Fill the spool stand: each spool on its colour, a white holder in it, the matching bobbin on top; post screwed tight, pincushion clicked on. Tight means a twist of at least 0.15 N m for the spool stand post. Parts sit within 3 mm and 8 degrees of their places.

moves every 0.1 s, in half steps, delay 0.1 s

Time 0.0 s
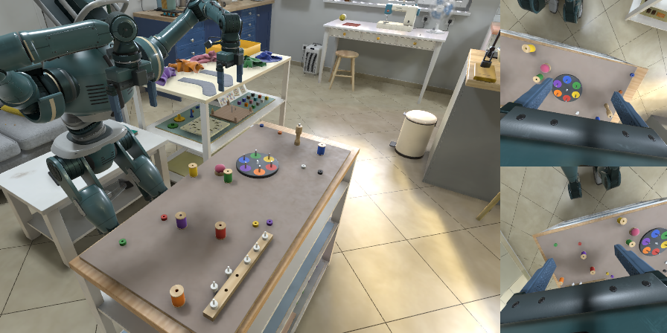C534 R427594455501600500552500585110e362551416 L486606543500600500552500586110e453548610

hold
B502503500
B508509501
B516517503
B522525504
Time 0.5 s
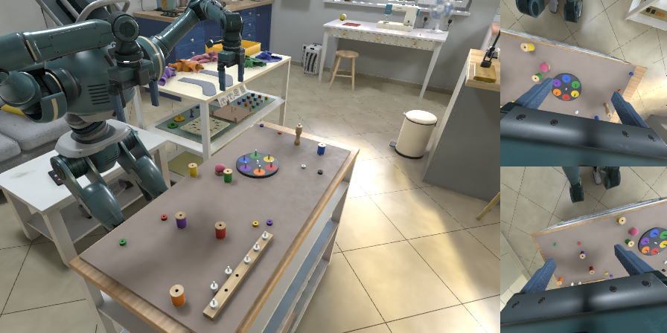C534 R431594456501600500552499585110e367551418 L490606544500600500552500586110e457548612

B526530504
B527531504
B524527504
B519521503
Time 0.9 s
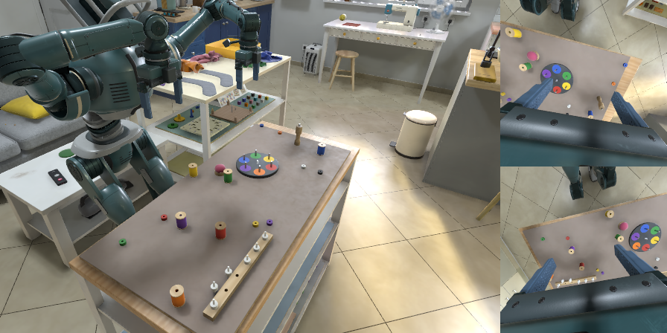C534 R448594462501600500551500586110e384551423 L506606551500600500550500586110e472548618

B511513502
hold
hold
hold
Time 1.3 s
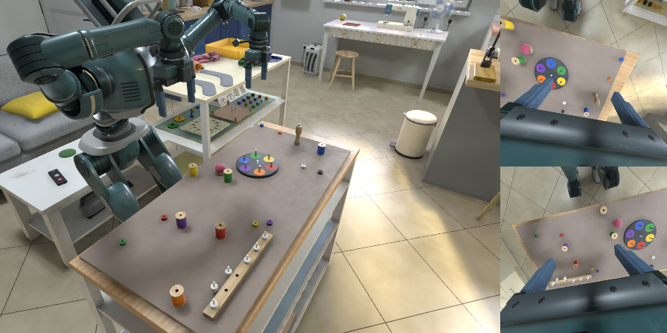C534 R453594464501600500551500586110e388551424 L510606553500600500550500587110e476548619

hold
hold
hold
hold
hold
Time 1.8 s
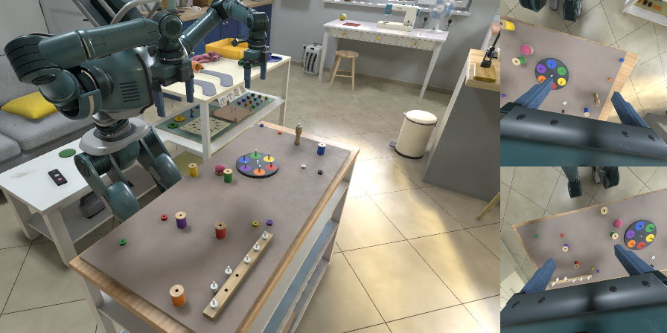C534 R452594464501600500551500586110e388551424 L510606552500600500550500587110e475548619

L502500506
L506498517499504498500
L511496530499506498500e489506521
L515496541501510497500e484506527
L517498553501512496500e481510535
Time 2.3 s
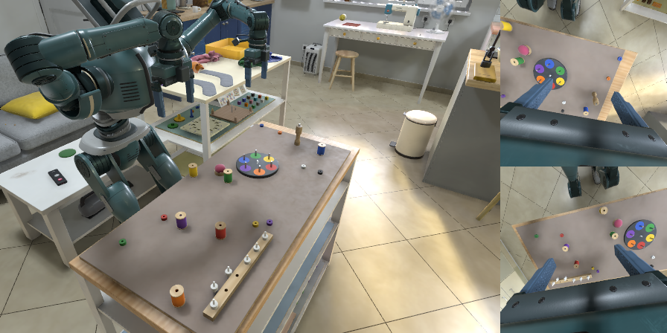C534 R452594464501600500551500586110e388552424 L511606557501600500553500585110e473549623

L520500565501516496500e479518546
L517504575499520496500e474526552
L516508579499524498500e473534555
L512516581499528498500e473542555
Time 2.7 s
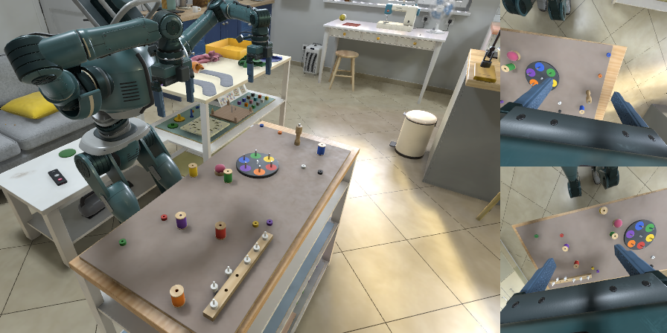C534 R452594464501600500551500586110e388551424 L515605569503600499561498579110e470552631

L508524580498534501500e475550554
L502534576496540501500e477562553
L498544565497544503500e481568547
L497554550497550503500e488574538
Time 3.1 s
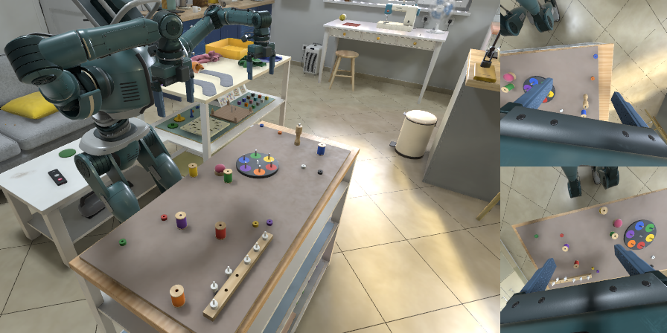C534 R452594464501600500551500586110e388551424 L516611587503600495581501559110e464567645

L493560534495556504500e496582529
L491564516492564503500
L490564495492570503500e512586509
L492562477492574501500e523580494
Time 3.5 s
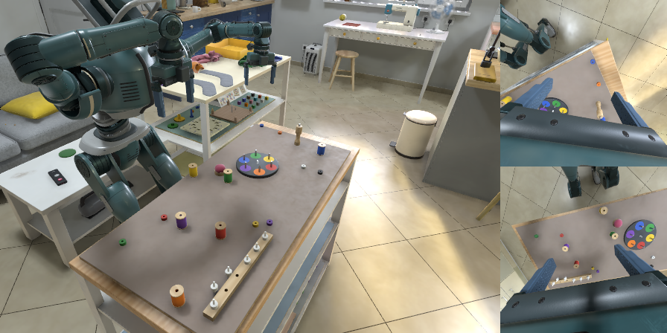C534 R452594464501600500551500586110e388551424 L515624592497599490598505521110e464585649

Re500502500 L492558460494578500500e530580483
L492552448493580498500e535574474
L494540432493586494500e544568463
L493536428495586493500e546556456
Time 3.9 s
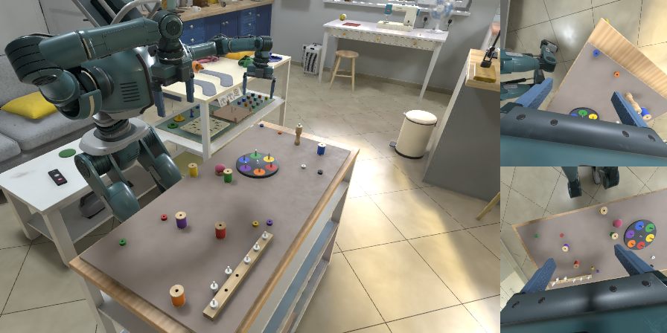C534 R452594464501600500551500586110e388552424 L513634586492599488596504473110e469596646

L495522427498582490500e546544451
L495514427500578489500e547532447
L496506431502574489500e544524446
L497500435502568489500e539514450
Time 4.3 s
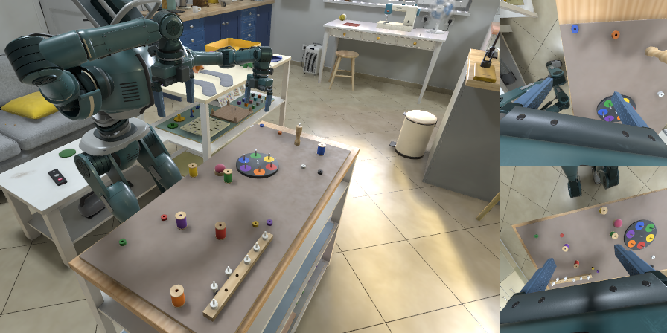C534 R452594464501600500551500586110e388551424 L512640569492599492559498419110e481607633

L496498442504562488500e535506451
L496496448504554488500e531498457
L497494456505546490500e525498463
L498492467504536492500e520498467
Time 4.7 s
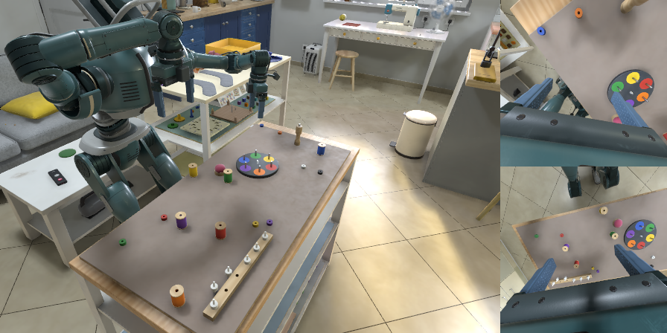C534 R452594464501600500551500586110e388552424 L511639557498600498520498402110e488608624

L497492475504526494500e514494480
L499496485502516495500
L499498492501510497500
hold
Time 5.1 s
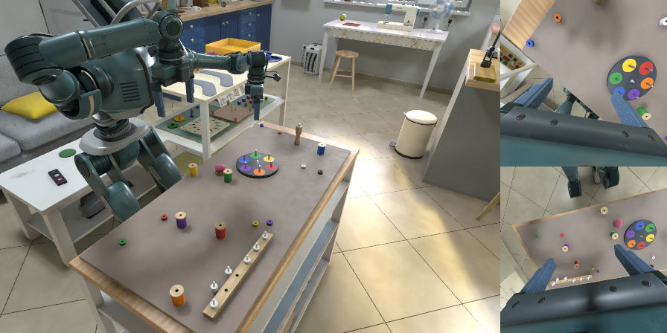C534 R452594464501600500551500586110e388552424 L511638552502600500502500400110e490607620

hold
hold
hold
R504504494499506498500
R512508487501514496500e503518490
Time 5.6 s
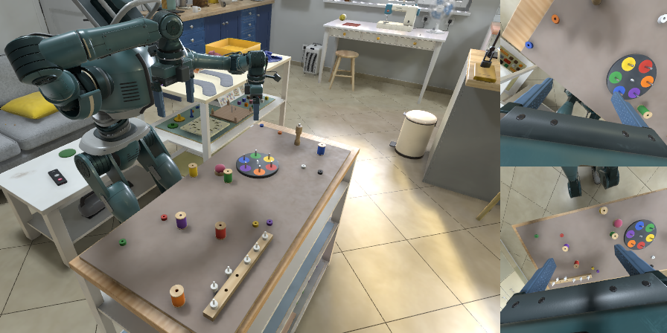C534 R452594464501600500551500586110e388552424 L511638552502600500501500400110e490607620

R521514475502524493500e506534481
R530520466502536489500e508546476
R534526453502548487500e507556472
R538532441503558484500e504570469
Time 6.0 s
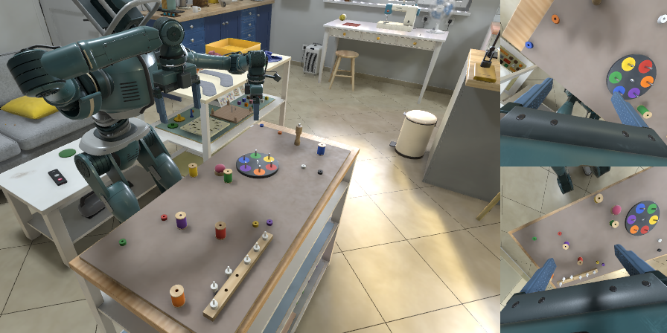C534 R458598457509600500571494570110e389560419 L511638552502600500501500400110e490607620

R538538429505566483500e497576469
R536542417504574482500e492578471
R528546407504580482500e486582473
R519550399505584483500e483586476
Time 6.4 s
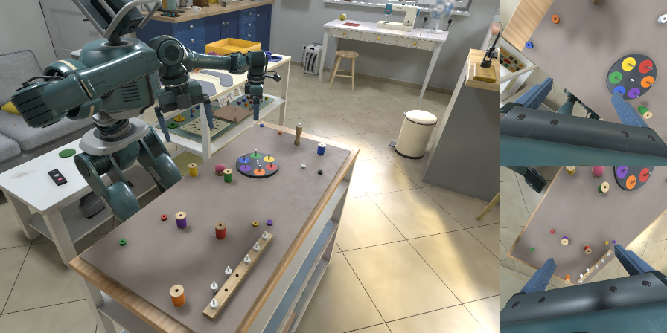C534 R465606440520598496595481526110e388577413 L511638552502600500501500400110e490607620

R508554395505586483500e473582480
R498554394503584484500e471572485
R488550398502580487500e469564490 Le500502500
R481544407500572489500e472554493 Le500500500
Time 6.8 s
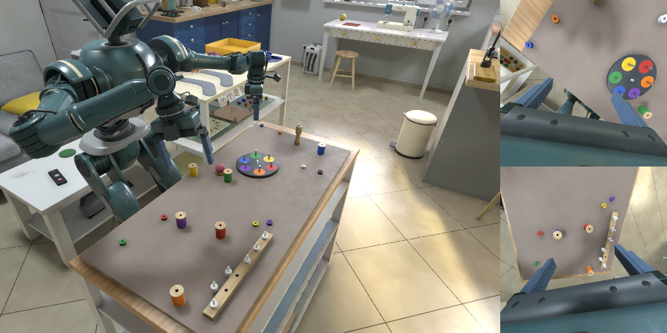C534 R466617418525596486590471467110e383592410 L511638552502600500501500400110e490607620

R478538423499560492500e473542495
R478530440499546492500e478534497
R485520459498532494500e485524499
R492510477499516498500
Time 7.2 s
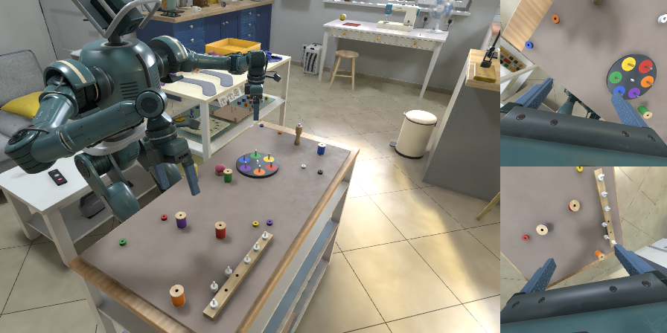C534 R462623405524595478573467440110e379599409 L511638552502600500501500400110e490607620

R497504492
R500500500500500500500
hold
hold
R500500500509538490460 L494502483499506498460e507496489
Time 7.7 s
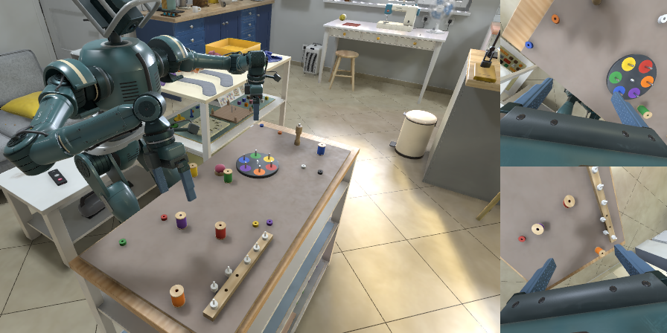C534 R461624404523594477570467436110e378600409 L511638552502600500501500400110e490607620

R500500500518578480460 L484506461500512494460e513490478
R500500500523596477460 L471510432500522489460e523482459
R500500500523596475460 L464512413499528485460e527492441
R500502500521598475460 L460512402496532484460e528498426
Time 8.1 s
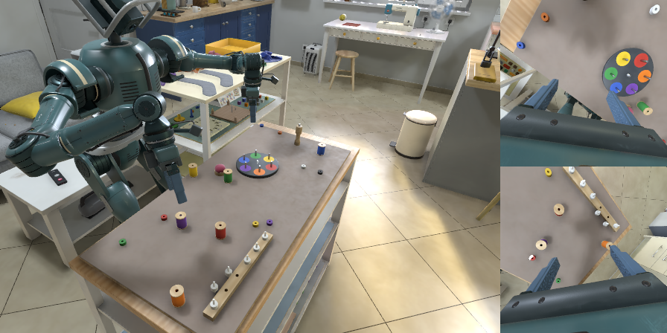C534 R461624404523594477533470410090e378601410 L508639545506600500493500400087e492605616

R500500500523598475464 L458512398496534484468e527494422
R501500502523596477500 L458514398494534485500e522496420
R501500497521590477500 L458514398494534485500
R502510487513560483500 L458514398493534486500
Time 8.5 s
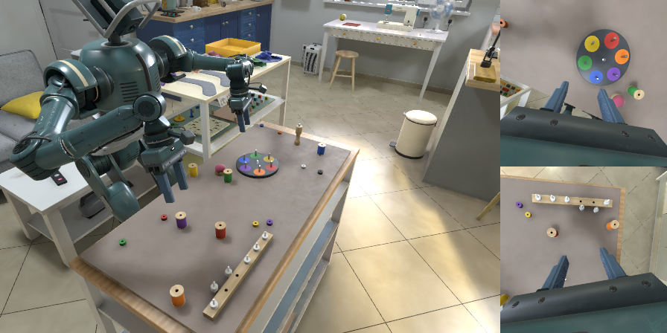C534 R461624404523594476463486408054e379604410 L499642524517598495470500405051e498604600

R502522471505528490500 L458514396493534486500
R503536450497510491500 L456512397491534486500
R506548434494508489500 L456512397491534486500
R506556423494510489500 L456512397489534487500
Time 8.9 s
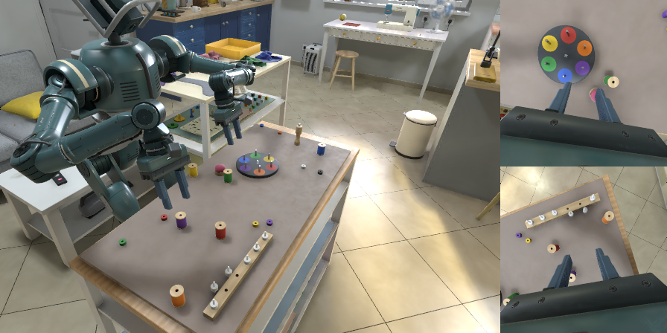C534 R462630396526593474437496423045e376607410 L489645500525595483445500417046e499607577

R508558418493510488500 L455512395489534487500
R508560418491510488500 L456512397487534488500
R506558419491510488500 L455512395488534490500
R507556421491510488500 L454514398488534490500
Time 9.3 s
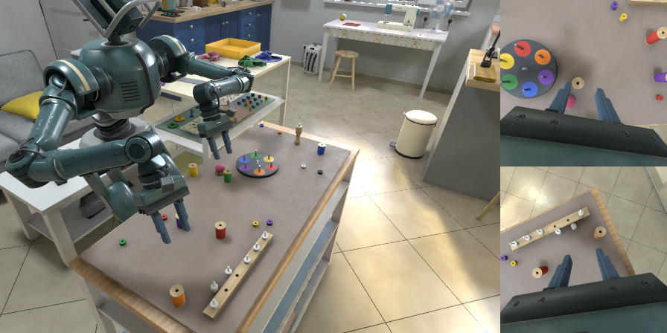C534 R463642380531589467431498428045e374611411 L480648479528591470426500432046e495608561

R506554423492510490500 L453512396486534490500
R506542440495508491500 L453512396484534491500
R505528460495506493500 L453512396485534493500
R504514482 L454514398485534493500
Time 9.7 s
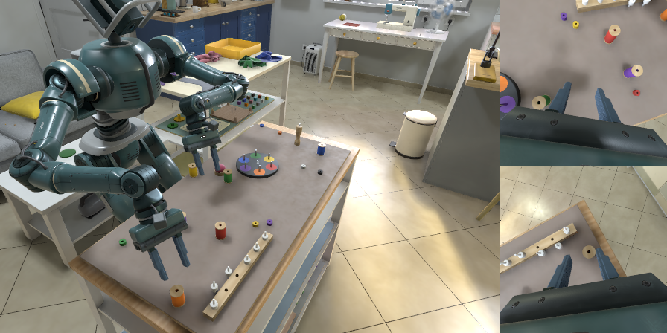C534 R464652367534586462426499432045e374614412 L471650460525586457414500450046e491610550

L451512396485534495500
R500498500 L451512396483534495500
L453512402484532497500
L463510422487526498500
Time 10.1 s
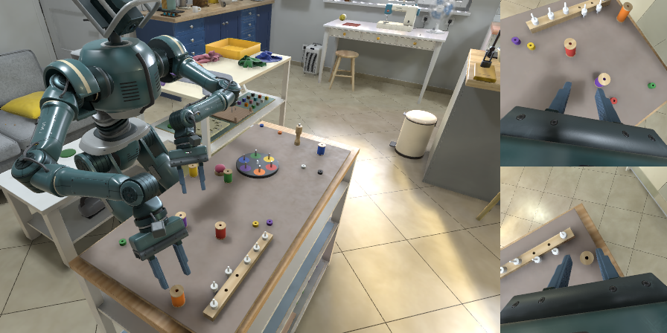C534 R465653364535585461426500433045e375615412 L461652438517580443404500472046e482611538

L476506445491518499500
L488502473494508500500
hold
hold
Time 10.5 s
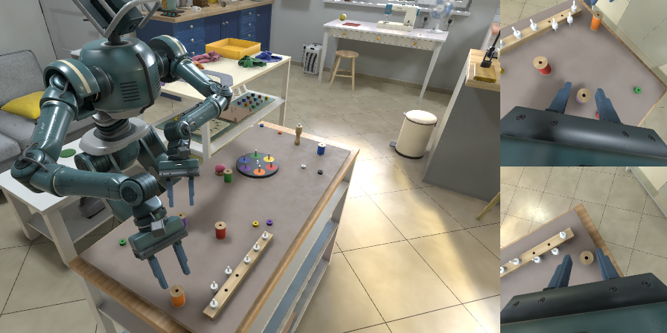C534 R465653364535585460426500433045e375615412 L455654425509576435401500486046e476612531

L503500501500500500500
hold
R500502500 L500502500
R501512497 L497512499
R501526496 L495524498
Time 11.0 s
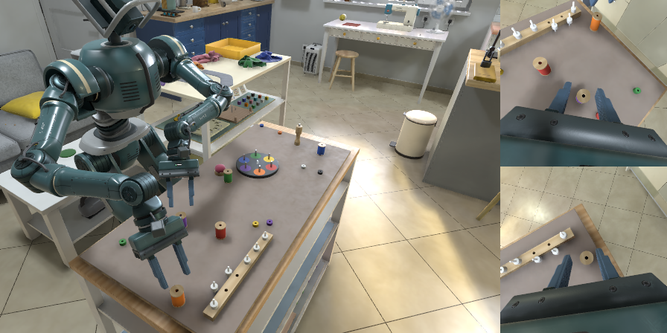C534 R465654364535585460426500433045e375615412 L455654426509576435401500486046e476613532

R501540496 L492536496
R499546496502500499500 L495542498
R499548498 L497546499
R499546498 L497546499501502502500
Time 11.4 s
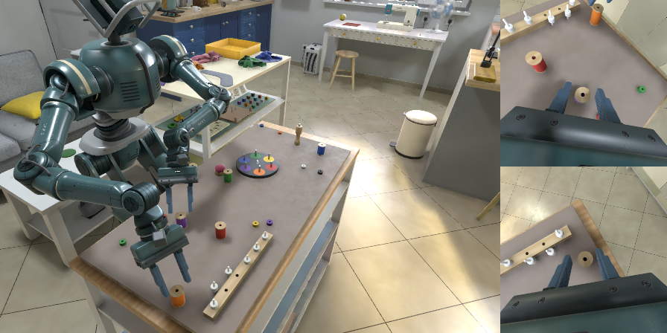C534 R465662363535585461426500433045e375618413 L454662425509576435401500486046e474617531

R500536500 L500534500
R500522500 L500522500
R500510500
hold
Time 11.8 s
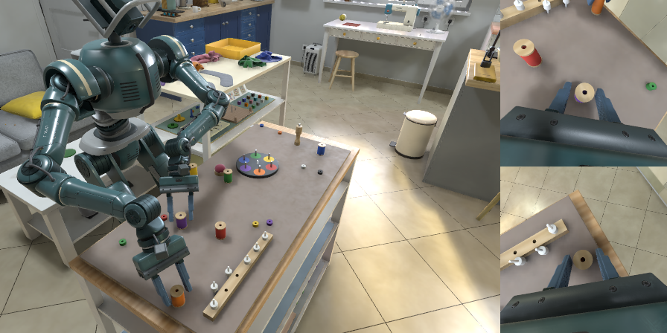C534 R465668363535585461426500433045e375620414 L454668425508576436401499486046e473619531

hold
R500500500500500500482 L500500500500500500481
hold
hold
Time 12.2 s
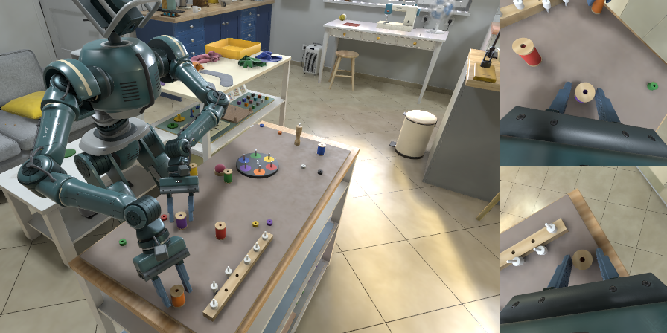C534 R465669363535585461426500433037e375620414 L454668425508576436401499486036e473619531

hold
hold
hold
R500500500500500500496 L501480504500498500500
L507460512500496500500
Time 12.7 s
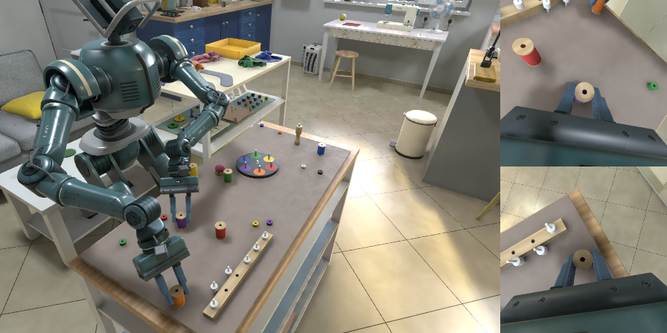C534 R465669363535585461426500433030e375620414 L454668425508576436401499486030e473619532

L527450539500490500500
L546456568500484500500
L560468589500480500500
L563482596500478500500
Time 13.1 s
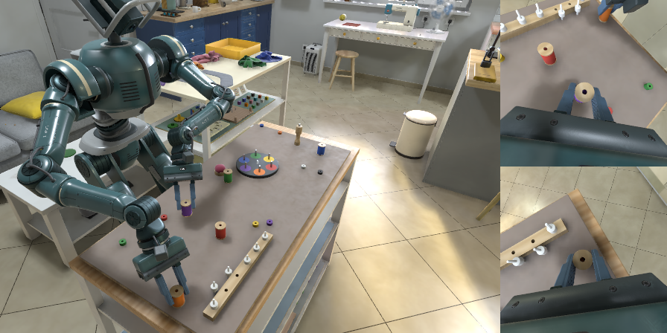C534 R465669363535585461426500433030e375620414 L459659433512576436402499480030e480616537

L564490600500476500500
L566492599500476500500
L566492599500478500500
L564494600503478501500
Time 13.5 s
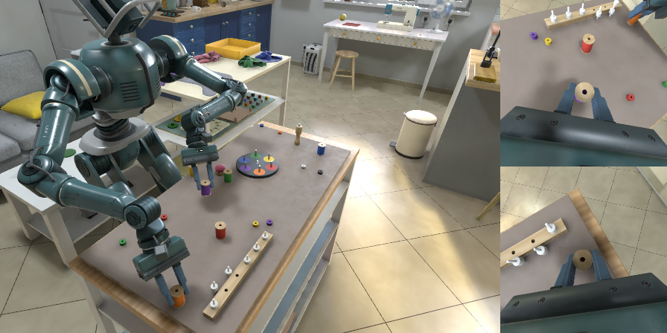C534 R465669363535585461426500433030e375620414 L474656455524575439407499463030e493616560

L564494600503476501500
L564492600500476500500
L565492602500476500500
L565492602500478500500
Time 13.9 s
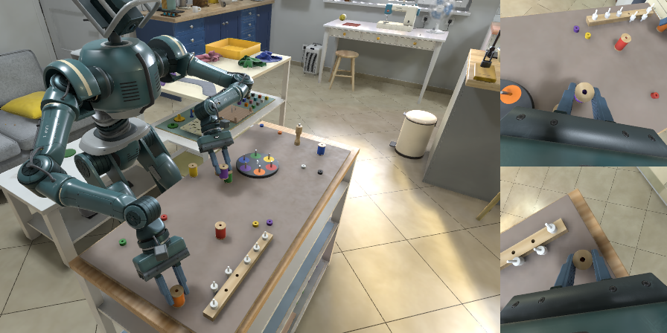C534 R465669363535585461426500433030e375620414 L487654476533576444415499448030e497614579

L564494600502478499500
L560498595502478499500
L548508574502482499500
L532514548500488500500
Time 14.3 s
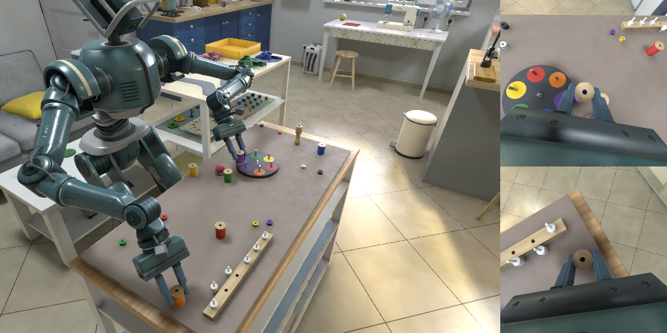C534 R465669363535585461426500433030e375620414 L498653494541576449422499437030e497612594

R500500500 L515512522
hold
L500500500
L500500500
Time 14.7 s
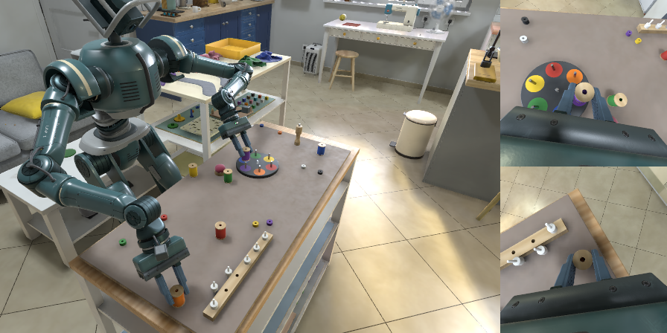C534 R465669363535585461426500433030e375620414 L502655500543576452426499433030e496612600

L500502500
L500510500
L500518500
L500520500
L500520500
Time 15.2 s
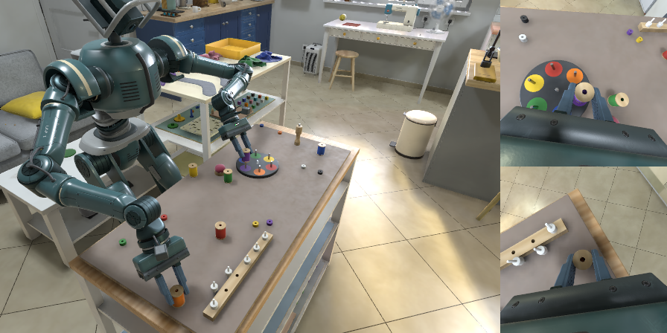C534 R465669363535585461426500433030e375620414 L502657501543576451426499433030e496613600

L500526500
L500534500
L500532500
L500526500
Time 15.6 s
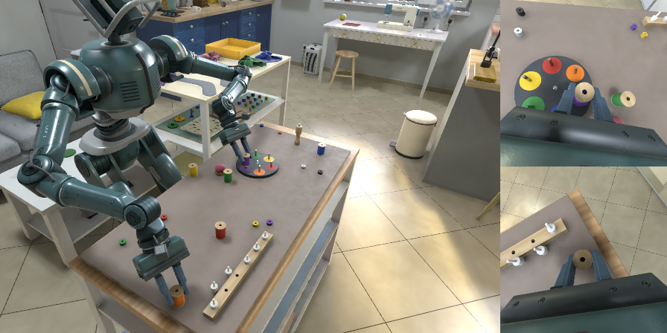C534 R465669363535585461426500433030e375620414 L502663500543576451426499433030e495616600

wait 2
L498504501
hold
L500504500501500502510
hold
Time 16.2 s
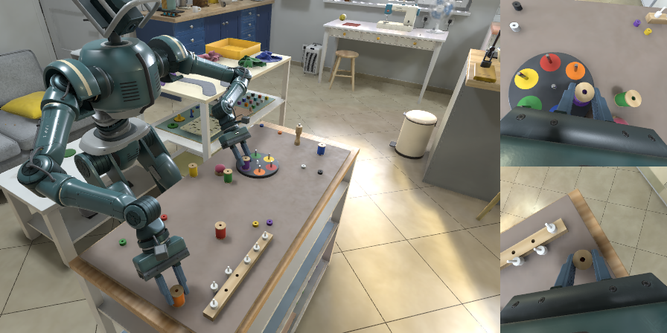C534 R465669363535585461426500433030e375620414 L502665500544576451426500433030e495617600

L500500500500500500500
hold
R500496500 L500496500
R501480502 L500482500
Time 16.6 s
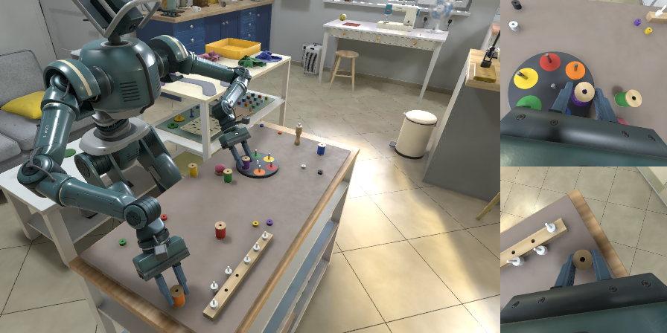C534 R465669363535585461426500433030e375620414 L502665500543576451426499433040e495617600

R503460508500498500500 L501460502
R514442531500494500500 L510432505500498500500
R524438559500488500500 L525418510501494502505
R535456585500482500500 L553434521503488503500
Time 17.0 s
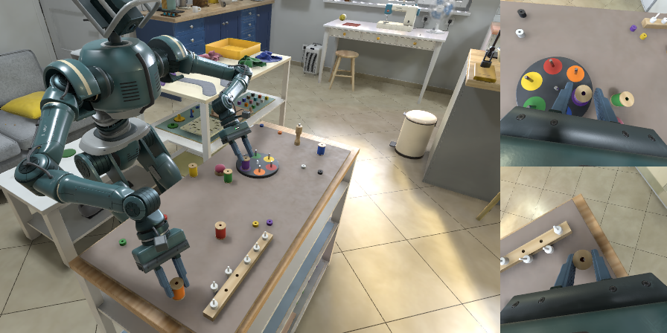C534 R466660367537585462428500431030e375617412 L504655501544576452427499432040e496611601

R540478598500480500500 L581466534503482503500
R543494606500480500500 L599494543503480503500
R544498608501480502500 L601508544504478505500
R543498606503480501500 L599514545504478505500
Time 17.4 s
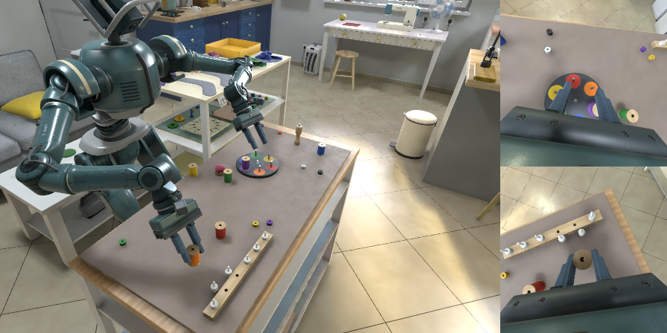C534 R474655388542585467438500422030e378618413 L520650508547578459436499423045e496607606

R543498606502478499500 L599516545503478503500
R543498606500478500500 L599516545503478503500
R543498606500480500500 L599516543504478505500
R543496606500480500500 L599514543502478506500
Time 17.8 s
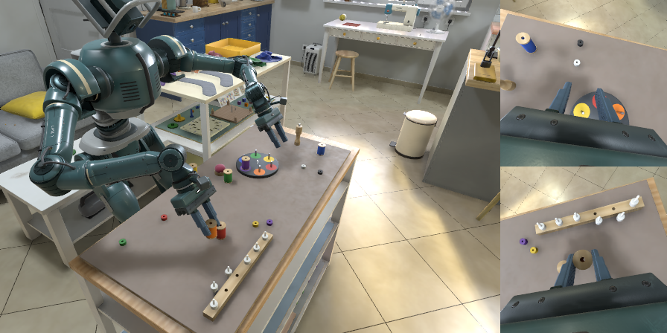C534 R483654410546585474450500413030e385621416 L541653517550581469449499414045e496606607

R541498606500480500500 L597514543501478504500
R541498606502478499500 L598514545503478503500
R543498606502478499500 L599516545504478505500
R543496606500478500500 L596516541502478506500
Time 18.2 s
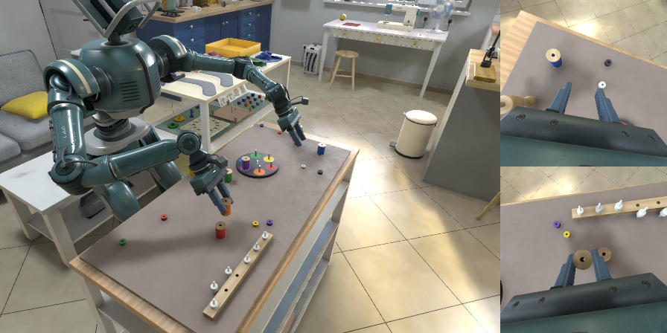C534 R492654432549585481464501407030e395623421 L562656527551583479463500407045e497607602

R541498606500480500500 L592514541501480504500
R541498606500480500500 L574512533501484502500
R540498604500480500500 L551508522501488502500
R541496606500480500500 L526502512
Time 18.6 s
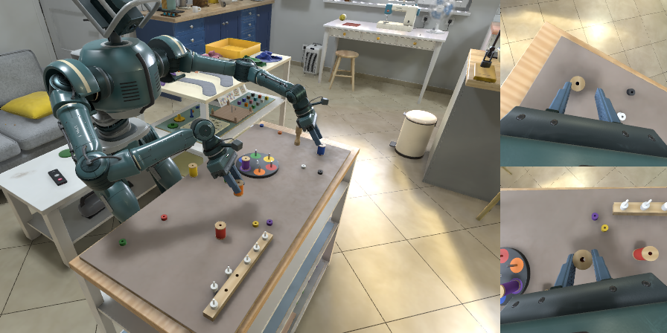C534 R500653454551585489478500402030e408624429 L579659534551585487475499403045e498607594

R541496606502478499500
R541498606502478499500
R540498604500480500500
R541500606500480500500
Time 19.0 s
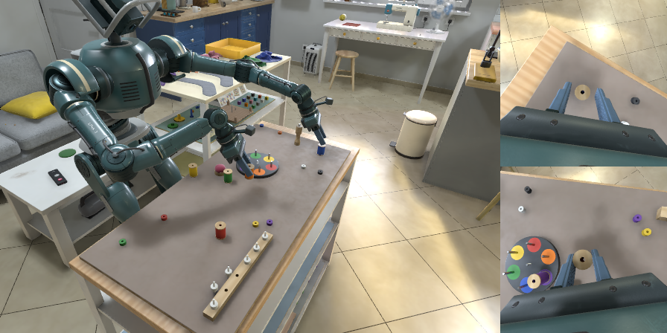C534 R508652474552585496491501400030e416624437 L581659535551585487477499403045e498607593

R539504601499480498500
R529510579499484498500
R519514551500490500500
R509512524
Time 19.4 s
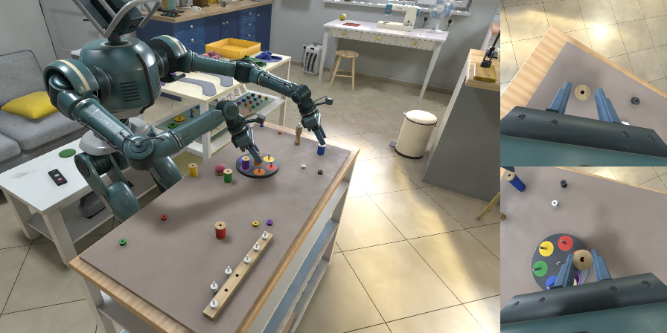C534 R516654495553585503505500400030e427622451 L581659535551585488477500403045e498607593

hold
hold
hold
hold
R500510500 L502512499
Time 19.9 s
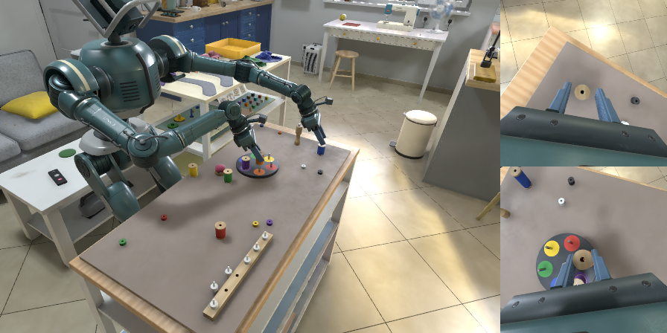C534 R516655497552585504506500400030e427622451 L581659535551585488477500403045e498607593

R500518500 L501526497
R500522500 L501540497
R500520500 L500542500
R500526500 L500534500
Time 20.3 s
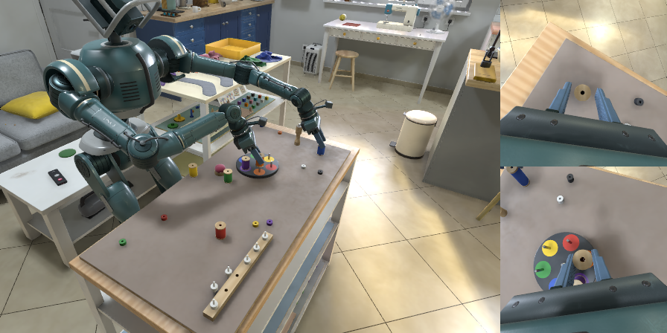C534 R516658497552585504506500400030e427624452 L581665535551585487477500403045e498610592

R500532500 L501522502500498500482
R500530500 L500510500
R500524500
R500514500
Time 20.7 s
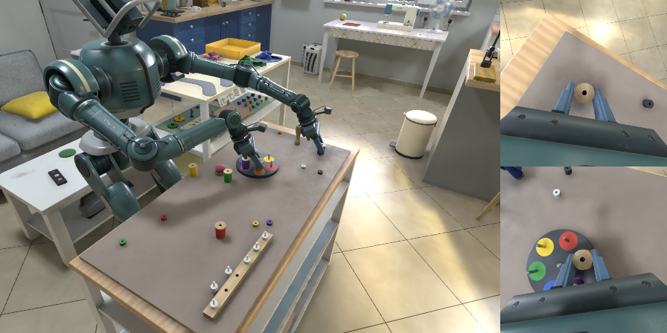C534 R516664497552585504506500400030e426627452 L581669535551585488478500403031e498611591

hold
L500500500500500500496
R500502500500500500500
R500502500500500500510
hold
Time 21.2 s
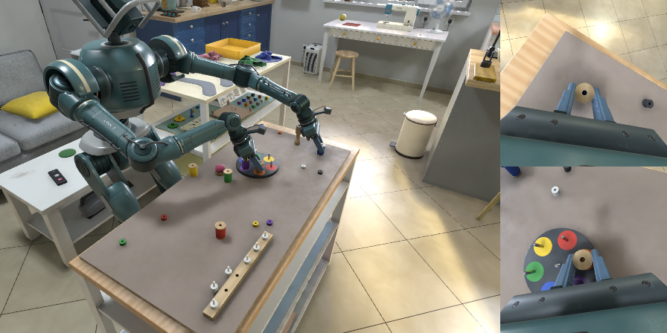C534 R516665497553585504506501400033e425627452 L581669535551585488478500403030e498611591

hold
hold
R500494500 L500496500
R500480500 L497482499
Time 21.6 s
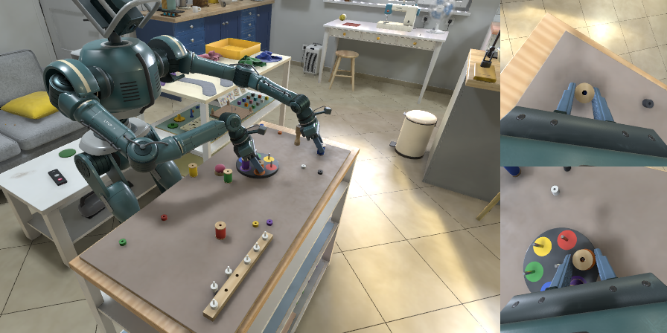C534 R516665497552585504506500400040e426627452 L581669535551585488478500403030e498611591

R500458500 L490464497500502500500
R500428494 L462454490500508500500
R501408485500502500492 L430454483500512500500
R501416455501506497500 L404468477500516500500
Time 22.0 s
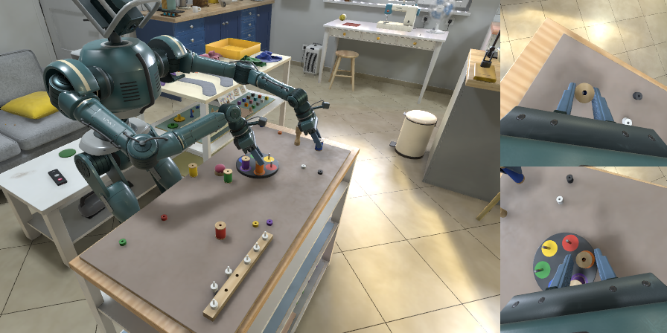C534 R517652496553585503506500400036e427621450 L574660533550585485473500404030e497608598

R502442423501512497500 L395482475501516502500
R501478397499516498500 L392494472501518502500e491490544
R503506392499516498500 L392494472501518502500e492492535
R502520390499516498500 L392496473501518502500
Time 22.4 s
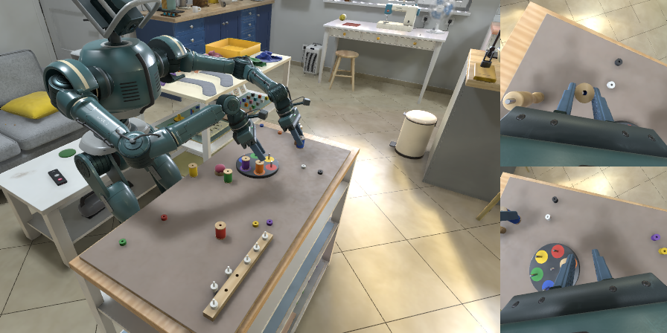C534 R517645480554584499497501400032e425618444 L555658528549585480463500407030e496607606

R502524389501518496500 L392494473501518502500
R502524389501518496500 L392496473500518500500
R502524389499518496500 L392496473500516500500
R502522389499516496500 L392496473501516502500
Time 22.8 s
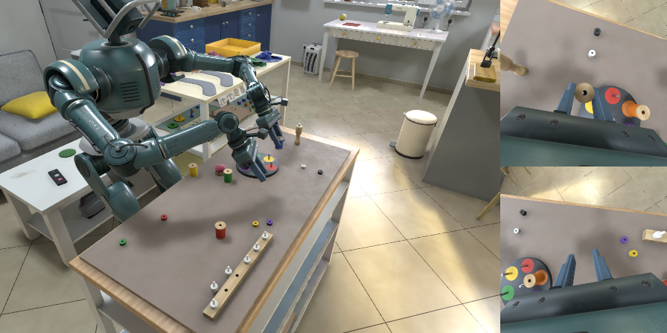C534 R518650454556583492484501401032e417619435 L530656522546585474450500413030e494607611

R500524389499516498500 L392494473501518502500
R500522389499518498500 L392496473501518502500
R501522391499518496500 L399500475500516500500
R502522389499516496500 L422508480500512500500
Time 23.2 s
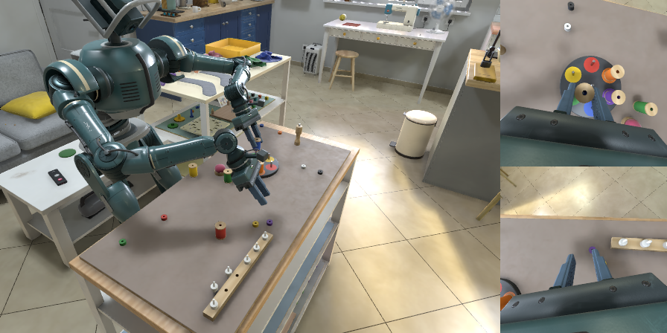C534 R518655431556582484472501404032e413619431 L508655517542585469440500420030e495609609

R501522393499516496500 L448516487500508500500
R501516416499514498500 L476514494499504503500
R500512442497510499500
R500504472 L500498500
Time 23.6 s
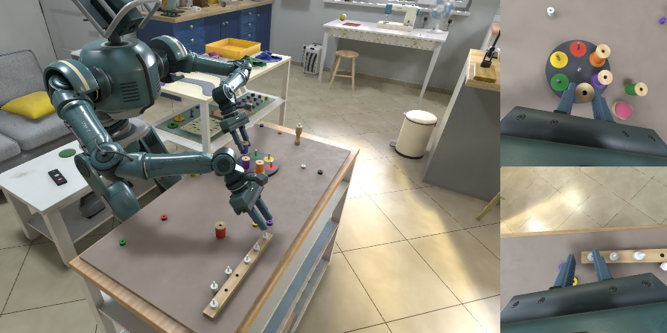C534 R518659413555581479463501407032e412618430 L501657515540585467437499422030e495611607

R500500489
hold
R500500500
R500502500 L502502499
R500512500 L500508500
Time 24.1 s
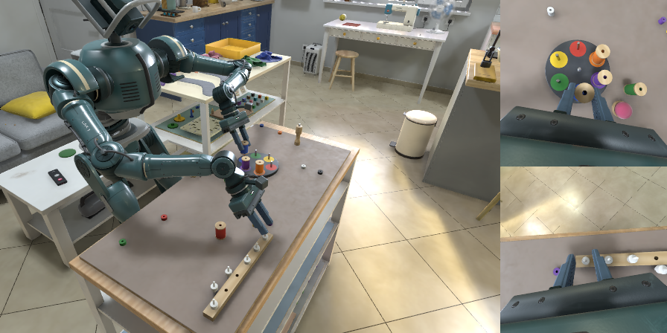C534 R518659412555581478462500407032e412618430 L501657515540585467437499422030e495611607

R500524500 L500516500
R501536502 L500528500
R501540502 L500534500
R499534503 L500534500
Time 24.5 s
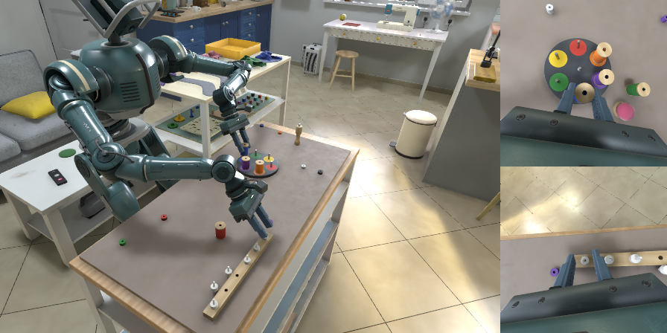C534 R518664412555581478462500407032e413621431 L501661515540586467437499422031e494613607

R500520500 L500530500
R500508500 L498518501
R500504500
hold
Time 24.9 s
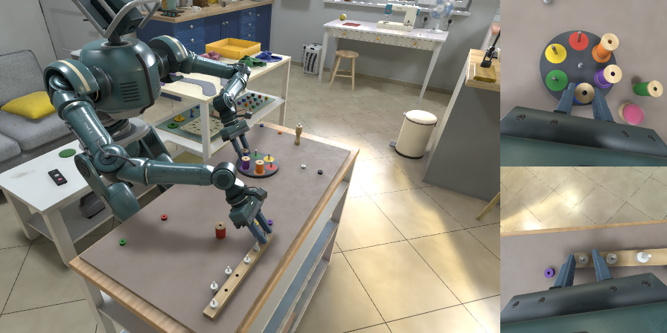C534 R518668412555581478462500407032e413622432 L501666515540585467437499422031e494614607

R500500500500500500477 L500502500500502500500
hold
hold
hold
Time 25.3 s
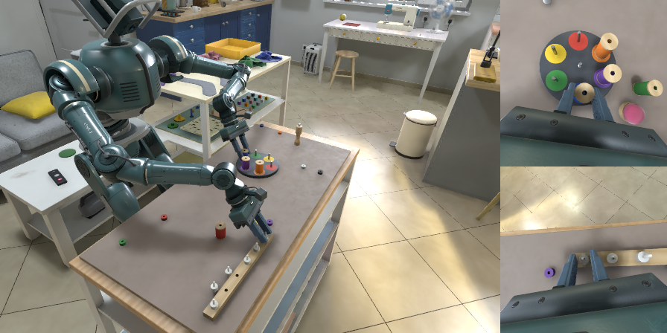C534 R518668412555581478462500407020e413622432 L501666515540585466437499423030e494614607

hold
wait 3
L500502500500500500510
L500500500500500500509
hold
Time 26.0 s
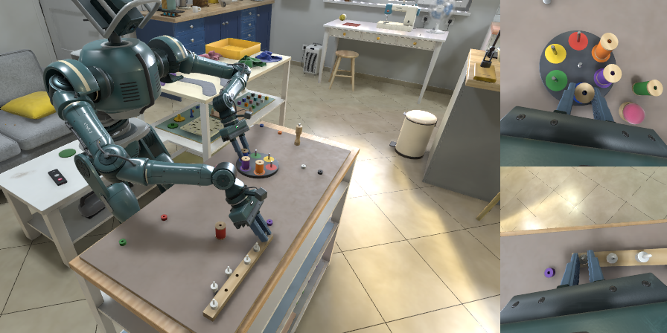C534 R518668412555581478462500407016e412622432 L501666515540585467437499423038e494614607

hold
R500494500 L500488500
R500482500 L500468500
R501468502 L499444515500500500506
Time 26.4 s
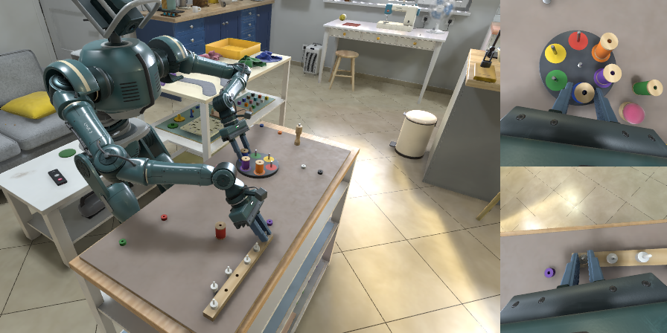C534 R518667412555581478462500407016e412621432 L501664515540585466437499423039e494613607

R500460506 L496428542
R499460532500496500500 L494428570
R499466566500490500500 L493438592
R498476594500484500500 L493454590
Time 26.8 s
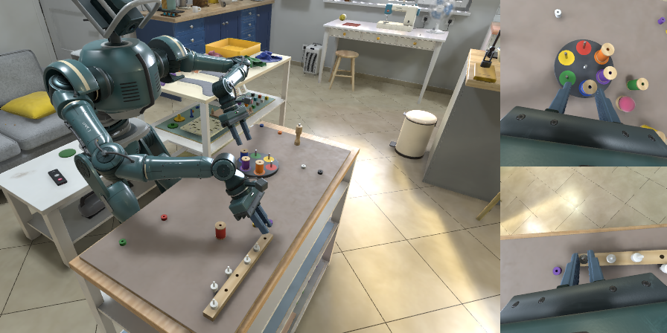C534 R518660414555581479463500407016e412619430 L500652523540585466437499423045e492607615

R499484607500482500500 L495468572
R500490611501482502500 L495482544
R500490611503484501500 L498492518
R498488611502484499500
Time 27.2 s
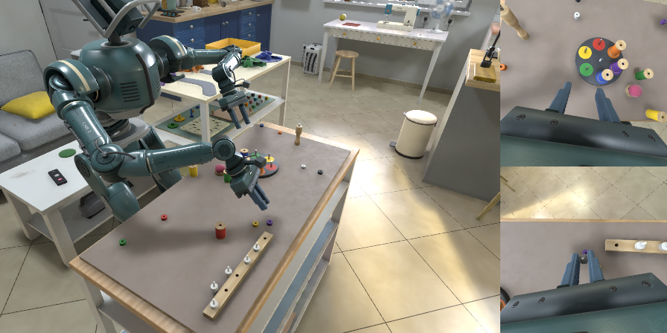C534 R518656438557581486476500403016e413621432 L499644538540585466437499423045e483600632

R498488611500482500500
R500488611500482500500
R500488611500484500500
R498490611500484500500
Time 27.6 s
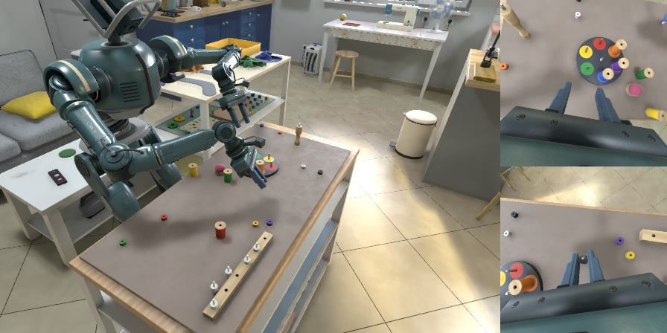C534 R517653461559580493488501401016e417622436 L499644538540585466437499423045e484600631

R498490611500482500500
R498490611500482500500
R498492610500482500500
R498498594500486500500
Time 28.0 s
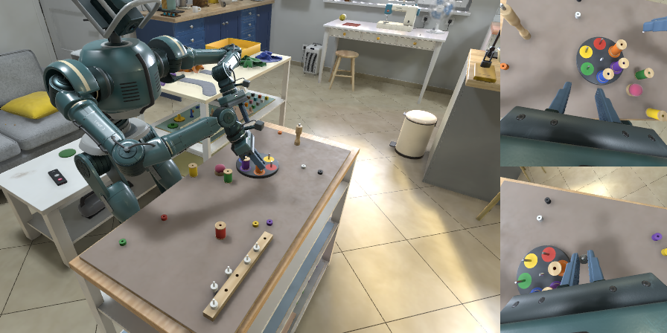C534 R517651485560580500500500400016e423623444 L499644538540585466437499423045e484600631

R499508566500490500500
R500512536503494501500
R499508515
hold
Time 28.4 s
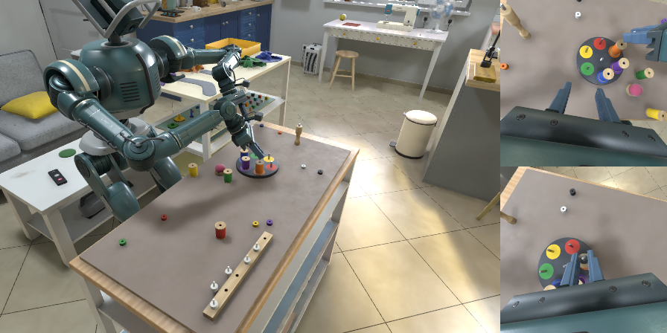C534 R517652497559581505506501400016e425623448 L499644538540585466437499423045e484600631

hold
hold
R502508499
R502514499
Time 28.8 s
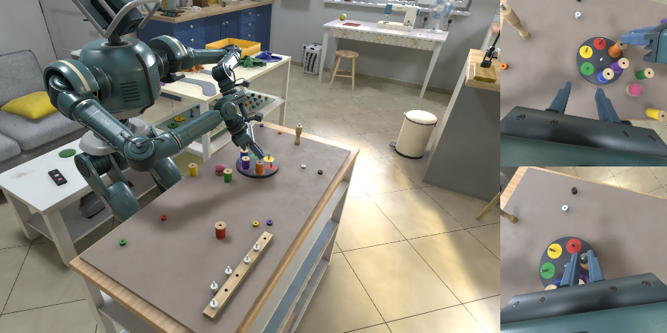C534 R516652497559581505507501400016e425623448 L499644538540585466437499423045e484600631

R500518500
R500518500497500499500
R500520500
R499524498
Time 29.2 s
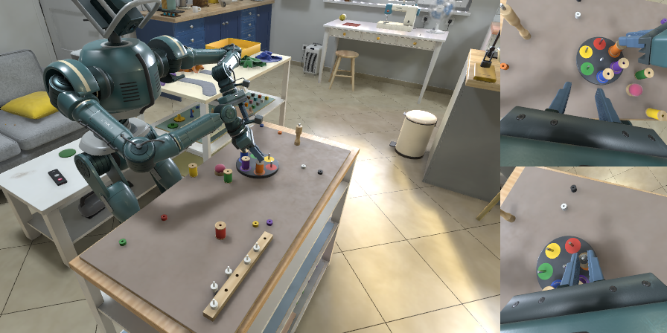C534 R517655497560580504507500400016e425625449 L499644538540585466437499423045e484600631

R499528498
R499528498
R500528500
hold
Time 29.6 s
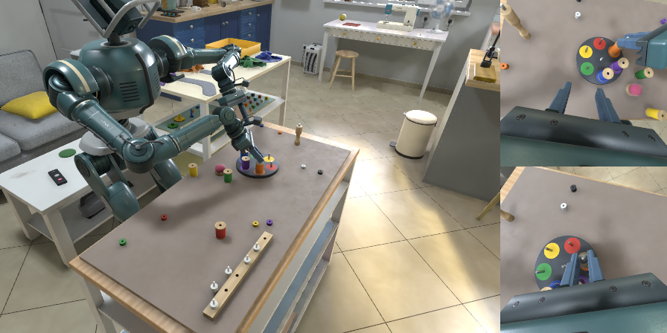C534 R517656497561579504507500400016e424626449 L498644538540585466437499423045e484600631

hold
hold
R499524498
R499526498
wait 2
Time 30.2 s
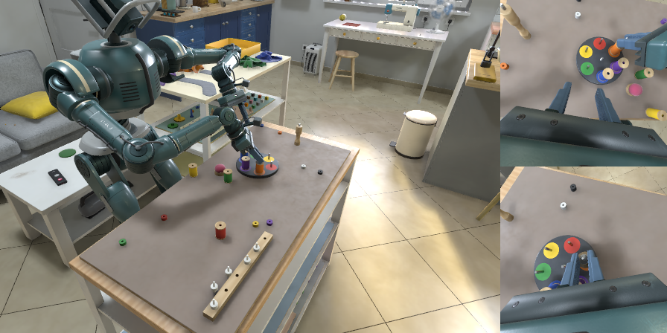C534 R517657497561579504507500400016e424626449 L498644538540585466437499423045e484600631

hold
R500514500
R500504500502500506510
R500502500501500504500
hold
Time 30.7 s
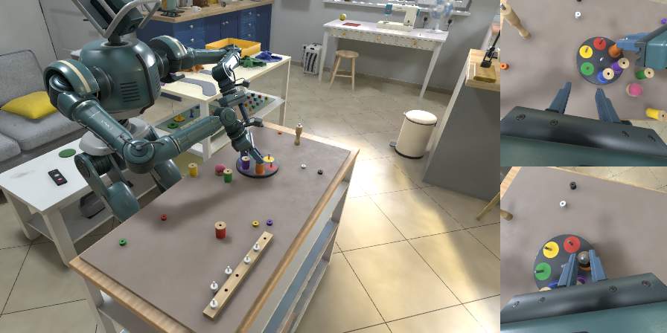C534 R517658497560580505507501400026e424626449 L499644538540585466437499423045e484600631

R500498500
R500496500 L497500499
R502480499 L487504488500504500500
R501460496500502500506 L473510472500510500500
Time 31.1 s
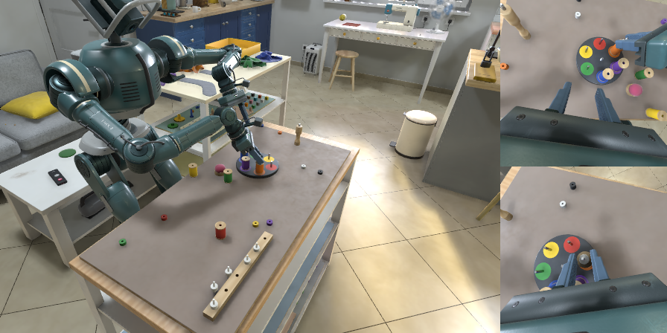C534 R517656497560580505507501400026e425625449 L498644537540585466436499423045e484601631

R495440474500506500500 L454516449500518500500e531514450
R488436449500510500500e492480471 L437522432500524500500
R483458419500514500500 L427524422500528500500
R478488399499518498500 L425526423500528500500
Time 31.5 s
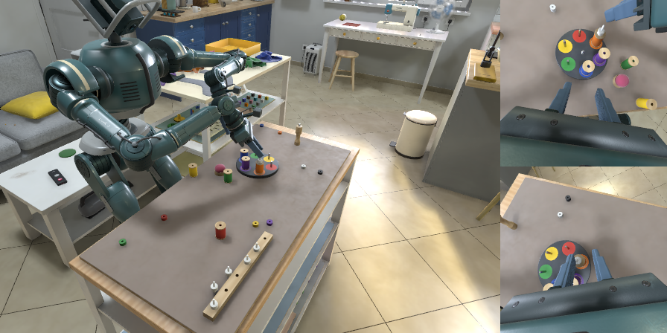C534 R515645490560580502502501400032e424621446 L488648527535585461426499432045e489603622

R478506389499520498500 L425524423500528500500
R476512387499522498500 L424524421500530500500
R476514389499522498500 L424524421500530500500
R476514389499520498500 L425526423500528500500
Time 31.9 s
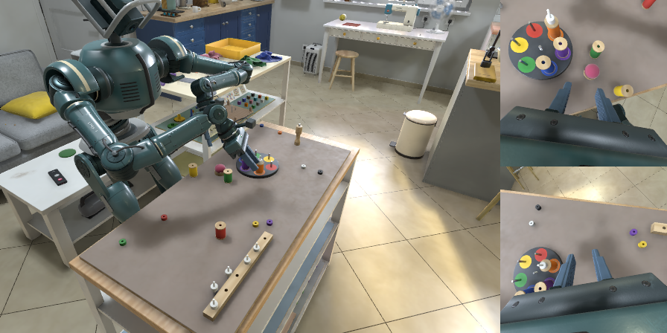C534 R510647464561579491485500401032e413623433 L470653509525585454413500451045e497613597

R476514387499520498500 L425524423500528500500
R476512387499520498500 L428522426500528500500
R477512389499522498500 L443518442500522500500
R475512390499522498500 L460512461500514500500
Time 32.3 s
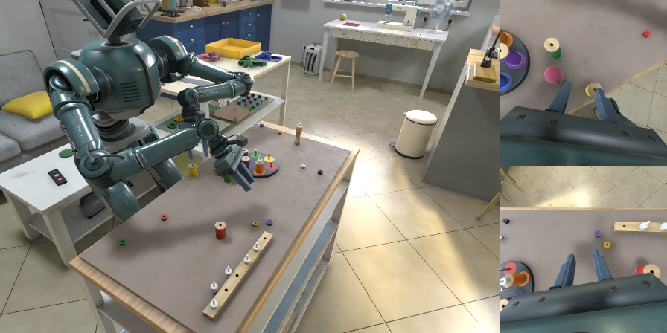C534 R505649441560578482471501404032e403623425 L456658494517585451405500468045e496617578

R475514390499522498500 L480506482499508503500
R477512389499520498500
R477512389499520498500
R475512390499520498500 L500500500500500500500
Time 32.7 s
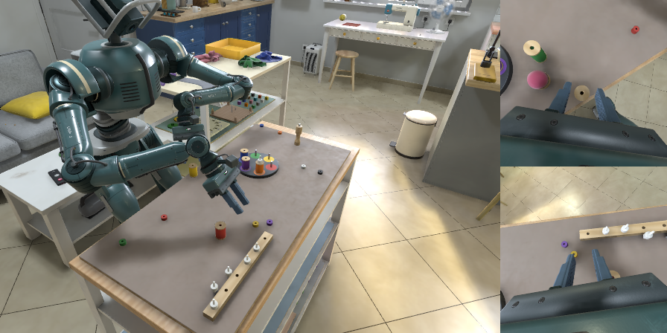C534 R501652421558578475459501409032e396623421 L453659492514585450404499471045e495618575

R474512388499522498500
R474512388497522499500
R475512390497520499500
R475512390499520498500
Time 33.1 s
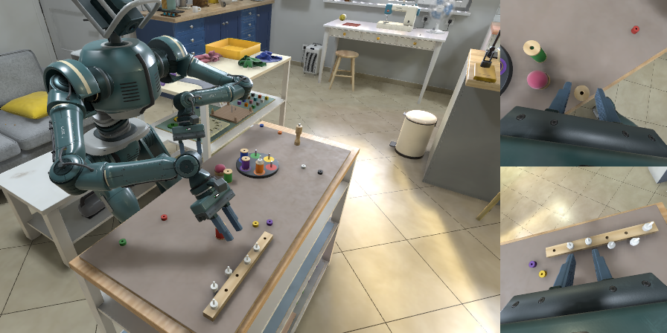C534 R495655395553577464444501417032e390621418 L453659492514585450404499471045e495618575

R475512390499522498500
R475512390497522499500
R475512390497520499500
R474510394497520499500
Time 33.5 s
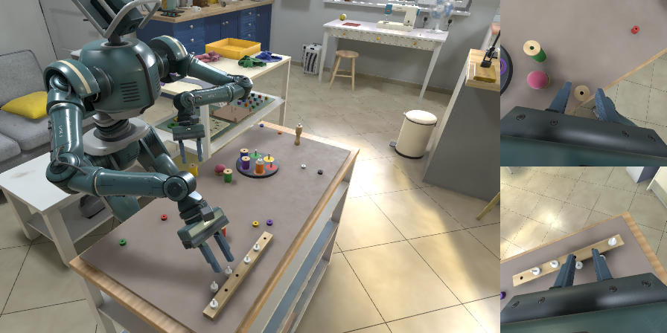C534 R490657375549576457433501425032e390620417 L453659492514585450404499471045e495618575

R480508416499516498500
R486506443499512498500
R494504472
R498500490498502501500
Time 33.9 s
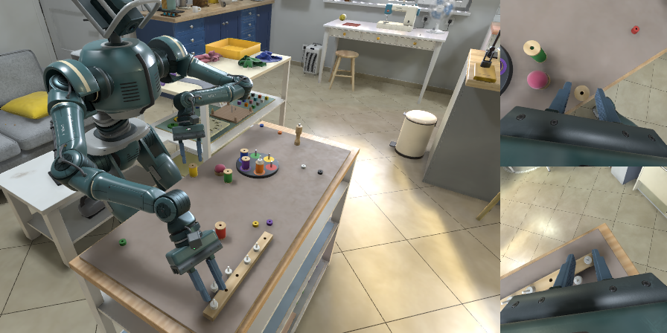C534 R486659359545576452426501433032e394618418 L453659491514585450404499471045e495618575

hold
hold
R500512500 L500512500
R500524500 L500526500
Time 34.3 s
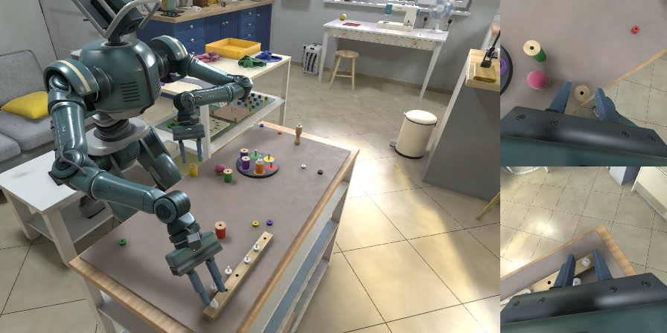C534 R486660358544576452426501433032e394618418 L453660491514585450404499472045e495619575

R500536500 L500538500
R500538500 L501542502
R500532500 L500534500
R500522500 L500522500
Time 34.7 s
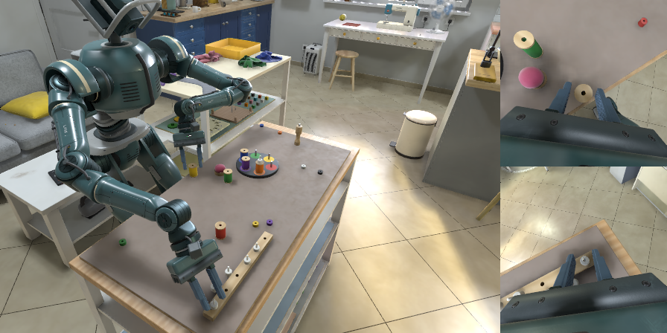C534 R486667358544576452426500433032e395620420 L453667492514585450404499471045e494622577

R500510500 L500510500
hold
hold
R500500500500500500477 L500500500500500500482
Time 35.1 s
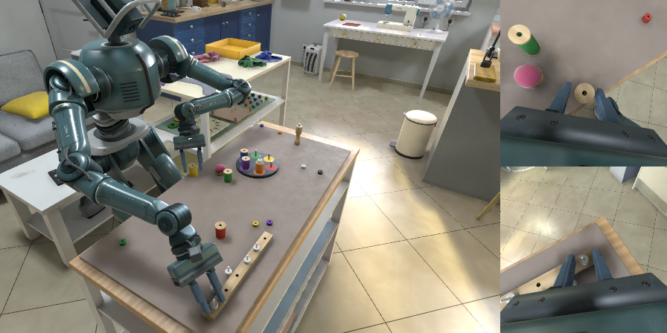C534 R486668358544576452426500433032e395621420 L453669492514585450404499471045e494623577

hold
hold
hold
hold
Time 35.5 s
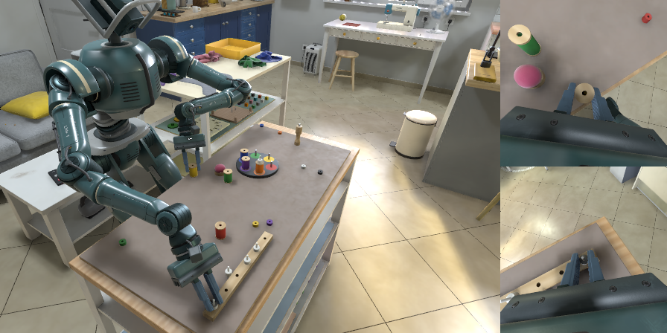C534 R486668358544576452426500433015e395621420 L453669492514585450404499471030e494623577

hold
L503482501500500500496
L510464503500498500500
L536448512500488500500
L566446523500480500500
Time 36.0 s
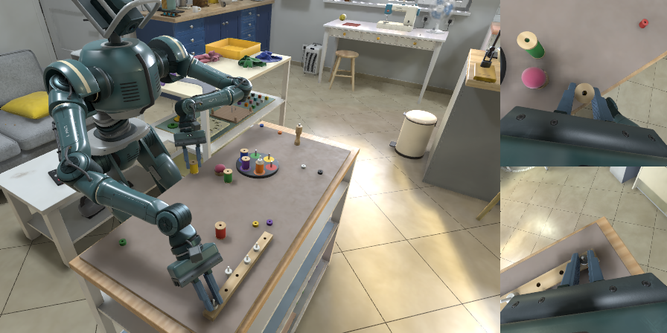C534 R486668358544576452426500433015e395621420 L456662493516585450405499468030e495619578

L590456531500474500500
L600470534500470500500
L603478537500468500500
L603480537499468498500
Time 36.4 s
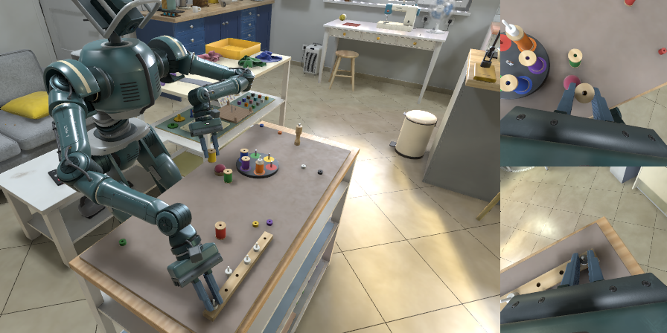C534 R486668358544576452426500433015e395621420 L476655500525585455413499450030e497613591

L603480537499470498500
L603480537500470500500
L603482537500470500500
L603482537502470499500
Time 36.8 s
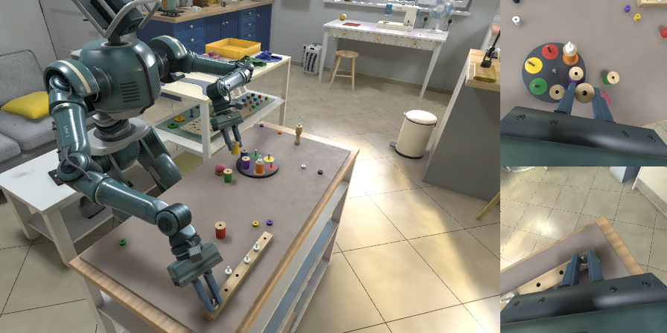C534 R486668358544576452426500433015e395621420 L495652506533585460425499434030e497609599

L603482537502468499500
L601486538500468500500
L594508536499470498500
L584530531499476498500
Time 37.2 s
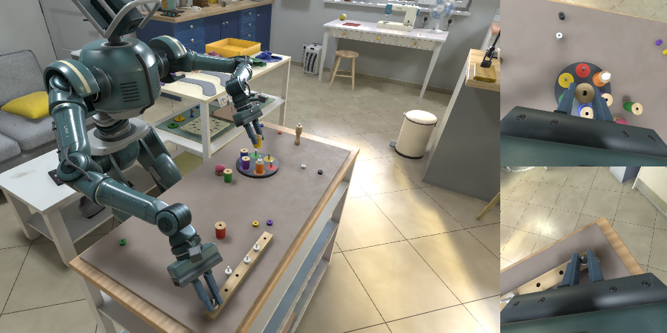C534 R486668358544576452426500433015e395621420 L518649515542585470443499418030e496606606

L554542521500484500500
L525540510
L505526502
hold
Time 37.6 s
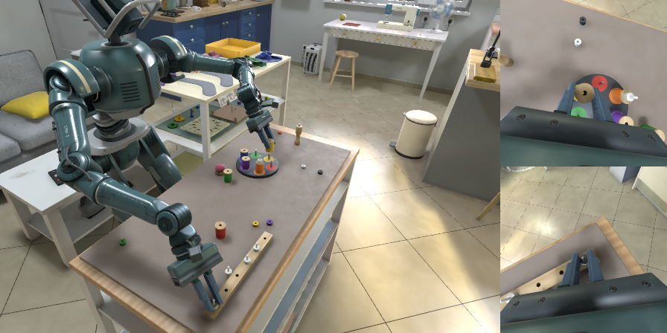C534 R486668358544576452426500433015e395621420 L526657518544585473449499414030e495609607

hold
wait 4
L499500498
hold
hold
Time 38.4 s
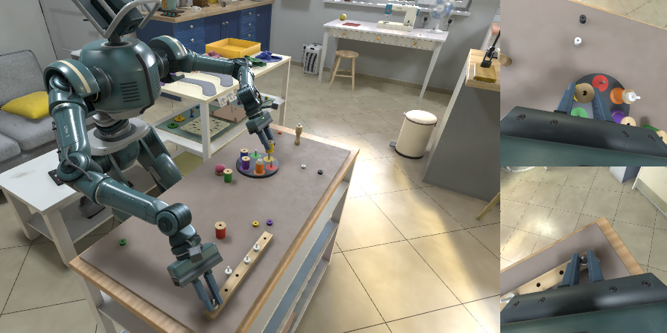C534 R486668358544576452426500433015e395621420 L526657517544585473449499414030e495609607

hold
L500506500
L501516502
L501528502
L501534502
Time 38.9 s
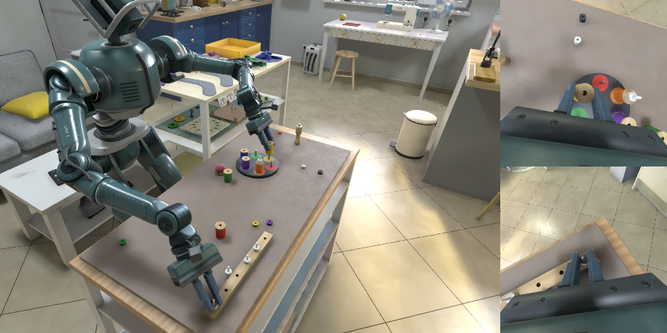C534 R486668358544576452426500433015e395621420 L526659517544585473449499414030e495609607

L498534501
L500528500
L500518500
hold
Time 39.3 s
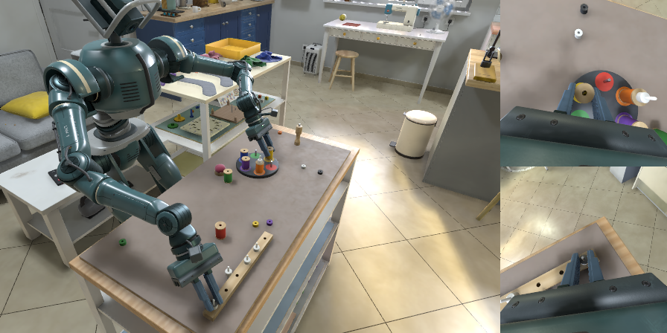C534 R486668358544576452426500433015e395621420 L526666518544586473449499414030e494612607

hold
L500500500500500500510
hold
hold
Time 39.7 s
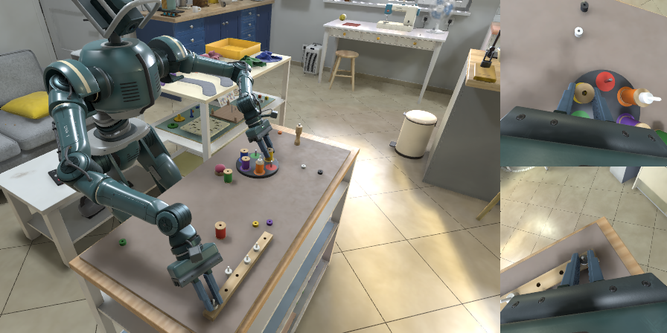C534 R486668358544576452426500433015e395621420 L526666518544585473449499414039e494612607

hold
R500498500 L500496500
R500486500 L500478500
R500472500 L500456500
R501460504 L500426506500498500500
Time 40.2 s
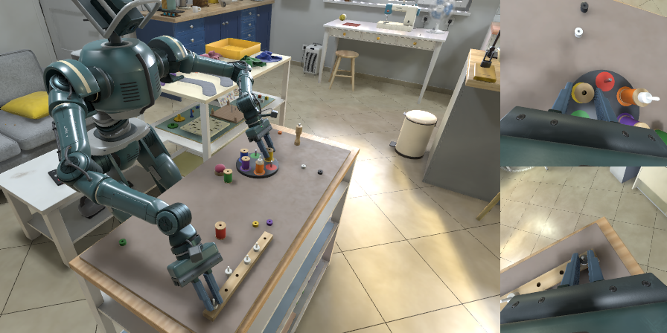C534 R486667358544576452426500433015e395620419 L526663518544585473449499414040e495611607

R500454513500498500500 L505410519500494500494
R506452545500492500500 L515428552500488500500
R509456578500484500500 L524464583500482500500
R512474602500480500500 L528506600500480500500
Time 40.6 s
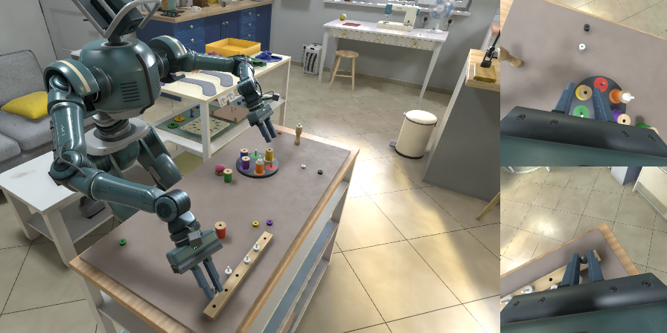C534 R487658362545575453427501431015e392618417 L527649522546585475453499412034e494605611

R513488610501478502500 L530530604500478500500
R514498614503478501500 L530544606500478500500
R515498616502478499500 L528544605500478500500
R513498617500478500500 L528544605502478499500
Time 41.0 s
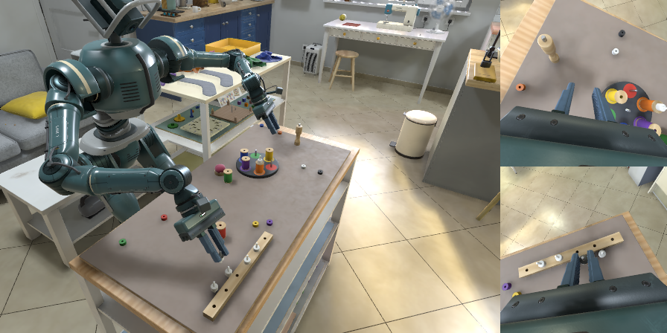C534 R490654387553576461440501420015e385621416 L534654546549585483468499405034e485604630

R512498615500478500500 L528542605500476500500
R514498614500478500500 L530544604500476500500
R515498616501478502500 L528542600500478500500
R513498617501478502500 L521534580500484500500
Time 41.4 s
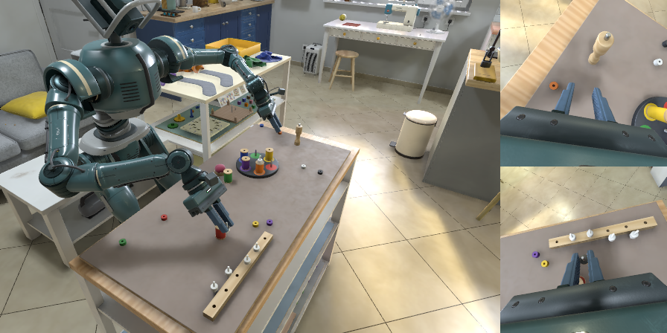C534 R492653411558575469453500412015e386624418 L539663568552585491485499401034e477601639

R512496615502478499500 L515522558500488500500
R512496615502478499500 L507512530
R512496615500478500500
R515496616500476500500
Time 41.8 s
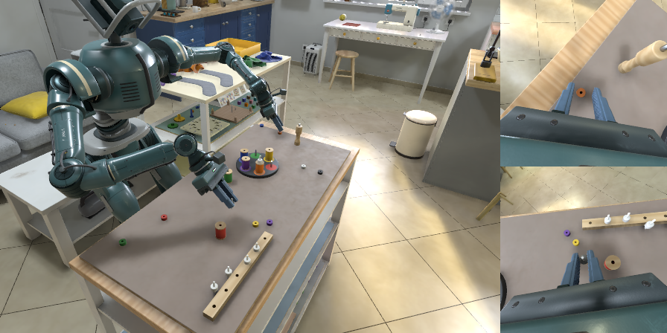C534 R495652435562575479467501405015e392627421 L542667578552585495492499400034e474600642

R512496615500476500500
R512496615500478500500e541504525
R512496615500478500500
R513496617502478499500
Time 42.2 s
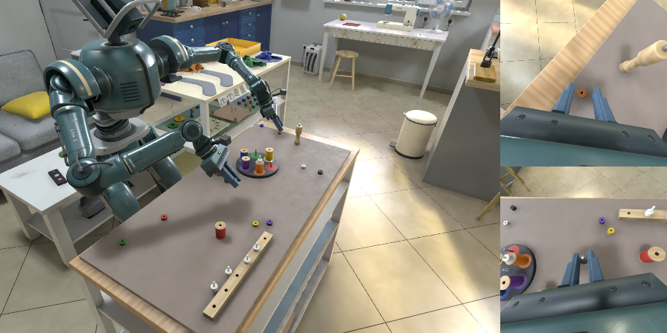C534 R497651459565575489483500401015e400628427 L542667578552585495492499400034e474600642

R510498615501478502500
R510496615500478500500
R510496615500478500500
R512496615502478499500
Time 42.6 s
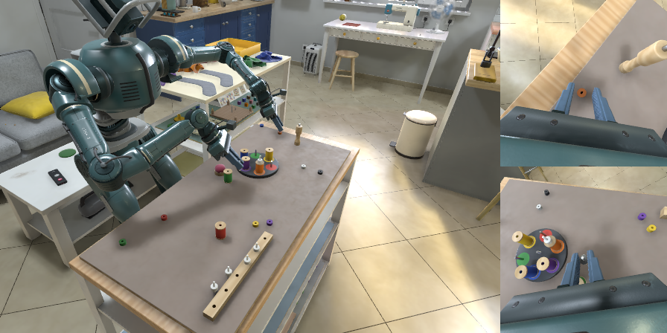C534 R499650483566575500499501400015e411630435 L542667578552585495492499400034e474600642

R512496613500478500500
R510500614500478500500
R508502610500480500500
R508510585500484500500
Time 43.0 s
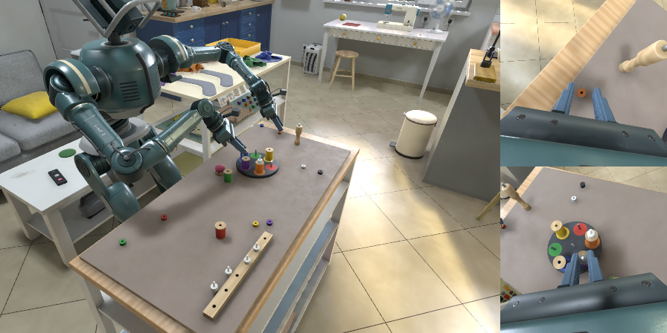C534 R501650504565575509513500401015e418630444 L542667578552585495492499400034e474600642

R505514556500488500500
R501514527
hold
hold
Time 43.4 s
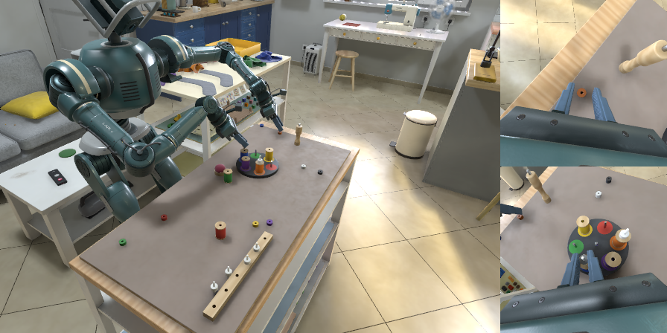C534 R502652517564575514521500402015e423631451 L542667578552585495492499400034e474600642

hold
hold
R502506499 L500512500
R501514497 L500524500
R499520498 L500528500
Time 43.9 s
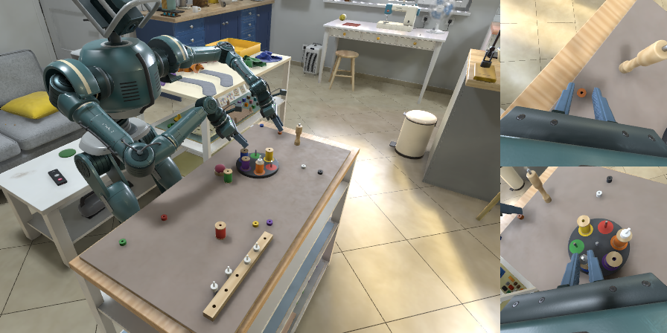C534 R502653517564575514521501402015e422631451 L542669578552585495492499400034e474600641

R500524500 L500522500502500499483
R500522500 L500512500
R500526500
R499530498
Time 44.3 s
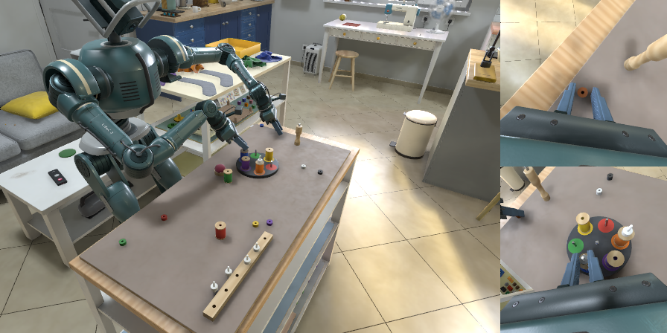C534 R502655517565574515521500402015e421633451 L542672578552585496492500400021e475601641

R499534498
hold
L502502499498500501497
hold
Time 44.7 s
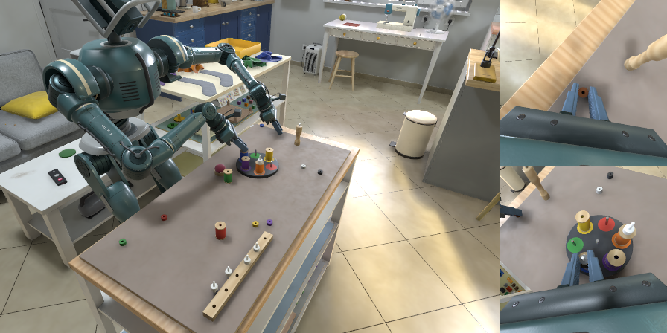C534 R502657517566574515521500402015e421633451 L542672578552585495492500400019e475601641

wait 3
L503502501
L504504501
hold
hold
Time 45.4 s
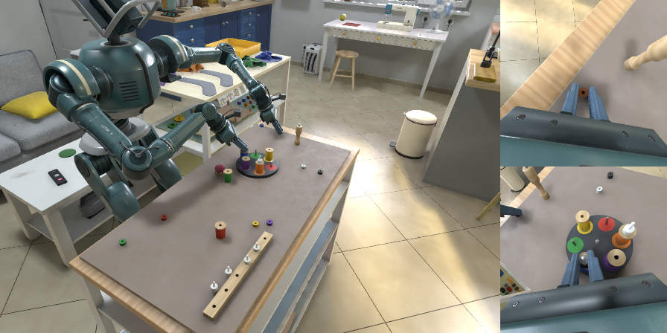C534 R502657517566574515521500402015e421634451 L542672578552585495492499400019e475601641

L502504499501500502500
hold
R501516497
R501506497
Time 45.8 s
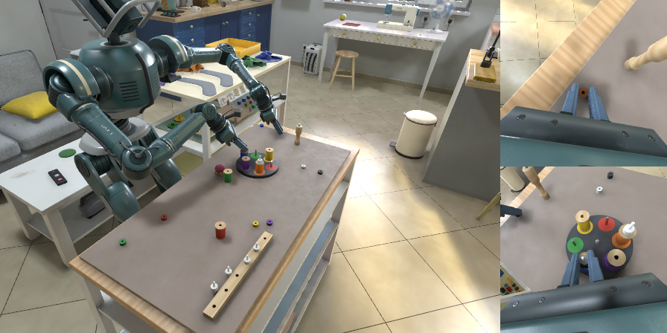C534 R502657517566574515521501402015e421633451 L542672578552585495492499400019e475602640

R502502499499500504510
hold
R500500500
L500504500500500500500
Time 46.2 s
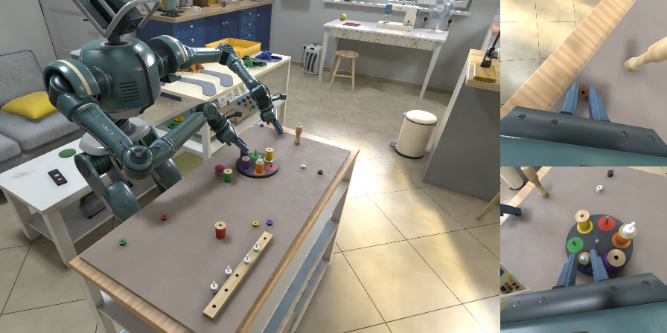C534 R502657517564575515521501402025e421633451 L542672578552585495492500400019e475602641

R500488500 L499494498
R502468499 L497478492500502500500
R498448484500504500520 L492462467500508500500
R492438454499510503500 L479458431500518500500
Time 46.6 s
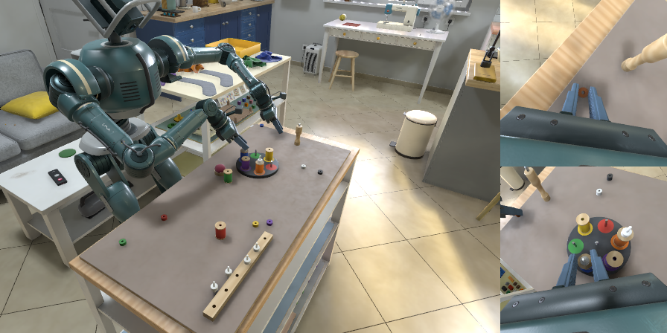C534 R502651516564575514521501402030e422631450 L542668576552585494490500401019e475601640

R488450419499518504500 L471462402500524500500e529508470
R485482395499522504500 L467470393500528500500e537506461
R483508383499524504500 L467474393500528500500e539510454
R481518379500526506500 L465474392500528500500
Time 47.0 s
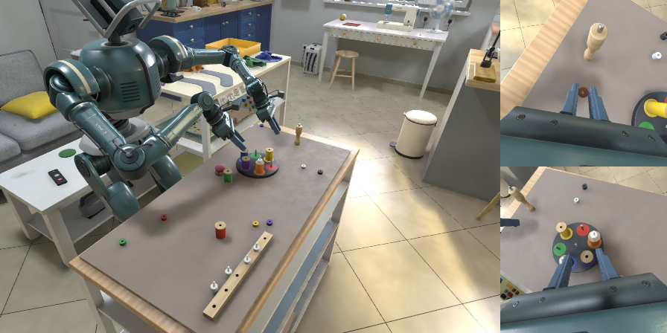C534 R500646500564577506508501400045e419628443 L536662558550585486474500404019e480602635

R482518381500526506500 L465474392500528500500
R480520382500526506500 L465474392500528500500
R480518382500526506500 L465476393500528500500
R479520380500526506500 L465476393500528500500
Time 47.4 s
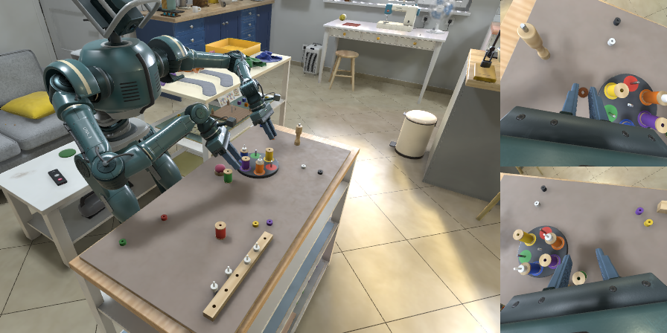C534 R495650472560580494488501401045e406628430 L528656532546585475453500412019e490606620

R480518382499526504500 L467474393498528501500
R480518382499526504500 L465474393498528501500
R480518382502526506500 L465476393500528500500
R479520380502526506500 L465478393500528500500
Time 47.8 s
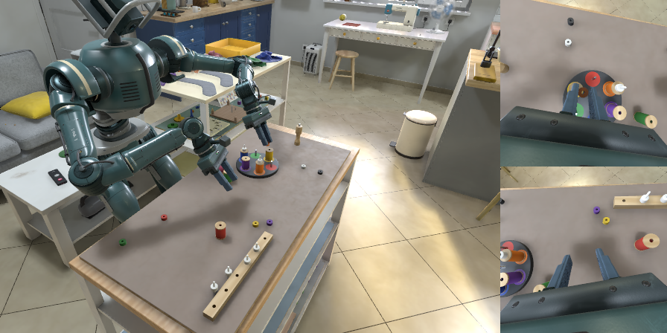C534 R491654447554582484469501405045e395627423 L521651510540585466436499423019e496607604

R479518380502526506500 L468486407500524500500
R480518382502526506500 L477500432500518500500
R482514398501522504500 L486508462500510500500
R486512422501518502500 L494506485
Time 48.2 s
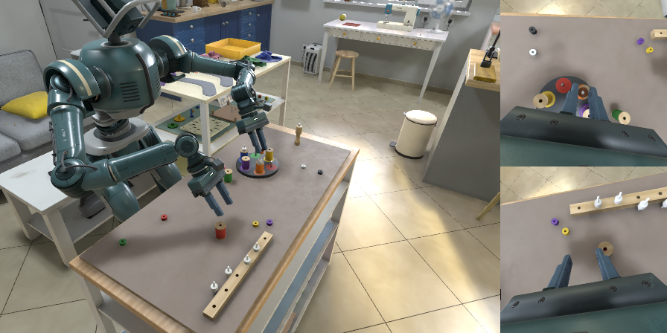C534 R487658423548585476453501412045e388625419 L516650495535586462426500432019e498608591

R491506452501510502500
R494504479
hold
hold
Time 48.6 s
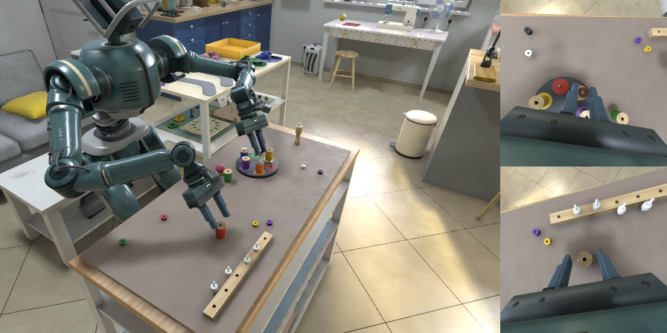C534 R486659416546585474449501414045e387625419 L515650495535586461426500433019e498608591

hold
hold
hold
L500498500
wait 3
R500512500 L498506501
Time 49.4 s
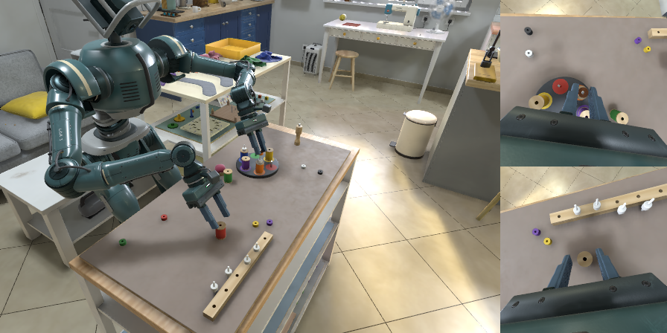C534 R486659417546585474449501414045e387625419 L515650495535586461426499433019e498608591

R500526500 L497514499
R500538500 L498520501
R500540500 L500522500
R500534500 L501524502
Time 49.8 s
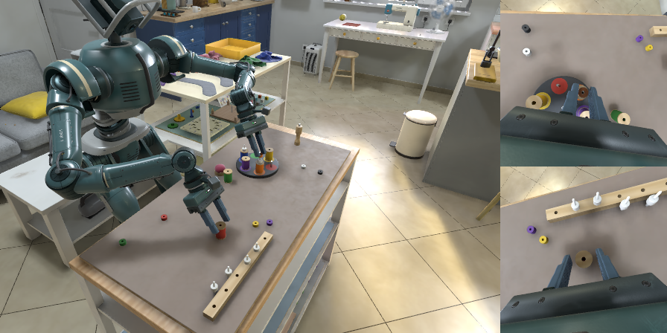C534 R486664417546585474449501414045e387626419 L515653495535585461426499433019e498609591

R500524500 L500522500
R500510500 L500512500
hold
hold
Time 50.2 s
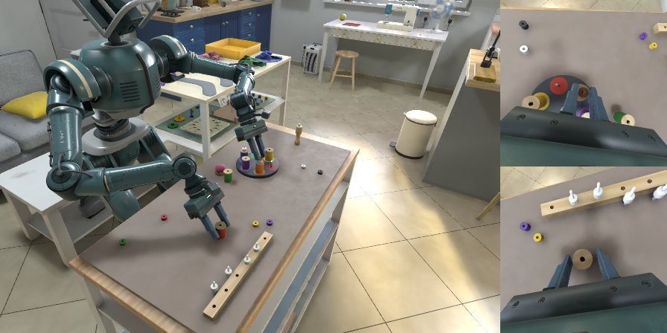C534 R486668417546585474449501414045e386628420 L515656495535585461426500433019e498610591

R499500498500502500482
hold
hold
hold
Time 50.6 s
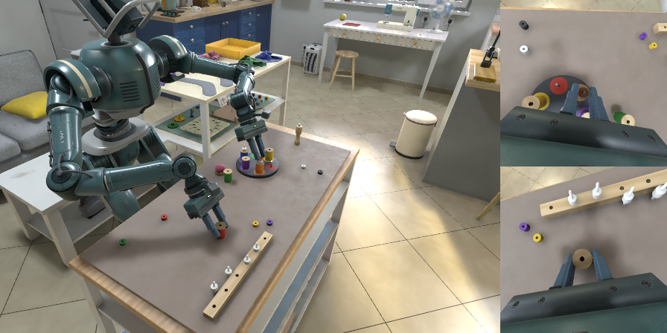C534 R486668417546585474448501414031e386628420 L515656495535585461426500433019e498610591

hold
hold
R501500502500500500496 L498504501500500500509
hold
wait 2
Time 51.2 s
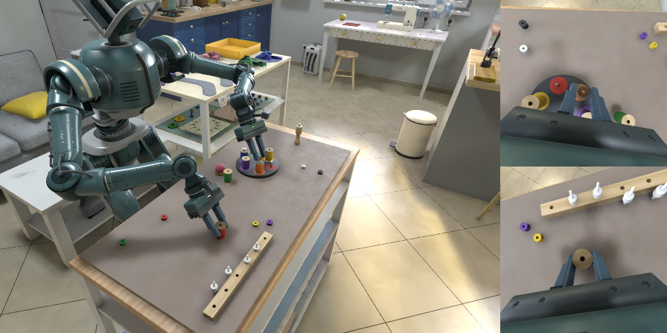C534 R486668417546585474448501414030e386628420 L515656495535585461426500433028e498611591

R503492501500498500500 L500488500e503486497
R505476507500496500500 L500466500
R515462529500490500500 L503458520500492500506
R531458561500480500500 L505472556500478500500
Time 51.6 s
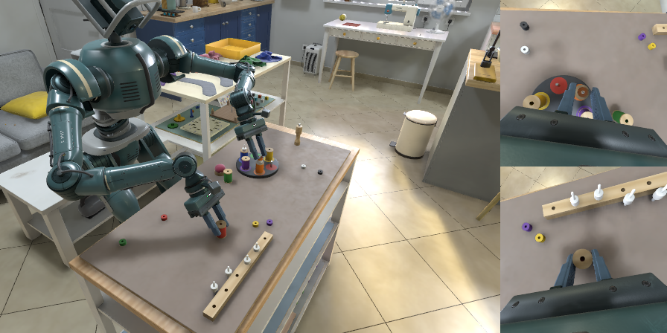C534 R487665418546585475450501413030e387627420 L515652495535585461426500432028e498607592

R543462589498470501500 L509492582497464499500
R549466599498466501500 L510508592497460499500
R549472599500466500500 L510516592499460498500
R549474599502466499500 L508518593499460498500
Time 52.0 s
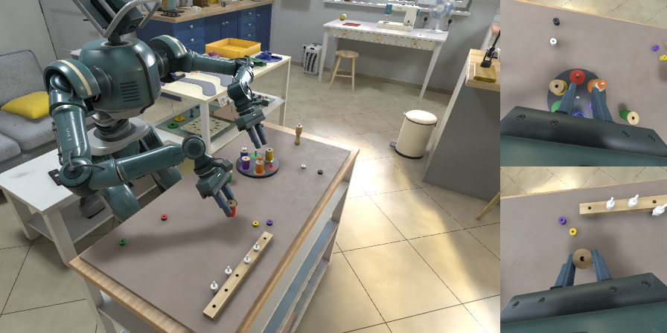C534 R495657436550585484469500405030e398626424 L517651512544584470445499417032e496607605

R547474600502466499500 L507520593499460498500
R547474600500466500500 L507520593499460498500
R547474600500466500500 L509518595502460499500
R547474600500466500500 L508518593502460499500
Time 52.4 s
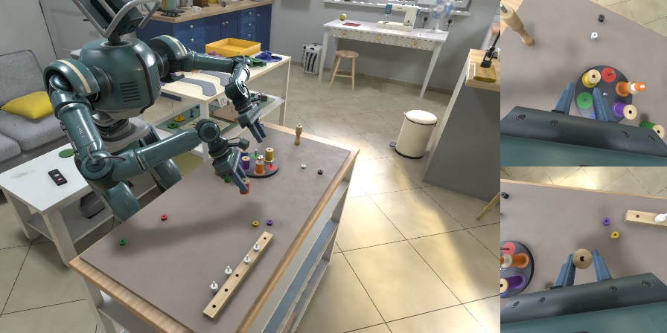C534 R505652457553585497493500400030e410623431 L518655531552584483471499404034e491608617

R547474600500466500500 L507518593499460498500
R547472600500466500500 L505520594499460498500
R547472598502466499500 L507518595501460497500
R547474598502468499500 L507518593501460497500
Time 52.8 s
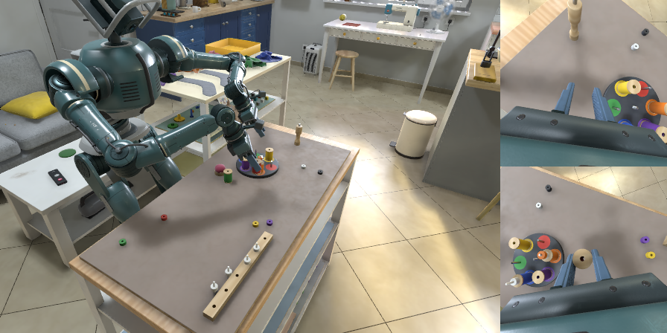C534 R515646478551585510518500402030e422619441 L520658551556583499499499400034e486607627

R545478599499468498500 L505518594501460497500
R545486601499466498500 L505518594502460499500
R541512589500470500500 L505518594502460499500
R532550569500476500500 L505520594499460498500
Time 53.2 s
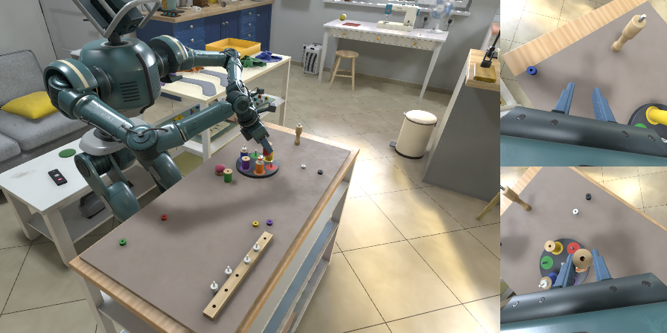C534 R524643498548585522541500409030e433614455 L521662570555582516528500404034e479604636

R518570543502484499500 L503518595501462497500
R509564518 L503518595502460499500
R503542503 L502516582502464499500
L501512561502474499500
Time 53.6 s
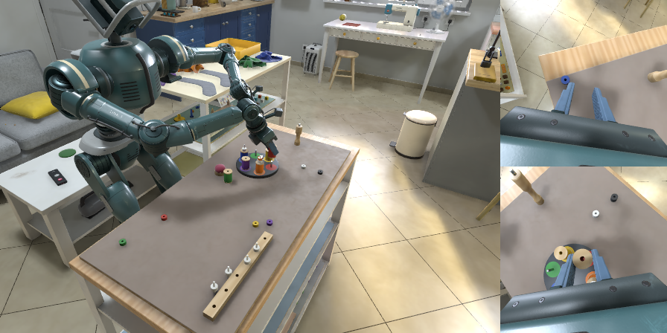C534 R528655506546585527549501413030e434618461 L521666590549581531554500416034e473600643

R499504498 L499506539500484500500
hold
hold
hold
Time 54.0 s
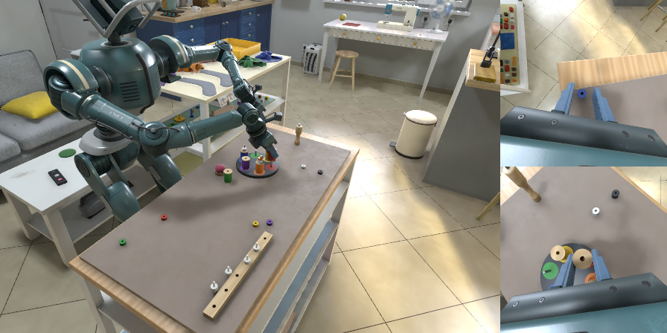C534 R528656506546585527549501413030e433618461 L521667597546581536562500422034e471599644

hold
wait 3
R500508500 L499514498
R500518500 L499526498
R501528502498500501500 L500530500
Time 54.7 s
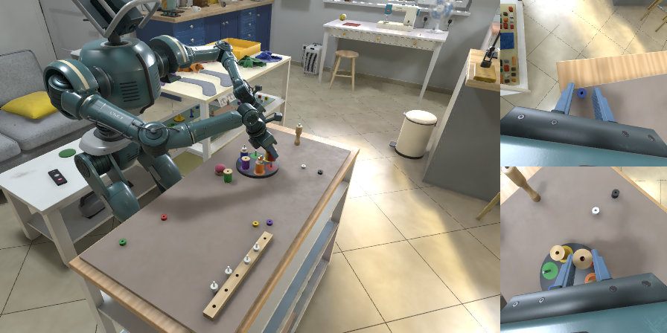C534 R528657506546585527549501413030e433618461 L521669596546581536562500421034e472599644

R501534502 L501522502502500499482
R500534500 L500512500
R500528500
R500516500
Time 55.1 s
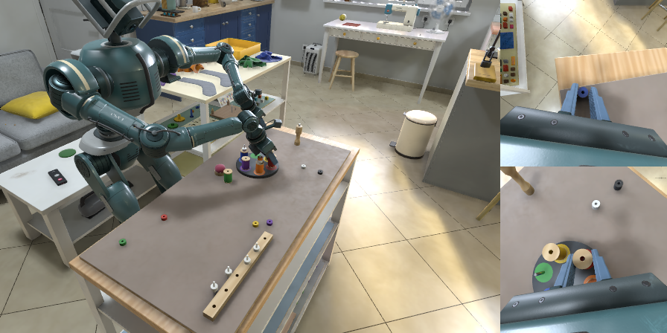C534 R528665506546585526549500413030e433621462 L521672596546581537562500421020e473601643

hold
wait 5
L501500502
hold
hold
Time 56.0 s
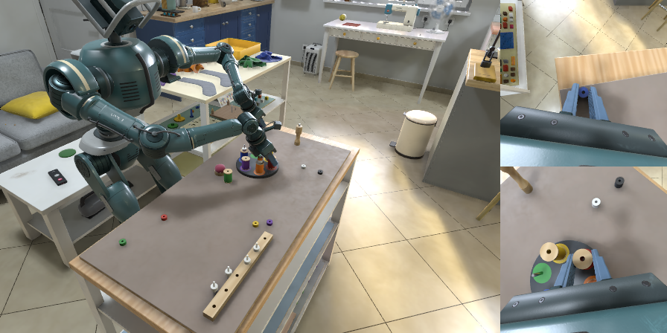C534 R528665506546585526549500413030e433621463 L521672597546581537562500421019e473601643

hold
R500502500500500500510
R500502500500500500509
R500500500
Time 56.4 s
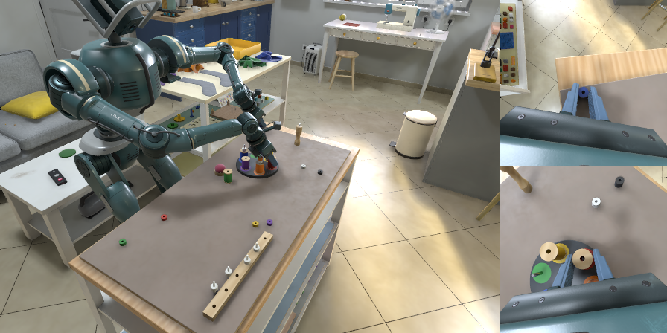C534 R528665506546585526549500413039e433622462 L521672597546581537562500421019e473601643

hold
R500486500 L499488498
R500466500 L501470496500502500500
R501438496 L495452474500510500500
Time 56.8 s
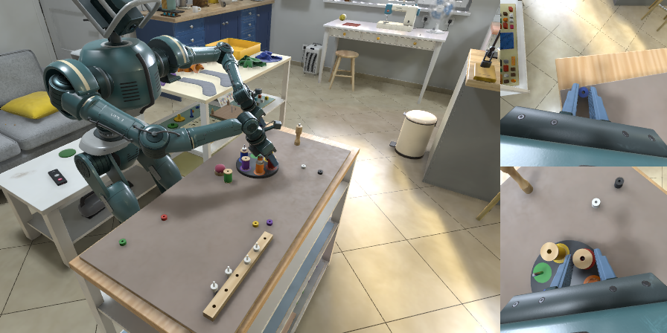C534 R528664506546585526549500413039e433621462 L521671596546581536562500421019e473601643

R498410490500504500500 L487446441500522500500
R496406465500510500492 L480450411500532500500
R491430429500520500500 L476464398500538500500e534516466
R486468397500530500500 L476474394500540500500e541516455
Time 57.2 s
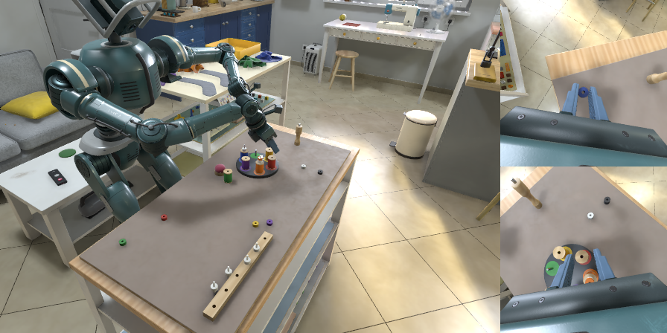C534 R527647501547585524545500411033e434614458 L518660583552581528547500412019e475601641

R483496385500534500500 L475478392500540500500
R483514383500534500500 L473480393500540500500
R483522383500534500500e461520451 L474480394500538500500
R482522381500534500500e463520456 L474480394500538500500
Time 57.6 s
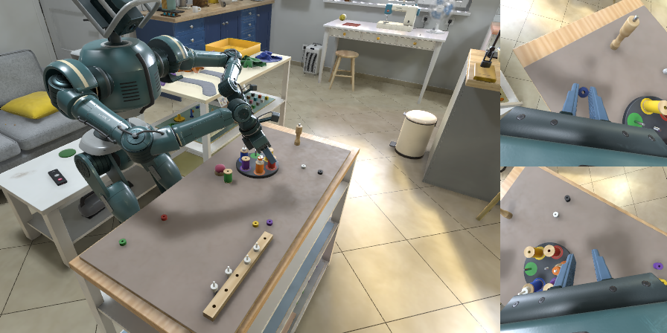C534 R523647475552585510519500402031e425616443 L512655558558581510517500401019e485606628

R482520381500534500500 L474480394500540500500
R482520381500534500500 L472480393498540501500
R483520383500534500500 L472478393498540501500
R482520381500534500500 L472480393500540500500
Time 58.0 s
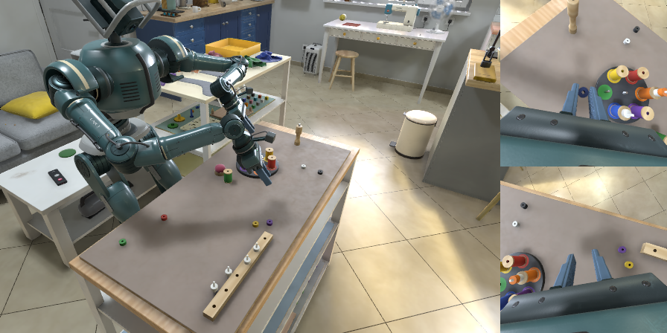C534 R520651450553585498495501400031e418618435 L507651536558581493489500401019e493610613

R480520382500534500500 L472482395500540500500
R480520382500534500500 L475492409500534500500e519498436
R480520382500534500500 L482502432500524500500
R480520382500534500500 L489508459498516501500
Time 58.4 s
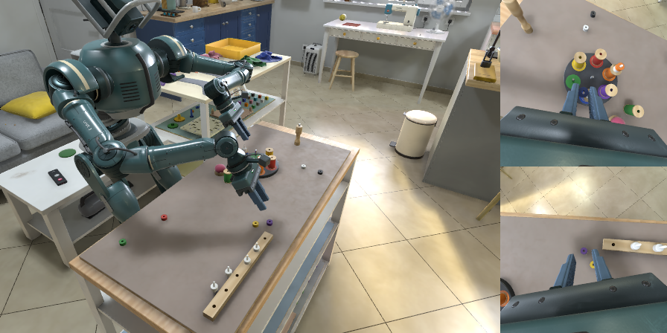C534 R516655428551585487474501403031e414618431 L502649519555581481467500406019e496610601

R481520384498534501500 L496506484
R481516396498530501500
R486512422500524500500
R491506452500514500500 L498500501
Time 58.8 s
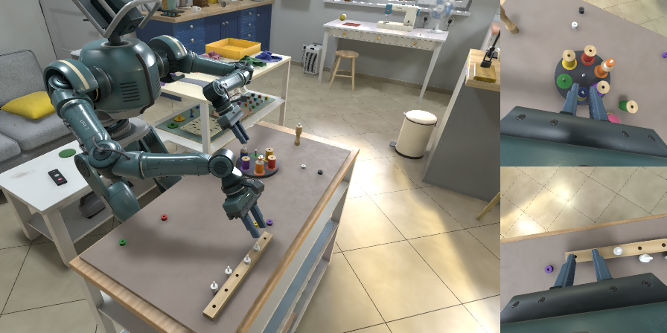C534 R512659405546585476453501412031e412617429 L501650516554581477462499407019e497610598

R497502480
L500500500
hold
hold
hold
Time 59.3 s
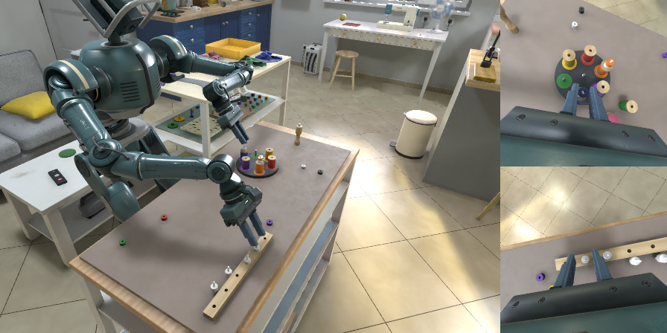C534 R511659401545585474449501414031e412616429 L501650515554581477462499407019e497610598

R501512502 L500506500
R500524500 L500514500
R500536500 L498520501
R500540500 L498522501
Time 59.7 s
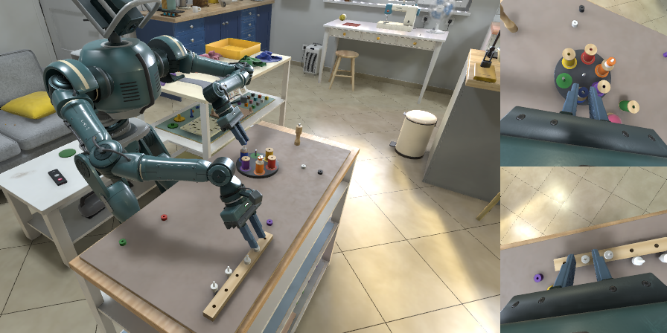C534 R512663401545585474449501414031e412617430 L501652516554581478463499407019e497611598

R500534500 L500522500
R500520500 L502520499
R500508500 L500512500
hold
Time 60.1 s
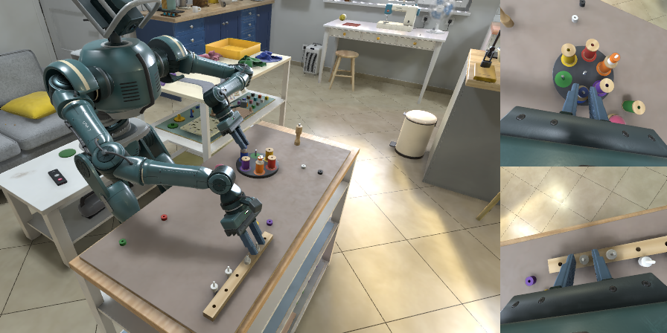C534 R512668401545585474449500414031e413619431 L501656516554581477463499407019e496613599

hold
R500500500500502500477
hold
hold
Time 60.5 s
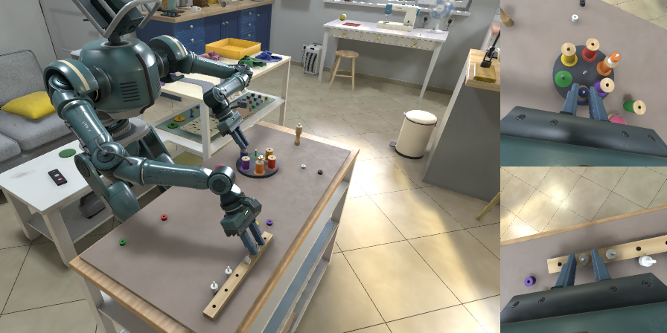C534 R512668401545585474449500414020e413619431 L501656516554581477463499407019e496613599

hold
hold
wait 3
L500500500500500500509
hold
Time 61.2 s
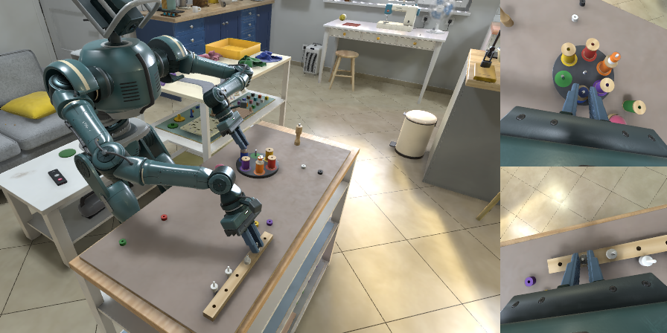C534 R512668401545585474449500414015e413619431 L501656516554581477463499407019e496613599

hold
hold
R500492500 L500490500
R500480500 L500474500
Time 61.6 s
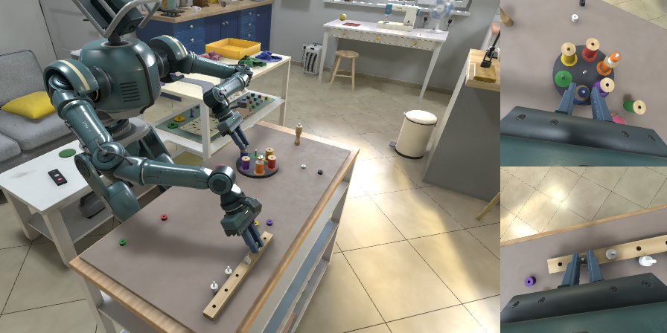C534 R512668401545585474449500414015e413619431 L501656516554581477462499407028e496613599

R501466504500498500500 L509460518500500500506
R502458512500496500500 L520456550
R506460540500492500500 L531462578501500502500
R512470579500484500500 L536476591
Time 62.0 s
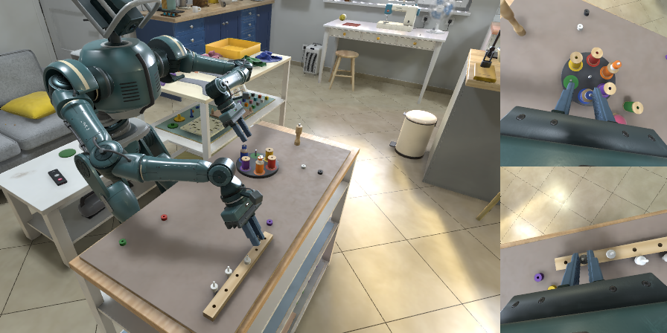C534 R512661403546585474450501413015e412617429 L504648522554581477462499407034e496609604

R518480606500478500500 L538486597501500504500
R521486616500476500500 L538490597
R520490618500476500500 L534490586
R519492616500476500500 L525492563501500502500
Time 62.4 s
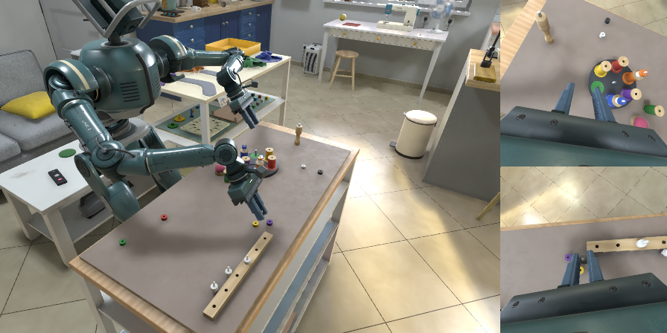C534 R516657428550585482466500406015e414618431 L512645544552582478462499407034e484601631

R519492616500476500500 L514496538
R519490616501476502500e527508533 L506498515
R520490618503474501500
R520490618502474499500
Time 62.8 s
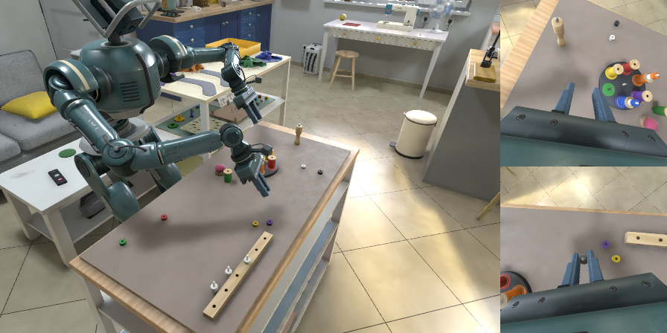C534 R520654452552585492483501401015e419620437 L514644549552583478462499407034e480599635

R519490616500476500500
R520488618500476500500
R518490619500476500500
R517492617500476500500
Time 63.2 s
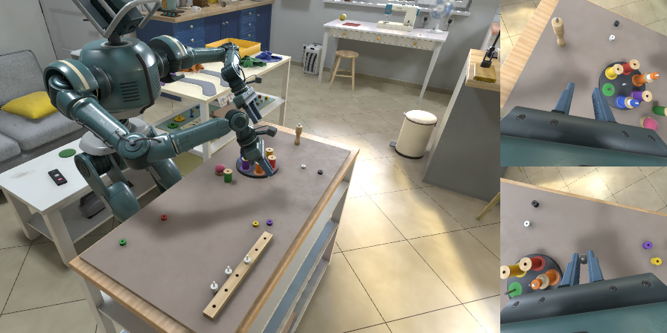C534 R524652477553585501501500400015e426619447 L514644548552583478462499407034e481599635

R519492616500476500500
R519492616502476499500
R514500601502478499500
R510510573500484500500
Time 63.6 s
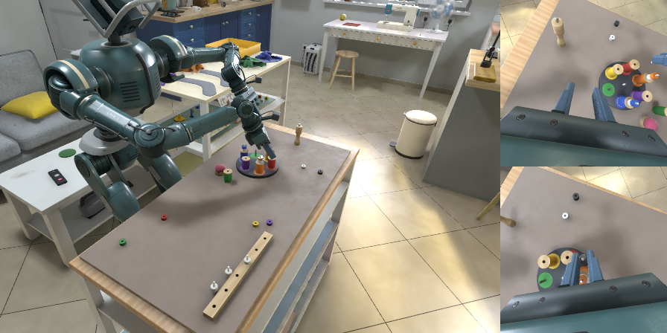C534 R527651500552585510517501402015e433617459 L514644548552583478462499407034e481599635

R507514542500492500500
hold
hold
R499500498
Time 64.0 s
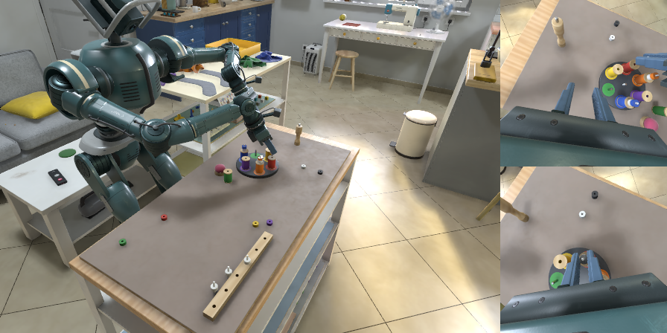C534 R528653506551585512521501402015e434617462 L514644548552583478462499407034e481599635

hold
R500504500
R499510498
R499518498
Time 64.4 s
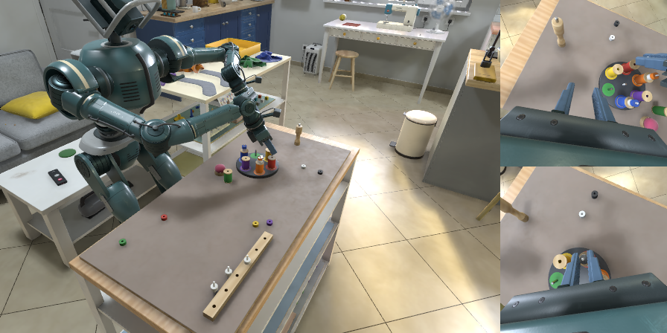C534 R528654506551585512521501402015e434617462 L514644548552583478462499407034e481599635

R499522498
R500522500
R500524500
R500528500
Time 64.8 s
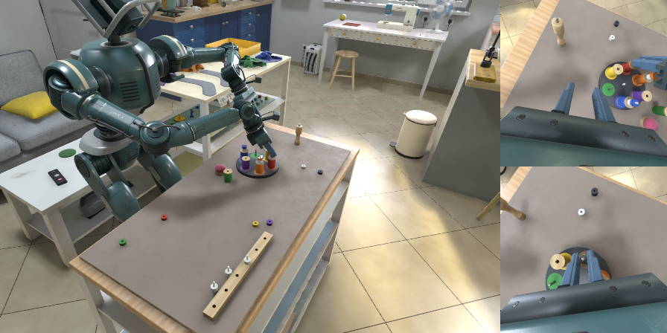C534 R528656506552584512521501402015e434619462 L514644548552583478462499407034e481599635

R499530498
R499528498
hold
hold
R499512498
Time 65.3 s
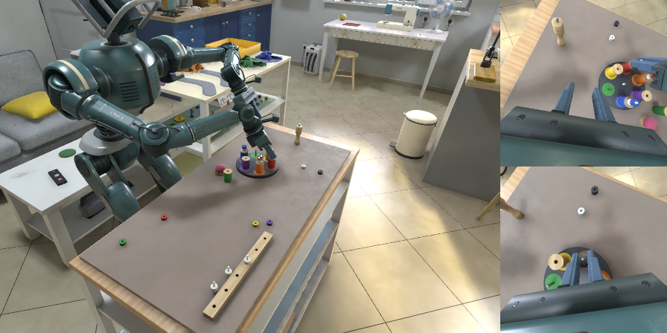C534 R528658506553584512521501402015e433619462 L513644548552583478462499407034e481599635

R499502498499500504511
hold
R500500500
hold
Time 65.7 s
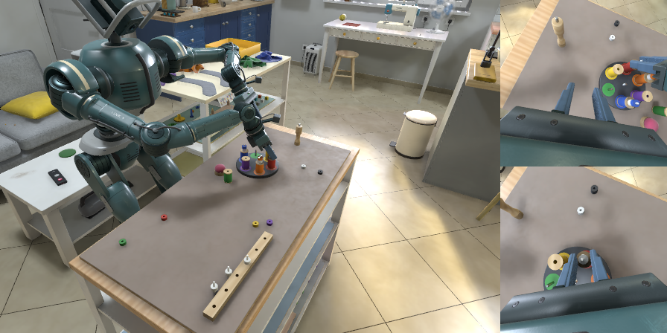C534 R528658506551585512521501402026e434619462 L514644548552583478462499407034e481599635

R500496500
R500480500
R501460496499500498506
R496442476499504498500
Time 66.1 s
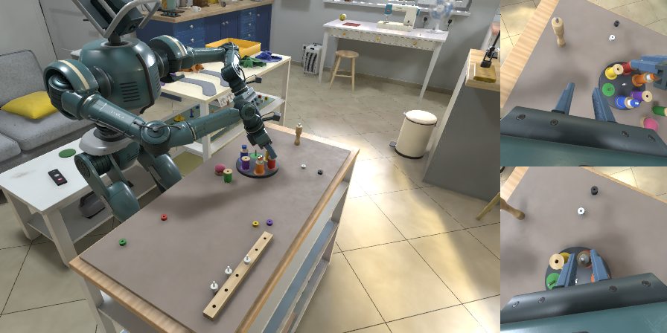C534 R528654506552585512521501402029e434617462 L514644548552583478462499407034e481599635

R490438448500510500500
R486460420502514499500e480498450
R483488400501518497500
R478510389499520498500
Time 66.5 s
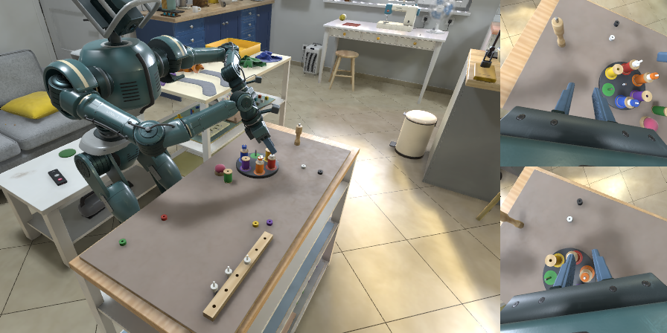C534 R525646491553584507512501401032e430616452 L514644548552583478462499407034e481599635

R478514389499522498500
R477516391499522498500
R478516389501520497500
R478516389501520497500
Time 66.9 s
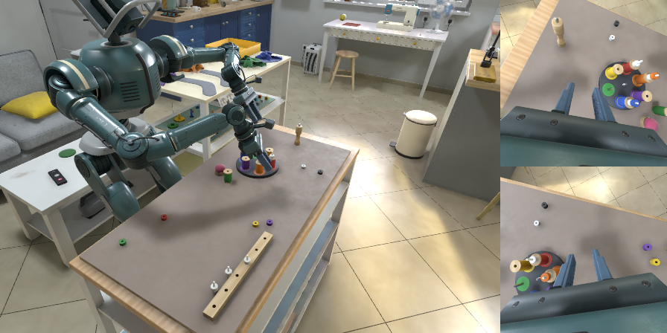C534 R521648467555583499497501400032e422619440 L514644548552583478462499407034e481599635

R478516389499522498500
R479514391499522498500
R478514389499520498500
R477516389499520498500
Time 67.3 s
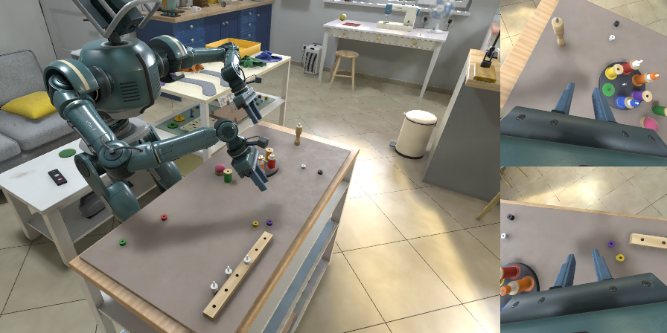C534 R516652444556583490482501402032e413620432 L514644548552583478462499407034e481599635

R477516389499522498500
R477514389499522498500
R476514389499520498500
R478514389499520498500
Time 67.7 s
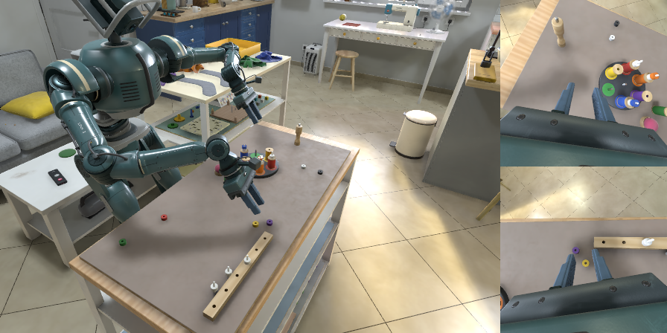C534 R512655421555582482467501406032e407620426 L514644548552583478462499407034e481599635

R477514391497520499500
R476514389497522499500
R479512395499520496500
R482510415499516498500
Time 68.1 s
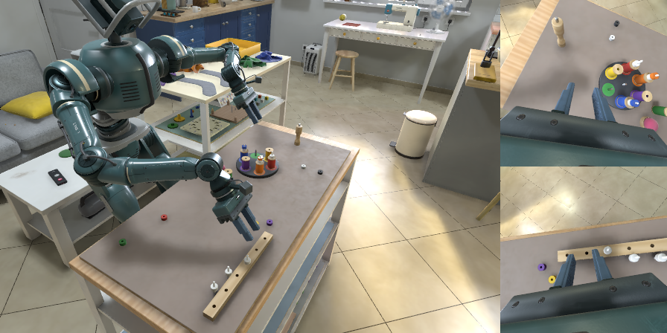C534 R507658398552581473454501411032e403619424 L514644548552583478462499407034e481599635

R487508441497512499500
R496504472
hold
R500500500
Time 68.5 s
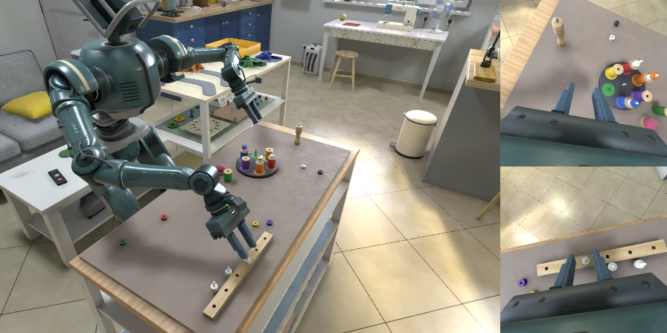C534 R505659390551580470449500414032e403618423 L514644548552583478462499407034e481599635

hold
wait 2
R500512500
R500524500
R501536502
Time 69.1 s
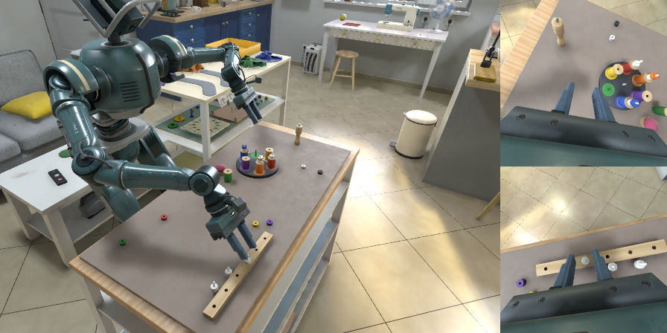C534 R505662390551581470449500414032e403619424 L514644548552583478462499407034e481599635

R501538502
R500532500
R499520498
R500508500
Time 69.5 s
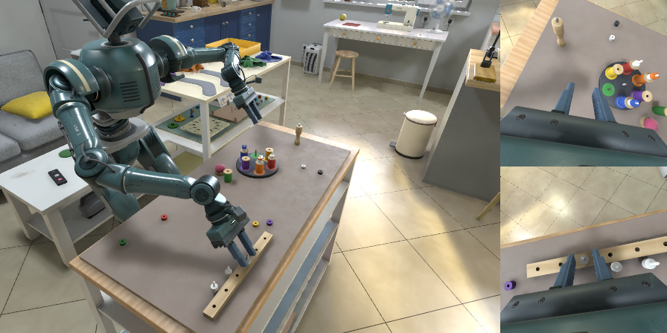C534 R505668391551581470449500414032e404621425 L514644548552583478462499407034e481599635

R500504500
hold
R500500500502500499477
hold
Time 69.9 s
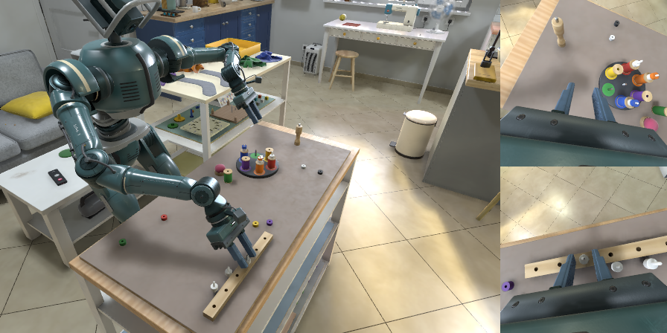C534 R505668391551581470449501414027e404621425 L514644548552583478462499407034e481599635

R500500500500500500500
hold
R500500500
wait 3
R500488500
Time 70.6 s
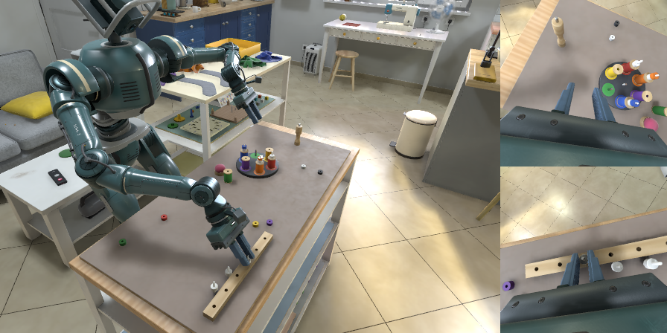C534 R505668391551581470449501414016e404621425 L514644548552583478462499407034e481599635

R500474500
R500460506
R499458520500498500500
R500466553500492500500
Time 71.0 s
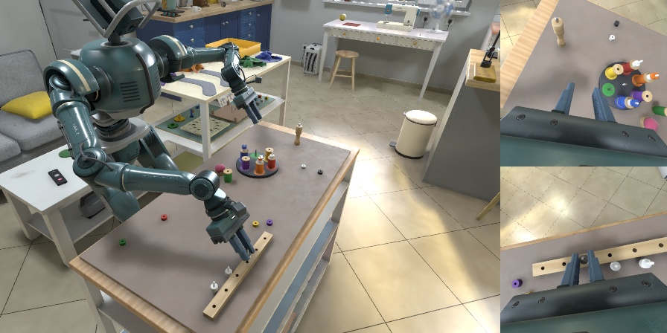C534 R505661392551580470449501414016e403619423 L514644548552583478462499407034e481599635

R500474587500486500500
R499484609501482502500
R499488613501482502500
R500492615500482500500
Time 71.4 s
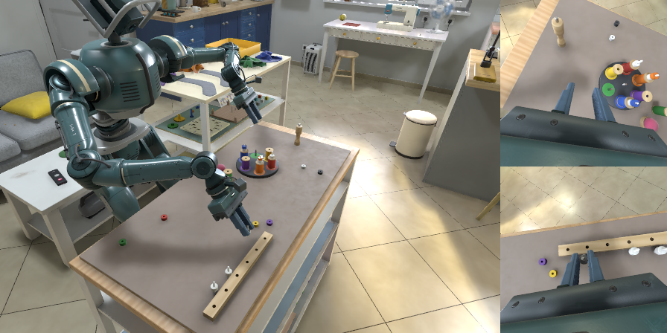C534 R505657412554581476459500409016e400621423 L514644548552583478462499407034e481599635

R500492615502482499500
R500492615502482499500
R501490614500482500500
R499492613501482502500
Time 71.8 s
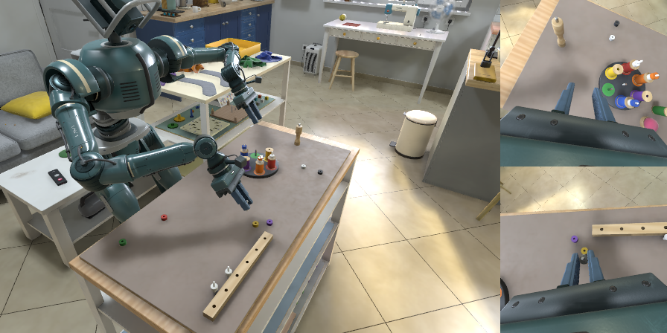C534 R505655433557580483470501405016e401623424 L514644548552583478462499407034e481599635

R499492613501482502500
R499492613500482500500
R500492615500482500500
R498492616500482500500
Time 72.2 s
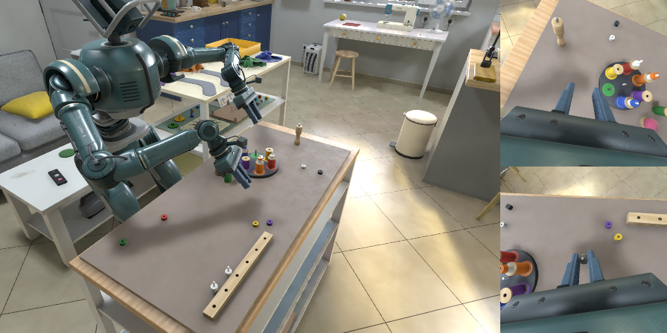C534 R505653460559580491484500401016e407625430 L514644548552583478462499407034e481599635

R499490613500482500500
R499490613500482500500
R499490613502482499500
R498494616502482499500
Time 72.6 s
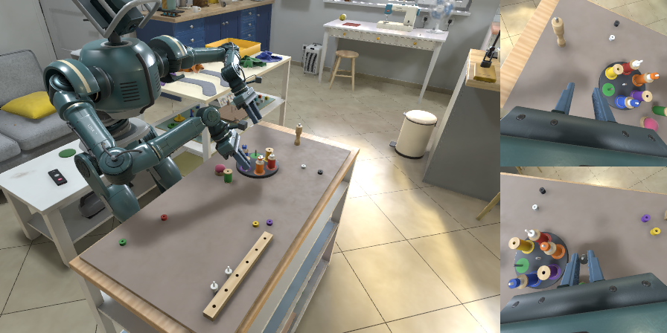C534 R504651484560580499497501400016e415626437 L514644548552583478462499407034e481599635

R498498610500484500500
R499506584500488500500
R499512556500492500500
R499512526
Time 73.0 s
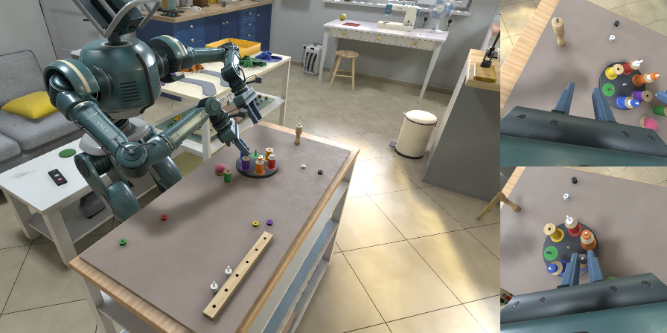C534 R504652502559580504505501400016e421627446 L514644548552583478462499407034e481599635

R499504509500498500500
R500500500
hold
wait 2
R502508499
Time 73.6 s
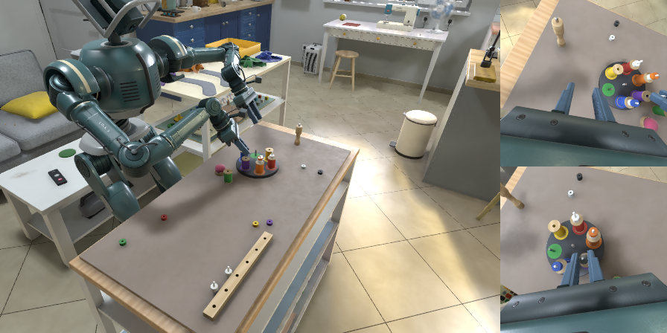C534 R503652503559580504506501400016e421627446 L514644548552583478462499407034e481599635

R502514499
R500522500
R500524500
R500524500
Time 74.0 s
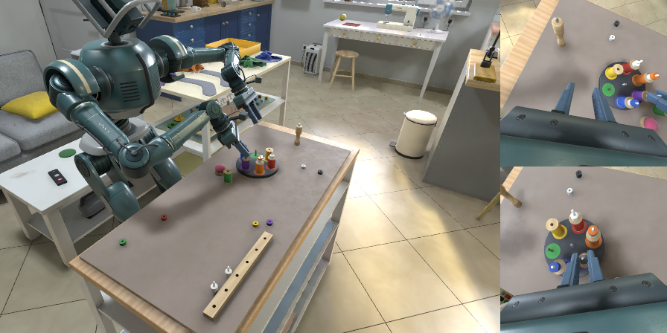C534 R504655503560580504506501400016e421629446 L514644548552583478462499407034e481599635

R500526500
R499530498
R499534498
hold
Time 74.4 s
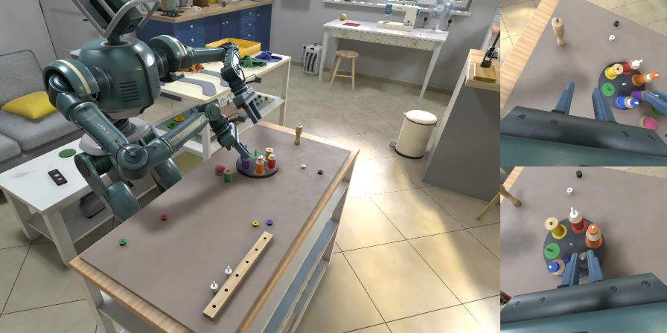C534 R504657503561579504507501400016e420630446 L513644548552583478462499407034e481599635

hold
hold
R500512500
R500504500499500504510
R500502500
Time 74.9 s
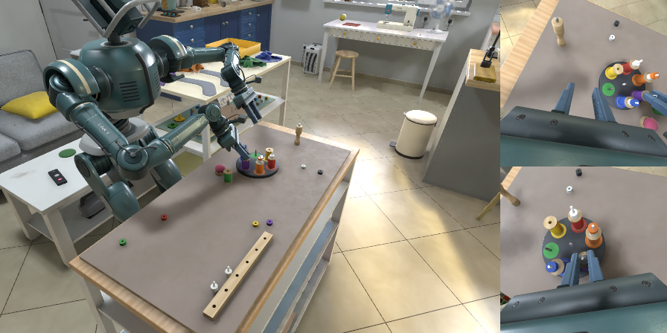C534 R504657503560580504506500400019e420630446 L514644548552583478462499407034e481599635

R500500500
R500500500501500502500
R500496500
R500478500
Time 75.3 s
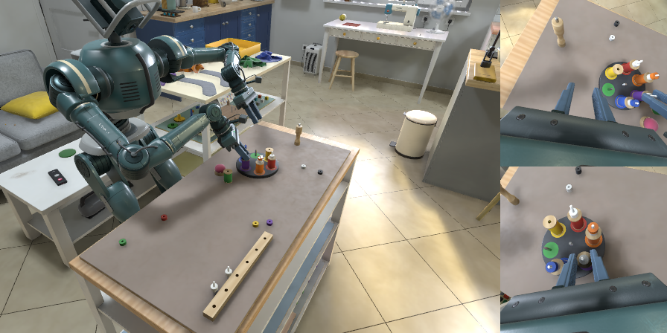C534 R504657503559580505507501400026e420630446 L514644548552583478462499407034e481599635

R501458496500502500506 L499502498
R497442474500506500500 L490504484500504500500
R493438445500510500500 L479508465502510499500
R489460412500516500500 L462512437502518499500
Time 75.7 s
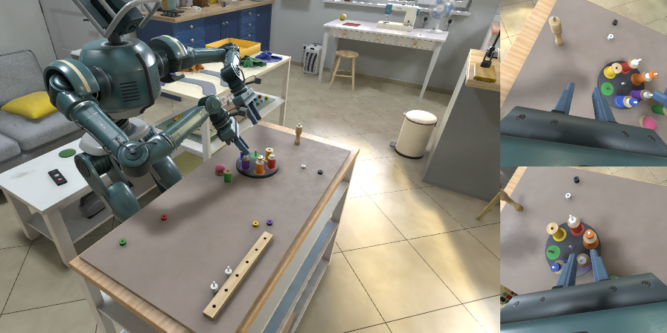C534 R503647498559580502503501400026e421625443 L512645545551583477460500409034e482600633

R486490392500520500500 L448516415500524500500
R485510384500524500500 L440520405500528500500
R485512384500524500500 L439520403499528498500e543528418
R483514385500522500500 L442518404499528498500e538522412
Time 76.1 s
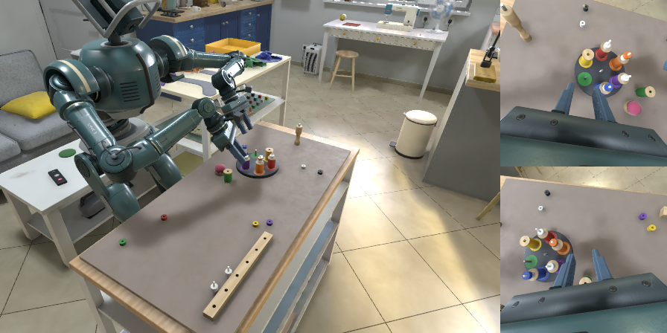C534 R500646475559580493487501401032e411625433 L500648527547582468443500418034e491606617

R483514383500522500500 L442518404498528501500
R485514384500522500500 L440518405498528501500
R485514384500524500500 L438520406500528500500
R483514385500524500500 L438520406500528500500
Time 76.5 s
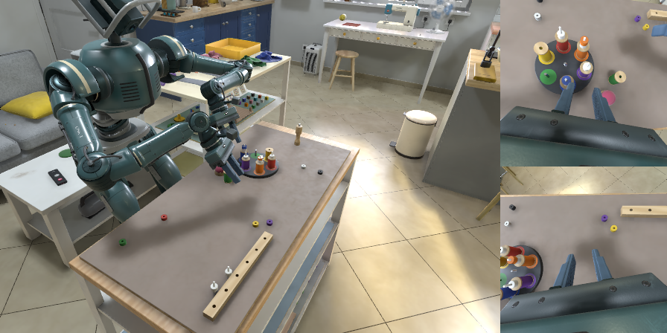C534 R497649450557581484471501404032e401625425 L488652507539582459428500431034e497612598

R483514385500522500500 L440518405500528500500
R483514385498522501500 L440518407497528499500
R483514385498522501500 L440518405497530499500
R483514385500522500500 L438520408498530501500
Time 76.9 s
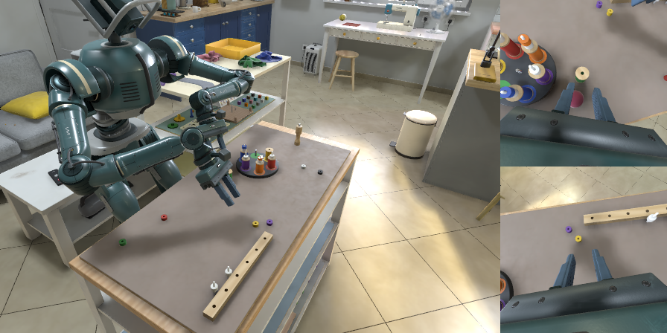C534 R494652429554581476458501409032e394624421 L477656490532582452417500444034e497615583

R483512385500524500500 L438518406498528501500
R481514385500524500500 L438518408500528500500
R482512387500522500500 L438518408500528500500
R483512385500522500500 L438518408498528501500
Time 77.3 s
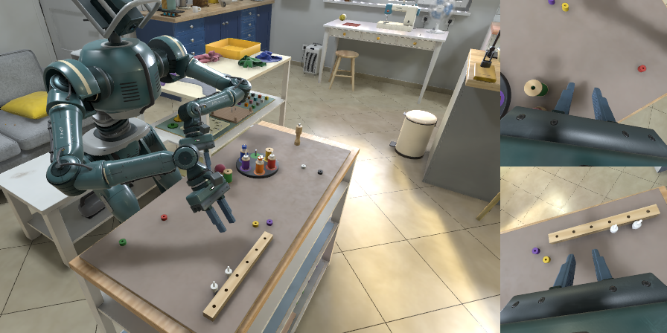C534 R490655402548581467442501418032e388622418 L462660468520582446406500465034e492618560

R484512387499522498500 L438518408498528501500
R482514387497524499500 L438518408498528501500
R483512389498522501500 L438518408498528501500
R487510411500518500500 L438518408498528501500
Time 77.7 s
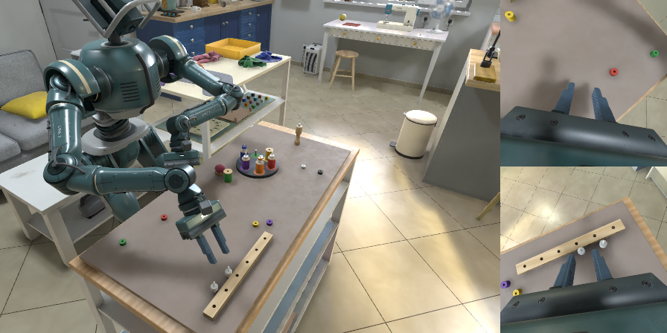C534 R486658379542581459430501429032e389620417 L449664448508581443401499484034e484618544

R491506440500512500500 L442516412498526501500
R495504470 L453514430498522501500
L468510452498516501500
L485504476
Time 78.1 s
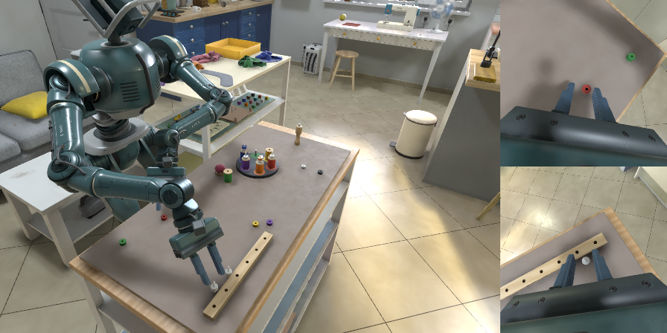C534 R485660370540581457426501433032e391619418 L439667433499581441400499500034e475618532

L497500492500502500500
L500500500
R500500500
R500502500 L500502500
R500510500 L500514500
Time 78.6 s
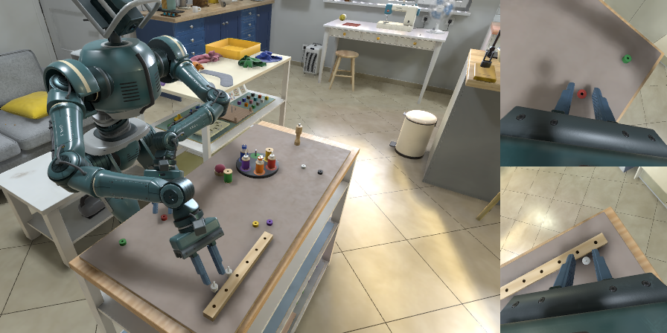C534 R485660370540581457426501433032e391619418 L439667432499581441400499501034e474618531

R500522500 L500526500
R500534500 L501526502
R500540500 L500518500499500498482
R500532500 L500512500
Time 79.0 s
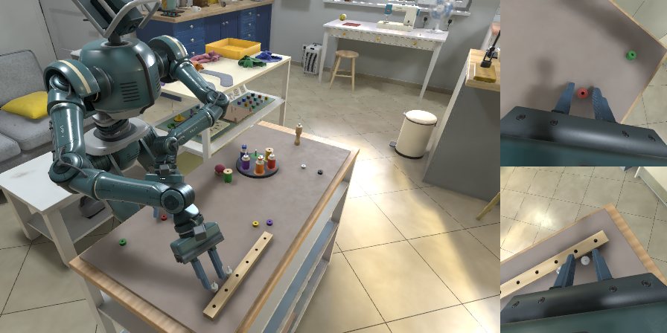C534 R485666370540581457426501433032e392621419 L439672433499581441400499501032e473620532

R500520500
R500508500
hold
hold
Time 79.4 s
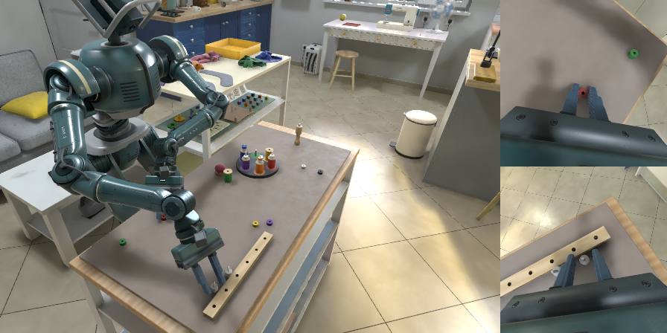C534 R485668370540581457426501433032e392622419 L439672433499581441400500501019e473621532

R500500500500502500477
hold
hold
hold
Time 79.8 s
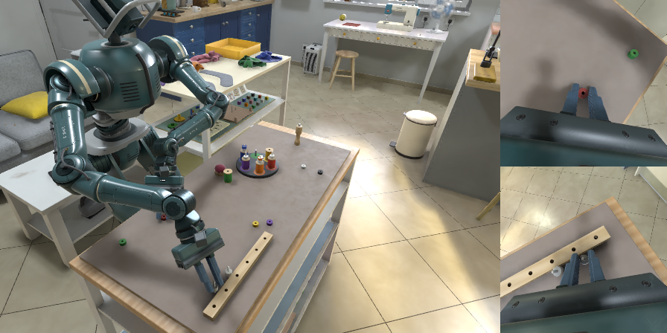C534 R485669371540581457426501433016e392622419 L439672433499581441400500501019e473621532

hold
hold
L508482505500498500500
L518466515500494500500
L545458535500488500500
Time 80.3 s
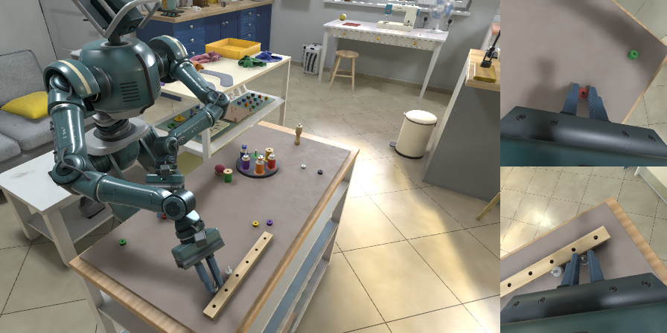C534 R485668370540581457426501433016e392622419 L440669434500581441400500499019e475619533

L571464555501480502500e550494554
L589470568501474502500
L590474571500474500500
L590476571500474500500
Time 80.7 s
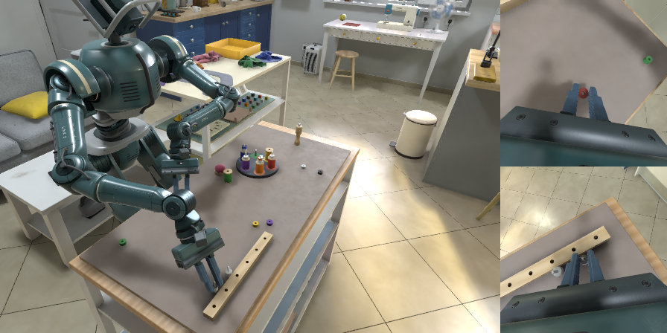C534 R485668371540581457426501433016e392622419 L454663445508581442401499485019e483618542

L592476571500474500500
L592476571500472500500
L590476571500472500500
L590478571500474500500
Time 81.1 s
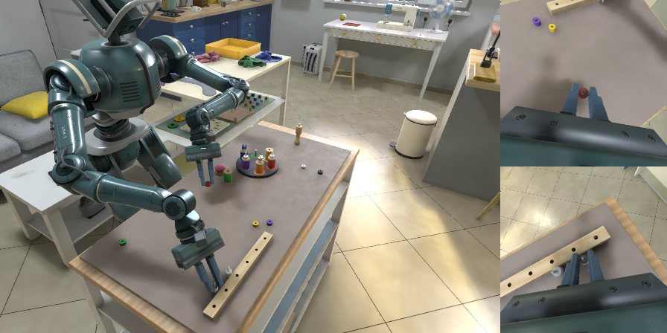C534 R485669370540581457426501433016e392622419 L476657462520581444407499464019e494615561

L590478571502474499500
L590476571502474499500
L590476571500474500500
L591478573500474500500
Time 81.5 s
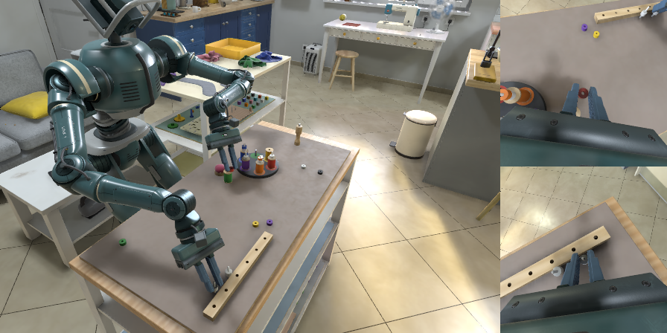C534 R485669370540581457426501433016e392622419 L492653475529581449414499450019e497612573

L591478573500472500500
L588476572500472500500
L588476572500474500500
L591484573502474499500
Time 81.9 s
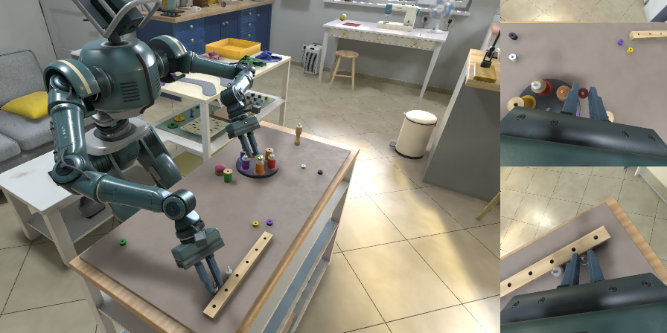C534 R485668370540581457426501433016e392622419 L513648492539581456426499432019e499607590

L586494571502474499500
L564510551500480500500
L536524529500490500500
L515522512500496500500
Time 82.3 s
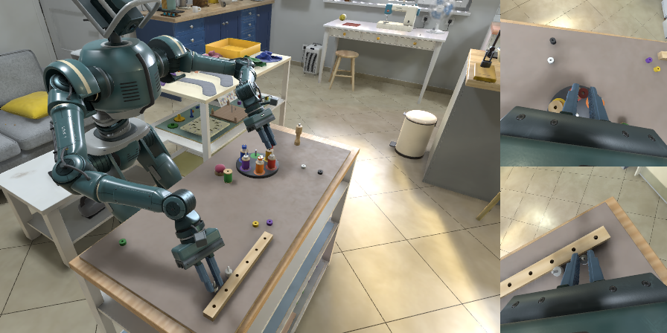C534 R485668371540581457426501433016e392622419 L526649503545581462436499423019e498607598

hold
hold
L500500500
L500502500
L500506500
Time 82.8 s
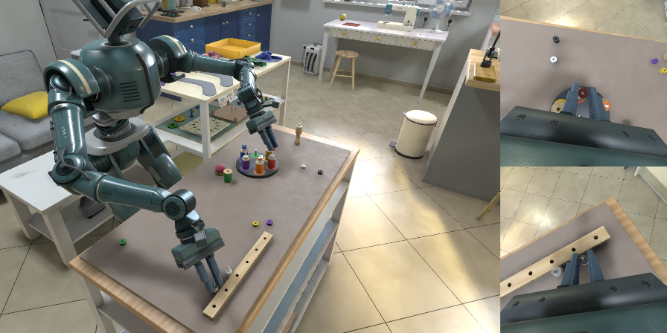C534 R485668370540581457426501433016e392622419 L527650503545581462437499422019e497607599

L500514500
L500520500
L500522500
L500520500
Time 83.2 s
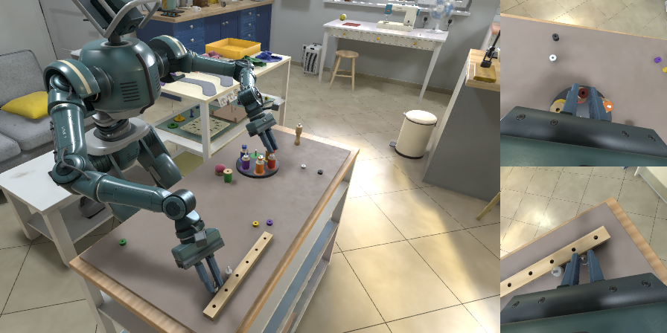C534 R485668370540581457426501433016e392622419 L527654503545581462437499422019e497609599

L500518500
L500512500
L500506500
hold
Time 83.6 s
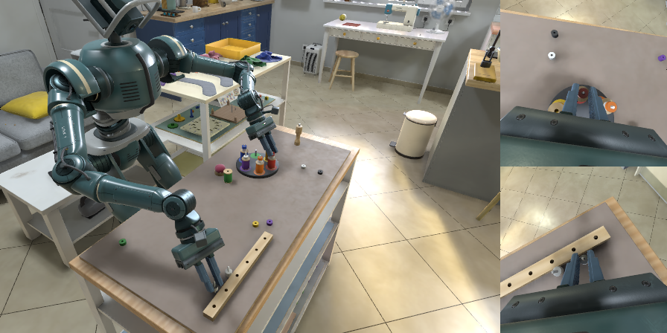C534 R485668370540581457426501433016e392622419 L527656503545581462437499422019e497610599

hold
L500502500500500500509
hold
hold
L500498500
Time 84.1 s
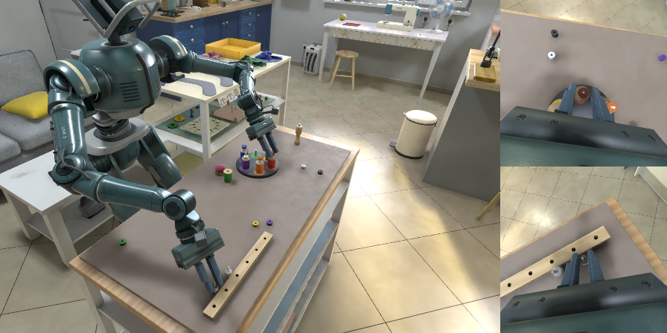C534 R485669370540581457426501433016e392622419 L527656503545581462437499422028e497610599

R500492500 L500486500
R499480498 L500468500
R501468502500498500500 L496456523500500500517
R502460510 L489458562
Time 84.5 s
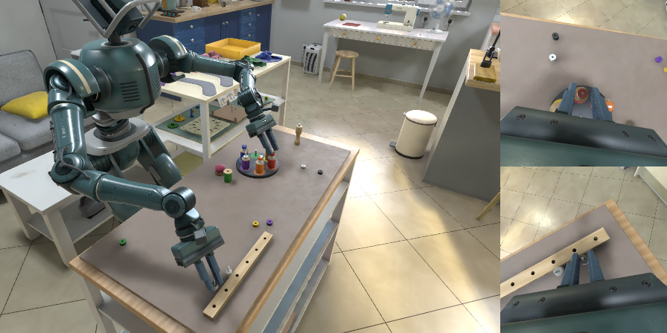C534 R485665370540581457426501433016e392621418 L527651505545581462437499422031e497608600

R511460536500492500500 L482468596503500501500
R522466571500484500500 L479480610
R529476596500478500500 L479488610501500502500
R530484606500474500500 L477494613501500504500
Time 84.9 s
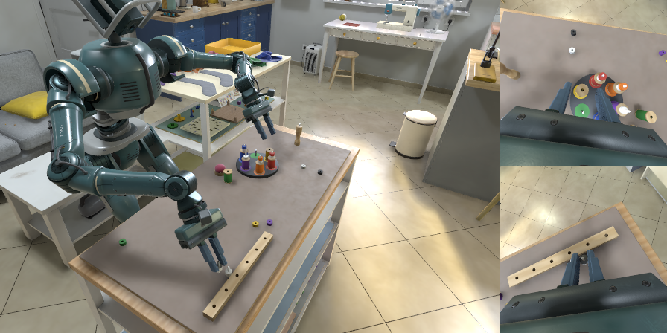C534 R489658383544581461433501426016e390620418 L523646526545581463437500422045e490603621

R532486610500474500500 L477494613
R534488609500474500500 L477492611
R534488611500474500500 L480494597
R532488612502474499500 L486496573503500501500
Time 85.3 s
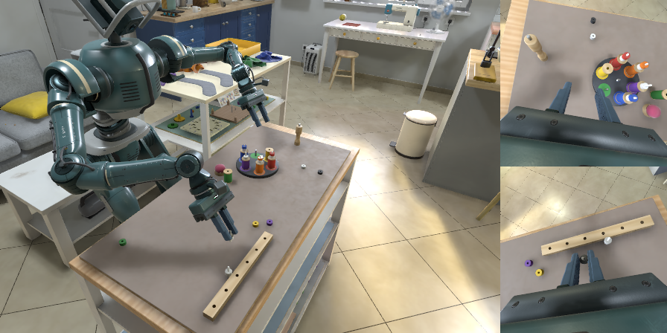C534 R496655406551580469448500415016e393622419 L518644548544582463437499422045e475597641

R532486610502474499500 L492498543
R534486609500474500500 L496498518
R534486609500474500500 L499500504
R532488610501474502500
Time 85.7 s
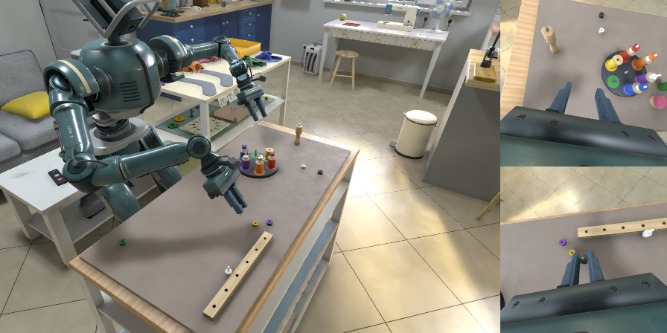C534 R501652426555580478462501407016e397623422 L517644554544583464437500422045e471595645

R532488610500474500500
R531486612500476500500 L500500500
R530486610500476500500
R530486610502474499500
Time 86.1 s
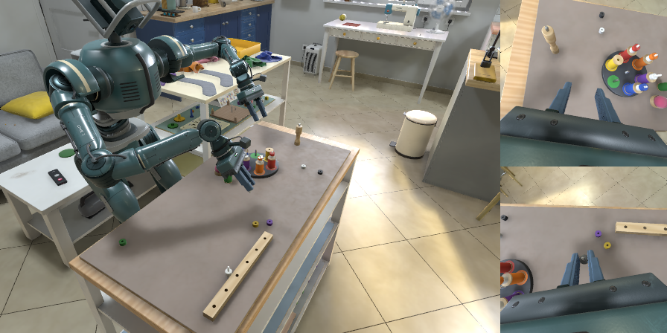C534 R509649452558580489481500402016e409623429 L517644554544583464437500422045e471595645

R532488610502474499500
R532486610500474500500
R530486610500474500500
R530488610500474500500
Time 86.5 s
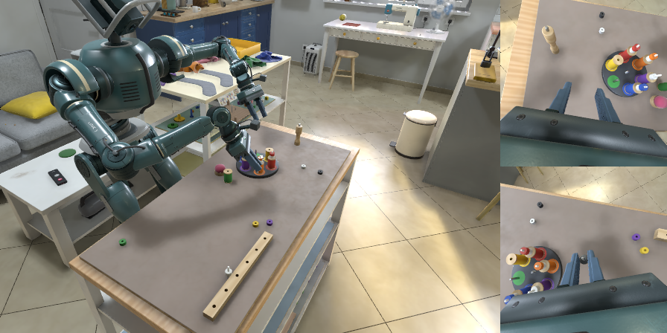C534 R515646475559581501500501400016e419621438 L517644554544583464437500422045e471595645

R530486610500474500500
R530488610500474500500
R528488611502474499500
R528488611502474499500
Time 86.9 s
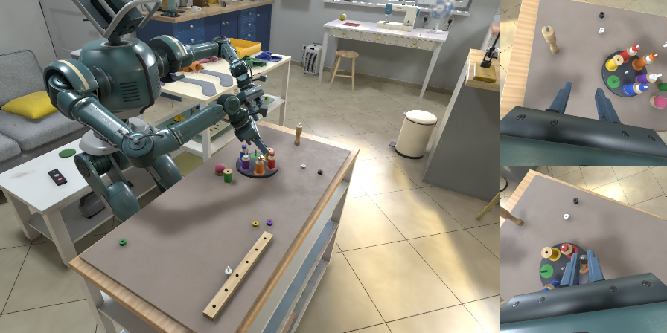C534 R521643498558581512519501402016e428618450 L517644554544583464437500422045e471595645

R528500607500476500500
R526522599500478500500
R519540576499482498500
R511548541
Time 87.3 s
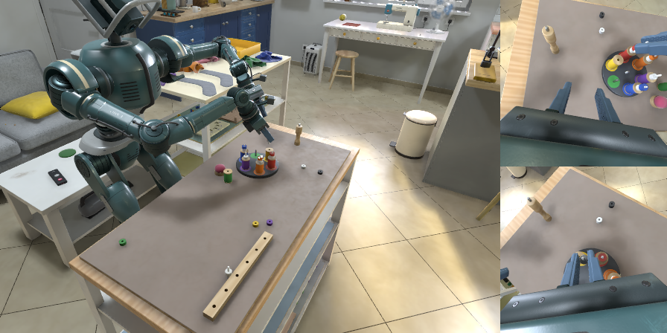C534 R526647518555581521534501406016e435617463 L517644554544583464437500422045e471595645

R505538513
R501520502
hold
hold
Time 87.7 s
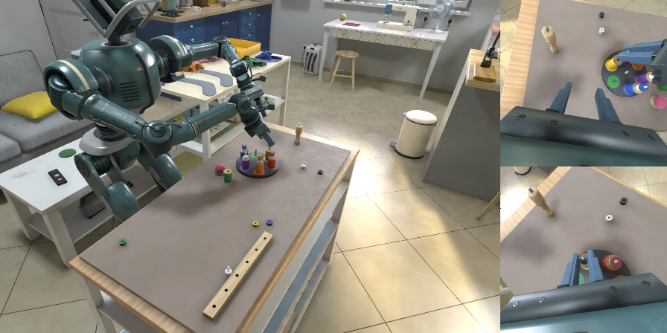C534 R526652520556580521535500406016e434619465 L517644554544583464437500422045e471595645

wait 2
R502506499
R502512499
R500520500
R500524500500498500500
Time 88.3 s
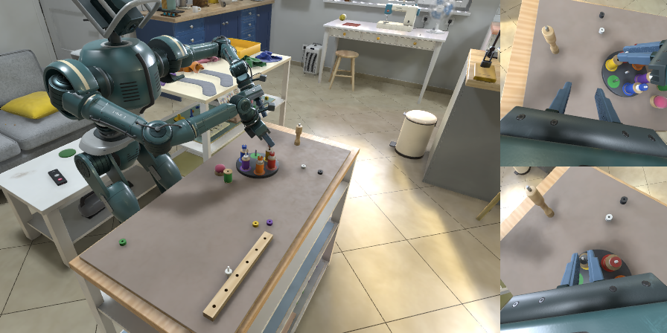C534 R526654520556580521535500406016e434620465 L517644554544583464437500422045e471595645

R500524500
R499528498
R501530497
R501532497
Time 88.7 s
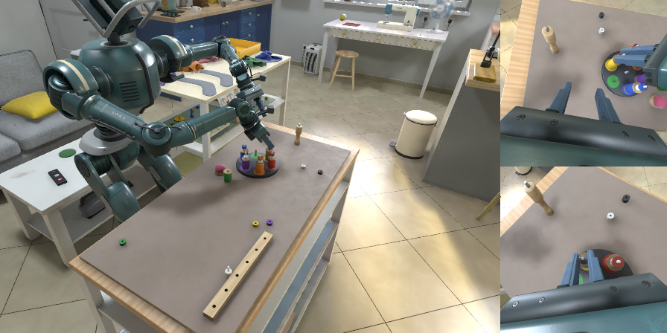C534 R526656520557579522536500407016e434621465 L517644554544583464437500422045e471595645

R501530497
hold
hold
R501512497
R501502497499502504510
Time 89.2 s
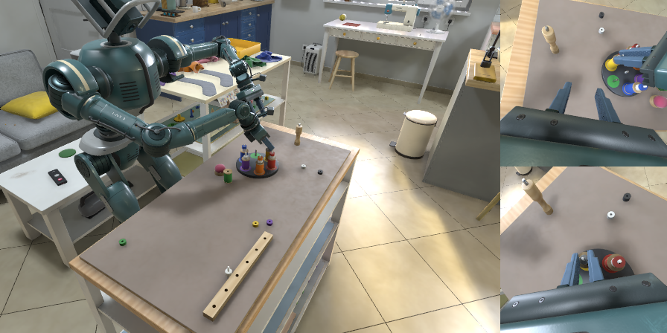C534 R526657520557579522536500407016e433622465 L517644554544583464437500422045e471595645

R500500500
hold
hold
R500496500
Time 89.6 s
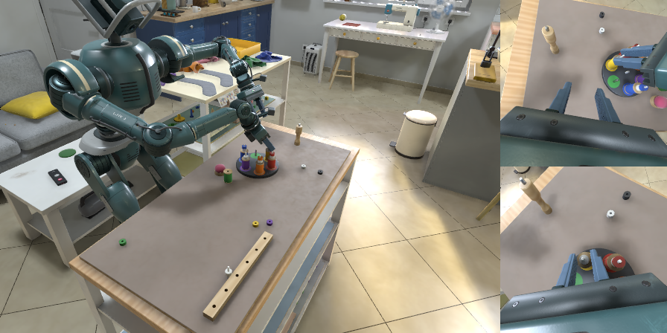C534 R526657520555580522535501406026e434621466 L517644554544583464437500422045e471595645

R502480499
R501460496500500500506 L499500496
R495442474500504500500e501482480 L491502482500502500500
R489438447500512500500e495484463 L481502460500506500500
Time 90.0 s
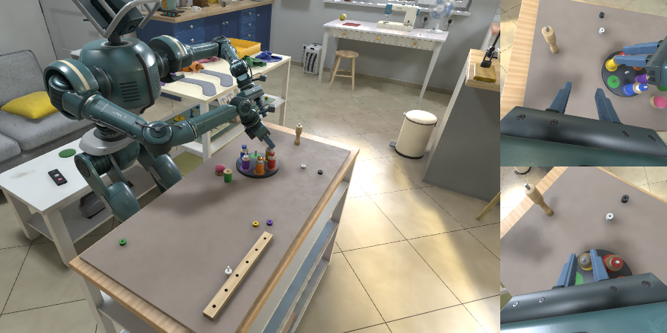C534 R526651520555580522535501406032e434618464 L517644553544583464437500422045e472595644

R481460418499518503500e482494445 L469504428501508502500
R476488400499522503500 L459506404501510502500
R477506389501524502500 L454506393503512501500
R474512388501524502500 L454504391503514501500e569526404
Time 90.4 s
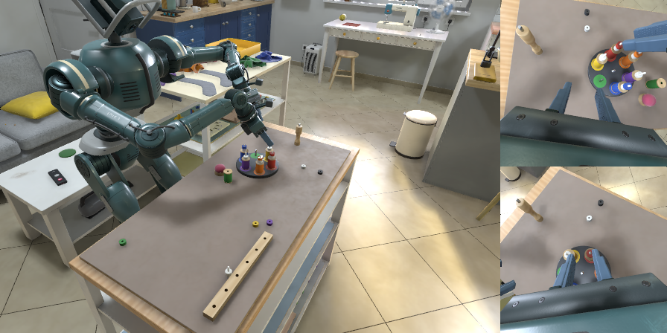C534 R522645502557581514522501403032e429619451 L510645538540583462432499427045e484601631

R474514388499524503500 L454504393501514502500e560522397
R474514388499524503500 L454506393501514502500e552520392
R474514388499524503500 L453508394501512502500e543520386
R472514389501524502500 L452506392503512501500
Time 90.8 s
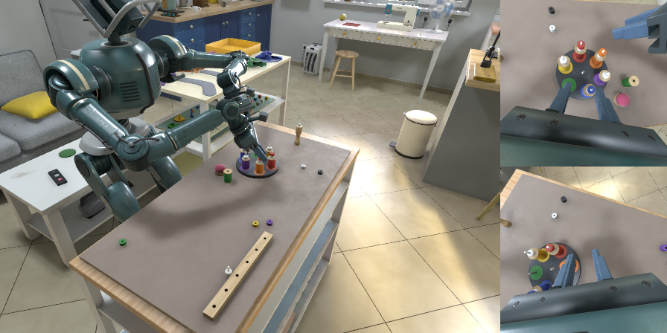C534 R517647479557582504505501400032e420621439 L500646515535584459425499434045e495605608

R472514389501524502500 L453506394503514501500
R475514390501524502500 L453510396501514502500
R475514390499524503500 L458528403501512502500
R473514391499524503500 L462548414500510500500
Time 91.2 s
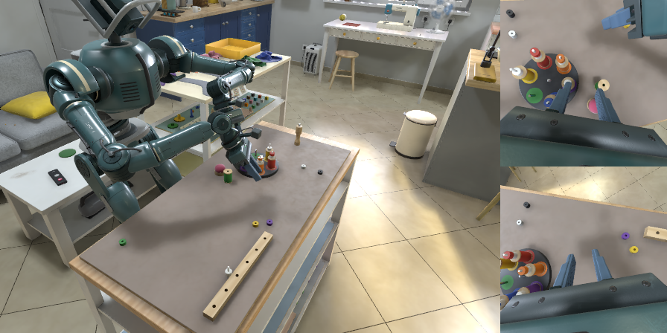C534 R512650456556583494488501401032e411622431 L491648493531585457419499441045e499609585

R472514389501526502500 L476556445500508500500
R472514389501526502500 L488550474
R472512389501524502500 L498530494
R473512391501524502500
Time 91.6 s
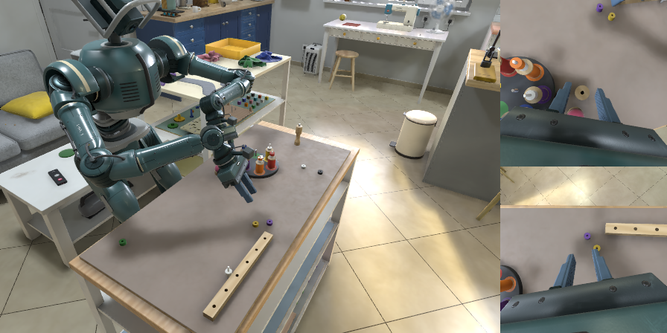C534 R506653432553583485470501405032e403621425 L486658483529585457417500444045e497614577

R472512389501524502500 L501502502
R473514391499524503500
R472512389499524503500
R473512391501524502500
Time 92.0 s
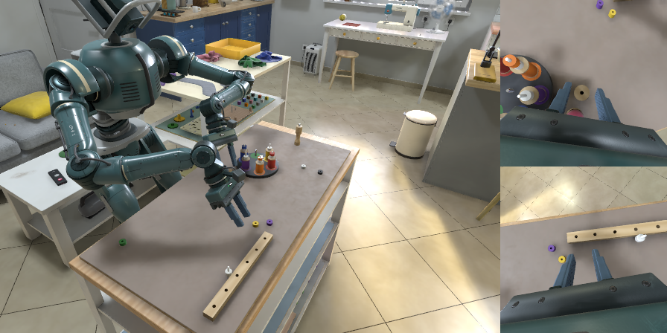C534 R500656409548584476454501411032e399620421 L486659483529585456417499444045e497614578

R473512391500524500500
R472512395500524500500
R477510415501520502500
R485506442501514502500
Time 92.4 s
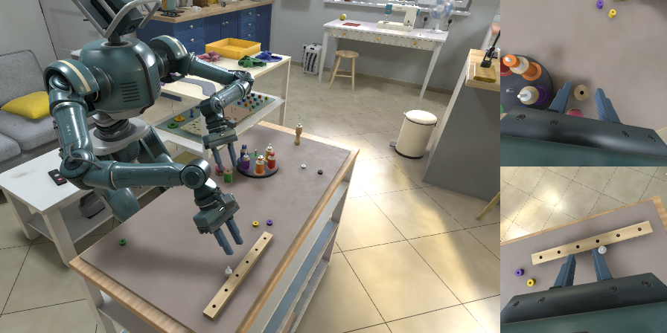C534 R495659387543585469440501420032e398618420 L486659484529585456417499444045e497614578

R494504472
R497500491
hold
hold
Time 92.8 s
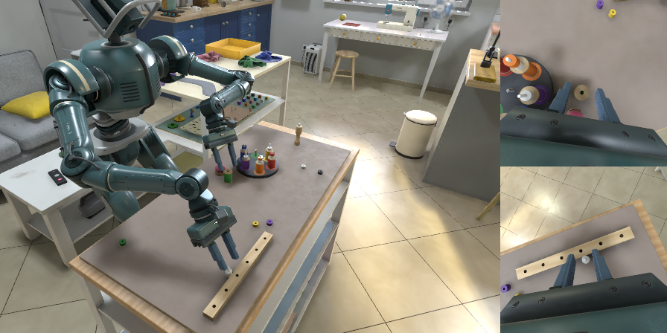C534 R493659382541585468437501423032e398617420 L486659484529585456417499444045e497614578

R500512500 L500512500
R500524500 L500524500
R501536502 L500538500
R501540502 L500540500
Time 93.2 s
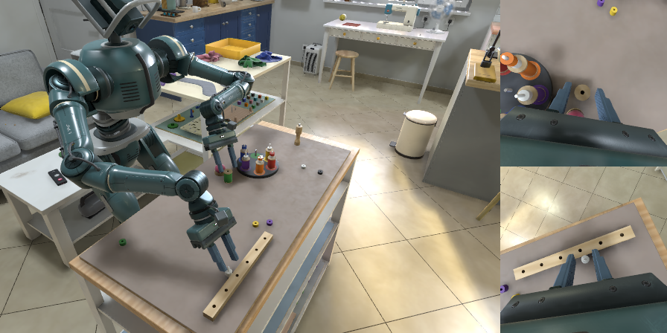C534 R493662382541585468437501423032e398619421 L486662484529585456417500444045e496616578

R500534500 L500534500
R500520500 L499522498
R500508500 L500510500
hold
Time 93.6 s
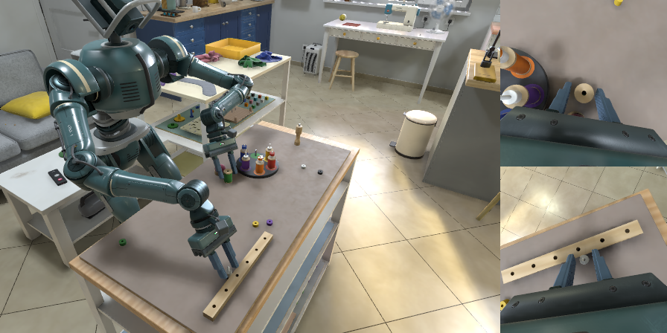C534 R493668382541585467437501423032e399620421 L486668483529585456417499444045e496618578

hold
R500500500500500500477 L500500500500500500482
hold
hold
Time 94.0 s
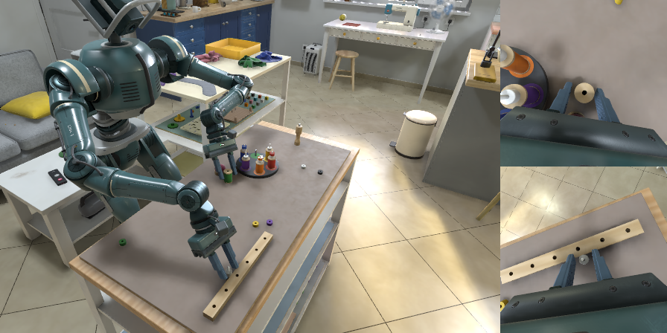C534 R493669382541585467437501423030e399621422 L486669484529585456417499444039e496619578

hold
hold
L500500500500500500496
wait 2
L500480500
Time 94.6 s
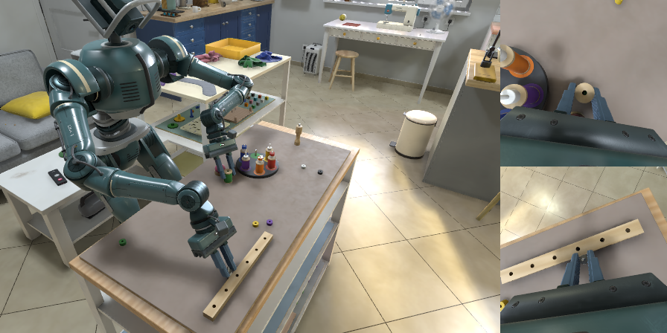C534 R493669382541585467437501423015e399621422 L486669484529585456417499444030e496619578

L500458500
L503428503
L505408509
L519404529
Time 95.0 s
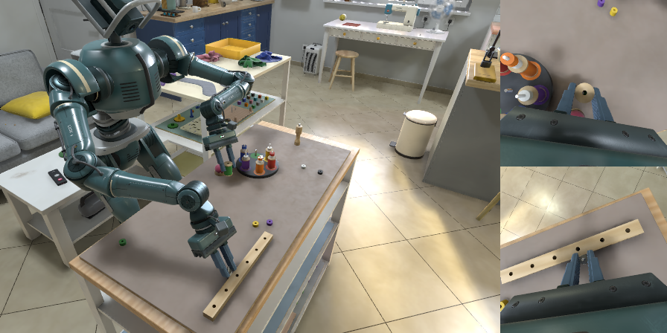C534 R493669382541585467437501423015e398621422 L487655484529585456417499444030e498612579

L531418550
R501500502 L548446572
L556468584
L561484591
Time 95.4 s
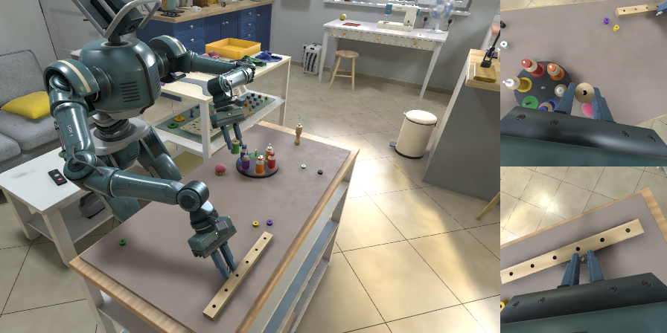C534 R493669382541585467437501423015e399621422 L496643498529585456417499444030e499605594

R500500500 L559490591
L558500589
L557514586
L547544570
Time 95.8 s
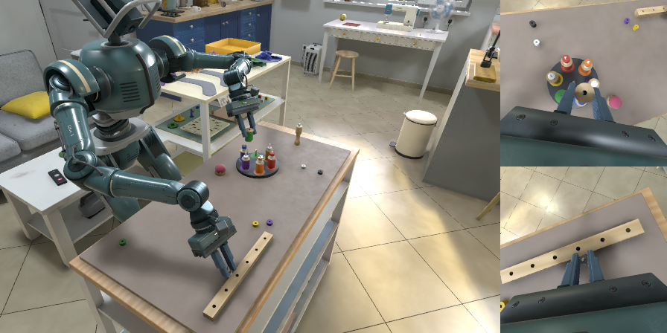C534 R493669382541585467437501423015e399621422 L508642516529585456417499444030e493603615

L533572550
L516574526
L506554511
L501530502
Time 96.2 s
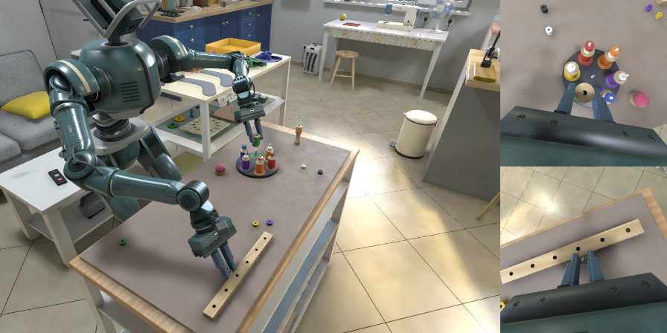C534 R493669382541585467437501423015e399621422 L512656523529585456417499444030e489606622

hold
hold
hold
L500506500
L500516500
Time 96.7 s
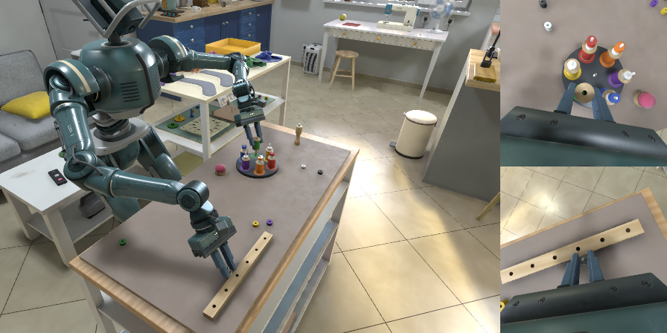C534 R493669382541585467437501423015e399621422 L512657523529585456417500444030e489607622

L500528500
L500534500
L500534500
L500528500
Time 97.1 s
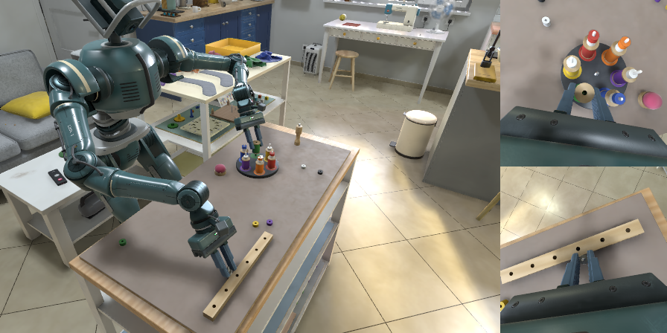C534 R493669382541585467437501423015e399621422 L512663523529585456417500444030e489609621

L500516500
hold
hold
L500502500500500500510
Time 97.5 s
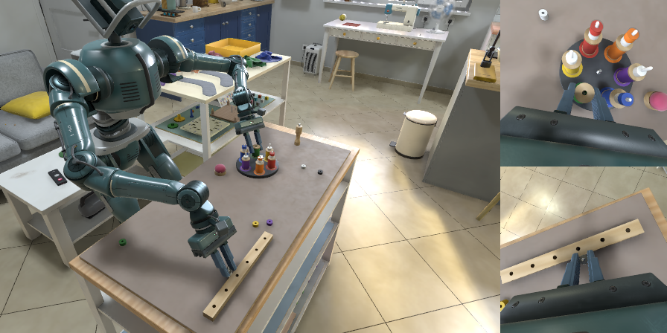C534 R493669382541585467437501423015e399621422 L512666523529585456417499444030e489610621

L500500500500500500509
hold
hold
R500494500 L499490498
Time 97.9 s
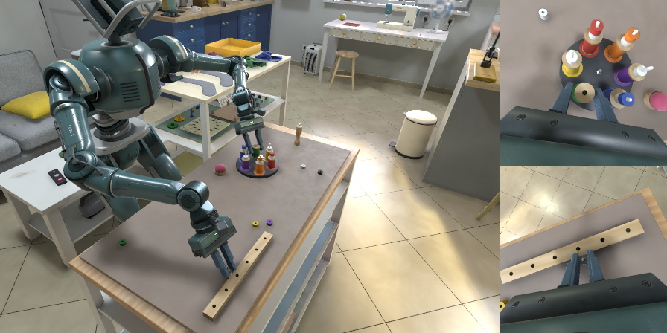C534 R493669382541585467437501423015e399621422 L512666523529585456417499444039e489610621

R500480500 L499472498
R501466502 L501446502
R502460510500498500500 L503418508
R506462534500492500500 L510410522500498500495
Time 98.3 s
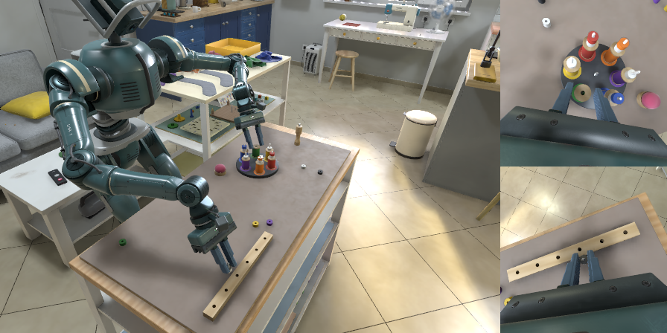C534 R493664382541585468437501422015e398619421 L512658523529585456417499444039e489608622

R510468569500486500500 L521418546500494500500
R514476597500480500500 L531444572501490502500
R517484611500476500500 L539472590500488500500
R518490613500476500500 L542496597500488500500
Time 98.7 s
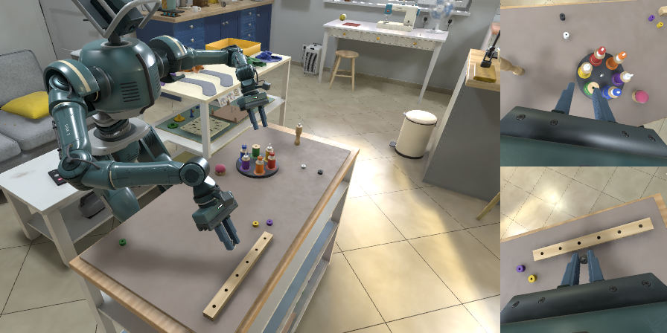C534 R496657400545585473448501415015e396619420 L518643537531585458420499439034e483600633

R518492613500476500500 L542504597500488500500
R518492613500476500500 L538506586500488500500
R518490613503476501500 L528504564500492500500
R518490613503476501500 L516504539500496500500
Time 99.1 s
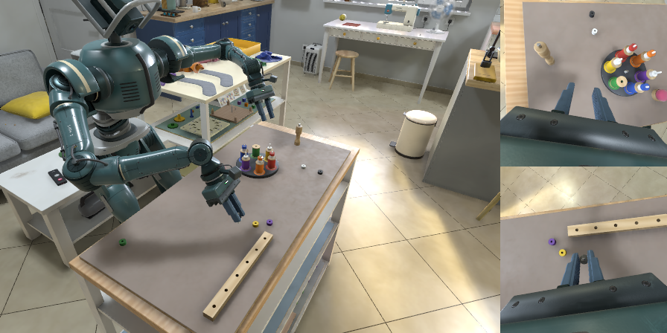C534 R500655423549585481463501407015e399621422 L526644554534585460425499434034e473596643

R518490613500476500500
R518490613500476500500
R516490613500476500500
R516490613500476500500
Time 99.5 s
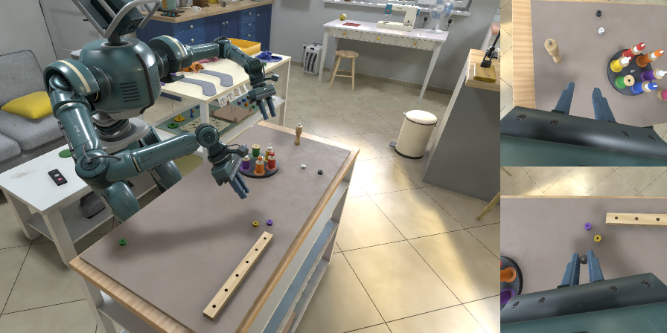C534 R503653447552585490479501402015e405622427 L527644556535585460426499433034e472595644

R515490612500476500500 L500500500
R515490612502476499500
R516490613502476499500
R518490613500476500500e545504547
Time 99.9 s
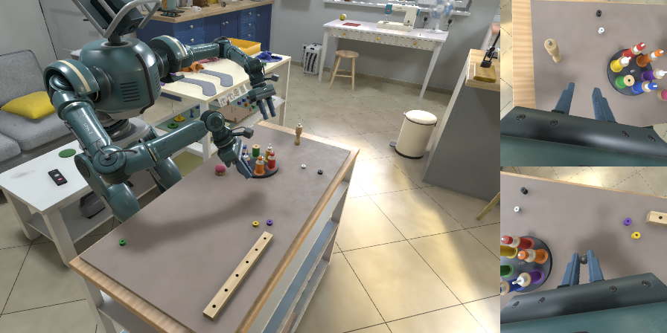C534 R506651468553585498494501400015e412623432 L527644556535585460426499433034e472595644

R518490613500476500500
R516490613500476500500
R513490612500478500500
R513490612500478500500
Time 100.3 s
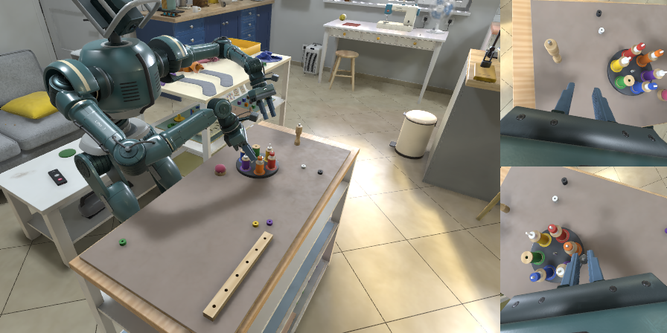C534 R509649494552585507513501401015e423622445 L527644556535585461426499433034e472595644

R515490612502476499500
R515494612502476499500
R515502612500476500500
R513512593500480500500
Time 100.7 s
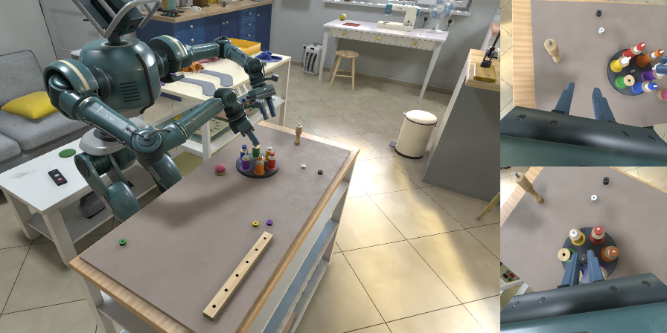C534 R512648518550585516530501405015e432620458 L527644556535585461426499433034e472595644

R507526559500488500500
R503528526500494500500
R501516508
hold
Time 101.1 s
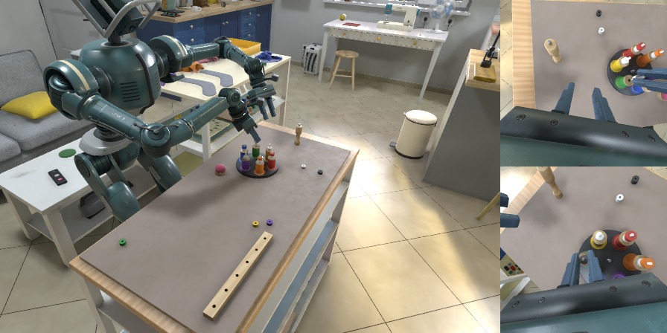C534 R513652526549585519536501407015e433621463 L527644556535585461426499433034e472595644

hold
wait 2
R500506500
R500514500
R500522500
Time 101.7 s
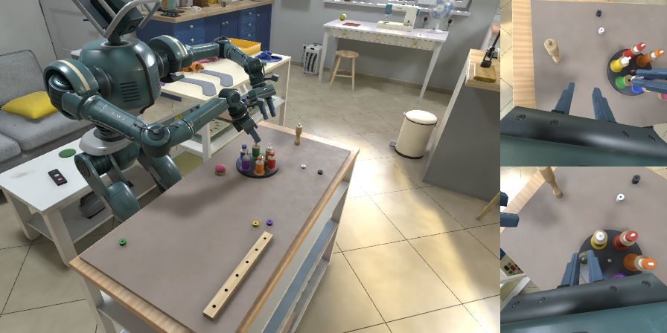C534 R513653526549585519536501407015e433621464 L527644556535585460426499433034e472595644

R502524499
R502522499
R500526500500500500500
R499530498
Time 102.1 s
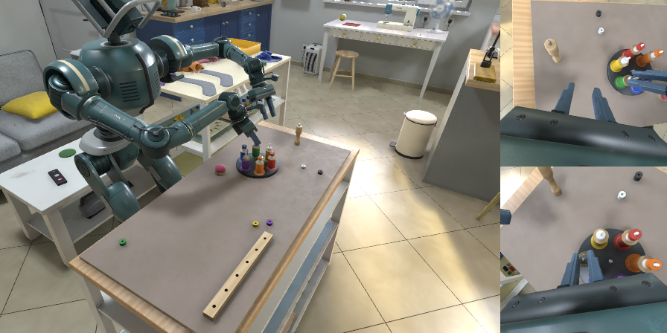C534 R514655526550584519536500407015e432623463 L526644556535585460426499433034e472595644

R499532498
R499530498
hold
hold
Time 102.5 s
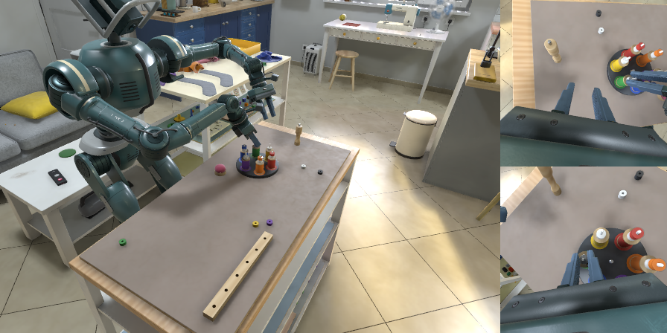C534 R513657526551584520536500407015e432624463 L526644556535585460426499433034e472595644

hold
R500512500
R500502500499500504510
R500500500
hold
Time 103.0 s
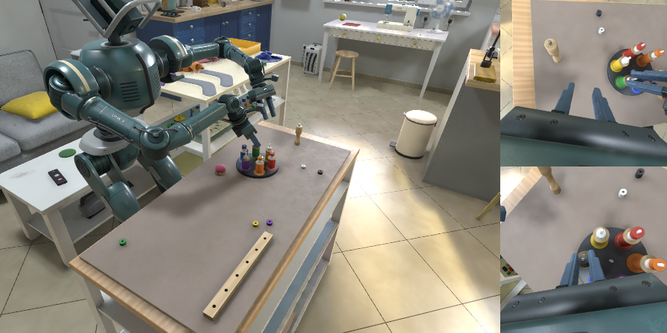C534 R513657526549585520536501407025e432623463 L527644556535585461426499433034e472595644

hold
R500496500
R500480500
R499460496500502500509 L501498497
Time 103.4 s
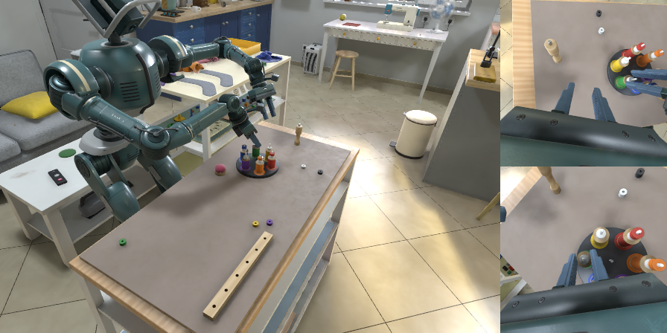C534 R513656526549585520536501407025e433623463 L527644556535585460426499433034e472595644

R484442480500506500500 L498492484
R468440459500512500500e491490463 L496484465499500498500
R451462435501518502500 L490488433496500495500
R436492419499524503500 L488498404493500494500e553518447
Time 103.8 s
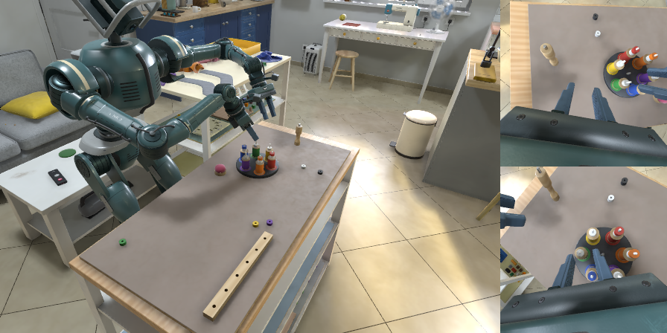C534 R507645519550585516529501404034e431620456 L526642549536584460426500433034e476597640

R431512410499526503500 L487508388492500495500e561524429
R429520411499526503500 L487510388493498494500e559526423
R429520411499526503500 L485514388493498494500e554530416
R429522411499526503500 L485514388493500492500e549528412
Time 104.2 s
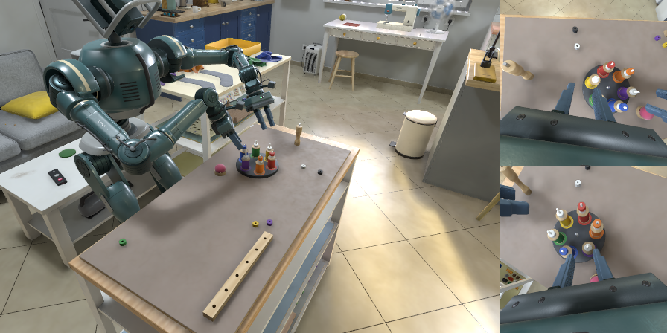C534 R493647500552585506510501401034e419625442 L523644526540580456426499433034e488602624

R429522411501526502500 L485514388491500493500
R429520411501526502500 L485512390491500493500
R427520412501526504500 L485512390492500495500
R428520414499526504500 L485514388493500494500
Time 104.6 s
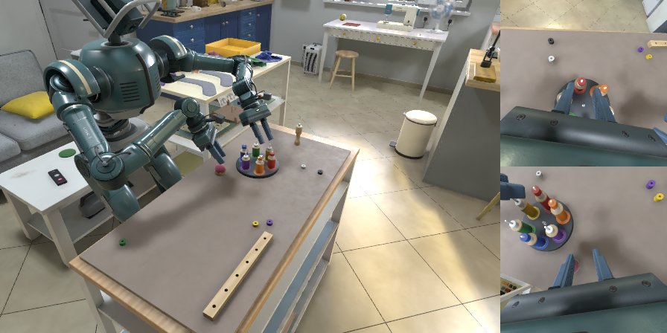C534 R479651482551586497492501400034e404629429 L520646503543576451426499433034e496608605

R428520414499526503500 L485514388493500492500
R430518413499526503500 L485512390493500492500
R429518411501526502500 L485512390491500493500
R430518413501526502500 L487512390491500493500
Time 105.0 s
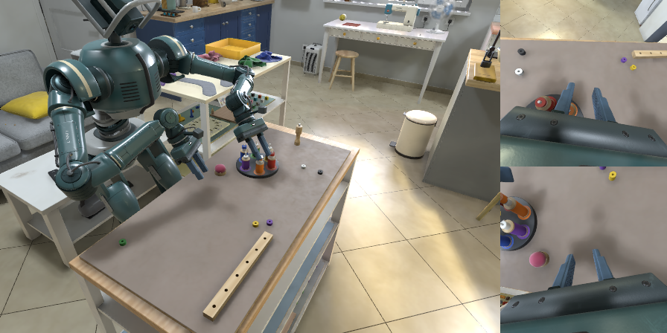C534 R464655463548587488473501404034e385629420 L517649480547571448426499432034e498613583

R428520414501526502500 L485512388493500492500
R428518414501526502500 L485512390493500494500
R427518412501526504500 L485512390492502495500
R427518412501526504500 L487512390491502493500
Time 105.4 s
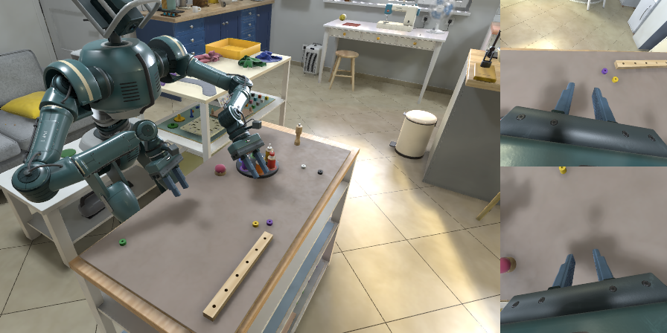C534 R449659445544587480456502410034e363624414 L514652457550566444426499433034e493616562

R428518414501524502500 L487514390493500492500
R428518414501524502500 L486520392493500492500
R428518414501526502500 L488536402493500494500
R428518414501526502500 L491554418493500494500
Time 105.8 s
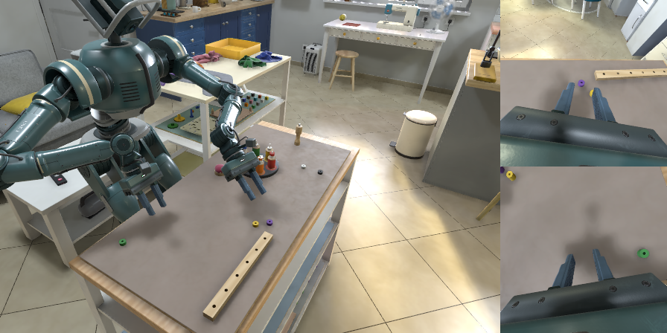C534 R434663427539588473441502420034e343612413 L511657434553561441426499433034e483618542

R428518414501526502500 L496558448
R430516419501524502500 L498550477
R444512435501520502500 L503530497
R462508454500514500500 L503512501
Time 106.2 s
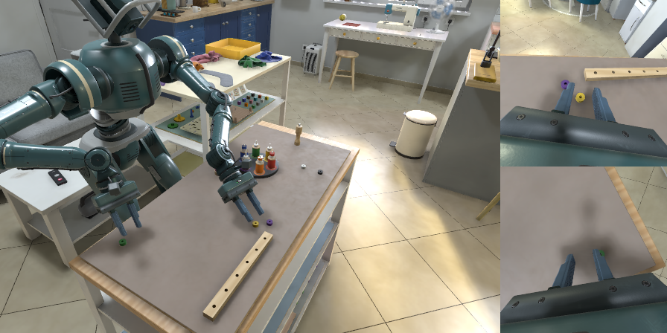C534 R420666410533589468428501431034e330597416 L510666427554559440426500433034e475621534

R480506475
hold
L500500500
hold
R501502502 L500502500
R501512502 L500514500
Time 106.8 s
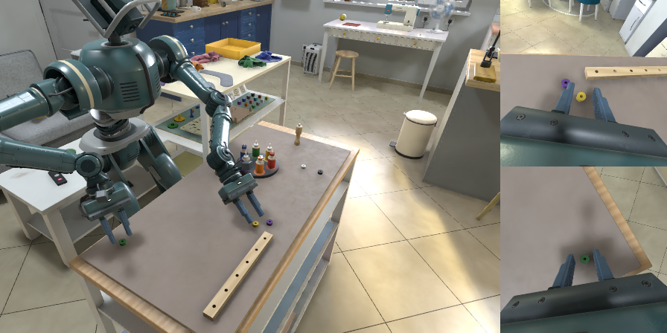C534 R418667407532589467426501433034e329594416 L510667427554559440426500433034e475621534

R499524503 L500526500
R500528500 L500528500
R500522500 L500520500
L500510500
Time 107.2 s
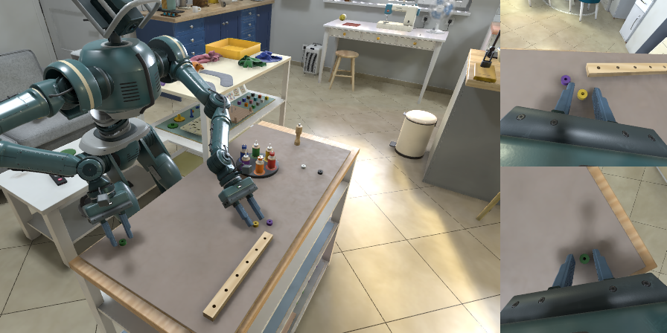C534 R418672407532589467426501433034e330597416 L510671427554559440426500433034e473623533

L500504500
hold
R500500500501500502482 L500500500498500501482
hold
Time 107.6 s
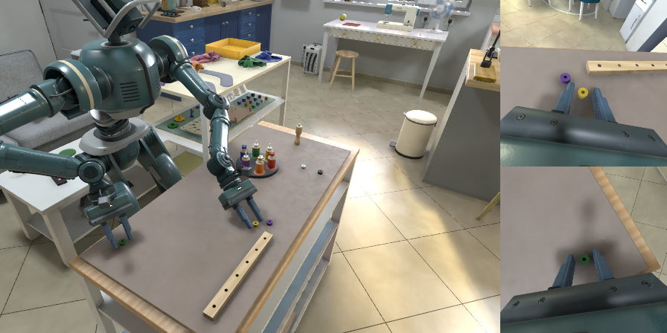C534 R418672407532589467426501433033e330597416 L510672427554558440426499433030e473624533

R500500500 L501500502500500500500
L500500500
L500500500
hold
hold
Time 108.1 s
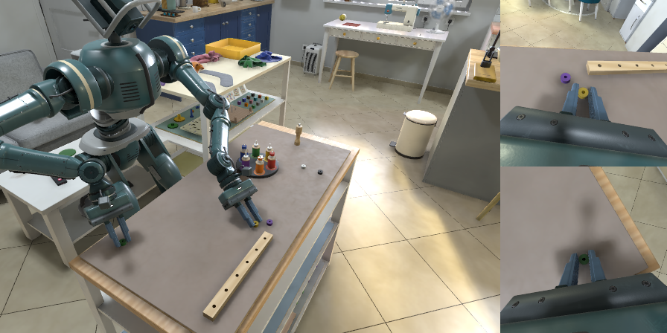C534 R418672407531589467426501433019e330597416 L510672427554558440426499433019e473624534

L502484506
L504468518500498500500
L509458548500494500500
L514460578500492500500
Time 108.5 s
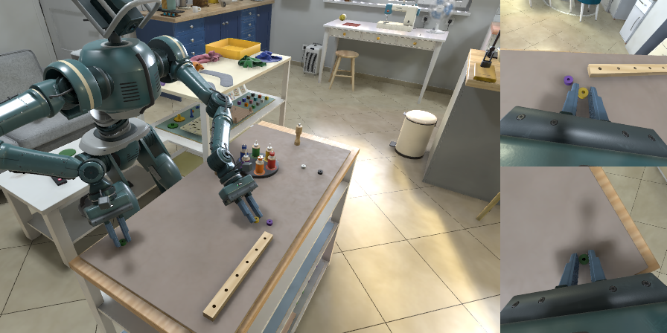C534 R418672407531589467426501433019e330597416 L511667432555558441427499432019e478623539

L519464598500492500500
L519470604500490500500
L518472606500490500500
L518474606500490500500
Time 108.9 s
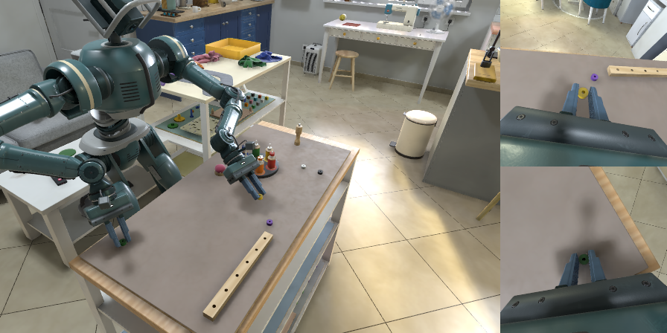C534 R418672407531589467426501433019e330597416 L514661450559558444431499428019e487623553

L520474606500490500500
L519476604500490500500
L519474604500490500500
L520474606500488500500
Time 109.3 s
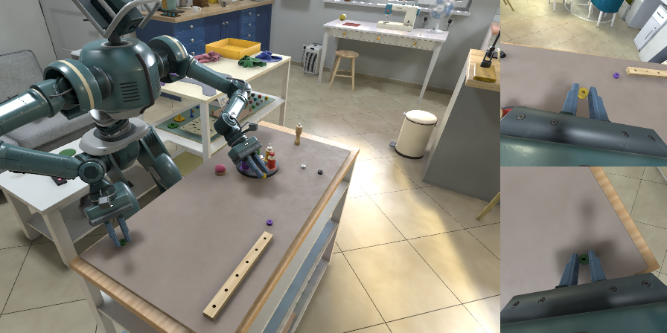C534 R418672407531589467426501433019e330597416 L517655472562558448436499423019e494622572

L520474606501488502500
L520474606503490501500
L520474606502490499500
L520474606500490500500
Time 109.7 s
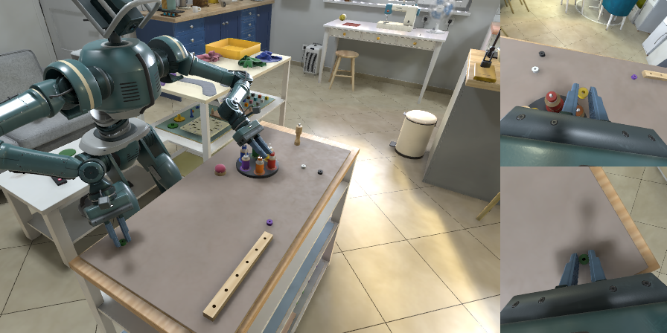C534 R418672407531589467426501433019e330597416 L522648496566558453443500418019e495617596

L517482605500490500500
L517492600500490500500
L512510574500492500500
L507524542
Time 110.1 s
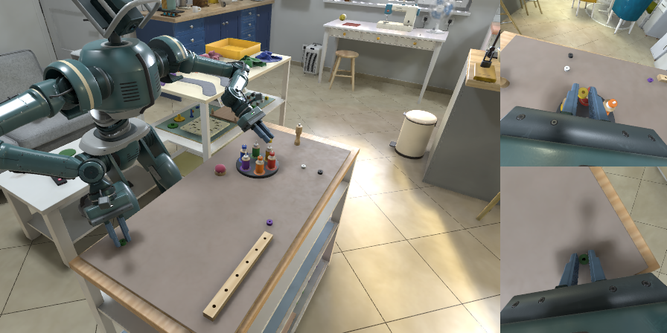C534 R418672407531589467426501433019e330597416 L525647516569558458448499414019e491613614

L504522516
hold
hold
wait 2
L499506498
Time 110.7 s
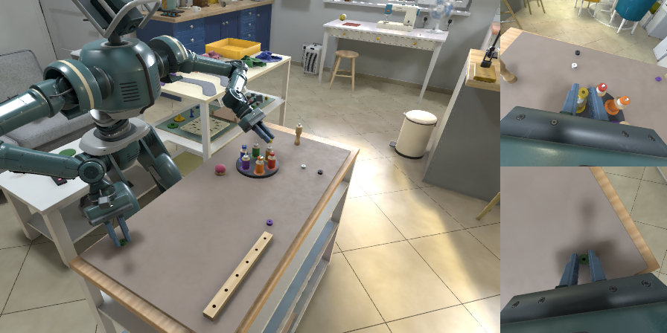C534 R418672407531589467426501433019e330597416 L526650518569558458449499414019e490614616

L499512498500498500500
L500520500
L500522500
L500522500
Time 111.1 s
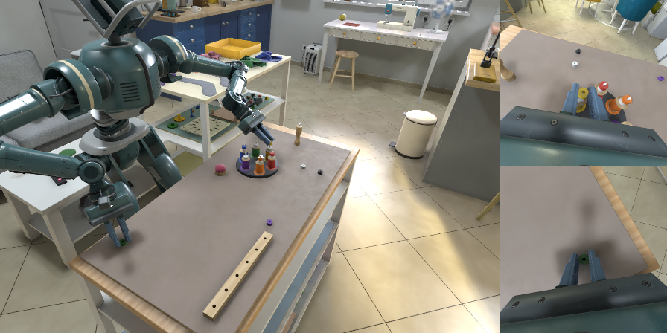C534 R418672407531589467426501433019e330597416 L526653518570558459449499414019e490615615

L500520500
hold
hold
hold
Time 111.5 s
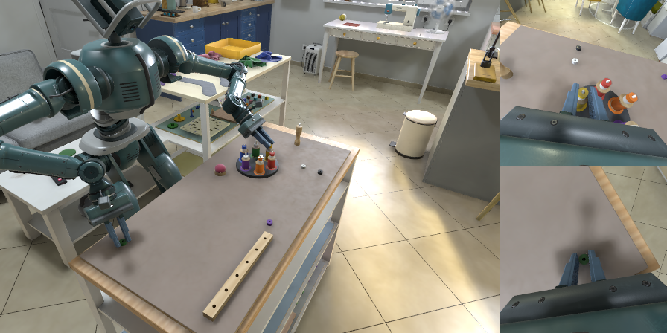C534 R418672407531589467426501433019e330597416 L526655518570558458449499414019e490616615

L500502500500500500509
hold
L500500500
L500498500
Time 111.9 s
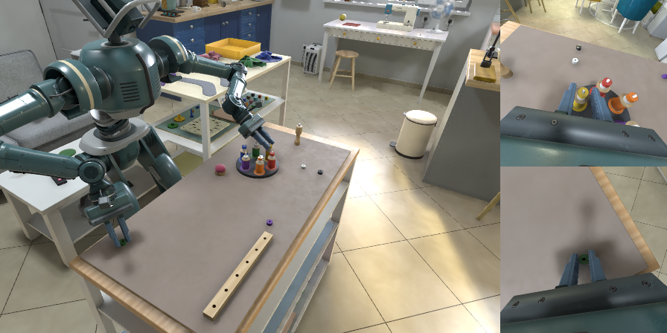C534 R418672407531589467426501433019e330597416 L526656518570558458449499414028e490616615

R501488502 L500486500
R504470505 L500468500
R520454520499494498500 L510458511505496507513
R544450550500484500500 L528462530511490519500
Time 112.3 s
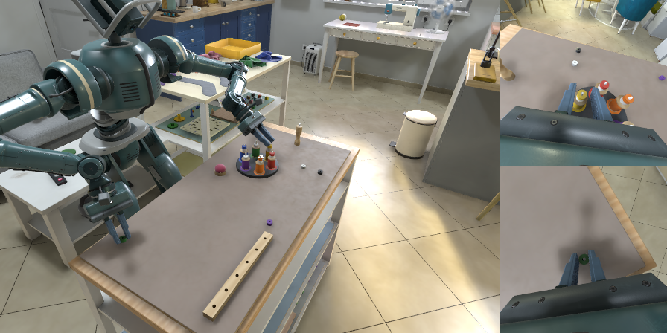C534 R418668408532589467426501433019e330596416 L525652518570559459450499414028e490615615

R564458575500474500500 L542474544515486529500
R572472586500470500500e565570485 L546486549515484531500
R575484590500470500500e581576488 L544494550516484532500
R578488591500470500500e593578492 L541498549514484533500
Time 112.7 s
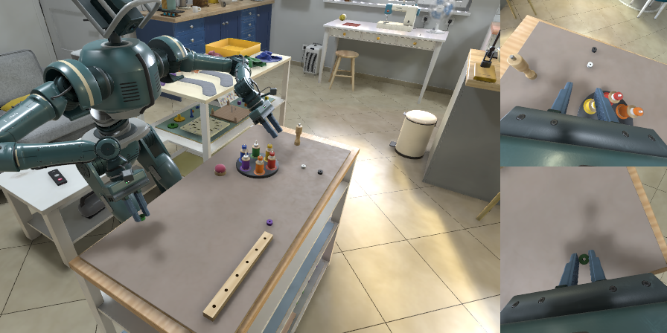C534 R433660426538589474442501419019e342610413 L535647528558577474460500408041e492607616

R579488593500470500500e602572499 L541498549512482534500
R576488591500470500500 L541498549512482534500
R576488591500470500500 L543494548512484534500
R576488591500470500500 L541496549511484534500
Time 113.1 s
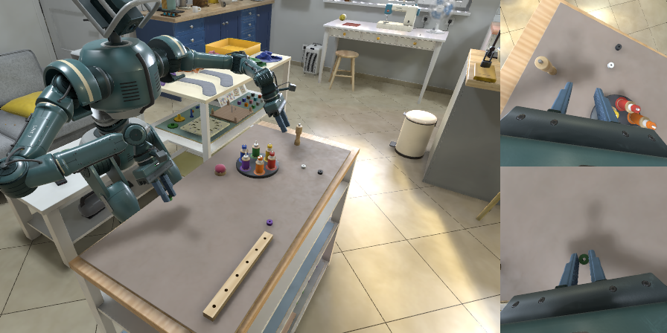C534 R449658445542589483460501408019e364623414 L544646538540591488472500404041e493603614

R576486591500470500500 L541494547508482533500
R574488592501470497500 L541494547508482533500
R574488592501470497500 L539496548508484533500
R574488592500470500500 L540496545506484534500
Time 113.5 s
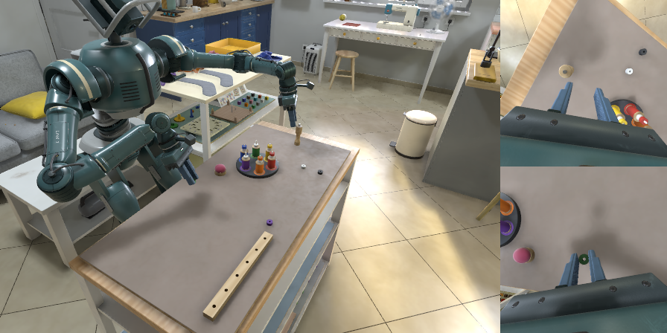C534 R465655465546589492481501402019e386629421 L552645548517598497483500401041e496601608

R576486591500470500500 L534502541505484530500
R574488592500470500500 L526512529504488522500
R574486592502468499500 L515514518503494514500
R574486592502468499500 L507508508
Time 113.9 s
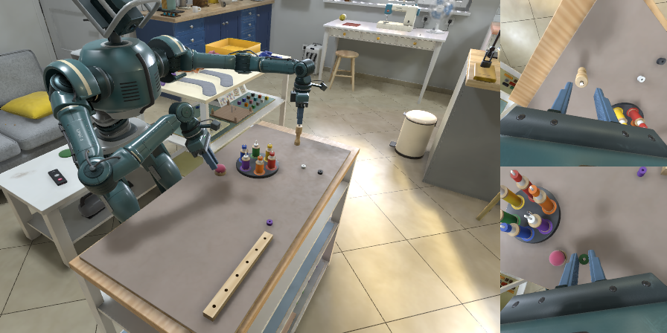C534 R480652484546589502503501400019e406629431 L558647554500600500492500400041e498600600

R574488592501470497500 L501502504500498500500
R572488593499470498500
R574486592500470500500
R574486590500470500500
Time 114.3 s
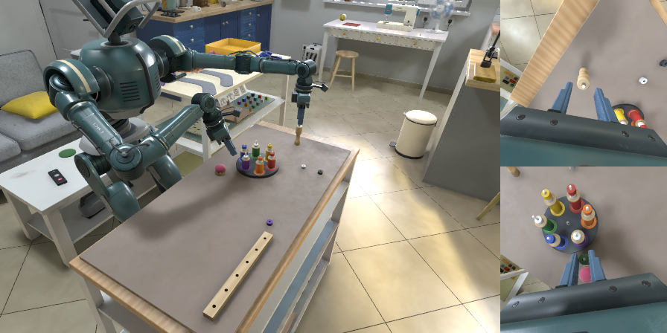C534 R495649503544589512525501403019e422625444 L558647555500600500492500400041e498600600

R574488590502470499500
R574490590502470499500
R563498579502474499500
R547508557499480498500
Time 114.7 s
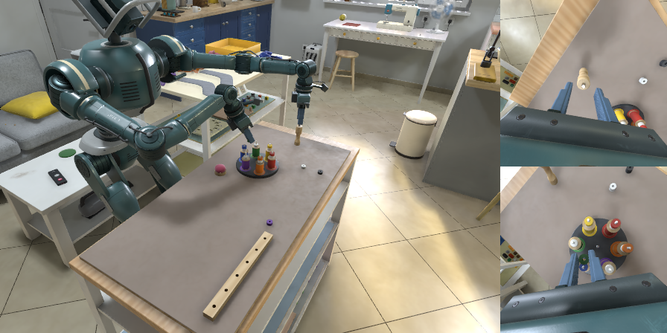C534 R508648520541589520543501410019e431620457 L558647555500600500492500400041e498600600

R527512533501488497500
R513506512
hold
hold
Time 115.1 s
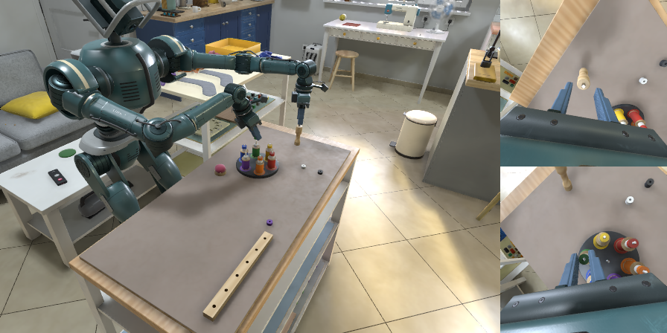C534 R513649526540589523549501413019e435617465 L558647555500600500492500400041e498600600

hold
R500508500 L502514499
R500514500 L502530499
R502520499 L500546500
R500522500 L498550501
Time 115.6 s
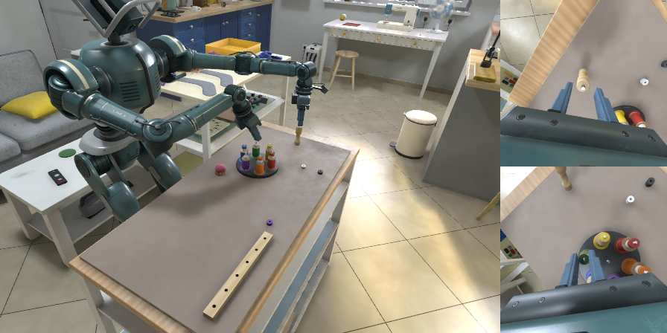C534 R513651526540589524549501413019e435618465 L558651555500600500492500400041e498602600

R500524500 L500540500e497510503
R499520498 L500526500
R499512498 L500512500
L500506500
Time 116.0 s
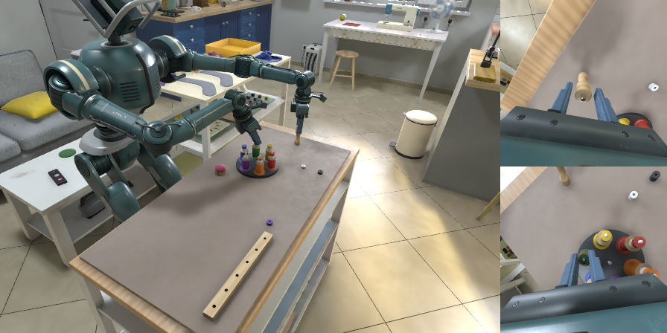C534 R513655526540589524549501413019e434620465 L558658555500600500492500400041e498604600

hold
L500500500500500500476
hold
hold
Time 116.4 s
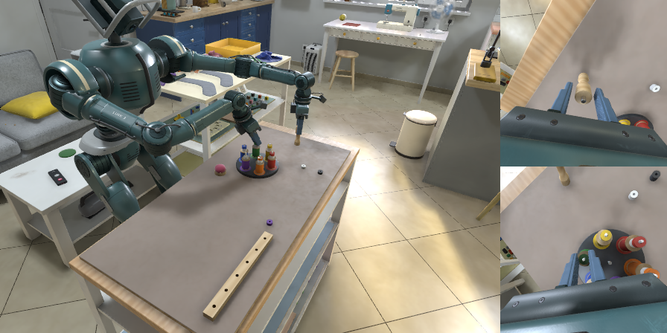C534 R513655526540588524549501413019e434620465 L558658555500600500492500400035e498604600

hold
hold
hold
hold
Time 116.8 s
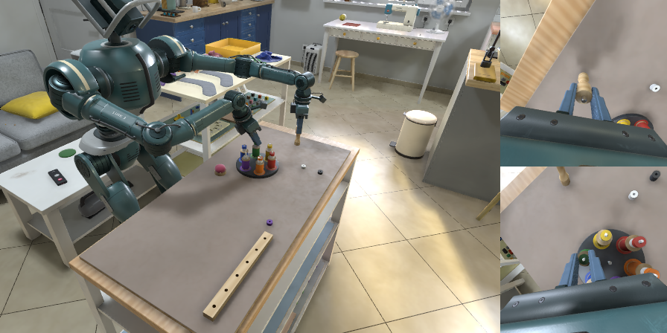C534 R513655526540588524549501413019e434620465 L558658555500600500492500400026e498604600

hold
R500502500498500501509
hold
hold
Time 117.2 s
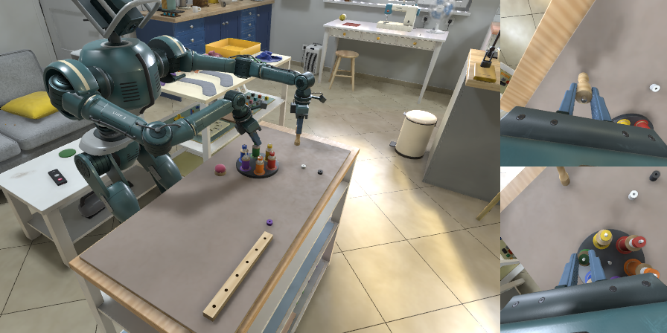C534 R513655526540589523549500413025e434620465 L558658555500600500492500400026e498604600

R500498500
R500486500
R500466500
R503452480500506500506
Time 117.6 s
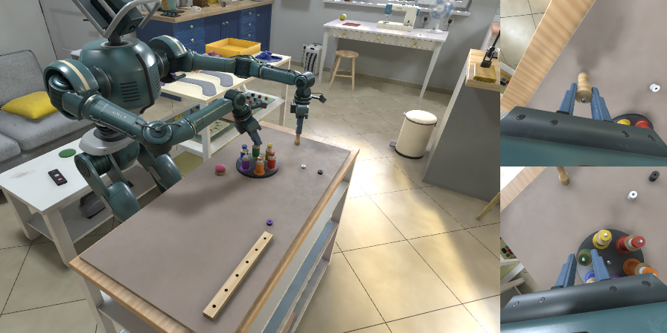C534 R513654526540589523549500413028e434620465 L558658555500600500492500400026e498604600

R507450442502516499500
R511466407502526499500
R511488390501530497500
R512508383501532497500
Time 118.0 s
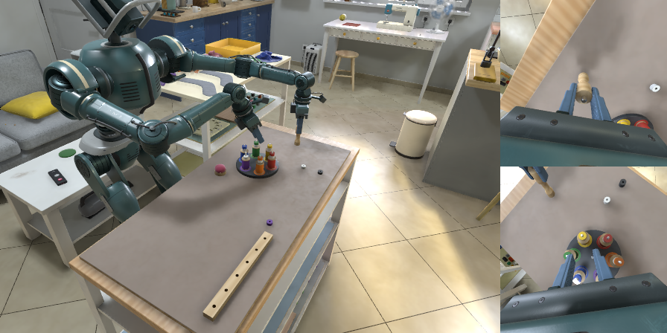C534 R515645510544588517535501406034e432616456 L558658555500600500492500400026e498604600

R512514381501532497500
R512516381501532497500
R512516381499532498500e470512460
R511516379499534498500
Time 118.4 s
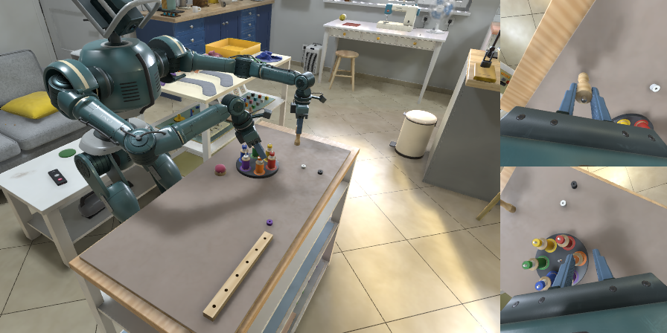C534 R518649485548587507512501401034e426618446 L558658555500600500492500400026e498604600

R512514381499532496500
R511514379499532496500
R510516381499532496500
R509516380499534498500
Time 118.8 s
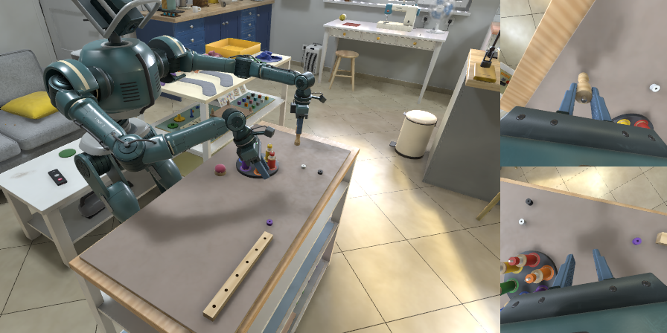C534 R520652460550586495489501401034e421618440 L558658555500600500492500400026e498604600

R510516381499532498500
R509526386499530496500
R509546397499528496500
R505560421499522498500
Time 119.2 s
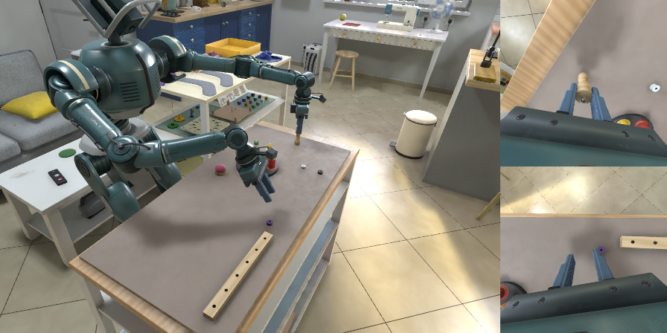C534 R522658436549585484468501405034e420618437 L558658555500600500492500400026e498604600

R503558456499512498500
R502542487
R499520498
hold
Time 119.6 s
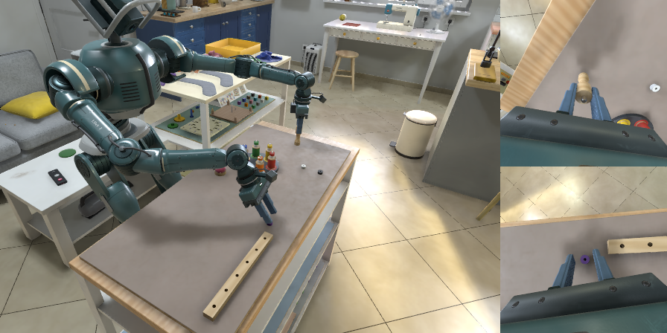C534 R522667431549585481463501407034e420621439 L558658555500600500492500400026e498604600

hold
R501500502
R501508502
R501520502
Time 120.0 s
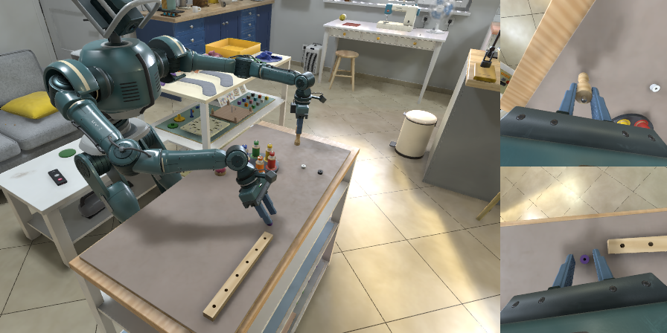C534 R522667431549585481463501407034e420621439 L558658555500600500492500400026e498604600

R500528500
R500524500
R500516500
hold
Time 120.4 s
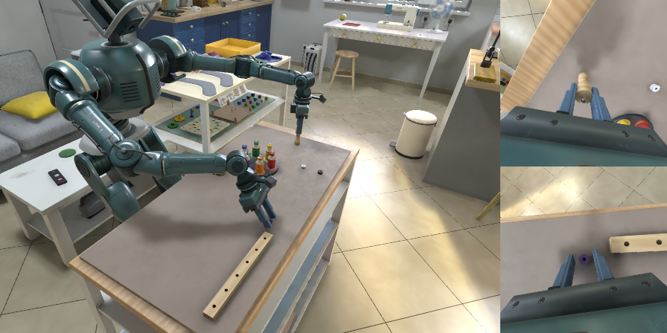C534 R522672431549585481463501407034e420623440 L558658555500600500492500400026e498604600

hold
R500500500500502500482
hold
hold
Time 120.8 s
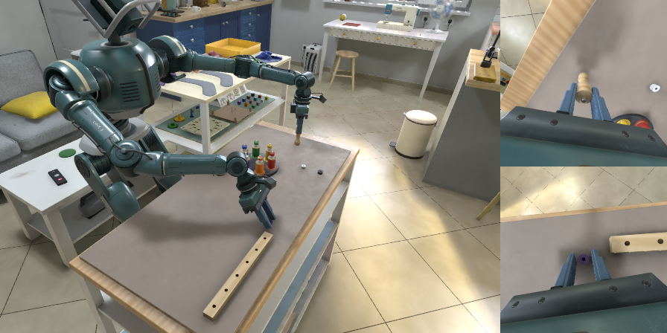C534 R522672431549585481462501407020e420623440 L558658555500600500492500400026e498604600

hold
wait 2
R499480503500498500500
R498458511
R490444542500492500500
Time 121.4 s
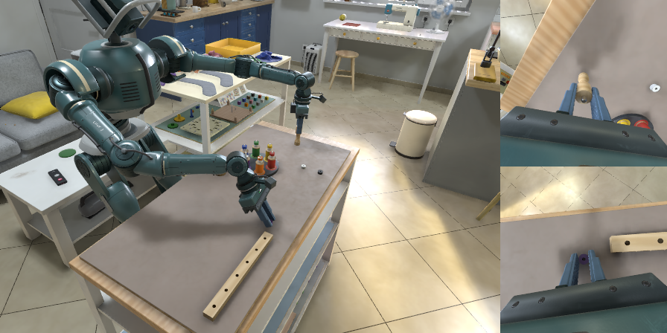C534 R522670431549585481463501407019e419622439 L558658555500600500492500400026e498604600

R483444575500486500500
R476456598500482500500
R473468606500482500500
R470476611501480502500
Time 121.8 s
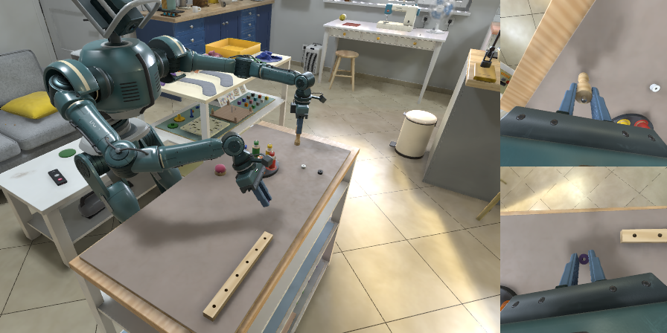C534 R518659447551585486472501404019e417622436 L558658555500600500492500400026e498604600

R472474610501480502500e502512512
R473476612501480502500
R471476613500480500500
R470476611500480500500
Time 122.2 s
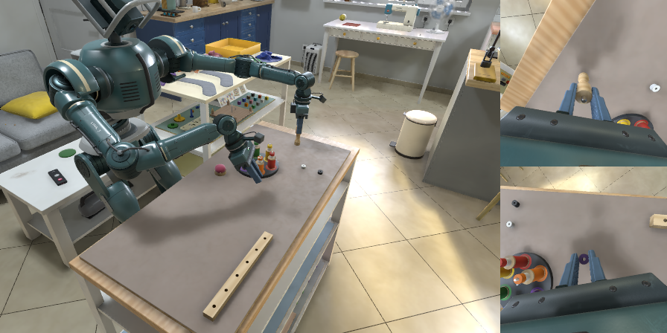C534 R512654470552585493486501401019e418624439 L558658555500600500492500400026e498604600

R472476610500480500500
R472478610500480500500
R473482608501480502500
R478494585501484502500
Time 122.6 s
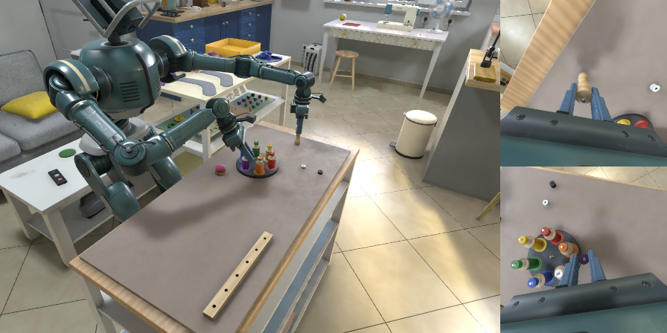C534 R506649493553585500500500400019e423624445 L558658555500600500492500400026e498604600

R486504556500490500500
R493510526
R497504510502498499500
hold
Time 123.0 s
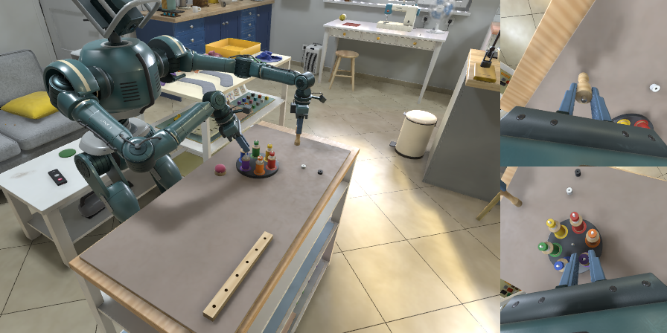C534 R503649503553585504506500400019e424624448 L558658555500600500492500400026e498604600

hold
R502506499
R502514499
R499520498
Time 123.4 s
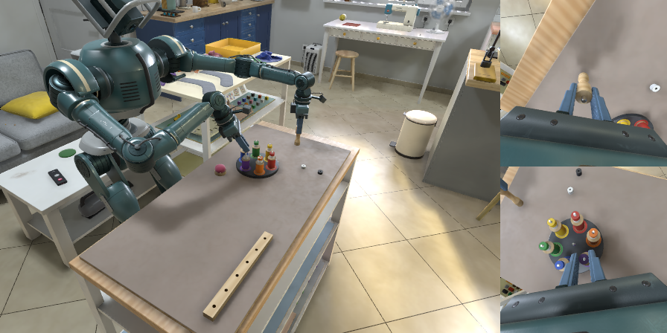C534 R503650503553585504506501400019e424625448 L558658555500600500492500400026e498604600

R499522498
R500522500
R500520500
R500512500
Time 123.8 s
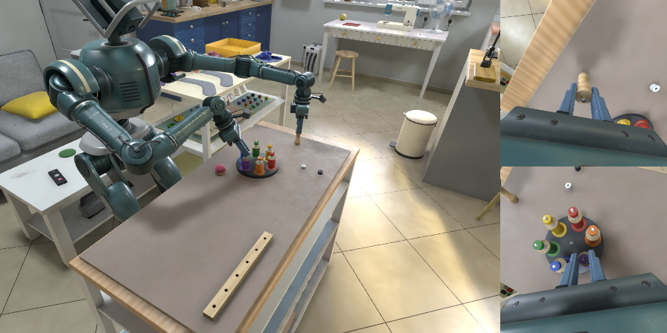C534 R504654503553585504506501400019e423627448 L558658555500600500492500400026e498604600

hold
hold
R500502500500500500509
hold
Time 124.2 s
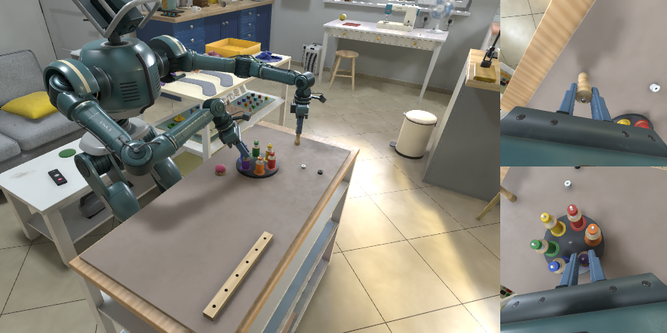C534 R504655503553585504506501400020e423627448 L558658555500600500492500400026e498604600

R500500500
hold
R500486500 L499490498
R500468500 L495474493
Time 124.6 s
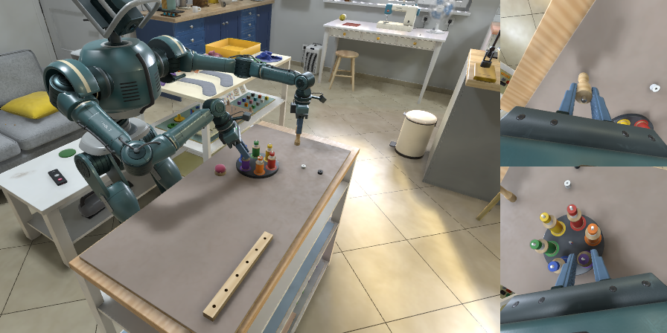C534 R503655503553585504506501400028e423627448 L558658555500600500492500400026e498604600

R499452481 L479456478500496500500
R496448448 L454448457500492500500
R494460413 L437448440500488500500
R491482395 L430450430500486500500
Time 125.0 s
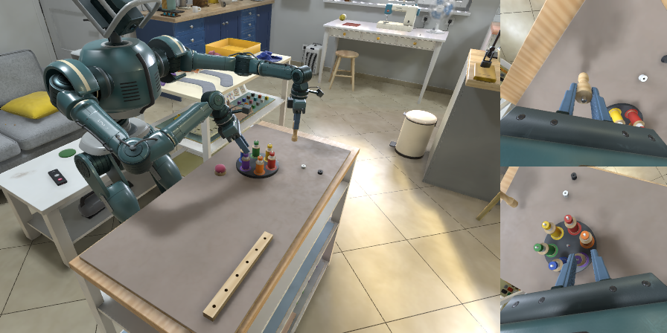C534 R503645493553585504506501400028e421622442 L550648547500600500498500400026e498602601

R491500388 L429454428501486502500
R492508386 L429456428501488502500
R492510386 L429456428499488503500e506486470
R492510386 L427456429498486501500e507484466
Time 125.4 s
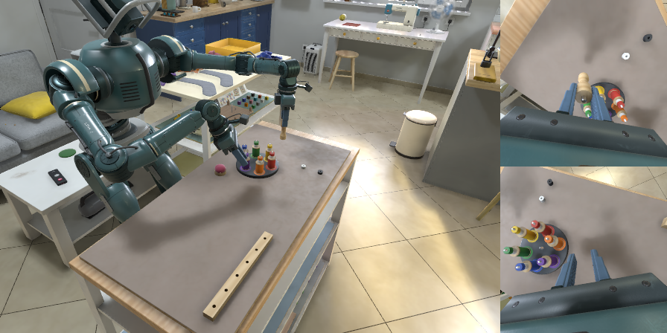C534 R501646470553585504507501400028e410622430 L535639532500600500507500400026e499600596

R491508399 L427456429500486500500e506474464
R493506424 L428458426500486500500e507462455
R496504455 L431476429501486502500e506462457
R499500481 L433508433501486502500e502482459
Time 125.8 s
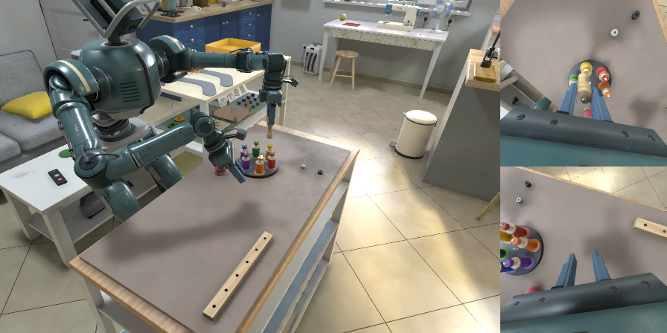C534 R500647453553585504507501400028e403621424 L520631517500600500517500401026e500593587

R501500496 L448546451500490500500e500514470
L471582472e499538485
L490590491498498501500e498542501
L499574498e498528507
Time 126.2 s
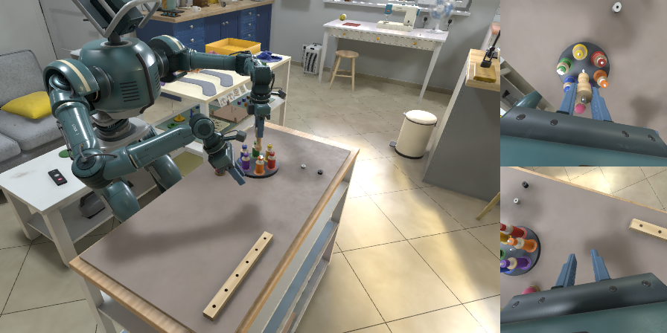C534 R500647452553585504506501400028e402621424 L513645510500600500522500402026e500598583

L500544500e498518507
L501518502500500500500
hold
hold
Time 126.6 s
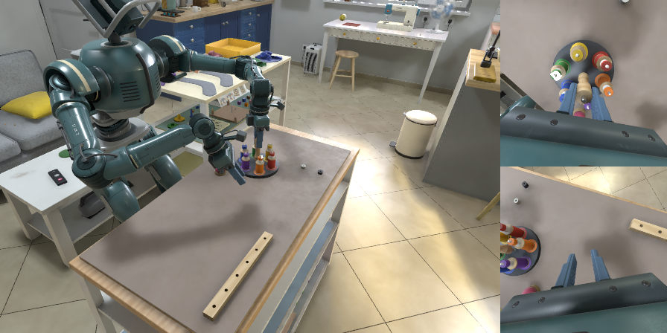C534 R500647453553585504506501400028e402621424 L513650510500600500522500402026e500601584

hold
L502506499
L502514499
L500522500
L500522500
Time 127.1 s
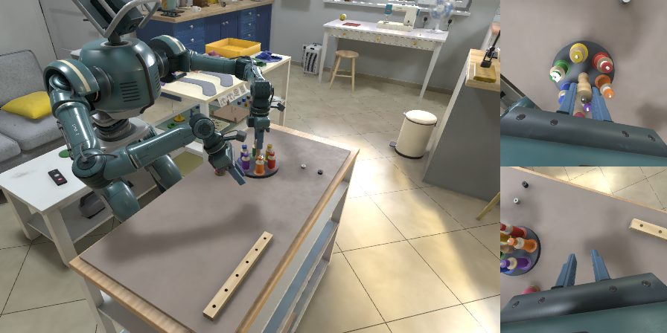C534 R500647453553585504506501400028e402621424 L513653510499600500522500402026e500602584

L500516500
hold
hold
L500506500500500500508
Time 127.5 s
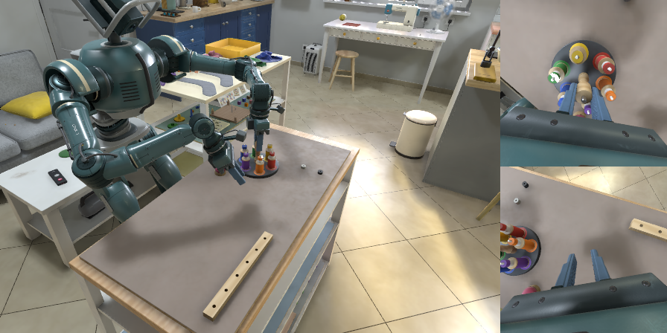C534 R500647453553585504506501400028e402621424 L513654510500600500522500402026e500602584

hold
L500506500500506500500
L502506499500540500500
L502506499500576500500
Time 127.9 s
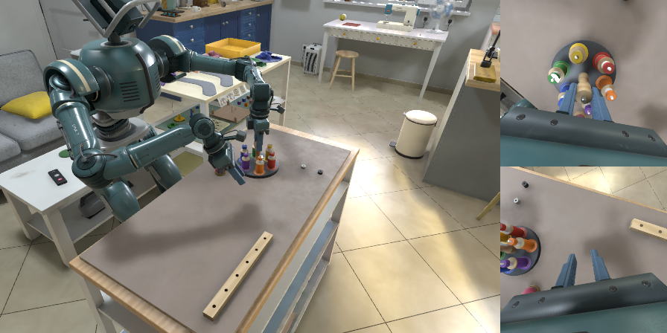C534 R500647453553585504506501400028e402621424 L513654510500600500511500401026e500602584

L502506499500596500500
L502506499500602500500
L502506499500602500500e501492502
L501506497500602500500
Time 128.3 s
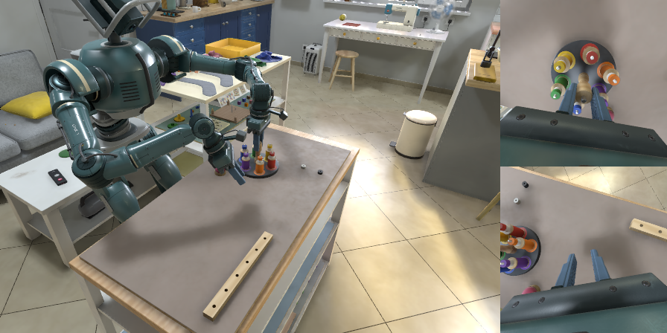C534 R500647453553585504506501400028e402621424 L513654510499600500445500416026e500601584

L501506497500602500500
L501506497500596500500
L499506498500562500500
hold
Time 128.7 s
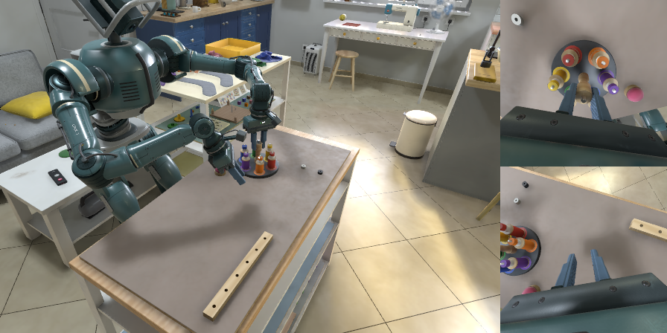C534 R500647453553585504506501400028e402621424 L513654510500600500407500463026e500601584

hold
hold
L501506497500502500510
L501506497500502500509
hold
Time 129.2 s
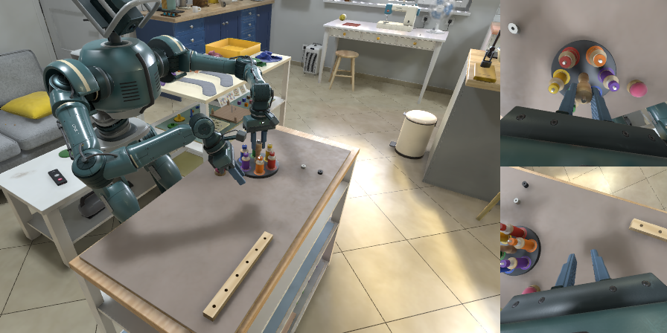C534 R500647453553585504506501400028e402621424 L513654510500600500406500465032e500601584

L500500500
L500498500500474500500
L500500500500430500500
L500500500500398500500e499500504
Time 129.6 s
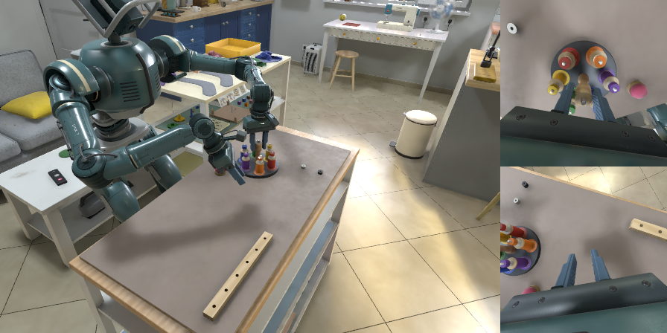C534 R500647453553585504506501400028e402621424 L513655510500600500411500454035e500602583

L498500501500386500500
L500500500500384500500
L500500500500384500500
L500500500500384500500e500502500
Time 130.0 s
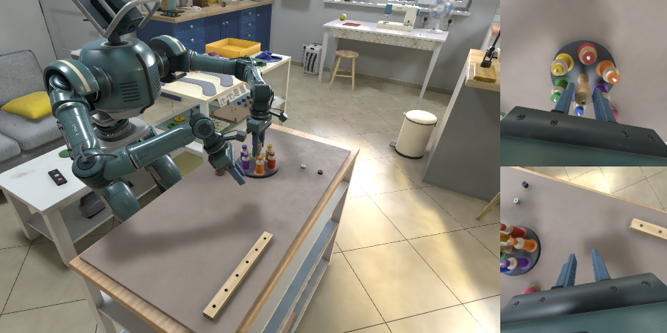C534 R500647453553585504506501400028e402621424 L513655510499600500472500404035e500603584

L500500500500384500500
L500500500500384500500
L500500500500384500500
L500500500500384500500
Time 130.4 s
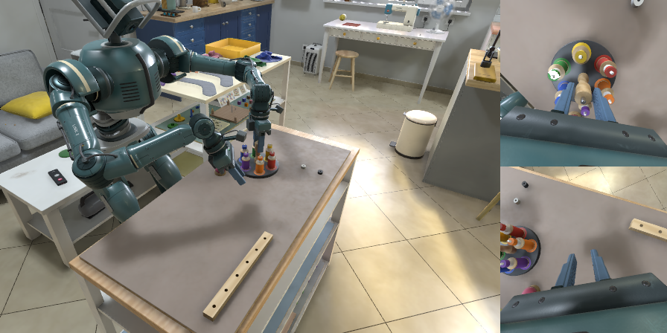C534 R500647453553585504506501400028e403621424 L513655510499600500551500414035e500604584

L500500500500384500500e499504498
L500500500500384500500
L500500500500384500500
L500502500501384502500e499506498
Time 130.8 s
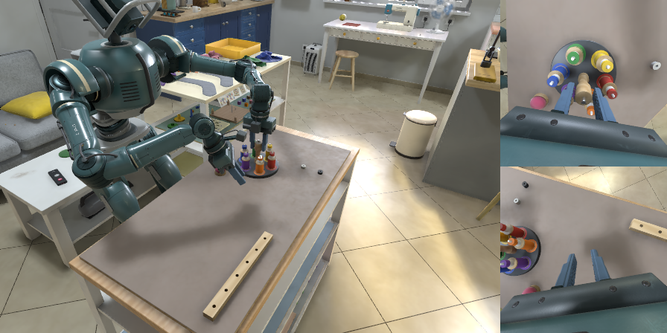C534 R500647453553585504506501400028e402621424 L513655510500600500598500480035e499605584

L500500500501384502500
L500500500500384500500
L500500500500384500500
L500500500500384500500e499504498
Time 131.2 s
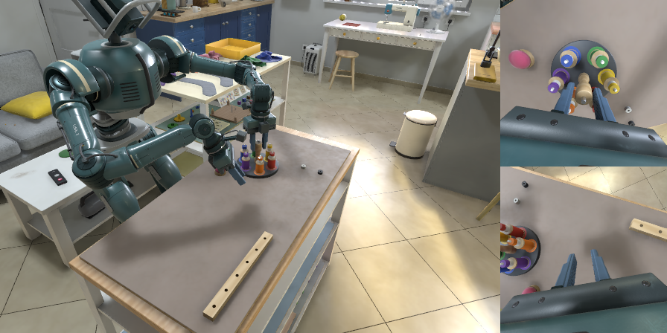C534 R500647453553585504506501400028e403621424 L513655510500600500581500558035e499607583

L500500500500384500500
L500500500500384500500
L500500500500384500500
L500500500500384500500
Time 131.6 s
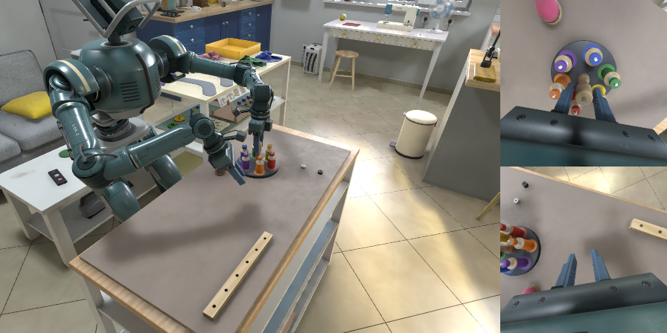C534 R500647453553585504506501400028e403621424 L513655510500600500512500599035e499608583

L500500500500384500500e499504498
L500500500500384500500
L500500500500384500500
L500502500500384500500
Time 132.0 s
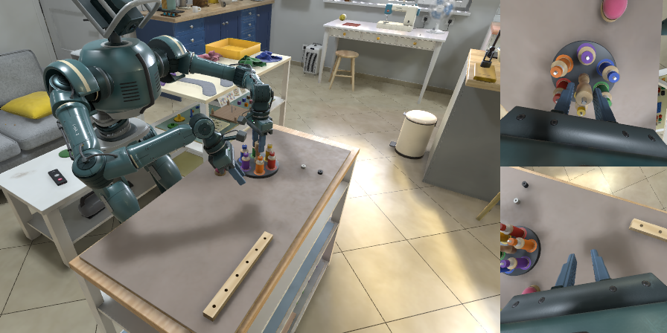C534 R500647453553585504506501400028e403621424 L513655510500600500435500576035e498610583

L500500500500384500500
L500500500500408500500
L500500500500452500500
L500500500500486500500
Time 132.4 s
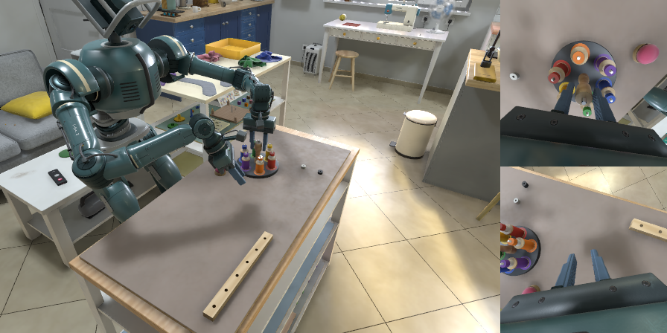C534 R500647453553585504506501400028e403621424 L513655510500600500402500520035e498613582

hold
L500500500500500500489
L500500500
hold
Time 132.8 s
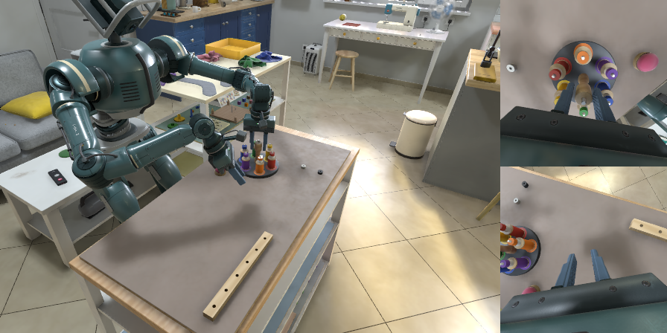C534 R500647453553585504506501400028e403621424 L513655510499600500401499513028e498613582

hold
L500500500500526500500e503488503
L500500500500570500497
L500500500500602500500
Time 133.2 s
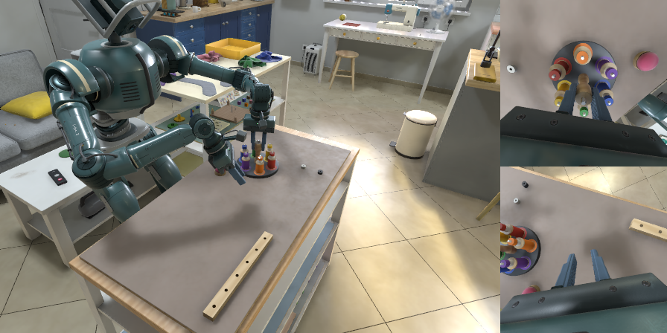C534 R500647453553585504506501400028e403621424 L513655510500600500403500526027e498611582

L500500500500614500500
L500500500500616500500
L500500500500616500500
L502500499500616500500e503484503
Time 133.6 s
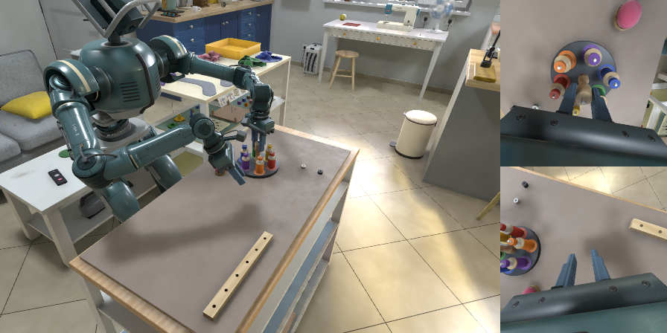C534 R500647453553585504506501400028e403621424 L513655510500600500452500588026e498610583

L502500499500616500500
L502500499500616500500
L502500499500616500500
L502500499500616500500
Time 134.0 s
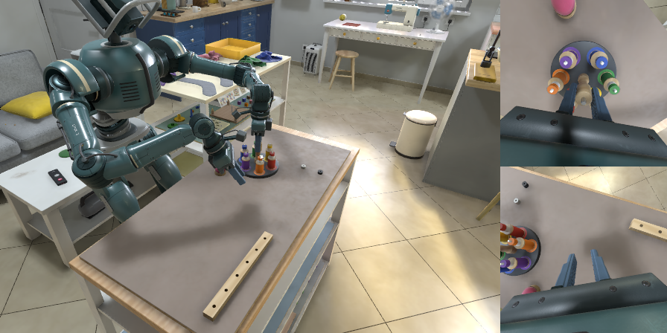C534 R500647453553585504506501400028e402621424 L513655510500600500532500595026e499608583

L502500499500616500500e503488501
L501500497500616500500
L501500497500616500500
L501500497500616500500
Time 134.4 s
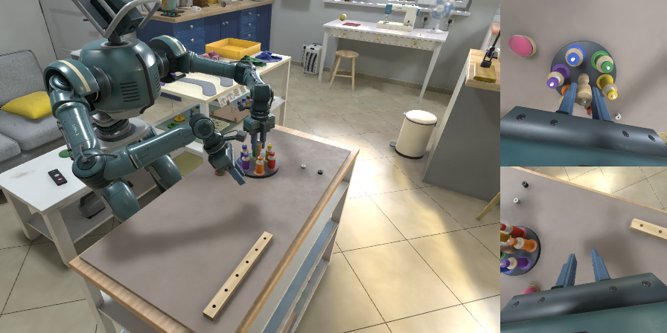C534 R500647453553585504506501400028e403621424 L513655510500600500587500550026e499606583

L501500497500618500500e501490502
L499500498498616501500
L499500498500616500500
L499500498500616500500
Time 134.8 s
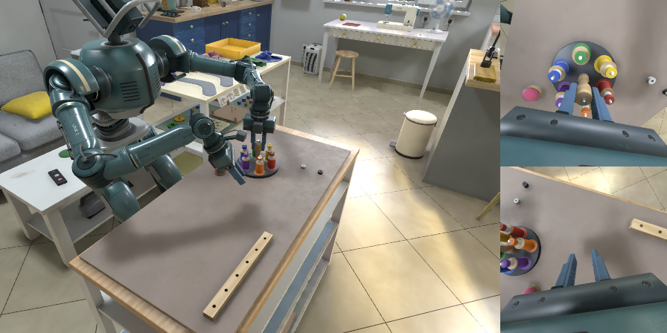C534 R500647453553585504506501400028e402621424 L513655510500600500592500461026e499604584

L499500498500618500500e502490499
L499500498500618500500
L499500498500616500500
L499500498500616500500
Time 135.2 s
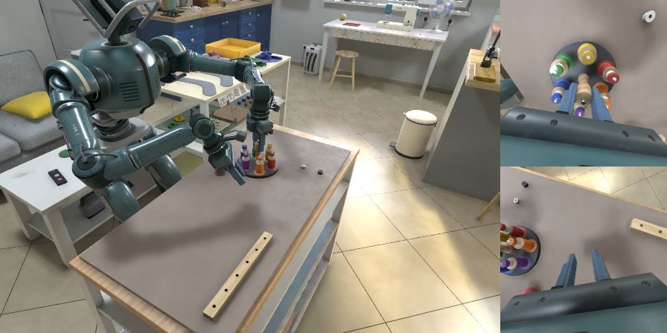C534 R500647453553585504506501400028e402621424 L513655510500600500532500405026e500603584

L499500498500616500500
L499500498500616500500e501490502
L500500500500616500500
L500500500500616500500
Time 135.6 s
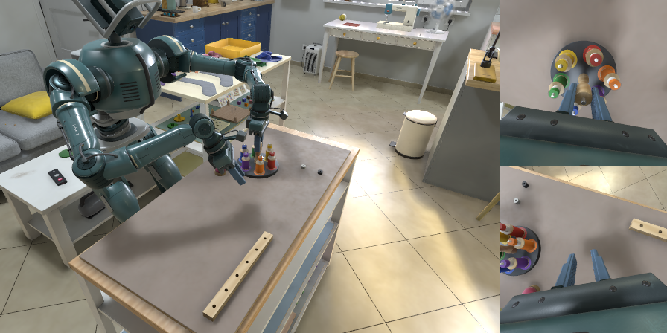C534 R500647453553585504506501400028e403621424 L513655510500600500462500407026e500602584

L500500500500616500500
L500500500500592500500
L500500500500548500500
L500500500500514500500
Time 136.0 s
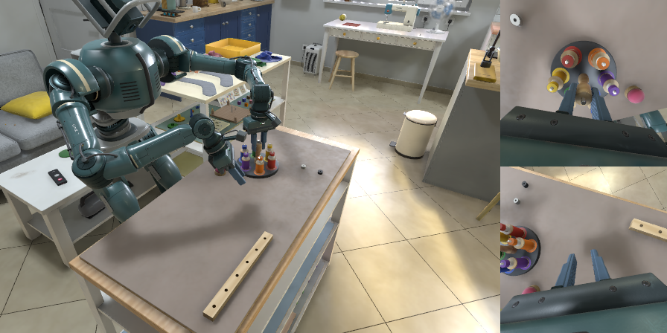C534 R500647453553585504506501400028e402621424 L513655510500600500407500464026e500601584

hold
hold
L500500500500500500509
hold
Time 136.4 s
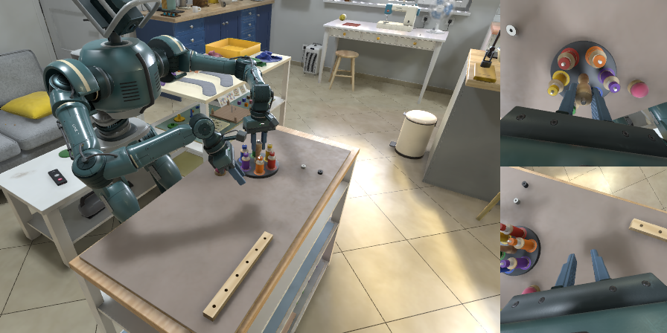C534 R500647453553585504506501400028e402621424 L513655510500600500406500466027e500601584

hold
hold
L500500500500474500500
L500500500500430500500e501494502
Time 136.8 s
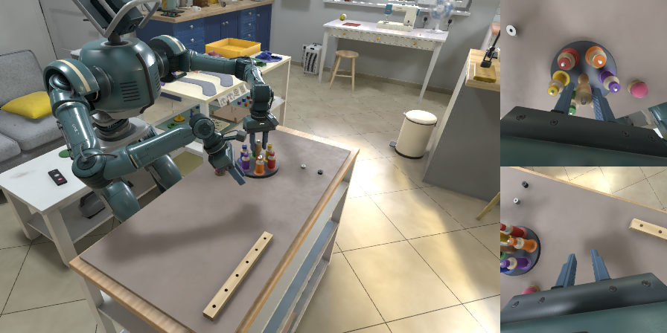C534 R500647453553585504506501400028e402621424 L513655510500600500406500465035e500601584

L500500500500398500500
R500500500 L500500500500386500500
L500500500500384500500
L500500500500384500500
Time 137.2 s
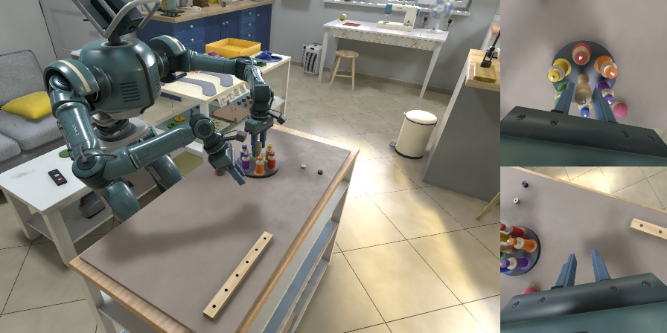C534 R500647452553585504506501400028e402621424 L513655510500600500443500418035e500601584

L500500500500384500500
L500500500500384500500e500500500
L500500500500384500500
L500500500500384500500
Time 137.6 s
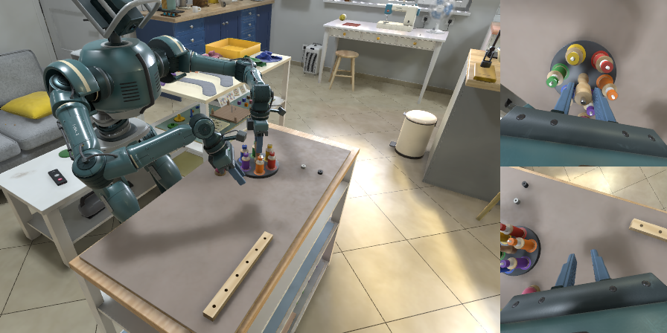C534 R500647453553585504506501400028e403621424 L513655510500600500532500405035e500603584

L500500500500384500500
L500500500500384500500
L500500500500384500500e499504503
L500500500501382502500
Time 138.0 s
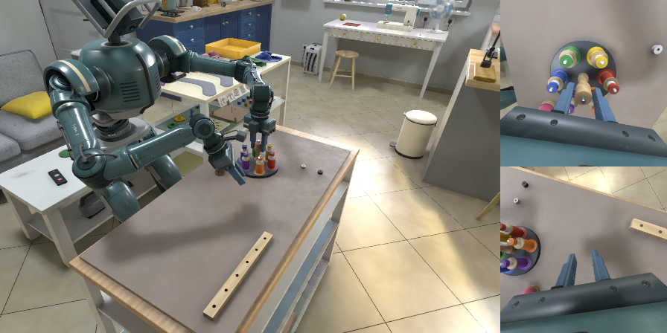C534 R500647453553585504506501400028e403621424 L513655510500600500587500450035e499604584

L500500500500382500500
L500500500500384500500
L500500500500384500500e499506498
L500500500500384500500
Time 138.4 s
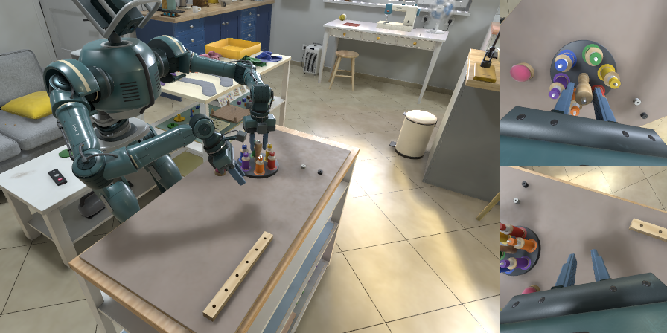C534 R500647453553585504506501400028e402621424 L513655510500600500592500540035e499606583

L500500500500384500500
L500500500500384500500
L500500500500384500500e498506501
L500500500500384500500
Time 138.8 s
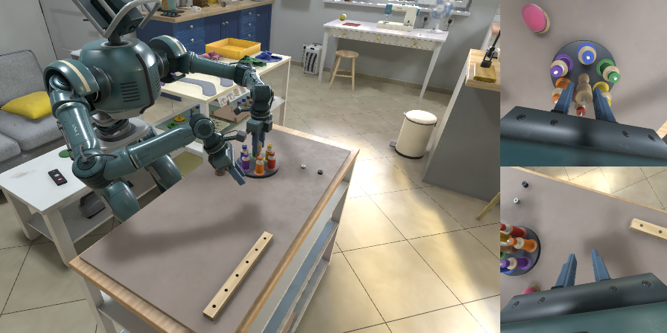C534 R500647453553585504506501400028e402621424 L513655510500600500532500595035e499608583

L498500501500384500500
L500502500500384500500
L500500500500384500500e498508501
L500500500500384500500
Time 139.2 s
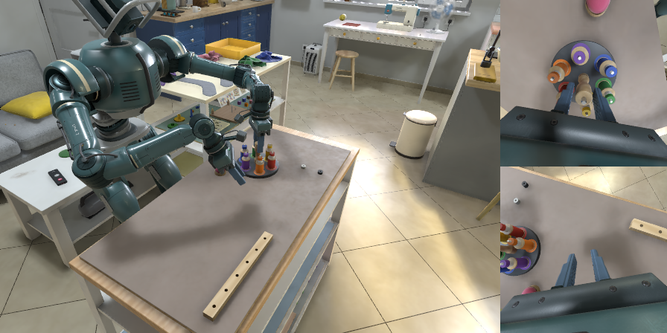C534 R500647453553585504506501400028e402621424 L513655510500600500452499588035e498610583

L500498500500384500500
L499500498500384500500
L500502500500408500500e498506501
L500502500500452500500
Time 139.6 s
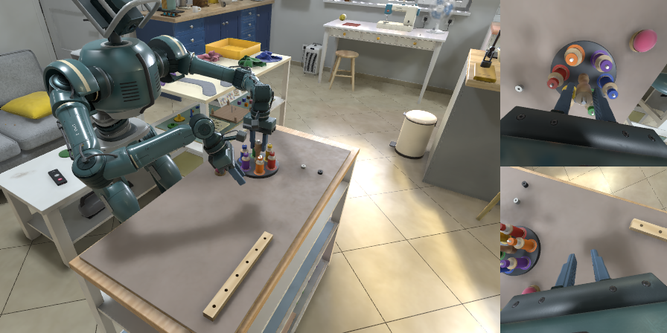C534 R500647453553585504506501400028e402621424 L513655510499600500403499525035e498612582

hold
hold
L500500500500500500489
hold
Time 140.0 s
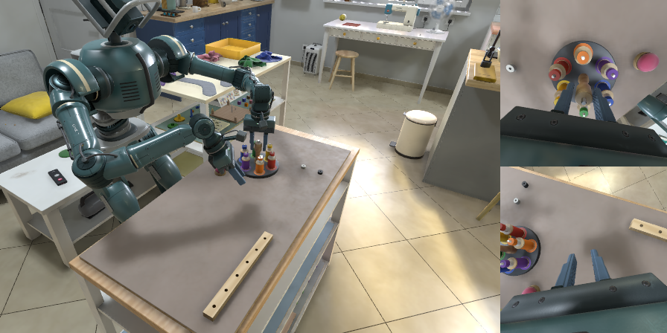C534 R500647452553585504506501400028e402621424 L513655510499600500401499514035e498612582

hold
hold
L500500500500526500500
L500500500500570500497
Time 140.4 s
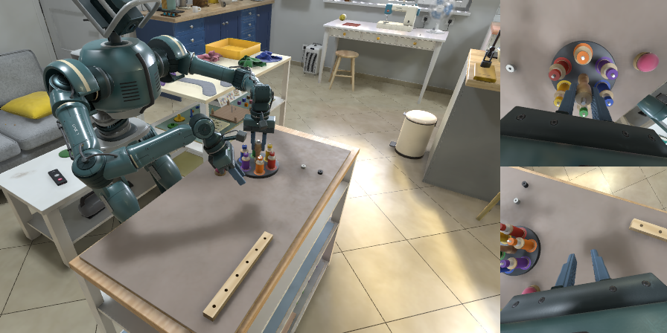C534 R500647453553585504506501400028e402621424 L513655510499600500401499513027e498612582

L500500500500602500500
L500500500500614500500
L500500500500616500500e504484505
L500500500500616500500
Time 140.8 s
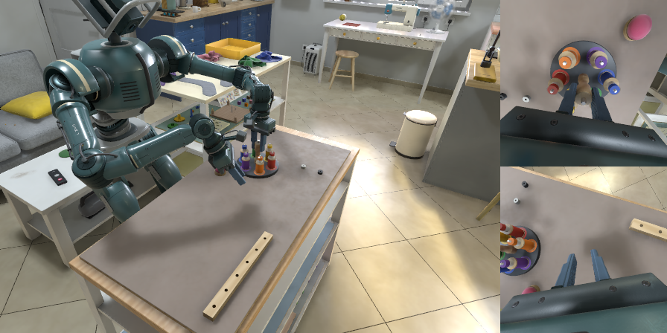C534 R500647453553585504506501400028e402621424 L513655510499600500435499576027e498610583

L502500499500616500500
L502500499500616500500
L502500499498616501500
L502500499498616501500
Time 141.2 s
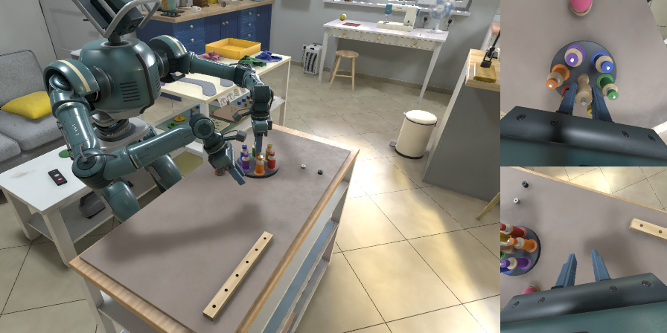C534 R500647453553585504506501400028e402621424 L513655510500600500511500599027e499608583

L502500499500616500500e503486501
L501500497500616500500
L501500497500616500500
L501500497498616501500
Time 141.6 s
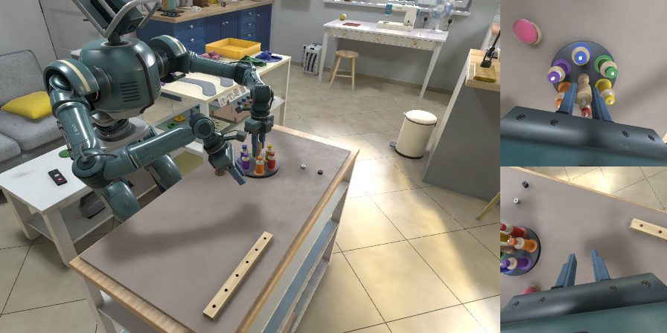C534 R500647453553585504506501400028e402621424 L513655510499600500574500567027e499606583

L501500497498616501500
L501500497500616500500e502488499
L499500498500616500500
L499500498498616501500
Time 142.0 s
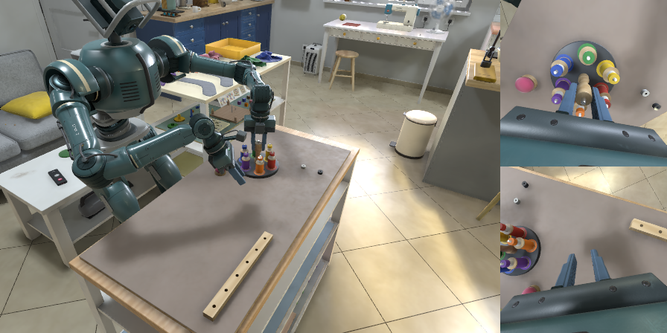C534 R500647453553585504506501400028e402621424 L513655510499600500598501480027e499604584

L499500498498616501500
L499500498500616500500e501492502
L499500498500616500500
L499500498500616500500
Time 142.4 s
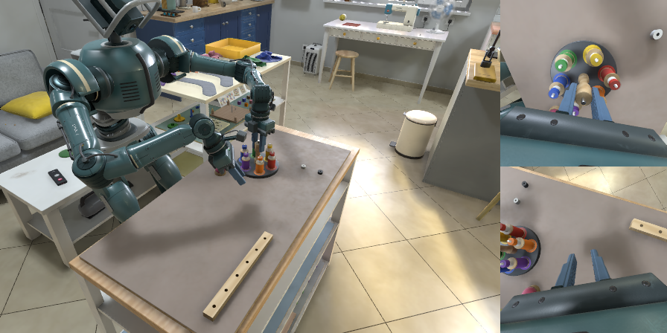C534 R500647453553585504506501400028e402621424 L513655510500600500552501415027e500603584

L499500498498616501500
L499500498498616501500e501488504
L499500498500616500500
L500500500500616500500
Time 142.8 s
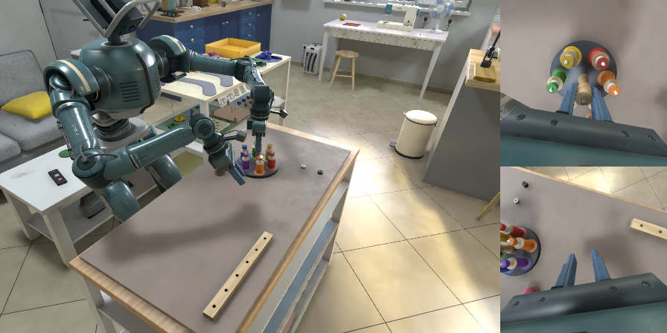C534 R500647453553585504506501400028e402621424 L513655510499600500483500402027e500602584

L500500500500616500500
L500500500500616500500
L500500500500592500500
L500500500498548501500
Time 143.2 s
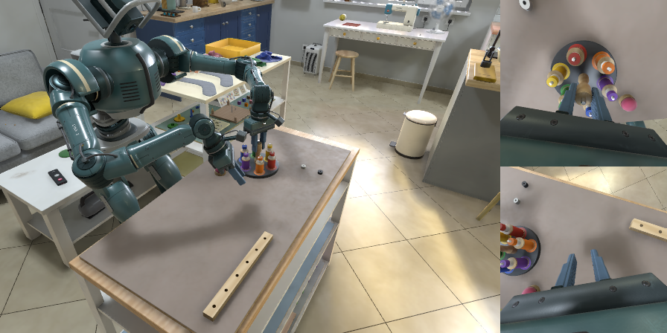C534 R500647452553585504506501400028e402621424 L513655510500600500411500454027e500601584

hold
hold
L500500500500500500500
L500500500500500500509
hold
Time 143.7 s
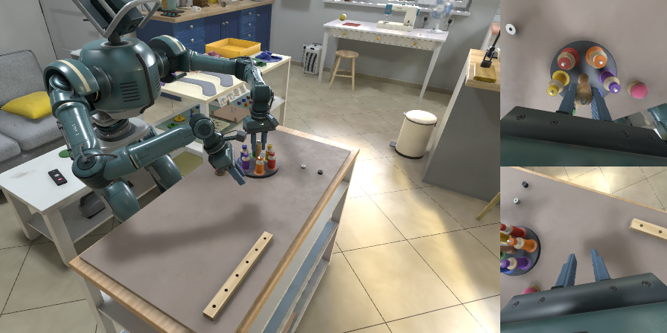C534 R500647453553585504506501400028e402621424 L513655510500600500406500465027e500601584

hold
hold
L500500500500474500500
L500500500500432500500e501494502
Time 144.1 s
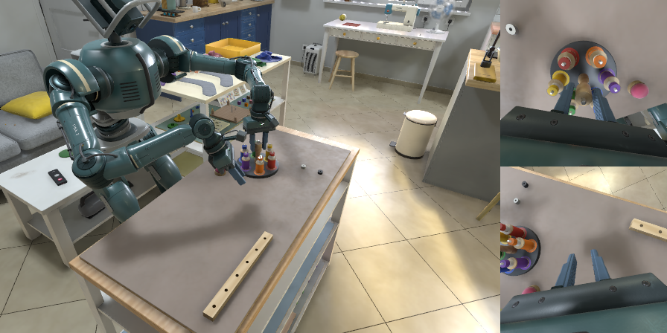C534 R500647453553585504506501400028e402621424 L513655510500600500407500464036e500602584

L500500500500398500500
L500498500500386500500
L500500500500384500500
L500500500500384500500
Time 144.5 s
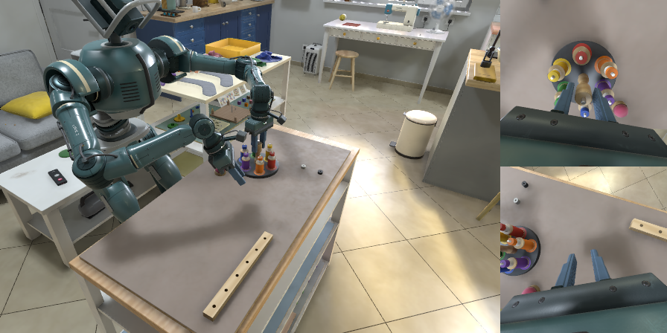C534 R500647453553585504506501400028e403621424 L513655510500600500453500412036e500602584

L500500500501384502500
L500500500500384500500e499504498
L500500500500384500500
L500500500500382500500
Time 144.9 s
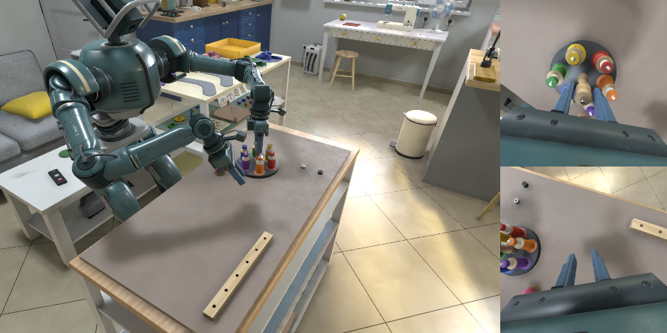C534 R500647453553585504506501400028e402621424 L513655510500600500533500405036e500603584

L500502500501382502500e499506498
L500500500500384500500
L500500500500384500500
L500500500500384500500e499506498
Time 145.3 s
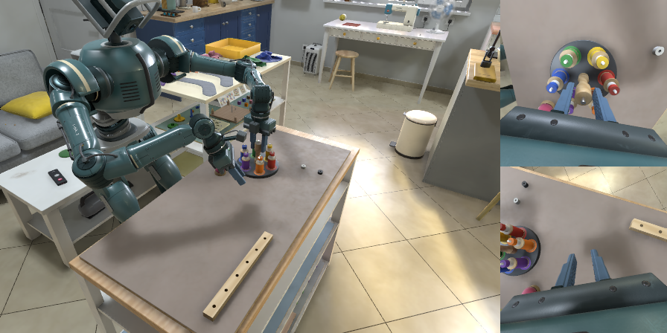C534 R500647453553585504506501400028e402621424 L513655510500600500587500451036e499604584

L500500500500384500500
L500500500500384500500
L500500500501384502500e499504498
L500500500501384502500
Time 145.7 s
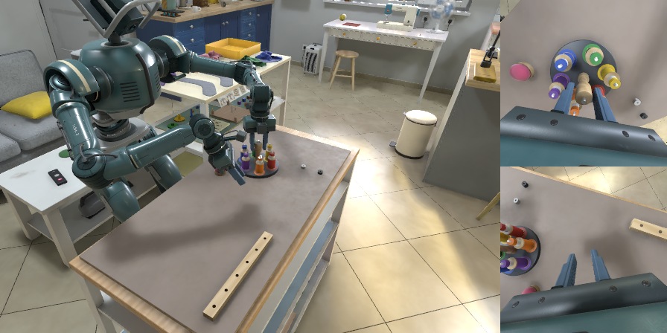C534 R500647453553585504506501400028e402621424 L513655510500600500591500541036e499606583

L500500500500384500500
L498502501500384500500
L500500500500384500500
L500500500500384500500e499504498
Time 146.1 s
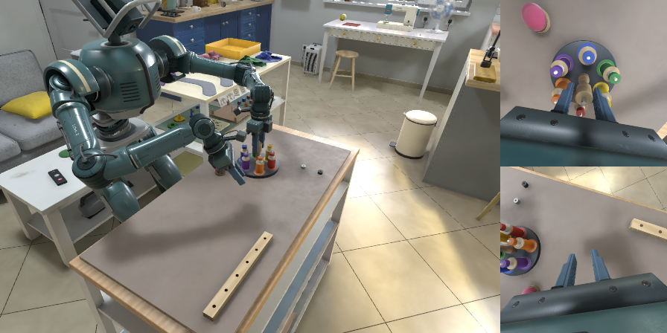C534 R500647453553585504506501400028e402621424 L513655510499600500532500595036e499608583

L500500500500384500500
L500498500500384500500
L500500500500384500500
L500500500500384500500
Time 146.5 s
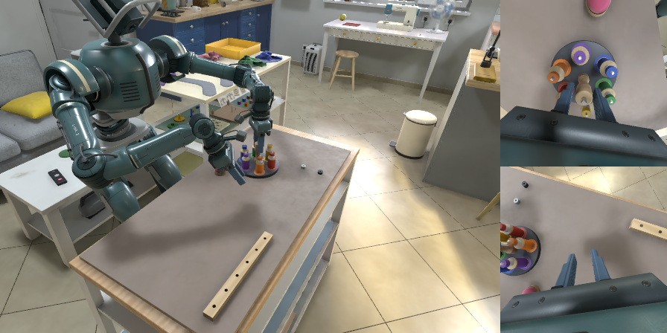C534 R500647453553585504506501400028e402621424 L513655510499600500451500587036e498610583

L500502500500384500500e497510499
L500500500500384500500
L500500500500408500500
L500500500500452500500
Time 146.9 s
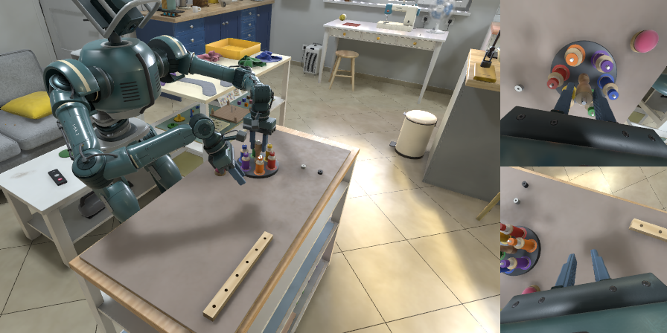C534 R500647453553585504506501400028e402621424 L513655510500600500403500524036e498612582

hold
hold
L500500500500500500488
hold
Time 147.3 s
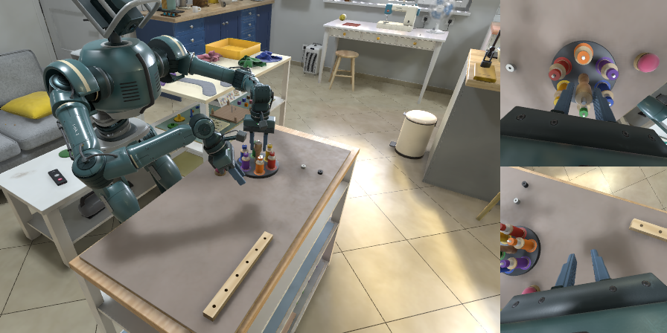C534 R500647453553585504506501400028e402621424 L513655510500600500401500513034e498613582

hold
hold
L500500500500526500500
L500500500500570500500
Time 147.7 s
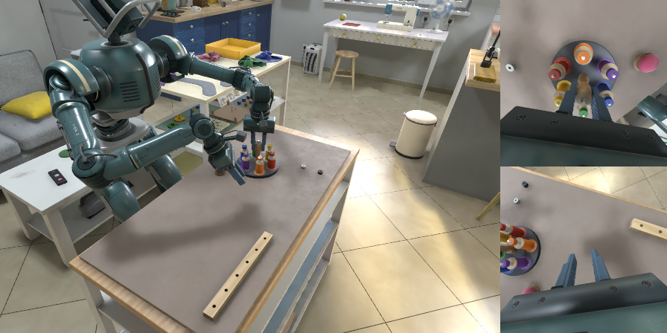C534 R500647453553585504506501400028e402621424 L513655510500600500401500514026e498612582

L500500500500602500500e504484505
L500500500500614500500
L500500500500616500500
L500500500500616500500
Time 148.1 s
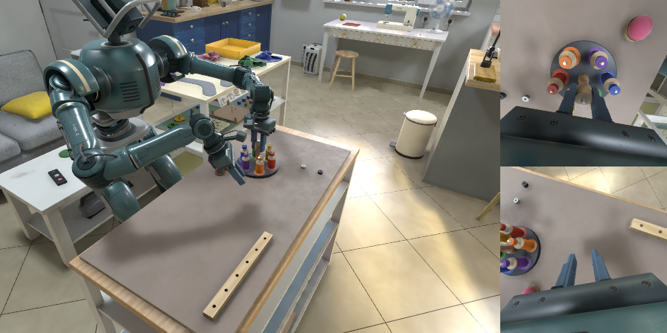C534 R500647453553585504506501400028e402621424 L513655510500600500434500575026e498610583

L500500500500616500500
L500500500500616500500e503488501
L500500500500616500500
L500500500500618500500
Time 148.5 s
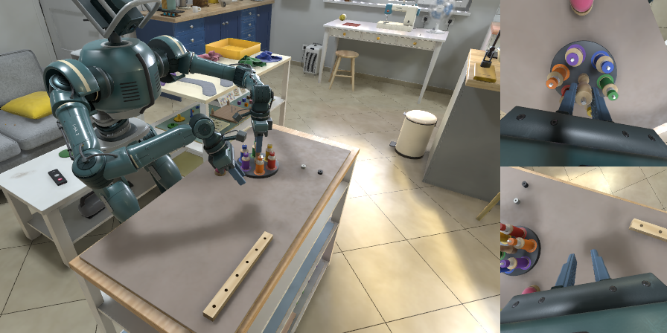C534 R500647453553585504506501400028e402621424 L513655510499600500510500599026e499608583

L500500500500618500500e503488501
L500500500500616500500
L500500500500616500500
L499500498500616500500
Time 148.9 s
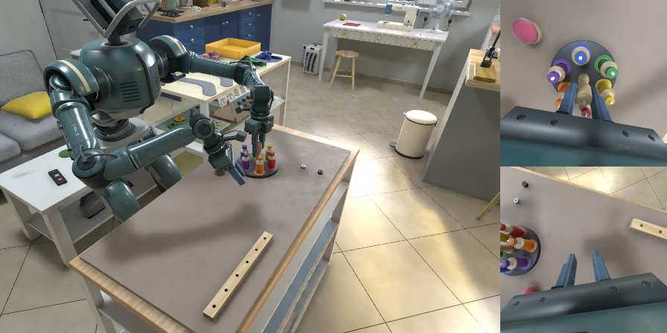C534 R500647453553585504506501400028e402621424 L513655510500600500580500559026e499606583

L499500498500616500500
L499500498500616500500e501488504
L500500500500616500500
L500500500500616500500
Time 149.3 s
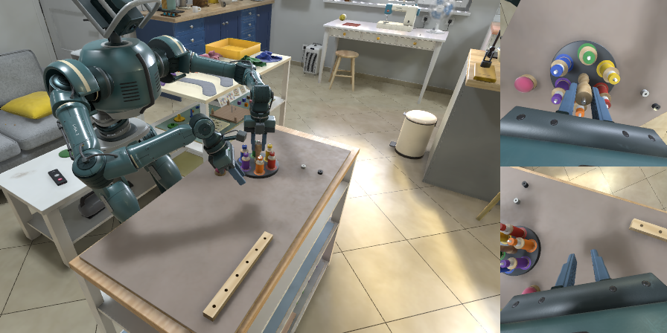C534 R500647453553585504506501400028e402621424 L513655510500600500598500481026e499604584

L499500498500616500500
L499500498500616500500
L499500498500616500500e502488499
L499500498500618500500
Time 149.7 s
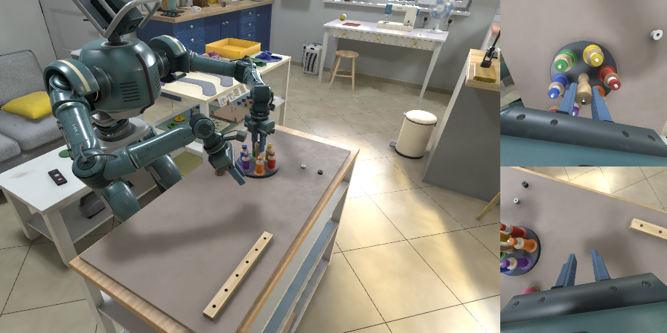C534 R500647453553585504506501400028e402621424 L513656510500600500553500415026e500603584

L500500500500618500500
L500500500500616500500
L500500500500616500500
L500500500500616500500e501492502
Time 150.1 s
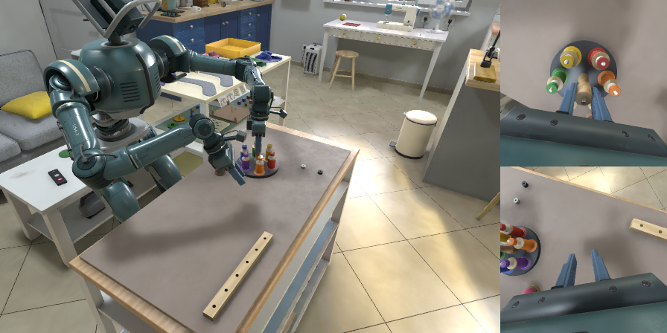C534 R500647453553585504506501400028e402621424 L513656510500600500472500404026e500602584

L500500500500616500500
L500500500500616500500
L500500500500592500500
L500500500500548500500
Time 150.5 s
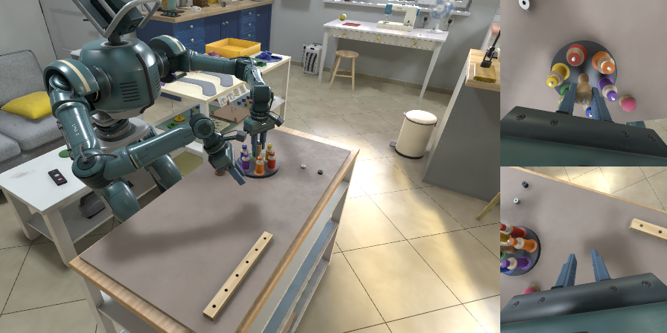C534 R500647452553585504506501400028e402621424 L513656510500600500411500454026e500601584

hold
hold
hold
L500500500500500500509
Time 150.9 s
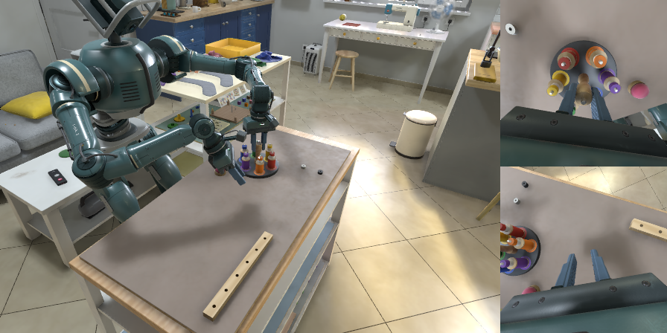C534 R500647453553585504506501400028e402621424 L513656510500600500406500465026e500601584

hold
hold
hold
L500500500500474500500
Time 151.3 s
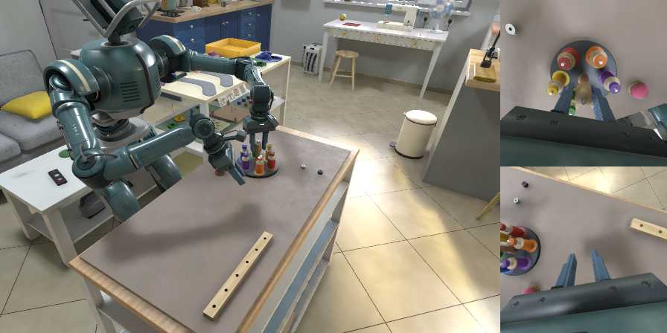C534 R500647453553585504506501400028e402621424 L513656510500600500406500465035e500601584

L500500500500430500500e500500500
L500500500500398500500
L500500500500386500500
L500500500500384500500e501502496
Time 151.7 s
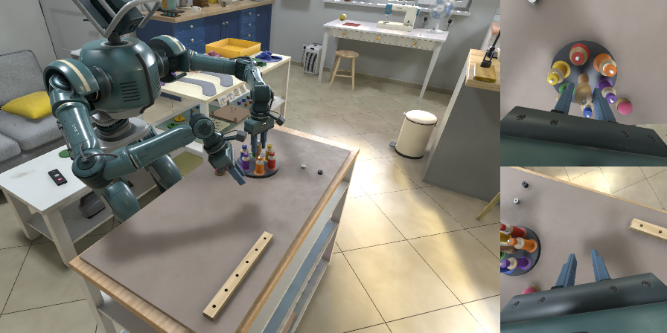C534 R500647453553585504506501400028e402621424 L513656510500600500444500417035e500602584

L500500500500384500500
L500500500500384500500
L500502500500384500500
L500500500500384500500e500500500
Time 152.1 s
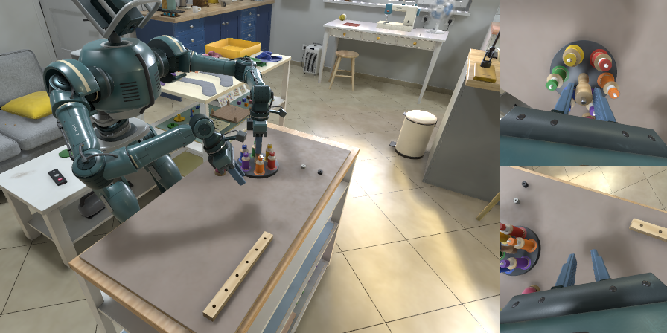C534 R500647453553585504506501400028e402621424 L513656510500600500513500401035e500603584

L500500500500384500500
L500500500500384500500
L500500500500384500500
L500500500501384502500
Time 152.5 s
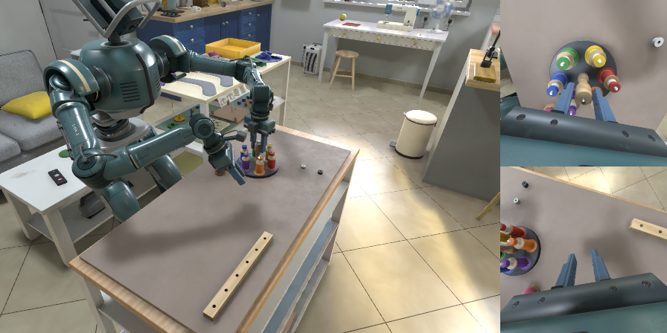C534 R500647453553585504506501400028e402621424 L513656510500600500587500451035e499604584

L500500500500384500500
L500500500500384500500e500502500
L500500500500384500500
L500500500500382500500
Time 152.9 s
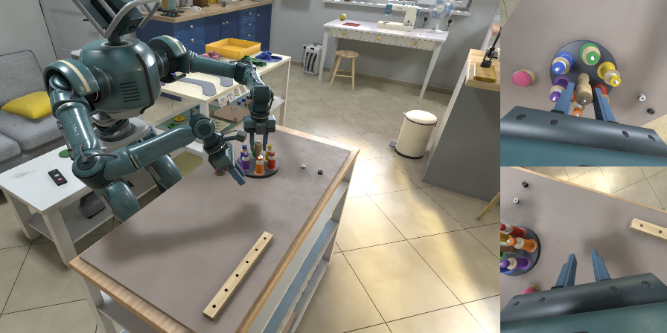C534 R500647453553585504506501400028e402621424 L513656510500600500595500531035e499605584

L500500500500384500500
L500500500500384500500
L500500500500384500500e499502498
L500500500500384500500
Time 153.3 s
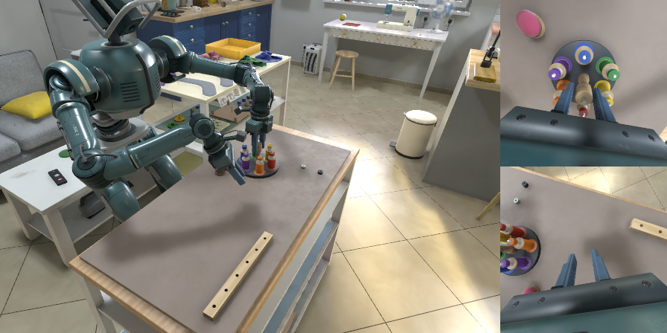C534 R500647453553585504506501400028e403621424 L513656510500600500550500586035e499607583

L500500500500384500500
L500500500500384500500
L500500500500384500500
L500500500500384500500e498508501
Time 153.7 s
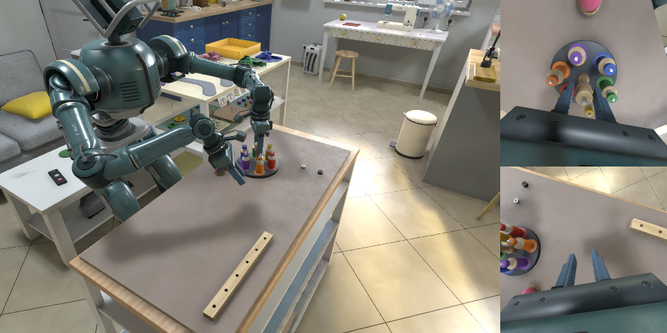C534 R500647453553585504506501400028e402621424 L513655510500600500461500592035e498610583

L498500501500384500500
L500500500500384500500
L499500498500382500500
L500500500500408500500
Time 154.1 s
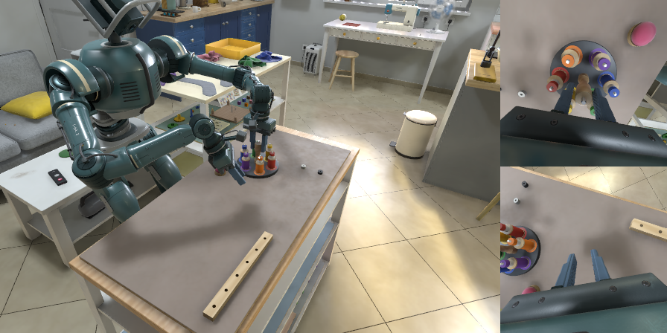C534 R500647453553585504506501400028e402621424 L513656510499600500406499533035e498612582

L500500500500452500500e500500500
hold
hold
L500500500500502500489
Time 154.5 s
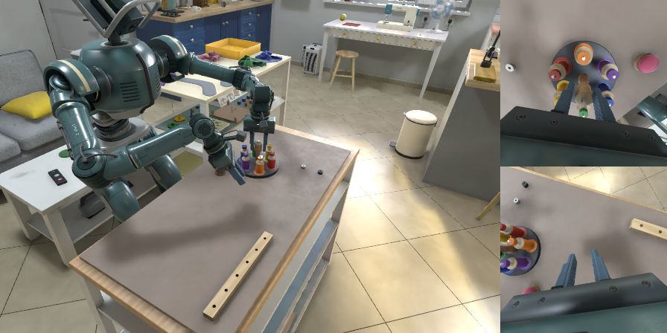C534 R500647453553585504506501400028e402621424 L513656510499600500401499512035e498612582

hold
hold
hold
L500500500500524500500
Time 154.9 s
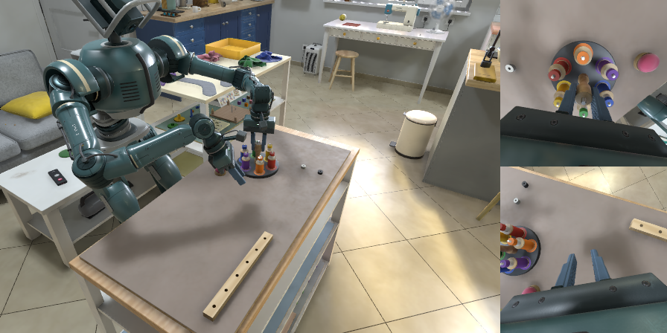C534 R500647453553585504506501400028e402621424 L513656510499600500401499513027e498612582

L500500500500568500497
L500500500500602500500
L500500500500614500500
L500500500500616500500e504484505
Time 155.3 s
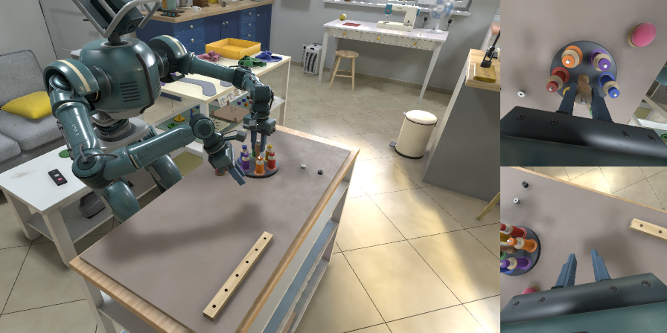C534 R500647453553585504506501400028e402621424 L513656510499600500426499568027e498611582

L500500500500616500500
L502500499500616500500
L502500499500616500500
L502500499498616501500
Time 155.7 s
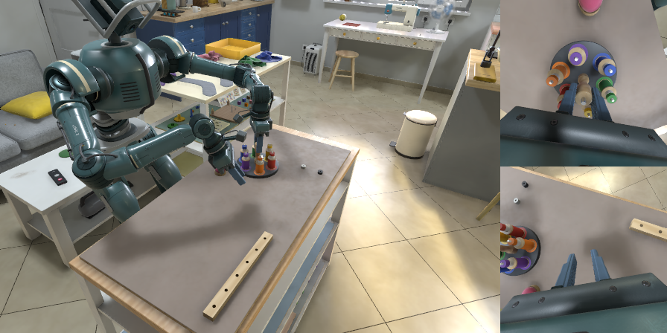C534 R500647453553585504506501400028e403621424 L513656510500600500500500600027e499608583

L502500499498616501500e503488501
L502500499500616500500
L502500499500616500500
L501500497500616500500
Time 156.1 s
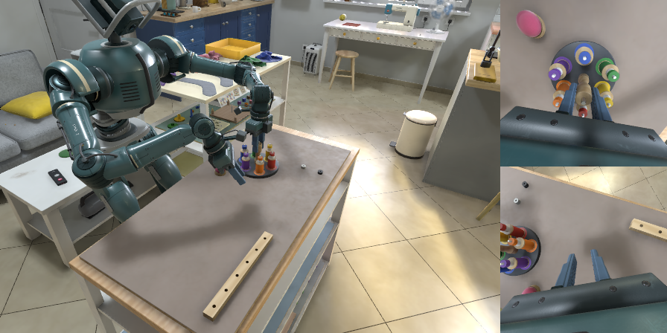C534 R500647453553585504506501400028e403621424 L513656510499600500566500575027e499607583

L501500497500616500500e502488499
L501500497498618501500
L501500497498618501500
L499500498500616500500
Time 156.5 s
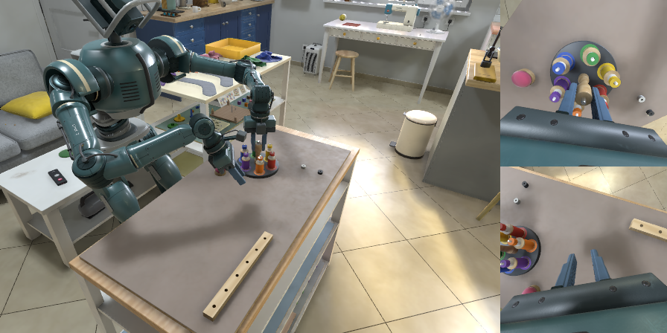C534 R500647453553585504506501400028e402621424 L513656510499600500600501491027e499605584

L499500498500616500500
L499500498500616500500e502488499
L499500498500616500500
L499500498498616501500
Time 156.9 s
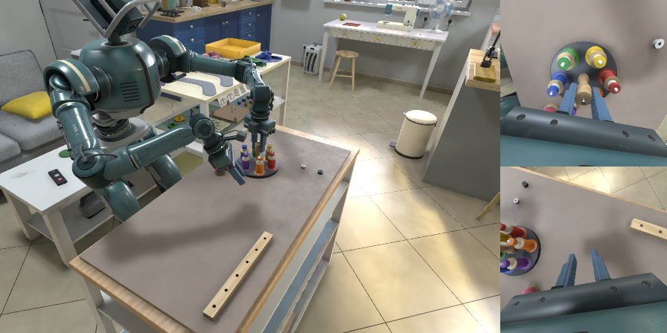C534 R500647453553585504506501400028e402621424 L513656510500600500561501421027e500603584

L499500498498618501500
L499500498500618500500
L499500498500616500500e501492497
L499500498500616500500
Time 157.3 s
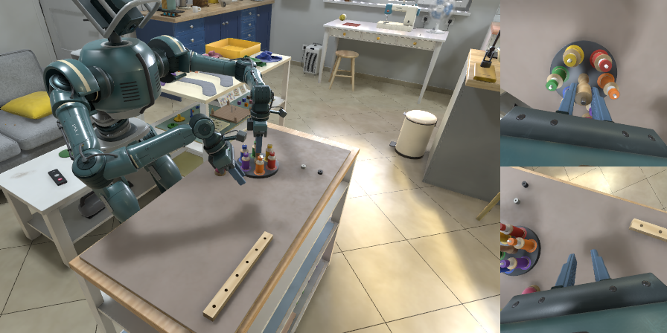C534 R500647453553585504506501400028e402621424 L513656510500600500483500402027e500602584

L500500500500616500500
L500500500498616501500
L500500500498616501500e501490504
L500500500500592500500
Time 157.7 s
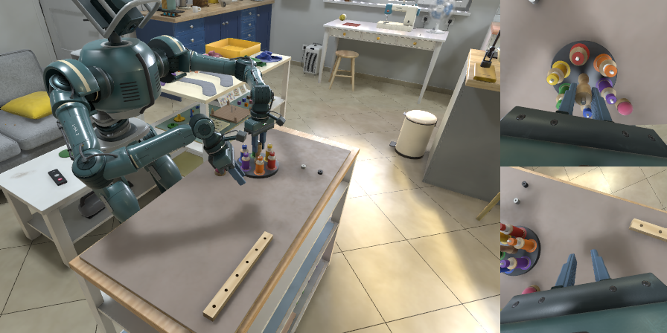C534 R500647452553585504506501400028e402621424 L513656510499600500422500438027e500602584

L500500500500548500500
hold
hold
L500500500500498500509
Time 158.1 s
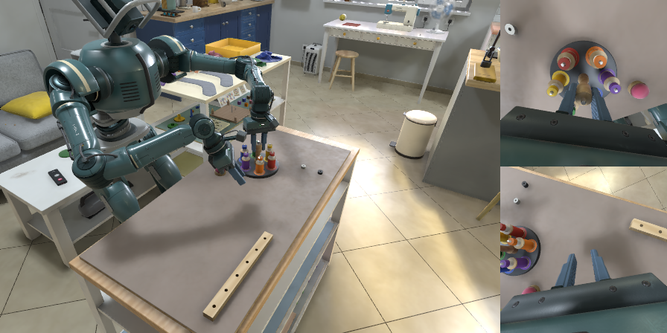C534 R500647452553585504506501400028e402621424 L513656510499600500406499465027e500601584

hold
L500500500500500500500
hold
L500500500500492500500
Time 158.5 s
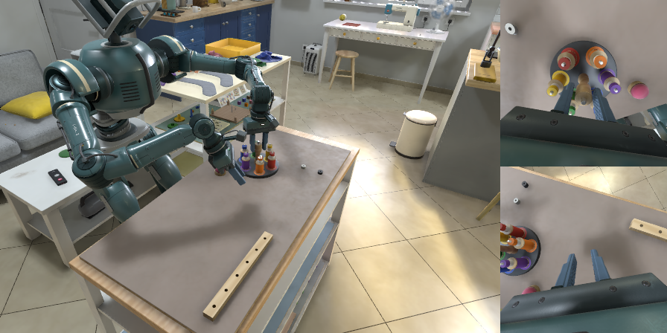C534 R500647453553585504506501400028e402621424 L513656510499600500406500465036e500601584

L500500500500454500500
L500500500500412500500
L500500500500390500500
L500500500500384500500e500502500
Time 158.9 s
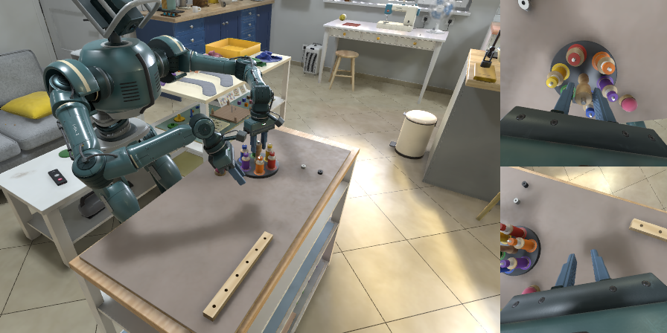C534 R500647453553585504506501400028e402621424 L513656510500600500428500430036e500601584

L498500501500384500500
L500500500500384500500
L500500500500384500500
L500502500500382500500e499504498
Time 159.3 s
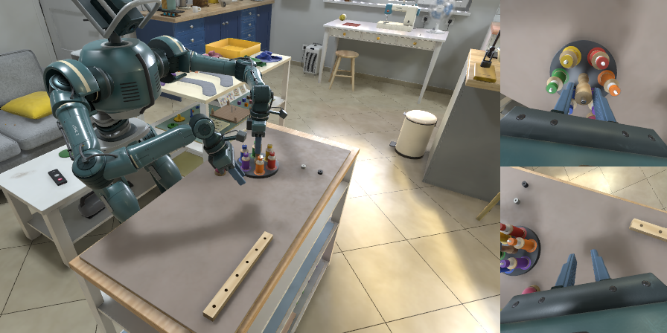C534 R500647453553585504506501400028e402621424 L513656510500600500513500401036e500603584

L500500500500382500500
L500500500500384500500
L500500500500384500500
L500500500501384502500e499506498
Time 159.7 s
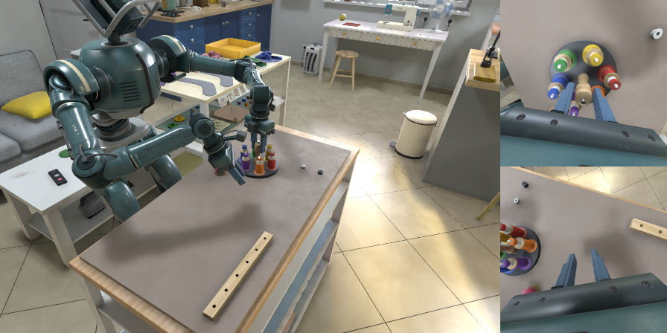C534 R500647453553585504506501400028e402621424 L513656510500600500582500443036e499604584

L500500500500384500500
L500500500500384500500
L500500500500384500500e500502500
L500500500500384500500
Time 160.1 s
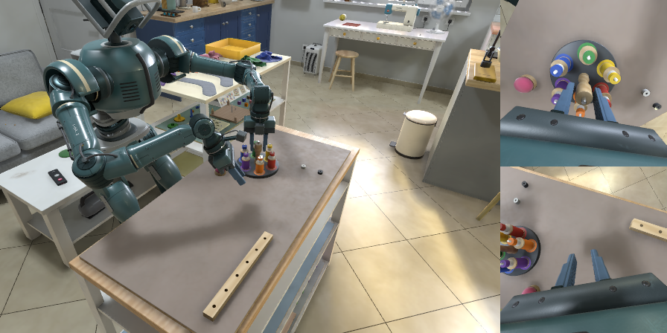C534 R500647453553585504506501400028e402621424 L513656510500600500598500521036e499605584

L500500500500384500500
L500500500500384500500
L500500500500384500500
L500500500500384500500e498506501
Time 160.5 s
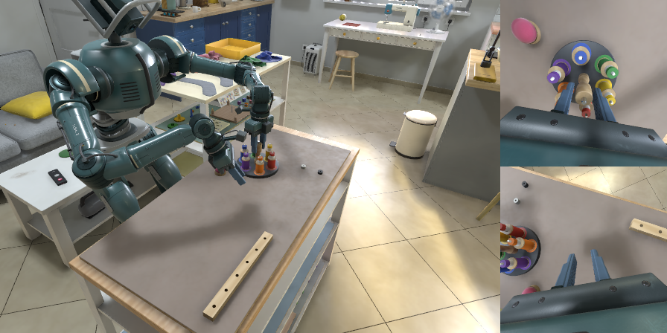C534 R500647453553585504506501400028e402621424 L513656510500600500550500586036e499607583

L500500500500384500500
L500500500500384500500
L500500500498384501500
L500500500500384500500e498508501
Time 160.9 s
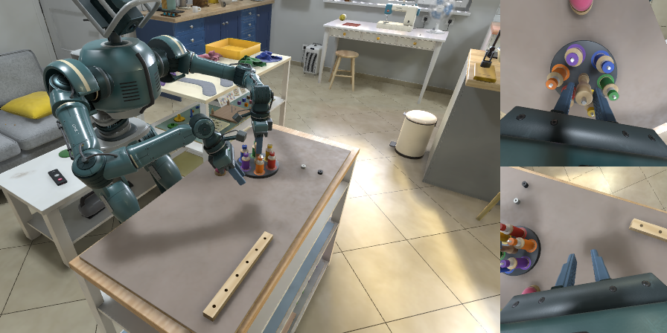C534 R500647452553585504506501400028e402621424 L513656510500600500470500596036e498609583

L500500500500384500500
L499500498500384500500
L500500500500384500500e497510499
L500500500500390500500
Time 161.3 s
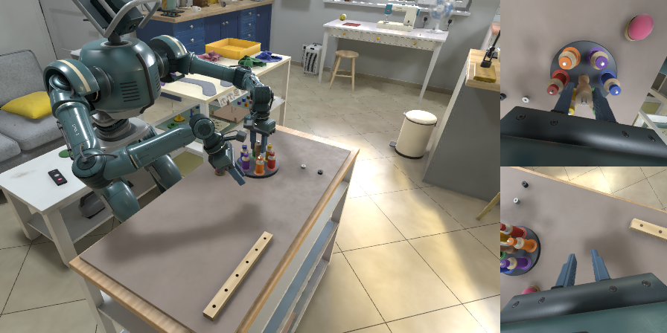C534 R500647453553585504506501400028e402621424 L513656510500600500410500543036e498611583

L500500500500430500500
L498502501500472500500
L500500500
L500500500500500500488
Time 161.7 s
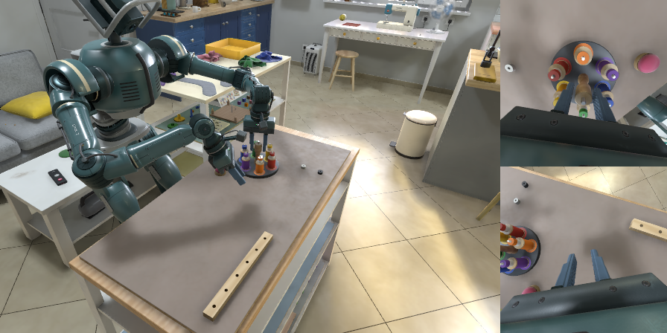C534 R500647453553585504506501400028e402621424 L513656510500600500401500512036e498612582

hold
hold
hold
L500500500500508500500
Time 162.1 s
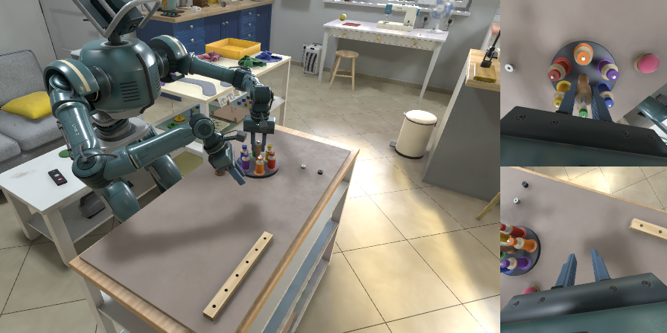C534 R500647453553585504506501400028e402621424 L513656510500600500401500512027e498612582

L500500500500546500500
L500500500500588500500
L500500500500612500500e504484505
L500500500500616500500
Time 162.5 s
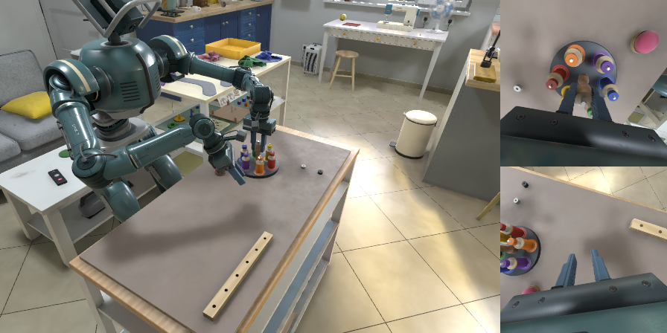C534 R500647453553585504506501400028e402621424 L513656510499600500420499560027e498611583

L500500500500616500500
L502500499500616500500
L502500499500616500500
L502500499500616500500e503484503
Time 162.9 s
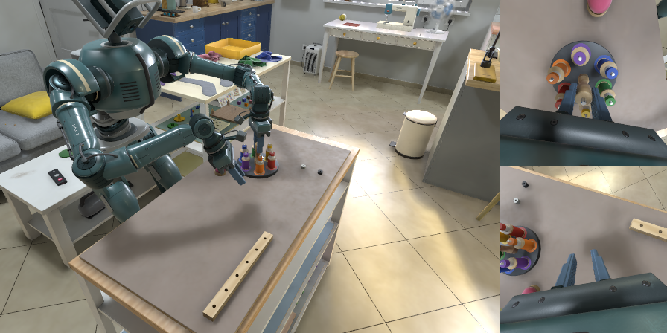C534 R500647453553585504506501400028e402621424 L513656510499600500490500599027e499609583

L502500499500616500500
L502500499500616500500
L502500499498616501500
L502500499500616500500
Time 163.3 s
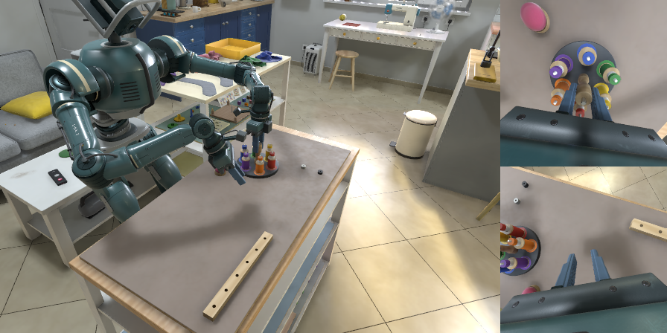C534 R500647453553585504506501400028e402621424 L513656510499600500566500575027e499607584

L501500497500616500500
L501500497500616500500e502488499
L501500497498616501500
L501502497498616501500
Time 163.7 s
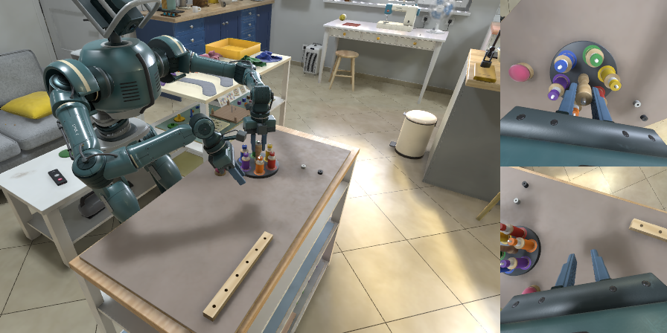C534 R500647453553585504506501400028e403621424 L513656510499600500600501502027e499605584

L499502498500616500500
L499502498500616500500e502488499
L499502498500618500500
L499502498498618501500
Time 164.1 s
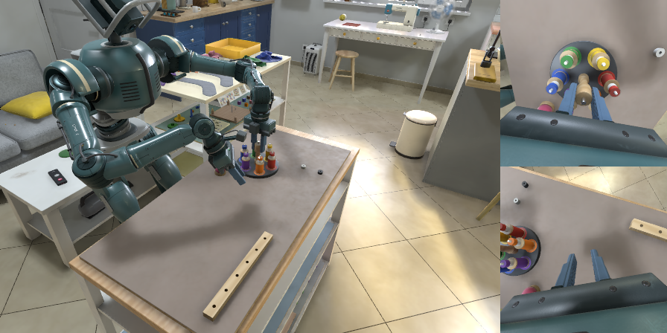C534 R500647453553585504506501400028e402621424 L513656510500600500569501428027e500603584

L499502498498616501500
L499502498500616500500
L499502498500616500500
L499502498500616500500e501492502
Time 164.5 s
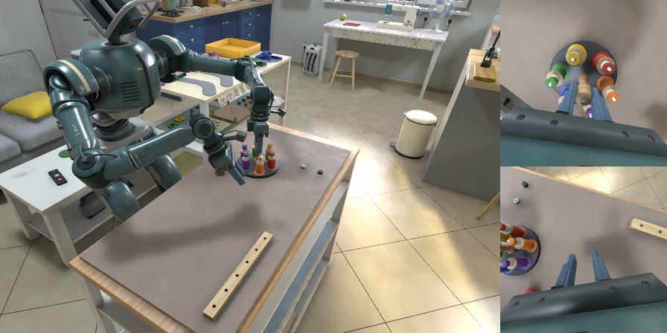C534 R500647453553585504506501400028e402621424 L513656510500600500493500400027e500603584

L499502498500616500500
L500502500500616500500
L500502500500616500500
L500502500500610500500
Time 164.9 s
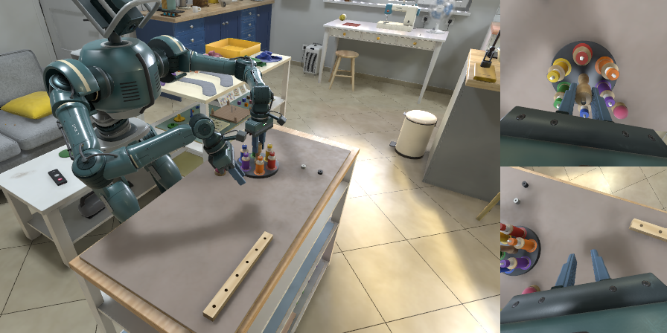C534 R500647453553585504506501400028e402621424 L513656510500600500422500437027e500602584

L500502500500572500500e501492502
L500502500500530500500
hold
hold
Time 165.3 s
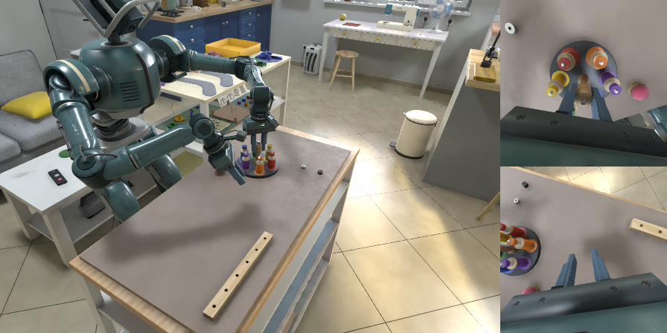C534 R500647453553585504506501400028e402621424 L513656510500600500407500464027e500601584

L500500500500502500510
L500500500500500500509
hold
L500500500500500500500
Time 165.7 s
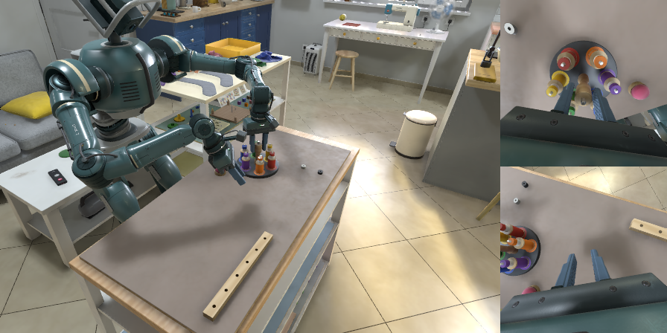C534 R500647453553585504506501400028e402621424 L513656510500600500406500465036e500601584

hold
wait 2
L500500500500492500500
L500500500500456500500
L500500500500416500500
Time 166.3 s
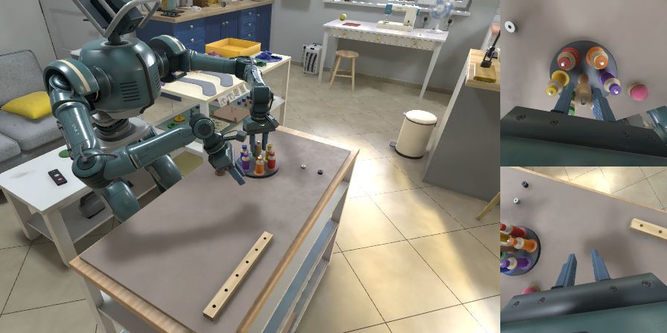C534 R500647453553585504506501400028e402621424 L513656510500600500411500454036e500601584

L500500500500394500500
L500500500500390500500
L500500500500388500500e500500500
L500500500500388500500
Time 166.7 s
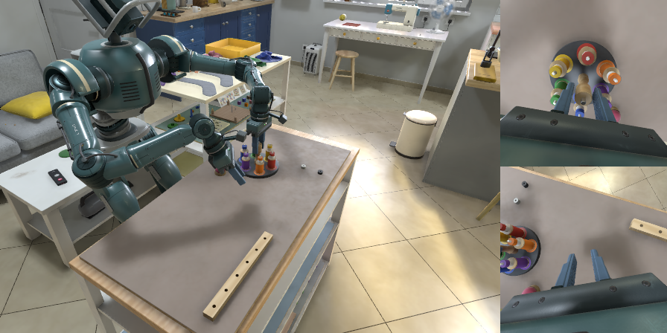C534 R500647453553585504506501400028e402621424 L513656510500600500468500405036e500602584

L500500500500388500500
L500502500501396502500
L500500500500432500500
hold
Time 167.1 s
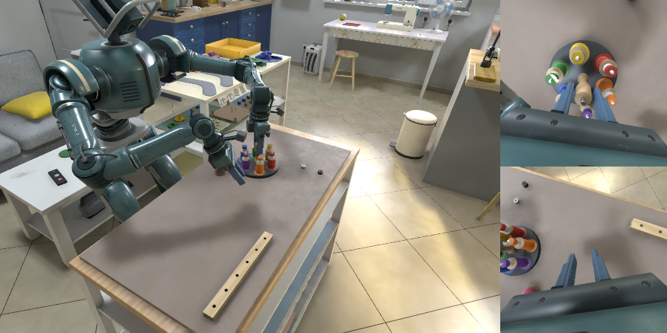C534 R500647453553585504506501400028e402621424 L513656510500600500535500406036e500603584

L498500501500496500500
L500502500500500500488
hold
hold
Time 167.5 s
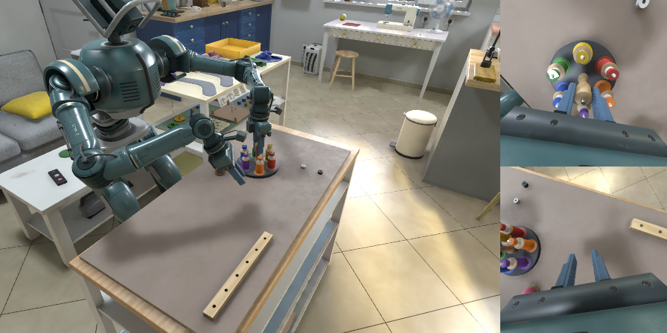C534 R500647453553585504506501400028e402621424 L513656510500600500537500407027e499604584

hold
L500500500500508500500
L500500500500546500500
L500500500500586500500e502490499
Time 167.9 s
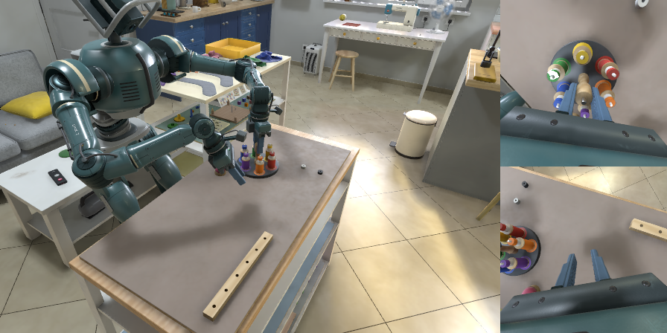C534 R500647453553585504506501400028e402621424 L513656510500600500526500403027e500604584

L502500499500608500500
L502500499500604500500
L499500498500570500500
L500500500500530500500
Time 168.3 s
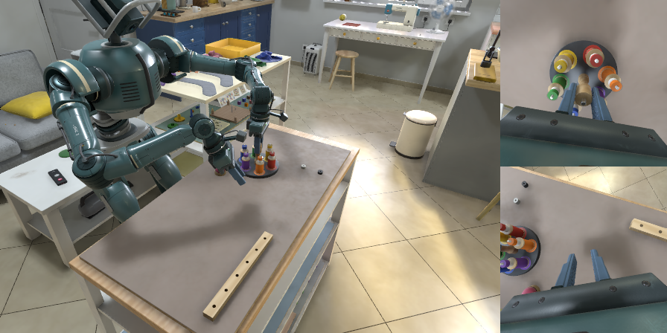C534 R500647453553585504506501400028e403621424 L513656510500600500462500407027e500602584

L500500500
hold
L500500500500500500509
hold
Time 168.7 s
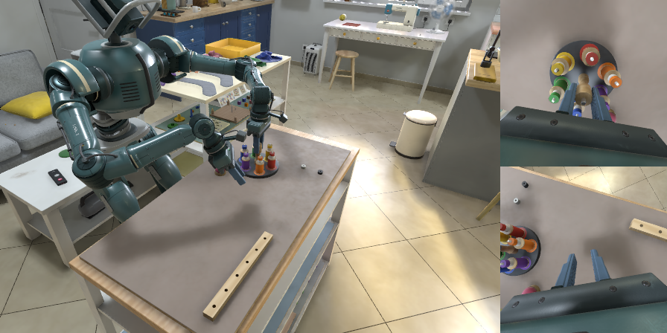C534 R500647453553585504506501400028e402621424 L513656510500600500459500409032e500602584

hold
hold
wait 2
L500500500500454500500
L500500500500408500500e500500500
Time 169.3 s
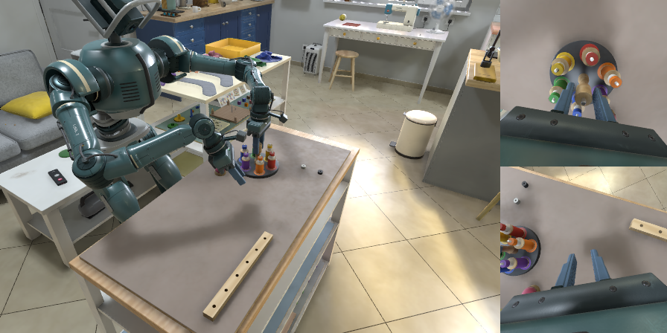C534 R500647453553585504506501400028e403621424 L513656510500600500469500405036e500602584

L500500500500386500500
L500500500500394500500
L500500500500430500500
hold
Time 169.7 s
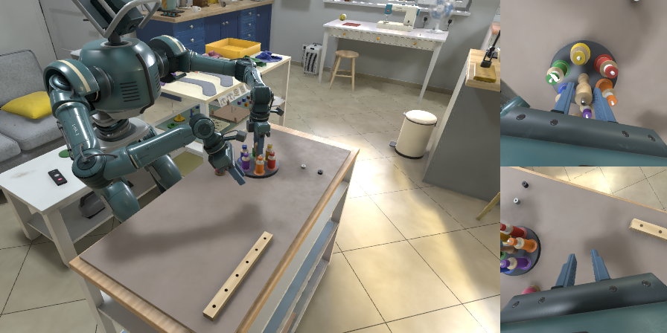C534 R500647453553585504506501400028e402621424 L513656510499600500537500407036e500603584

hold
L500500500500500500488
hold
hold
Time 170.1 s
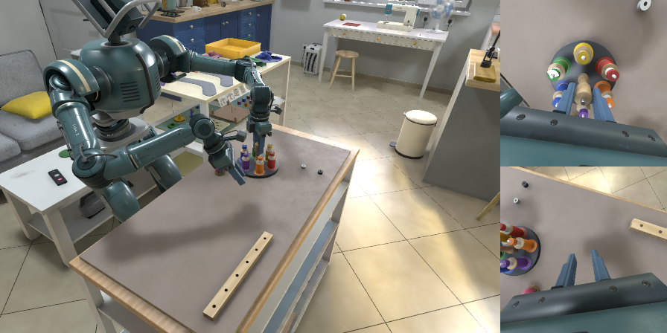C534 R500647453553585504506501400028e402621424 L513656510500600500539500408027e500603584

hold
L500500500500508500500
L500500500500544500496
L500502500500586500500
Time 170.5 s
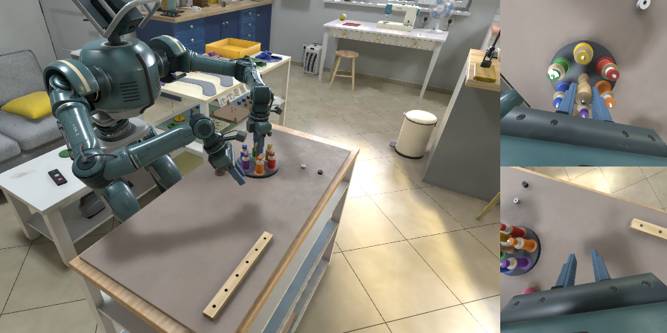C534 R500647453553585504506501400028e402621424 L513656510500600500529500404027e500603584

L499502498500610500500e501492497
L499502498500614500500
L502500499500614500500
L500500500500614500500
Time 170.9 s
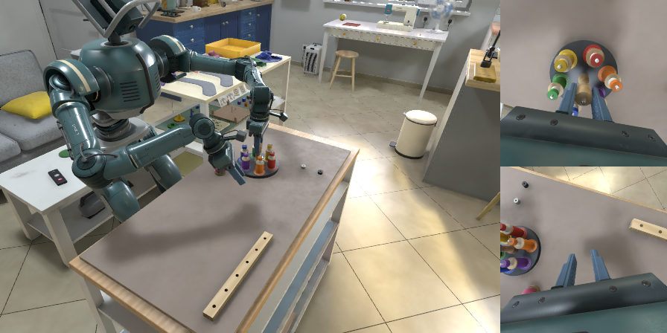C534 R500647453553585504506501400028e402621424 L513656510500600500454500411027e500602584

L500500500500616500500e501492502
L500500500500608500500
L500500500500570500500
hold
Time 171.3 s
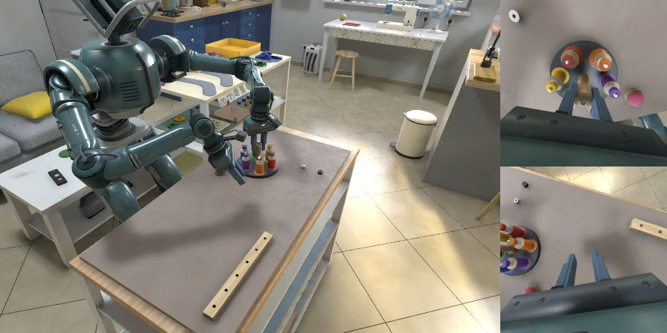C534 R500647452553585504506501400028e402621424 L513656510500600500408500461027e500601584

hold
L500500500500502500500
hold
L500500500500502500510
L500500500500502500509
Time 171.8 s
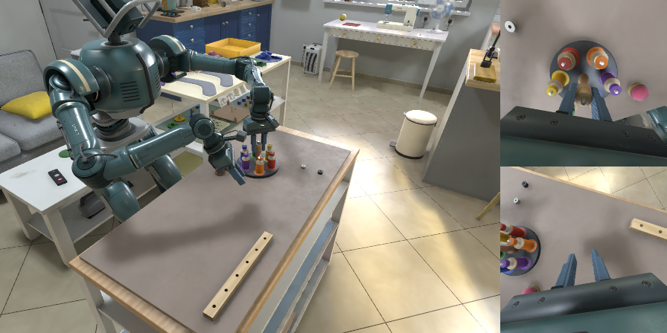C534 R500647453553585504506501400028e402621424 L513656510500600500407500463032e500601584

hold
hold
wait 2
L500482500
L500462500
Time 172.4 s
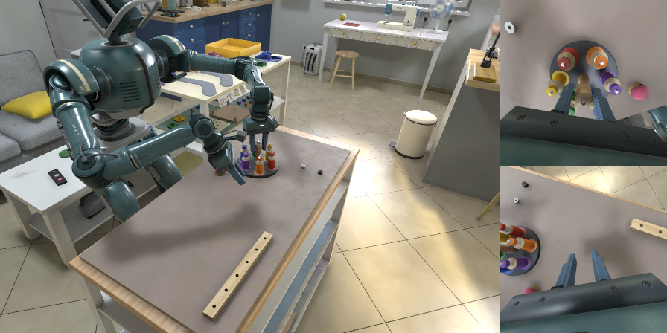C534 R500647453553585504506501400028e402621424 L513656510500600500407500464035e500601584

L501444496500496500500
L501444491500494500500
L502464482500488500500
L503488473500482500465
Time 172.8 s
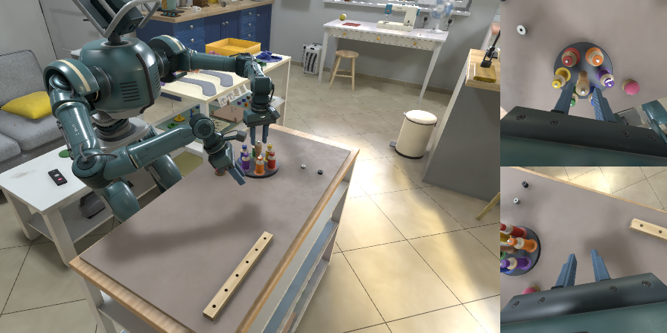C534 R500647453553585504506501400028e402621424 L513646509500600500408500461035e500597582

L503500467500478500500
L503502467500476500500
L503502467500476500500e497496467
Re503504503 L504504469500476500500e497494467
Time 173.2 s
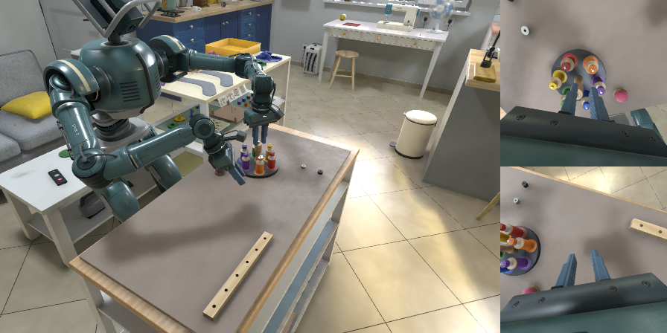C534 R500647452553585504506501400028e402621424 L514645502499600500415500447013e500596575

L504504469500478500500
L503510473500480500500
L501516480500488500500
L501526491
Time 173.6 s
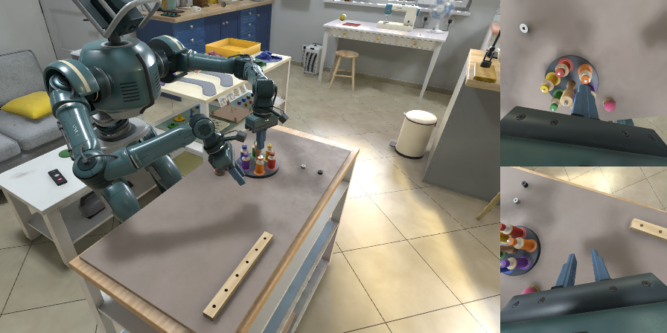C534 R500647453553585504506501400028e403621424 L514647496499600500424500435000e499597569

L501530497
L500528500
L500524500
L502520499
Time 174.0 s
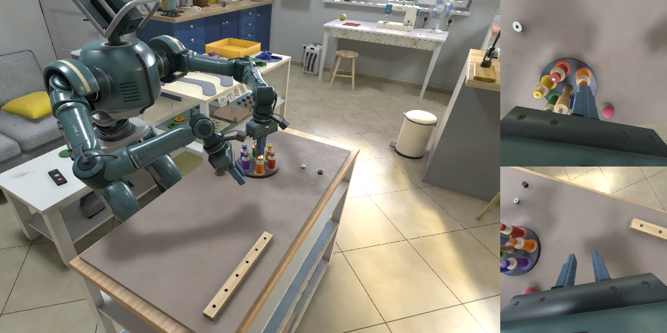C534 R500647453553585504506501400028e403621424 L514653496499600500425500434000e498599569

L504518499
L503524501500498500500
L503530501
L503534503
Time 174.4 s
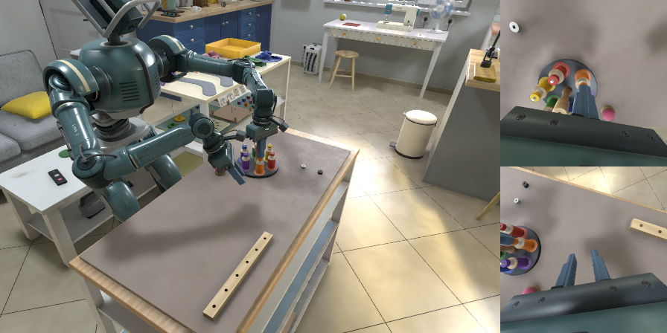C534 R500647453553584504506501400028e403621424 L515653495500600499425499434000e498600568

L503536503
hold
hold
L500536506
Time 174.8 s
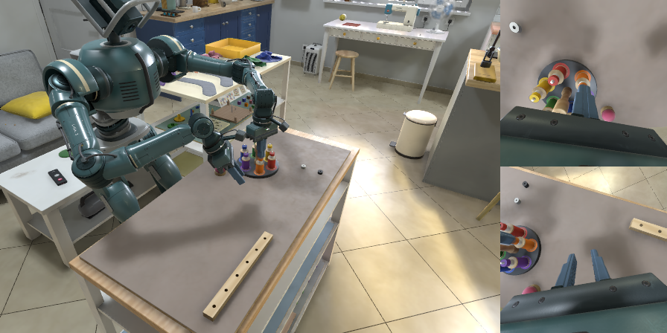C534 R500647453553584504506501400028e402621424 L515654495500600499425499434000e498600568

hold
L499536509
hold
hold
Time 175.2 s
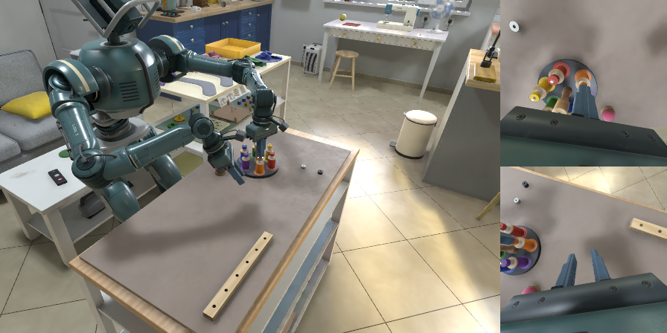C534 R500647453553584504506501400028e402622424 L515654495500600499425499434000e498600569

hold
L499516504
L498498501503500501500
L496482499500502500500
L485468499496502495540
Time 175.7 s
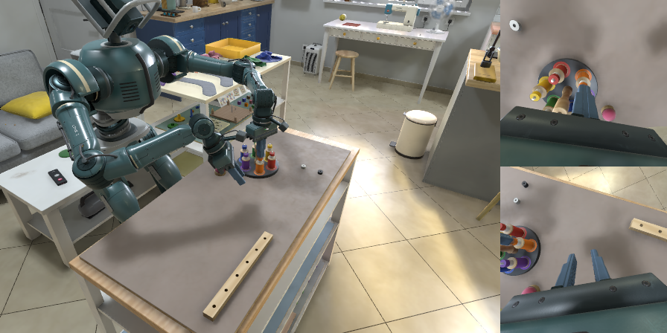C534 R500648452553585504506501400028e402622424 L515654496500600500425500433000e498600569

L458470501486504486540e507482538
L432486499478508480540e508492557
L418500502471510479540e506508562
L415504501471510479537
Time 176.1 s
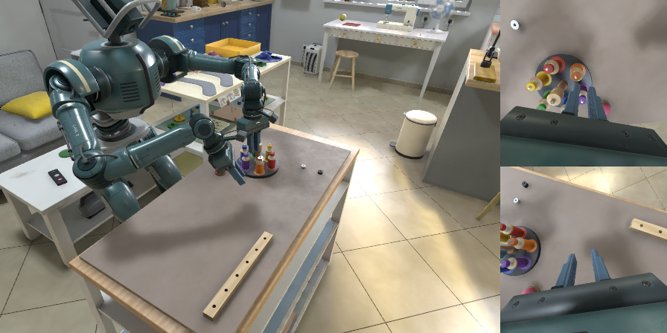C534 R500647453553585504506501400028e403621424 L504648495510599488423500437025e500598579

L413508502471508479500
L415512501471508479500
L419532500472508481500
L428550501475508484500
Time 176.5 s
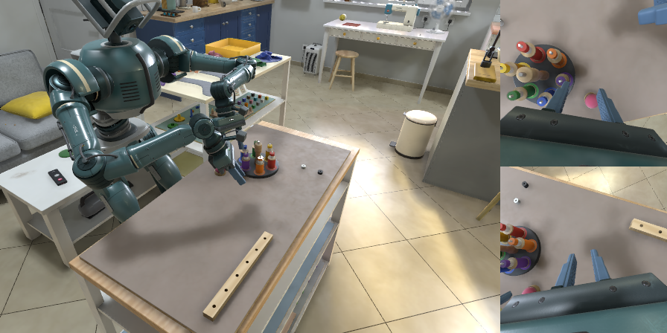C534 R500647453553585504506501400028e403621424 L487650496524591466419500441057e500603585

L451556501484506491500
L478548499492504495500
L496530499
hold
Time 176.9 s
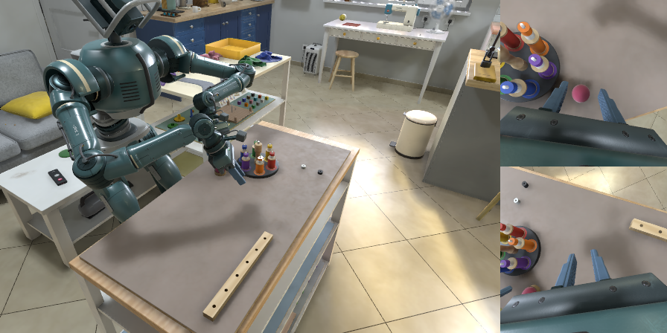C534 R500647453553585504506501400028e403621424 L478661496528585456417499444057e498610586

hold
L500500500
L500502500
L500514500
L500528500
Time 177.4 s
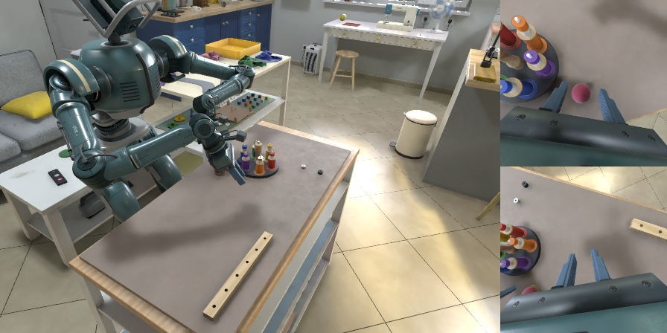C534 R500647453553585504506501400028e403621424 L478661496529585456417499445057e498610586

L500542500
L500546500
L500540500
L500526500
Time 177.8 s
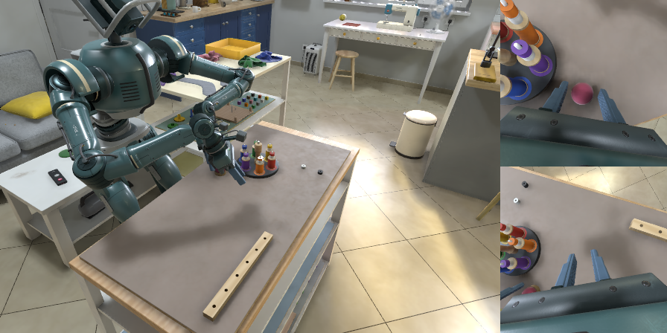C534 R500647453553585504506501400028e403621424 L478670496528585456417499445057e497615586

hold
L500504500
hold
L500500500500500500476
hold
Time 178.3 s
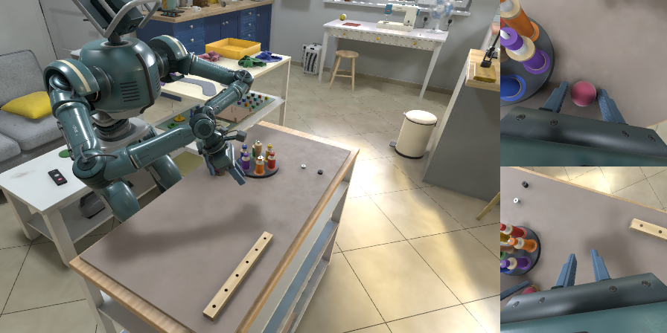C534 R500647453553585504506501400028e403621424 L478672496528585456417499445057e497616586

hold
hold
hold
hold
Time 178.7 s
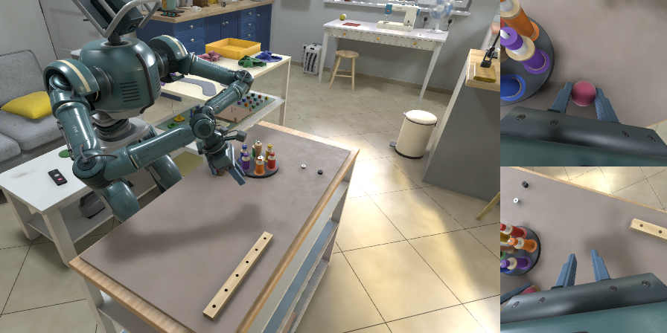C534 R500647453553585504506501400028e403621424 L478672496528585456417499445042e497616586

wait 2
L500480500
L503456501
L514426503500496500500
L529410509500492500500
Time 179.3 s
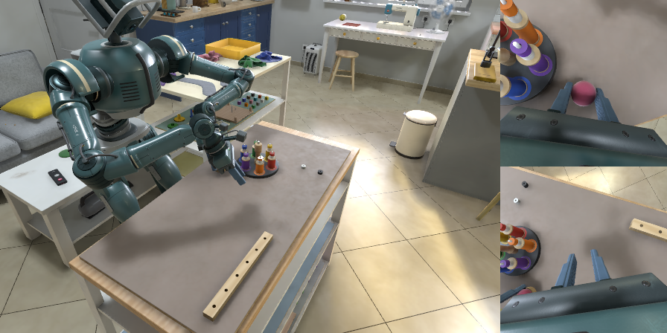C534 R500647453553585504506501400028e403621424 L479664496529585456417499444042e498612587

L551408517501488502500
L572420527501484502500
L588436532500478500500
L594448536499476498500
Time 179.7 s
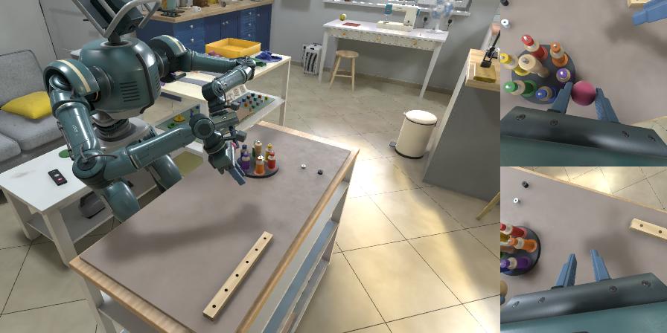C534 R500647453553585504506501400028e402621424 L491649500532586459423499437042e499604592

L599456536500476500500
L597466537500476500500
L574492526502482499500
L545514518502490499500
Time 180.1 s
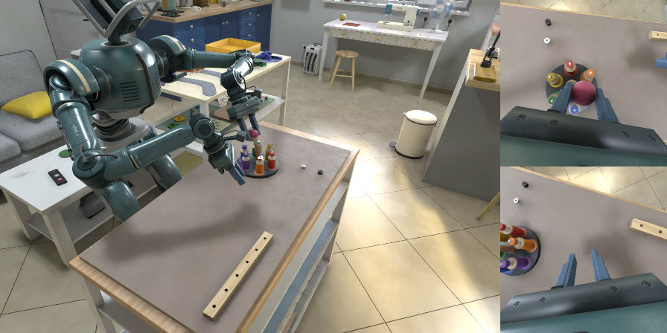C534 R500647453553585504506501400028e402621424 L512641508539586466435499424042e498598601

L520518508500496500500
hold
hold
hold
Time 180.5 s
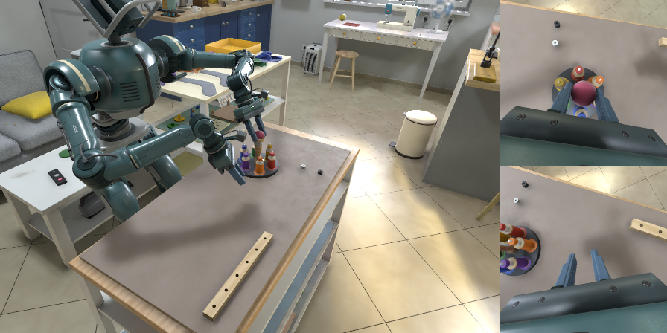C534 R500647452553585504506501400028e402621424 L514643509539586467437499422042e498599602

hold
L500506500
L499514498
L500520500
L500520500
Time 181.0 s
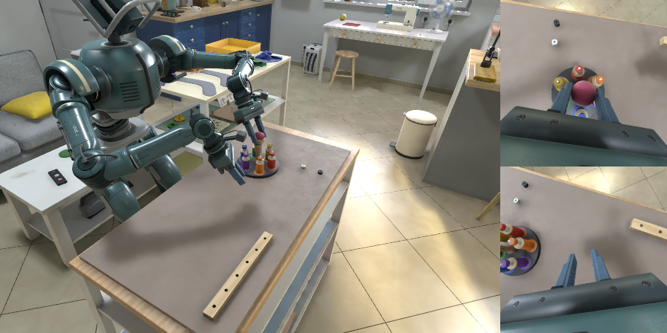C534 R500647452553585504506501400028e403621424 L514645509540586467437499422042e498600602

L500520500
L502518499
L502520499
L502528499
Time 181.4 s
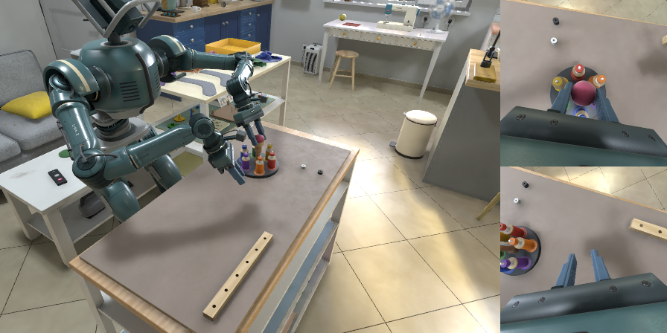C534 R500647453553584504506501400028e403621424 L514647509540585466437499422042e498601602

L504534499
L504538501503500501500
L504538501
hold
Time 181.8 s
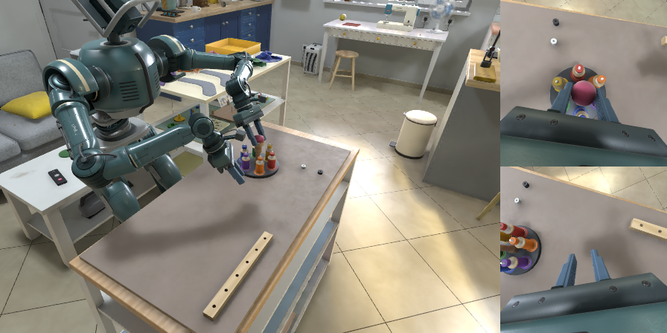C534 R500647453554584504506501400028e402621424 L514647509542584465437499423042e497602603

hold
L504528499
L502518499
L500508500
L498498501
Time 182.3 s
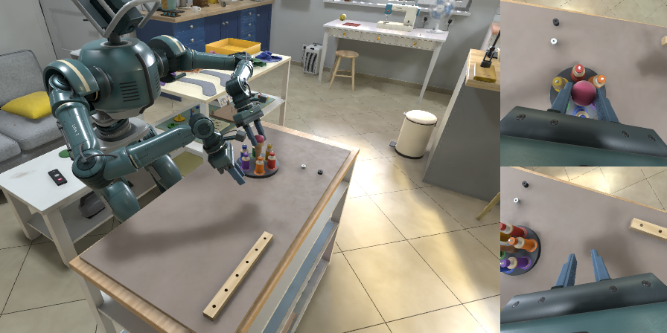C534 R500647453553585504506501400028e402622424 L514647509541584466437499422042e497602603

hold
L500496500
hold
hold
L500496500500500500510
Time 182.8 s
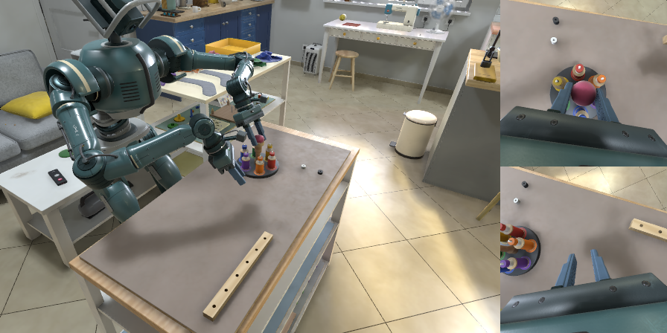C534 R500647452553585504506501400028e403621424 L514647509540585466437499422042e498601602

hold
L498498501
hold
L500500500
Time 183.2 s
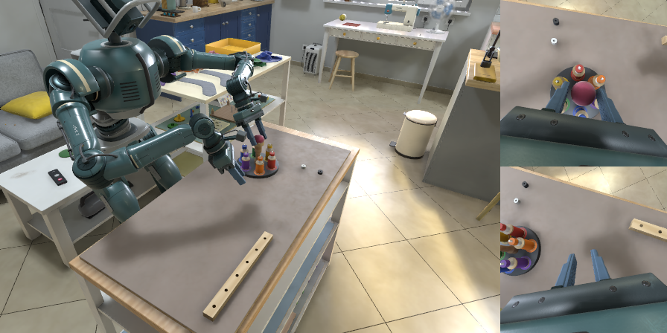C534 R500647453553585504506501400028e403621424 L514647509540585466437499422052e498601602

L500482500
L499460503
L498436518
L495428538
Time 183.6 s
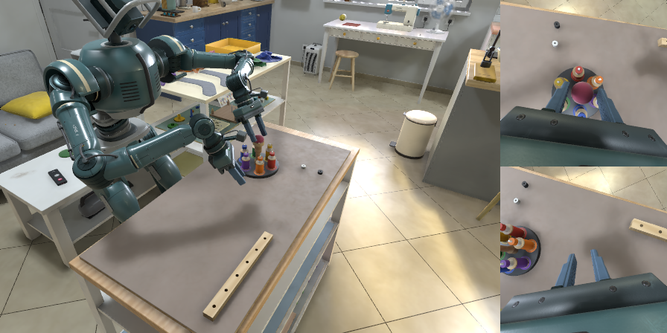C534 R500647452553585504506501400028e403621424 L514639510540585466437499423052e498598603

L489450570
L486482595
L484504608
L483512604
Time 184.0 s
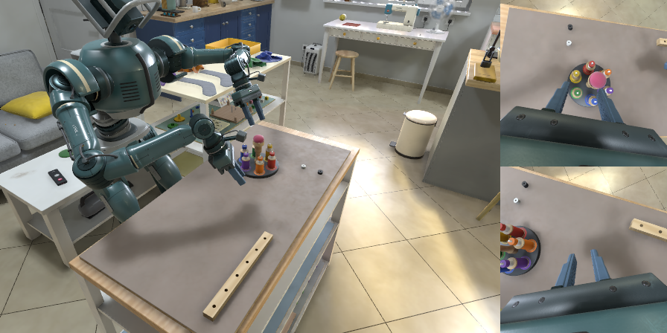C534 R500647453553585504506501400028e402621424 L512633525540585466437499422052e494595615

L486512584
L492508558
L496504529
L499502509
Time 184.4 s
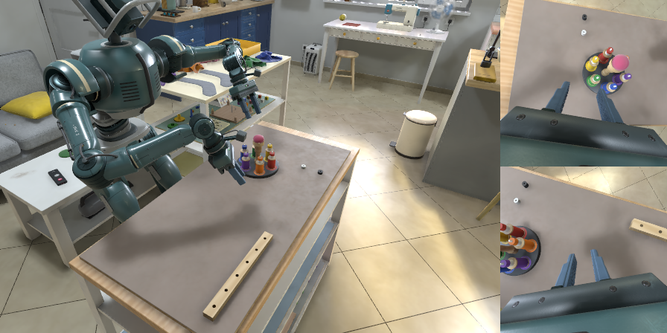C534 R500647453553585504506501400028e402621424 L509635541540585466437499422052e483595633

hold
hold
hold
hold
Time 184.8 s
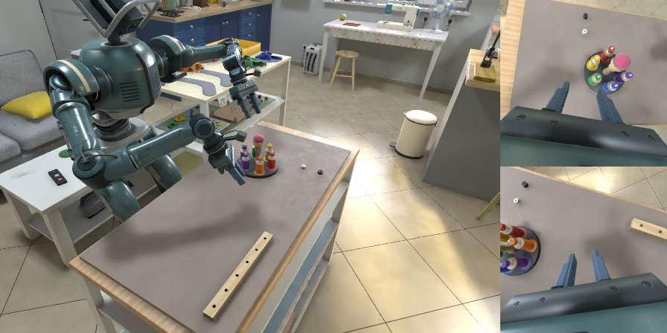C534 R500647452553585504506501400028e402621424 L509635541540585466437499422052e482595634

hold
hold
hold
hold
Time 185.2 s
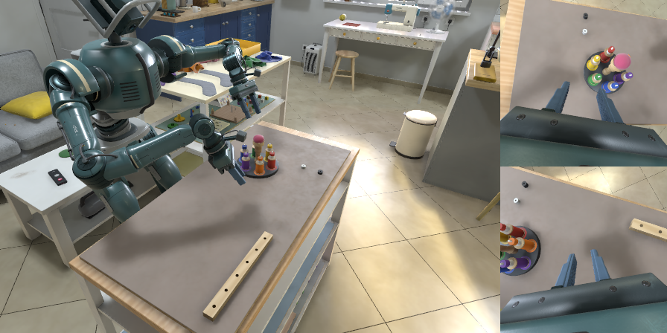C534 R500647453553585504506501400028e403621424 L509635541540585466437499422052e482595634

done
